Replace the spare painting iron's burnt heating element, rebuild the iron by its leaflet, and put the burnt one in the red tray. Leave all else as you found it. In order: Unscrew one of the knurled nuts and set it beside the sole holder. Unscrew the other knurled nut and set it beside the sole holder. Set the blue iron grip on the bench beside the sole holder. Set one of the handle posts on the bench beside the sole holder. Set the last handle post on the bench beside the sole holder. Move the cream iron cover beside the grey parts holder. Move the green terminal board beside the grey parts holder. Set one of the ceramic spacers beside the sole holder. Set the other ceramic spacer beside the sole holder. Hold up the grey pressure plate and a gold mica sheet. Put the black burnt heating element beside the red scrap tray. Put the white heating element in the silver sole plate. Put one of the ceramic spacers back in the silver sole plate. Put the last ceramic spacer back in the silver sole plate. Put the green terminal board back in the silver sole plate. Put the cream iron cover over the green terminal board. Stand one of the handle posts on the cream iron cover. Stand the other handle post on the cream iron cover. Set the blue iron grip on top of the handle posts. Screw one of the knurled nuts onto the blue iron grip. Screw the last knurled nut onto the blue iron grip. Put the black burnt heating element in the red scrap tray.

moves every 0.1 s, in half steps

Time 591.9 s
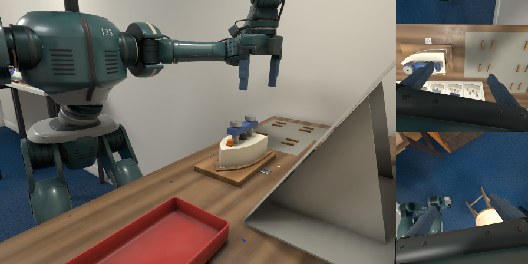C517 R374539321499600500422499437110e312499359 L542522420500600500577500563110e536500487

hold
hold
R503502501500502500500
R507502503502506499500
R512504507502508496500
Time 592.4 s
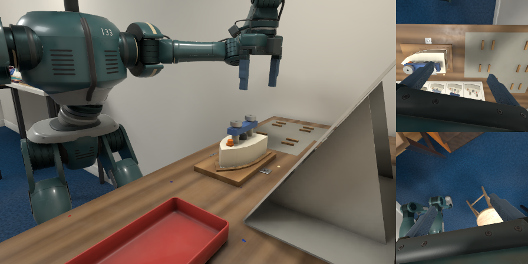C517 R375540321500600501421500439110e312499358 L542522420500600500577500564110e536500487

R517506508504512495500
R521508510504516495500
R527508511504518495500e508514490
R533508514506520494500
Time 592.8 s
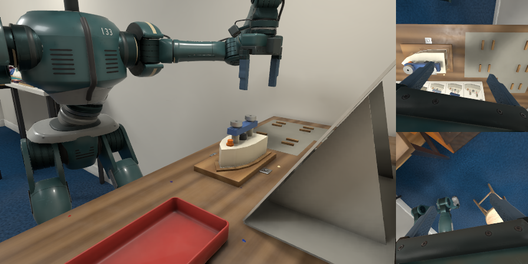C517 R380541323504600503414505449110e313502357 L542522420500600500577500563110e536500487

R539508515507522493500
R543508517507522493500e517518482
R545504521507524496500
R548498521505526497500e522500478
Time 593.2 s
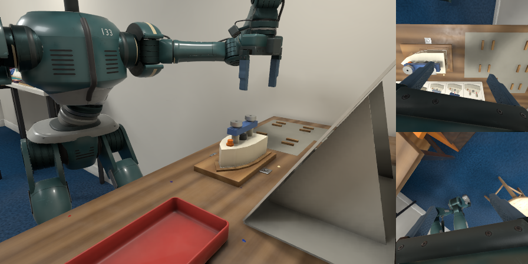C517 R389543327509599507407511465110e317507353 L543522420500600500577500564110e536500487

R549500523506526498500e520484480 Le502498499
R549494523506526498500e523482477
R547494524504524499500e525488476
R544492523504526502500e529488476
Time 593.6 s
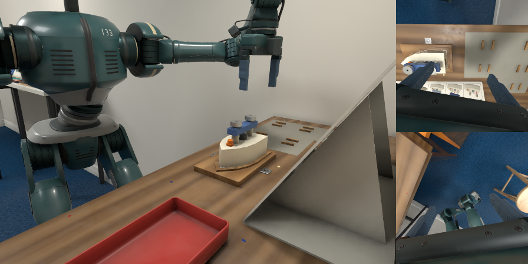C517 R399542332510599509402512484110e323504348 L542523420500600500577500564110e536501487

R542488523502526503500e529482476
R536488522501526504500e529478478
R530488521499524506500
R525488517498524508500
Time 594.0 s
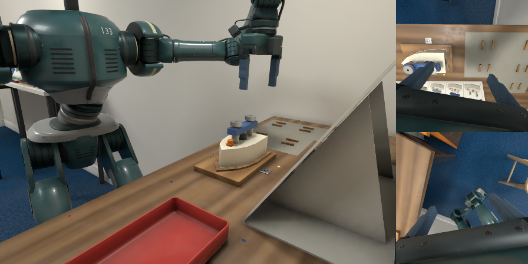C517 R406539337508599507400508502110e329501344 L542522420500600500577500563110e536500487

R519490514498524508500
R515488512497524507500e516450495 Le502500499
R511490509494522506500e509440499
R507488507494522506500e512450499
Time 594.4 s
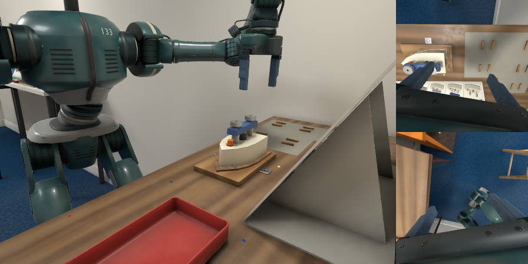C517 R410537339503600503402503519110e333494342 L542523420500600500577500564110e536501487

R503492505496518505500e512470499
R502492503496514505500e509476499
R501494502496510505500e506484498
R501496502497506502500
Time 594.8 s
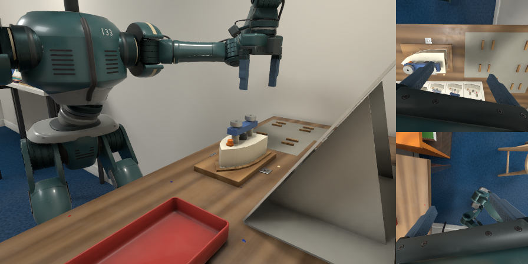C517 R410536340500600500404500528110e335488342 L543522420500600500577500564110e536501487

hold
hold
Re500502500 L500500500500542500500e499476510
L500500500500584500500e497454517
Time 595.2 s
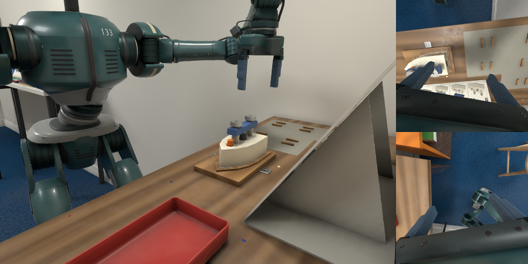C517 R410536340500600500404500529110e335488342 L542523420500600500588500547110e536499488

Re500496500 L501498502500602500500e495462518
L501498502500602500500
L500500500500602500500
L500502500500604500500e499498503
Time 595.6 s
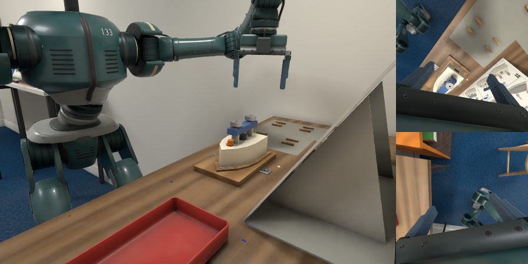C517 R410535340500600500404500529110e335488342 L543522420500600500599500483110e536495490

L499500498500604500500e498484504
L500498500500602500500
L500500500500602500500
L500500500500602500500
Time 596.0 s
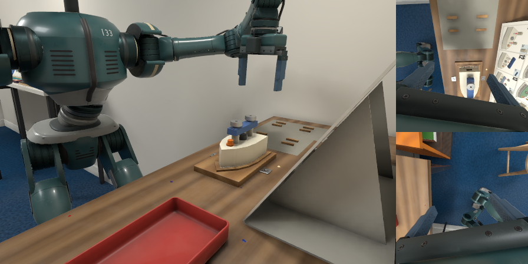C517 R410535340500600500404500529110e335488342 L542522420500600500552500415110e535493490

L500500500500604500500
L500500500499602498500e500496500
L500500500499602498500
L500500500500602500500
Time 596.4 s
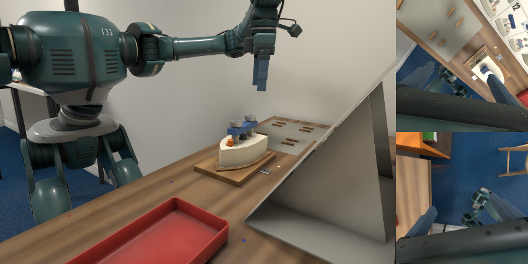C517 R410535340500600500404500529110e335488342 L542522420500600500480500402110e535493490

L501502502502602499500
L499500498500596500496
L491500494500568500500
L480500487500536500492
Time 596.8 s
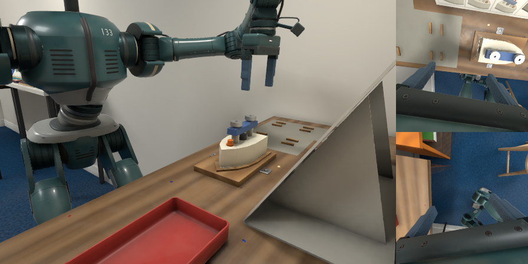C517 R410536340500600500404500529110e335488342 L542522420500600500431500427106e536495489

L464500478500528500500e500490486
L455500472500532500492e500484481
L450500468500534500500
L447500468500536500491
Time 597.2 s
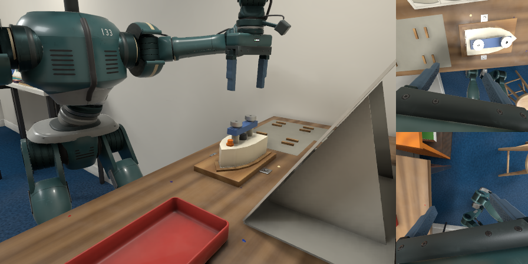C517 R410536340500600500404500529110e335488342 L532522414500600500415501448086e536492485

L446500466498536501500
L446502466498536501492
L446502466500538500500
L445502467500538500491
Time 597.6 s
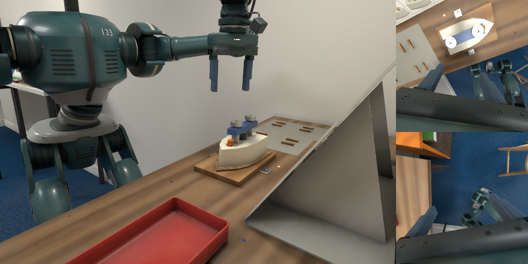C517 R410536340500600500404500529110e335488342 L521523406501600500404501473069e536492476

L446502469501538502500e494492458
L447504468501538502492
L449504467500536500500
L446506466498536501492
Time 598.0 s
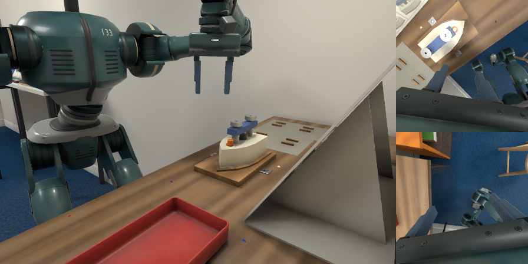C517 R410536340500600500404500529110e335488342 L509524399500600501400500501053e534491467

L447510468498536501500
L451512470500534500496
L461514478500528500500
L473516484498518501500
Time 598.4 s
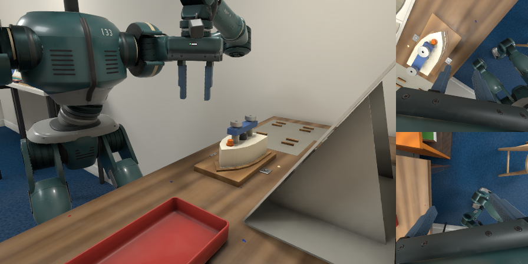C517 R410536340500600500404500529110e335488342 L500526393500600500403500523045e532492458

L487510492498510501500
L496504498
L500500500
hold
B501500501
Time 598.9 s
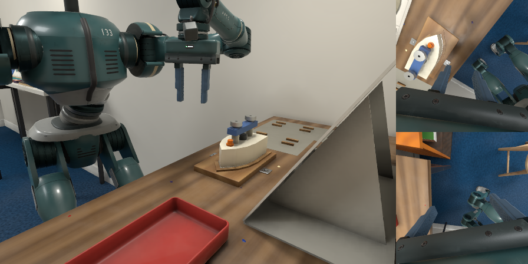C517 R410536340500600500404500529110e335488342 L499527393500600500403500526045e532493457

B506499509
B517497525
B529495543
B539493556
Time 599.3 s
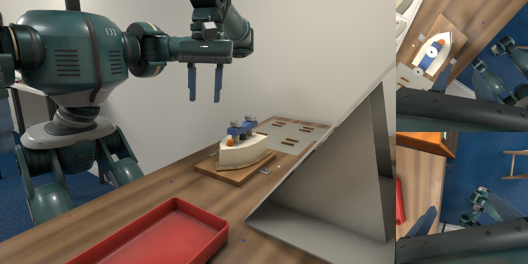C517 R425535333500600500402500520110e346488331 L509527394500600500401500517045e534493460

B544493564
B546493566
B543494563
B537494555
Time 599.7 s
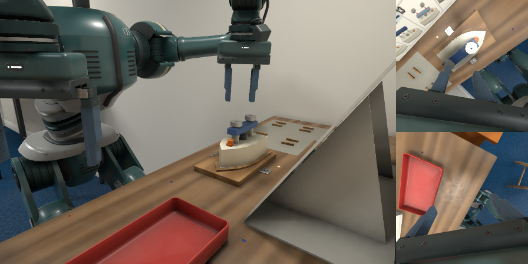C517 R454536324500600500400500503110e381488306 L527527397500600500400500500045e542493468

B526496539
B514497522
hold
hold
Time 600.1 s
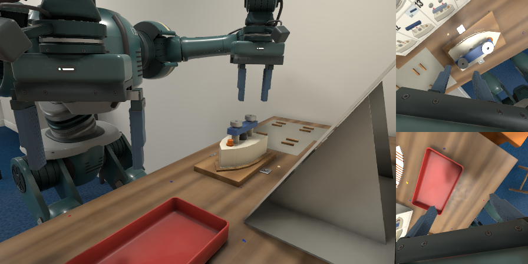C517 R468536321500600500400500496110e397488298 L535527400500600500400500492045e544493472

hold
hold
hold
hold
L501504497500500500496
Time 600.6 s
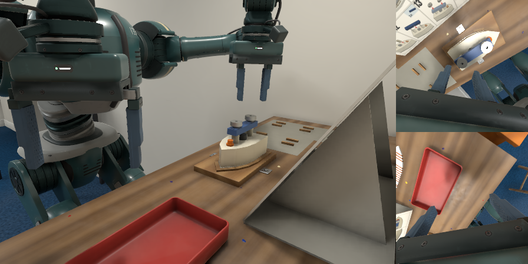C517 R467536321500600500400500496110e396488298 L534527400500600500400500493045e544493472

L502514496502500499492
L501536494
L499552496
L500552500
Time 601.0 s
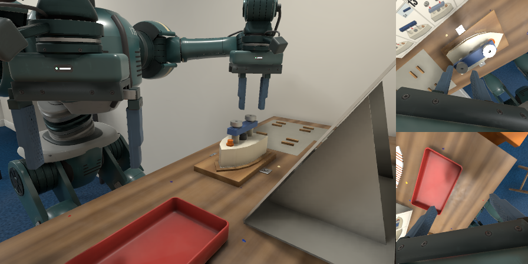C517 R467536321500600500400500496110e396488298 L534534399500600501400500493037e544496471

L501538502
L500520500
hold
hold
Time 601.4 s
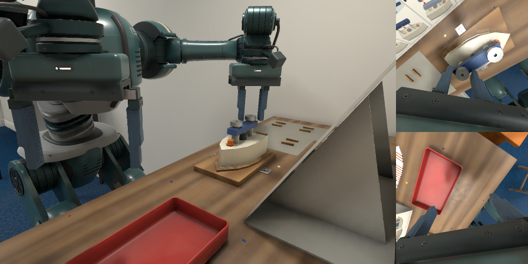C517 R467536321500600500400500496110e396488298 L535539399500600500400500492037e544499472

L500500500500500500484
hold
hold
hold
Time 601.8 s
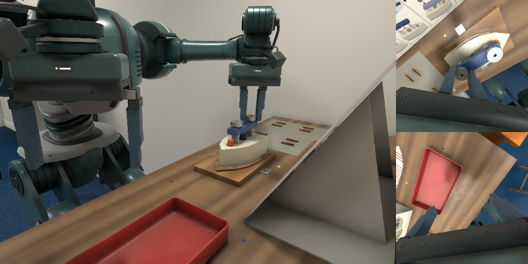C517 R467536321500600500400500496110e396488298 L535539399500600500400500493026e544499472

L500500500500492500500
L500500500500454500493
L500500500500412500500e500494500
L500500500500390500504
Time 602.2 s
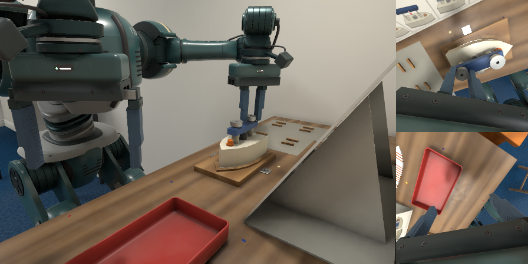C517 R467535321500600500400500496110e396488298 L535539399500600501408501461026e544499472

L500500500500386500500
L500500500500384500500e499490498
L500500500500386500500
L500500500500386500500
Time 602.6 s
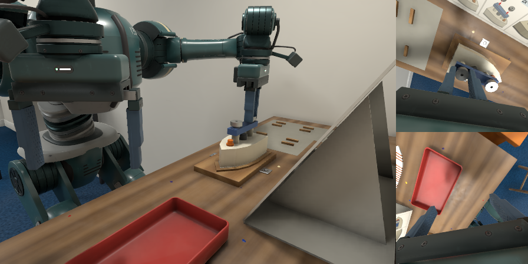C517 R467536321500600500400500496110e396488298 L535539399500600501466501406026e544497472

L500500500500384500500
L500500500500384500500
L500500500500384500500e499488503
L500500500500386500500
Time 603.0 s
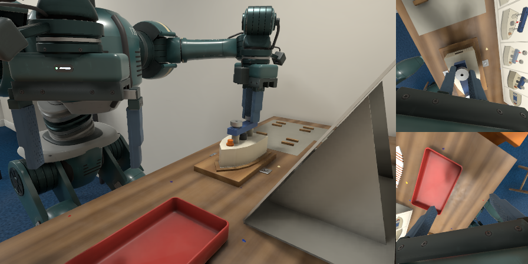C517 R467535321500600500400500496110e396488298 L535539399500600501548500412026e544496472

L500500500500386500500
L500500500500386500500
L500500500500386500500
L500500500500386500500e499490498
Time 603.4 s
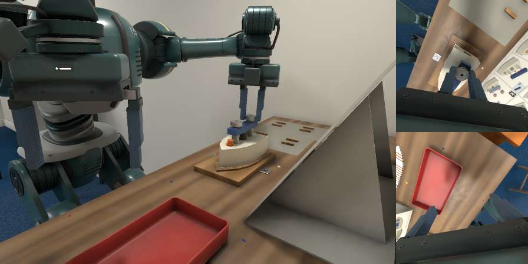C517 R467536321500600500400500496110e396488298 L535539399500600501594500467026e544496472

L500500500500386500500
L500500500500386500500
L500500500500386500500
L500500500500386500500e498486501
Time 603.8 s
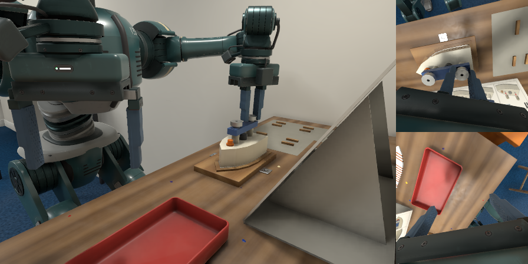C517 R467536321500600500400500496110e396488298 L534539399500600501583500556026e544494472

L500500500500384500500
L500500500500384500500
L500500500500386500500
L500500500500388500500
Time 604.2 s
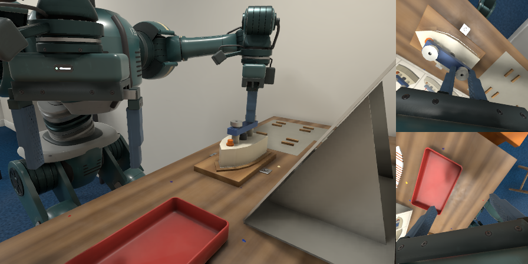C517 R467535321500600500400500496110e396488298 L534539399500600501513499599026e544492473

L500500500500386500500e498486501
L500500500500386500500
L500500500500386500500
L500500500500384500500
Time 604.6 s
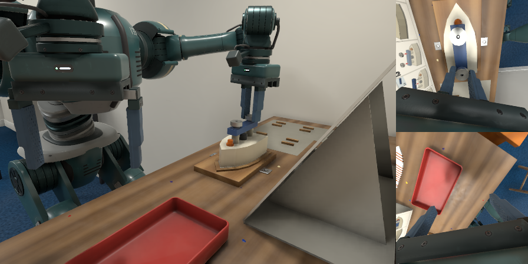C517 R467536321500600500400500496110e396488298 L534539399500600500436500576026e543490473

L500500500500392500500
L500500500500432500500
L500500500500482500514
L500500500502542499506
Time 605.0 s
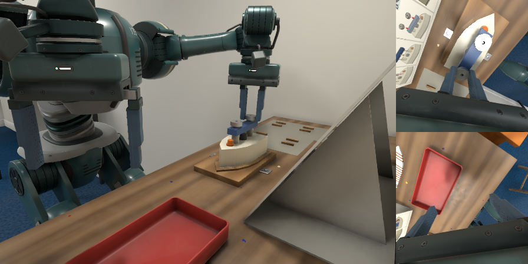C517 R467536321500600500400500496110e396488298 L534539399500600500407500537028e543490473

L500500500502588499500e500498500
L500500500500610500500
L500500500500614500500
L500500500500614500500
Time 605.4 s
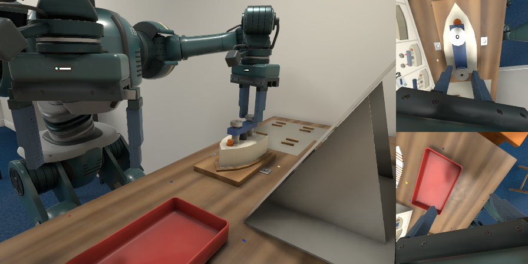C517 R467536321500600500400500496110e396488298 L534539399501600501454500589036e543491473

L500500500500616500500
L500500500500614500500e500502500
L500500500501614502500
L500500500500614500500
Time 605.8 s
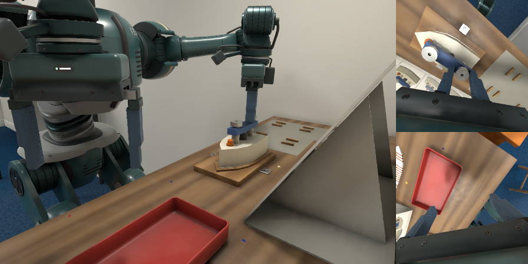C517 R467536321500600500400500496110e396488298 L534539399500600500536499593032e544492473

L500502500500614500500
L501500502502614499500
L502500499502614499500e501502497
L500500500500614500500
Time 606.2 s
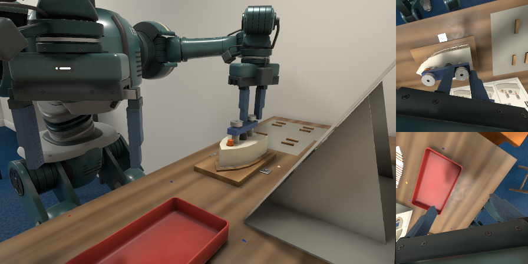C517 R467535321500600500400500496110e396488298 L535539399501600501593499536032e544494472

L500500500500614500500
L500500500500612500500
L499500498500614500500e499500496
L500500500502614499500
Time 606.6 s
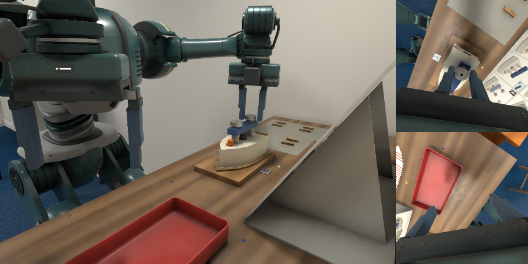C517 R467536321500600500400500496110e396488298 L535539399500600500589500455032e544495472

L500500500502616499500
L500500500500614500500
L500502500500614500500
L500500500500614500500e500500500
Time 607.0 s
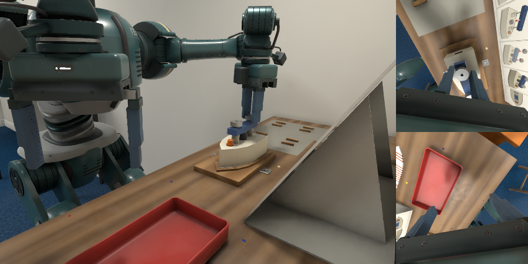C517 R467535321500600500400500496110e396488298 L535539399500600501536500407032e544497472

L500500500500614500500
L500500500500616500500
L500500500500614500500
L500500500500614500500
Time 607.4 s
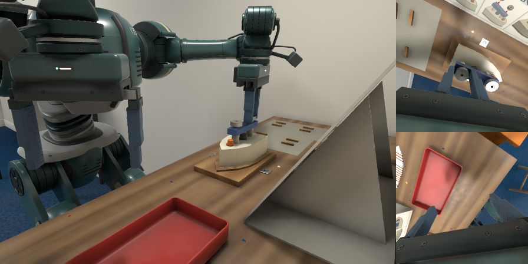C517 R467536321500600500400500496110e396488298 L535539399500600500446501416032e544498472

L500500500500606500500e500502500
L500500500500568500500
hold
L500500500500504500500
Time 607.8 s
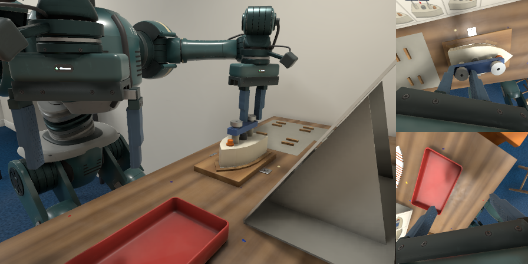C517 R467536321500600500400500496110e396488298 L535539399500600500412501453032e544498472

hold
L500500500500492500489
L500500500500454500500
L500500500500412500500
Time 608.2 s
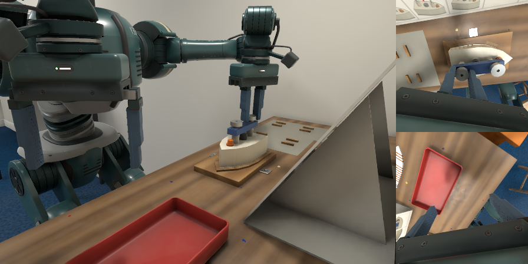C517 R467536321500600500400500496110e396488298 L535539399500600500419501442026e544498472

L500500500500388500500e499490498
L500500500500386500493
L500500500500386500500
L500500500500386500504
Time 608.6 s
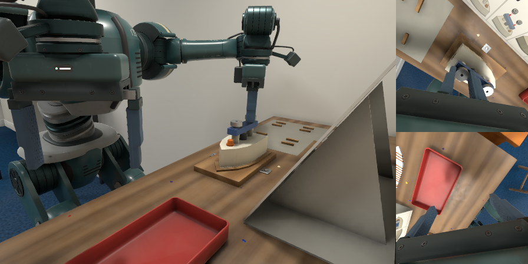C517 R467535321500600500400500496110e396489298 L535539399500600501487501401026e544497472

L500500500500386500500e500494500
L500500500500386500500
L500500500500384500500
L500500500500384500500e499490503
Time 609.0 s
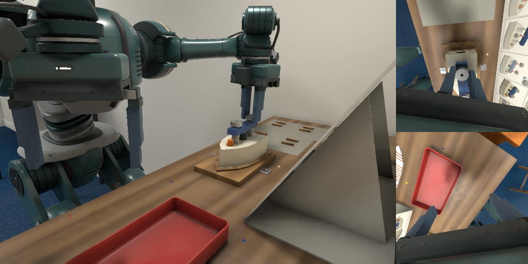C517 R467536321500600500400500496110e396488298 L535539399500600501565500424026e544497472

L500500500500386500500
L500500500500386500500
L500500500500386500500
L500500500500388500500
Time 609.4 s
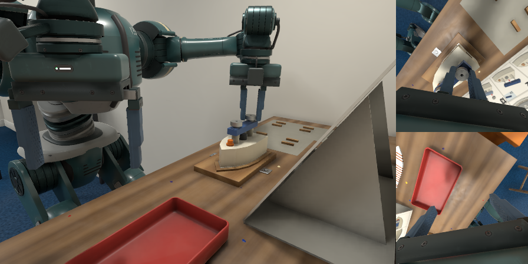C517 R467536321500600500400500496110e396488298 L534539399500600501600500497026e544495472

L500500500499386498500e499492503
L502500499499384498500
L502500499500386500500e498486501
L502500499500386500500
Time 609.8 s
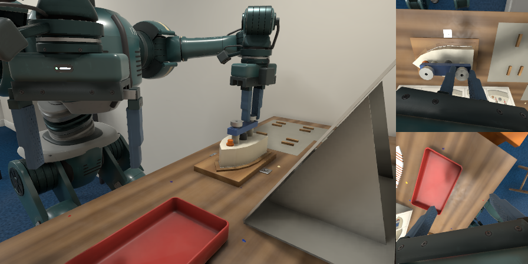C517 R467536321500600500400500496110e396488298 L534539399500600501576499565026e544493472

L500500500500386500500
L500500500500384500500
L500500500500384500500
L500500500500386500500e498486501
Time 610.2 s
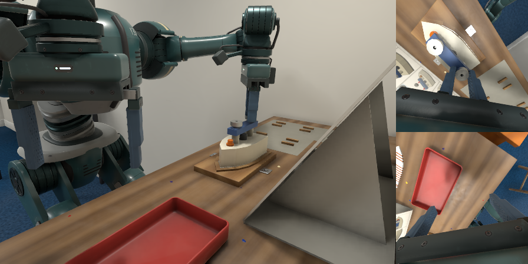C517 R467535321500600500400500496110e396488298 L534539399500600501493499600026e544492472

L500500500500386500500
L500500500500386500500
L501500502500384500500
L501500502500394500500
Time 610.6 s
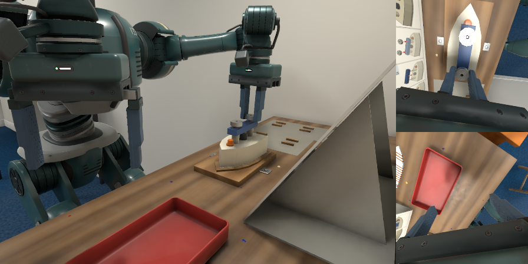C517 R467536321500600500400500496110e396488298 L534539399500600501421500561026e543490473

L500500500500432500500
L500500500500480500514
L500500500500542500506e500498500
L500500500500590500500
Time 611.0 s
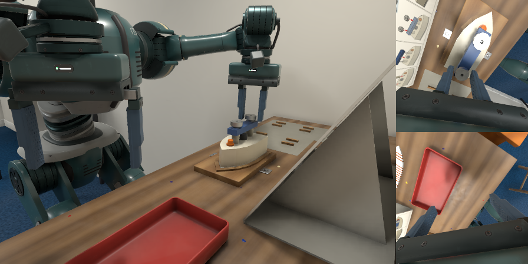C517 R467535321500600500400500496110e396488298 L535539399500600501412500547032e543490473

L500500500500610500500
L500502500500616500500
L500500500500614500500e500502500
L500500500500614500500
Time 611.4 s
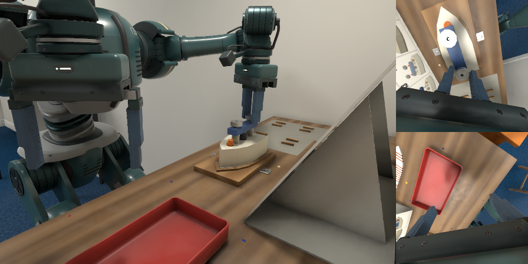C517 R467536321500600500400500496110e396488298 L535539399500600501465499593032e544492473

L500500500500614500500
L500500500500612500500
L500500500500614500500
L500500500500616500500e500500500
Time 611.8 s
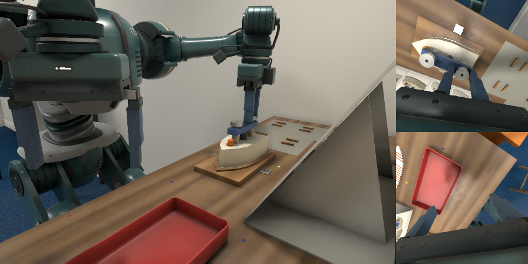C517 R467536321500600500400500496110e396488298 L535539399500600500544500590032e544494473

L500500500500616500500
L500500500502614499500
L500502500502614499500
L500500500500614500500
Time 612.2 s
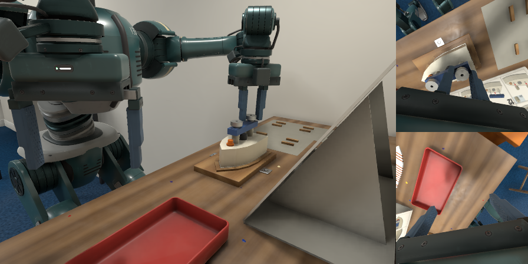C517 R467536321500600500400500496110e396488298 L535539399501600501599499516032e544495472

L500500500500614500500e500502500
L500500500500614500500
L500500500500616500500
L500500500500614500500
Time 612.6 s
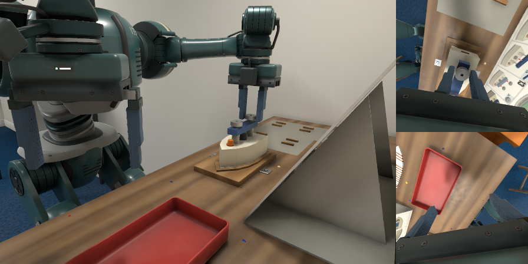C517 R467536321500600500400500496110e396488298 L535539399500600500578500437032e544496472

L500500500500614500500
L500500500500614500500e500500500
L500500500500614500500
L500500500500614500500
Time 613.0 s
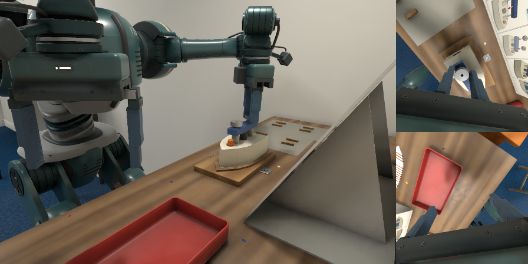C517 R467535321500600500400500496110e396488298 L535539399500600501506501400032e544497472

L500500500500616500500
L500500500500614500500
L500500500500614500500e500500500
L500500500500606500500
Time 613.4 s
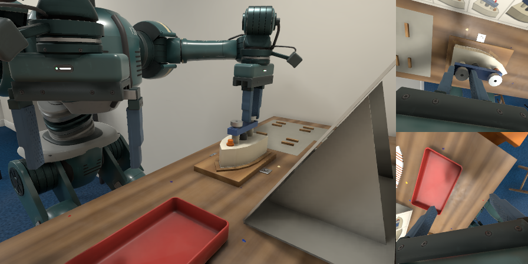C517 R467536321500600500400500496110e396488298 L535539399500600501430501429032e544498472

L500500500500568500500
hold
hold
hold
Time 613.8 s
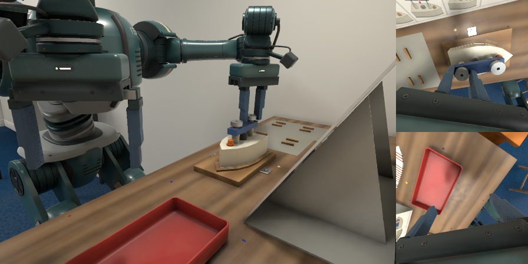C517 R467536321500600500400500496110e396488298 L535539399500600501412500453032e544499472

L500500500500454500489
L500500500499408498500
L500500500499386498500e499492503
L500500500500386500500
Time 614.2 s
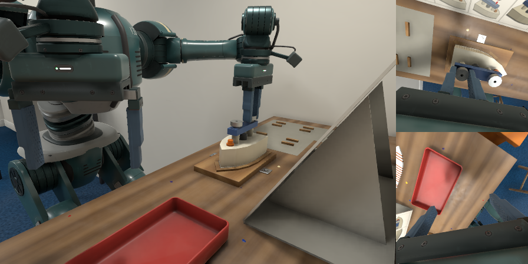C517 R467536321500600500400500496110e396488298 L535539399501600500448501415025e544498472

L500500500500386500500
L500500500500386500495e500494500
L500500500500386500500
L500500500500386500500
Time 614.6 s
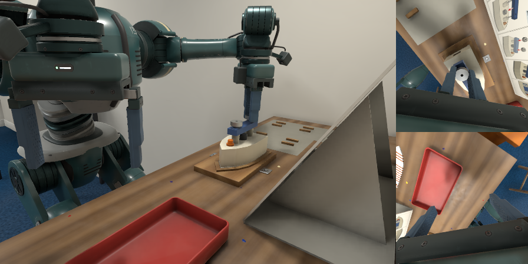C517 R467535321500600500400500496110e396488298 L535539399501600501529500404025e544497472

L500500500500386500500e499492503
L500500500500386500500
L500500500500386500500
L500500500500386500500
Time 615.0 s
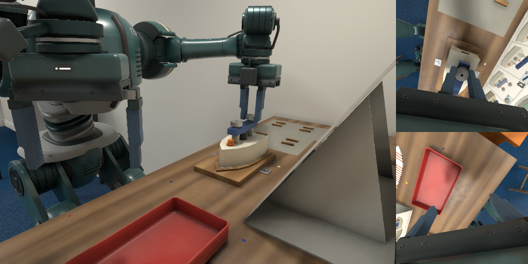C517 R467536321500600500400500496110e396488298 L535539399500600501590500456024e544496472

L500500500499384498500e499490503
L500500500499386498500
L502500499500386500500
L502500499500386500500
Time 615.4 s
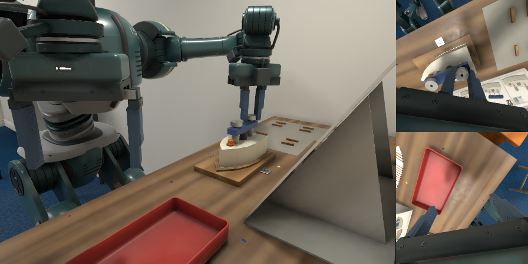C517 R467536321500600500400500496110e396488298 L535539399500600501592500538024e544495472

L500500500499386498500e499492503
L500500500499386498500
L500500500500384500500e498486501
L500500500500384500500
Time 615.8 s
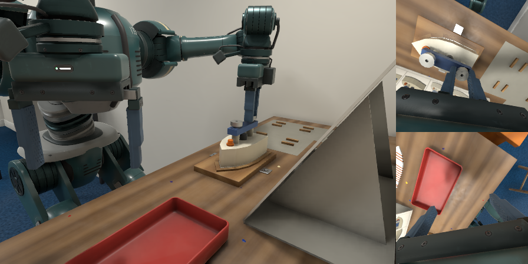C517 R467536321500600500400500496110e396488298 L534539399500600501534499594024e544493472

L500500500500384500500
L500500500500386500500
L500500500499386498500
L500500500499386498500e498488501
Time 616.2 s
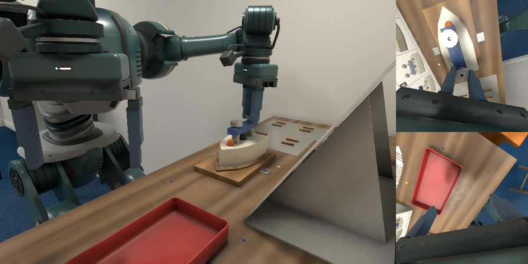C517 R467536321500600500400500496110e396488298 L534539399500600501453500588024e544492473

L500500500500386500500
L500500500500394500500
L500500500500430500500
L500500500500480500515
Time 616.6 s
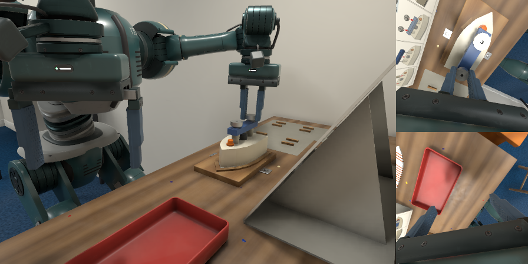C517 R467536321500600500400500496110e396488298 L534539399500600501407500536024e543490473

L500500500500542500507
L500500500500590500500e500502500
L500500500500612500500
L500500500500612500500
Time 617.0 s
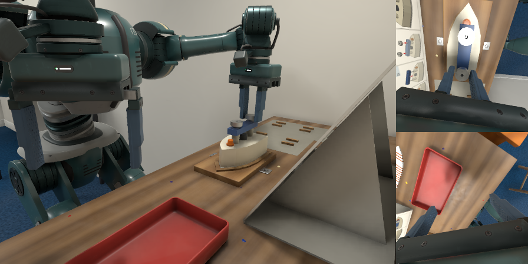C517 R467536321500600500400500496110e396488298 L534539399500600501437500578031e543491473

L500500500500614500500
L500500500500616500500e501506502
L500500500500614500500
L500502500500614500500
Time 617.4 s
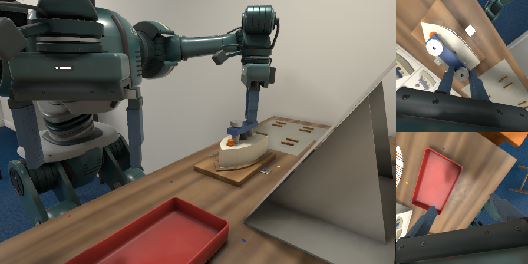C517 R467535321500600500400500496110e396488298 L534539399501600500515500599031e544493473

L500502500500614500500e499502496
L500500500502614499500
L500498500502614499500
L500500500500614500500
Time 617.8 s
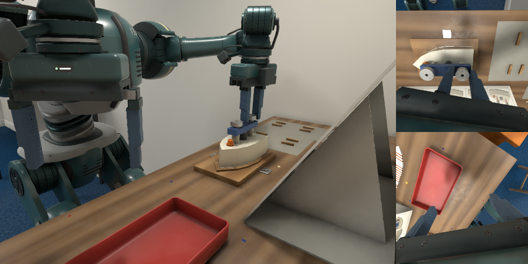C517 R467536321500600500400500496110e396488298 L534539399501600501584499554031e544494472

L500500500500614500500
L500502500500612500500e500500500
L500500500500614500500
L500500500500614500500
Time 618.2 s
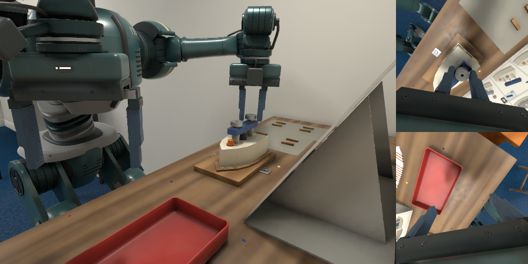C517 R467535321500600500400500496110e396488298 L534539399500600500599500485031e544495472

L500500500502616499500
L500500500502614499500
L500500500500614500500
L500500500500614500500e500502500
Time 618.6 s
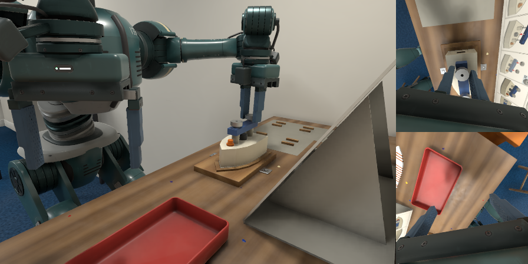C517 R467536321500600500400500496110e396488298 L534539399500600501546500411031e544497472

L500500500500614500500
L500500500500616500500
L502500499500614500500
L500502500500608500500e500500500
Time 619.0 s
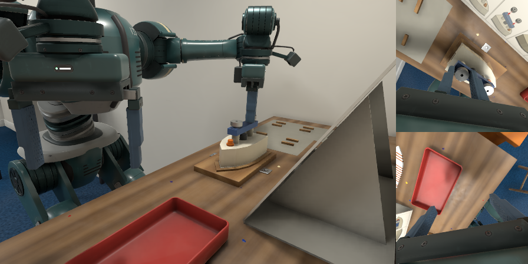C517 R467536321500600500400500496110e396488298 L535539399500600500465501406031e544498472

L500500500500568500500
hold
hold
hold
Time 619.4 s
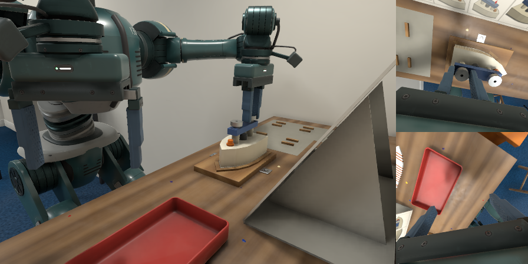C517 R467536321500600500400500496110e396488298 L535539399500600500438501421031e544498472

L500500500500454500490
L500500500500408500500
L500500500500388500500
L500500500500386500500e499490498
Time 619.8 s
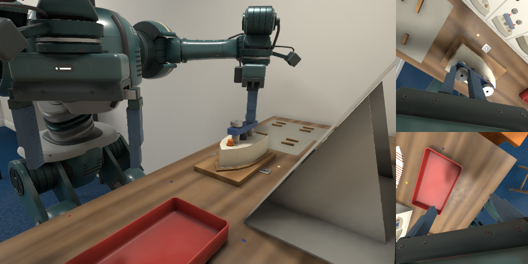C517 R467536321500600500400500496110e396488298 L535539399500600500486501401025e544498472

L500500500500384500500
L500500500500384500495
L499500498500384500500
L499500498500386500500e500494500
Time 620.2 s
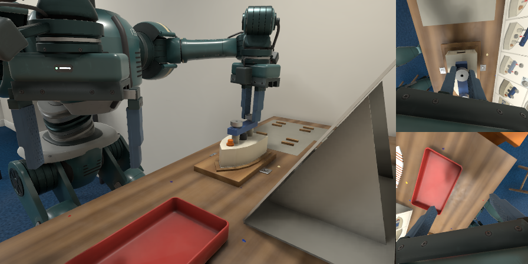C517 R467535321500600500400500496110e396488298 L535539399500600501565500424025e544497472

L499500498500388500500
L500500500500386500500
L500500500500386500500e499492503
L500500500500384500500
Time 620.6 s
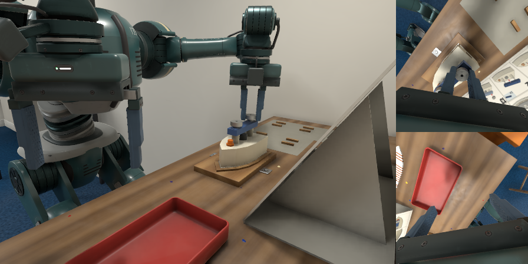C517 R467536321500600500400500496110e396488298 L535539399500600501600500497024e544495472

L500500500500386500500
L502500499500386500500e499490503
L502500499499386498500
L502500499499386498500
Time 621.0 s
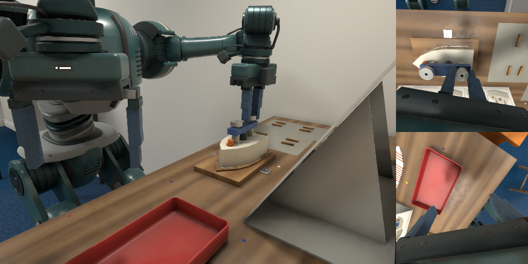C517 R467535321500600500400500496110e396488298 L534539399500600501569499572024e544493472

L502500499500386500500
L502500499500386500500e499492503
L502500499499386498500
L501500502499384498500
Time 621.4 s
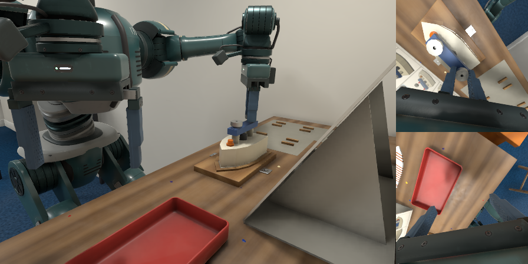C517 R467535321500600500400500496110e396488298 L534539399500600501493499600024e544492472

L503500501500386500500e498490501
L503500501500386500500
L500500500499386498500
L501500502499392498500
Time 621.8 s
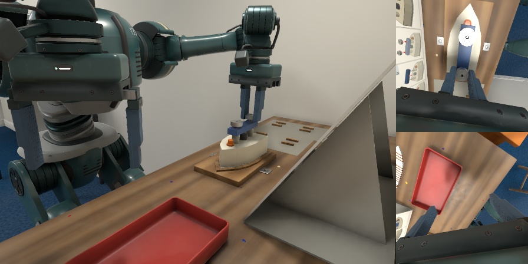C517 R467536321500600500400500496110e396488298 L534539399500600501421500561024e543491473

L501500502500432500500
L501500502500482500514
L500500500500542500507e500498500
L500500500500588500500
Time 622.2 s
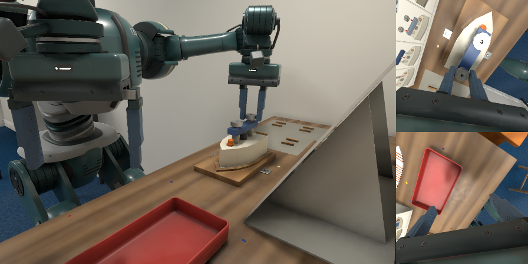C517 R467536321500600500400500496110e396488298 L535539399500600501408500540029e543490473

L500500500500610500500
L500502500500614500500
L500500500500614500500e501506502
L500500500500616500500
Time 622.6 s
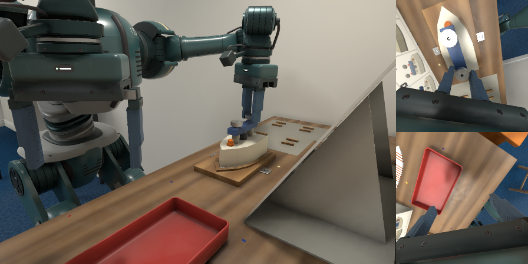C517 R467536321500600500400500496110e396488298 L535539399500600501473500596031e544492473

L500500500500616500500
L500502500500614500500e500504500
L500500500500614500500
L500500500502614499500
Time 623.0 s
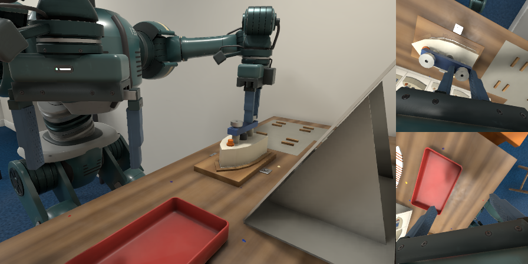C517 R467536321500600500400500496110e396488298 L535539399500600500554500584031e544493473

L500500500502614499500
L500500500500614500500e501506502
L500500500500612500500
L500500500500614500500
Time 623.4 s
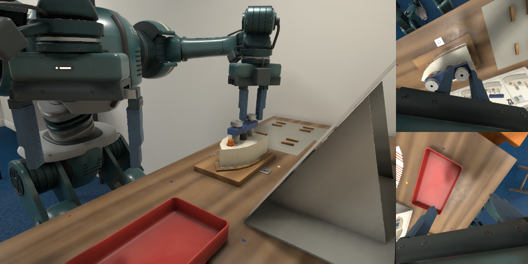C517 R467535321500600500400500496110e396488298 L535539399501600500599499517031e544495472

L499500498500616500500
L500500500500616500500e500502500
L500500500502616499500
L500500500502614499500
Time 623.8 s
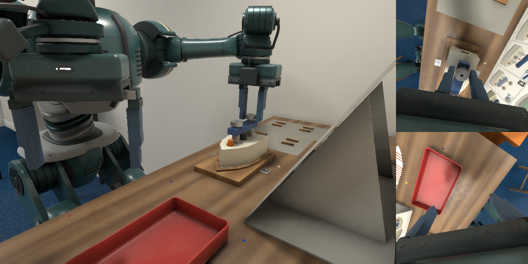C517 R467536321500600500400500496110e396488298 L535539399501600501578500437031e544496472

L500502500500612500500
L500500500500614500500e500504500
L500500500500616500500
L500500500500616500500
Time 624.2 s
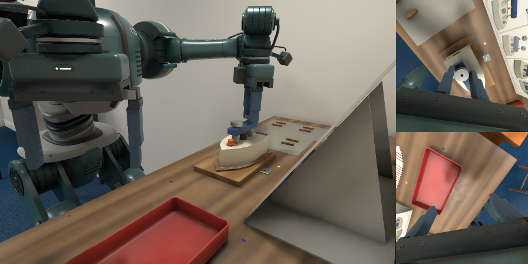C517 R467536321500600500400500496110e396488298 L535539399501600501506501400031e544497472

L500500500500614500500e500502500
L500500500500606500500
L500500500500570500500
hold
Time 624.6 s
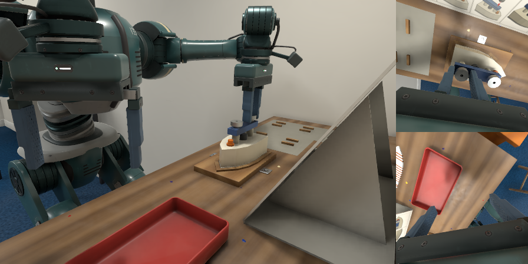C517 R467536321500600500400500496110e396488298 L535539399500600500440501420031e544498472

hold
hold
L500500500500454500490
L500500500500408500500e500494500
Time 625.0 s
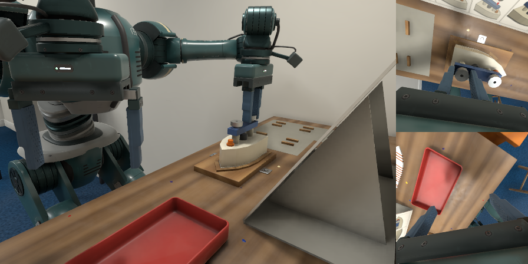C517 R467536321500600500400500496110e396488298 L535539399500600500448501415028e544498472

L500500500500386500500
L500500500500384500500
L500500500500384500500e499492503
L500500500500386500495
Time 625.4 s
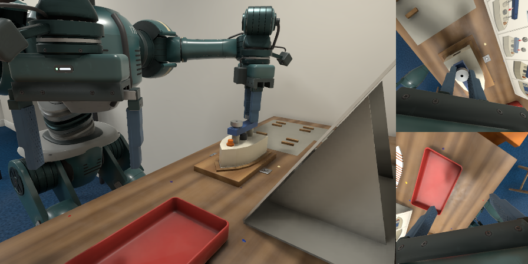C517 R467536321500600500400500496110e396488298 L535539399500600501528500404025e544497472

L500500500500386500500
L500500500500386500500
L500500500500386500500e499488498
L500500500500386500500
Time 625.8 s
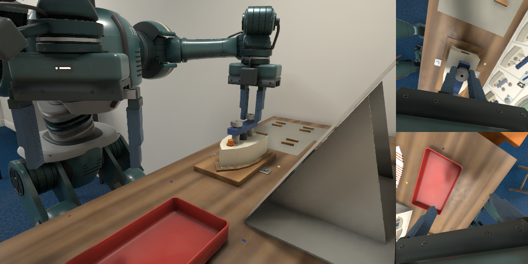C517 R467535321500600500400500496110e396488298 L535539399500600501590500456024e544496472

L500500500500384500500
L500500500500386500500
L500500500500384500500
L500500500500386500500e499490498
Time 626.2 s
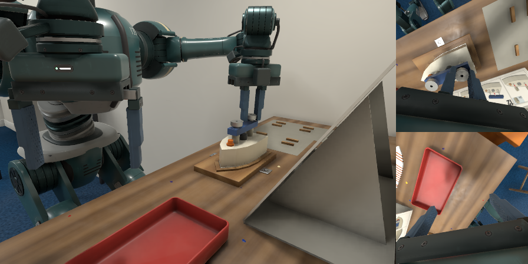C517 R467536321500600500400500496110e396488298 L535539399500600501596500528024e544495472

L502500499500386500500
L502500499499386498500
L500500500499386498500e498488501
L500500500500386500500
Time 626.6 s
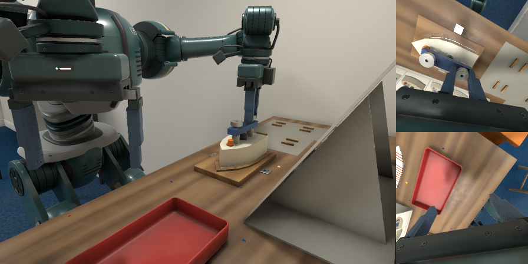C517 R467536321500600500400500496110e396488298 L534539399500600501543499590024e544493473

L500500500500386500500
L500500500500384500500
L500500500500384500500
L500500500500386500500e498486501
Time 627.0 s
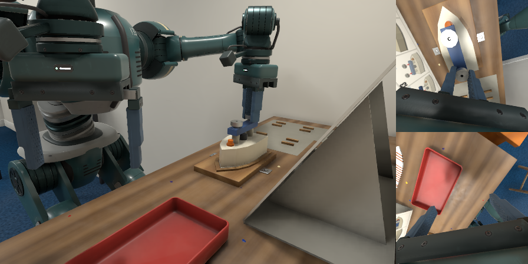C517 R467536321500600500400500496110e396488298 L534539399500600501452499588024e544492473

L500500500500386500500
L501498502499394498500
L500494500500432500500
L500492500500472500500
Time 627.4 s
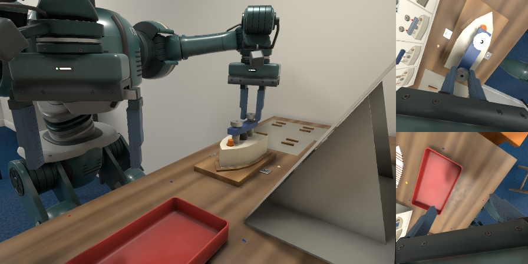C517 R467536321500600500400500496110e396488298 L535538399500600501407500537024e543490473

L500494500
hold
L500498500
hold
L500496500
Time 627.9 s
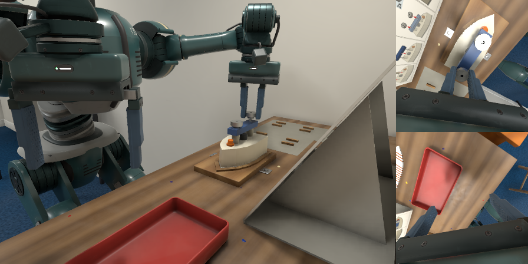C517 R467536321500600500400500496110e396488298 L535538399500600501406500534024e543489473

L500482500500502500500
L501470504500504500500
L502474518500514500500
L505488533500526500500
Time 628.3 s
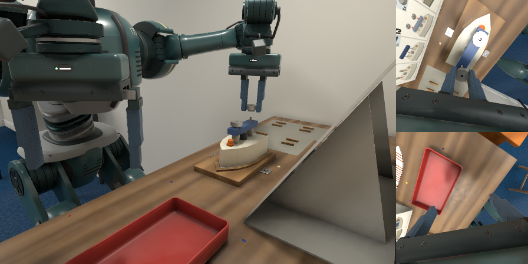C517 R467536321500600500400500496110e396488298 L535533401501600501408500539024e543488474

L506500542500534500500
L505506544501536502500
L505512544501534502500
L504520543500534500500
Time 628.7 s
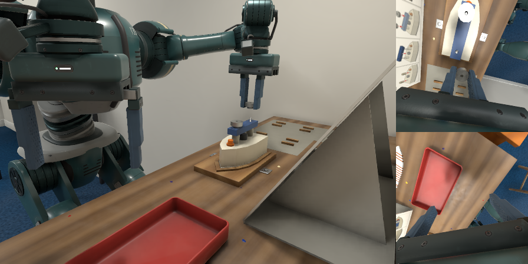C517 R467536321500600500400500496110e396488298 L536534410500600501420500561024e542490483

L504532543500536500500
L504546543500536500500
L505566540501530502500e492524542
L503584534502526499500
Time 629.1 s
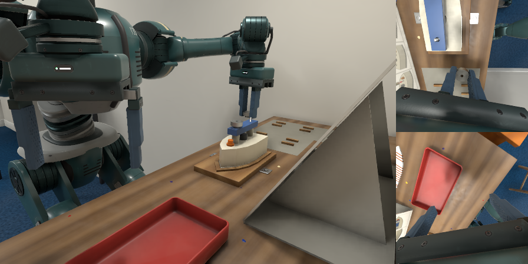C517 R467536321500600500400500496110e396488298 L537544419500600500438499578024e541495493

L503588522502518499500
L501582512500510500500
L501564504
L499544503
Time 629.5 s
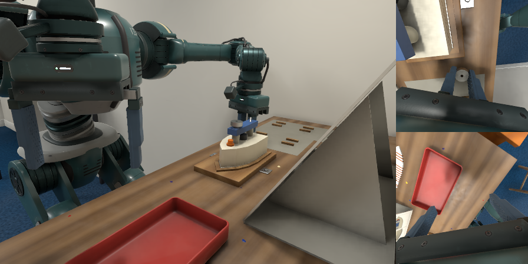C517 R467535321500600500400500496110e396488298 L537561422500600501445499584024e540502496

L500520500
L500506500
hold
hold
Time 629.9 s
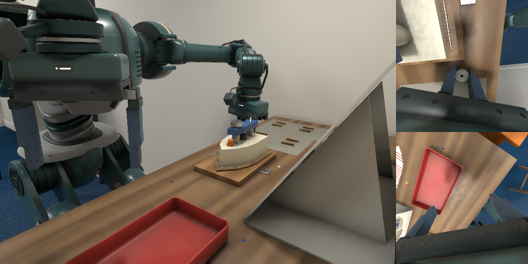C517 R467536321500600500400500496110e396488298 L537564422500600501445499584024e540503496

L500500500500500500514
L500500500500500500512
hold
hold
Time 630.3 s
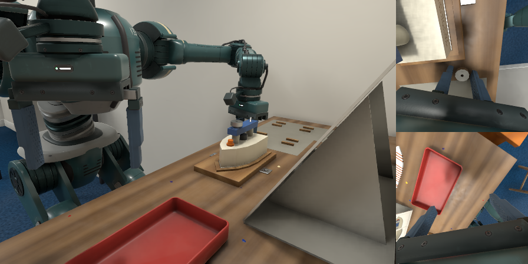C517 R467536321500600500400500496110e396488298 L537564422500600501445499584036e540503496

L500488500
L499468498500502500500
L496442491500508500500
L494416480500514500500e505460482
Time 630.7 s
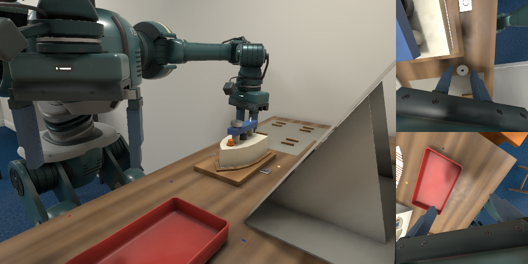C517 R467536321500600500400500496110e396488298 L536555421500600501449499586036e540501495

L491408468500524500500
L485416459500534500500
L484436453500538500500
L482452452500538500500
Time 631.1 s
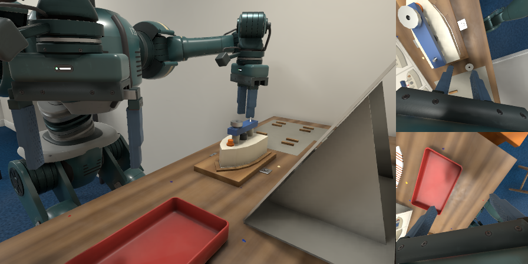C517 R467536321500600500400500496110e396488298 L533539412500600501470499596036e542493487

L481464450500540500500
L482474452500540500500
L482480452500540500500
L482484452500540500500
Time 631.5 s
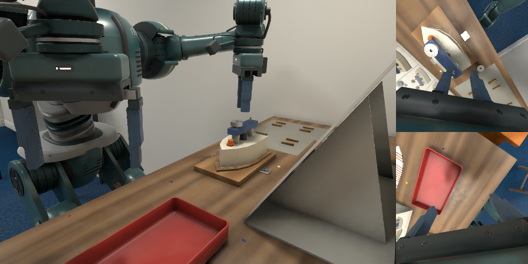C517 R467536321500600500400500496110e396488298 L530533402501600501500499600036e543490475

L482488452500538500500
L482492452500540500500
L482494452500540500500
L484496453498538501500
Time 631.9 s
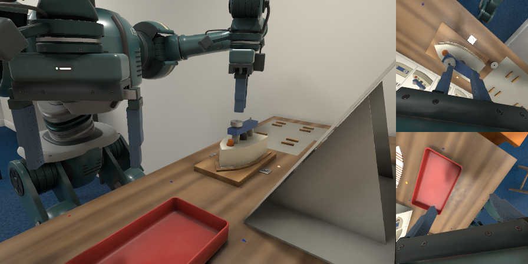C517 R467536321500600500400500496110e396488298 L526531392501600501529499596036e543489464

L485498459498532501500e493492461
L489500469500524500500
L492498481500538500500
L497500492500572500500
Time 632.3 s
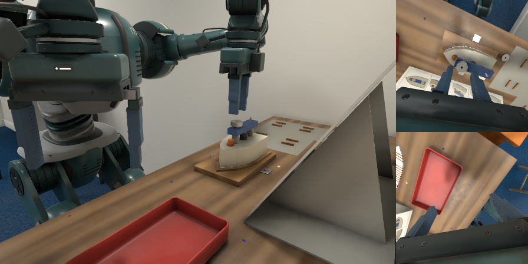C517 R467536321500600500400500496110e396488298 L524531386500600501554499584036e542488457

L500500500500598500500
L500500500500608500500
L500500500500608500500
L500500500500608500500e501506502
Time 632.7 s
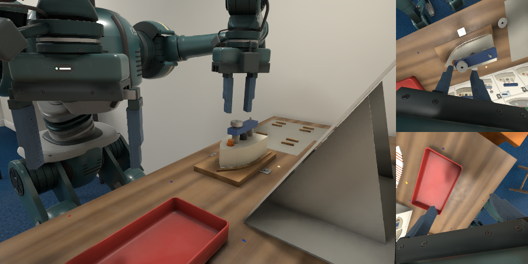C517 R467536321500600500400500496110e396488298 L524531386500600501595499531036e542491456

L500500500500606500500
L500500500500608500500
L500500500500608500500
L500500500500608500500e501506502
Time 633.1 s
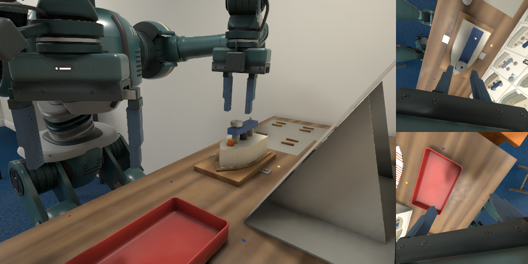C517 R467536321500600500400500496110e396488298 L524531386500600501584500446036e542493456

L500500500500608500500e499490503
L500500500500606500500e499482506
L500500500500606500500
L500500500500608500500
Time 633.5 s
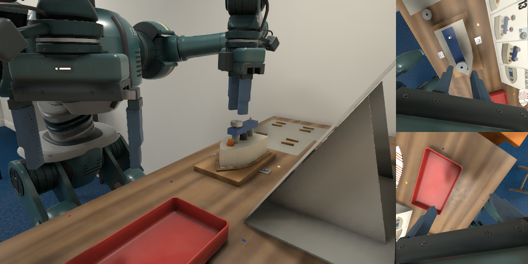C517 R467536321500600500400500496110e396488298 L524531386500600501522501402036e542491456

L500500500500608500500e501508497
L500500500500608500500
L500500500500608500500
L500502500500608500500e501496504
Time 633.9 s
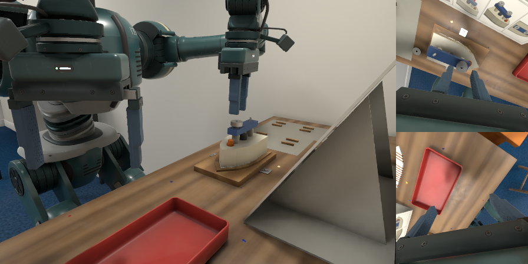C517 R467536321500600500400500496110e396488298 L524531386500600501447501416036e542494456

L500500500500608500500e499478506
L500498500500608500500
L500500500500608500500
L500502500500608500500e501508502
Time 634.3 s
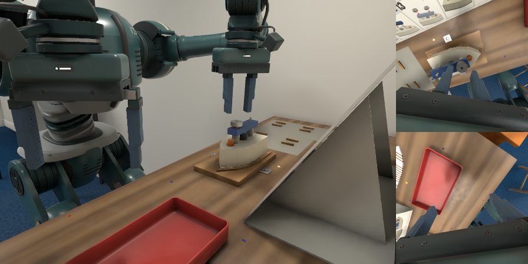C517 R467536321500600500400500496110e396488298 L524531386501600501402501478036e542492456

L500508500500586500500
L500522500500542500500
L500534500500512500500
L500538500
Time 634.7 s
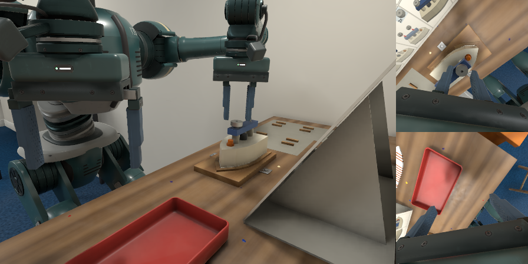C517 R467536321500600500400500496110e396488298 L524536386501600501400501507036e542495456

L500530500
hold
hold
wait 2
L501500502500500500495
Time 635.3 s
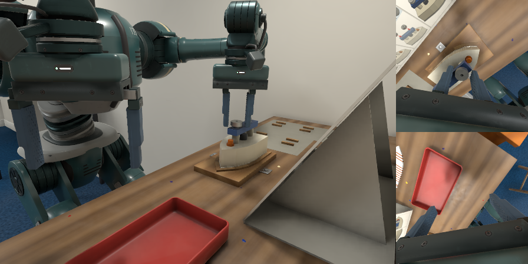C517 R467536321500600500400500496110e396488298 L524539386501600501400501507036e543497457

L501500502500500500485
hold
hold
hold
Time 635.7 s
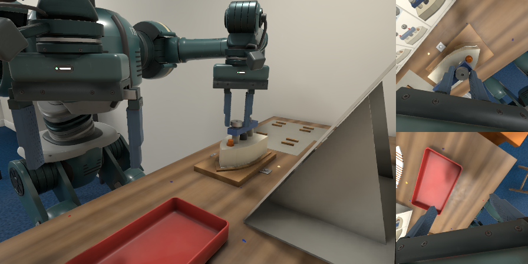C517 R467536321500600500400500496110e396488298 L524539386501600501400501507027e543497457

hold
hold
L500500500500492500493
L500500500500456500504
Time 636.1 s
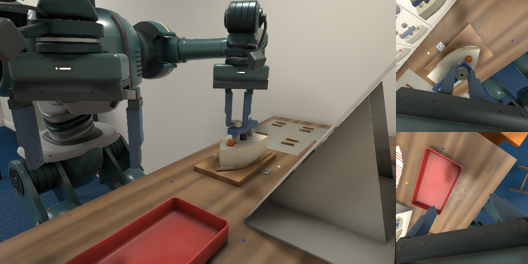C517 R467536321500600500400500496110e396488298 L524539386501600501400501502026e543497457

L500500500500416500500e501492504
L500500500500396500500
L502500499500394500500
L502500499500392500500
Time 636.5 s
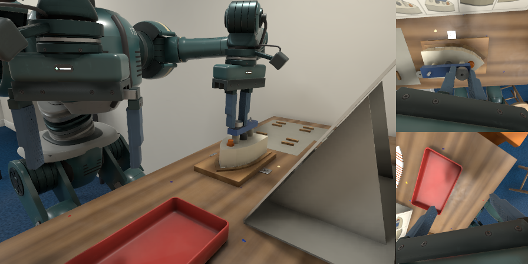C517 R467536321500600500400500496110e396488298 L524539386500600501419501441026e543496457

L500500500500392500500e499488503
L500500500500394500500
L502500499500394500500
L502500499500394500500
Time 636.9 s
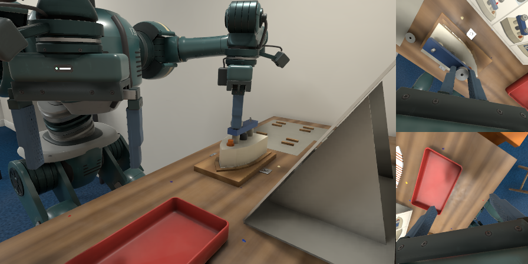C517 R467535321500600500400500496110e396488298 L524539386500600501493501400026e542494457

L503500501500392500500
L501500502500392500500e499488503
L501500502500392500500
L501500502502390499500
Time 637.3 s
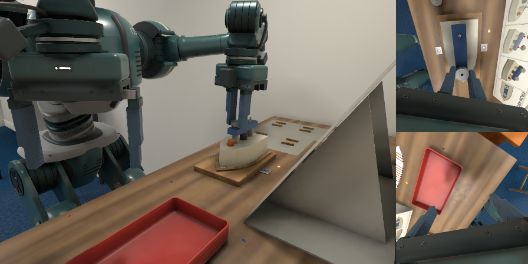C517 R467536321500600500400500496110e396488298 L524539386500600500566500425026e542493458

L503500501502392499500
L501500502502394499500e499490503
L501500502500394500500
L501500502500392500500e498486501
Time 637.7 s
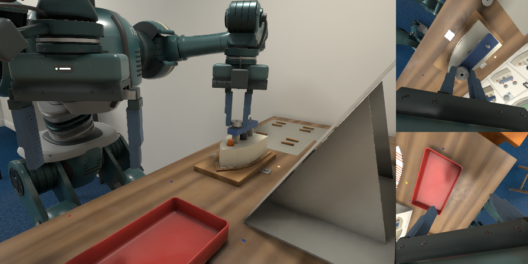C517 R467536321500600500400500496110e396488298 L524539386500600500600500493026e542491458

L501500502500392500500
L501500502500392500500
L501500502500394500500e498488501
L501500502500394500500
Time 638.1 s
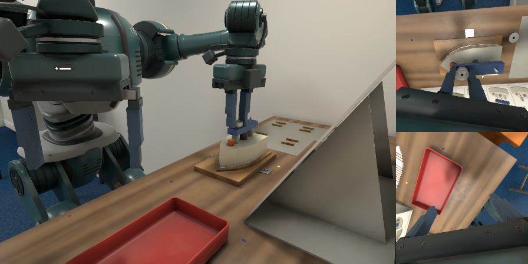C517 R467536321500600500400500496110e396488298 L524539386500600500576500565026e542489458

L501500502500392500500
L501500502500390500500e497488499
L500500500500394500500
L500500500500392500500
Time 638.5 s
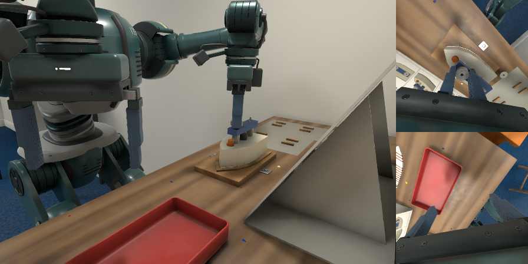C517 R467536321500600500400500496110e396488298 L524539386500600500507500600026e542487458

L501500502500394500500e497486499
L501500502500394500500
L500500500500392500500
L500500500500392500500e496482501
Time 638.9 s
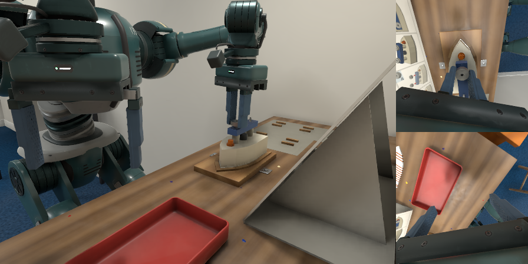C517 R467536321500600500400500496110e396488298 L524539386500600500434500575026e541484458

L500500500500400500500
L500500500500436500500
L502500499500484500515
L502500499500542500506
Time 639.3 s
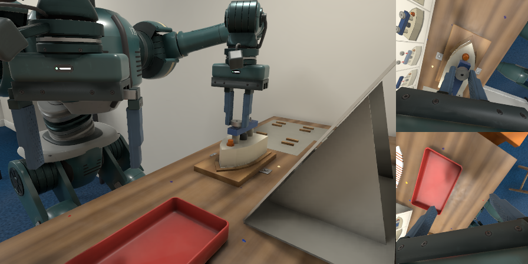C517 R467536321500600500400500496110e396488298 L524539386500600500414500551031e541482458

L500500500500588500500
L501500502500610500500
L500500500500614500500e503510501
L500500500500614500500
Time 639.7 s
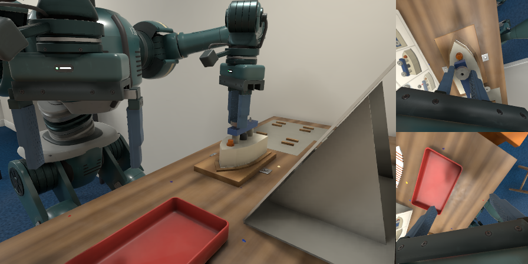C517 R467535321500600500400500496110e396488298 L524539386500600500475500597032e541485458

L500502500500616500500
L500502500500614500500
L500500500500614500500e501508497
L498500501502616499500
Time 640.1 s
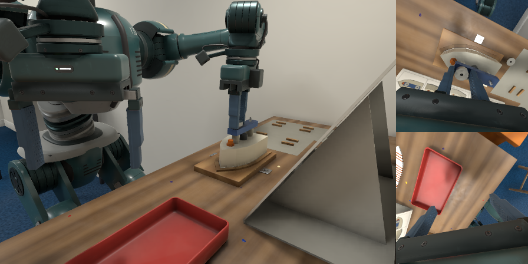C517 R467536321500600500400500496110e396488298 L524539386500600500546500589032e542488458

L500498500500614500500
L499500498500614500500
L500502500500614500500e501508497
L500500500500614500500
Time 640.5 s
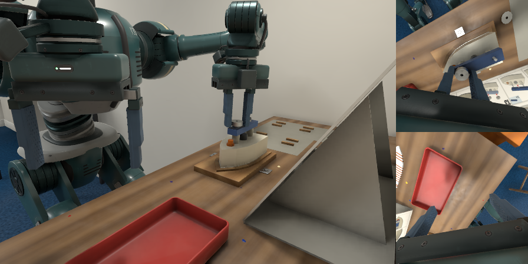C517 R467536321500600500400500496110e396488298 L524539386500600500599500515032e542490458

L500500500500614500500
L500500500500614500500
L500500500500614500500e499504496
L500500500500614500500
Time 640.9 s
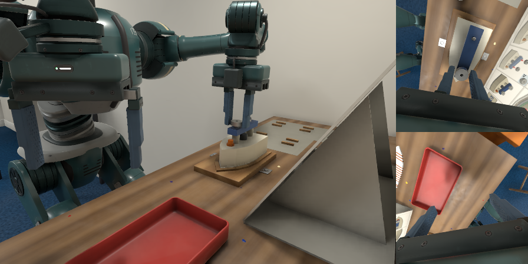C517 R467536321500600500400500496110e396488298 L524539386500600501577501436032e542492458

L500500500500616500500
L500500500500614500500
L500500500499614498500e501506502
L500502500499612498500
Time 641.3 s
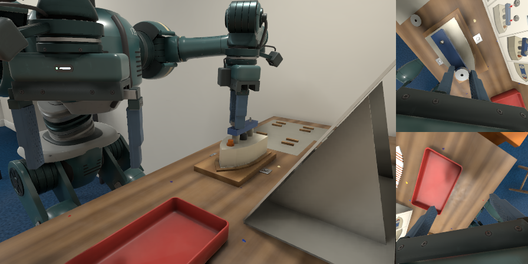C517 R467535321500600500400500496110e396488298 L524539386500600501515501401032e543494457

L500500500500614500500
L500500500500616500500e500502500
L500500500500614500500
L500500500500616500500
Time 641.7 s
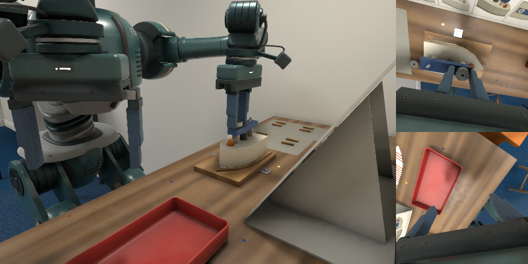C517 R467536321500600500400500496110e396488298 L524539386500600501429501429032e543495457

L500500500500608500500
L500500500500568500500
hold
L500500500500504500500
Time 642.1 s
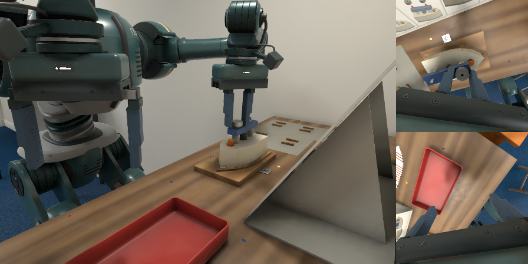C517 R467536321500600500400500496110e396488298 L524539386500600501407501464032e543496457

hold
hold
L500500500500452500490
L500500500500406500500e501492504
L502500499500386500500
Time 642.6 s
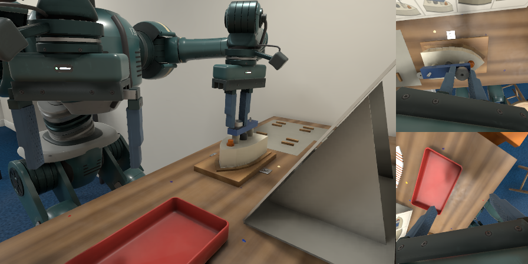C517 R467535321500600500400500496110e396488298 L524539386500600501424501436026e543496457

L502500499500386500500
L502500499500384500493e501492504
L502500499500386500500
L503500501500386500504
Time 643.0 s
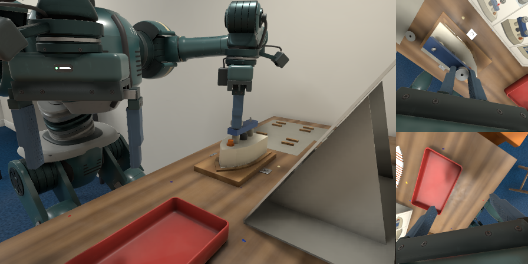C517 R467535321500600500400500496110e396488298 L524539386500600501496501400026e543494457

L503500501500386500500e499490503
L503500501500386500500
L503500501502384499500
L503500501502384499500e499488503
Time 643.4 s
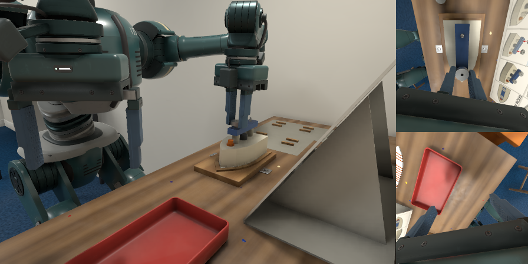C517 R467536321500600500400500496110e396488298 L524539386500600500571500430026e542493457

L501500502500384500500
L501500502500384500500
L501500502500386500500e498488501
L501500502500384500500
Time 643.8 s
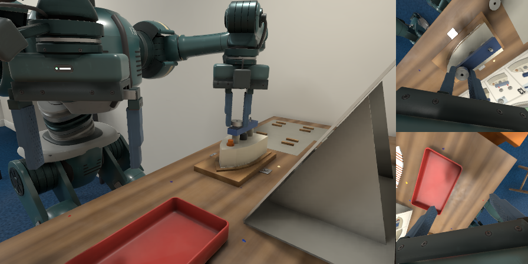C517 R467536321500600500400500496110e396488298 L524539386500600500600500506026e542490458

L501500502500386500500
L501500502501386502500e498488501
L501500502501384502500
L501500502500386500500
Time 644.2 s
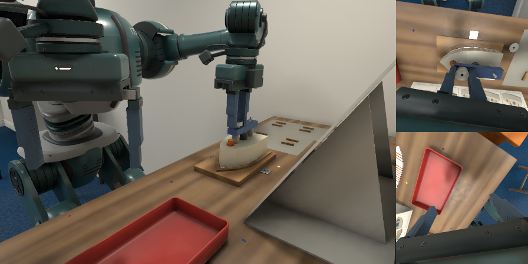C517 R467536321500600500400500496110e396488298 L524539386500600501562500578026e542488458

L501500502500386500500e497486499
L500500500500386500500
L500500500500386500500
L500500500500386500500e497486499
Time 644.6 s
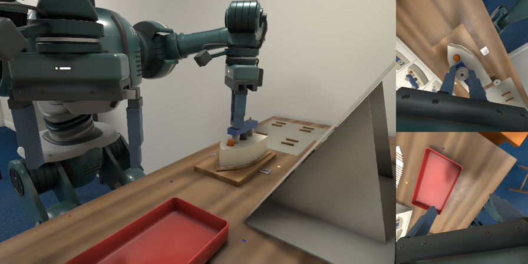C517 R467535321500600500400500496110e396488298 L524539386500600500483500599026e542486458

L500500500500386500500
L500500500500384500500
L500500500500392500500e496484501
L500500500500432500500
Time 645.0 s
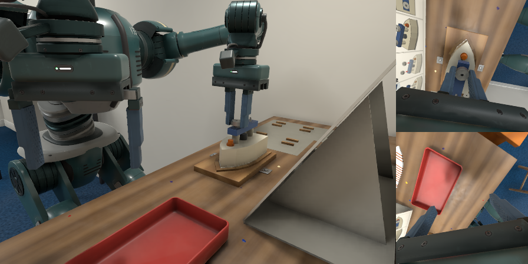C517 R467536321500600500400500496110e396488298 L524539386500600500417500555026e541483458

L502500499500482500515
L502500499500542500506
L502500499500588500500
L500500500500610500500
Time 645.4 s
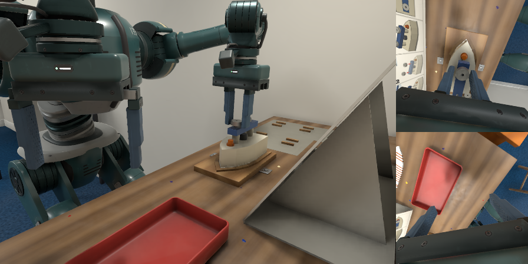C517 R467536321500600500400500496110e396488298 L524539386500600500423500564032e541484458

L498500501500614500500e502508499
L498500501500614500500
L500500500500614500500
L500502500500614500500
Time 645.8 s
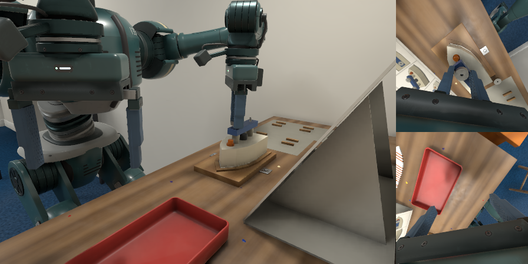C517 R467535321500600500400500496110e396488298 L524539386500600500496500600032e542486458

L500500500500614500500
L500500500502614499500e501506497
L502500499500614500500
L500500500500614500500
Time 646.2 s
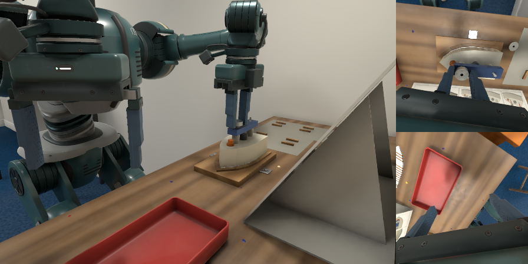C517 R467536321500600500400500496110e396488298 L524539386500600501578499562032e542489458

L501500502500614500500
L500500500500612500500e501508497
L500502500500614500500
L500500500500616500500
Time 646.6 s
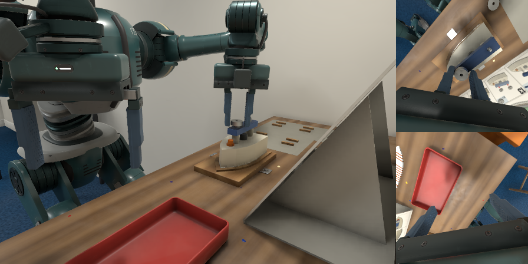C517 R467536321500600500400500496110e396488298 L524539386500600501599500484032e542491458

L500500500500614500500e501504502
L499500498500612500500
L499500498500614500500
L500500500500616500500
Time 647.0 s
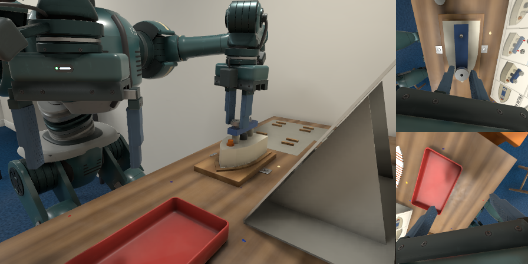C517 R467536321500600500400500496110e396488298 L524539386500600501554501416032e542493457

L500500500500614500500e501506502
L500502500500614500500
L500500500499614498500
L500500500500614500500
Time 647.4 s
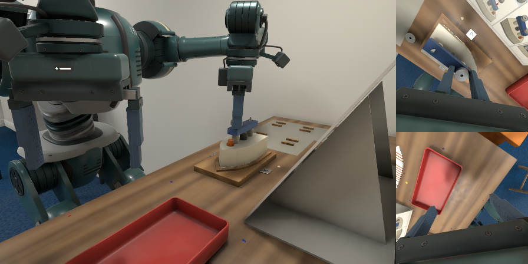C517 R467536321500600500400500496110e396488298 L524539386500600501473501404032e543495457

L500500500500614500500e500502500
L500500500500614500500
L501500502500608500500
L500500500500566500500
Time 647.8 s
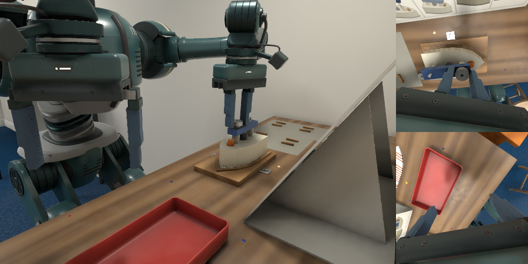C517 R467536321500600500400500496110e396488298 L524539386500600501411501454032e543496457

L500500500500524500500
hold
hold
L500500500500454500489
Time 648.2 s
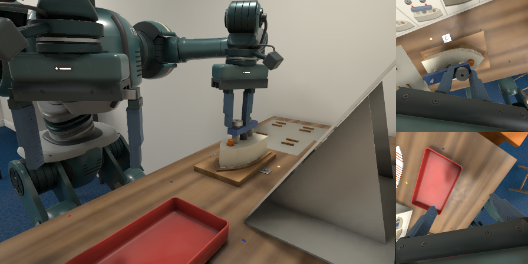C517 R467536321500600500400500496110e396488298 L524539386500600501407501464032e543496457

L500500500500408500500e501492504
L500500500500388500500
L500500500500384500500
L500500500500386500500e499488503
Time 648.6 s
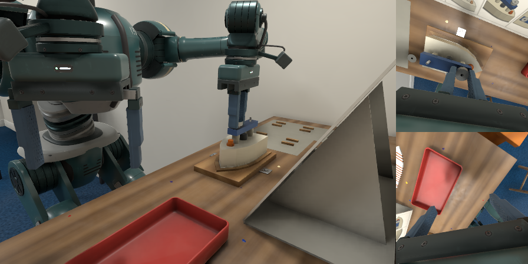C517 R467535321500600500400500496110e396488298 L524539386500600501447501415025e543495457

L500500500500386500495
L500500500500384500500
L501500502500386500500
L501500502500386500500e499490503
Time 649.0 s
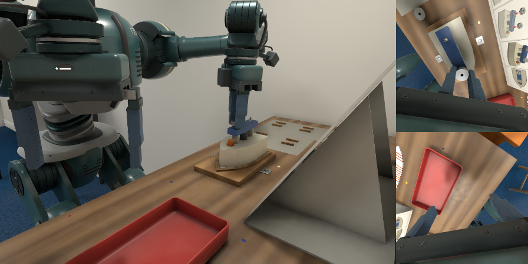C517 R467536321500600500400500496110e396488298 L524539386500600500537500407024e543494457

L501500502500384500500
L500500500500384500500
L500500500500386500500
L500500500500386500500e498486501
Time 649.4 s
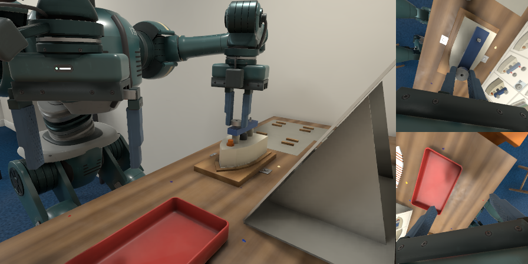C517 R467536321500600500400500496110e396488298 L524539386500600500594500466024e542492458

L501500502500386500500
L501500502500384500500
L501500502500386500500
L501500502500386500500e498486501
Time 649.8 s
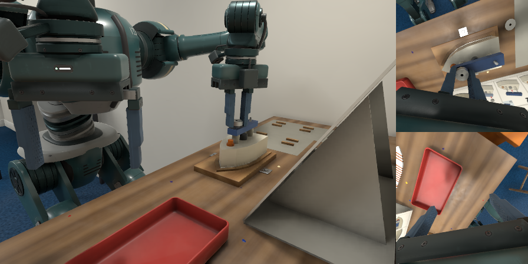C517 R467536321500600500400500496110e396488298 L524539386500600500589500546024e542490458

L500500500500386500500
L500500500500386500500
L501500502500386500500e497488499
L501500502500386500500
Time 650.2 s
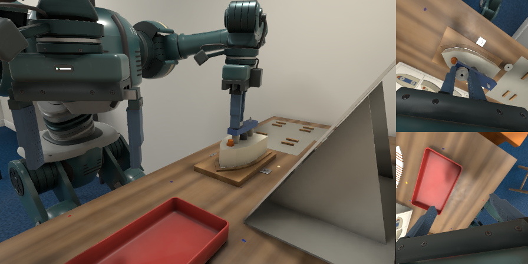C517 R467536321500600500400500496110e396488298 L524539386501600500525499597024e542487458

L501500502500384500500
L500500500500386500500e498484504
L502500499500386500500
L502500499500386500500
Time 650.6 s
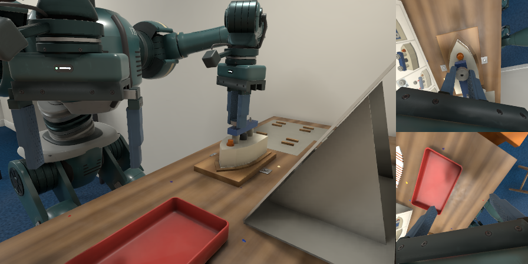C517 R467535321500600500400500496110e396488298 L524539386500600501454500589024e541484458

L503500501500394500500e497486502
L501500502500432500500
L501500502500480500515
L501500502500542500507
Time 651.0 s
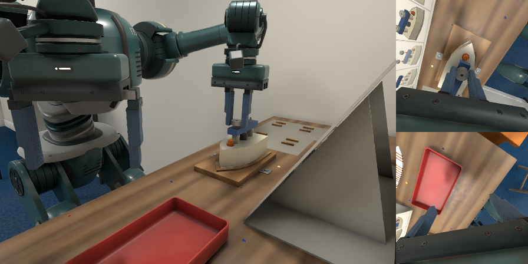C517 R467536321500600500400500496110e396488298 L524539386500600501411500546025e541482458

L500500500500590500500
L499500498500612500500
L499500498500614500500e503510501
L500500500500614500500
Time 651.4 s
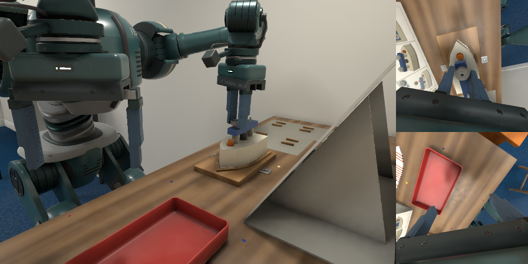C517 R467535321500600500400500496110e396488298 L524539386500600501456500590031e541485458

L500502500500614500500
L500502500500616500500
L500500500500614500500e502510499
L500500500500614500500
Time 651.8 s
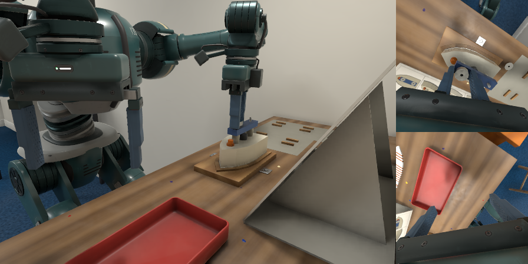C517 R467536321500600500400500496110e396488298 L524539386500600500547500588031e542488458

L500500500500612500500
L500500500500614500500e501508497
L500500500500614500500
L500500500502614499500
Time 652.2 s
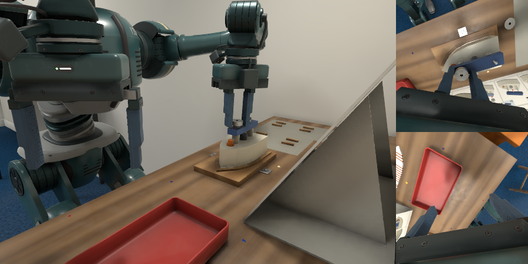C517 R467536321500600500400500496110e396488298 L524539386500600500597500525031e542490458

L500500500502614499500e501506497
L500500500500614500500
L500500500500614500500
L500502500500616500500
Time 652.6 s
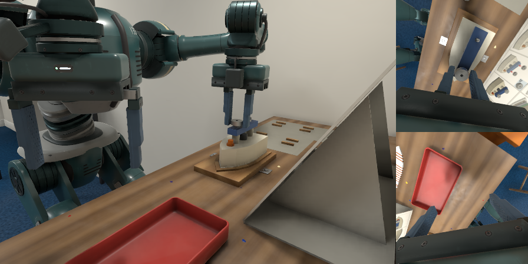C517 R467536321500600500400500496110e396488298 L524539386500600501583500445031e542492458

L499500498500614500500e500502500
L500500500500614500500
L500500500500614500500
L500500500500614500500
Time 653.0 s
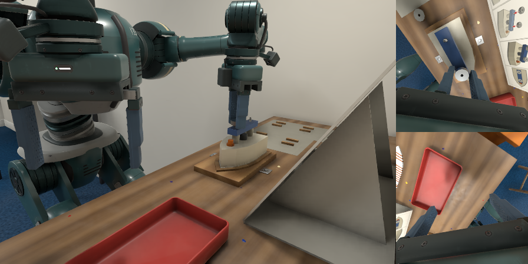C517 R467536321500600500400500496110e396488298 L524539386500600501525501403031e542494457

L500500500500614500500
L500500500500616500500e500500500
L500500500500608500500
L500500500500566500500
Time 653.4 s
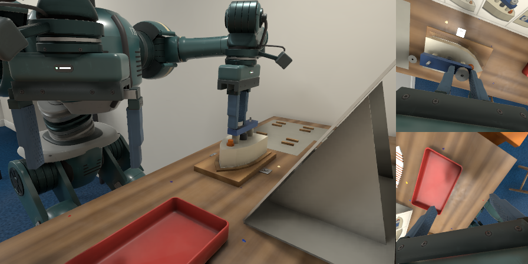C517 R467535321500600500400500496110e396488298 L524539386500600501438501421031e543495457

L500500500500526500500
hold
hold
L500500500500454500490
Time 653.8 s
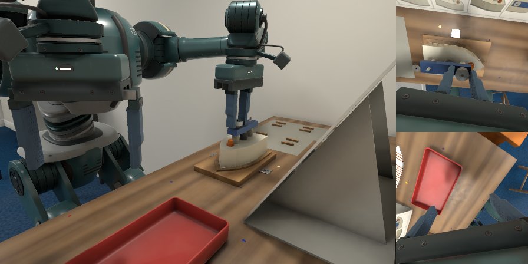C517 R467536321500600500400500496110e396488298 L524539386500600501430501429031e543495457

L500500500500408500500
L500500500500388500500e501494504
L500500500500384500500
L500500500500386500500
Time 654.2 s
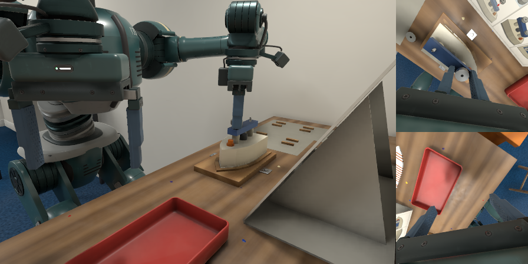C517 R467536321500600500400500496110e396488298 L524539386500600501496501400030e543494457

L500500500500384500500e499490503
L500500500500384500500
L500500500500384500500
L500500500500386500493e499488503
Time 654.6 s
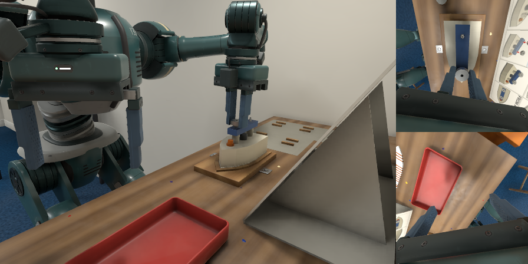C517 R467536321500600500400500496110e396488298 L524539386500600501572500431026e542493458

L500500500500386500504
L502500499500386500500
L502500499500386500500
L502500499500384500500e498488501
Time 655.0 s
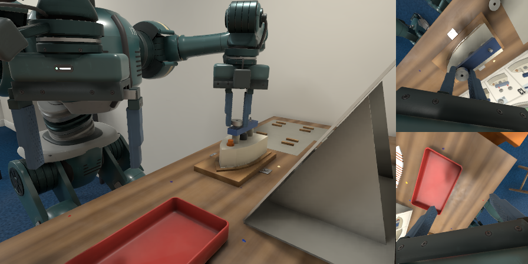C517 R467536321500600500400500496110e396488298 L524539386500600500600500506026e542491458

L502500499500384500500
L502500499500384500500
L502500499500386500500e498486501
L502500499500386500500
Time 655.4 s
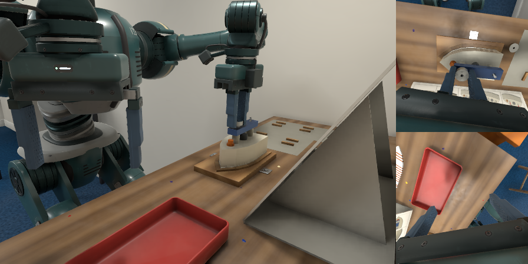C517 R467535321500600500400500496110e396488298 L524539386500600501562500579026e542488458

L503500501500386500500
L503500501500384500500
L503500501500384500500e497484502
L503500501500386500500
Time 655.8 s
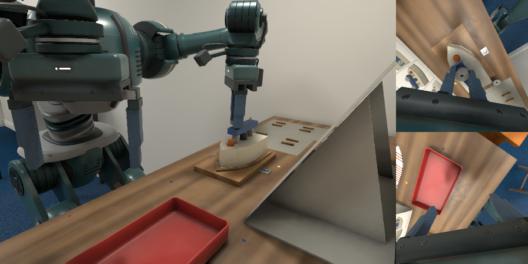C517 R467536321500600500400500496110e396488298 L524539386500600500483500599026e542486458

L503500501502386499500
L503500501502386499500
L503500501502392499500e497482502
L501500502500430500500
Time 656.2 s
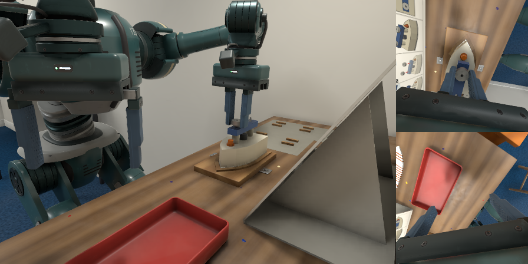C517 R467535321500600500400500496110e396488298 L524539386500600501417500556026e541483458

L501500502500480500514
L501500502500542500506
L502500499500590500500
L500500500500612500500
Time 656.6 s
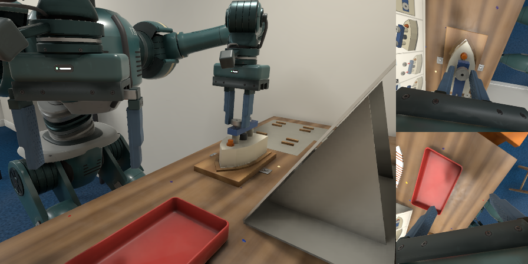C517 R467536321500600500400500496110e396488298 L524539386500600500430500571032e541484458

L500500500500614500500e502510499
L500502500500614500500
L500500500500614500500
L500500500500614500500
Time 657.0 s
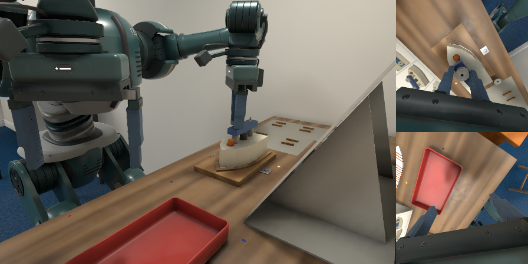C517 R467536321500600500400500496110e396488298 L524539386500600501506499600032e542487458

L500500500500614500500e502508499
L500500500500616500500
L500500500500616500500
L500502500500614500500e501508497
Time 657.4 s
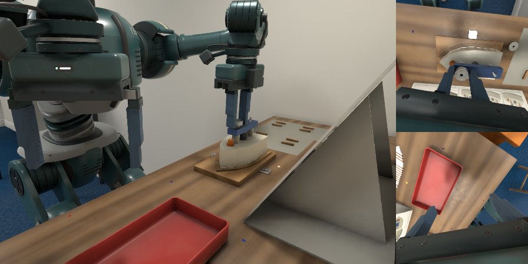C517 R467536321500600500400500496110e396488298 L524539386500600501578499562032e542490458

L500500500500614500500
L500500500500614500500
L500500500500616500500
L500500500500614500500e501506502
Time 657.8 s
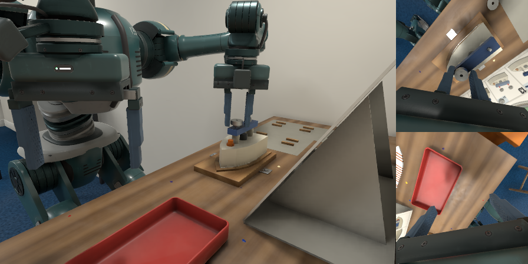C517 R467536321500600500400500496110e396488298 L525539386500600501599500483032e542492458

L500500500500612500500
L500500500500614500500
L499500498500614500500
L499500498500616500500e501504502
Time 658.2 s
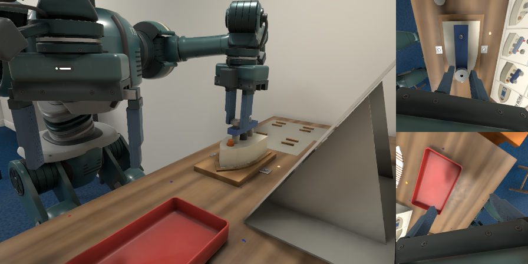C517 R467536321500600500400500496110e396488298 L524539386500600501562501422032e542494457

L500502500500614500500
L501500502500614500500
L500500500500614500500
L500500500498614501500e500504500
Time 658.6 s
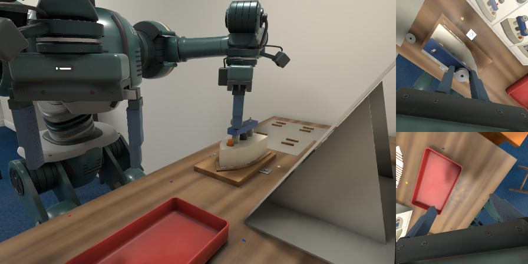C517 R467536321500600500400500496110e396488298 L524539386500600501473501404032e543495457

L500500500500606500500
L500500500500568500500
hold
L500500500500504500500
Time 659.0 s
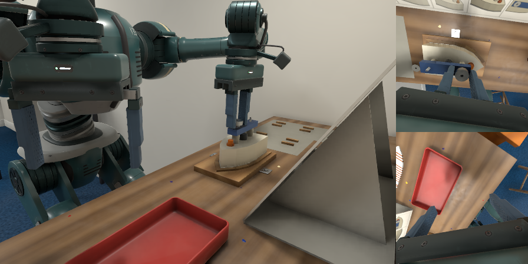C517 R467535321500600500400500496110e396488298 L524539386500600501430501429032e543496457

L501500502
hold
L500500500500492500489
L500500500500452500500
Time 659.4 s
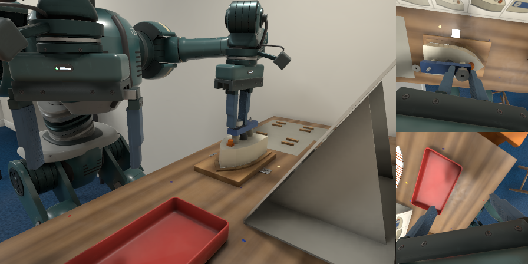C517 R467536321500600500400500496110e396488298 L524539386500600501431501428026e543496457

L500500500500410500500
L500500500500390500500e501492504
L500500500500388500493
L500500500500386500504
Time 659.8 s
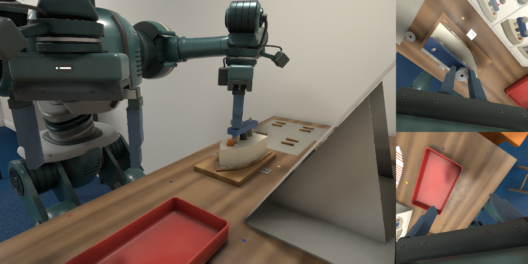C517 R467535321500600500400500496110e396488298 L524539386500600501496501400026e543495457

L500500500500384500500e499488503
L500500500500386500500
L500500500500386500500
L500500500500386500500
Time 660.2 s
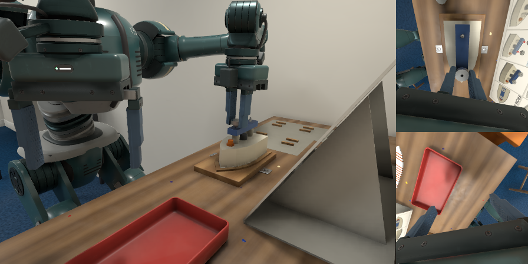C517 R467536321500600500400500496110e396488298 L524539386500600500572500430026e542493458

L500500500500386500500e498486501
L500500500500386500500
L500500500500386500500
L502500499500386500500
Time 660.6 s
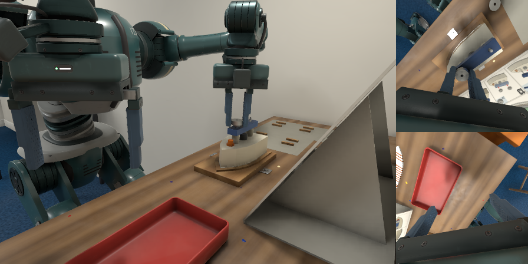C517 R467536321500600500400500496110e396488298 L524539386500600500600500507026e542491458

L502500499500386500500e498486501
L502500499500384500500
L502500499500384500500
L502500499500386500500
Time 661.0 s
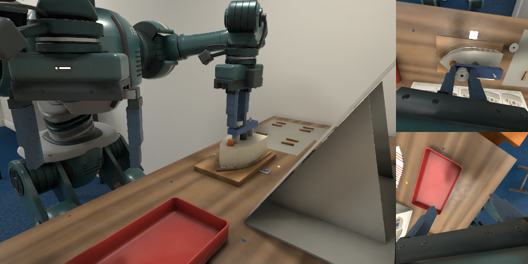C517 R467535321500600500400500496110e396488298 L524539386500600501562499578026e542489458

L501500502500386500500e497486499
L501500502500386500500
L503500501500386500500
L503500501500386500500e497486499
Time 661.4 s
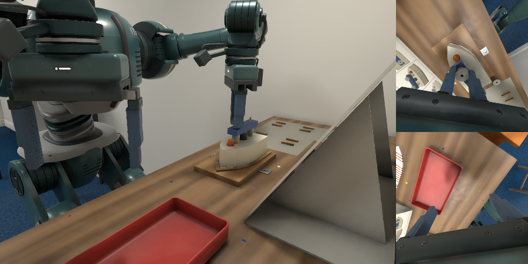C517 R467536321500600500400500496110e396488298 L524539386500600501483499599026e542486458

L503500501500386500500
L503500501500386500500
L503500501500392500500e497484502
L503496501500432500500
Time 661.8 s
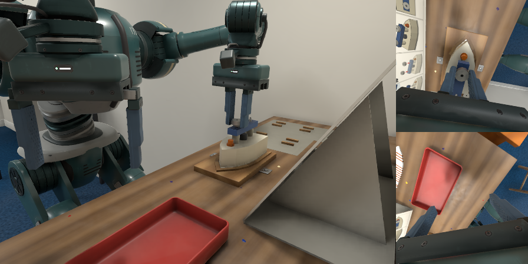C517 R467536321500600500400500496110e396488298 L524539386500600500417500555026e541483458

L501492502500474500500
hold
L500496500
hold
hold
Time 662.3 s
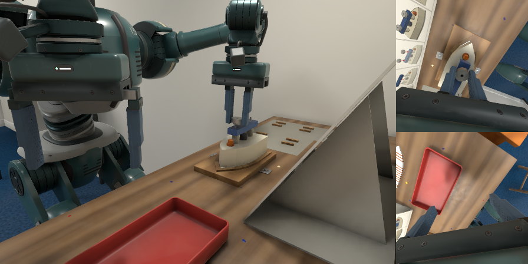C517 R467536321500600500400500496110e396488298 L524538386500600500411500545026e541482459

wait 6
L500498500
L500482500
L497466499502502499500
L485462496500512500500
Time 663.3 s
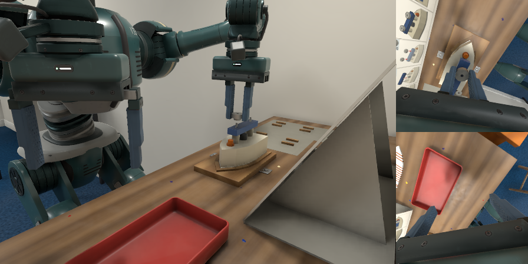C517 R467536321500600500400500496110e396488298 L524534386500600501411500546026e540481458

L471472493500524500500
L462484489500532500500
L458494487500534500500
L455502487500536500500
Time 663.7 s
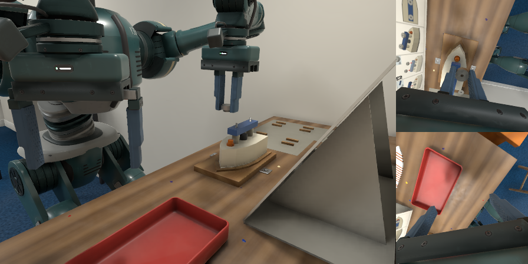C517 R467536321500600500400500496110e396488298 L517530384500600501423500563026e539479454

L456506488500536500500
L456510488500536500500
L455512487500536500500
L455518487499536503500
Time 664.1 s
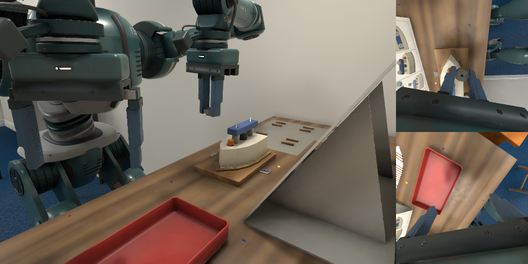C517 R467536321500600500400500496110e396488298 L508532381501600501442500582026e538480449

L456526488498536501500
L456538488500534500500
L458550487500534500500e491516468
L461568488500532500500e492530467
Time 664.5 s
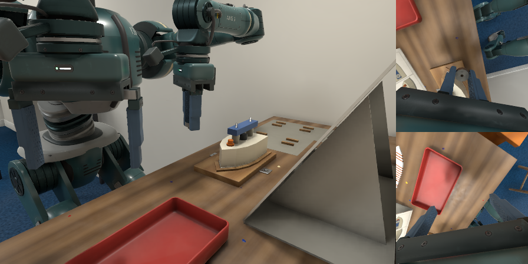C517 R467536321500600500400500496110e396488298 L499540378501600501465500594026e536484442

L465584490498528501500e495542470
L475590495498520501500
L486582497500510500500
L494562499500504500500
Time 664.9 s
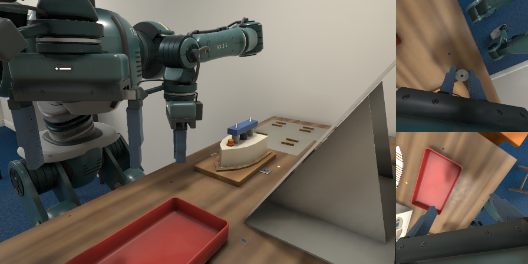C517 R467536321500600500400500496110e396488298 L493558377500600500480500598026e535493437

L499544498
L500520500
hold
hold
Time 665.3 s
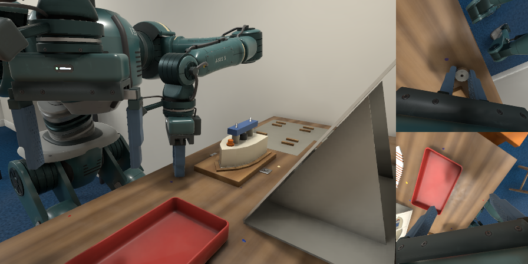C517 R467535321500600500400500496110e396488298 L493563376500600500480500598026e535496436

hold
L500500500500500500514
L500500500500500500511
hold
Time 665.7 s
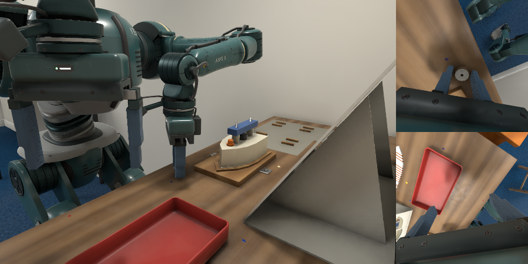C517 R467536321500600500400500496110e396488298 L493563376500600500480500598037e535496436

hold
L500490500
L503470501500502500500
L509442503500508500500
L520416508500514500500
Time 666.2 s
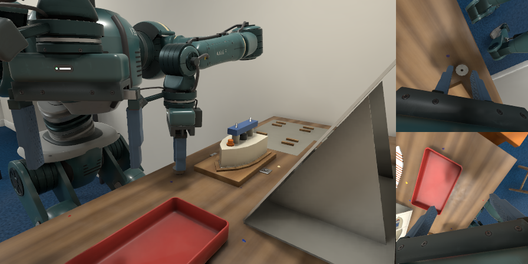C517 R467536321500600500400500496110e396488298 L494557377500600500482500598037e536493437

L530408513500524500500
L543418517500532500500
L549436520502538499500e510468541
L549452520502540499500
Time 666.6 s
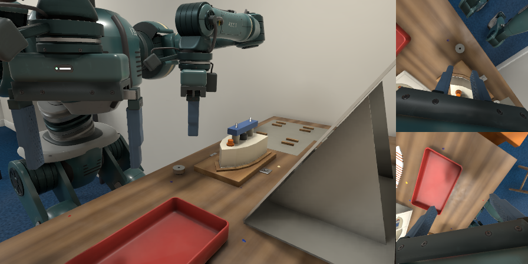C517 R467535321500600500400500496110e396488298 L502540380500600500505500600037e538485445

L549466520500540500500
L549474520500538500500
L550480522502540499500
L549484520502540499500
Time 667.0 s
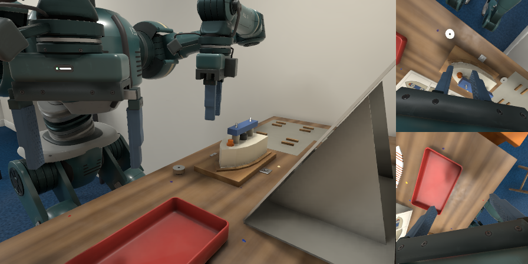C517 R467536321500600500400500496110e396488298 L512533385500600500533500594037e540484453

L550488522500540500500
L550492522500540500500
L549494520500538500500
L547496520500538500500
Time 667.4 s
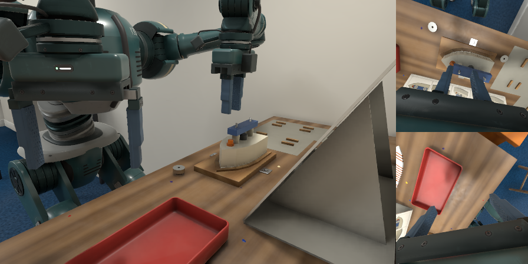C517 R467536321500600500400500496110e396488298 L521532389500600500556500583037e542486461

L541498518502534499500
L533500514502526499500
L520500508500536500500
L509500503500564500500e501500504
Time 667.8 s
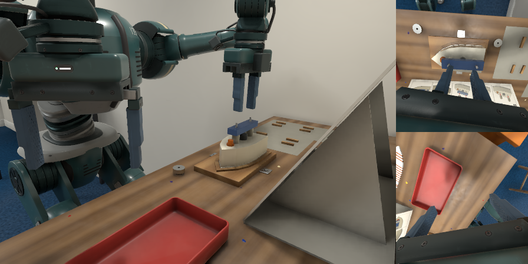C517 R467536321500600500400500496110e396488298 L529531393500600501577500564037e543488465

L501498502499586498500
L499498498499596498500
L500500500500596500500
L500502500500596500500
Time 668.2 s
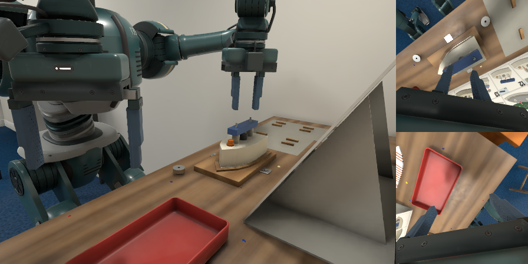C517 R467536321500600500400500496110e396488298 L530531393500600500600500504037e543489465

L499500498500596500500
L500500500500596500500e501506497
L500506500500576500500
L500520500500538500500
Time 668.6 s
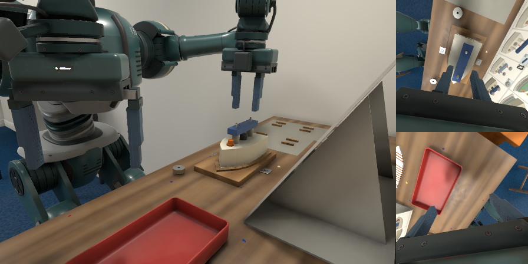C517 R467535321500600500400500496110e396488298 L530531393500600500582500442037e543491464

L500532500
L500542500
L498542501
L500536500
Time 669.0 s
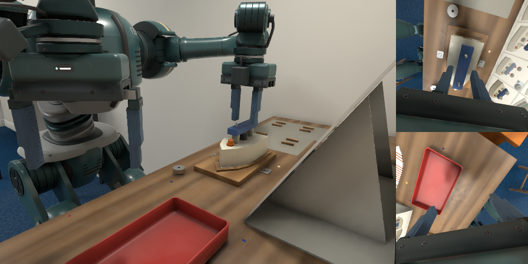C517 R467536321500600500400500496110e396488298 L529539393500600500579500439037e544496465

L500526500
L500512500
hold
hold
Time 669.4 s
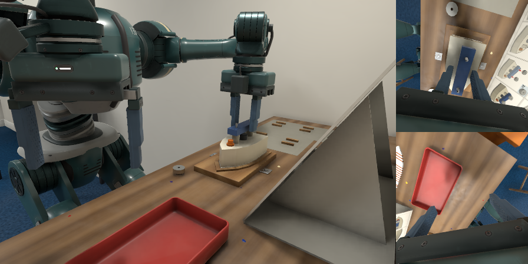C517 R467536321500600500400500496110e396488298 L529543393500600500579500439037e544497465

hold
L500498500500500500493
L498498501500500500483
hold
L500500500
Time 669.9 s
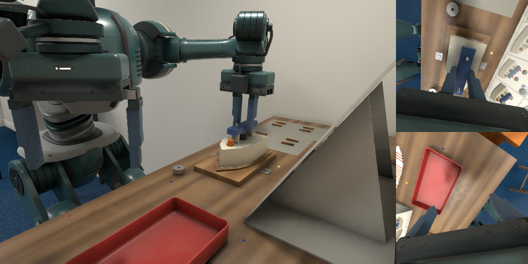C517 R467536321500600500400500496110e396488298 L529542393500600500579500439024e544497465

hold
L500498500
L500484500500500500495
L500468500
L500460500e498476497
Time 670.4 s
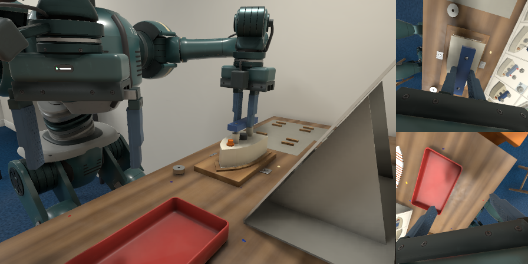C517 R467536321500600500400500496110e396488298 L529539393500600500579500439023e544496465

L500464500e497472495
L500478500e498484497
L500492500
hold
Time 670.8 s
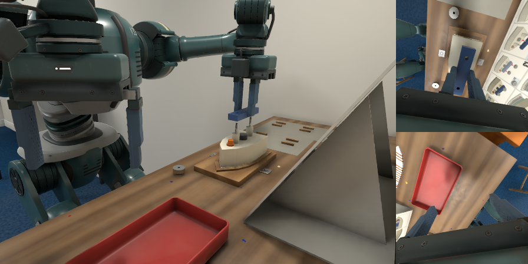C517 R467536321500600500400500496110e396488298 L529534393500600501579500439023e543493465

hold
L496500515
L489502534
L480508557
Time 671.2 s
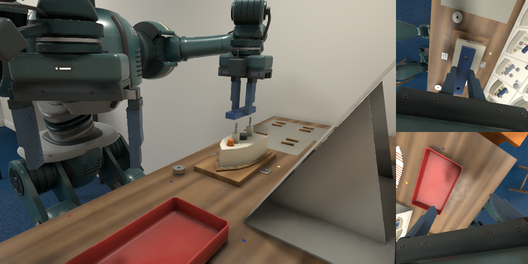C517 R467536321500600500400500496110e396488298 L528534397500600500579500439023e544493468

L475518571
L473534578
L474550577
L479566562
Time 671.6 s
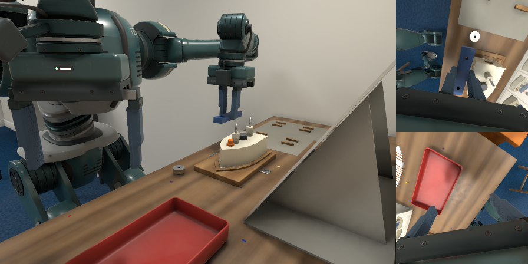C517 R467536321500600500400500496110e396488298 L522543413500600500579500439023e543497483

L483578547
L490582528e494534530
L496576515e496528519
L497558507
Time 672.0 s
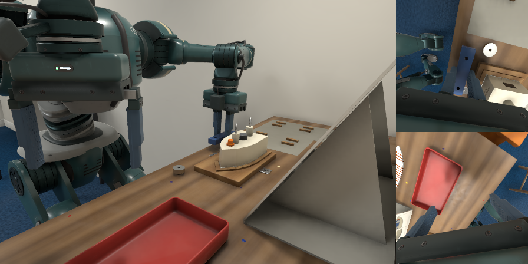C517 R467536321500600500400500496110e396488298 L520560419500600501579500439023e542504490

L499540503
L500520500
hold
hold
L500500500500500500514
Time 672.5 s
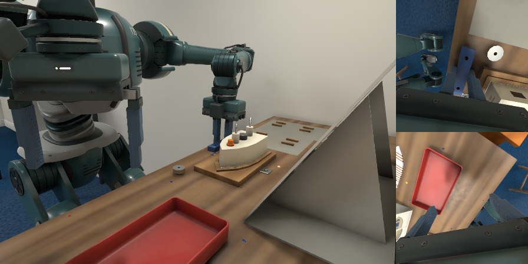C517 R467535321500600500400500496110e396488298 L520563419500600501579500439023e542507490

L500500500500500500512
hold
hold
L500496500
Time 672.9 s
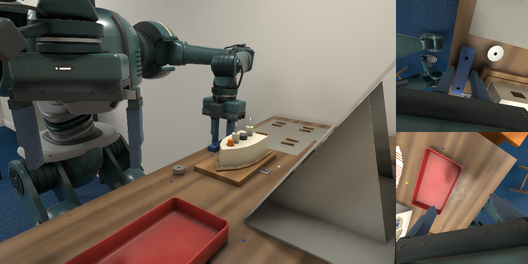C517 R467536321500600500400500496110e396488298 L520563419500600501579500439035e542507490

L500482500
L500460500
L500434500
L502412499
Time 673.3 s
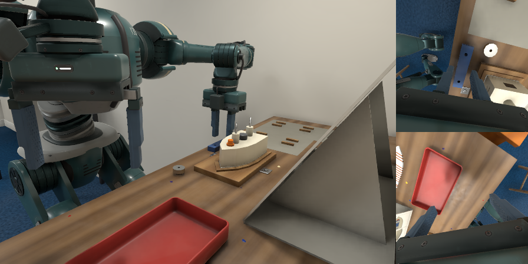C517 R467536321500600500400500496110e396488298 L520558419500600500579500439035e542503490

L501400497
L501400490500500500503
L503420465e505454456
L507448435500500500494
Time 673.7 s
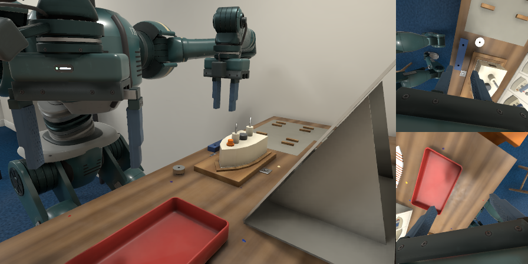C517 R467535321500600500400500496110e396488298 L520535416500600500579500439038e542494486

L511476411
L512492399500500500493
L511502394
L511512401
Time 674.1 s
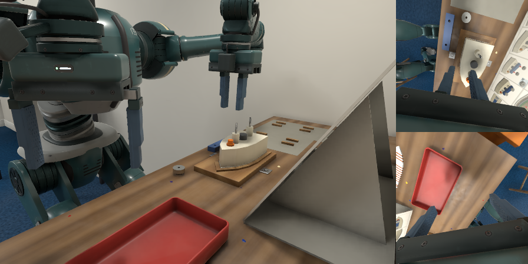C517 R467536321500600500400500496110e396488298 L523532396500600501579500439030e543491466

L510544431
L504574466
L501576487e502534496
L499556496e501522497
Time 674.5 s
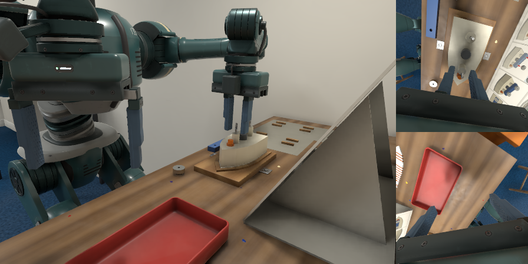C517 R467535321500600500400500496110e396488298 L524544386500600501579500439030e543497457

L500528500e500506500
Le501504504
hold
hold
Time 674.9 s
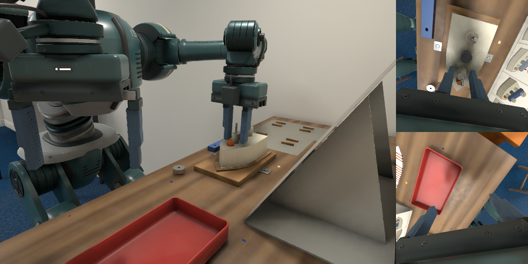C517 R467536321500600500400500496110e396489298 L524548386500600500579500439030e543498458

hold
hold
L500500500500502500493
L500500500502502499482
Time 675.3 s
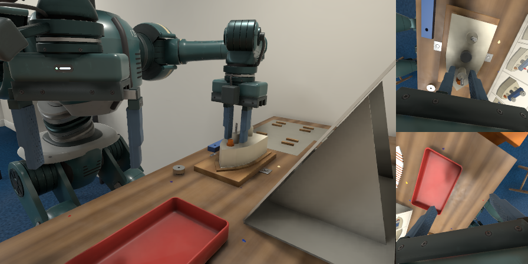C517 R467536321500600500400500496110e396489298 L524547386500600500579500438024e543498458

hold
hold
hold
L500498500
L500484500498500501495
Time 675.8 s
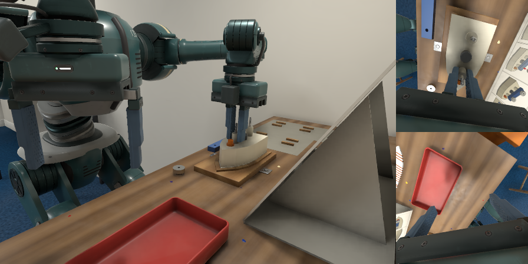C517 R467536321500600500400500496110e396489298 L524547386501600501579500438016e543498458

L500470500
L500456500
L500448500
L499450498
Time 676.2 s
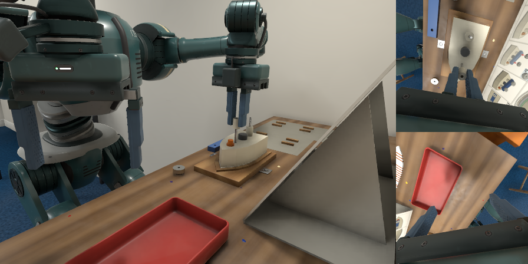C517 R467536321500600500400500496110e396489298 L524537386500600500579500438016e542494458

L500462500
L500478500
hold
hold
hold
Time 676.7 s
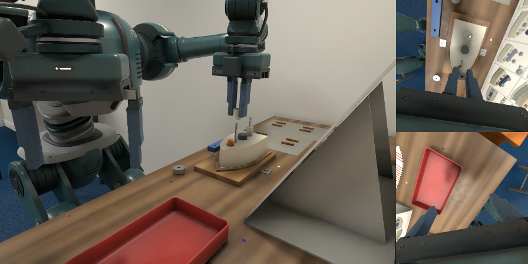C517 R467536321500600500400500496110e396489298 L524533386500600500579500438016e542492457

L483502507
L459506515
L433518523e500502500
L419536527e499506496
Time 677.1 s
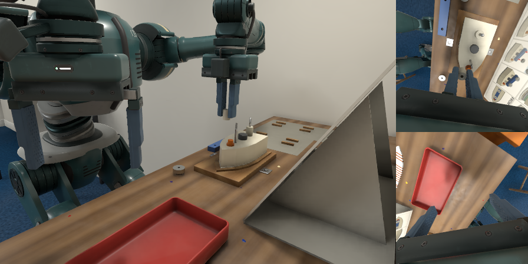C517 R467536321500600500400500496110e396489298 L516535389501600500579499438016e542492457

L422562527
L441582523501500502500
L461592514
L477592508
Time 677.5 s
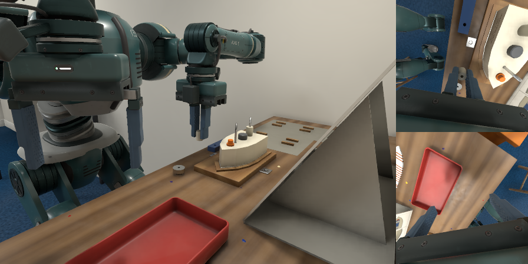C517 R467536321500600500400500496110e396489298 L504551393501600501579500439016e543499456

L489572505
L497548502
L500524500
hold
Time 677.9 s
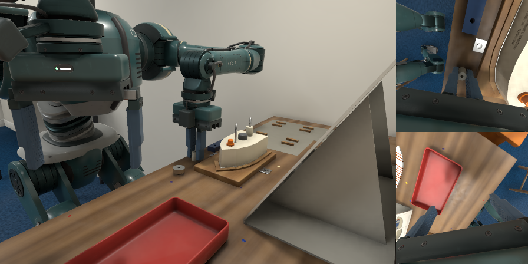C517 R467536321500600500400500496110e396489298 L502562394501600501579500439016e542506456

hold
hold
L500500500500500500515
L500500500500500500512
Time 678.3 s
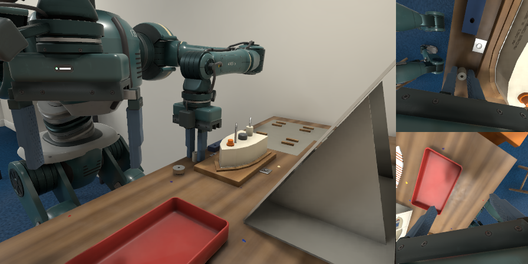C517 R467536321500600500400500496110e396489298 L502562394501600501579500439026e542506456

hold
hold
L500488500
L502468499
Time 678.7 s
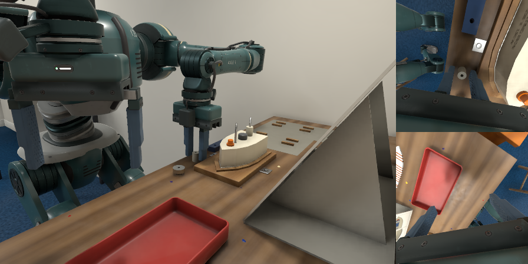C517 R467536321500600500400500496110e396489298 L502561394500600501579500439028e542505456

L506442501500500500507
L513416501e501446509
L526400502e500442514
L540398507e500448526
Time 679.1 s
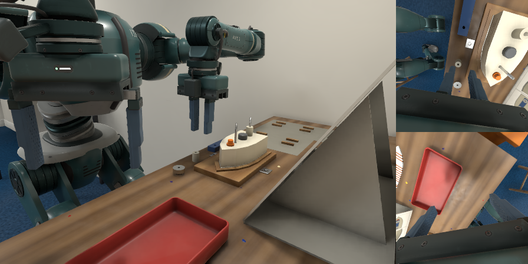C517 R467536321500600500400500496110e396489298 L506543394501600500579500439028e543496458

L560414511
L584432514502498499504
L599460516
L608488518500500500500
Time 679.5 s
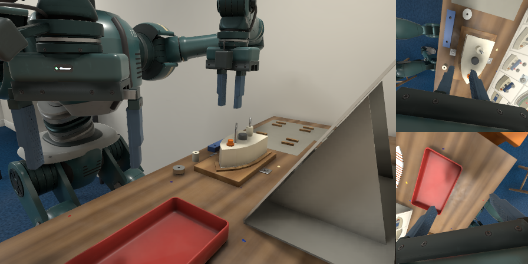C517 R467536321500600500400500496110e396489298 L524530397500600501579500439032e543490466

L590528517
L558568512
L527584504
L508572502501500497503
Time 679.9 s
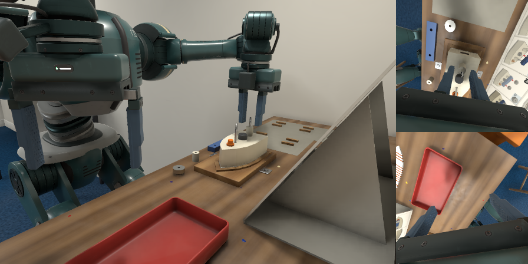C517 R467536321500600500400500496110e396489298 L534541399500600501579501439032e544497472

L500546500
L500520500500500500495
hold
hold
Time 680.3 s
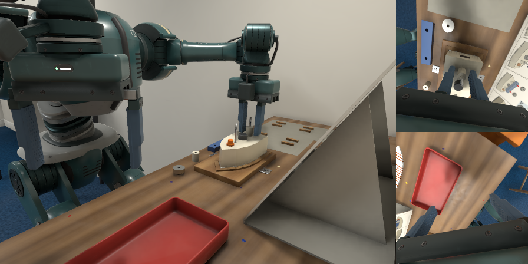C517 R467536321500600500400500496110e396489298 L535547399500600501579500439030e544500473

hold
hold
hold
L499500498500500500493
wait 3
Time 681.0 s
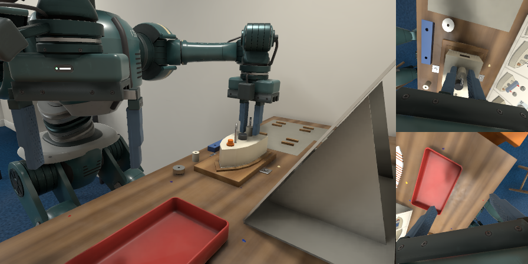C517 R467536321500600500400500496110e396489298 L535547399500600501579500439023e544500472

L500500500500500500490
hold
L500500500500500500494
hold
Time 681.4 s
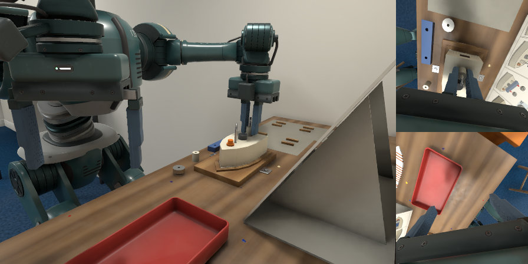C517 R467536321500600500400500496110e396489298 L535547399500600501579500439016e544500472

L500492500e499486503
L500478500e499480498
L500460500
L500450500
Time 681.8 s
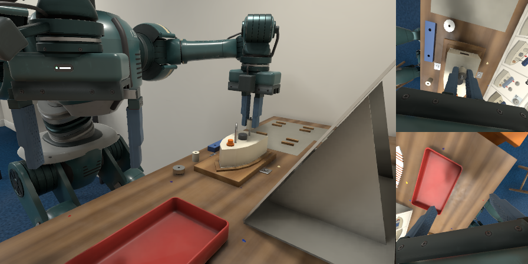C517 R467535321500600500400500496110e396489298 L535541399500600501579500439016e544497472

L500450500
L500454500
L500470500
L500486500
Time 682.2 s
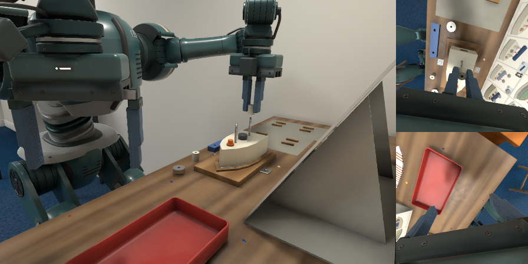C517 R467536321500600500400500496110e396489298 L535534399500600501579500439016e544493472

hold
hold
hold
L512502514
L526508528
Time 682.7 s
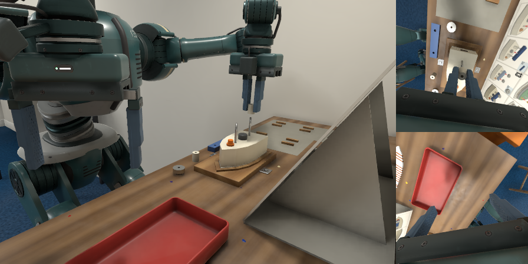C517 R467536321500600500400500496110e396489298 L535533400500600501579500439016e544493472

L541524545
L550542553
L545566550
L534584537e495534544
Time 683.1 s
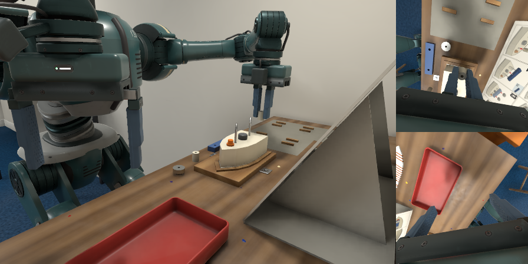C517 R467535321500600500400500496110e396489298 L544542410500600500579501439016e543499484

L520592523e498530526
L511586512
L503566505
L501544502
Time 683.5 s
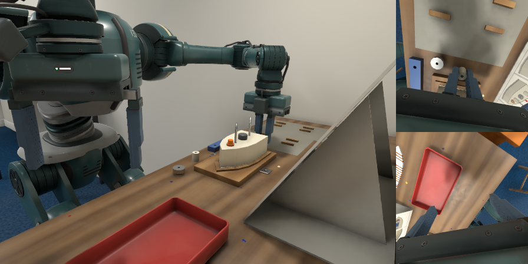C517 R467536321500600500400500496110e396489298 L547558413500600501579501439016e542505487

L500522500
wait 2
L500500500
hold
L500500500500500500515
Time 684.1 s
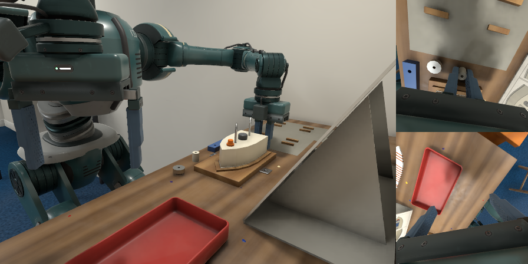C517 R467536321500600500400500496110e396489298 L547562414500600501579500439016e542506488

L500500500500500500512
hold
hold
L500490500
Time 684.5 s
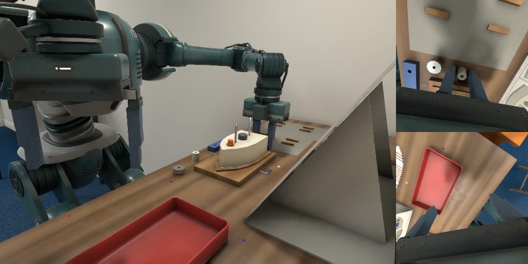C517 R467536321500600500400500496110e396489298 L547562414500600501579500439028e542506488

L500470500
L497446495500500500507
L488424486
L478422474500500500517
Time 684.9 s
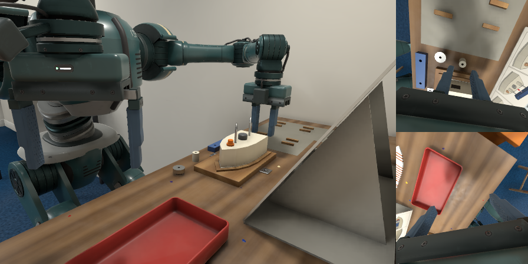C517 R467536321500600500400500496110e396489298 L546550412500600500579500439040e543503486

L467446462
L461474456500500500521
L460490454e504488452
L460496454500500500521e502488453
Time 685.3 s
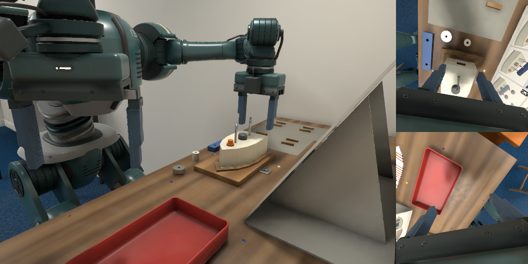C517 R467535321500600500400500496110e396489298 L538544402501600501579500439070e544499477

L461500456
L464512459500500500515
L467528464
L477544477
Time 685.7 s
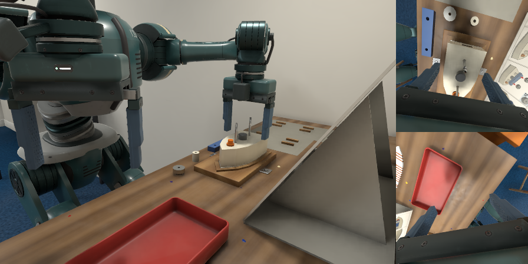C517 R467536321500600500400500496110e396489298 L531548394501600501579500439089e544499468

L489548488
L499536498
L500518500
hold
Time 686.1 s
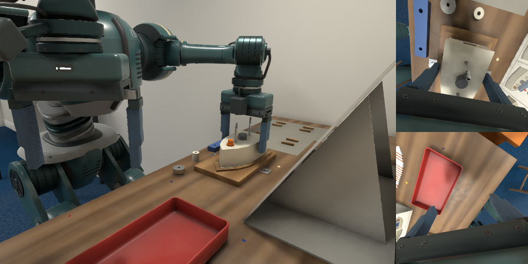C517 R467536321500600500400500496110e396489298 L530554393501600501579500439089e544503466

hold
hold
L501500502500500500493
hold
hold
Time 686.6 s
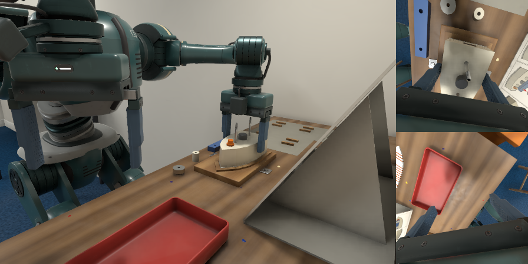C517 R467536321500600500400500496110e396489298 L530554394501600501579500439082e544503466

hold
L500500500500500500490
hold
hold
hold
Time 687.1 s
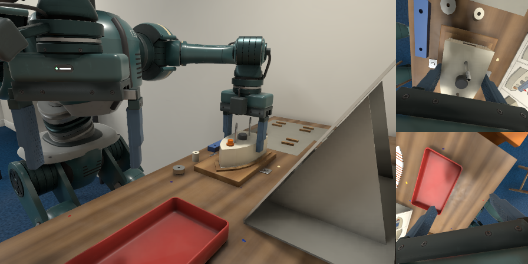C517 R467536321500600500400500496110e396489298 L530554394501600501579500439076e544503466

L500490500500500500494
L500472500
L499452498
L499440498
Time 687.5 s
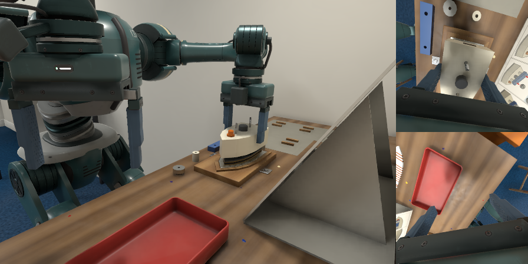C517 R467536321500600500400500496110e396489298 L530549394501600501579500439076e544501466

L500434500
L500432500e497462495
L500436500e496460498
L500446500e496468493
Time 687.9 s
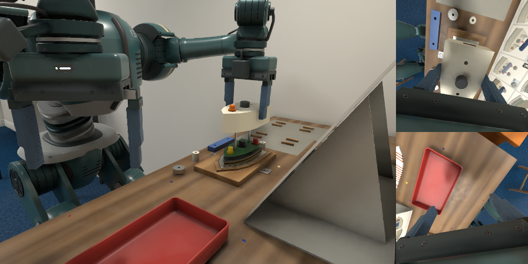C517 R467535321500600500400500496110e396489298 L530533394501600501579500439076e543493465

L502462499
hold
L500496500
hold
hold
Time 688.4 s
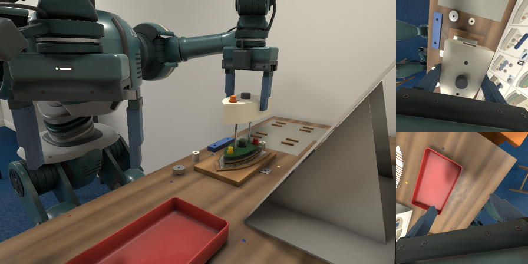C517 R467536321500600500400500496110e396489298 L530530394501600501579500439076e543491465

L510500515
L520500534
L534498559
L546498577
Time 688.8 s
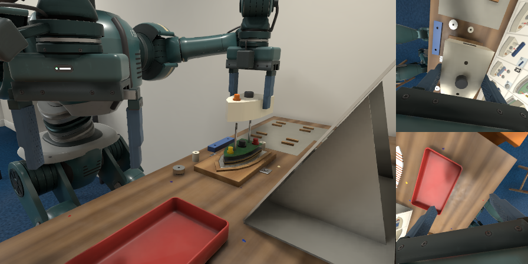C517 R467536321500600500400500496110e396489298 L533530398501600501579500439076e543492472

L553500587
L554500592
L555500593
L555500593e478508586
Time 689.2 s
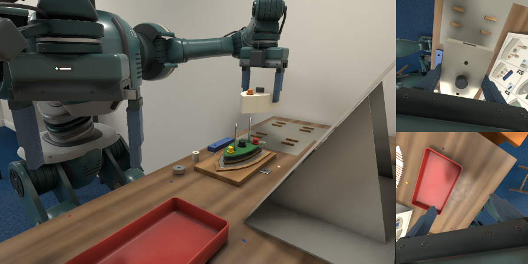C517 R467536321500600500400500496110e396489298 L545530419500600500579500439076e541495491

L555500593e473504583
L554498592e470502575
L554500592
L555500593
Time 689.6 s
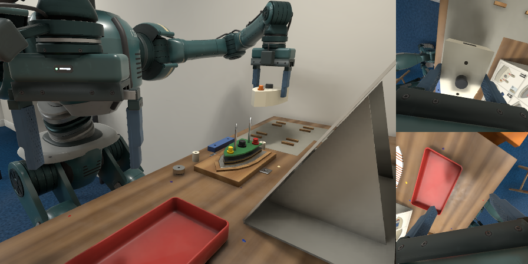C517 R467536321500600500400500496110e396489298 L556530439500600500579500439076e535496508

L554500592
L554500592
L554504592
L554510592
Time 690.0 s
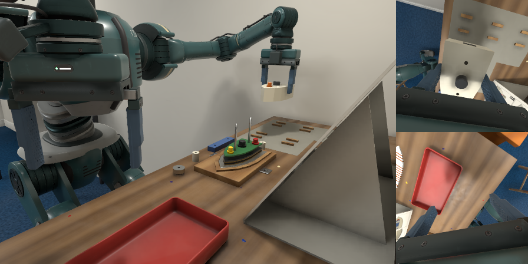C517 R467536321500600500400500496110e396489298 L567530459500600500579500439076e528498519

L551522588
L549536581
L538560564
L525582546503500501500
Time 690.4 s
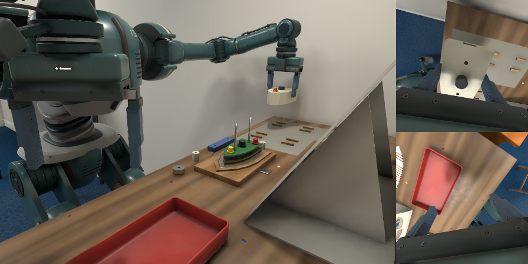C517 R467536321500600500400500496110e396489298 L577538476500600500579500439076e523501525

L513592523
L504590507500500500500
L500566500
L497544499
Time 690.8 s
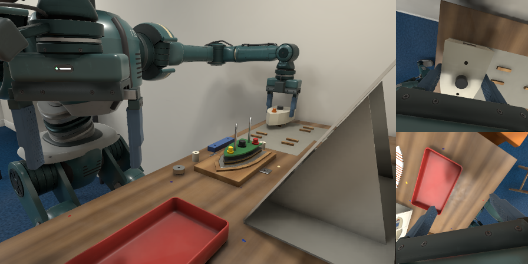C517 R467536321500600500400500496110e396489298 L578556479499600501579501439076e521504526

L499522498
hold
hold
hold
L500500500500500500514
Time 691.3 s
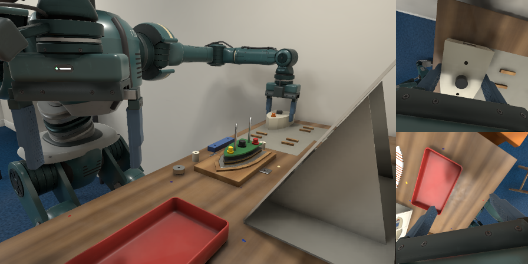C517 R467536321500600500400500496110e396489298 L578559479500600500579501439076e521504526

L500500500500500500512
hold
hold
L500490500
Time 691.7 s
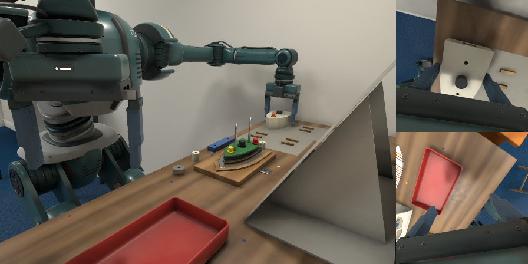C517 R467536321500600500400500496110e396489298 L578559479500600500579501439088e521504526

L500470500
L494452487
Re500500500 L481444467500500500503e507486493
L467454443500500500497e514488486
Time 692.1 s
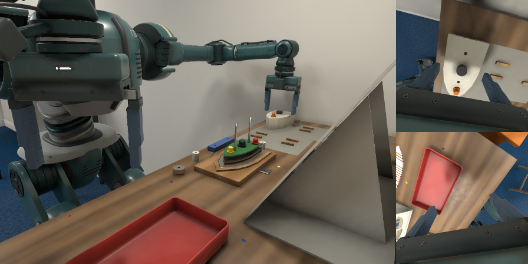C517 R467536321500600500400500496110e396489298 L577552477500600500579500439088e522503526

L454476420e519494478
L446496408501500502495e526500471
L444500405e529498464
L443500403e532496457
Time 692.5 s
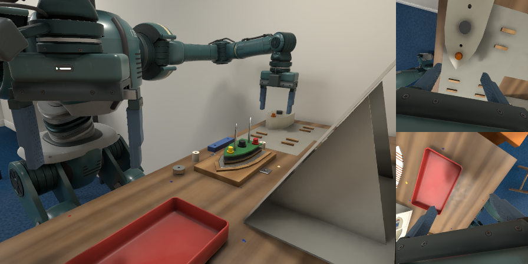C517 R467536321500600500400500496110e396489298 L568547460500600501579501439082e527502520

L444500405
L444500405498500501496
L444500405
L443502403
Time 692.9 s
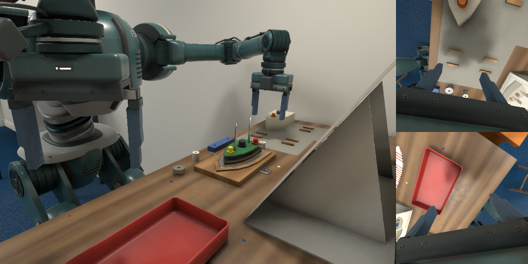C517 R467536321500600500400500496110e396489298 L556547440500600501579501439078e535501508

L444502405
L445500407500500500497e530492418
L443500403
L444500405
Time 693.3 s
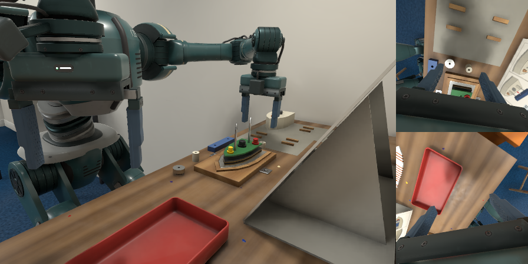C517 R467535321500600500400500496110e396489298 L545547420500600501579501439075e542501490

L445500407
L446504408497500499496
L449514412
L461528434
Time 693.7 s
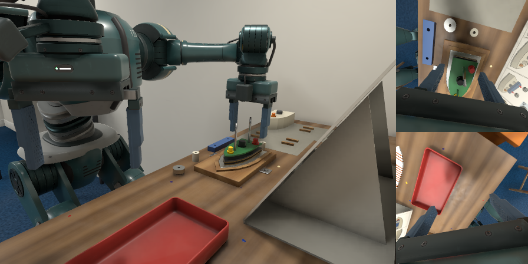C517 R467536321500600500400500496110e396489298 L532549398501600501579500439071e544501470

L481540467e499510469
L497534495e499508496
L501516502
hold
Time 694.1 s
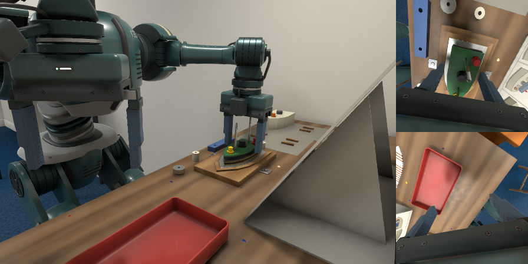C517 R467536321500600500400500496110e396489298 L530555394500600501579500439071e544503466

L500500500
hold
L500500500500500500493
hold
hold
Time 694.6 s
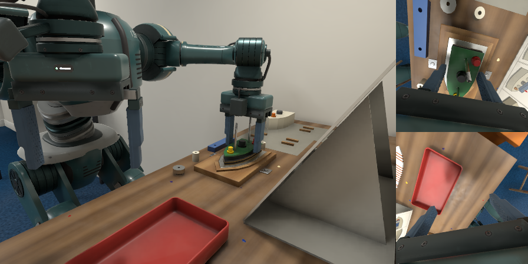C517 R467536321500600500400500496110e396489298 L530555393500600501579500439064e544503466

hold
L500500500500500500490
hold
L500500500500500500494
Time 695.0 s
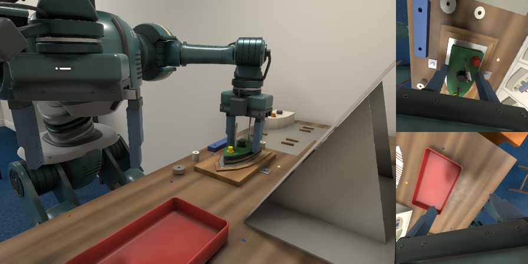C517 R467536321500600500400500496110e396489298 L530555393500600501579500439057e544503466

hold
L500492500
L500480500
L500464500
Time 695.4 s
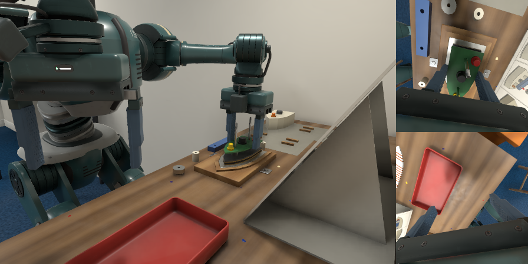C517 R467536321500600500400500496110e396489298 L530552393500600500579500439057e544503466

L500452500
L500444500
L500442500
L500450500
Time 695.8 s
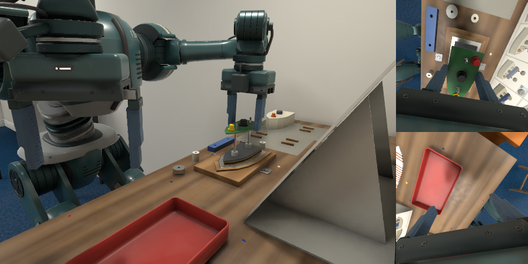C517 R467536321500600500400500496110e396489298 L530541393501600500579500439057e544498466

L502458499
L500472500
L500486500
hold
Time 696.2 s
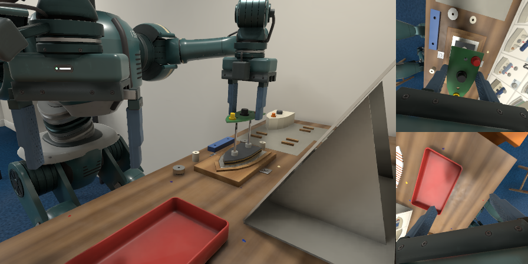C517 R467536321500600500400500496110e396489298 L530536393501600501579500439057e543495465

hold
L508500516
L517500537
L530500564e502502568
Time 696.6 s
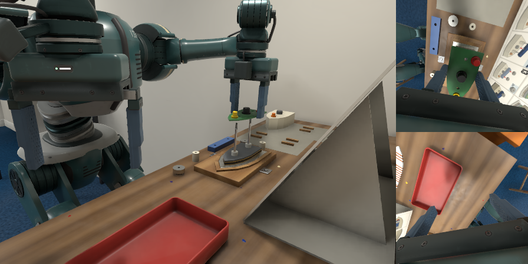C517 R467536321500600500400500496110e396489298 L532536399501600500579500439057e544495469

L538500583e498504588
L543500594501500502500e492504596
L544502598
L545504597
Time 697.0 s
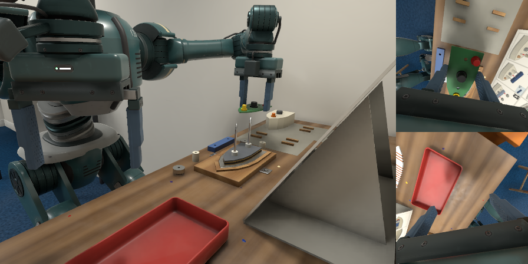C517 R467536321500600500400500496110e396489298 L541536419500600500579501439057e542496489

L544510596
L543520594
L542534592
L537554581
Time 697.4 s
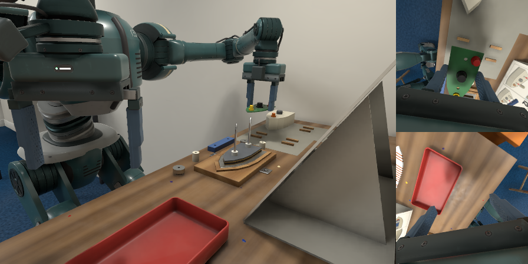C517 R467536321500600500400500496110e396489298 L550542438499600500579501439057e535500508

L530572567
L518582541
L508584519
L503570505e496510508
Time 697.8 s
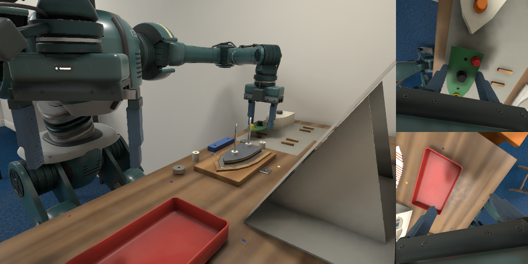C517 R467536321500600500400500496110e396489298 L553559446499600501579501439057e530505516

L500544500
L500520500
hold
L500500500
hold
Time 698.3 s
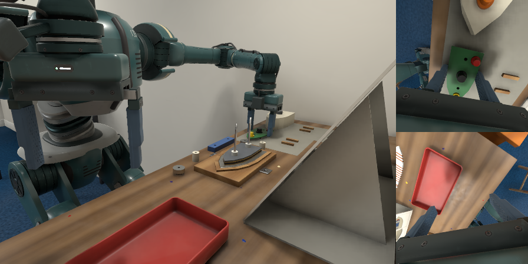C517 R467536321500600500400500496110e396489298 L553563446500600501579501439057e530506516

L500500500500502500514
L500500500500502500512
hold
hold
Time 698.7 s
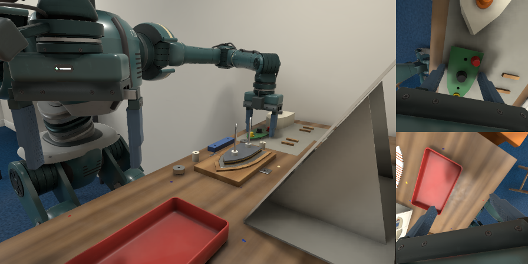C517 R467536321500600500400500496110e396489298 L553563446500600501579501438069e530506516

L500498500
L499482498
L499462496
L494436487500500500503
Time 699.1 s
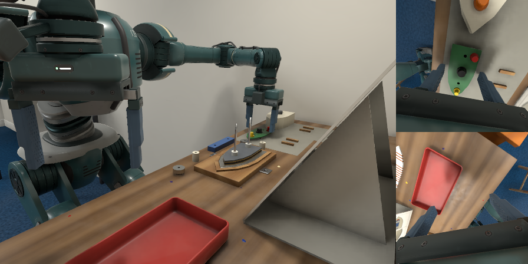C517 R467536321500600500400500496110e396489298 L553557445500600500579501438071e530505516

L489418476500498500493
L481416460
L472422444500500500487
L464438428e533474435
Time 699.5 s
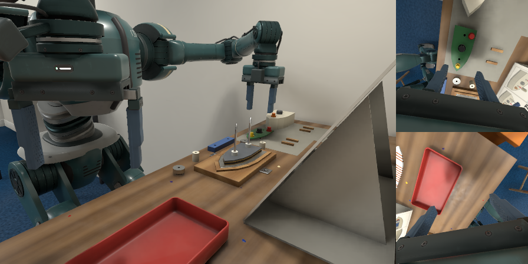C517 R467536321500600500400500496110e396489298 L548540436500600500579500439056e534501509

L460452418500500500493e535474422
L458466411e532476414
L454478408500500500493
L454490408
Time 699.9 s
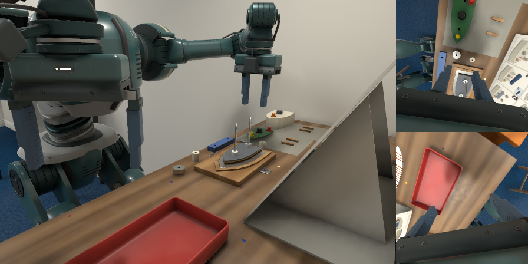C517 R467536321500600500400500496110e396489298 L539534417500600501579500439042e541496492

L453496407500500500493
L454506406
L454518408498500501495
L456536416
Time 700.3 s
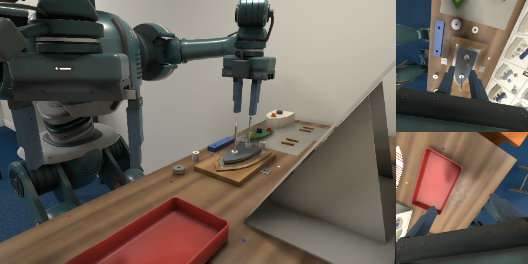C517 R467536321500600500400500496110e396489298 L529536397500600501579501439030e544495471

L462552424e495516424
L472572444e495526446
L483582463e497536466
L491572482e498534487
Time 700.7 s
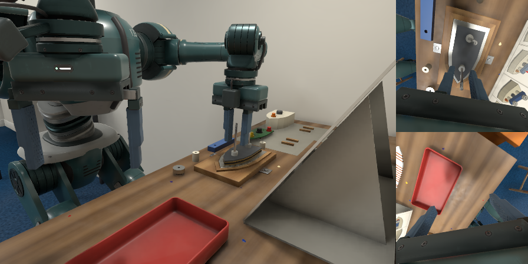C517 R467535321500600500400500496110e396489298 L524551386500600501579501439030e543501458

L497550495500500500503
L500526500
hold
L500500500497500499495
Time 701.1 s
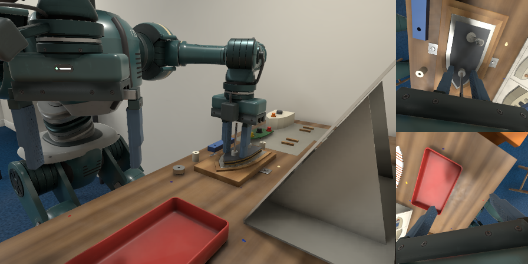C517 R467536321500600500400500496110e396489298 L524556386500600501579501439033e543504457

hold
L500500500500500500500
hold
hold
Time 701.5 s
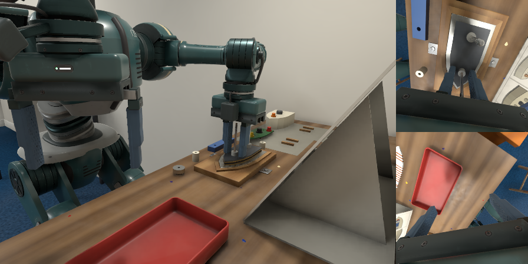C517 R467536321500600500400500496110e396489298 L524556386500600501579500439028e543504458

L500500500500500500493
hold
L500500500500500500489
hold
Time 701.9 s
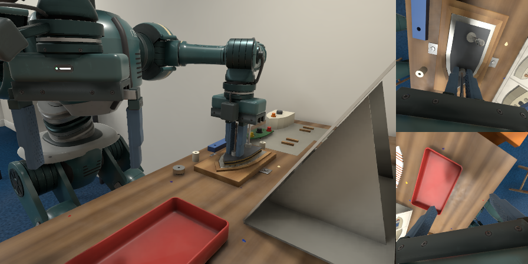C517 R467536321500600500400500496110e396489298 L524556386500600501579500439015e543504458

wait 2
L501498502500500500496
L500484500500500500505
L500466500
L500452500
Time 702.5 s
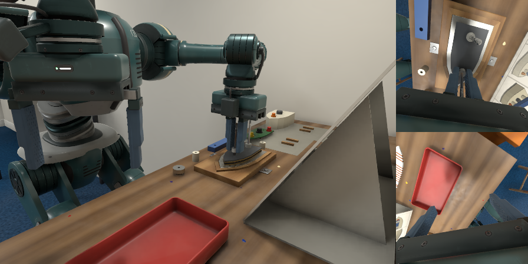C517 R467536321500600500400500496110e396489298 L524553386500600501579500439014e543502458

L500442500
L500438500
L500438500
L500448500
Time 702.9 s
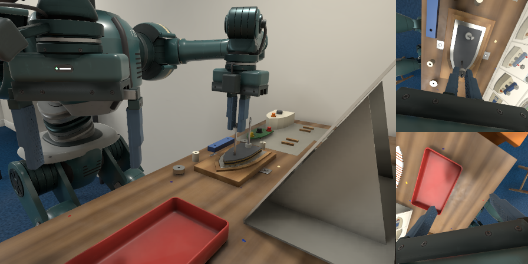C517 R467536321500600500400500496110e396489298 L524540386500600501579500439014e543497457

L500460500
L500478500
hold
hold
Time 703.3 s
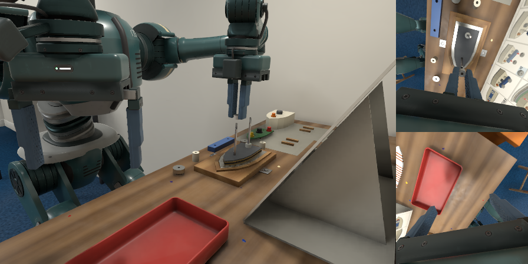C517 R467536321500600500400500496110e396489298 L524534386500600501579500439014e542494457

hold
L489502491
L474502479e493492476
L456508462e487490456
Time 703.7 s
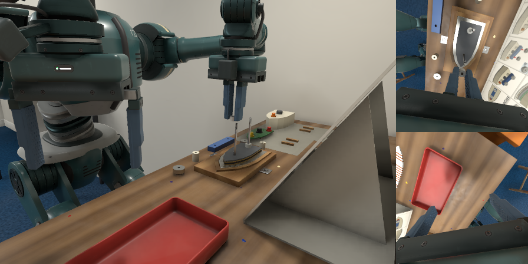C517 R467536321500600500400500496110e396489298 L522535384500600501579500439014e542493454

L444518451
L439534447
L442552452
L453568462
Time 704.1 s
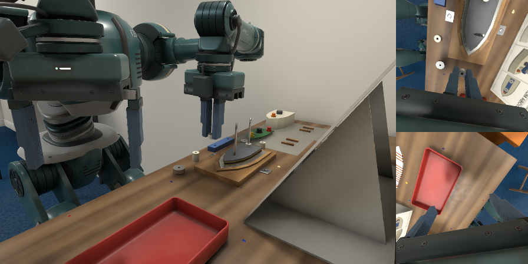C517 R467536321500600500400500496110e396489298 L509543372501600501579500439014e538495441

L467580472
L479582483
L489576491
L495558496
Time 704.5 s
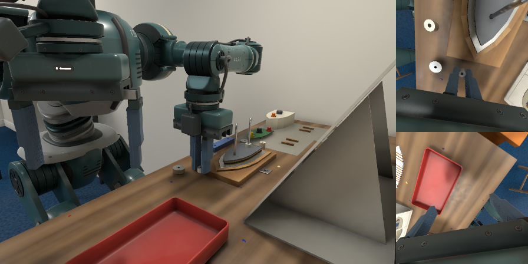C517 R467536321500600500400500496110e396489298 L505558369500600501579500439014e536504436

L499538498
L500518500
hold
hold
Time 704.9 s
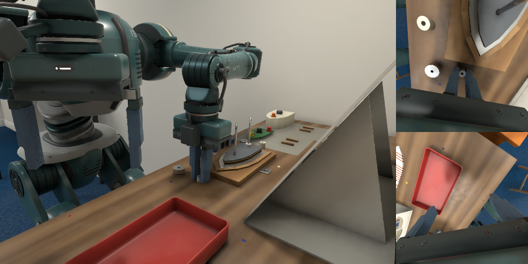C517 R467536321500600500400500496110e396489298 L505563369500600501579500439014e536507436

L500500500500500500515
L500500500500500500512
hold
hold
L500496500
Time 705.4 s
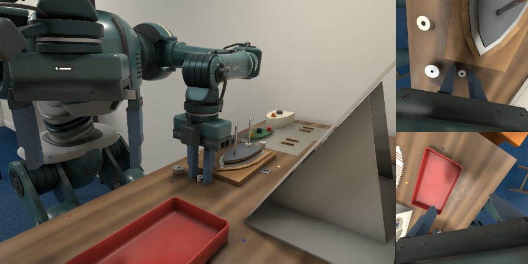C517 R467536321500600500400500496110e396489298 L505563369500600501579500439026e536507436

L501480502e502484503
L502460503e504470502
L507432507
L513414513
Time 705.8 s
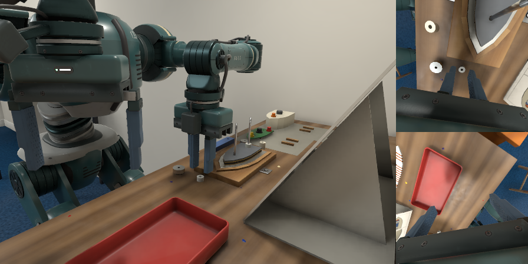C517 R467536321500600500400500496110e396490298 L505558369500600501579500439026e536502437

L528404524
L540414538500500500504
L554430553
L565450565
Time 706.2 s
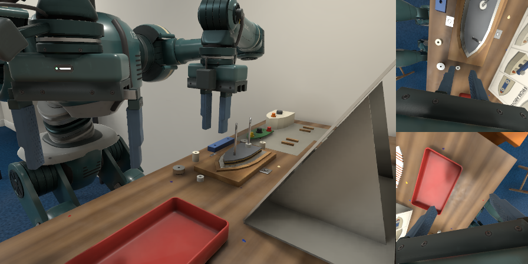C517 R467536321500600500400500496110e396490298 L513537377501600500579500439030e539494446

L575476573e524490587
L576496575
L571526571
L562554562503500501503
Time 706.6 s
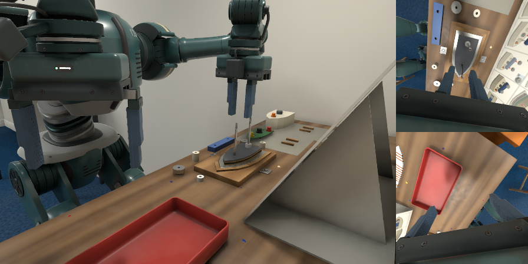C517 R467536321500600500400500496110e396489298 L528536393500600500579500439030e543495465

L542576542
L525586524500500500495
L511576512
L503554505
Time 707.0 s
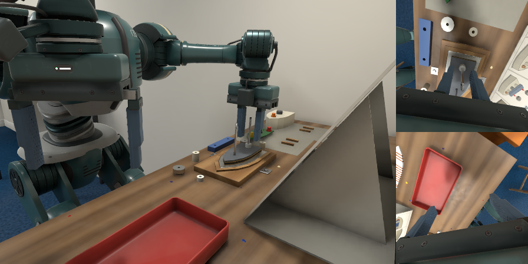C517 R467536321500600500400500496110e396489298 L534552399500600501579501439033e544504473

L500528500502500499505
hold
hold
hold
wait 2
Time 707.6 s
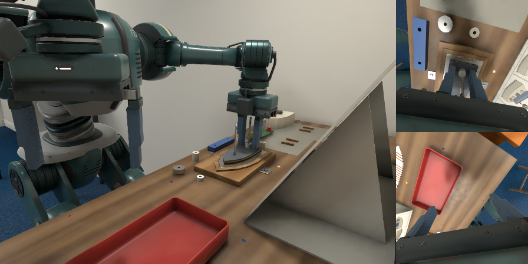C517 R467536321500600500400500496110e396489298 L535556399500600501579501439028e544505473

L500500500498500501493
hold
hold
hold
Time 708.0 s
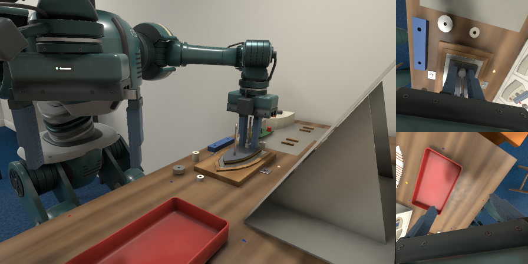C517 R467536321500600500400500496110e396489298 L535556399500600501579501439021e544505473

L500500500500500500490
hold
L500500500502500499495
hold
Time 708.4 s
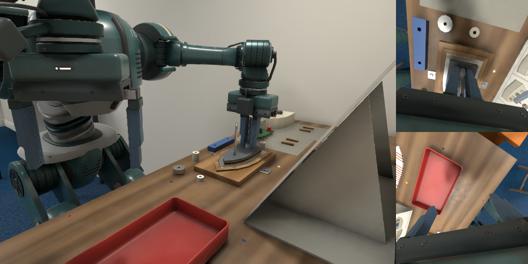C517 R467536321500600500400500496110e396489298 L535556399500600501579501439014e544505473

L500490500
L501476502e501480502
L500458500
L502446499
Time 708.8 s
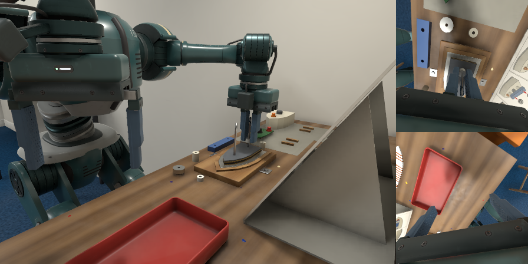C517 R467536321500600500400500496110e396489298 L535551400500600501579501439014e544502473

L502438499
L500438500
L500442500
L500452500
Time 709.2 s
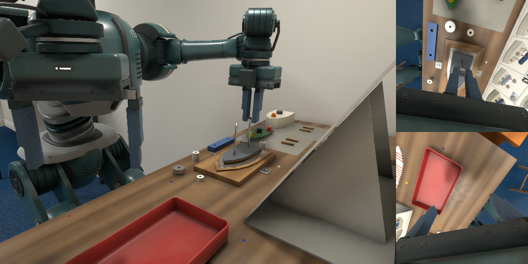C517 R467536321500600500400500496110e396489298 L535538400500600501579501439014e544497472

L500468500
hold
L500498500
hold
L500500500
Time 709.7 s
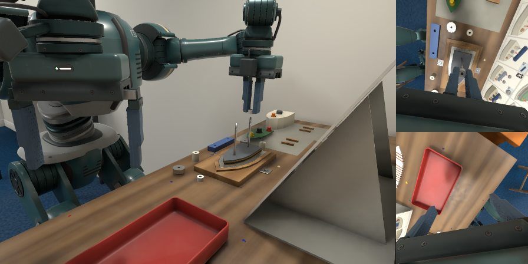C517 R467536321500600500400500496110e396489298 L535534400500600501579501439014e544495471

L494500492
L486500476
L474500453
L461500430
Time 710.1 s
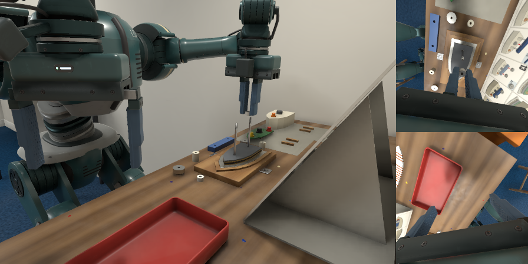C517 R467535321500600500400500496110e396489298 L531534392500600501579501439014e544494466

L454502416e486492413
L449506409497500499500e479490411
L448516407e474496410
L450530411
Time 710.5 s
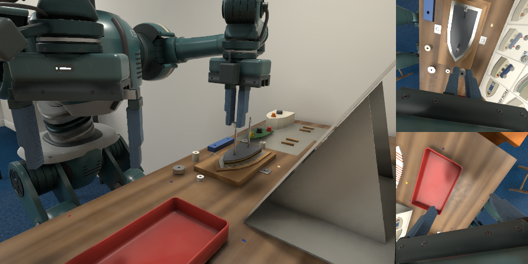C517 R467535321500600500400500496110e396489298 L521536373500600501579500439014e539493446

L458552425
L467576443
L479588461
L490592481
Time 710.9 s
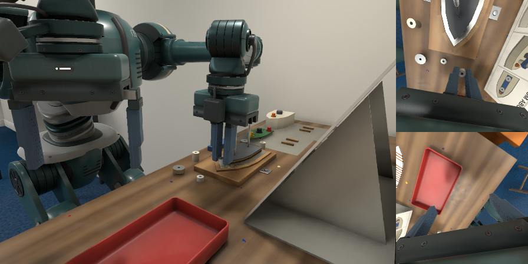C517 R467536321500600500400500496110e396489298 L515550363500600501579500439014e534500434

L497580495
L500560500e499526498
L500532500e499512498
L500514500e500502500
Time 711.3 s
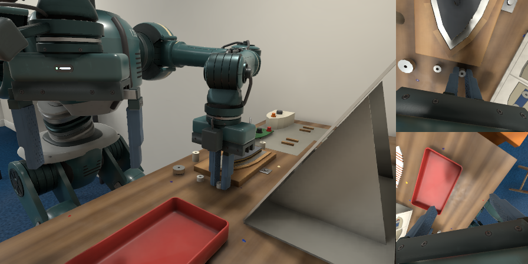C517 R467535321500600500400500496110e396489298 L514563362500600501579500439014e534506433

hold
hold
hold
L500500500500500500514
L500500500500500500512
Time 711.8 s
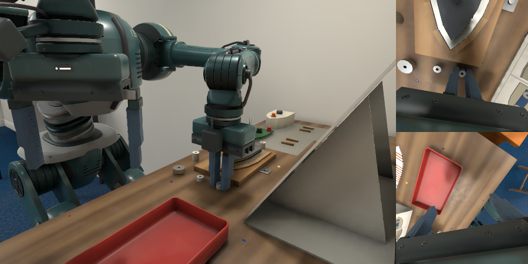C517 R467536321500600500400500496110e396489298 L514563362500600500579500439018e534506433

hold
hold
L502490503
L507472510
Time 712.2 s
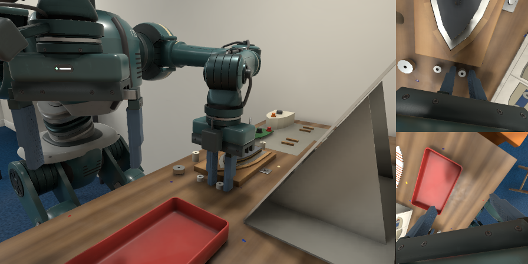C517 R467536321500600500400500496110e396489298 L514563362500600500579500439026e534506434

L517458529500500500515
L529456558
L542464582501500502528
L550476594
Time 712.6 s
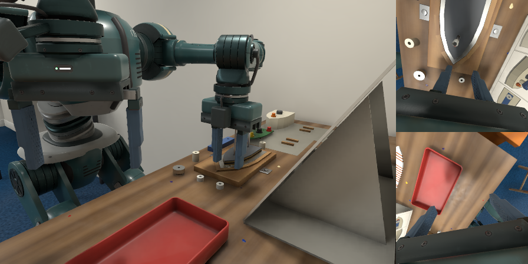C517 R467536321500600500400500496110e396489298 L520554373500600500579500439046e539502445

L550488597500500500524
L550496597e520496602
L539510577502500499507e513500578
L520528542e504510543
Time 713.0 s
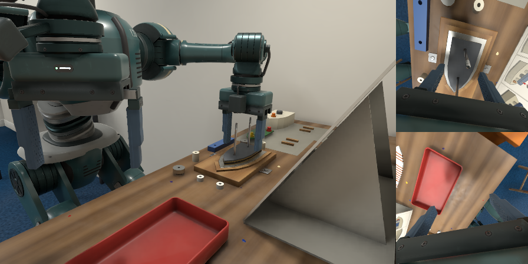C517 R467535321500600500400500496110e396489298 L530553392501600500579499439071e544502465

L506532513e502510513
L501518502e501506504
L500504500
hold
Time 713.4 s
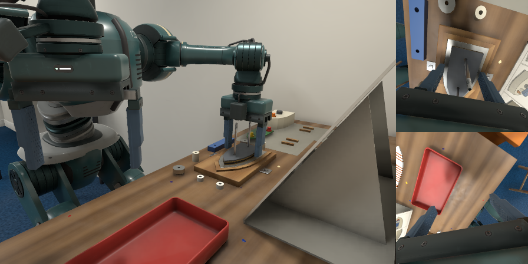C517 R467536321500600500400500496110e396490298 L530557394500600500579500439071e544504467

hold
L500500500501500502493
L499500498500500500483
hold
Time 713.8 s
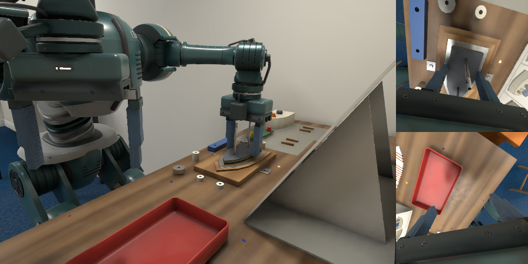C517 R467536321500600500400500496110e396489298 L530557394500600501579500439058e544504467

L500500500500500500500
hold
L500498500500500500494
L500482500
L500464500
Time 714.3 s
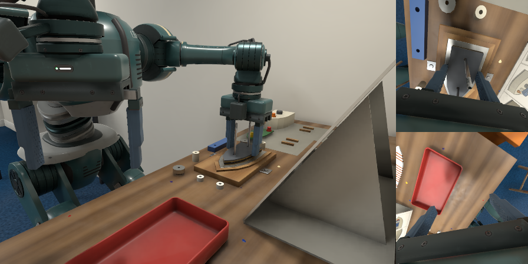C517 R467536321500600500400500496110e396489298 L530556394500600501579500439058e544503467

L499446498
L499438498
L500432500
L500436500
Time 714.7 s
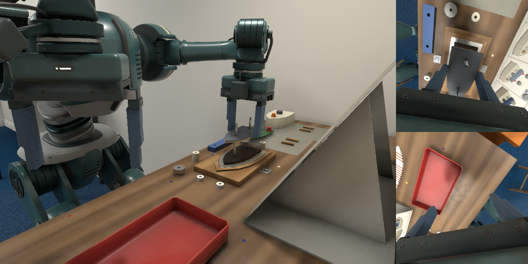C517 R467536321500600500400500496110e396489298 L530546394500600501579500439058e544498466

L502444499
L500456500
L500474500
hold
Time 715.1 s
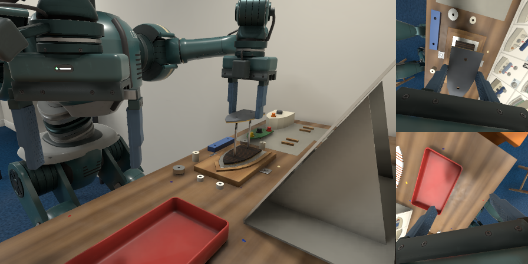C517 R467536321500600500400500496110e396489298 L530535394500600501579500439058e543494465

hold
hold
L514500514e501494516
L531500532
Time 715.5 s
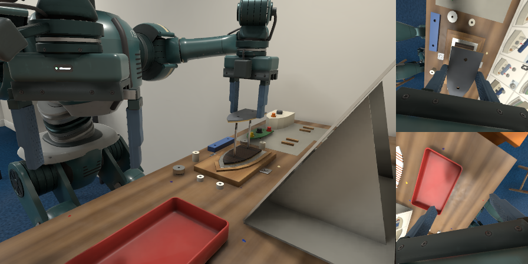C517 R467535321500600500400500496110e396489298 L532535395500600501579500439058e543493466

L553498554
L567500568
L577500576
L579500580
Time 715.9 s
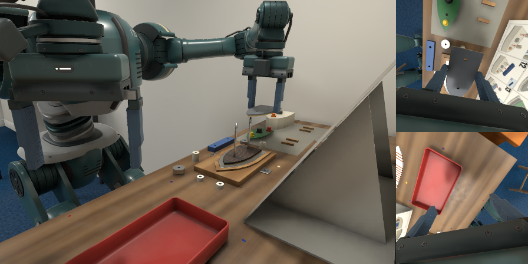C517 R467536321500600500400500496110e396489298 L546535410500600500579500439058e543495481

L578498578e489504570
L578498578e486498562
L579500580
L580502581
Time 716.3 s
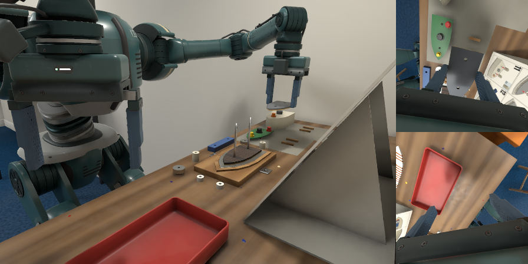C517 R467536321500600500400500496110e396489298 L562535427500600500579500439058e540496495

L580504581
L579506580
L579510580
L578514578
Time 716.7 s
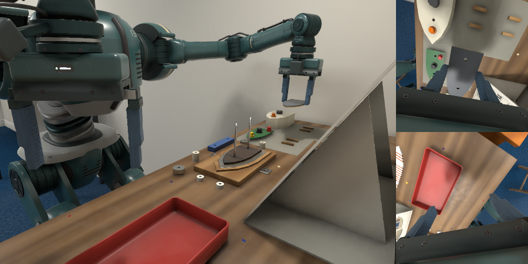C517 R467536321500600500400500496110e396489298 L579537444499600500579501439058e537498503

L578522578e494504516
L576530575502500499500e495504511
L571544571e499506503
L561558560
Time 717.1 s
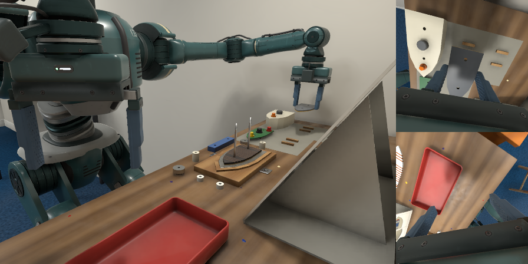C517 R467536321500600500400500496110e396489298 L594544460499600500579501439058e536499505

L543576543
L524584522
L509572506
L502548499
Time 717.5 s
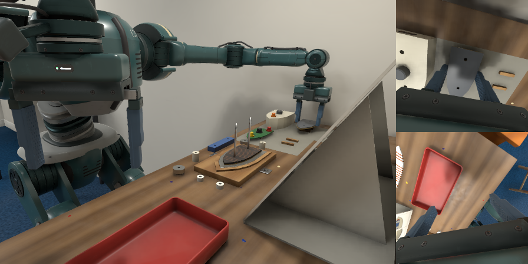C517 R467536321500600500400500496110e396489298 L599560464499600500579501439058e536504505

L499524498
L499506498
hold
hold
R511496512500504500500
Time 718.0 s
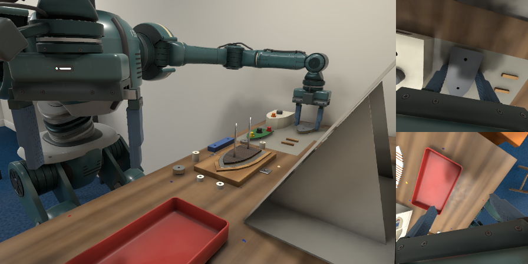C517 R467536321500600500400500496110e396489298 L599562464500600500579500439058e536506505

R523492528500508500494
R544490548500512500500
R556492563500518500495
R566494574500522500500e593468510
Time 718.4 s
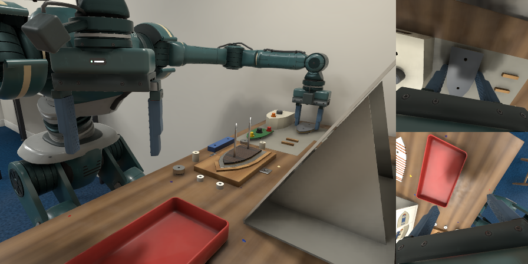C517 R475534330500600500400500505100e408485298 L599562464500600500579500439058e536506505

R568496577500522500495e596464518
R568496577500522500500
R568496577502522499496
R571498578502522499500
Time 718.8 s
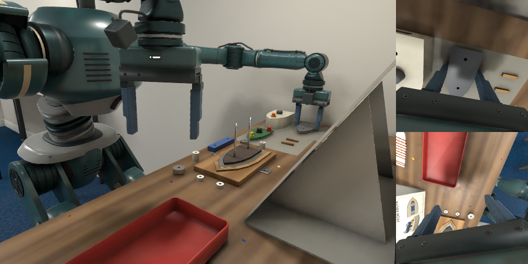C517 R490533347499600500402499521091e429479304 L599562464500600500579500439058e536505505

R571498578501522497495
R568498577499520498500e586482551
R568498577499520498496e582480558
R570500576502522499500e578484563
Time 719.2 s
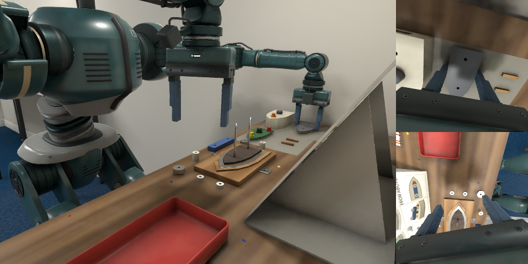C517 R504533364500600499407500536082e448475315 L599562464500600500579500439058e536506505

R567500576502522499495
R568498577501522497500
R569498579501522497496
R566500574500520500500
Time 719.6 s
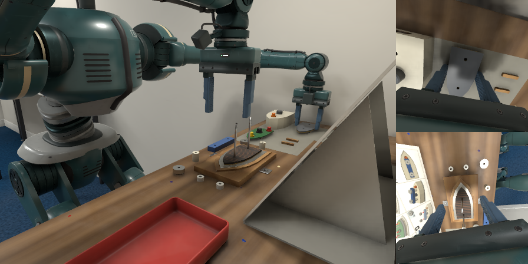C517 R519532380500600500414500551073e463474330 L599562464500600500579500439058e536506505

R562500569500518500500
R551500555501516497500
R534500537501512497500
R515500516
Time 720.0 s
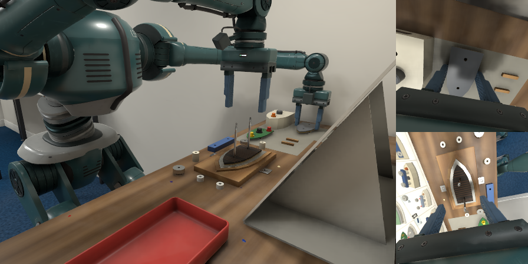C517 R529533392500600500421500561073e472475344 L599562464500600500579500439058e536506505

R506500506500500500503
hold
R501500497500500500495
hold
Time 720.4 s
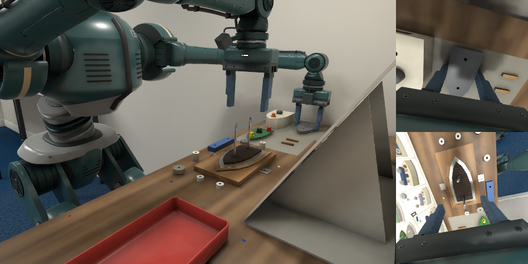C517 R530533393500600500421500561071e473475345 L599562464500600500579500439058e536506505

hold
R500500500
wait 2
R498516501
R497536499
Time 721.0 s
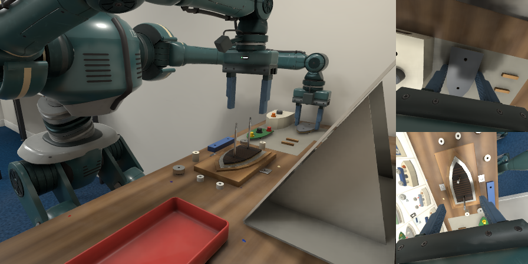C517 R530535393500600500421500561071e473476345 L599562464500600500579500439058e536506505

R499560498503502501500
R499580498
R499590498
R498586501
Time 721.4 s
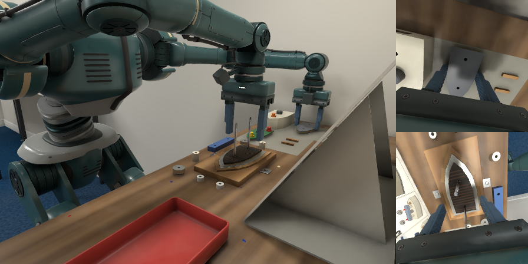C517 R529552393499600501421499562071e474483343 L599562464500600500579500439058e536506505

R501568502
R500548500
R500522500
hold
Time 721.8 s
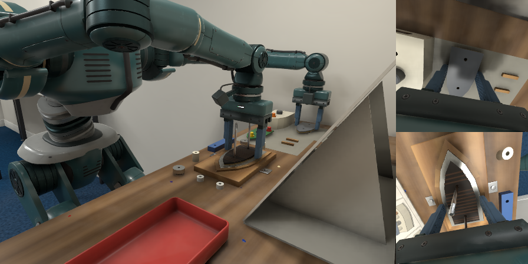C517 R529560393500600501421499562071e476489343 L599562464500600500579500439058e536506505

R500500500
hold
R500500500500500500493
R499500498
R499502498500500500485
hold
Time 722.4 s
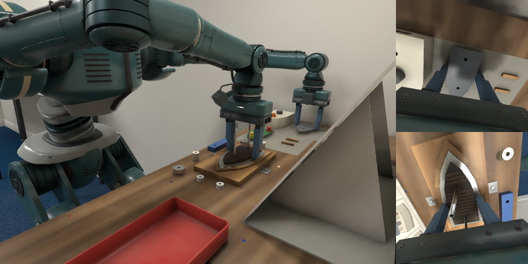C517 R529560393500600501421499562059e475489343 L599562464500600500579500439058e536506505

R498500501500500500494
hold
R500498500
R500482500
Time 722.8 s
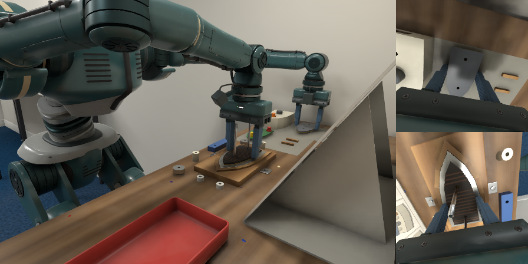C517 R529560393500600501421499562057e475489343 L599562464500600500579500439058e536506505

R500462500
R500446500e495468503
R500438500e493462504
R500432500
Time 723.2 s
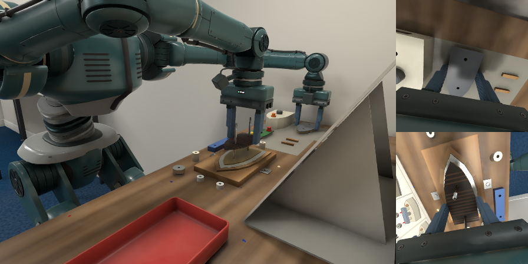C517 R529552393500600501421499562057e474483343 L599562464500600500579500439058e536506505

R500434500
R500442500
R500452500
R500472500
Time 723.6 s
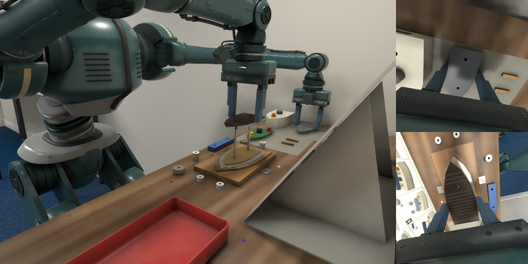C517 R529538393500600501422499562057e473477343 L599562464500600500579500439058e536505505

hold
hold
hold
R488500489
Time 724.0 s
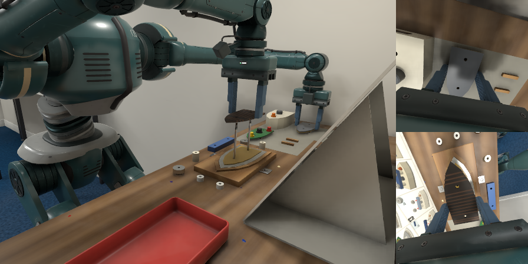C517 R529536393500600501421499562057e472477344 L599562464500600500579500439058e536505505

R469500475
R449500455
R431500443
R423500434
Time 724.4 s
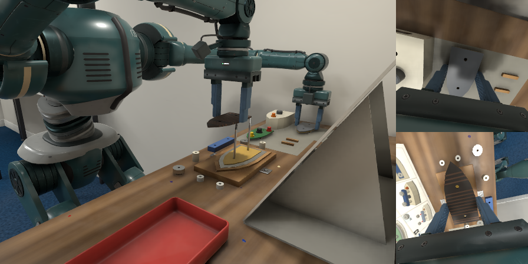C517 R517536383500600501421500562057e465475332 L599562464500600500579500439058e536505505

R420500433
R419502432
R418504430499500503500e421496435
R419510432e418500442
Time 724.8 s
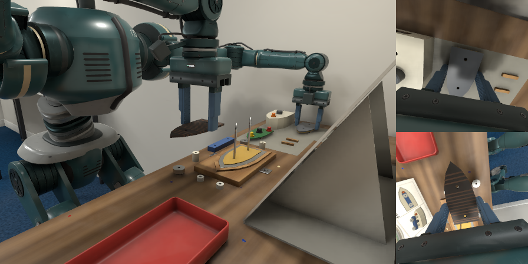C517 R500537368500600501421499562057e449474316 L599562464500600500579500439058e536505505

R420516433
R421528435
R426540439
R436558447
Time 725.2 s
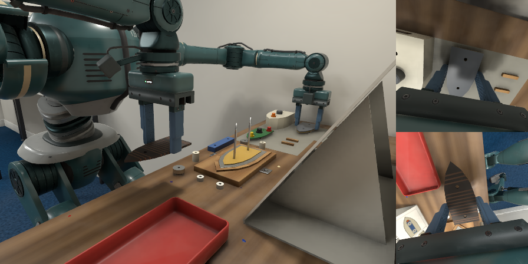C517 R484544355500600501421499562057e431479305 L599562464500600500579500439058e536506505

R450574457
R469584475e475538483
R488584489e500532493
R496566498
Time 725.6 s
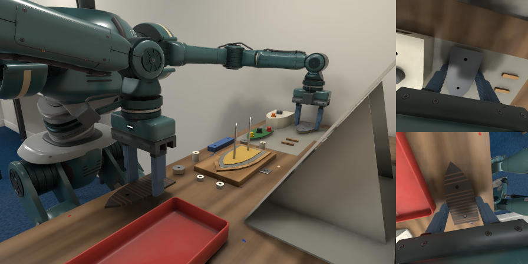C517 R478561350499600501421499562057e425487301 L599562464500600500579500439058e536506505

R499546498500498500500
R500522500
hold
hold
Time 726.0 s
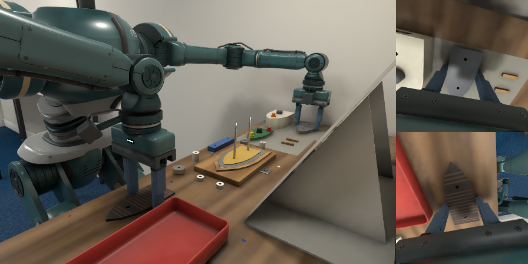C517 R478565350499600501421499561057e426490300 L599562464500600500579500439058e536506505

R500502500500500500514
R500502500500500500512
hold
hold
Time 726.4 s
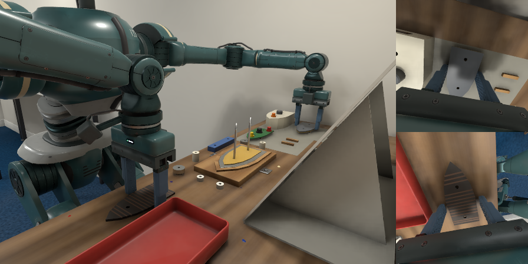C517 R478565350499600501421499561069e426490300 L598562464500600500579500439058e536506505

R500490500
R500472500
R509452489500502500500
R527442465
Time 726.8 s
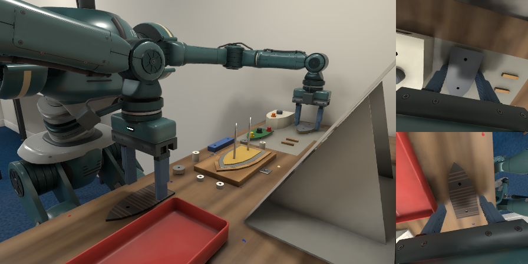C517 R480558348500600501421499562069e424487300 L599562464500600500579500439058e536506505

R546452443500504500500
R561474426500506500500
R567492417500506500500e518498505
R567500413500506500500
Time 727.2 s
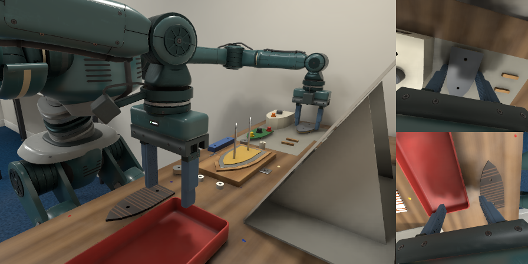C517 R493553332499600501424499565069e425486301 L599562464500600500579500439058e536506505

R569500411499506498504
R570500413499506498500
R570502413499506498500
R570504413497506499497
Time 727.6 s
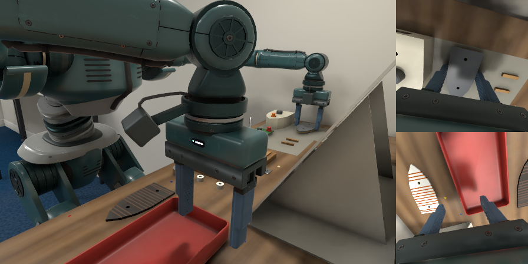C517 R507554314499600501427499568073e432488303 L599562464500600500579500439058e536506505

R570510413497506499500
R566518418499506498500
R552528434
R535536458499502498500
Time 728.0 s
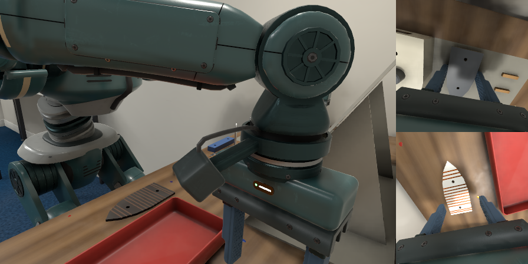C517 R519558299499600501429498571070e445493308 L599562464500600500579500439058e536506505

R519530478
R506516491
R502504499
hold
hold
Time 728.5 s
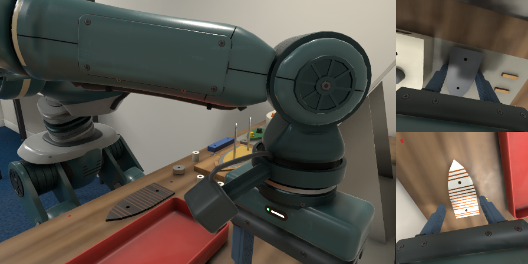C517 R521561297500600501429499571070e448496309 L599562464500600500579500439058e536506505

hold
R497508502
R492516503500502500500
R494522502
R497522499
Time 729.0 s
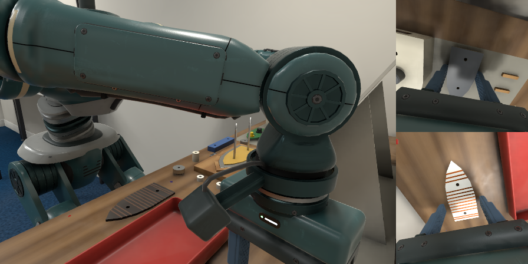C517 R520564297500600501430499571070e447497309 L599562464500600500579500439058e536506505

R497516499
hold
R500500500
hold
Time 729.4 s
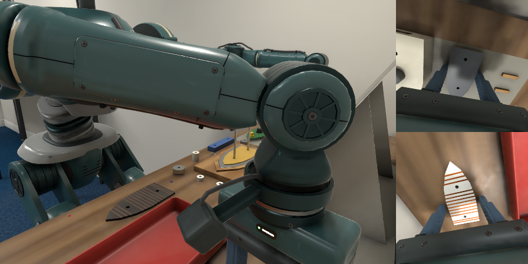C517 R520566297500600501430499571070e447498308 L599562464500600500579500439058e536506505

R500500500500500500494
R502500499
R502500499500500500489
hold
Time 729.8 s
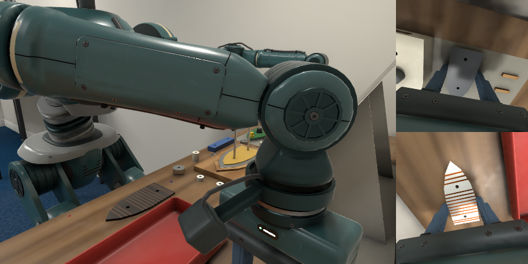C517 R520566297500600501430499571057e447498309 L599562464500600500579500439058e536506505

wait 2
R500496500500500500494
R500480500e501482502
R498458501
R499440506
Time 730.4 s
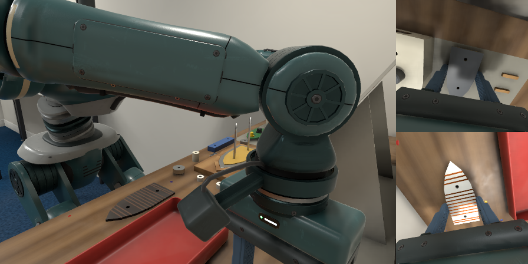C517 R520562297500600501430499571057e447495309 L599562464500600500579500439058e536506505

R497430507
R493424512
R487422520
R479426538501498502500
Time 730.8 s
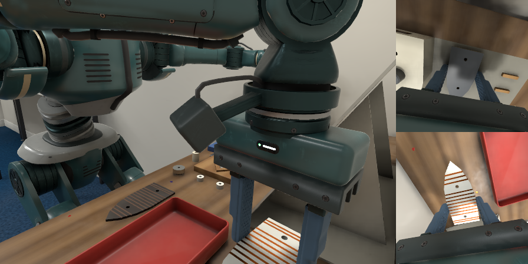C517 R518546300500600501430500572057e444487308 L599562464500600500579500439058e536506505

R471434558501496502500
R464460579
R464484598500496500500
R476498609501496502500
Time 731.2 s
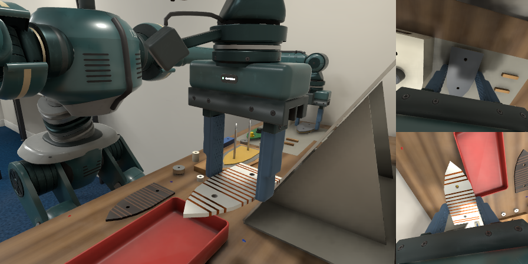C517 R512537315500600500428500570057e437481306 L599562464500600500579500439058e536506505

R494500614501496502500
R510502616501496502500e537482523
R517500616500496500500e547480531
R523500614500494500500e554484538
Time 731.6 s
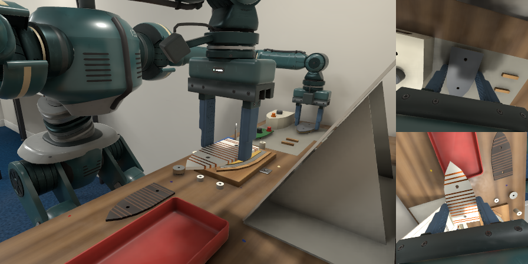C517 R512537339499600500426499568057e443478311 L599562464500600500579500439058e536505505

R527500614e560490544
R532500610502496499500e565494551
R533500608502496499500e564492556
R536500608500494500500
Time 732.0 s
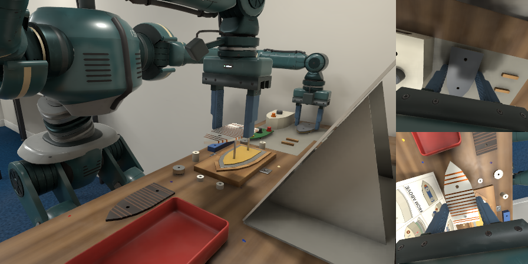C517 R518537363499600501424499565057e456476321 L599562464500600500579500439058e536506505

R540500608
R541500605500496500500
R539500599502496499500
R530500578502496499500
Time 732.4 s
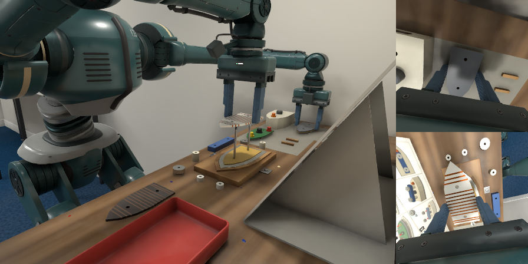C517 R526536385499600500422499563057e469476338 L599562464500600500579500439058e536505505

R522500555
R512500528
hold
R500500500
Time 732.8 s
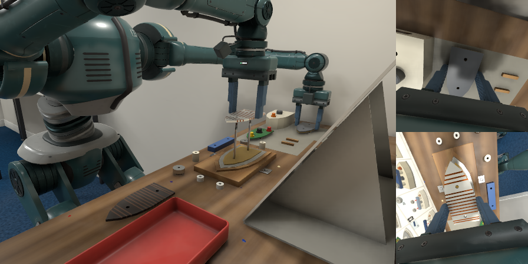C517 R529537393499600501421499562057e473477344 L599562464500600500579500439058e536505505

hold
hold
R499504498
R501510497
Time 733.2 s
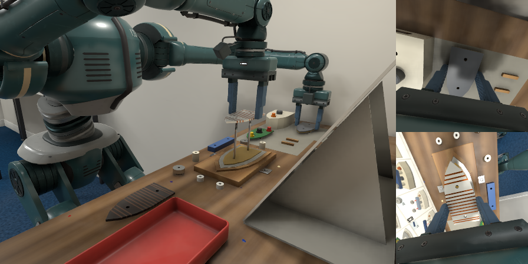C517 R529537393499600501421499562057e473477344 L599562464500600500579500439058e536505505

R501514497
R500518500
R500526500
R500538500
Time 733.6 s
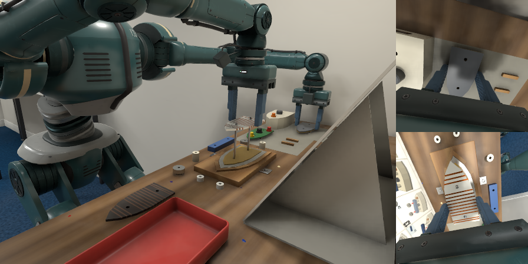C517 R529542393499600501422499562057e473479343 L599562464500600500579500439058e536505505

R500548500
R500554500
R500558500
R500558500
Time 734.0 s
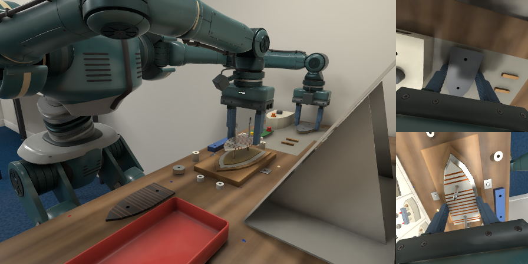C517 R529554393499600501421499562057e475485343 L599562464500600500579500439058e536505505

R500550500
R500538500
R500520500
R500506500
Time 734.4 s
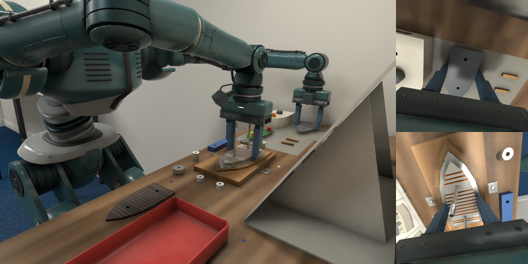C517 R529560393499600501421499562057e476489343 L599562464500600500579500439058e536505505

hold
hold
R500502500500500500514 L499482498
R499498498500500500512 L495460496
R495484496e495486496 L487444487
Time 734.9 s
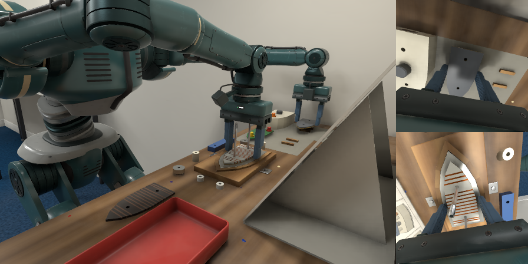C517 R529560393499600501422499562069e475489343 L598557463500600500579500439058e536504505

R489464488e487472487 L477440477
R471450467 L467444464
R452446445 L457452457
R439454430 L450460449e501482497
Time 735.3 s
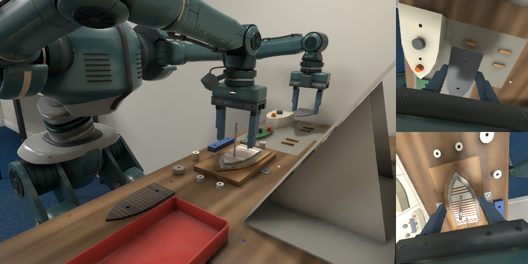C517 R522550384500600501421499562069e470482335 L590546456500600501579500439058e536501506

R432464423 L445466445
R430474419 L442470442
R427478419 L440474439
R427484419 L439478437
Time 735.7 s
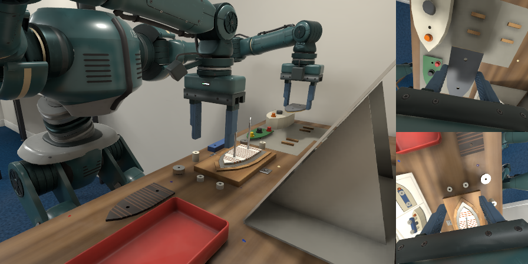C517 R507544367500600501421500562069e454477319 L578540443500600501579500439058e537499504

R429488418e411492439 L436482437
R428490416e410496447 L434484433
R426492417e402504450 L432486430
R426494417e399512456 L429488429
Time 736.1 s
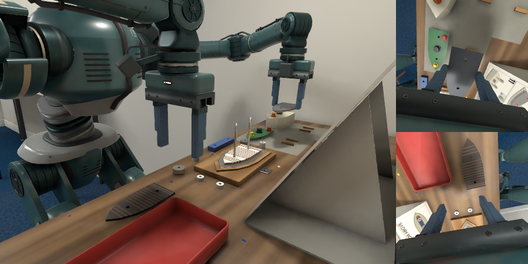C517 R492542350500600501421500562069e434477307 L564537429500600501579500439058e539497498

R428494416e396516463 L429488429
R429496418e396520470 L429490429
R427498419501500502500 L427492426
R430498419 L424494425498500501500
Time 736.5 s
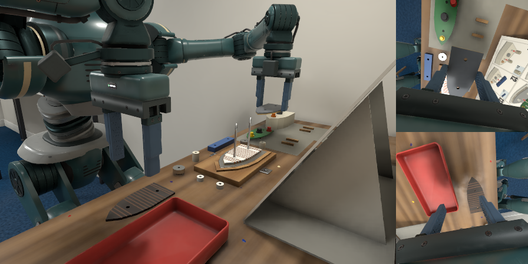C517 R477541332500600501421499562069e412482300 L549535413500600501579501439058e542496487

R435498423 L424496425e508486432
R447500442 L426498424
R461500459 L427496426
R480500477 L441498440
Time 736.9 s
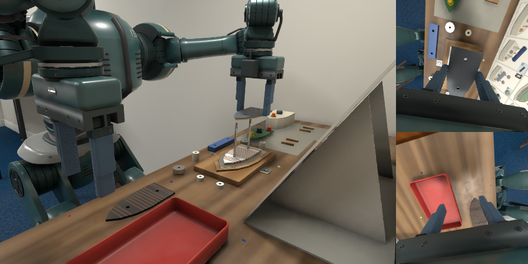C517 R466541320500600501421499562069e395488299 L534535398500600501579500439058e544494472

L459498460
L480500480
hold
hold
hold
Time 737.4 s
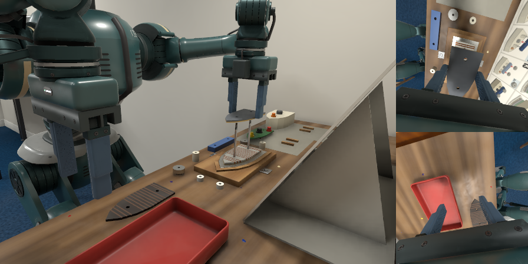C517 R466541320499600501421499562069e395488299 L530535394500600501579500439058e543493465

L500502500
L500508500
L500514500
L500522500
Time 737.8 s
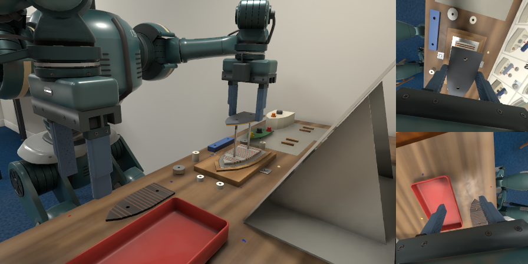C517 R466541320499600501421499562069e395488299 L530537394500600501579500439058e543494466

L500538500
L500554500
L500562500
L500566500e502524506
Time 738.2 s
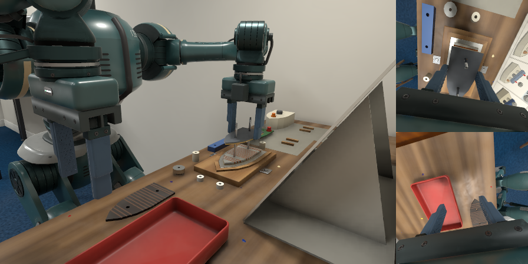C517 R466541320499600501421499562069e395488299 L530549394500600501579500439058e544500466

L500562500
L500548500
L498528501
hold
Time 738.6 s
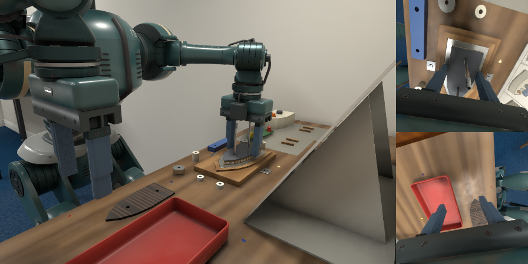C517 R466541320499600501421499562069e395488299 L530557394500600501579500439058e544504466

hold
hold
L500500500500500500515
L500500500500500500511
hold
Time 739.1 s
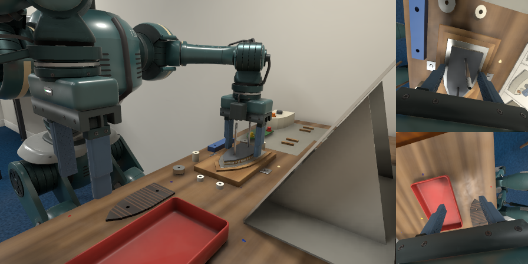C517 R466541320499600501421499562069e395488299 L530557394500600501579500439069e544504466

hold
L499498498
L498486494
L493474486500500500487
L479480457
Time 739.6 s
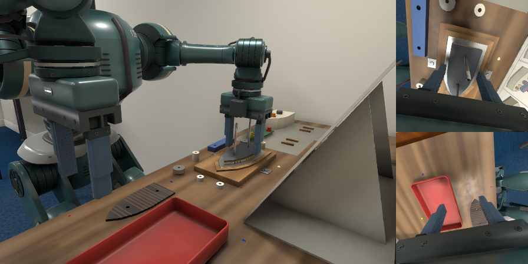C517 R466541320499600501421499562069e395488299 L530556393500600501579500439064e544503465

L461492427500500500483
L452500409
L451500405500500500484
L454500408e467496407
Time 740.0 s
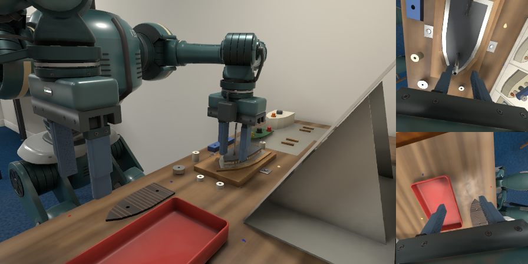C517 R466541320499600501421499562069e395488299 L521554375500600501579501439034e540503446

L456504416498500501494e465496418
L469516442
L484528472
L496522491
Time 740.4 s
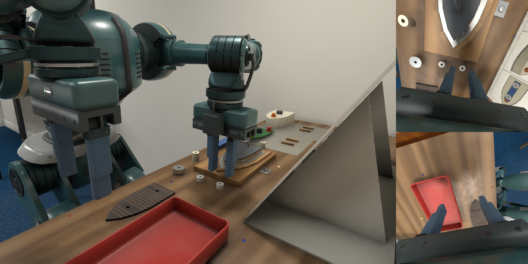C517 R466541320499600501421499562069e395488299 L514557362500600501579501439028e534503433

hold
hold
hold
L500510500
L500520500
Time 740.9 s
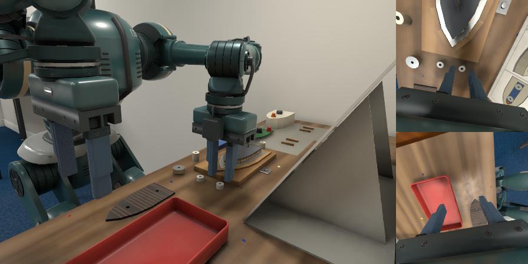C517 R466541320499600501421499562069e395488299 L514559362500600501579501439028e534504433

L500526500
L500524500
L500516500
hold
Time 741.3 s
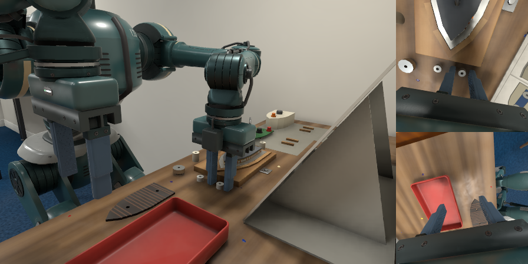C517 R466541320499600501421499562069e395488299 L514563362500600501579501439028e534507433

hold
L500498500500500500483
hold
hold
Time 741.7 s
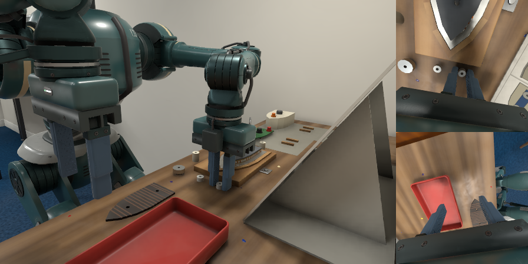C517 R466541320499600501421499562069e395488299 L514563362500600501579501439015e534507433

hold
L500498500
L500484500500500500495
L500464500
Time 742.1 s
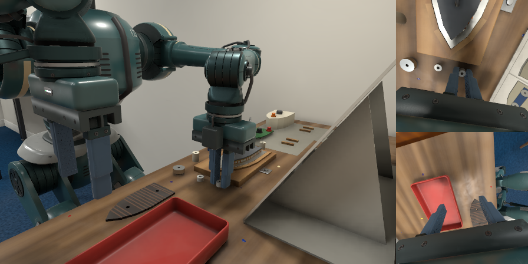C517 R466541320499600501421499562069e395488299 L514561362500600501579501439014e534506433

L501448502
L502442503
L506436508
L509436513e505460511
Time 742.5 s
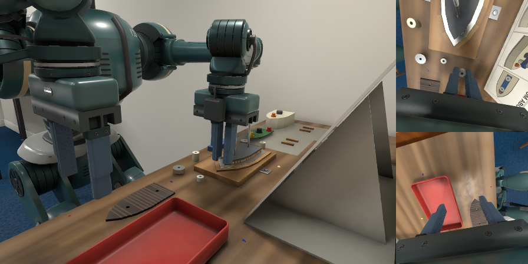C517 R466541320499600501421499562069e395488299 L515548363500600500579501439014e535501434

L516438528
L523440542
L533450557
L539464570
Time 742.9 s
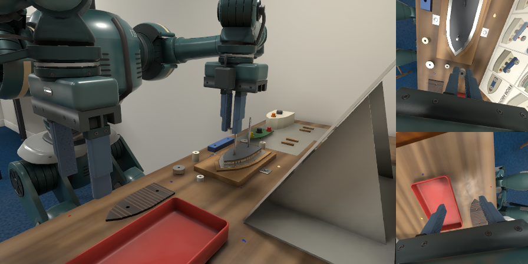C517 R466541320499600501421499562069e395488299 L520537373500600500579500439014e538494442

L544478581
L549488588502498499500
L549496588e519502590
L546500584e512498588
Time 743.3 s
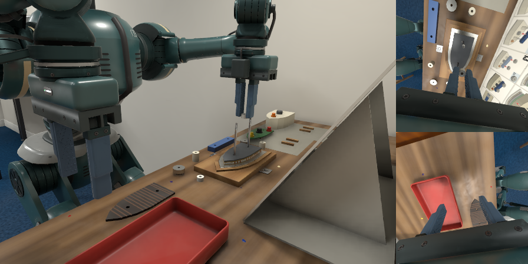C517 R466541320499600501421499562069e395488299 L530534391500600500579500439014e543494460

L537500567
L525500546
L513500523
L504500507
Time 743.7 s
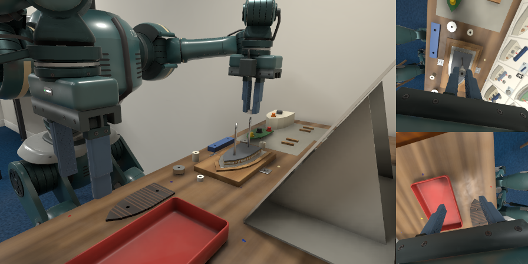C517 R466541320499600501421499562069e395488299 L534534400500600501579500439014e544494472

hold
hold
L500504500
L502510499
L502518499
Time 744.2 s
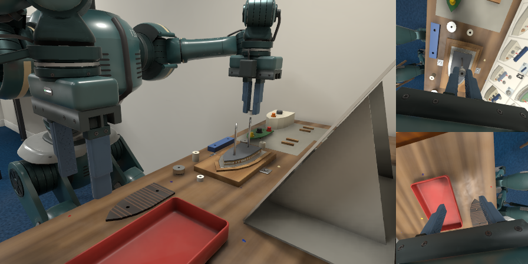C517 R466541320499600501421499562069e395488299 L535535399500600501579500439014e544495472

L500524500
L500536500
L500550500
L500562500
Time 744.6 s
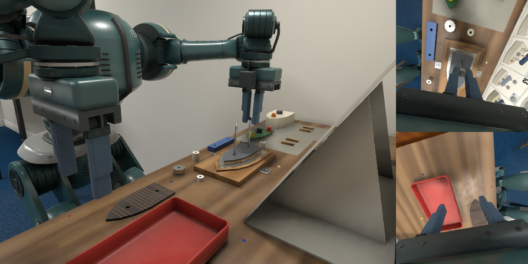C517 R466541320500600501421499562069e395488299 L535542399500600500579500439014e544498472

L500574500
L500560500
L500546500
L500526500
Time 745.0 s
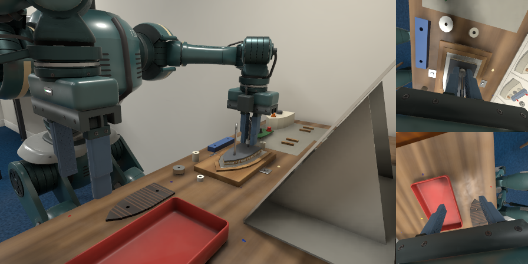C517 R466541320499600501421499562069e395488299 L535555399500600501579501439014e544505473

hold
hold
hold
L500500500500502500514
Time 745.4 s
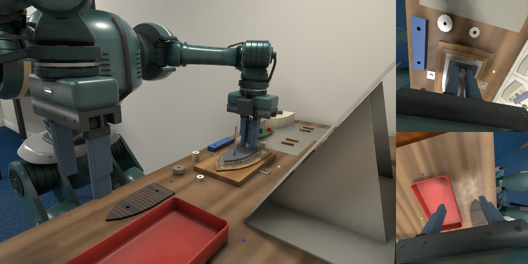C517 R466541320499600501421499562069e395488299 L535556399500600501579500439015e544505473

L500500500500502500512
L500500500500500500500
hold
L500490500
L499472498
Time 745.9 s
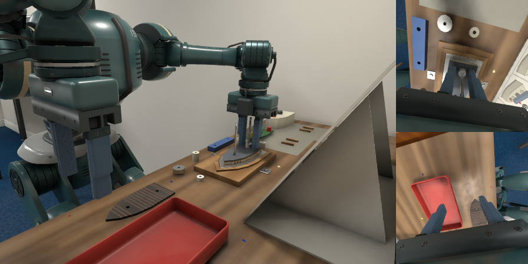C517 R466541320499600501421499562069e395488299 L535556399500600501579500439026e544505473

Re500500500 L496446493e500468493
L489422488
L476412478
L460416462
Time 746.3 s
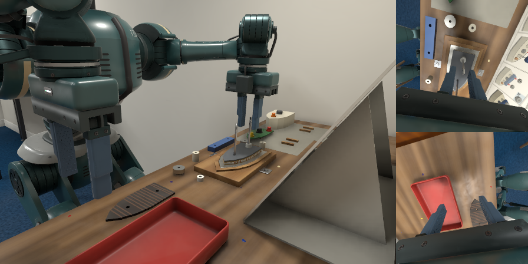C517 R466541320499600501421499562069e395488299 L532541397500600501579500439026e544498469

L445436445500500500504
L434462433
L425488427e479482411
L424510425500500500497e475492411
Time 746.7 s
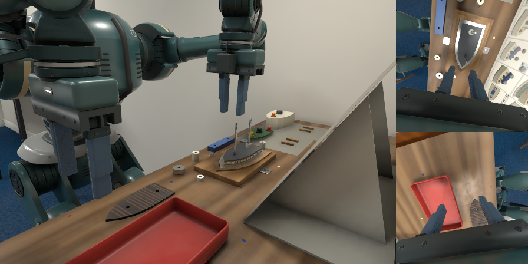C517 R466541320499600501421499562069e395488299 L521532386500600501579500439030e541492453

L431536433e475508423
L441562443e477528433
L458580458e484538453
L471592471e489546469
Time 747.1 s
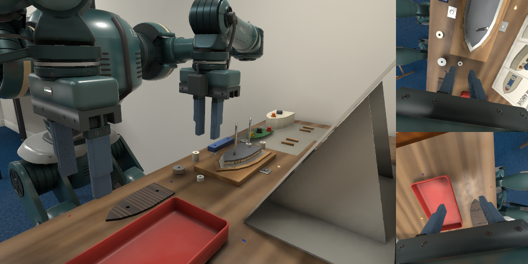C517 R466541320499600501421499562069e395488299 L507543371501600501579500439027e536496438

L485586484e495544484
L494564494e499530496
L497540499
L500516500
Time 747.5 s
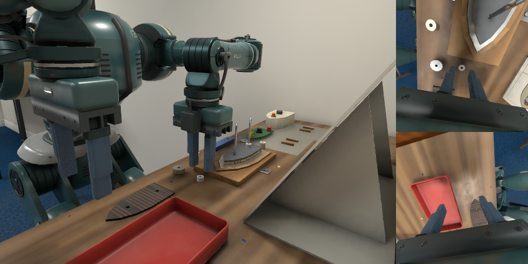C517 R466541320499600501421499562069e395488299 L505557369501600501579500439027e536503436

L500504500
hold
hold
L501510502
L501520502
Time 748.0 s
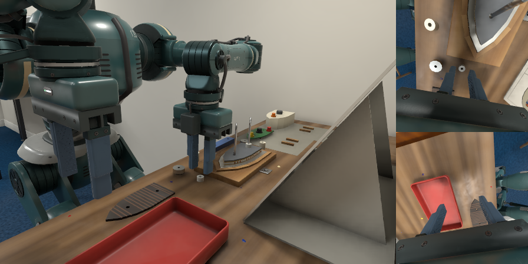C517 R466541320499600501421499562069e395488299 L505559369501600501579500439027e536504436

L501526502
L500524500
L500516500
hold
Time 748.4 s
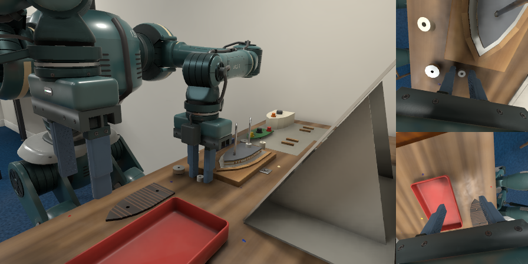C517 R466541320499600501421499562069e395488299 L505563369501600501579500439027e536506436

hold
L500500500500500500484
hold
hold
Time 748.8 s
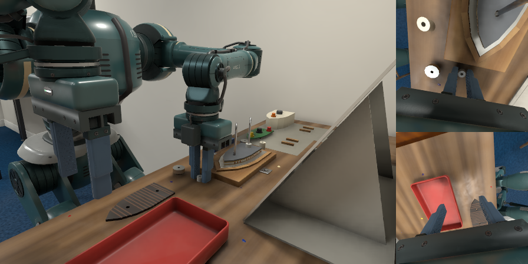C517 R466541320499600501421499562069e395488299 L505563369501600501579500439015e536506436

hold
L500496500500500500495
L500480500
L500462500
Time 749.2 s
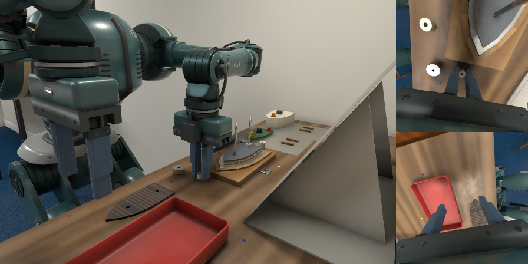C517 R466541320499600501421499562069e395488299 L505562369501600501579500439014e536506436

L504446502
L507436507
L515430512
L522432519
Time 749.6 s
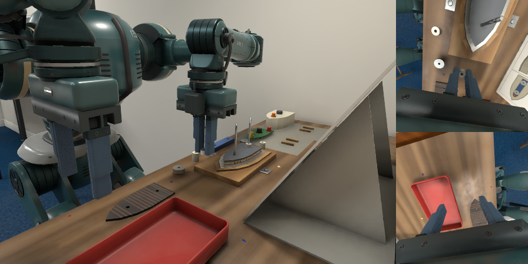C517 R466541320499600501421499562069e395488299 L507547371501600501579500439014e537500438

L534434530e513464534
L545442540e516468547
L558456548e519476557
L563470552
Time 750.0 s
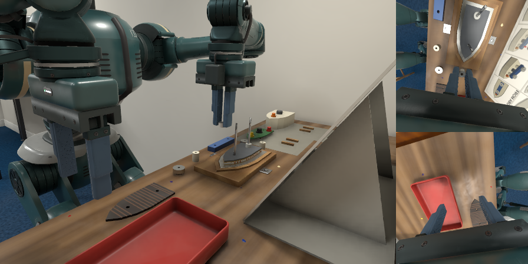C517 R466541320499600501421499562069e395488299 L517536380500600500579500439014e540493448

L554482546
L539492534
L522498519
hold
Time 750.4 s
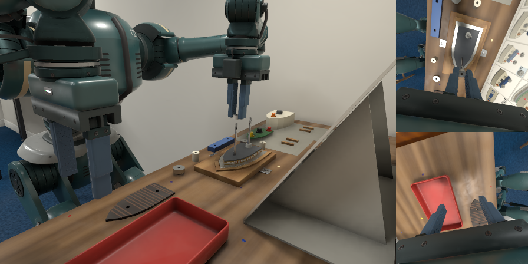C517 R466541320499600501421499562069e395488299 L524534386500600501579500439014e542493457

hold
hold
L500506500
L502512499
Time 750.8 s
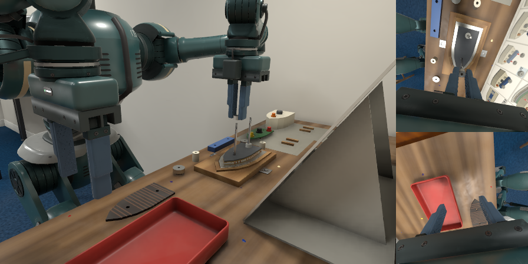C517 R466541320499600501421499562069e395488299 L524535386500600501579500439014e542493457

L502518499
L500524500
L500538500
L500550500
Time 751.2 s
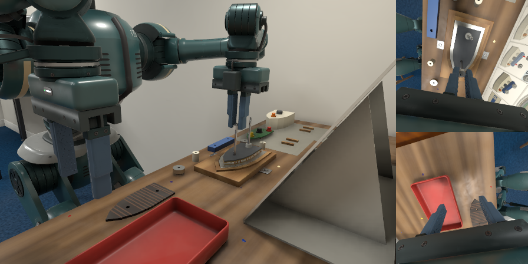C517 R466541320499600501421499562069e395488299 L525541386500600501579500439015e543496457

L500560500
L500578500
L500562500
L500548500
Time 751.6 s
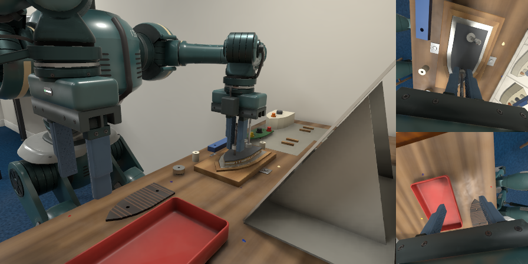C517 R466541320499600501421499562069e395488299 L524554386500600501579500439014e543503458

L500526500
hold
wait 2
L500500500
L500500500500500500514
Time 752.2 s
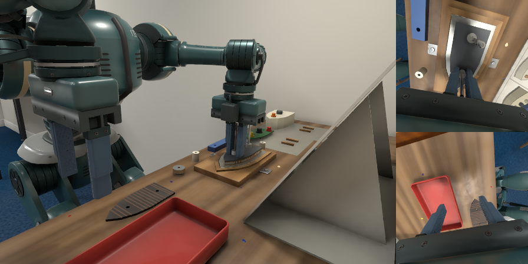C517 R466541320499600501421499562069e395488299 L524556386500600501579500439014e543505458

L500500500500500500512
hold
hold
L500490500
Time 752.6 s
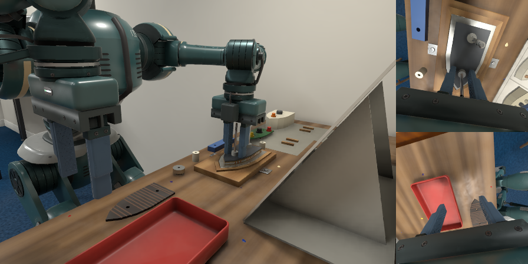C517 R466541320499600501421499562069e395488299 L524556386500600501579500439026e543505458

L501474502e502480503
L506450508
L510428519500500500506
L519420536500500500508
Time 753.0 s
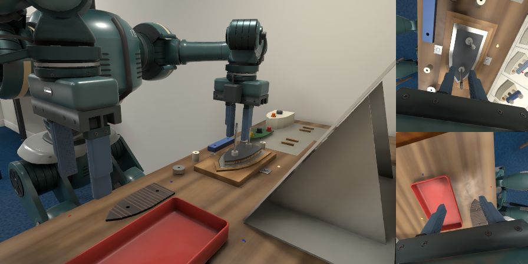C517 R466541320499600501421499562069e395488299 L526544389501600500579500439032e543499460

L526424554
L535440571501500502507
L541456583
L545472590500500500508e495490594
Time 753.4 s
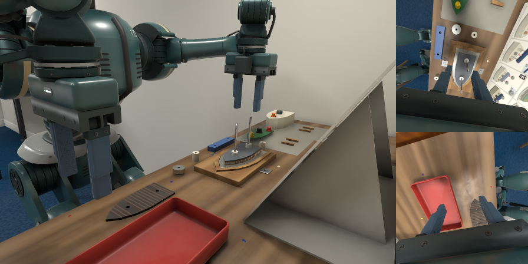C517 R466541320499600501421499562069e395488299 L533533405500600500579500439046e544495474

L545486590
L546496592502500499507
L546506592
L546516592501500502507
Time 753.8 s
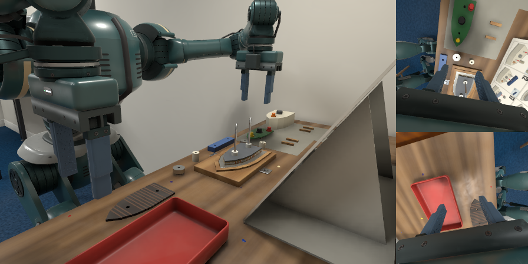C517 R466541320499600501421499562069e395488299 L543532424500600500579500439061e540496494

L544524591
L542540585502500499506
L538558576
L530574559
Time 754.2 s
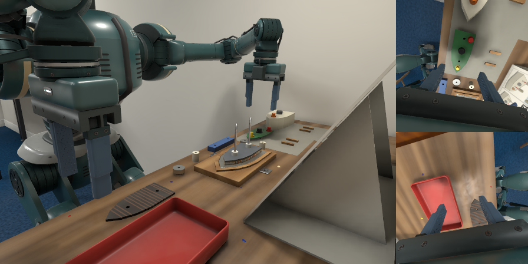C517 R466541320499600501421499562069e395488299 L551542441500600500579500439069e533501511

L520584542e478516539
L512578526
L506562513500500500500
L501538504500500500505
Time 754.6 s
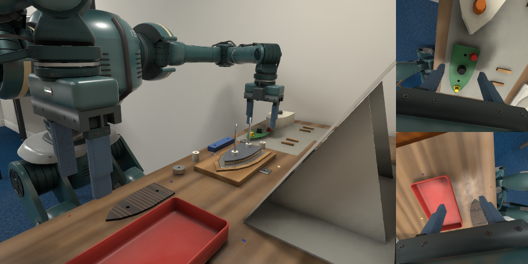C517 R466541320499600501421499562069e395488299 L553557446499600501579501439071e530504516

hold
L500502500500500500497
hold
hold
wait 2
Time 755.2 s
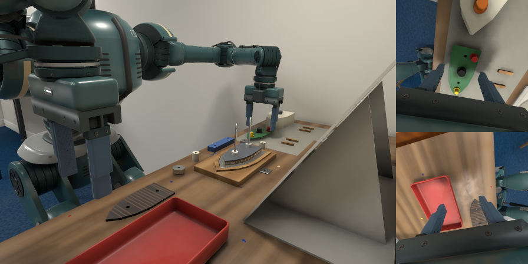C517 R466541320499600501421499562069e395488299 L553558446500600501579501439071e530504517

L499510498
L499520498
L499526498
L500522500
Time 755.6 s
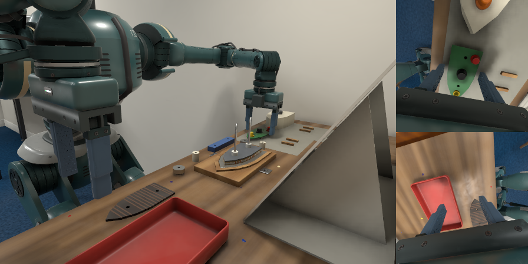C517 R466541320499600501421499562069e395488299 L553562446500600501579501439071e530505516

L500514500
hold
L500500500
L500500500500500500483
hold
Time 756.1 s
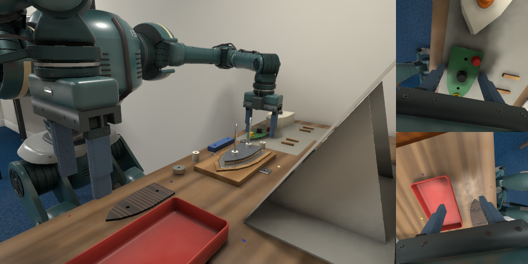C517 R466541320499600501421499562069e395488299 L553563446500600501579501439071e530506516

L500500500
hold
L500500500500500500494
hold
L500496500
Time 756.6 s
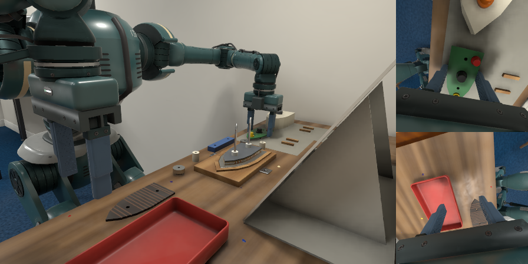C517 R466541320499600501421499562069e395488299 L553563446500600501579501439057e530506516

L500482500
L500464500
L499448498
L498440497
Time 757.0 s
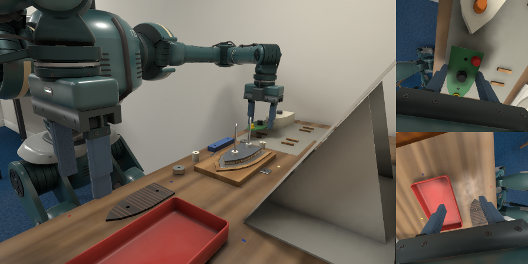C517 R466541320499600501421499562069e395488299 L553556446500600501579501439057e530504516

L494436487
L490436473
L481442457
L475450444e527480453
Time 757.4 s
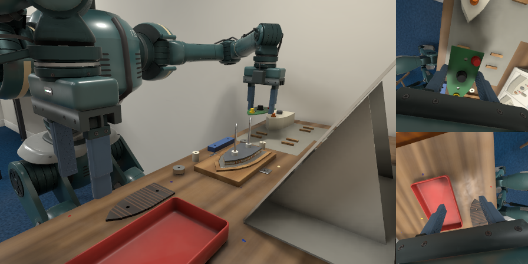C517 R466541320499600501421499562069e395488299 L550542439500600501579501439057e533501512

L469462432e531480441
L466472424e531484431
L463480414e531486420
L459488409e527488415
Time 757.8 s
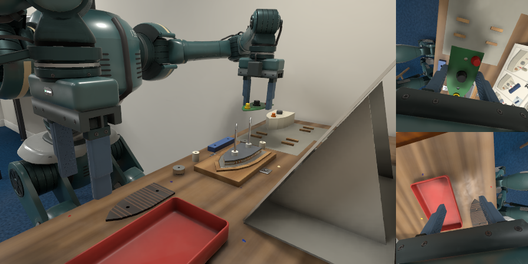C517 R466541320499600501421499562069e395488299 L543536423500600501579501439057e540498497

L457494406e523490408
L455498403e517490407
L456498404
L460500411
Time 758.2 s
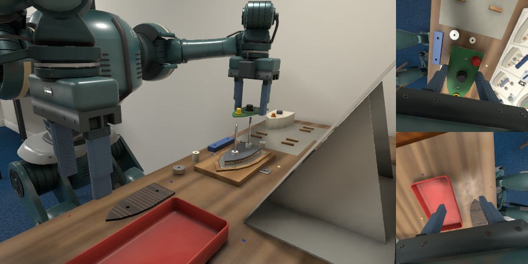C517 R466541320499600501421499562069e395488299 L534536402500600502579501439057e544495477

L468500430
L477500451
L489500476
hold
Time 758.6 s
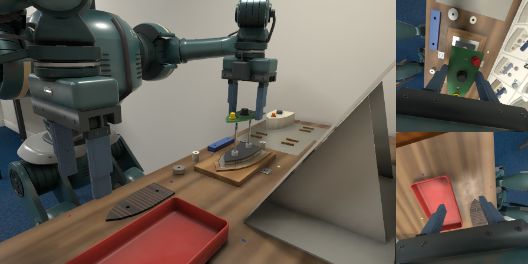C517 R466541320499600501421499562069e395488299 L530536393500600501579501439057e543495465

L500500500
hold
L500500500
L500504500
L500510500
L500514500
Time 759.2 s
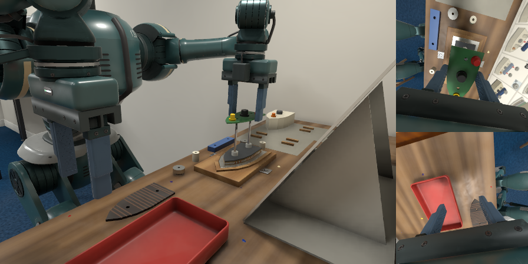C517 R466541320499600501421499562069e395488299 L530537393500600501579501439057e544495465

L500520500
L500530500
L500542500
L500554500
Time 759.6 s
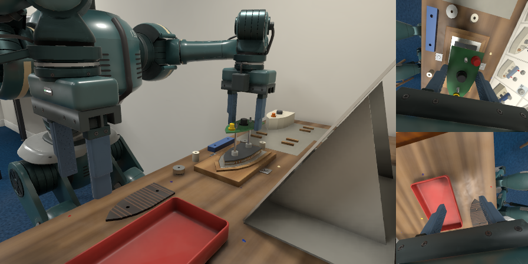C517 R466541320499600501421499562069e395488299 L530543393500600501579501439057e544499465

L500560500e502524506
L500554500e502518506
L500542500
L500524500
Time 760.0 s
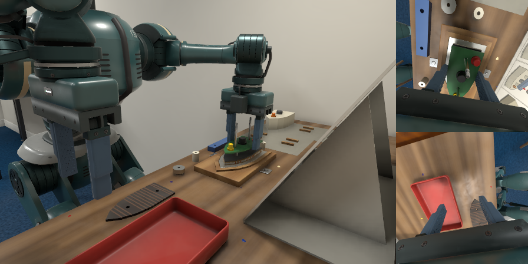C517 R466541320499600501421499562069e395488299 L530554393500600501579501439057e544503466

hold
hold
hold
L500500500500500500515
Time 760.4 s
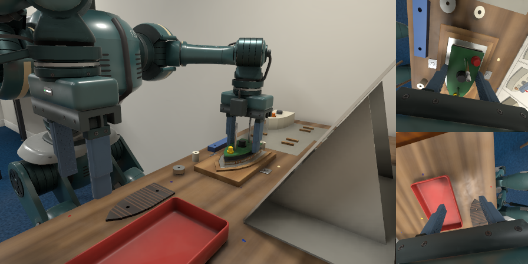C517 R466541320499600501421499562069e395488299 L530555393500600501579501439058e544504466

L500500500500500500512
hold
hold
L502492503
L507476510
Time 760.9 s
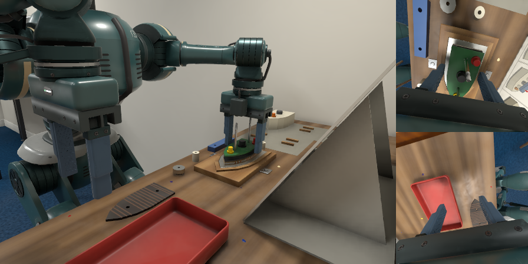C517 R466541320499600501421499562069e395488299 L530555394500600501579501439069e544504466

L518468531500500500503
L534470559
L549478581
L554486592
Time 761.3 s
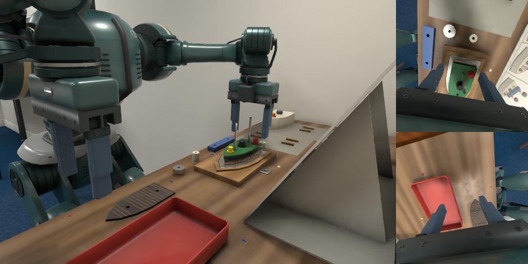C517 R466541320499600501421499562069e395488299 L536549405500600501579500439072e544501478

L555492593500500500504
L556494595e478494594
L556496595500500500503
L556496595
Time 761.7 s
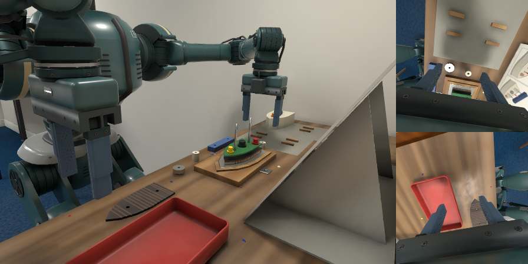C517 R466541320499600501421499562069e395488299 L548547425500600500579500439079e539501499

L556498595
L556498595
L555500593502500499504
L556500595
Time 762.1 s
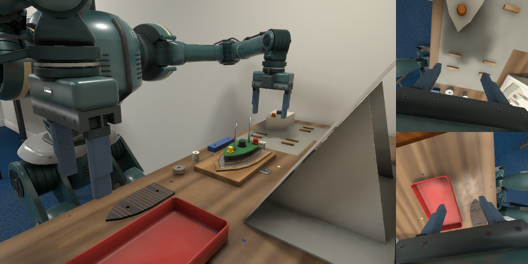C517 R466541320499600501421499562069e395488299 L559547445500600500579500439083e532502514

L556500595502500499503
L557500597e467496541
L555500593e471496536
L552500590e476498528
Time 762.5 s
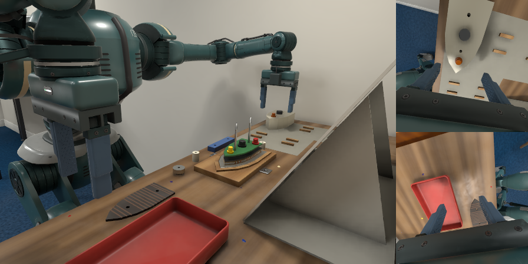C517 R466541320500600501421499562069e395488299 L570547465500600500579500439086e525502523

L546500580500498500503e482500519
L535500561e489498512
L520500534502500499500
L509500513
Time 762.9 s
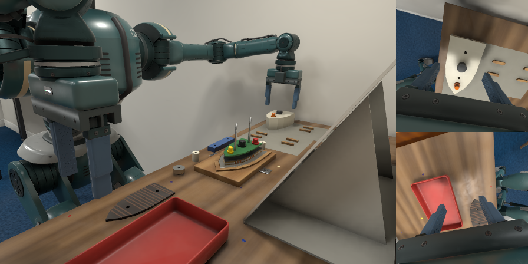C517 R466541320499600501421499562069e395488299 L578547478499600500579500439089e522502526

hold
L500500500
hold
L500506500
L500518500
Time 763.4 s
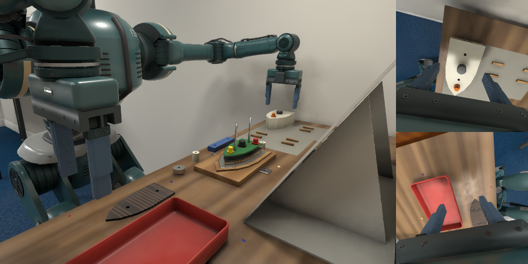C517 R466541320499600501421499562069e395488299 L578547479500600500579500439089e521502526

L500534500
L498548501
L500548500
L500540500
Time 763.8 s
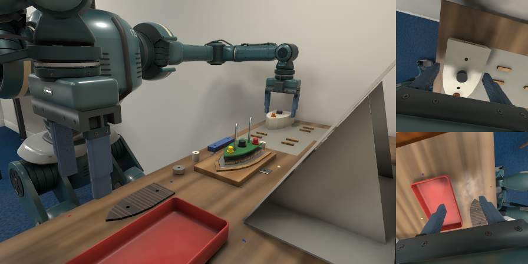C517 R466541320499600501421499562069e395488299 L578556479500600500579501439089e521503527

L500524500
L500510500
hold
hold
L499500498500500500483
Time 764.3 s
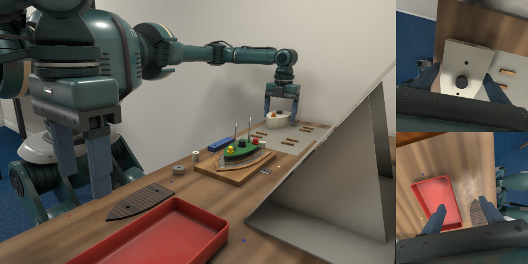C517 R466541320499600501421499562069e395488299 L578559479500600500579500439089e521503527

hold
L500500500
hold
hold
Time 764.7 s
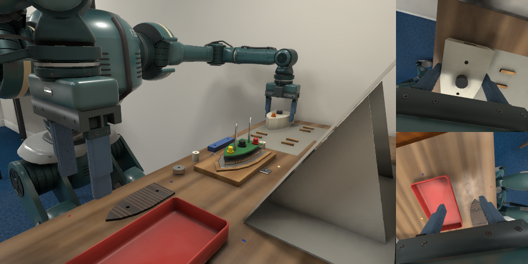C517 R466541320499600501421499562069e395488299 L578559479500600500579500439076e521503527

hold
L500500500500500500494
hold
L500490500
L500470500
L499450498
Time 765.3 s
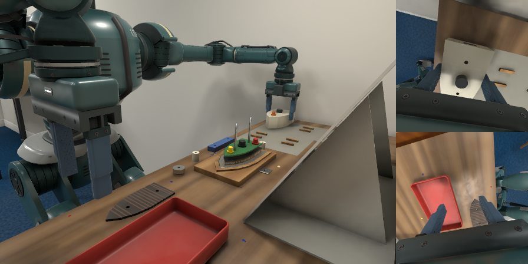C517 R466541320499600501421499562069e395488299 L578558479500600500579501439076e521503527

L498436497
L493434486
L486436471
L477444458
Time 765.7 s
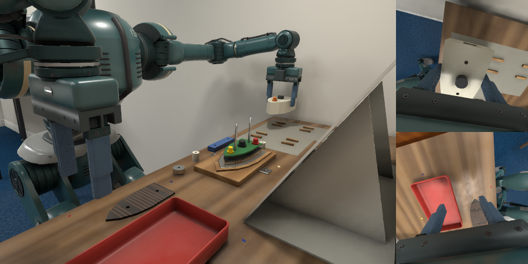C517 R466541320499600501421499562069e395488299 L576543476500600500579500439076e522501525

L466452446
L461460434e518486476
L459468427
L455474422
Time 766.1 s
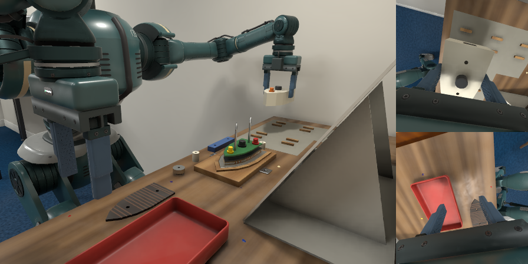C517 R466541320499600501421499562069e395488299 L569534463500600501579500439076e527499520

L452480417
L450484413
L448488410
L445492407e532486440
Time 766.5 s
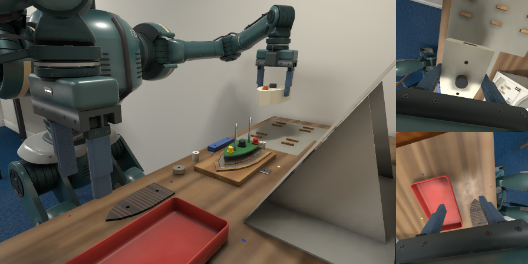C517 R466541320499600501421499562069e395488299 L559531444500600501579500439076e533498510

L445496407e530482437
L443498403
L442498402
L441500400
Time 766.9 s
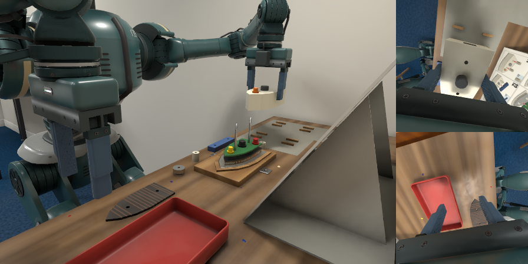C517 R466541320499600501421499562069e395488299 L547530424501600501579500439076e540495495

L441500400
L442500402498500501500e513486407
L443500403
L452498417
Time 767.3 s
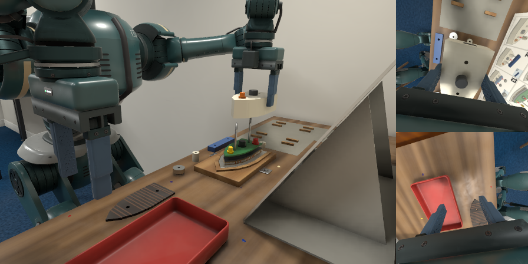C517 R466541320499600501421499562069e395488299 L537530406500600501579501439076e543492474

L462500436
L477500462
L490500485
hold
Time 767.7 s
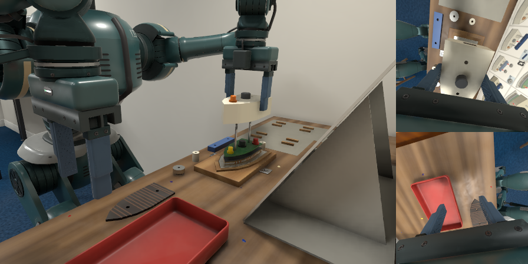C517 R466541320499600501421499562069e395488299 L530530394500600501579500439076e543491465

hold
L502504499
L502508499
L500512500
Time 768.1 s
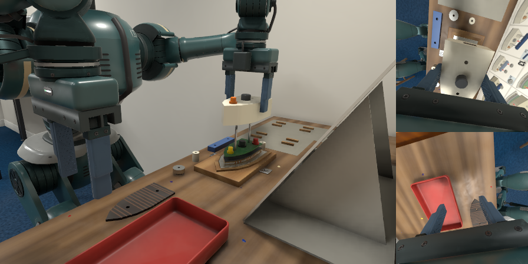C517 R466541320499600501421499562069e395488299 L530531393500600501579500439076e543492465

L500518500
L500528500
L500540500
L500548500
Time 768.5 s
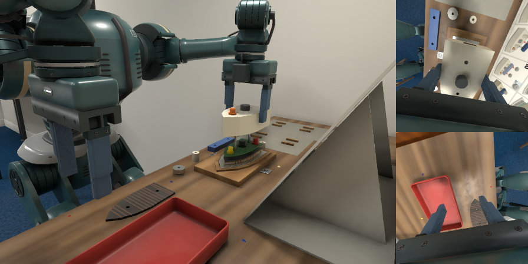C517 R466541320499600501421499562069e395488299 L530537393500600501579500439076e544495465

L500556500e503522508
L500560500
L500558500
L500550500
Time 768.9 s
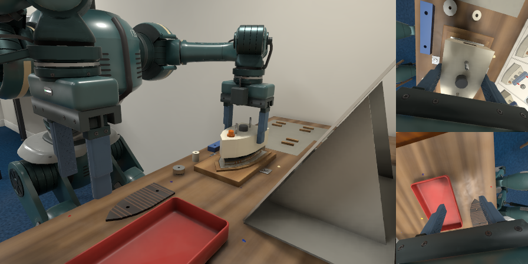C517 R466541320499600501421499562069e395488299 L530550393500600501579500439076e544500466

L500538500
L500522500
hold
hold
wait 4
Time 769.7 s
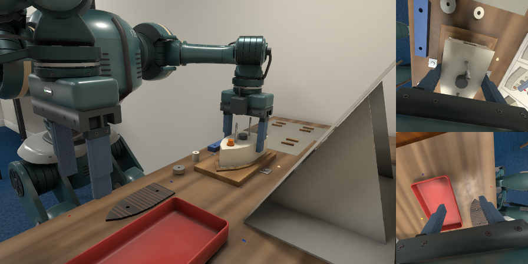C517 R466541320499600501421499562069e395488299 L530554393500600501579500439076e544503466

L498500501500500500514
L498500501500500500512
L500500500
hold
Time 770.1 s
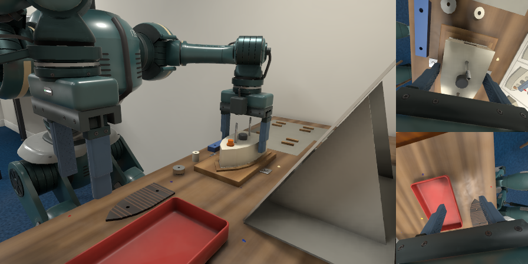C517 R466541320499600501421499562069e395488299 L530554393500600501579500439088e544503466

L500498500
L500484500
L501466502500500500494
L507446507
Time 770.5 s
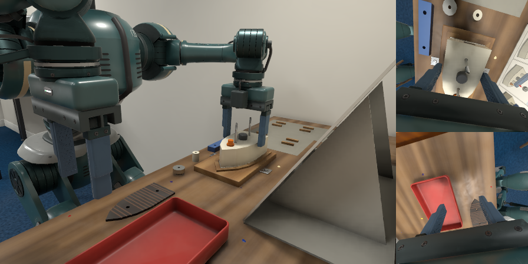C517 R466541320499600501421499562069e395488299 L530551393500600501579500439082e544502466

L515438516500500500486
L526456528
L534482540500500500482e500486543
L539498544
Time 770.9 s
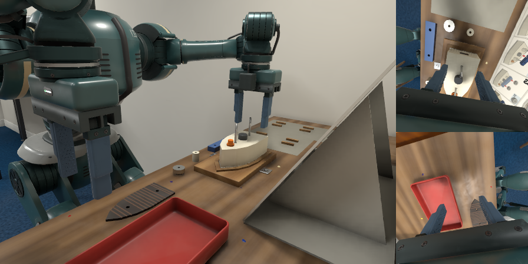C517 R466541320499600501421499562069e395488299 L535542399500600501579500439059e544497472

L539500544500500500483
L539508544
L539518544500500500486
L535536539
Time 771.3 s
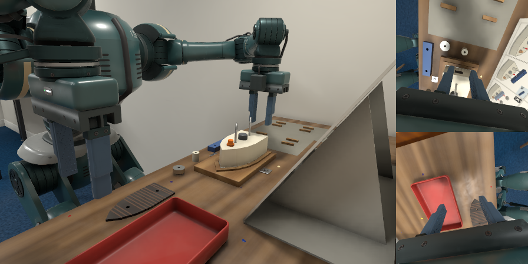C517 R466541320499600501421499562069e395488299 L544544410500600500579500439032e543499482

L529552533
L519552521
L509542511
L502524503
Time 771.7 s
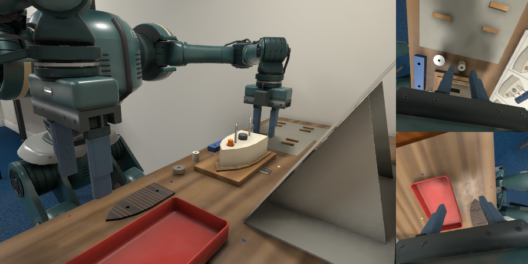C517 R466541320499600501421499562069e395488299 L547553413500600500579500439032e542503488

L500508500500500500503
hold
L500500500500500500497
hold
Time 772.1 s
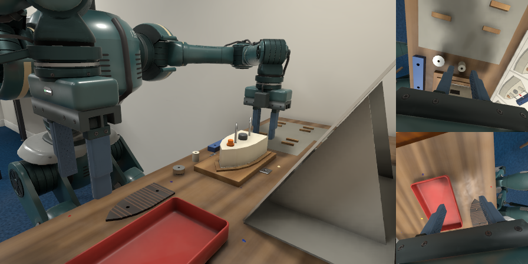C517 R466541320499600501421499562069e395488299 L547554414500600500579500439031e542504488

hold
hold
L500514500
L498530501
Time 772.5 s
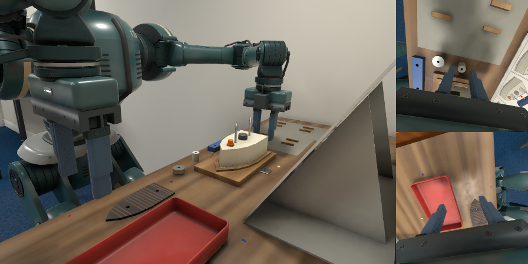C517 R466541320499600501421499562069e395488299 L547556414500600500579500439030e542504488

L499538503
L500536500
L500522500
L500508500
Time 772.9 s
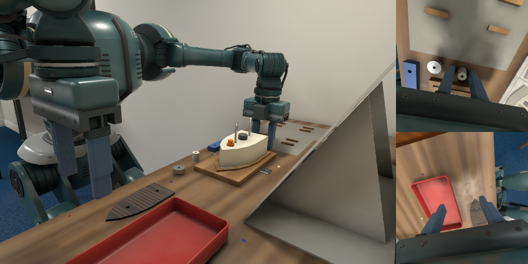C517 R466541320499600501421499562069e395488299 L547562414500600500579500439030e542507488

hold
L500500500500500500482
hold
hold
hold
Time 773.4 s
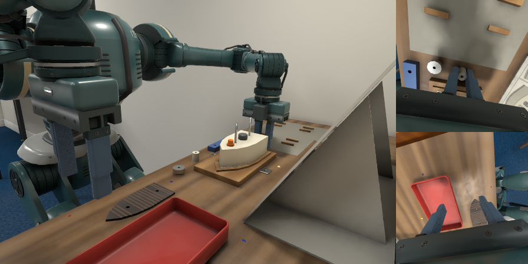C517 R466541320499600501421499562069e395488299 L547562414500600500579500439017e542507488

L500496500
L500484500500500500495
L499468498e501480502
L498452497
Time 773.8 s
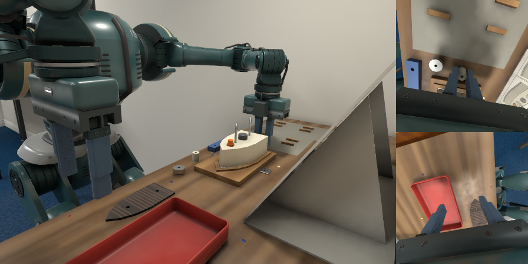C517 R466541320499600501421499562069e395488299 L547559414500600500579500439016e542506488

L497440495
L493436493
L489434488
L481434479
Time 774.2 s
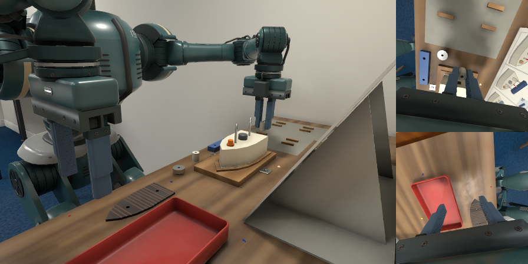C517 R466541320499600501421499562069e395488299 L546546412500600500579500439016e543500486

L474438472
L464446459
L456460452e502472446
L460478454
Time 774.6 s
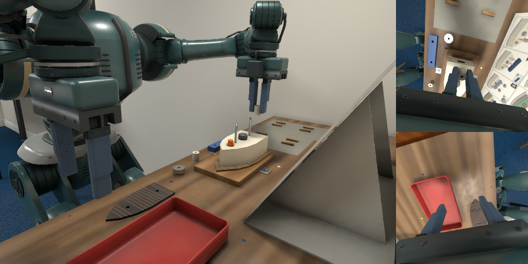C517 R466541320499600501421499562069e395488299 L539535404500600501579500439016e544495477

L470492465
L483498482
hold
hold
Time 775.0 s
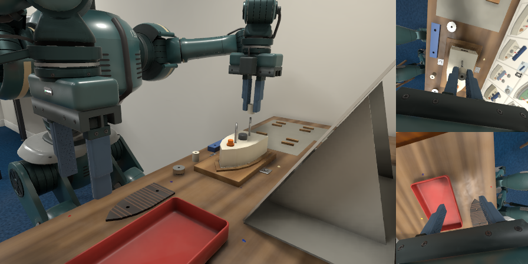C517 R466541320499600501421499562069e395488299 L534533399500600501579500439016e544493472

hold
L500506500
L500512500
L500518500
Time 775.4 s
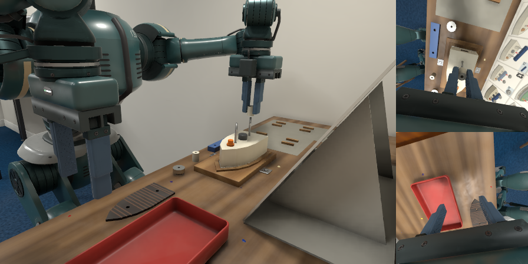C517 R466541320499600501421499562069e395488299 L534534399500600500579500439016e544494472

L502522499
L500534500
L500548500
L500550500
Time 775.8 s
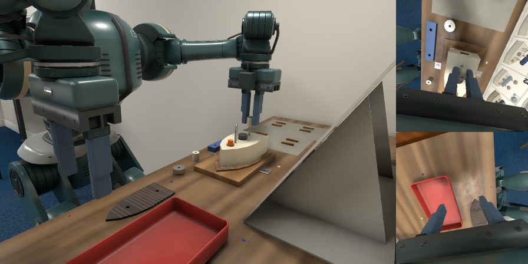C517 R466541320499600501421499562069e395488299 L535543399500600501579500439016e544497472

L500546500
L500526500
hold
hold
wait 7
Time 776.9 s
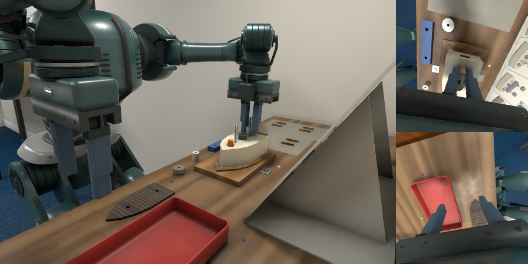C517 R466541320499600501421499562069e395488299 L535547399500600500579500439016e544501473

L500502500500500500515
L500502500500500500512
hold
hold
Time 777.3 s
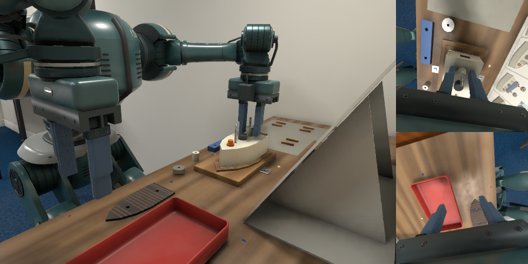C517 R466541320499600501421499562069e395488299 L535548399500600501579500439028e544501473

L500492500
L500478500
L499456498
L492434498e497460492
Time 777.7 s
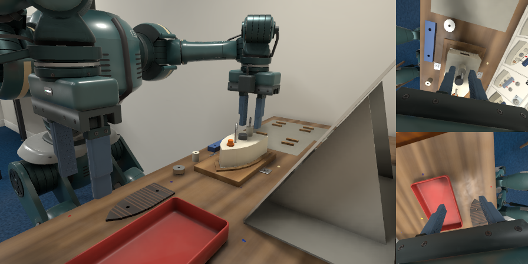C517 R466541320499600501421499562069e395488299 L534543399500600500579500439028e544499472

L475430495
L441452491
L415482487500500500504
L404502485
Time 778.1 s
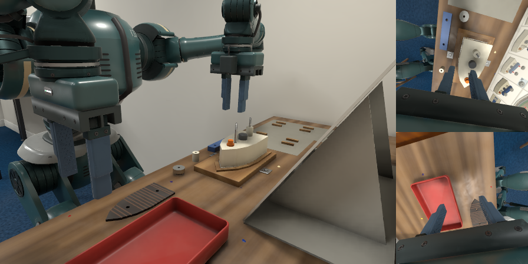C517 R466541320499600501421499562069e395488299 L521533397501600500579500439032e543492468

L405518484
L414540485501500502497
L430562489
L453578490
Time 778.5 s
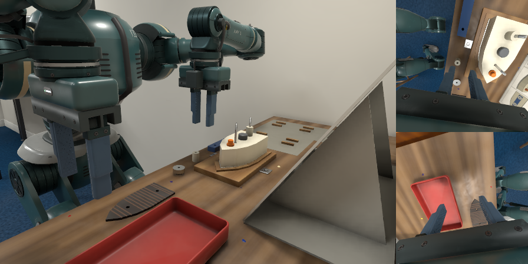C517 R466541320499600501421499562069e395488299 L505543394501600501579500439029e543495458

L472578494e500532486
Re500498500 L487562499e499526496
L496538501
L498518501
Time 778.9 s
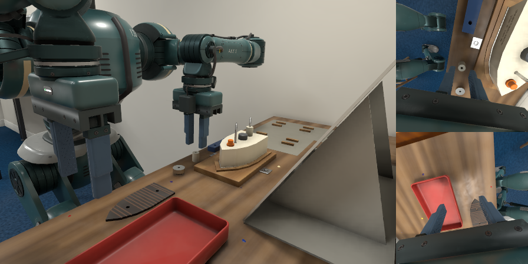C517 R466541320499600501421499562069e395488299 L502555393500600501579500439029e542501455

L500506500500500500504
hold
hold
L500498500500500500497
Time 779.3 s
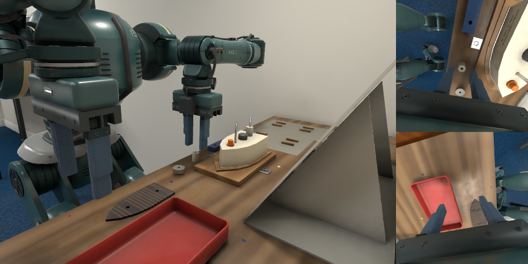C517 R466541320499600501421499562069e395488299 L502555393500600501579500439032e542501455

hold
hold
hold
L500516500
L500532500
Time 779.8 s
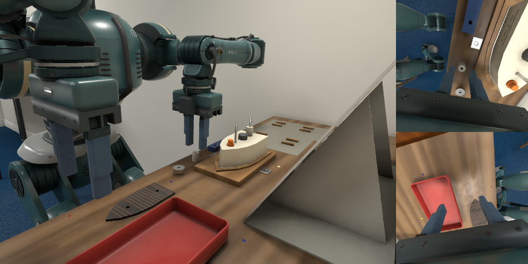C517 R466541320499600501421499562069e395488299 L502556393501600501579500439030e542502455

L500540500
L500534500
L500522500
L500508500
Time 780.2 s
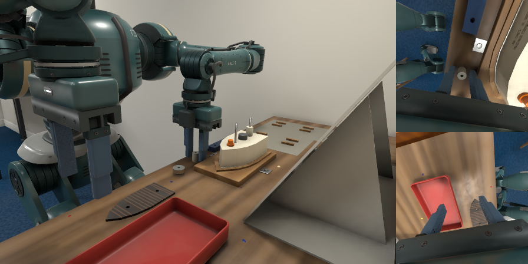C517 R466541320499600501421499562069e395488299 L502562393500600501579500439030e542506455

hold
L500500500500500500483
hold
hold
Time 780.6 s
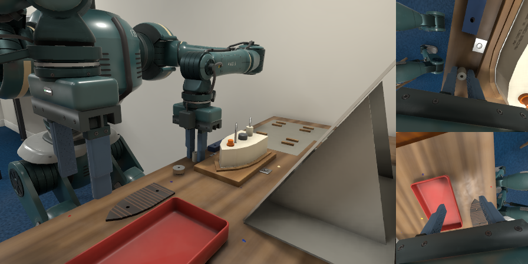C517 R466541320499600501421499562069e395488299 L502563393501600501579500439017e542506455

hold
L500496500500500500494
L500482500
L501464502
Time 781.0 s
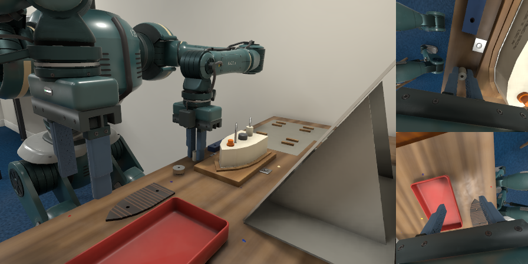C517 R466541320499600501421499562069e395488299 L502561393500600501579500439016e542505455

L504448499
L508438497
L516432495
L523432492
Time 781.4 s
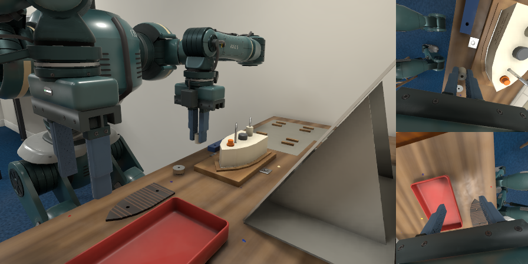C517 R466541320499600501421499562069e395488299 L504549393501600501579500439016e543499456

L537434487
L551438483e498466508
L565452479e499474510
L573466476e498486501
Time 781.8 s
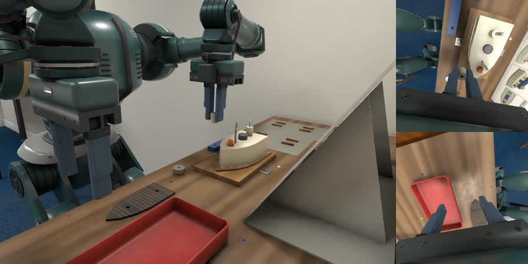C517 R466541320499600501421499562069e395488299 L514536390500600501579501439016e542492457

L564482477e499494498
L547494484
L525500491
hold
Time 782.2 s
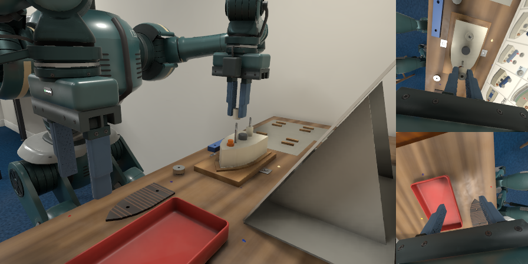C517 R466541320499600501421499562069e395488299 L524533386500600501579501439016e542492457

hold
L500500500
L500500500
L500504500
L497508499
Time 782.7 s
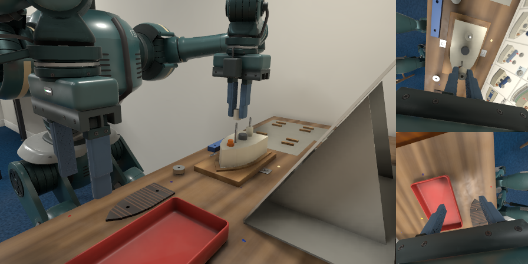C517 R466541320499600501421499562069e395488299 L524534386500600501579500439016e542492457

L497514499
L499522498
L500536500
L501548502
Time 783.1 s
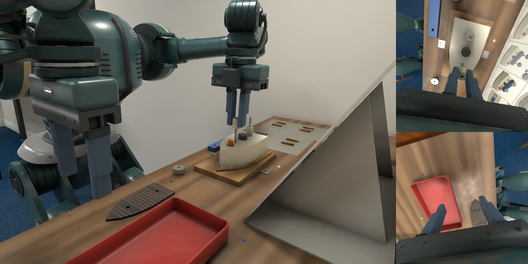C517 R466541320499600501421499562069e395488299 L524540386500600501579500439016e542494457

L500550500
L500544500
L500526500
L500508500
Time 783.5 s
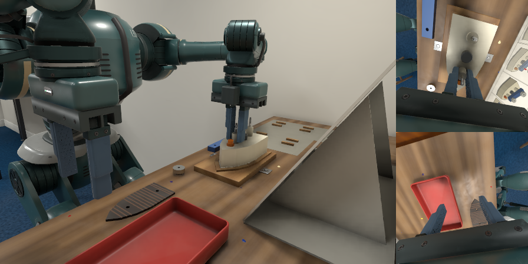C517 R466541320499600501421499562069e395488299 L524547386500600501579500439016e543499457

hold
hold
L500500500500500500515
L500500500500500500512
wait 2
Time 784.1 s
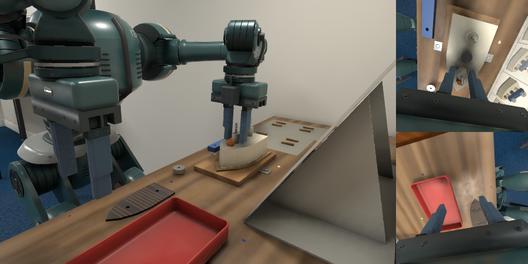C517 R466541320499600501421499562069e395488299 L524547386500600501579500439028e543499457

L500490500
L500474500
L498450508
L497428521500500500504e499458517
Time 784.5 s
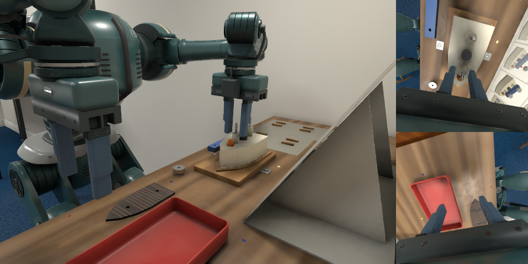C517 R466541320499600501421499562069e395488299 L524542386500600501579500439028e543497458

L495432547
L492460575
L489488596500500500503
L489502603
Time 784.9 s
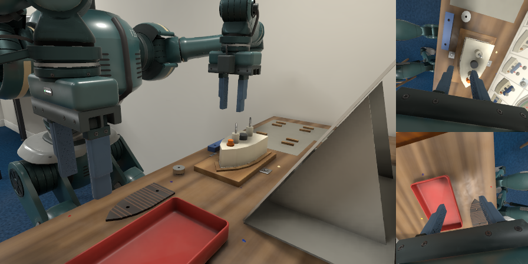C517 R466541320499600501421499562069e395488299 L522533401501600500579500439035e543492470

L489524596
L493554579
L495578554
L495590529e495538532
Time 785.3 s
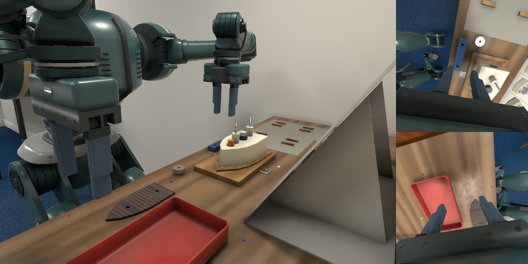C517 R466541320499600501421499562069e395488299 L520542417501600500579500439035e542498488

L497584514501500502505e498532518
L499564506
L500540500
L500516500500500500497
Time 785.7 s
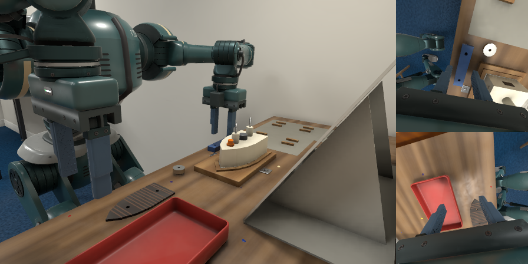C517 R466541320499600501421499562069e395488299 L520557419500600501579501439040e542504490

hold
L500498500
hold
hold
hold
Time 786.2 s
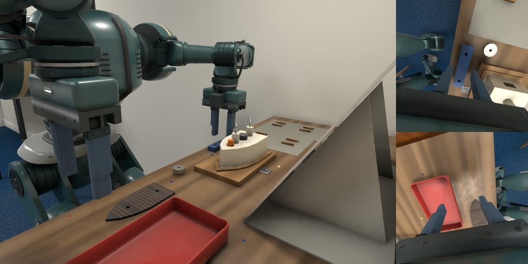C517 R466541320499600501421499562069e395488299 L520557419500600501579501439037e542504490

L502514499
L502526499
L500532500
L500528500
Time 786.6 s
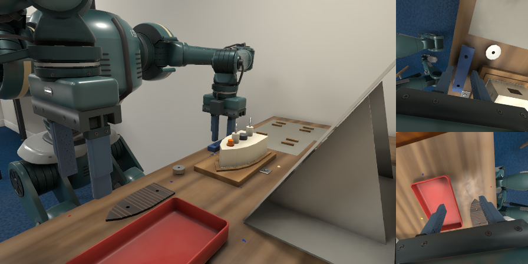C517 R466541320499600501421499562069e395488299 L520562419500600501579501439037e542506490

L500518500
hold
hold
L500500500500500500483
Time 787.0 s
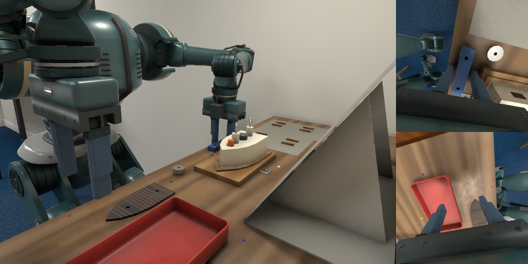C517 R466541320499600501421499562069e395488299 L520563419500600501579501439037e542507490

hold
hold
hold
L500496500500500500494
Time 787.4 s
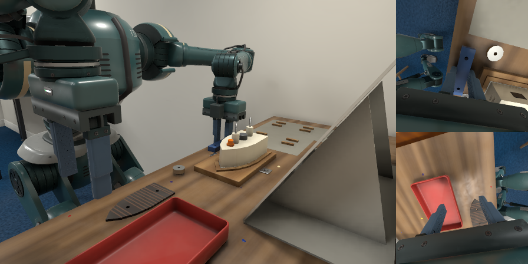C517 R466541320499600501421499562069e395488299 L520563419500600501579501439023e542507490

L500480500
L501460497
L501444494
L504434488
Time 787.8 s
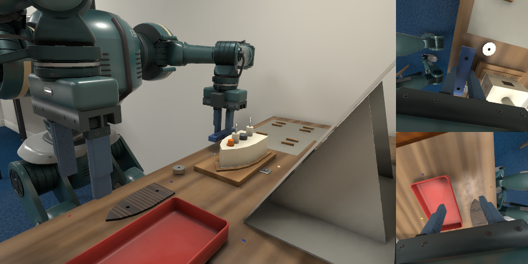C517 R466541320499600501421499562069e395488299 L520554418500600501579500439023e542504489

L507428478
L511430469
L515434454e506464455
L522444440e505464442
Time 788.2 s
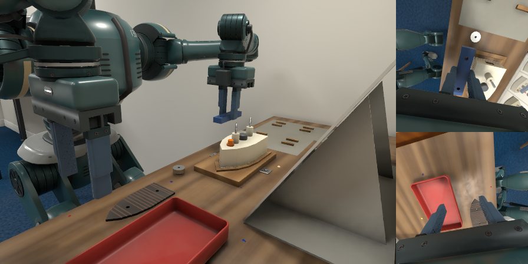C517 R466541320499600501421499562069e395488299 L523540410500600501579501439023e543497482

L527456425
L529470416
L525486429
L518494447
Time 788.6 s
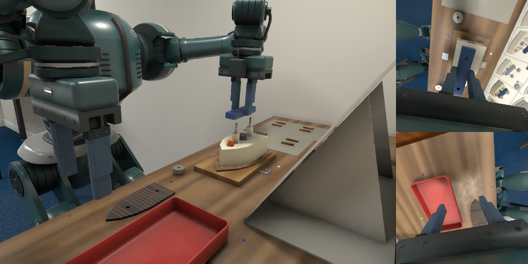C517 R466541320499600501421499562069e395488299 L529534395500600501579501439023e543493467

L511498473
L503500491
hold
hold
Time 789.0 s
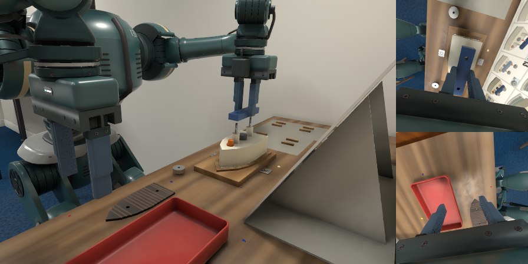C517 R466541320499600501421499562069e395488299 L529534393500600501579501439023e543493464

L500506500
L500512500500502500500
L500514500
L500514500
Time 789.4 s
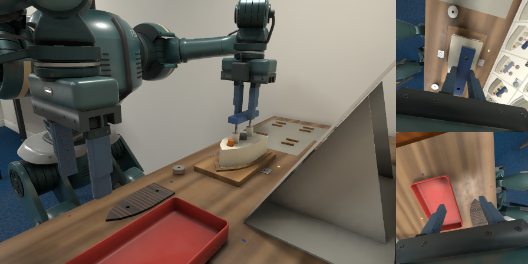C517 R466541320499600501421499562069e395488299 L529536393500600501579500438023e543494464

L500520500
L500526500
L500526500
L500524500
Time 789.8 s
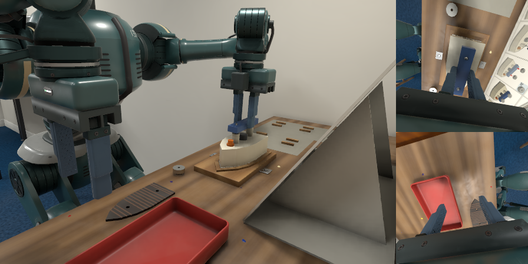C517 R466541320499600501421499562069e395488299 L529541393500600501579501439023e544497465

L498516501
hold
hold
hold
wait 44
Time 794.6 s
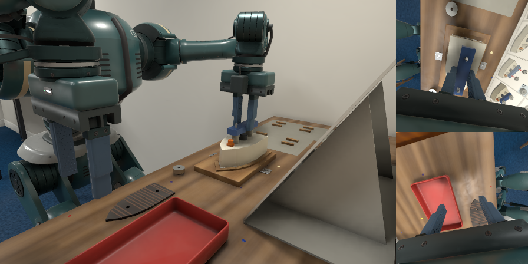C517 R466541320499600501421499562069e395488299 L529543393500600501579500439023e544498465

L500502500500500500515
L500502500500500500512
hold
L500500500
L500496500
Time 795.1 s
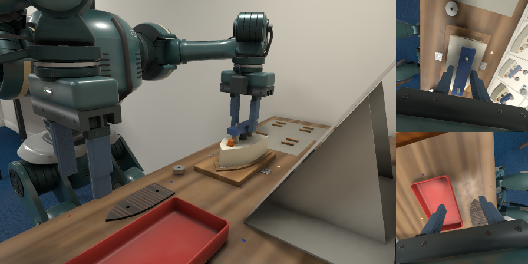C517 R466541320499600501421499562069e395488299 L529543393500600501579500439035e544498465

L499480498500496500500
L493464497500492500500
L483464492500480500500
L475474490500470500500e495476482
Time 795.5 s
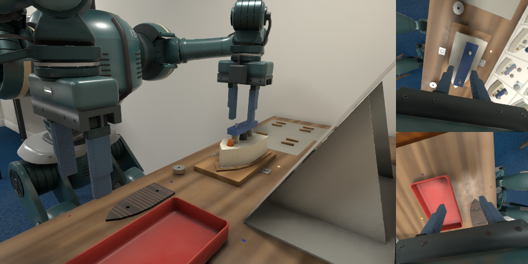C517 R466541320499600501421499562069e395488299 L527537392500600500585500447035e543495463

L471486488500464500500
L470496487500462500500
L470500487500462500500
L470500487500462500504
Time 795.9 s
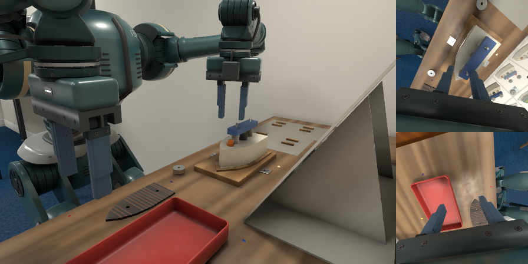C517 R466541320499600501421499562069e395488299 L521535389501600501596499472035e543492459

L470500487500462500500
L470502487501462502500
L468502488501462502497
L470502487500460500500
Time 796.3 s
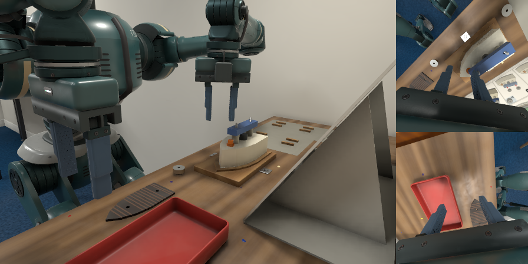C517 R466541320499600501421499562069e395488299 L514536386500600501600500501036e541491454

L470504487499462498500
L470506487500462500500e493492478
L470506487498462501500e493488483
L470508487498462501500
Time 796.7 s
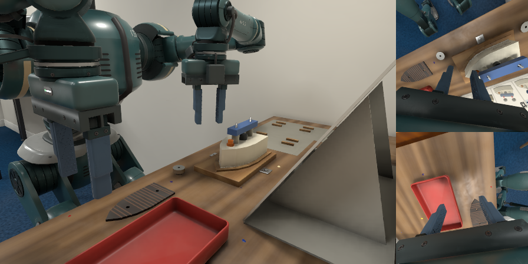C517 R466541320499600501421499562069e395488299 L508537383501600500596499529036e540489450

L468510488500462500500
L470514487500462500505
L470516487500462500500
L470520487500462500500
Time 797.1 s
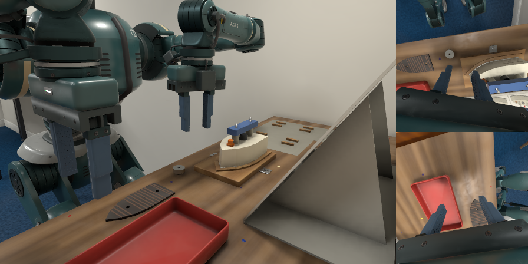C517 R466541320499600501421499562069e395488299 L501540380501600501584499554041e538489445

L470526487500462500497
L468534488500462500500
L471548488500464500500
L473560489498468501500
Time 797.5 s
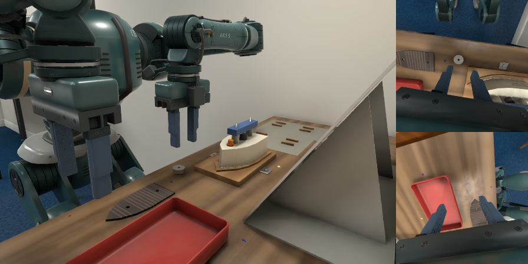C517 R466541320499600501421499562069e395488299 L495549377501600501566499575038e536492439

L483560492498478501500
L492546498500490500500e497516492
L497526499500496500500
hold
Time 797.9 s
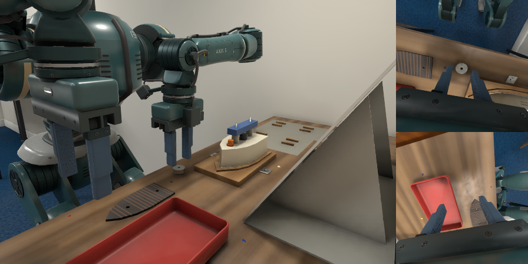C517 R466541320499600501421499562069e395488299 L493557376501600501560499580038e536496437

L500500500
hold
hold
L500502500
L499512498
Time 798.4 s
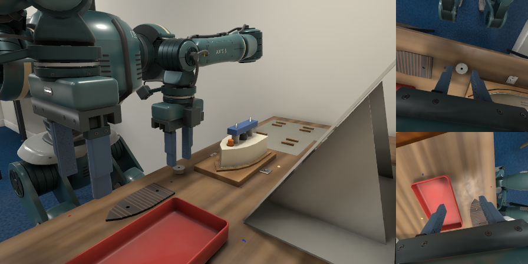C517 R466541320499600501421499562069e395488299 L493557377501600501560499580038e536496437

L497522499
L497528499
L498528501
L500518500
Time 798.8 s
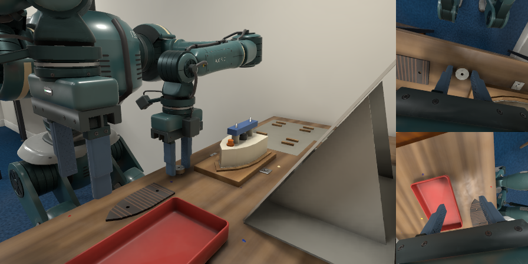C517 R466541320499600501421499562069e395488299 L493562376501600501560499580038e536499436

L500506500
hold
L500500500500500500483
hold
hold
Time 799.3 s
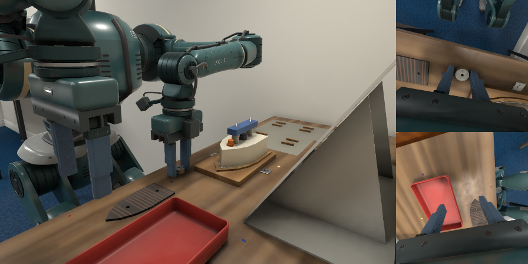C517 R466541320499600501421499562069e395488299 L493563376501600501560499580029e536500436

hold
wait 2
L500496500500500500494
L501482502
L503462501500498500500
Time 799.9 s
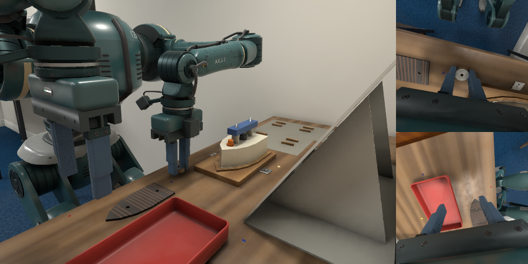C517 R466541320499600501421499562069e395488299 L493562377501600501560499580025e536499436

L506444501500492500500
L512436504500484500500
L519436507500474500500
L523444506500466500500
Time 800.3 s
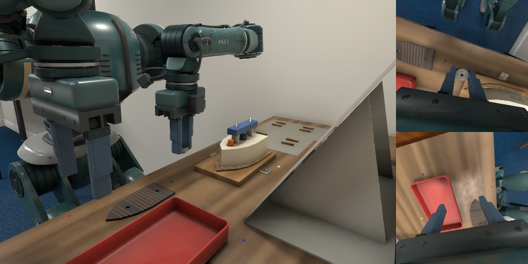C517 R466541320499600501421499562069e395488299 L495549377501600500551499586025e536493439

L526454507501464502500e505466523
L529464507500464500500e504470521
L529472507500462500500
L527478508500460500500
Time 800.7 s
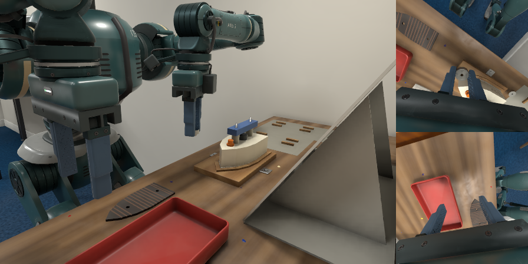C517 R466541320499600501421499562069e395488299 L501541379500600500526500597025e537487444

L527482508502462499500
L529484507502464499500
L529486507500462500500
L527488508500462500500
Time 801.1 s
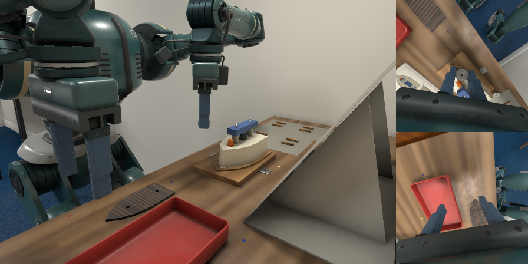C517 R466541320499600501421499562069e395488299 L506538380501600501501499600025e538485448

L527490508500462500500
L529490507500462500500
L529492507500462500500
L527494508500462500500
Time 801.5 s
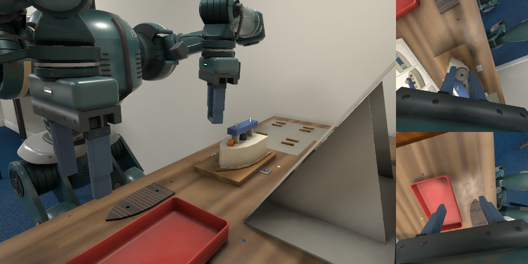C517 R466541320499600501421499562069e395488299 L513535382500600501470499595025e539484452

L526496507500462500500
L526496507500462500500
L527496508500462500500e501490516
L527496508500462500500
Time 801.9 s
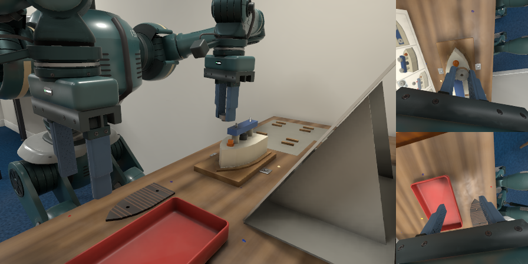C517 R466541320499600501421499562069e395488299 L518534384500600501444500583025e540483455

L526498507500464500500
L526498507500466500500
L521498506500472500500
L515500504500480500500
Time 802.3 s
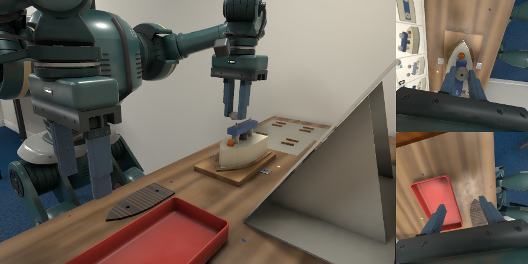C517 R466541320499600501421499562069e395488299 L523534386500600500426499567025e540483458

hold
hold
hold
hold
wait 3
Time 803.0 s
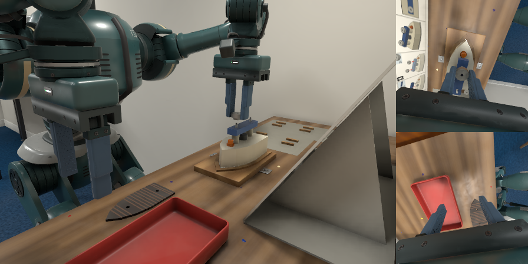C517 R466541320499600501421499562069e395488299 L524534386500600500423499564025e540483458

L498504501
L498508501
L498512501
L500514500500498500500
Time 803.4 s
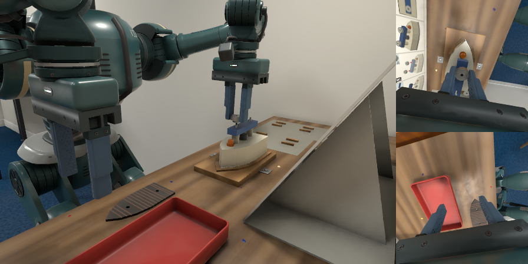C517 R466541320499600501421499562069e395488299 L524536386500600501423499564025e541483458

L500516500
L500516500
L500510500
L500504500500508500500
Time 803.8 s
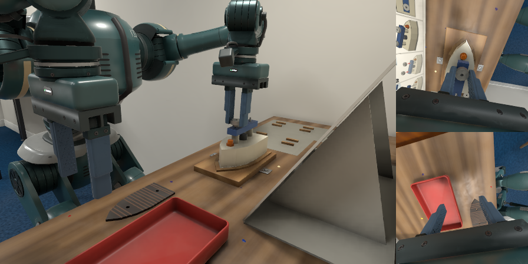C517 R466541320499600501421499562069e395488299 L524538386500600500423500564025e541484458

L500504500500546500500
L500504500500586500500e502508499
L500504500500606500500
L500504500500612500500
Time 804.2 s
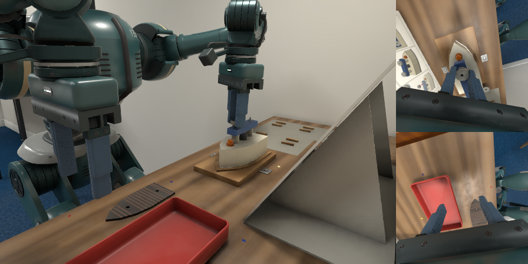C517 R466541320499600501421499562069e395488299 L524538386500600500464500593025e541486458

L500504500500614500500
L500504500500614500500e502510499
L500504500500614500500
L500504500500614500500
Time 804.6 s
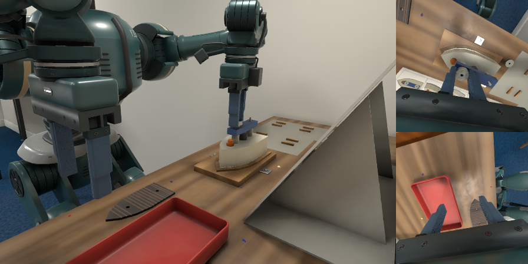C517 R466541320499600501421499562069e395488299 L524538386500600501553499585025e542489458

L499504498500612500500
L499504498500612500500e502510499
L499504498500616500500
L499504498500616500500
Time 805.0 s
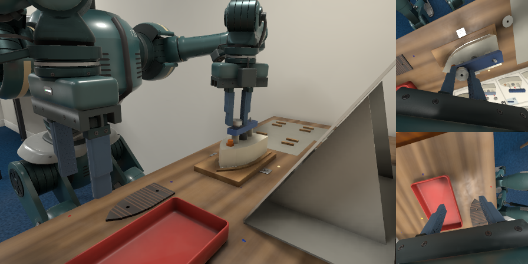C517 R466541320499600501421499562069e395488299 L524538386500600501598500520025e542491458

L499504498500614500500
L499504498500614500500e501508497
L499504498498612501500
L499504498498614501500
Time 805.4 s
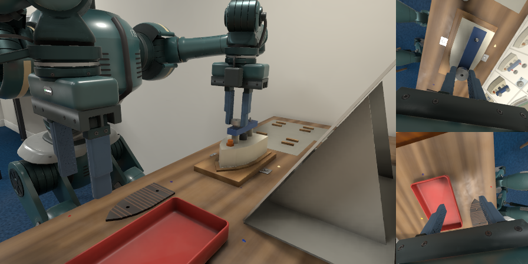C517 R466541320499600501421499562069e395488299 L524538386500600500581500442025e542493457

L499504498500616500500
L499504498500612500500e499504496
L499504498500612500500
L497504499500614500500
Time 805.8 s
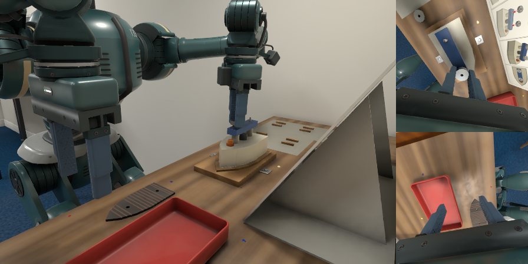C517 R466541320499600501421499562069e395488299 L524538386500600501513501401025e542494457

L497504499500614500500
L497504499500612500500
L497504499500612500500e500502500
L497504499500614500500
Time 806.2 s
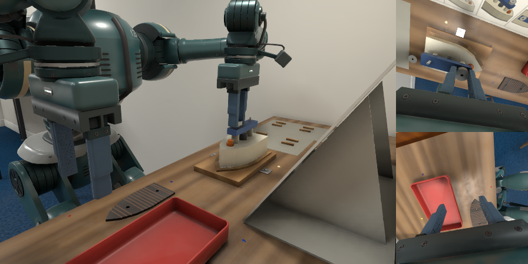C517 R466541320499600501421499562069e395488299 L524538386501600500437501422025e543496457

L497504499501614502500
L497504499501614502500
L498504501500614500500
L498504501500608500500
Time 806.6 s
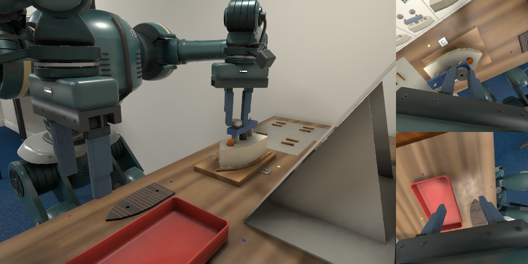C517 R466541320499600501421499562069e395488299 L524538386501600500400501492025e543498456

L498504501501568502500e500502500
L498504501501520502514
L500504500500460500507
L500502500500412500500
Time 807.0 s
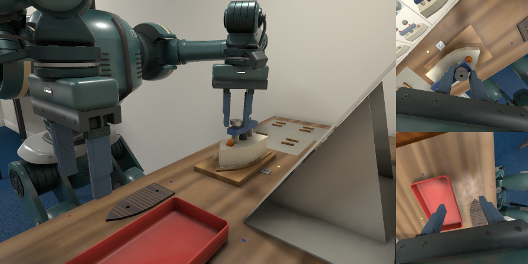C517 R466541320499600501421499562069e395488299 L524539386501600501400501491031e543498456

L500500500500390500500e501492504
L500498500500388500500
L500498500500386500500
L500500500500384500500e499492498
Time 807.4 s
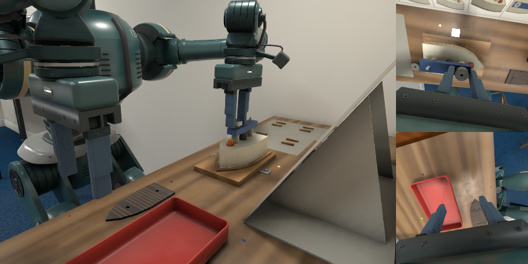C517 R466541320499600501421499562069e395488299 L524539386500600500440501420031e543497457

L500500500500384500500
L500500500500386500500
L500500500500386500500e499488503
L500500500500388500500
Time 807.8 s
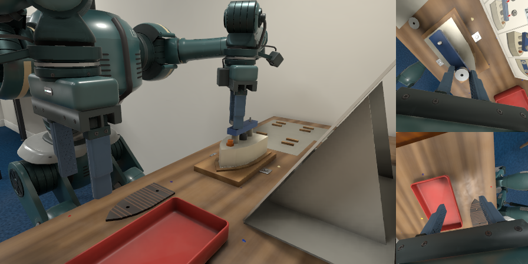C517 R466541320499600501421499562069e395488299 L524539386500600501509500400031e542495457

L500498500500386500500
L500500500500386500500
L500500500500386500500e499488503
L500500500500386500500
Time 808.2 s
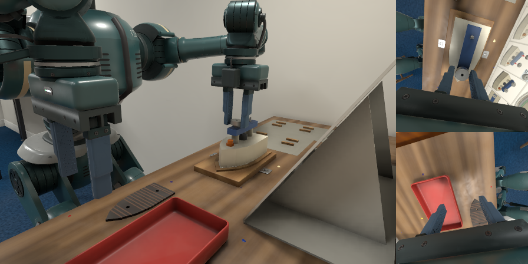C517 R466541320499600501421499562069e395488299 L524539386501600501586500448031e542493457

L500500500500386500500
L500500500500386500500
L500500500500386500500e498488501
L500500500500386500500
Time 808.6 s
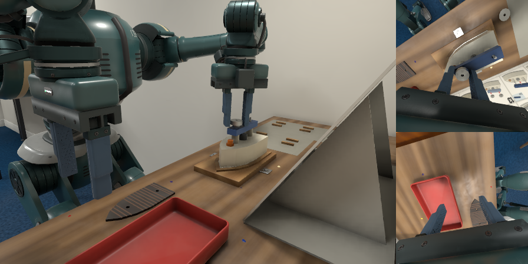C517 R466541320499600501421499562069e395488299 L524539386501600501596499529031e542492457

L500500500498386501500
L500500500498386501500e498488501
L500500500500384500500
L500500500500386500500
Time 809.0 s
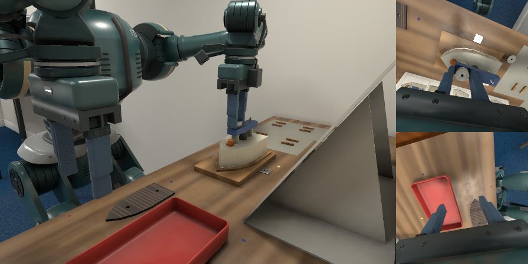C517 R466541320499600501421499562069e395488299 L524539386501600501543499590031e542489458

L500500500500386500500e497486499
L500500500500384500500
L500500500500386500500
L500500500500386500500e498486504
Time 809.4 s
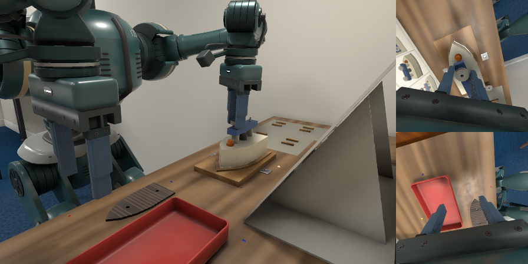C517 R466541320499600501421499562069e395488299 L524539386501600501471499596031e541487458

L500500500500386500500
L500498500500394500500
L500500500498432501500
hold
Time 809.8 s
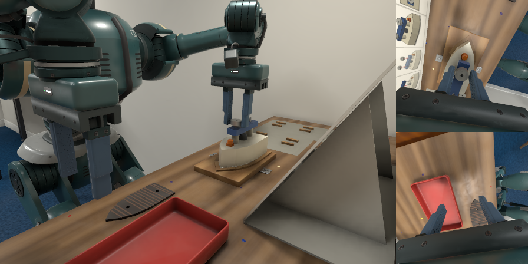C517 R466541320499600501421499562069e395488299 L524539386500600500415500553031e541484458

L500500500500496500500
L500500500
hold
L500500500500508500490
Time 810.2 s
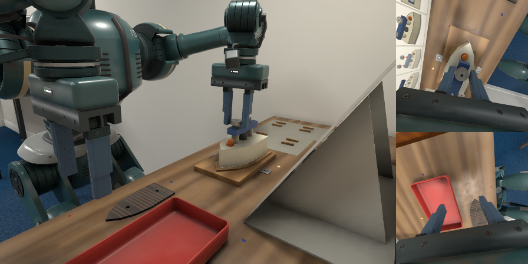C517 R466541320499600501421499562069e395488299 L524539386500600501415500553031e541485458

L500500500500548500500e500500500
L500500500500588500500
L500500500500610500500
L500500500500614500493
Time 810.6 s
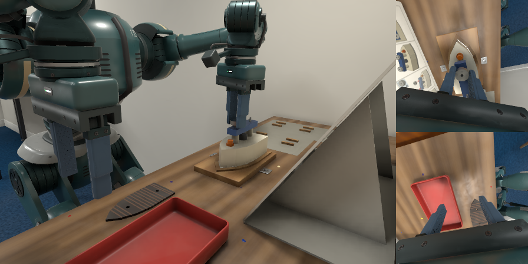C517 R466541320499600501421499562069e395488299 L524539386500600501464499593026e541486458

L500500500500614500500e502510499
L500500500500614500504
L500500500500614500500
L500500500500614500500
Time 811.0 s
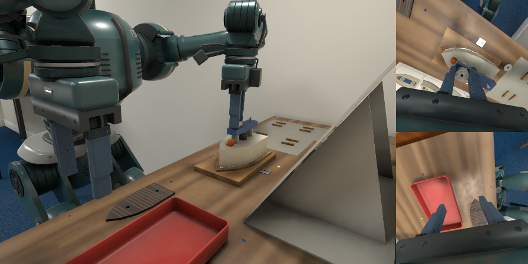C517 R466541320499600501421499562069e395488299 L524539386500600501545499589026e542489458

L500500500500614500500e502510499
L499500498500614500500
L499500498500616500500
L499500498500616500500e501508497
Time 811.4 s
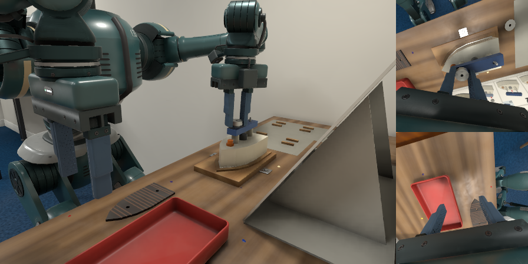C517 R466541320499600501421499562069e395488299 L524539386500600501596499526026e542492458

L499500498500614500500
L499500498500614500500
L499500498500614500500
L499500498500614500500e499504496
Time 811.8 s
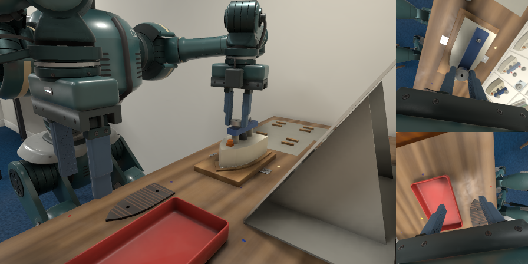C517 R466541320499600501421499562069e395488299 L524539386500600501585500447026e542494457

L499500498500616500500
L499500498500616500500
L499500498500614500500
L499500498500614500500e499504496
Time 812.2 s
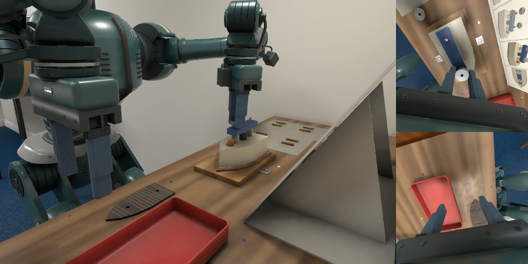C517 R466541320499600501421499562069e395488299 L524539386500600501516500401026e542496457

L497500499500614500500
L497500499500614500500
L497500499500616500500
L497500499500614500500e500502500
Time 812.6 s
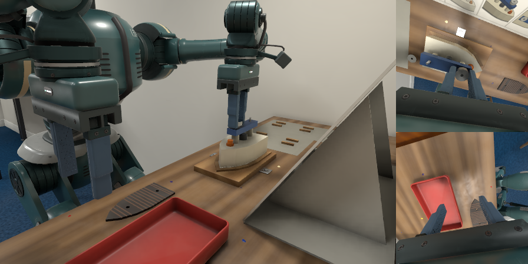C517 R466541320499600501421499562069e395488299 L524539386501600500438501422026e543497457

L497500499500614500500
L498500501500614500500
L500500500500614500500
L500500500500608500500
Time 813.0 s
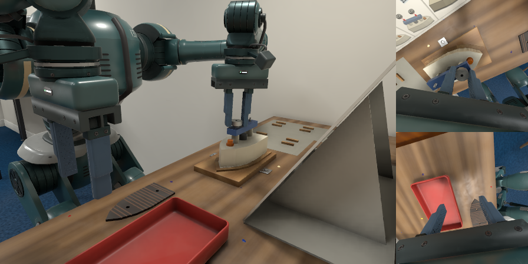C517 R466541320499600501421499562069e395488299 L524539386500600500400500493026e543498457

L500500500500568500500
L500500500500518500514
L500500500500458500506e499488498
L500500500500412500500
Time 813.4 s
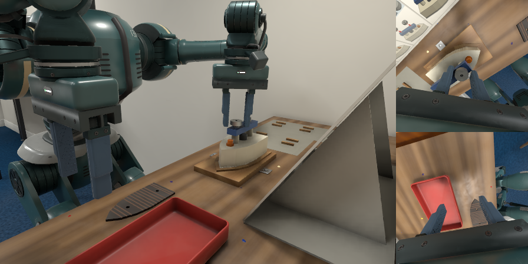C517 R466541320499600501421499562069e395488299 L524539386500600501400500491032e543498456

L500500500500390500500
L500500500500386500500
L500500500500384500500e501492504
L500500500500386500500
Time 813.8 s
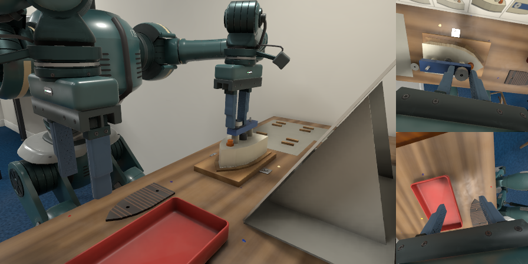C517 R466541320499600501421499562069e395488299 L524539386500600500440500420032e543497457

L500500500500386500500
L500500500500386500500e499492498
L500500500500386500500
L500498500501386502500
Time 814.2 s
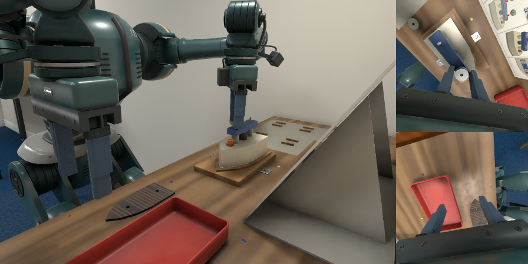C517 R466541320499600501421499562069e395488299 L524539386500600500518500402032e543496457

L500500500501384502500e499488503
L500500500500386500500
L500500500500386500500
L500500500500386500500
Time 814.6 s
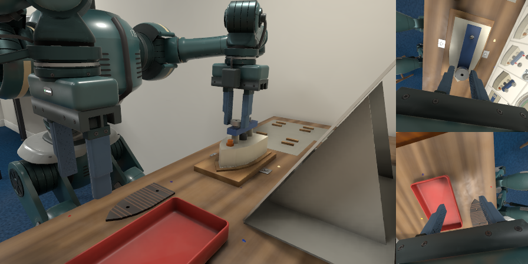C517 R466541320499600501421499562069e395488299 L524539386500600500585500448032e542494457

L500500500500386500500e498486501
L500500500500384500500
L500498500500386500500
L500500500501386502500
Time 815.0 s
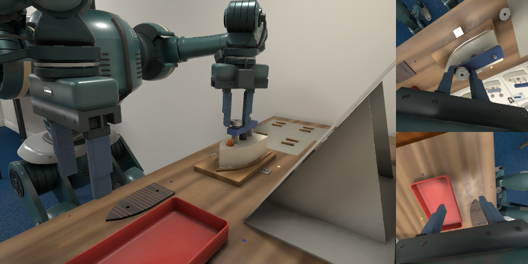C517 R466541320499600501421499562069e395488299 L524539386500600500596499529032e542492458

L500500500500384500500e498488501
L500500500500386500500
L500498500500386500500
L500500500500386500500e498488501
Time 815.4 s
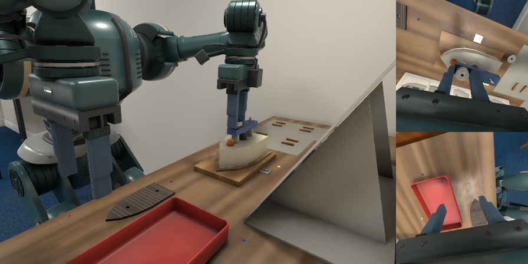C517 R466541320499600501421499562069e395488299 L524539386500600501543499590032e542490458

L500500500500384500500
L500500500500386500500e498484504
L500500500500386500500
L500498500500394500500
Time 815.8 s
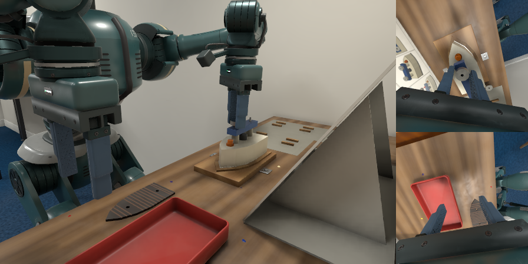C517 R466541320499600501421499562069e395488299 L524539386500600501462499592032e541487458

L500500500500432500500
hold
L500500500500496500500
hold
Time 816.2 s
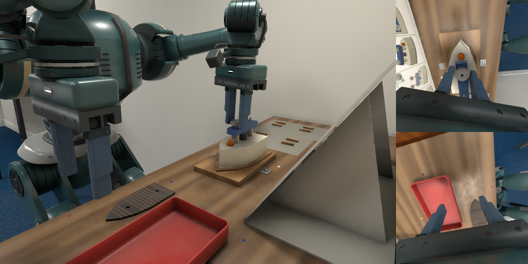C517 R466541320499600501421499562069e395488299 L524539386500600501444499583032e541486458

hold
L500500500500548500489
L500500500500594500500e502506503
L500502500500614500500
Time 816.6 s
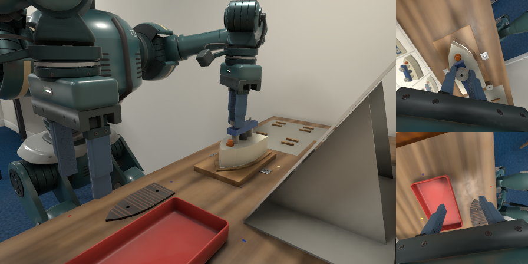C517 R466541320499600501421499562069e395488299 L524539386500600501484499599025e541487458

L500500500500614500500
L500500500500614500500
L500500500500614500495e502510499
L500500500500616500500
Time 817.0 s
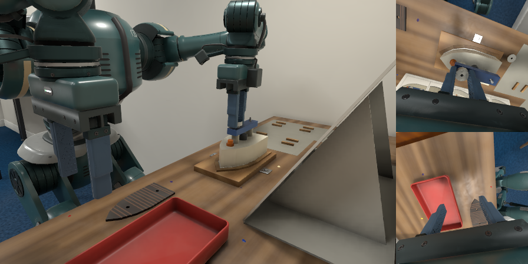C517 R466541320499600501421499562069e395488299 L524539386501600501554499584025e542490458

L502500499500614500500
L499500498500616500500e501508497
L499500498500616500500
L499500498500614500500
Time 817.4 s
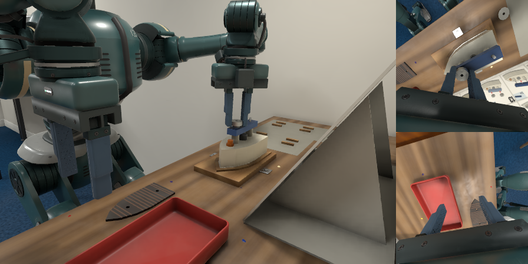C517 R466541320499600501421499562069e395488299 L524539386501600501600499506024e542492458

L500500500500614500500
L499500498500616500500e501506502
L499500498500614500500
L499500498500614500500
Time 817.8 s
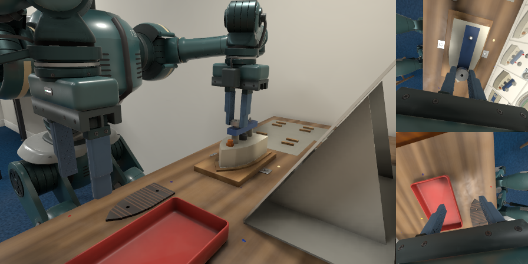C517 R466541320499600501421499562069e395488299 L524539386500600500571500430024e542494457

L497500499500614500500
L497500499500614500500e499504496
L497500499500614500500
L498500501500614500500
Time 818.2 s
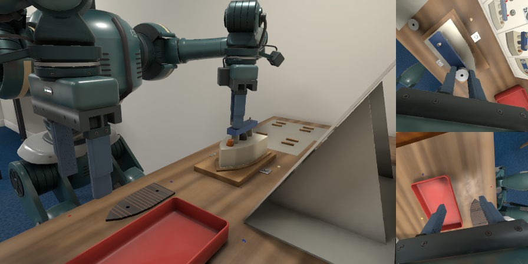C517 R466541320499600501421499562069e395488299 L524539386501600500497500400024e542495457

L498500501500616500500
L498500501500616500500e500502500
L498500501500616500500
L498500501501614502500
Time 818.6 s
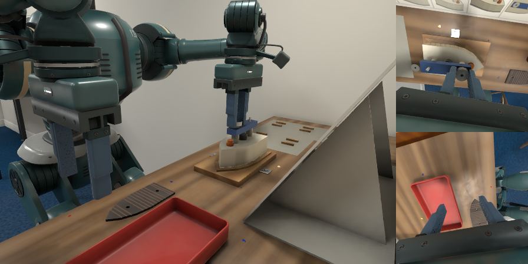C517 R466541320499600501421499562069e395488299 L524539386501600500423501436024e543497457

L498500501501616502500
L498500501500616500500
L498500501500606500500e500502500
L498500501500566500500
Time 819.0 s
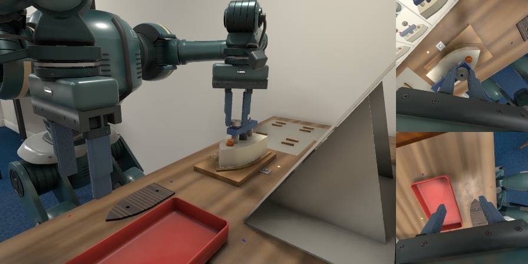C517 R466541320499600501421499562069e395488299 L524539386500600501400500508024e543498456

L501500502500520500515
L501500502500460500507
L501500502500412500500
L500500500500388500500e501492504
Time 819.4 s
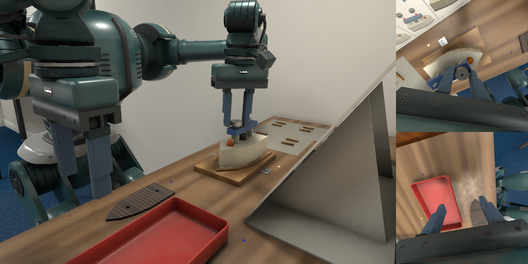C517 R466541320499600501421499562069e395488299 L524539386500600501404501471031e543498456

L500500500500384500500
L500500500500386500500
L500500500500386500500
L500500500500386500500e499490498
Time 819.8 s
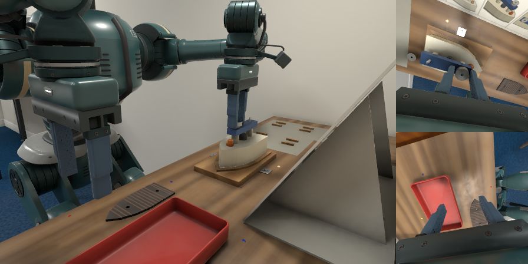C517 R466541320499600501421499562069e395488299 L524539386500600501458501409031e543497457

L500500500500386500500
L500500500500386500500
L500500500500386500500e499488503
L500500500500386500500
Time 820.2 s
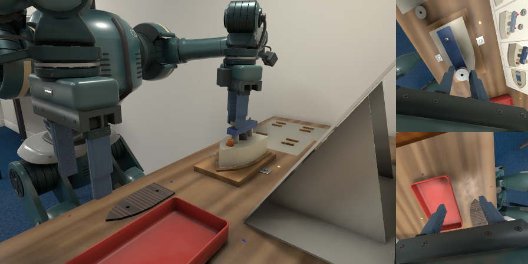C517 R466541320499600501421499562069e395488299 L524539386501600501539500408031e542495457

L500500500500386500500
L500500500500386500500
L500500500500386500500e499490503
L500500500500388500500
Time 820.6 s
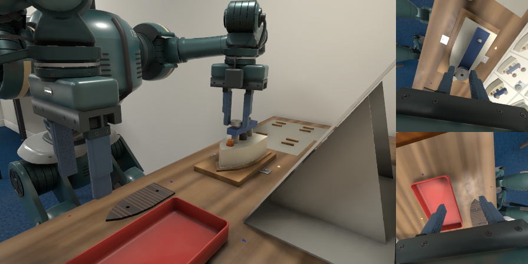C517 R466541320499600501421499562069e395488299 L524539386501600501594500467031e542493457

L500500500500386500500
L500498500500386500500e498488501
L500500500500386500500
L500500500498386501500
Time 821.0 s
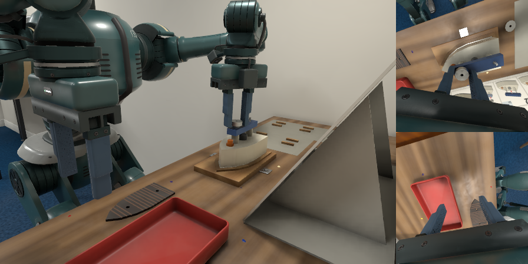C517 R466541320499600501421499562069e395488299 L524539386501600501588499548031e542491457

L500500500498386501500e498488501
L500500500500386500500
L499500498500386500500
L500500500500384500500e498488501
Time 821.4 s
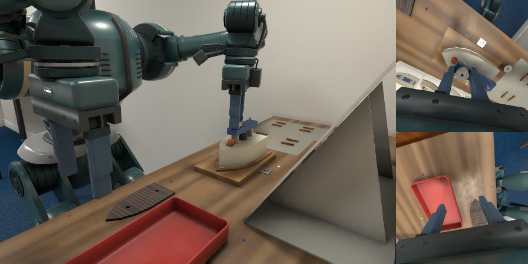C517 R466541320499600501421499562069e395488299 L524539386500600500523499597031e542489458

L500498500500388500500
L500500500500386500500
L500500500500394500500e498486504
L500500500500432500500
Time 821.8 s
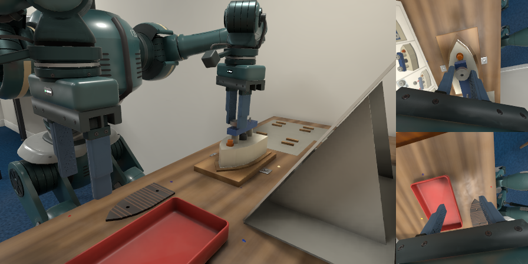C517 R466541320499600501421499562069e395488299 L524539386500600501448500585031e541486458

L500498500500474500500
L500500500
hold
hold
hold
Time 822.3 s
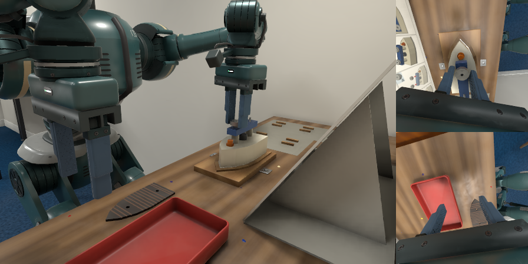C517 R466541320499600501421499562069e395488299 L524539386500600501444500583031e541486458

L500500500500548500490
L500500500500594500500
L500500500500614500500
L500500500500614500500e502510499
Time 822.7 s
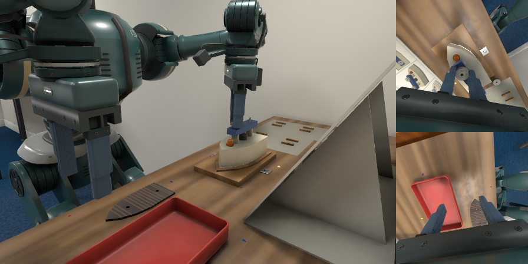C517 R466541320499600501421499562069e395488299 L524539386500600501505499600026e542488458

L500500500500614500493
L500500500500614500504
L500500500500616500500e502510499
L500500500500614500500
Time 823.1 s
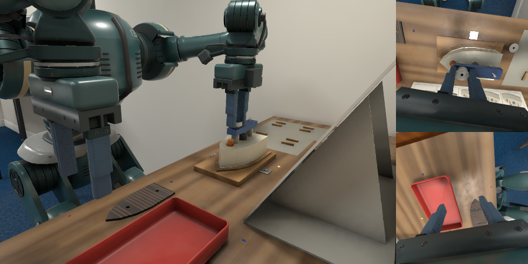C517 R466541320499600501421499562069e395488299 L524539386501600500577499564026e542490458

L500500500500616500500
L500500500500616500500e501510497
L500500500500614500500
L500500500500614500500
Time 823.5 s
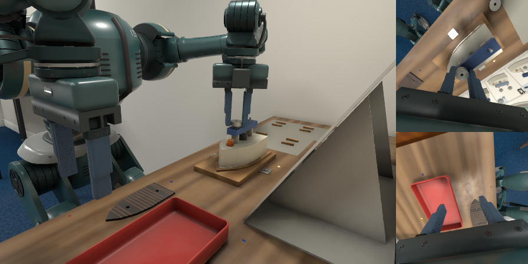C517 R466541320499600501421499562069e395488299 L524539386500600500600500496026e542493458

L500500500500616500500e499504496
L500500500500616500500
L500500500500614500500
L500500500500614500500
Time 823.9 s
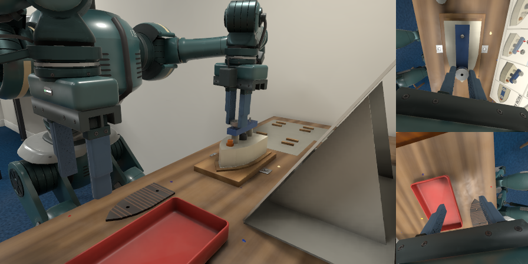C517 R466541320499600501421499562069e395488299 L524539386500600500555500417026e542494457

L500500500500614500500e499506496
L500500500500614500500
L500500500500614500500
L500500500500614500500e501506502
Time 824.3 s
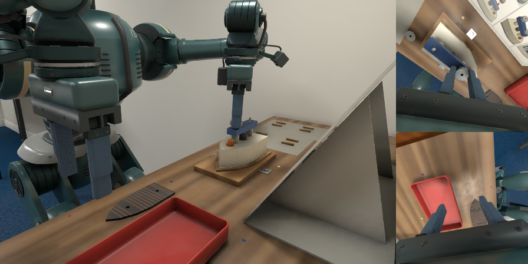C517 R466541320499600501421499562069e395488299 L524539386500600501475501403026e543496457

L500500500500616500500
L500500500500614500500
L500500500500614500500
L500500500500614500500e500502500
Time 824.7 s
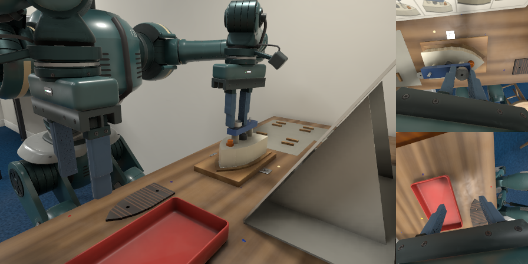C517 R466541320499600501421499562069e395488299 L524539386500600501411501454026e543498456

L500500500500616500500
L500500500500606500500
L500500500500568500500
L500500500500518500514
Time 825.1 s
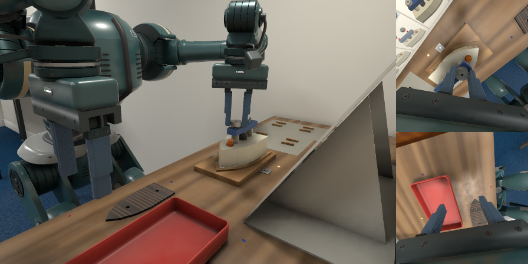C517 R466541320499600501421499562069e395488299 L524539386500600501401500513026e543499456

L500500500500458500506
L500500500500410500500e501490504
L500500500500388500500
L500500500500386500500
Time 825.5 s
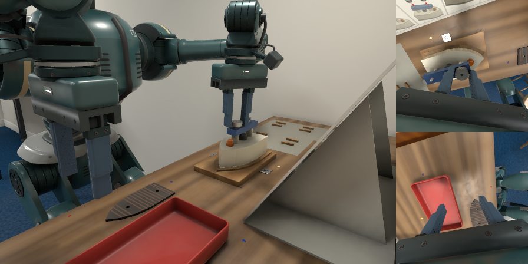C517 R466541320499600501421499562069e395488299 L524539386500600501408501461032e543498456

L500500500500386500500
L500500500500386500500e501492504
L500500500500384500500
L500500500500384500500
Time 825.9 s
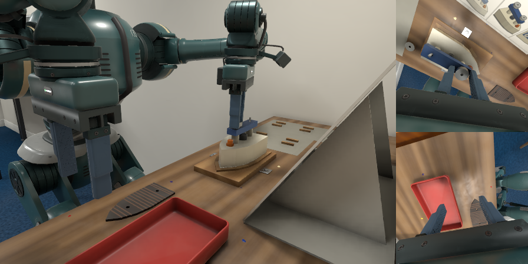C517 R466541320499600501421499562069e395488299 L524539386500600500477500403032e543496457

L500500500500386500500e499488503
L500500500500386500500
L500500500500384500500
L500500500500386500500
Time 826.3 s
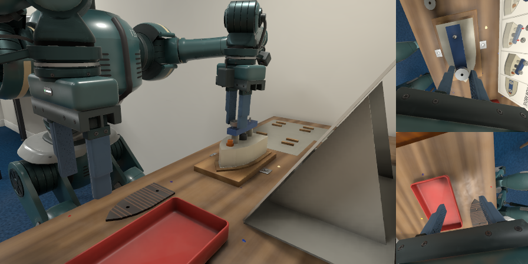C517 R466541320499600501421499562069e395488299 L524539386500600500548500412032e542495457

L500500500500386500500e499490503
L500500500501388502500
L500500500501386502500
L500500500500386500500e499490503
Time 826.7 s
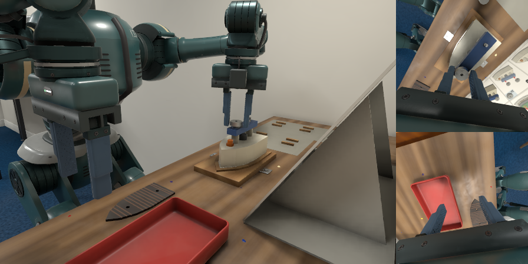C517 R466541320499600501421499562069e395488299 L524539386500600501597500477032e542493457

L500498500500386500500
L500498500500384500500
L500500500500386500500e498488501
L500500500500386500500
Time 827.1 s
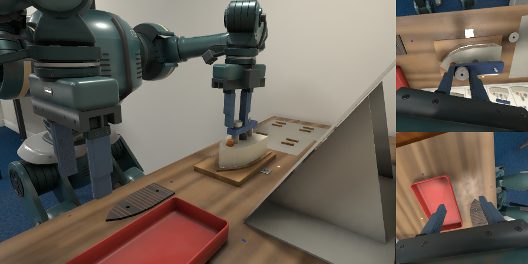C517 R466541320499600501421499562069e395488299 L524539386501600500576499565032e542491458

L500500500500386500500
L500502500501386502500e498488501
L500500500500386500500
L500498500500386500500
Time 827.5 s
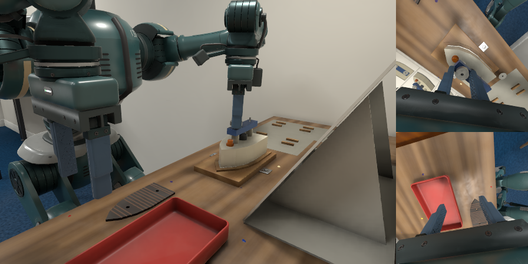C517 R466541320499600501421499562069e395488299 L524539386501600501503499600032e542488458

L498500501500386500500e497486499
L500500500500386500500
L500500500500386500500
L500500500500400500490
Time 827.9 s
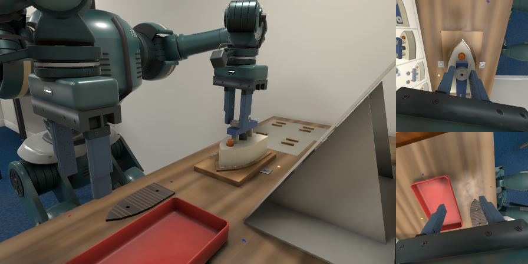C517 R466541320499600501421499562069e395488299 L524539386500600501428499569032e541486458

L500500500500478500500e498494501
L500500500500564500500
L500500500500606500495
L500500500500612500500
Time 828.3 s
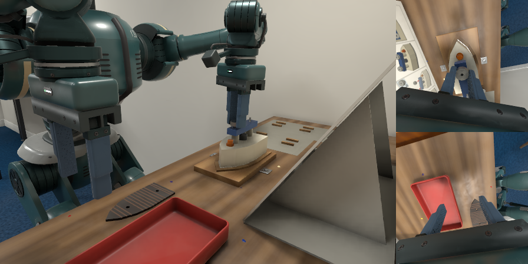C517 R466541320499600501421499562069e395488299 L524539386500600501463499593024e541487458

L500500500500614500500e503510501
L500500500498616501500
L500500500498616501500
L500500500500616500500
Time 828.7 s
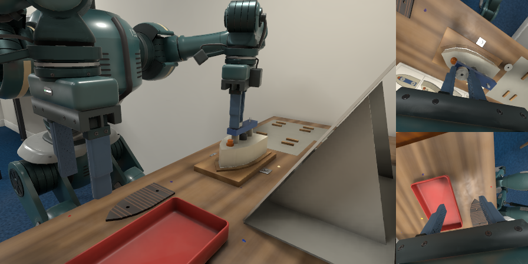C517 R466541320499600501421499562069e395488299 L524539386500600501536499593024e542490458

L500500500500614500500e501508497
L500500500500614500500
L500500500500612500500
L500500500500606500500
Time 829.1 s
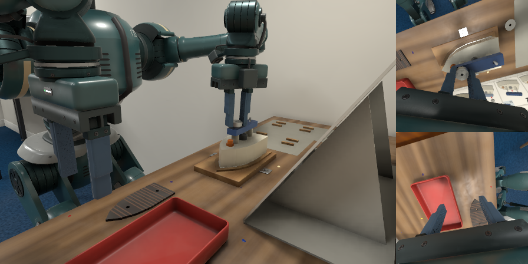C517 R466541320499600501421499562069e395488299 L524539386500600501596499528024e542492457

L500500500500568500500e500502500
L500500500500528500500
hold
hold
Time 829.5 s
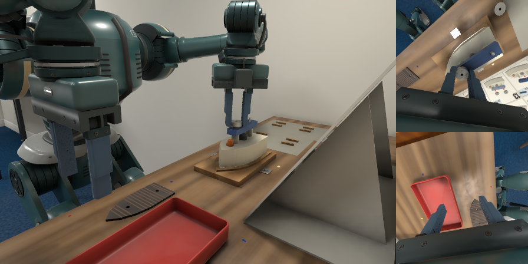C517 R466541320499600501421499562069e395488299 L524539386500600501600500507024e542492457

L500500500500542500500
L500500500500586500500
L500500500500604500500
L500500500500606500500e501504502
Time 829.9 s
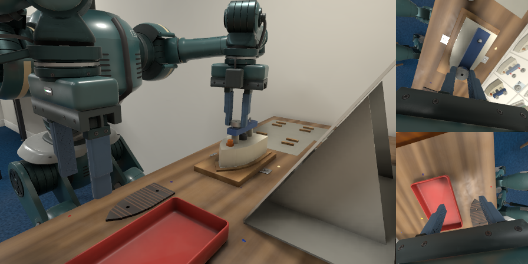C517 R466541320499600501421499562069e395488299 L524539386501600501591500459024e542494457

L500500500500606500500
L500500500500608500500
L500500500500606500500
L500500500500606500500
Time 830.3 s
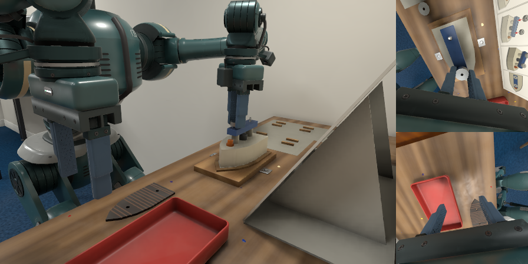C517 R466541320499600501421499562069e395488299 L524539386501600501528500404024e542496457

L500500500500606500500e500502500
L500500500500608500500
L500500500500610500500
L498500501500610500500
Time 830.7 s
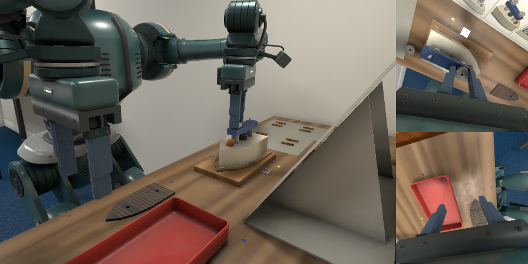C517 R466541320499600501421499562069e395488299 L524539386500600501453501412027e543497457

L498500501500610500500
L500500500500602500500e500502500
L502498499500564500500
L501494497
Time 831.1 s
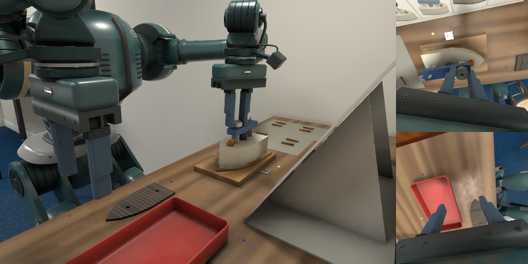C517 R466541320499600501421499562069e395488299 L524539386500600501412501452026e543498457

hold
hold
L500494500498502501514
L500494500498502501511
hold
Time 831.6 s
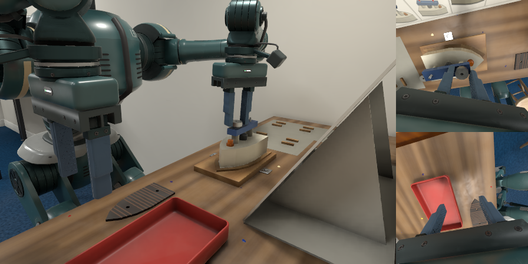C517 R466541320499600501421499562069e395488299 L524538386500600500412500452036e543497457

hold
L500492500
L499474503502498499500
L503466512502490499500
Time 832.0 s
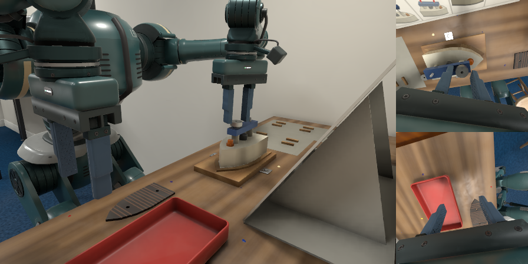C517 R466541320499600501421499562069e395488299 L524535386500600501412500452037e542496456

L512472528500478500500e503474529
L516482542500468500500e505476547
L516490547500464500500
L515496545500464500500
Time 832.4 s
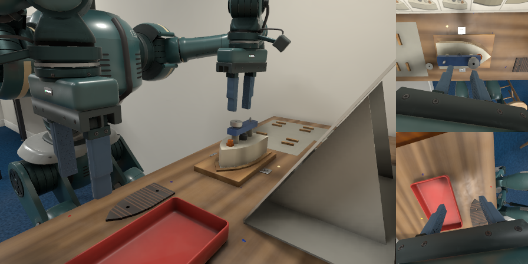C517 R466541320499600501421499562069e395488299 L527531394500600501424501435037e543492465

L518500546500464500500
L518500546500464500504
L518500546500464500500
L516500547501464502500
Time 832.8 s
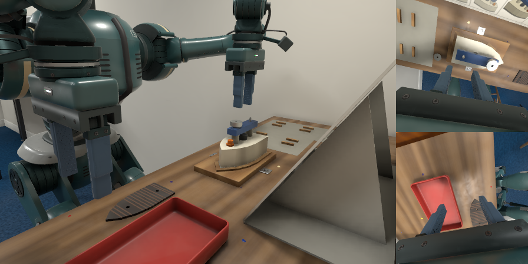C517 R466541320499600501421499562069e395488299 L530531404500600500444500417041e543493475

L516500547501464502497
L516500547502464499500
L518500548502464499500e493496550
L518500546500464500500e490494547
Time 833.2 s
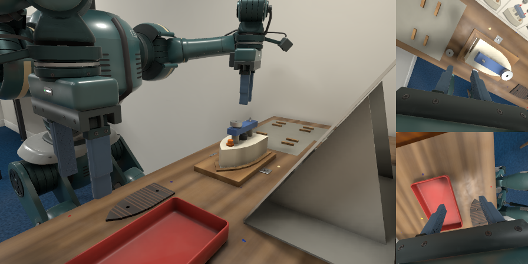C517 R466541320499600501421499562069e395488299 L533531414500600501468501405038e542493485

L517500544500466500500
L514500539500470500500
L512500528500478500504
L508500516500462500500
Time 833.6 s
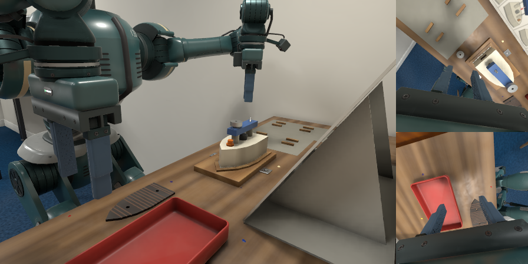C517 R466541320499600501421499562069e395488299 L536531421500600500488500401039e540493494

L503500508503428501497
L501500502503400501500
L500500500500390500500e497486499
L500500500500390500500
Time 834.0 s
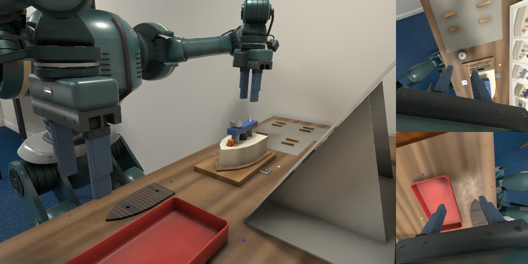C517 R466541320499600501421499562069e395488299 L537531423500600501551501414039e540492495

L500498500500388500500
L499500498500390500500
L500500500500388500500e498492504
L500508500500412500500
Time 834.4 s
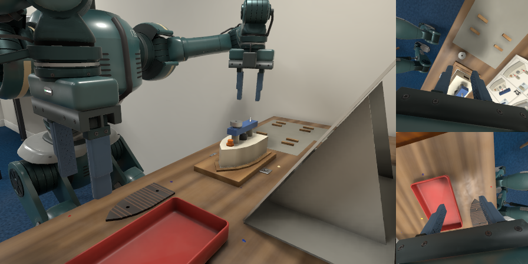C517 R466541320499600501421499562069e395488299 L537531422500600501597500477039e539491495

L500522500500456500500
L500540500500488500500
L500550500
L500554500
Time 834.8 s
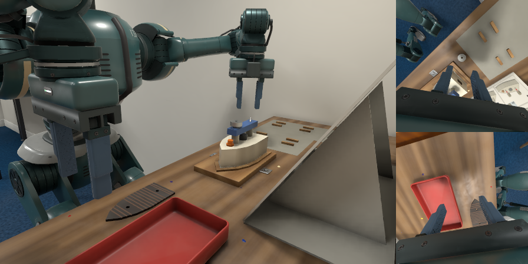C517 R466541320499600501421499562069e395488299 L537538422500600501600500497039e540493496

L500556500
L498556501e500516507
L500556500
L500550500
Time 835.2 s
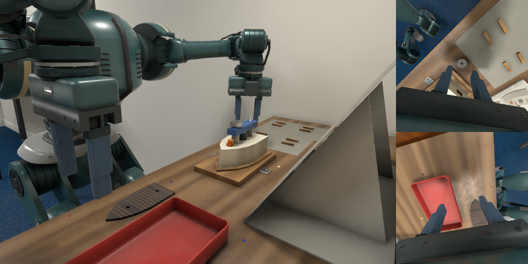C517 R466541320499600501421499562069e395488299 L537550422500600501600500497039e540497497

L500546500
L500530500
hold
L500502500
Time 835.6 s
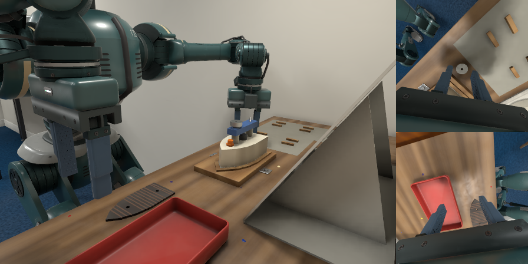C517 R466541320499600501421499562069e395488299 L537557422500600501600500497039e540500497

hold
hold
L500512500
L500524500
L499532498
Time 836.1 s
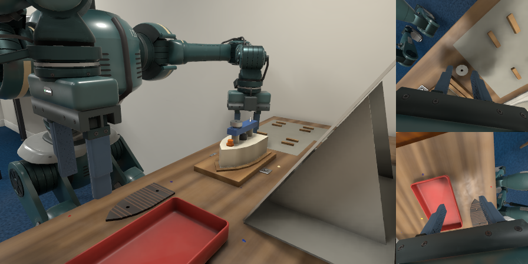C517 R466541320499600501421499562069e395488299 L537559422500600501600500497039e540501497

L499530498
L500518500
hold
hold
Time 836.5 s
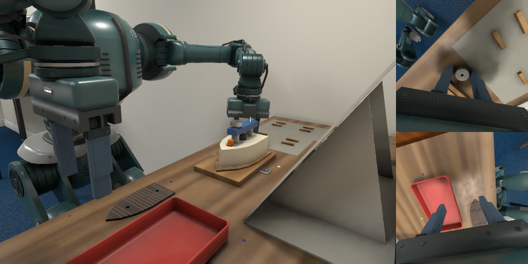C517 R466541320499600501421499562069e395488299 L537563422500600501600500497039e540503496

L500498500500500500483
hold
hold
hold
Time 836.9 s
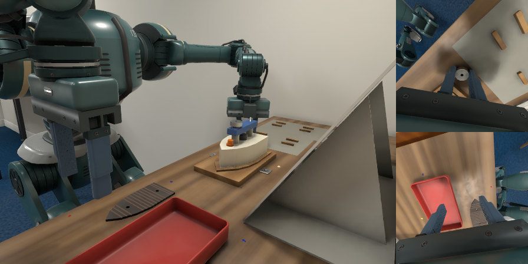C517 R466541320499600501421499562069e395488299 L537563422500600501600500497026e540503496

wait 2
L502498499500500500494
L502482499
L499462498
L498446497500496500500
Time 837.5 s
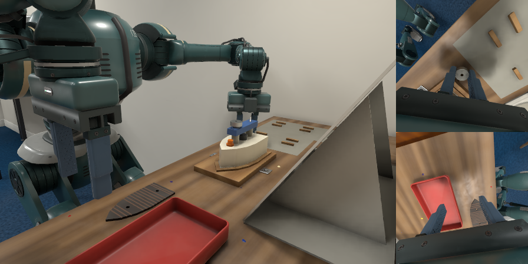C517 R466541320499600501421499562069e395488299 L537559422500600500600500497025e540502496

L498438494500492500500e501470497
L499430488500488500500
L498430482500482500500
L497436473500472500500
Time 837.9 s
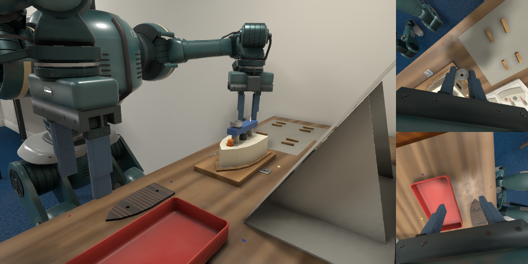C517 R466541320499600501421499562069e395488299 L536544419500600500600500508025e540495494

L496442469500466500500
L496452464500464500500
L496464464500464500500
L496474464500462500500
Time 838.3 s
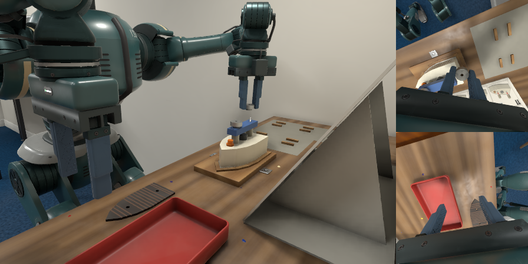C517 R466541320499600501421499562069e395488299 L536535413500600500595500531025e542490486

L496482464500464500500e503482465
L497486463500464500500e502482463
L496490464500464500500e501486466
L497494466500464500500e501490468
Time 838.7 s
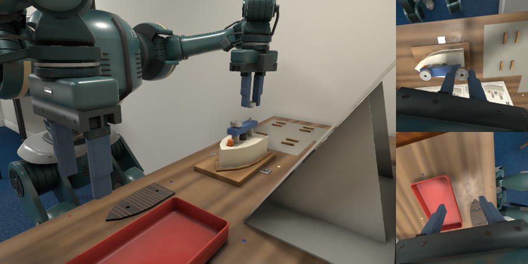C517 R466541320499600501421499562069e395488299 L535531404500600501581499558025e542487478

L498494468500466500500e500490467
L498496475500474500500e499492477
L498500482497474499500
L499500491497450499500
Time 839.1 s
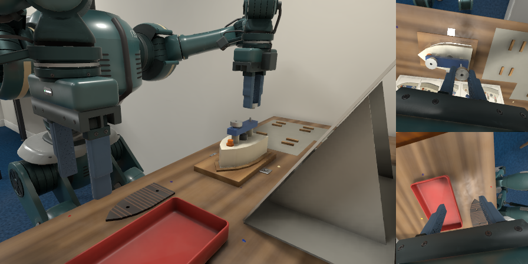C517 R466541320499600501421499562069e395488299 L535531400500600500569500573025e542485473

L498500497500420500500
L500500500500406500500e497486499
L500500500500404500500
L500500500500402500500
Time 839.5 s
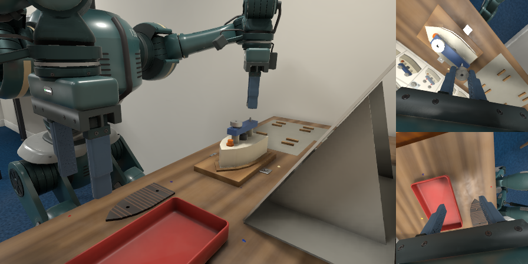C517 R466541320499600501421499562069e395488299 L534531399500600500504500600025e542483473

L500500500500402500500e496486501
L500498500500400500500
L500498500500400500500
L500500500500402500500
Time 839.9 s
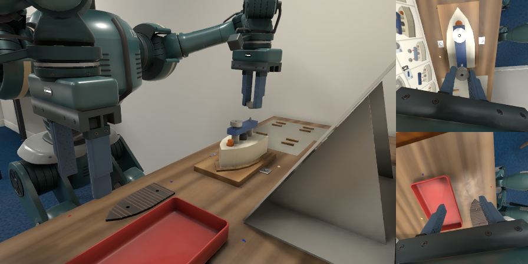C517 R466541320499600501421499562069e395488299 L534531399500600501436500577025e541481473

L500502500500410500500e497486502
L500512500500442500500
L500522500500478500500
L500518500
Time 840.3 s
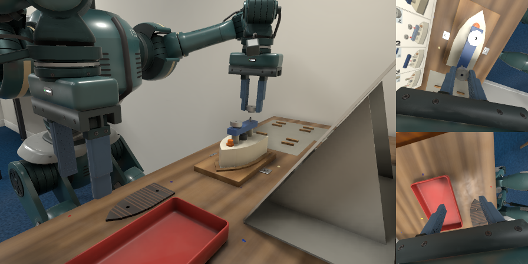C517 R466541320499600501421499562069e395488299 L534533399500600501414500550025e541480473

hold
hold
L498506501
L498512501
L500516500
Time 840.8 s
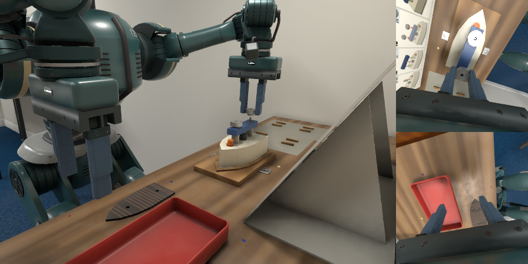C517 R466541320499600501421499562069e395488299 L534535399500600501414500550025e541481473

L500516500
L500516500
L500514500
hold
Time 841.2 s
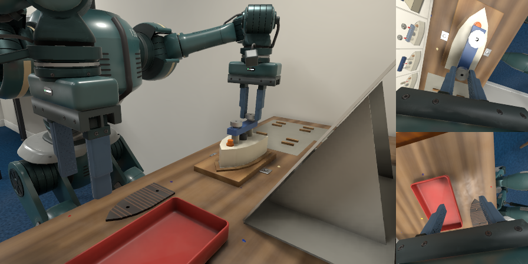C517 R466541320499600501421499562069e395488299 L534538399500600501414500550025e542482473

L500506500500506500500
L500506500500544500500
L500506500500586500500e503512501
L500506500500608500500
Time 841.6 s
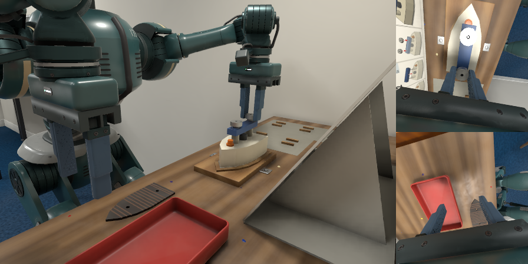C517 R466541320499600501421499562069e395488299 L534538399500600500433500574025e542483473

L500506500500614500500e502512496
L500506500501616502500
L500506500501614502500
L500506500500612500500e502512496
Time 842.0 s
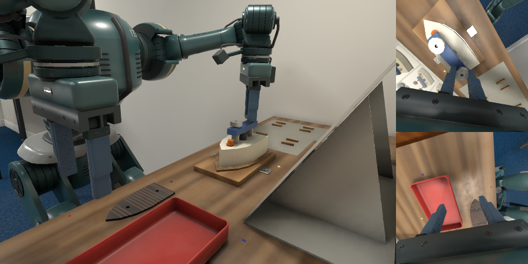C517 R466541320499600501421499562069e395488299 L534538399500600500509500600025e542486473

L499506498500614500500
L499506498500616500500
L499506498500616500500e502510499
L499506498500614500500
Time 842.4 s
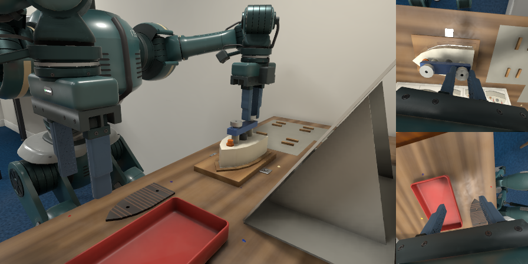C517 R466541320499600501421499562069e395488299 L534538399500600500579500561025e543488473

L499506498500614500500
L499506498500614500500
L499506498500614500500e502510499
L499506498500616500500
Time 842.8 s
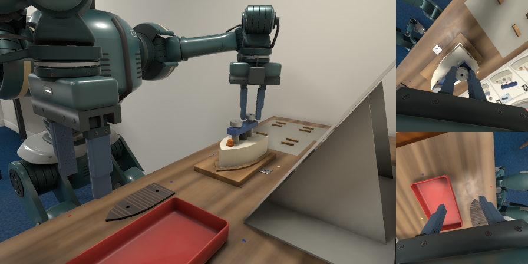C517 R466541320499600501421499562069e395488299 L534538399500600500599500484025e543490473

L499506498500616500500
L499506498500614500500
L499506498500614500500e501506497
L499506498500614500500
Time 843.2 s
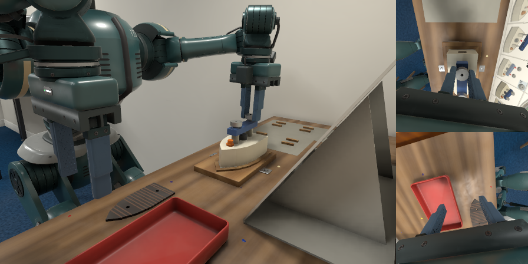C517 R466541320499600501421499562069e395488299 L534538399500600500556500417025e543492473

L499506498500616500500
L499506498500614500500
L499506498500614500500e501506502
L499506498500614500500
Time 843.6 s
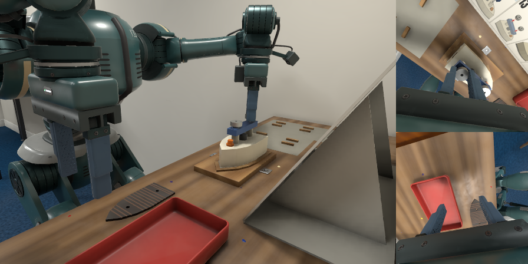C517 R466541320499600501421499562069e395488299 L534538399500600500476500403025e544494472

L499506498500614500500
L499506498500614500500
L499506498500616500500e501508502
L499506498500614500500
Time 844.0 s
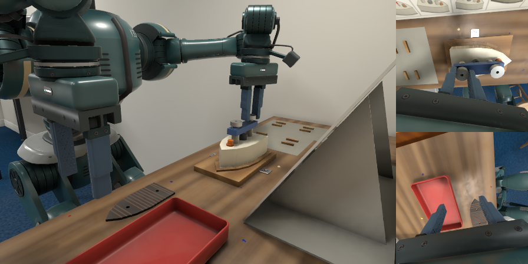C517 R466541320499600501421499562069e395488299 L534538399500600501413500451025e544495472

L499506498500606500500
L499506498500570500500
L499506498500522500515
L499506498500460500507e501498504
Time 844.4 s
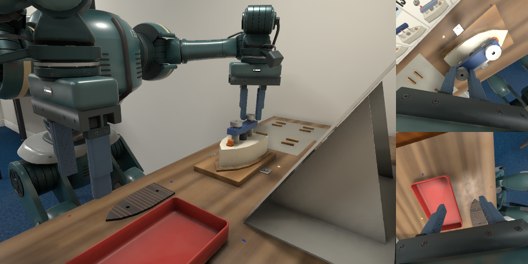C517 R466541320499600501421499562069e395488299 L534539399500600501400500498030e544497472

L500502500500412500500
L498498501500390500500e499492503
L500500500500384500500
L500500500500386500500e499492503
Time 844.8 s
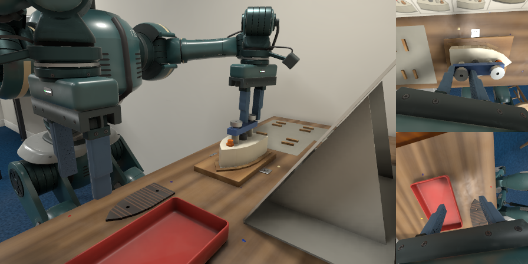C517 R466541320499600501421499562069e395488299 L534539399500600501426500432032e544496472

L500500500500386500500
L500500500500386500500e498486501
L500500500500386500500
L500498500500384500500
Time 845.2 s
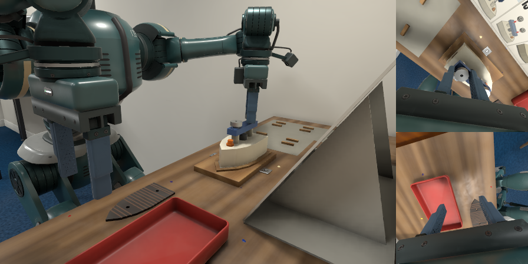C517 R466541320499600501421499562069e395488299 L534539399500600500490500401032e544493472

L500500500500384500500
L500500500500386500500e498488501
L500500500500386500500
L500500500500386500500
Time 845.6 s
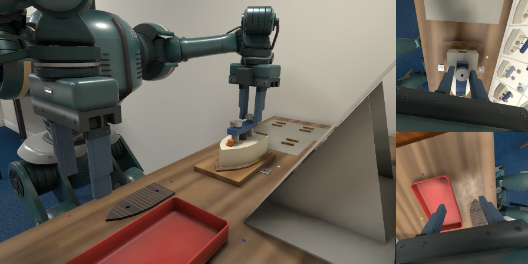C517 R466541320499600501421499562069e395488299 L534539399500600500575500433032e543492473

L500500500501386502500
L500500500500386500500e498488501
L500500500500384500500
L500500500500386500500
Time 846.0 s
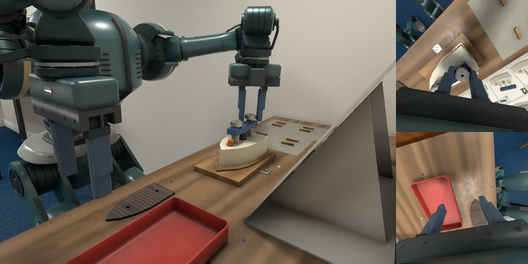C517 R466541320499600501421499562069e395488299 L534539399500600500599500510032e543490473

L500500500500384500500e498488501
L500500500500386500500
L500500500500388500500
L500500500500386500500e498488504
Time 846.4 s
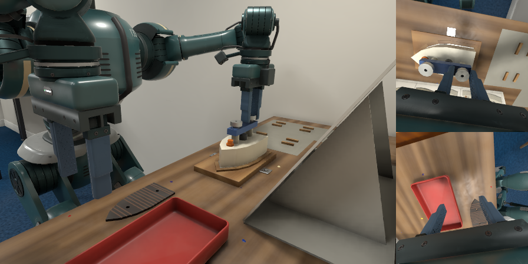C517 R466541320499600501421499562069e395488299 L534539399500600501559499581032e543488473

L500500500500386500500
L500500500500386500500
L500500500500384500500e497486502
L500500500500386500500
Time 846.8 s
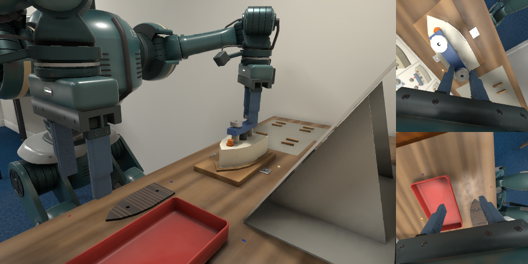C517 R466541320499600501421499562069e395488299 L534539399500600501478499598032e542485473

L500498500500388500500
L500500500500386500500e497486502
L500500500499392498500
L500500500499432498500
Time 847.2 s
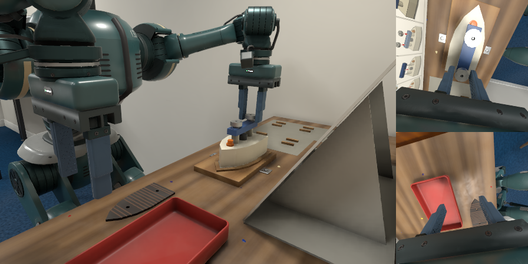C517 R466541320499600501421499562069e395488299 L534539399500600501419499559032e541482473

L500500500500474500500
hold
hold
L500500500500548500490
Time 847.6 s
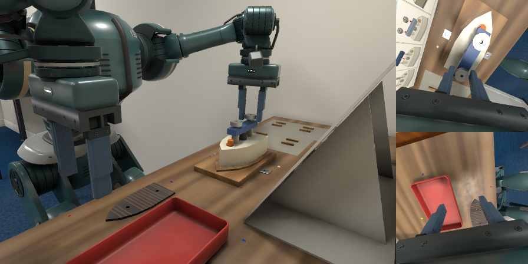C517 R466541320499600501421499562069e395488299 L534539399500600501409500541032e541482473

L500500500500594500500
L500500500500614500500e503510501
L500500500500614500500
L500500500500614500493
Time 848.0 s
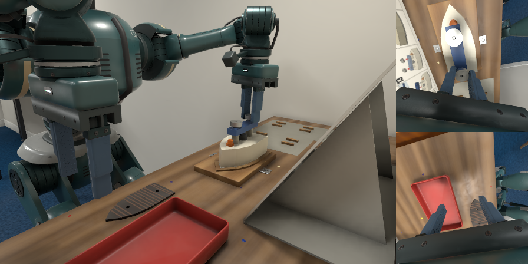C517 R466541320499600501421499562069e395488299 L534539399500600500461500592026e542485473

L500500500500614500504e503512501
L500500500500614500500
L500500500500614500500
L500500500500614500500e502508499
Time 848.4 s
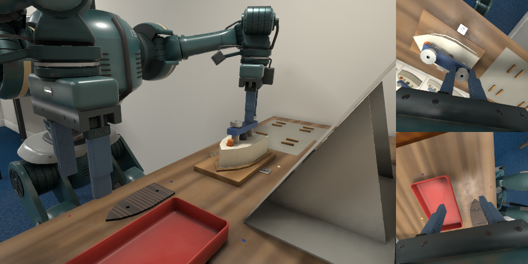C517 R466541320499600501421499562069e395488299 L534539399500600500542500591026e543488473

L500500500500614500500
L499500498500616500500
L499500498500616500500
L499500498500614500500e501506497
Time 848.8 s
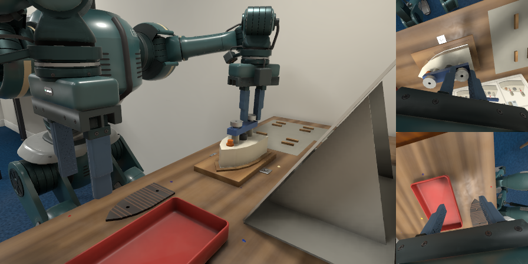C517 R466541320499600501421499562069e395488299 L534539399500600500596500529026e543490473

L499500498500612500500
L499500498500614500500
L499500498500614500500
L499500498500616500500e501504497
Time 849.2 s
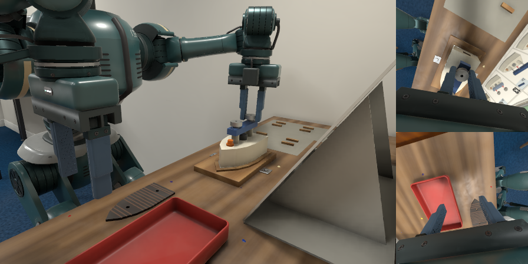C517 R466541320499600501421499562069e395488299 L535539399500600500586500449026e543492473

L499500498500616500500
L496500498500616500500
L497500499500616500500
L497500499500616500500e501504497
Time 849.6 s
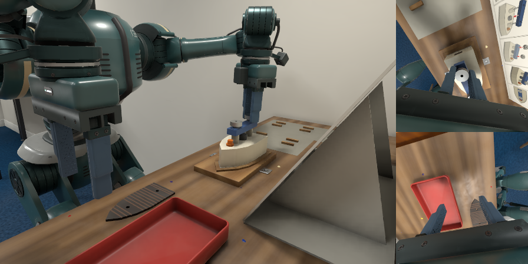C517 R466541320499600501421499562069e395488299 L534539399500600501520501402026e544494472

L499500498500614500500
L497500499500614500500
L497500499500616500500
L497500499500616500500e500502500
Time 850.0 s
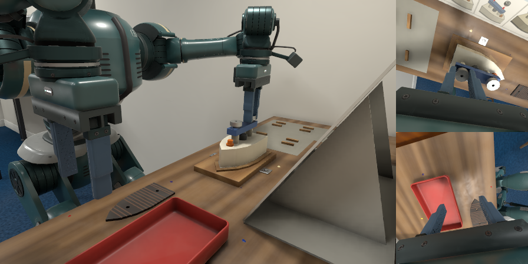C517 R466541320499600501421499562069e395488299 L534539399500600501441501420026e544495472

L497500499500616500500
L500500500500614500500
L500500500500608500500
L500500500500568500500
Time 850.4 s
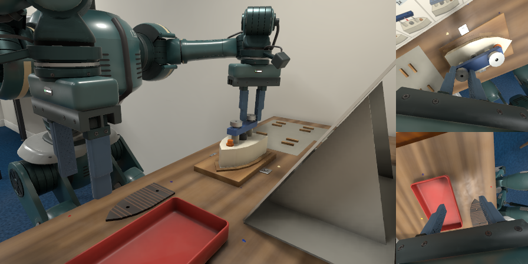C517 R466541320499600501421499562069e395488299 L534539399501600500401501489026e544497472

L500500500500518500515
L500500500500458500506e499490503
L500500500500412500500
L500500500500388500500
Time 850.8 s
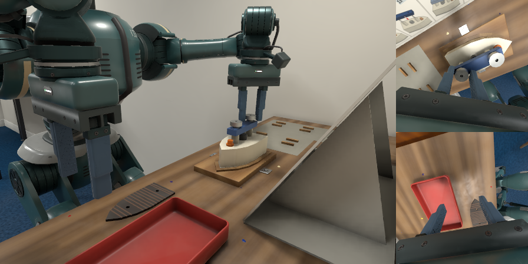C517 R466541320499600501421499562069e395488299 L534539399500600501405501469032e544496472

L500500500500384500500
L500500500500386500500e499490503
L500500500500386500500
L500500500500386500500
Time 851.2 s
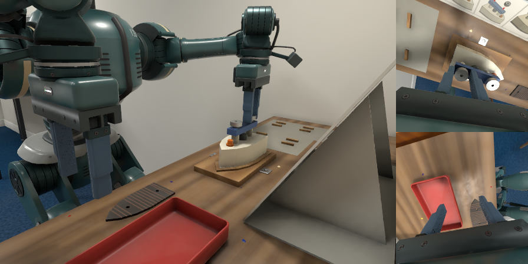C517 R466541320499600501421499562069e395488299 L534539399500600501460501409032e544494472

L500500500500384500500e499494503
L500500500500384500500
L500500500500388500500e498488501
L500500500500386500500
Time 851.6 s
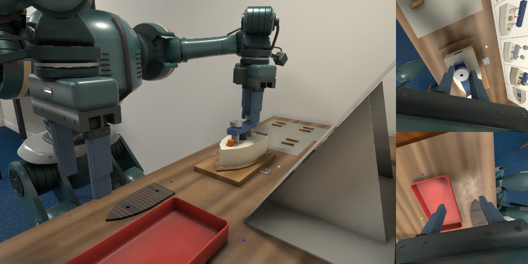C517 R466541320499600501421499562069e395488299 L534539399500600501541500409032e544493472

L500498500500386500500
L500500500500384500500e498488501
L500500500500384500500
L500500500500384500500
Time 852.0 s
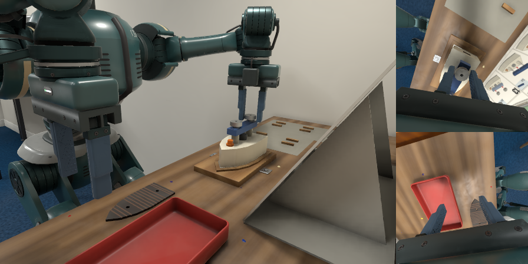C517 R466541320499600501421499562069e395488299 L534539399500600501595500470032e543491472

L500500500500386500500
L500500500500386500500e498488501
L500500500500386500500
L500500500500386500500
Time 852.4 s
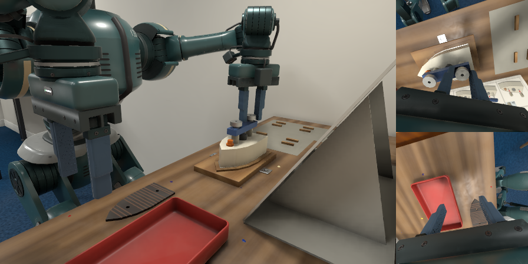C517 R466541320499600501421499562069e395488299 L534539399500600501586499550032e543489473

L500500500500386500500e498488504
L500500500500384500500
L500498500498386501500
L500500500500386500500e498488504
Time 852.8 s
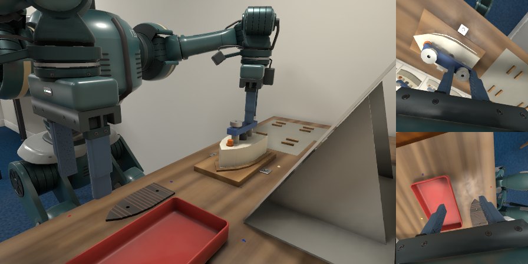C517 R466541320499600501421499562069e395488299 L534539399500600501521499598032e543487473

L501500502500386500500
L500500500500386500500
L500500500500392500500e497486502
L500498500500432500500
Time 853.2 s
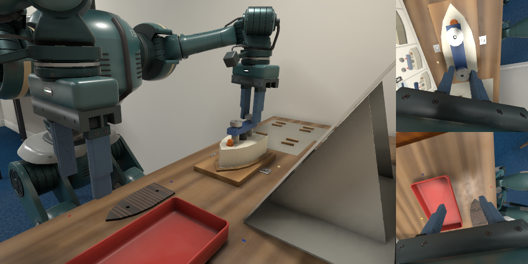C517 R466541320499600501421499562069e395488299 L534539399500600501443499582032e542484473

hold
L500500500500496500500
hold
hold
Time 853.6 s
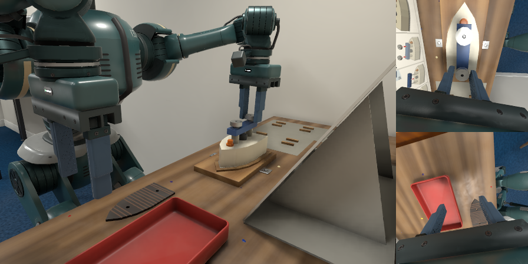C517 R466541320499600501421499562069e395488299 L534539399500600501433499575032e542484473

L500500500500548500489
L500500500500594500500
L500502500500612500500
L500502500500612500500e502506499
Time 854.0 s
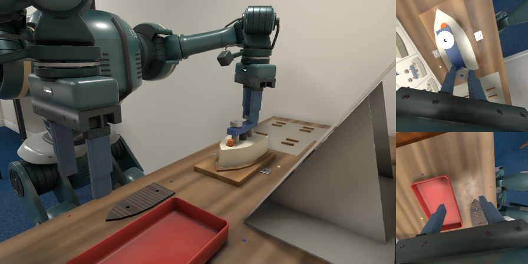C517 R466541320499600501421499562069e395488299 L534539399500600501481499598025e542486473

L500502500500616500500
L500502500500616500495
L500502500500614500500
L500502500500614500500
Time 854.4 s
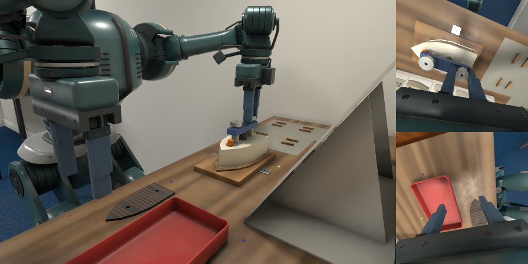C517 R466541320499600501421499562069e395488299 L534539399500600501560499580024e543488473

L500502500500614500500e502510499
L499502498500614500500
L499502498500614500500
L499502498500614500500e501506502
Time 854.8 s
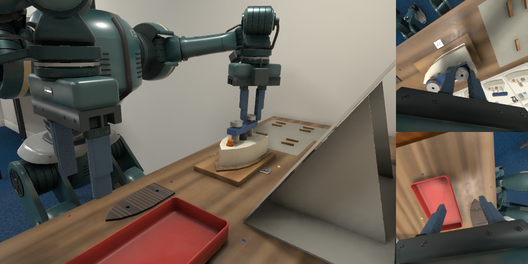C517 R466541320499600501421499562069e395488299 L534539399500600500600500509024e543491473

L499502498500616500500
L499502498500614500500
L499502498500614500500
L499502498500616500500e501506497
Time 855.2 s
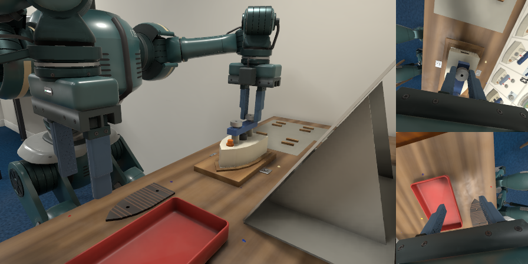C517 R466541320499600501421499562069e395488299 L534539399500600500574500432024e544493473

L497502499500616500500
L497502499500614500500
L497502499500614500500
L499502498500614500500e501504497
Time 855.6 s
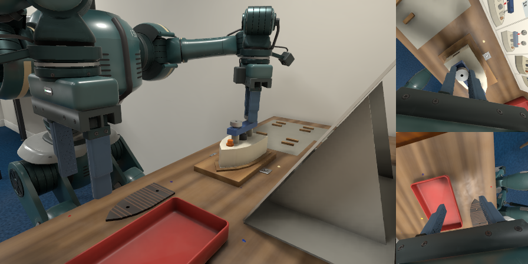C517 R466541320499600501421499562069e395488299 L534539399500600500498500400024e544494472

L499502498500614500500
L497502499500616500500
L497502499500616500500
L497502499500616500500e500502500
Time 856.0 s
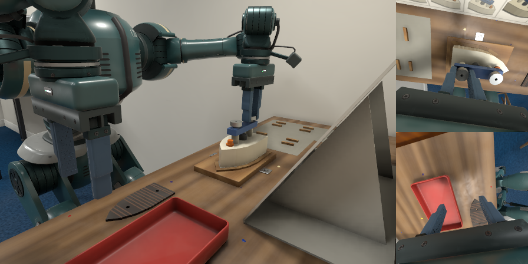C517 R466541320499600501421499562069e395488299 L534539399500600500425500434024e544496472

L500502500500614500500
L500502500500608500500
L500502500500568500500
L500502500500520500514
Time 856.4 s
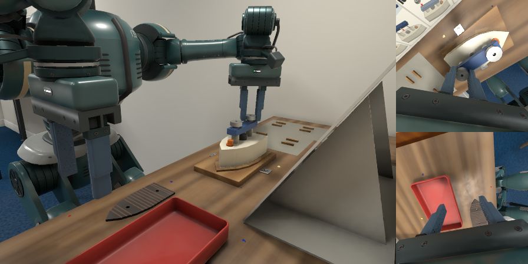C517 R466541320499600501421499562069e395488299 L534539399500600501400500499024e544497472

L500502500500458500507
L500500500500410500500e499490503
L500500500500390500500
L500498500500386500500
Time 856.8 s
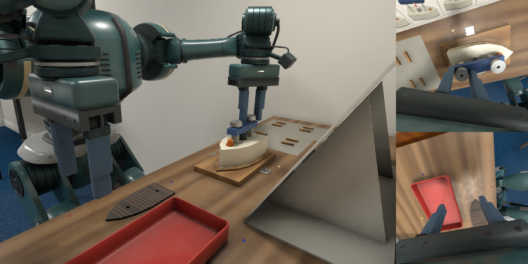C517 R466541320499600501421499562069e395488299 L534539399500600501414500449031e544495472

L500500500500386500500
L500500500500386500500e499492503
L500500500500386500500
L500500500500384500500
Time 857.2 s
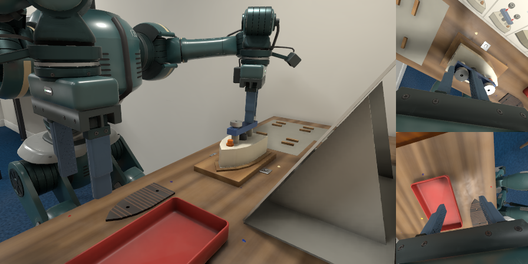C517 R466541320499600501421499562069e395488299 L534539399500600500480500402031e544494472

L500500500500386500500e498488501
L500498500500386500500
L500498500500386500500
L500500500501386502500
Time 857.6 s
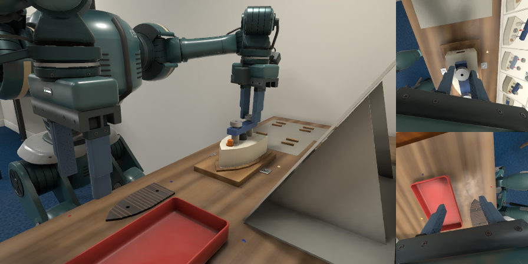C517 R466541320499600501421499562069e395488299 L534539399500600500559500419031e544493473

L500500500501386502500e498486501
L500500500500386500500
L500500500500386500500
L500500500500384500500
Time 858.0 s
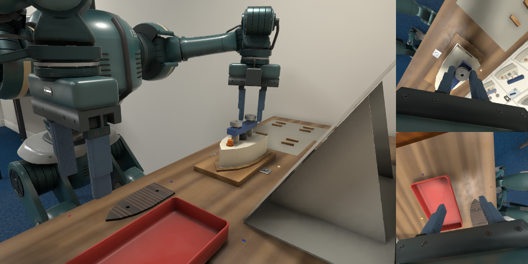C517 R466541320499600501421499562069e395488299 L534539399500600500600500490031e543491473

L500500500500386500500e498488497
L500500500500386500500
L500500500500384500500
L500500500500386500500e497486499
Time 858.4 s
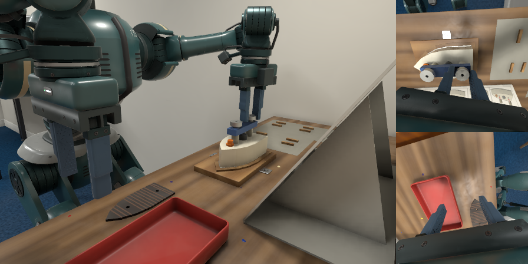C517 R466541320499600501421499562069e395488299 L534539399500600500574500568031e543489473

L500500500500388500500
L500498500500386500500
L500500500500386500500
L500500500500386500500e497484502
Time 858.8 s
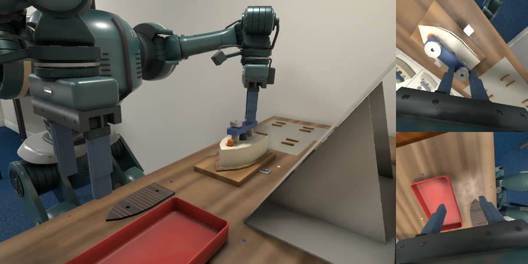C517 R466541320499600501421499562069e395488299 L534539399500600501500499600031e543487473

L500500500500384500500
L500500500500394500500
L500500500500430500500
hold
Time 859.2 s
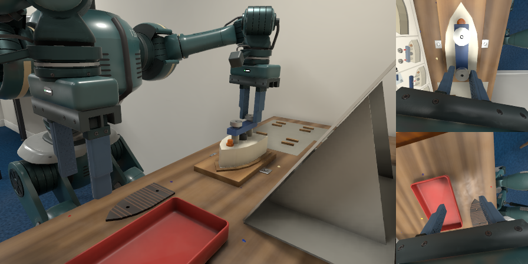C517 R466541320499600501421499562069e395488299 L534539399500600501435499576031e542484473

hold
hold
L500500500500546500490
L500500500500592500500e501504502
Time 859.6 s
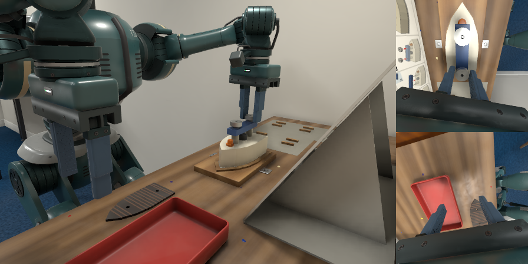C517 R466541320499600501421499562069e395488299 L534539399500600501443499582026e542485473

L500502500498614501500
L500502500500616500500
L500500500500614500494
L500500500500614500500e502510499
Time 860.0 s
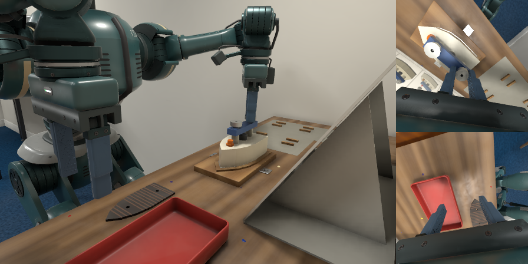C517 R466541320499600501421499562069e395488299 L534539399500600501522499598025e543487473

L502500499500616500500
L502500499500616500500
L500500500500614500500e502508499
L499502498500614500500
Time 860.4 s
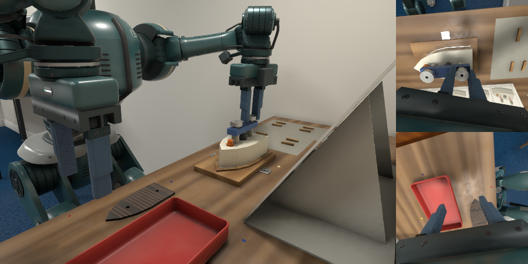C517 R466541320499600501421499562069e395488299 L534539399500600501588500548025e543489473

L499500498500614500500
L499500498500616500500
L499500498500614500500e501506502
L499500498500614500500
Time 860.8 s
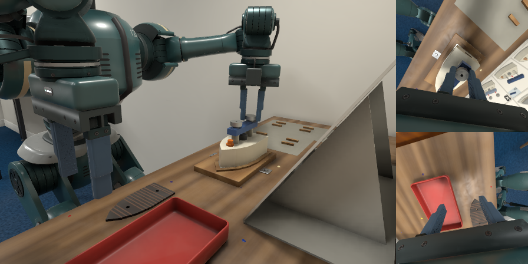C517 R466541320499600501421499562069e395488299 L534539399500600501597500477025e543491473

L499500498500614500500
L497500499500614500500e501506502
L497500499500616500500
L497500499500616500500
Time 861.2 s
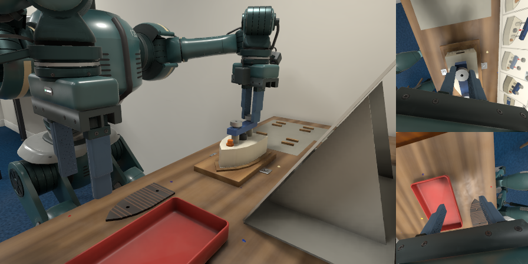C517 R466541320499600501421499562069e395488299 L534539399501600500540500408025e544493473

L499500498500616500500
L499500498501614502500e501504497
L497500499501616502500
L497500499500614500500
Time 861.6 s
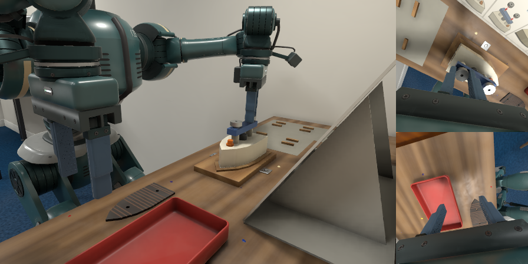C517 R466541320499600501421499562069e395488299 L534539399500600501458501409025e544495472

L497500499500614500500
L499500498500616500500e501506502
L500502500500616500500
L500500500500606500500
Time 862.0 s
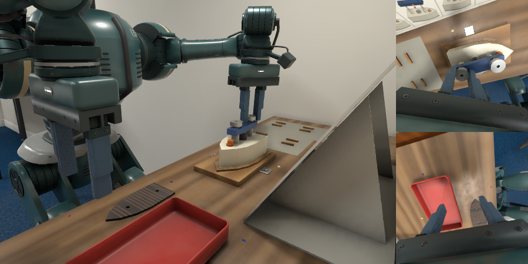C517 R466541320499600501421499562069e395488299 L534539399500600501408501461025e544496472

L500500500500568500500
L500500500500520500515
L500500500500458500506e499492503
L500500500500410500500
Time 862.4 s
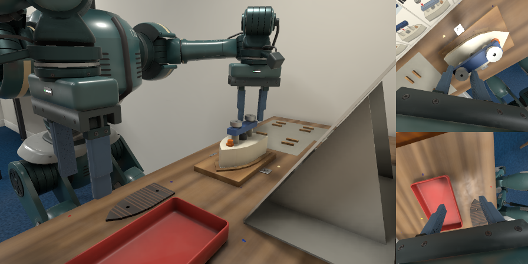C517 R466541320499600501421499562069e395488299 L534539399500600501401500488033e544497472

L500500500500388500500
L500500500500386500500e499492503
L500500500500386500500
L500500500500386500500
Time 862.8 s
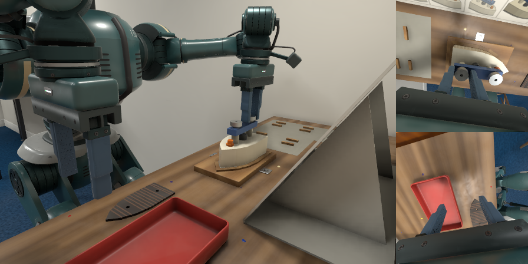C517 R466541320499600501421499562069e395488299 L534539399500600501442501419031e544495472

L500500500500386500500e499492503
L500500500500386500500
L500500500500386500500
L500500500500386500500e499492503
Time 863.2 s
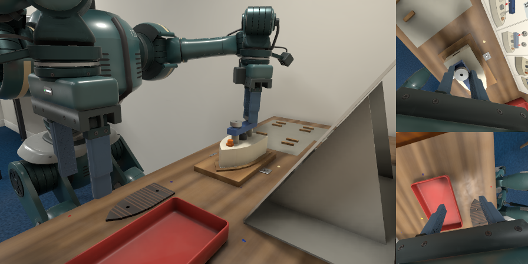C517 R466541320499600501421499562069e395488299 L534539399500600500522500402031e544494472

L500500500500386500500
L500500500500386500500e498486501
L500500500500386500500
L500498500500388500500
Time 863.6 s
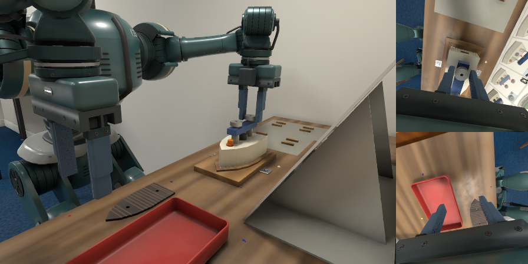C517 R466541320499600501421499562069e395488299 L534539399500600500587500450031e543492473

L500500500500384500500
L500500500500386500500e498490501
L500500500500384500500
L500500500500386500500e498486504
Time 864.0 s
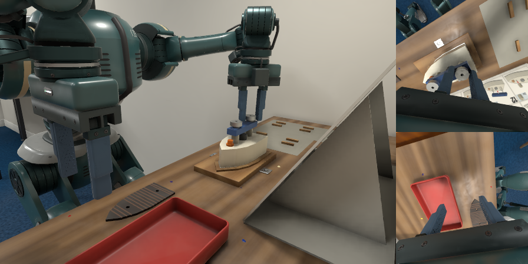C517 R466541320499600501421499562069e395488299 L534539399501600500598499521031e543490473

L500500500500386500500
L500500500500388500500
L500500500498386501500e498488504
L500500500498384501500
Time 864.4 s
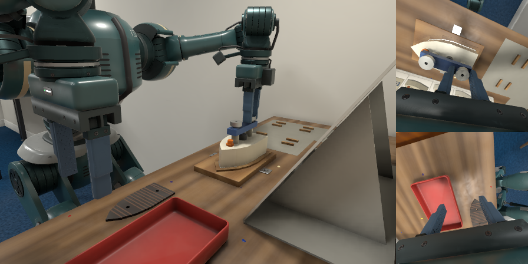C517 R466541320499600501421499562069e395488299 L534539399500600500540499592031e543488473

L500498500500386500500
L500500500500386500500e497488499
L500500500500384500500
L500500500500386500500
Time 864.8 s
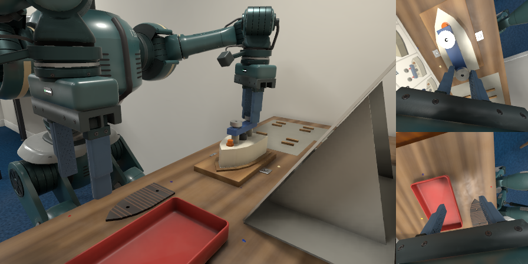C517 R466541320499600501421499562069e395488299 L534539399500600500459500591031e542485473

L500498500500386500500e496484498
L500500500500400500490
L500500500500478500500
L500500500500562500500
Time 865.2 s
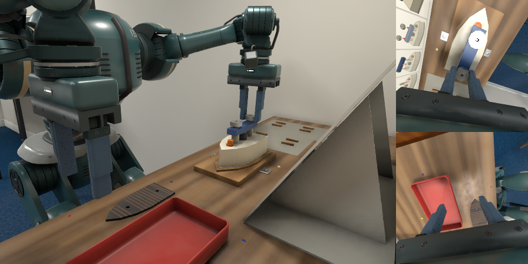C517 R466541320499600501421499562069e395488299 L534539399500600501416500554025e542483473

L500500500500608500500
L500500500500614500500e503510501
L500500500500614500495
L500500500500616500500
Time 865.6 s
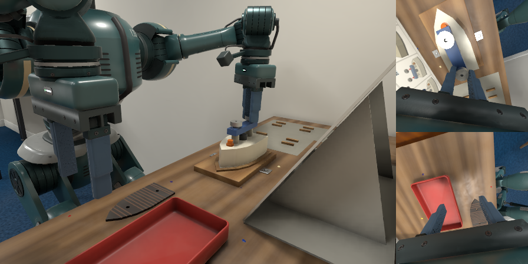C517 R466541320499600501421499562069e395488299 L534539399500600501481499598025e542486473

L500500500500616500500e502510499
L500500500500614500500
L500500500500612500500
L500500500500614500500e502510499
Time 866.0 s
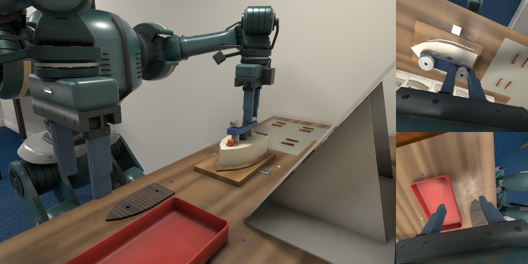C517 R466541320499600501421499562069e395488299 L534539399500600500560499580024e543489473

L499500498500616500500
L499500498500606500500
L499500498500568500500
hold
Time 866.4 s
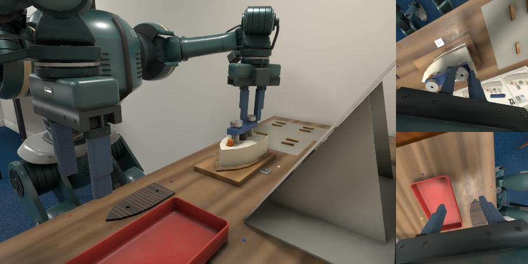C517 R466541320499600501421499562069e395488299 L534539399500600500598500522024e543491473

L499500498500504500500
hold
hold
L499500498500542500500e499494498
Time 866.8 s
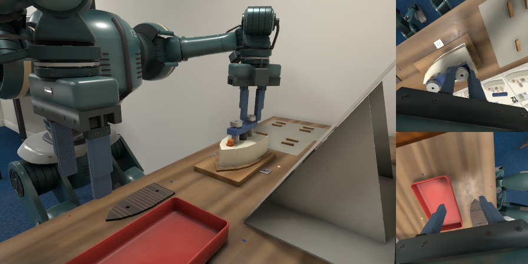C517 R466541320499600501421499562069e395488299 L534539399500600500598500520024e543491473

L499500498500586500500
L499500498500604500500
L499500498500606500500
L499500498500606500500
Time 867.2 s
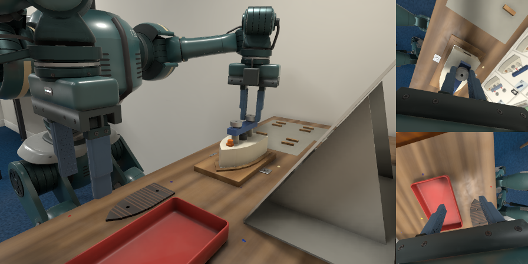C517 R466541320499600501421499562069e395488299 L534539399500600500588500453024e543492473

L499500498500606500500e501504497
L499500498500606500500
L497500499500606500500
L497500499500608500500
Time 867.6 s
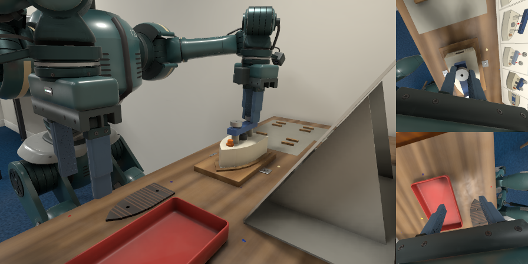C517 R466541320499600501421499562069e395488299 L535539399500600500532500405025e544494472

L497500499500610500500e501506497
L497500499500610500500
L500500500500610500500
L500500500500610500500e500502500
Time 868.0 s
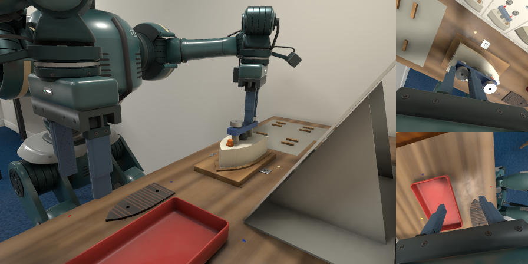C517 R466541320499600501421499562069e395488299 L534539399500600501456501410027e544495472

L500500500500602500492
L499498498500564500500
L499496498
hold
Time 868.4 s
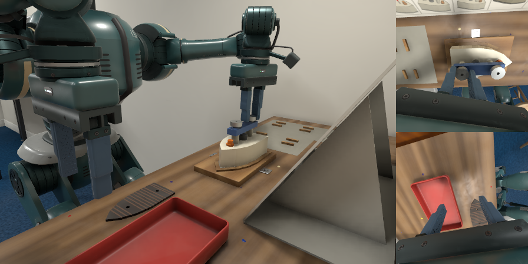C517 R467541320499600501421499562069e395488299 L534539399500600501420501441026e544496472

L499494498498502501504
hold
hold
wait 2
R507500517 L500496500500502500515
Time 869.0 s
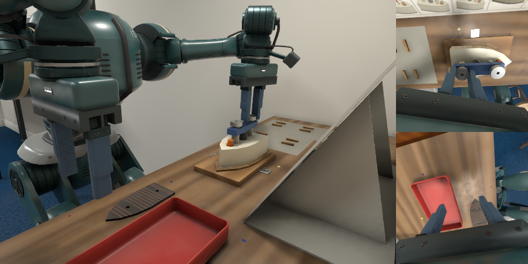C517 R467541320499600501422499562069e395488299 L534539399500600501419500441030e544495472

R515502538500500500504 L500494500500502500511
R528506563e550476500 L500482500500500500500
R535512582e569470502 L501462504
R536526591 L503446522
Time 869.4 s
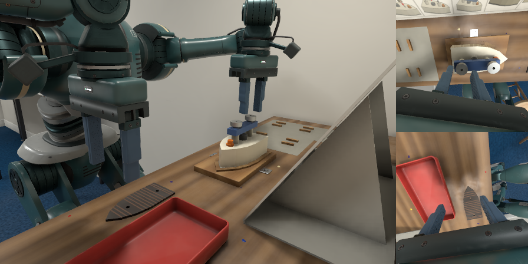C517 R472543335499600501421499562073e405484299 L534533400500600501419501442037e544493472

R535540589 L504438543
R530560574 L505436562e490462554
R524572554 L506438570e486458569
R514568532500500500503 L506448563e485466560
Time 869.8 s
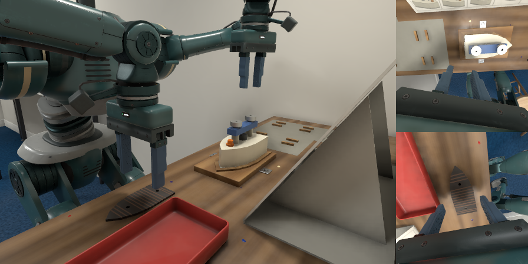C517 R478556349499600501421499562073e422484301 L535520413500600500419500441037e542486482

R506550513 L504462545e490486540
R502528503500498500495 L501480523
L500494507
hold
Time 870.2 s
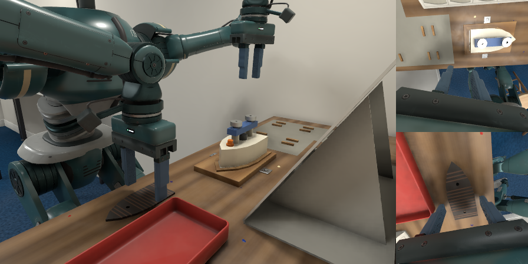C517 R478561350499600501421498561071e426486301 L535516417500600500419500442037e540484488

hold
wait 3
R499508498
R497516499
R497522499
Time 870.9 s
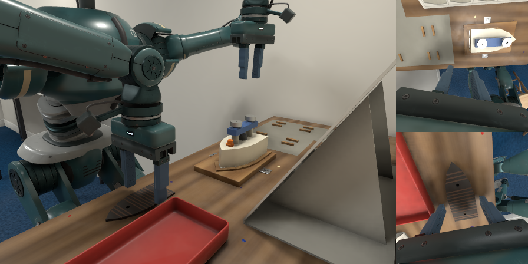C517 R478563350499600501421498561071e426487301 L535516417500600501419500442037e540484488

R500520500
hold
hold
R500500500
hold
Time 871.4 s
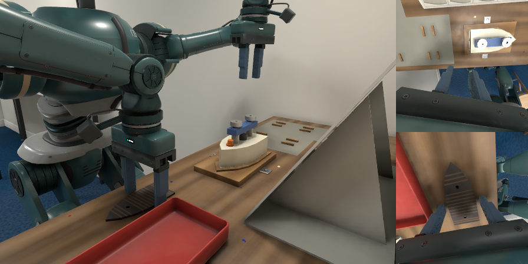C517 R478565350499600501421499561071e426488301 L535516417500600501419500442037e540484488

R500500500502500499493
hold
hold
hold
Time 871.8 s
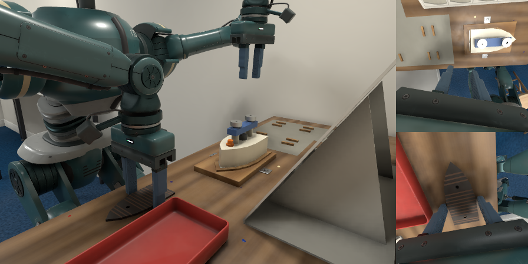C517 R478565350499600502421498561064e426489300 L535516417500600501419500442037e540484488

R500500500500500500490
hold
hold
hold
R500490500500500500494
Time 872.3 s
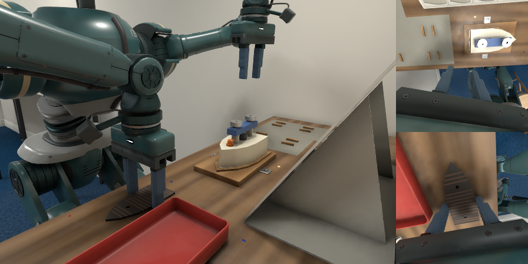C517 R478565350499600502421498561057e426489300 L535516417500600501419500442037e540484488

R502472499
R507458486
R516454463
R526460437e474486498
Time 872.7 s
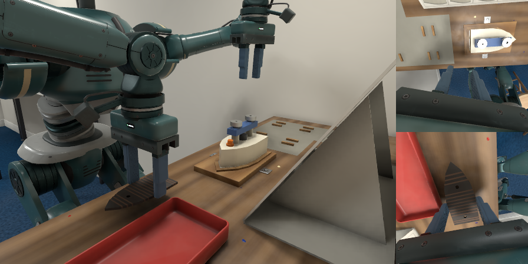C517 R481557345499600502421499561057e423486300 L535516417500600501419500442037e540484488

R534476420e479492497
R537488408
R539496402
R536500414
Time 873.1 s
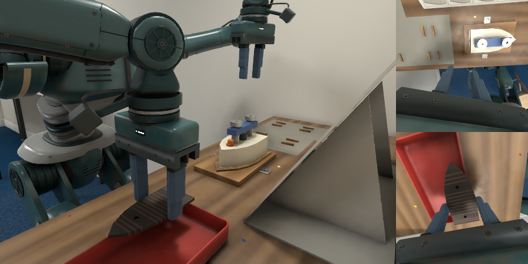C517 R488555326499600502421498561057e419486299 L535516417500600501419500442037e540484488

R528500434
R517498460
R508500483
R502500496
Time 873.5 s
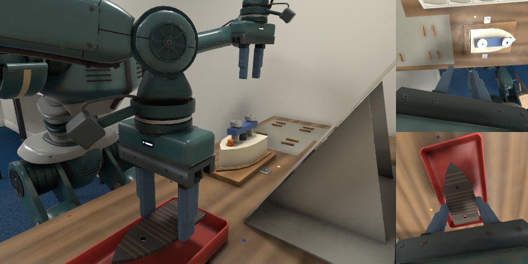C517 R492555318499600502421498561057e420487299 L535516417500600501419500442037e540484488

hold
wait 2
R498510501
R495522503
R495534503
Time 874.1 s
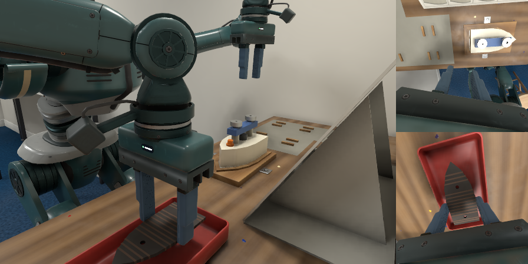C517 R491556318499600501421499561057e420488299 L535516417500600501419500442037e540484488

R498538501
R500536500
R500526500499502498500
R500516500
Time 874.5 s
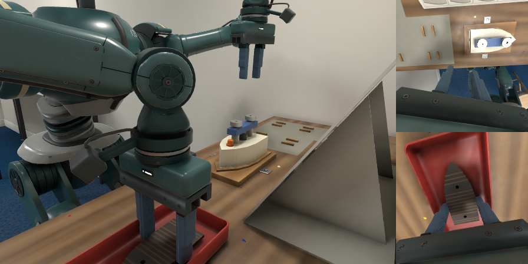C517 R491564319499600501421499561057e421491299 L535516417500600501419500442037e540484488

hold
hold
R500500500
R500500500500500500514
R500500500500500500506
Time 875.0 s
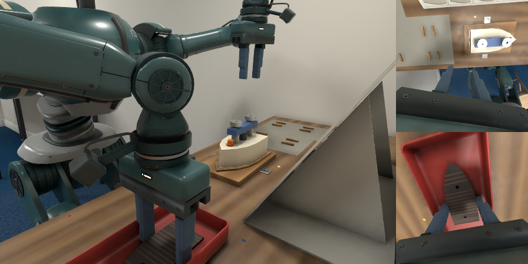C517 R491564319500600501421499562057e421491299 L535516417500600501419500442037e540484488

hold
hold
R500498500
R500482500e499484503
R500462500
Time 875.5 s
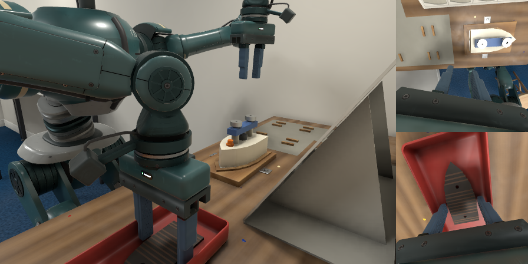C517 R491563319500600501421499562063e421490299 L535516417500600501419500442037e540484488

R501438502
R500424500
R500414500
R500418500
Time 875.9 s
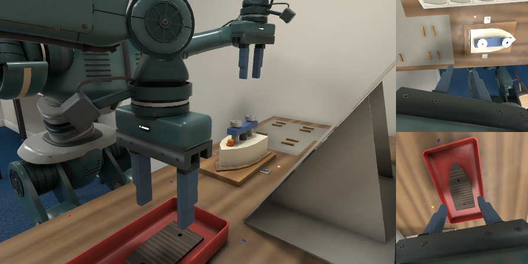C517 R491548319500600501421499562063e419485300 L535516417500600501419500442037e540484488

R500434500
R500452500
R500474500
hold
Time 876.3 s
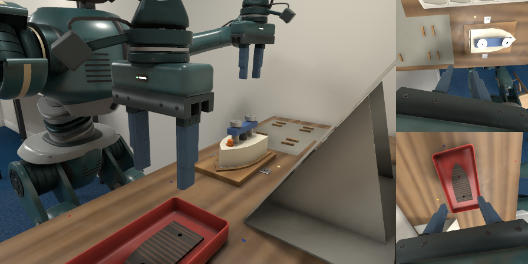C517 R491537319500600501421499562063e418481301 L535516417500600501419500442037e540484488

hold
R500500500
hold
hold
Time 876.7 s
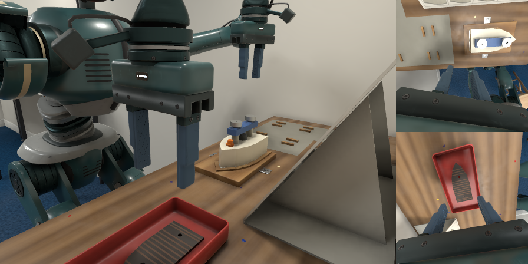C517 R491537319500600501421499562063e418481301 L535516417500600501419500442037e540484488

hold
hold
hold
hold
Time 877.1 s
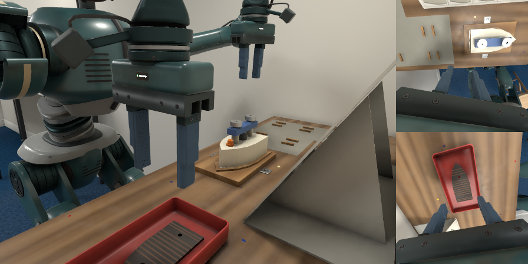C517 R491537319500600501421499562063e418481301 L535516417500600501419500442037e540484488

done
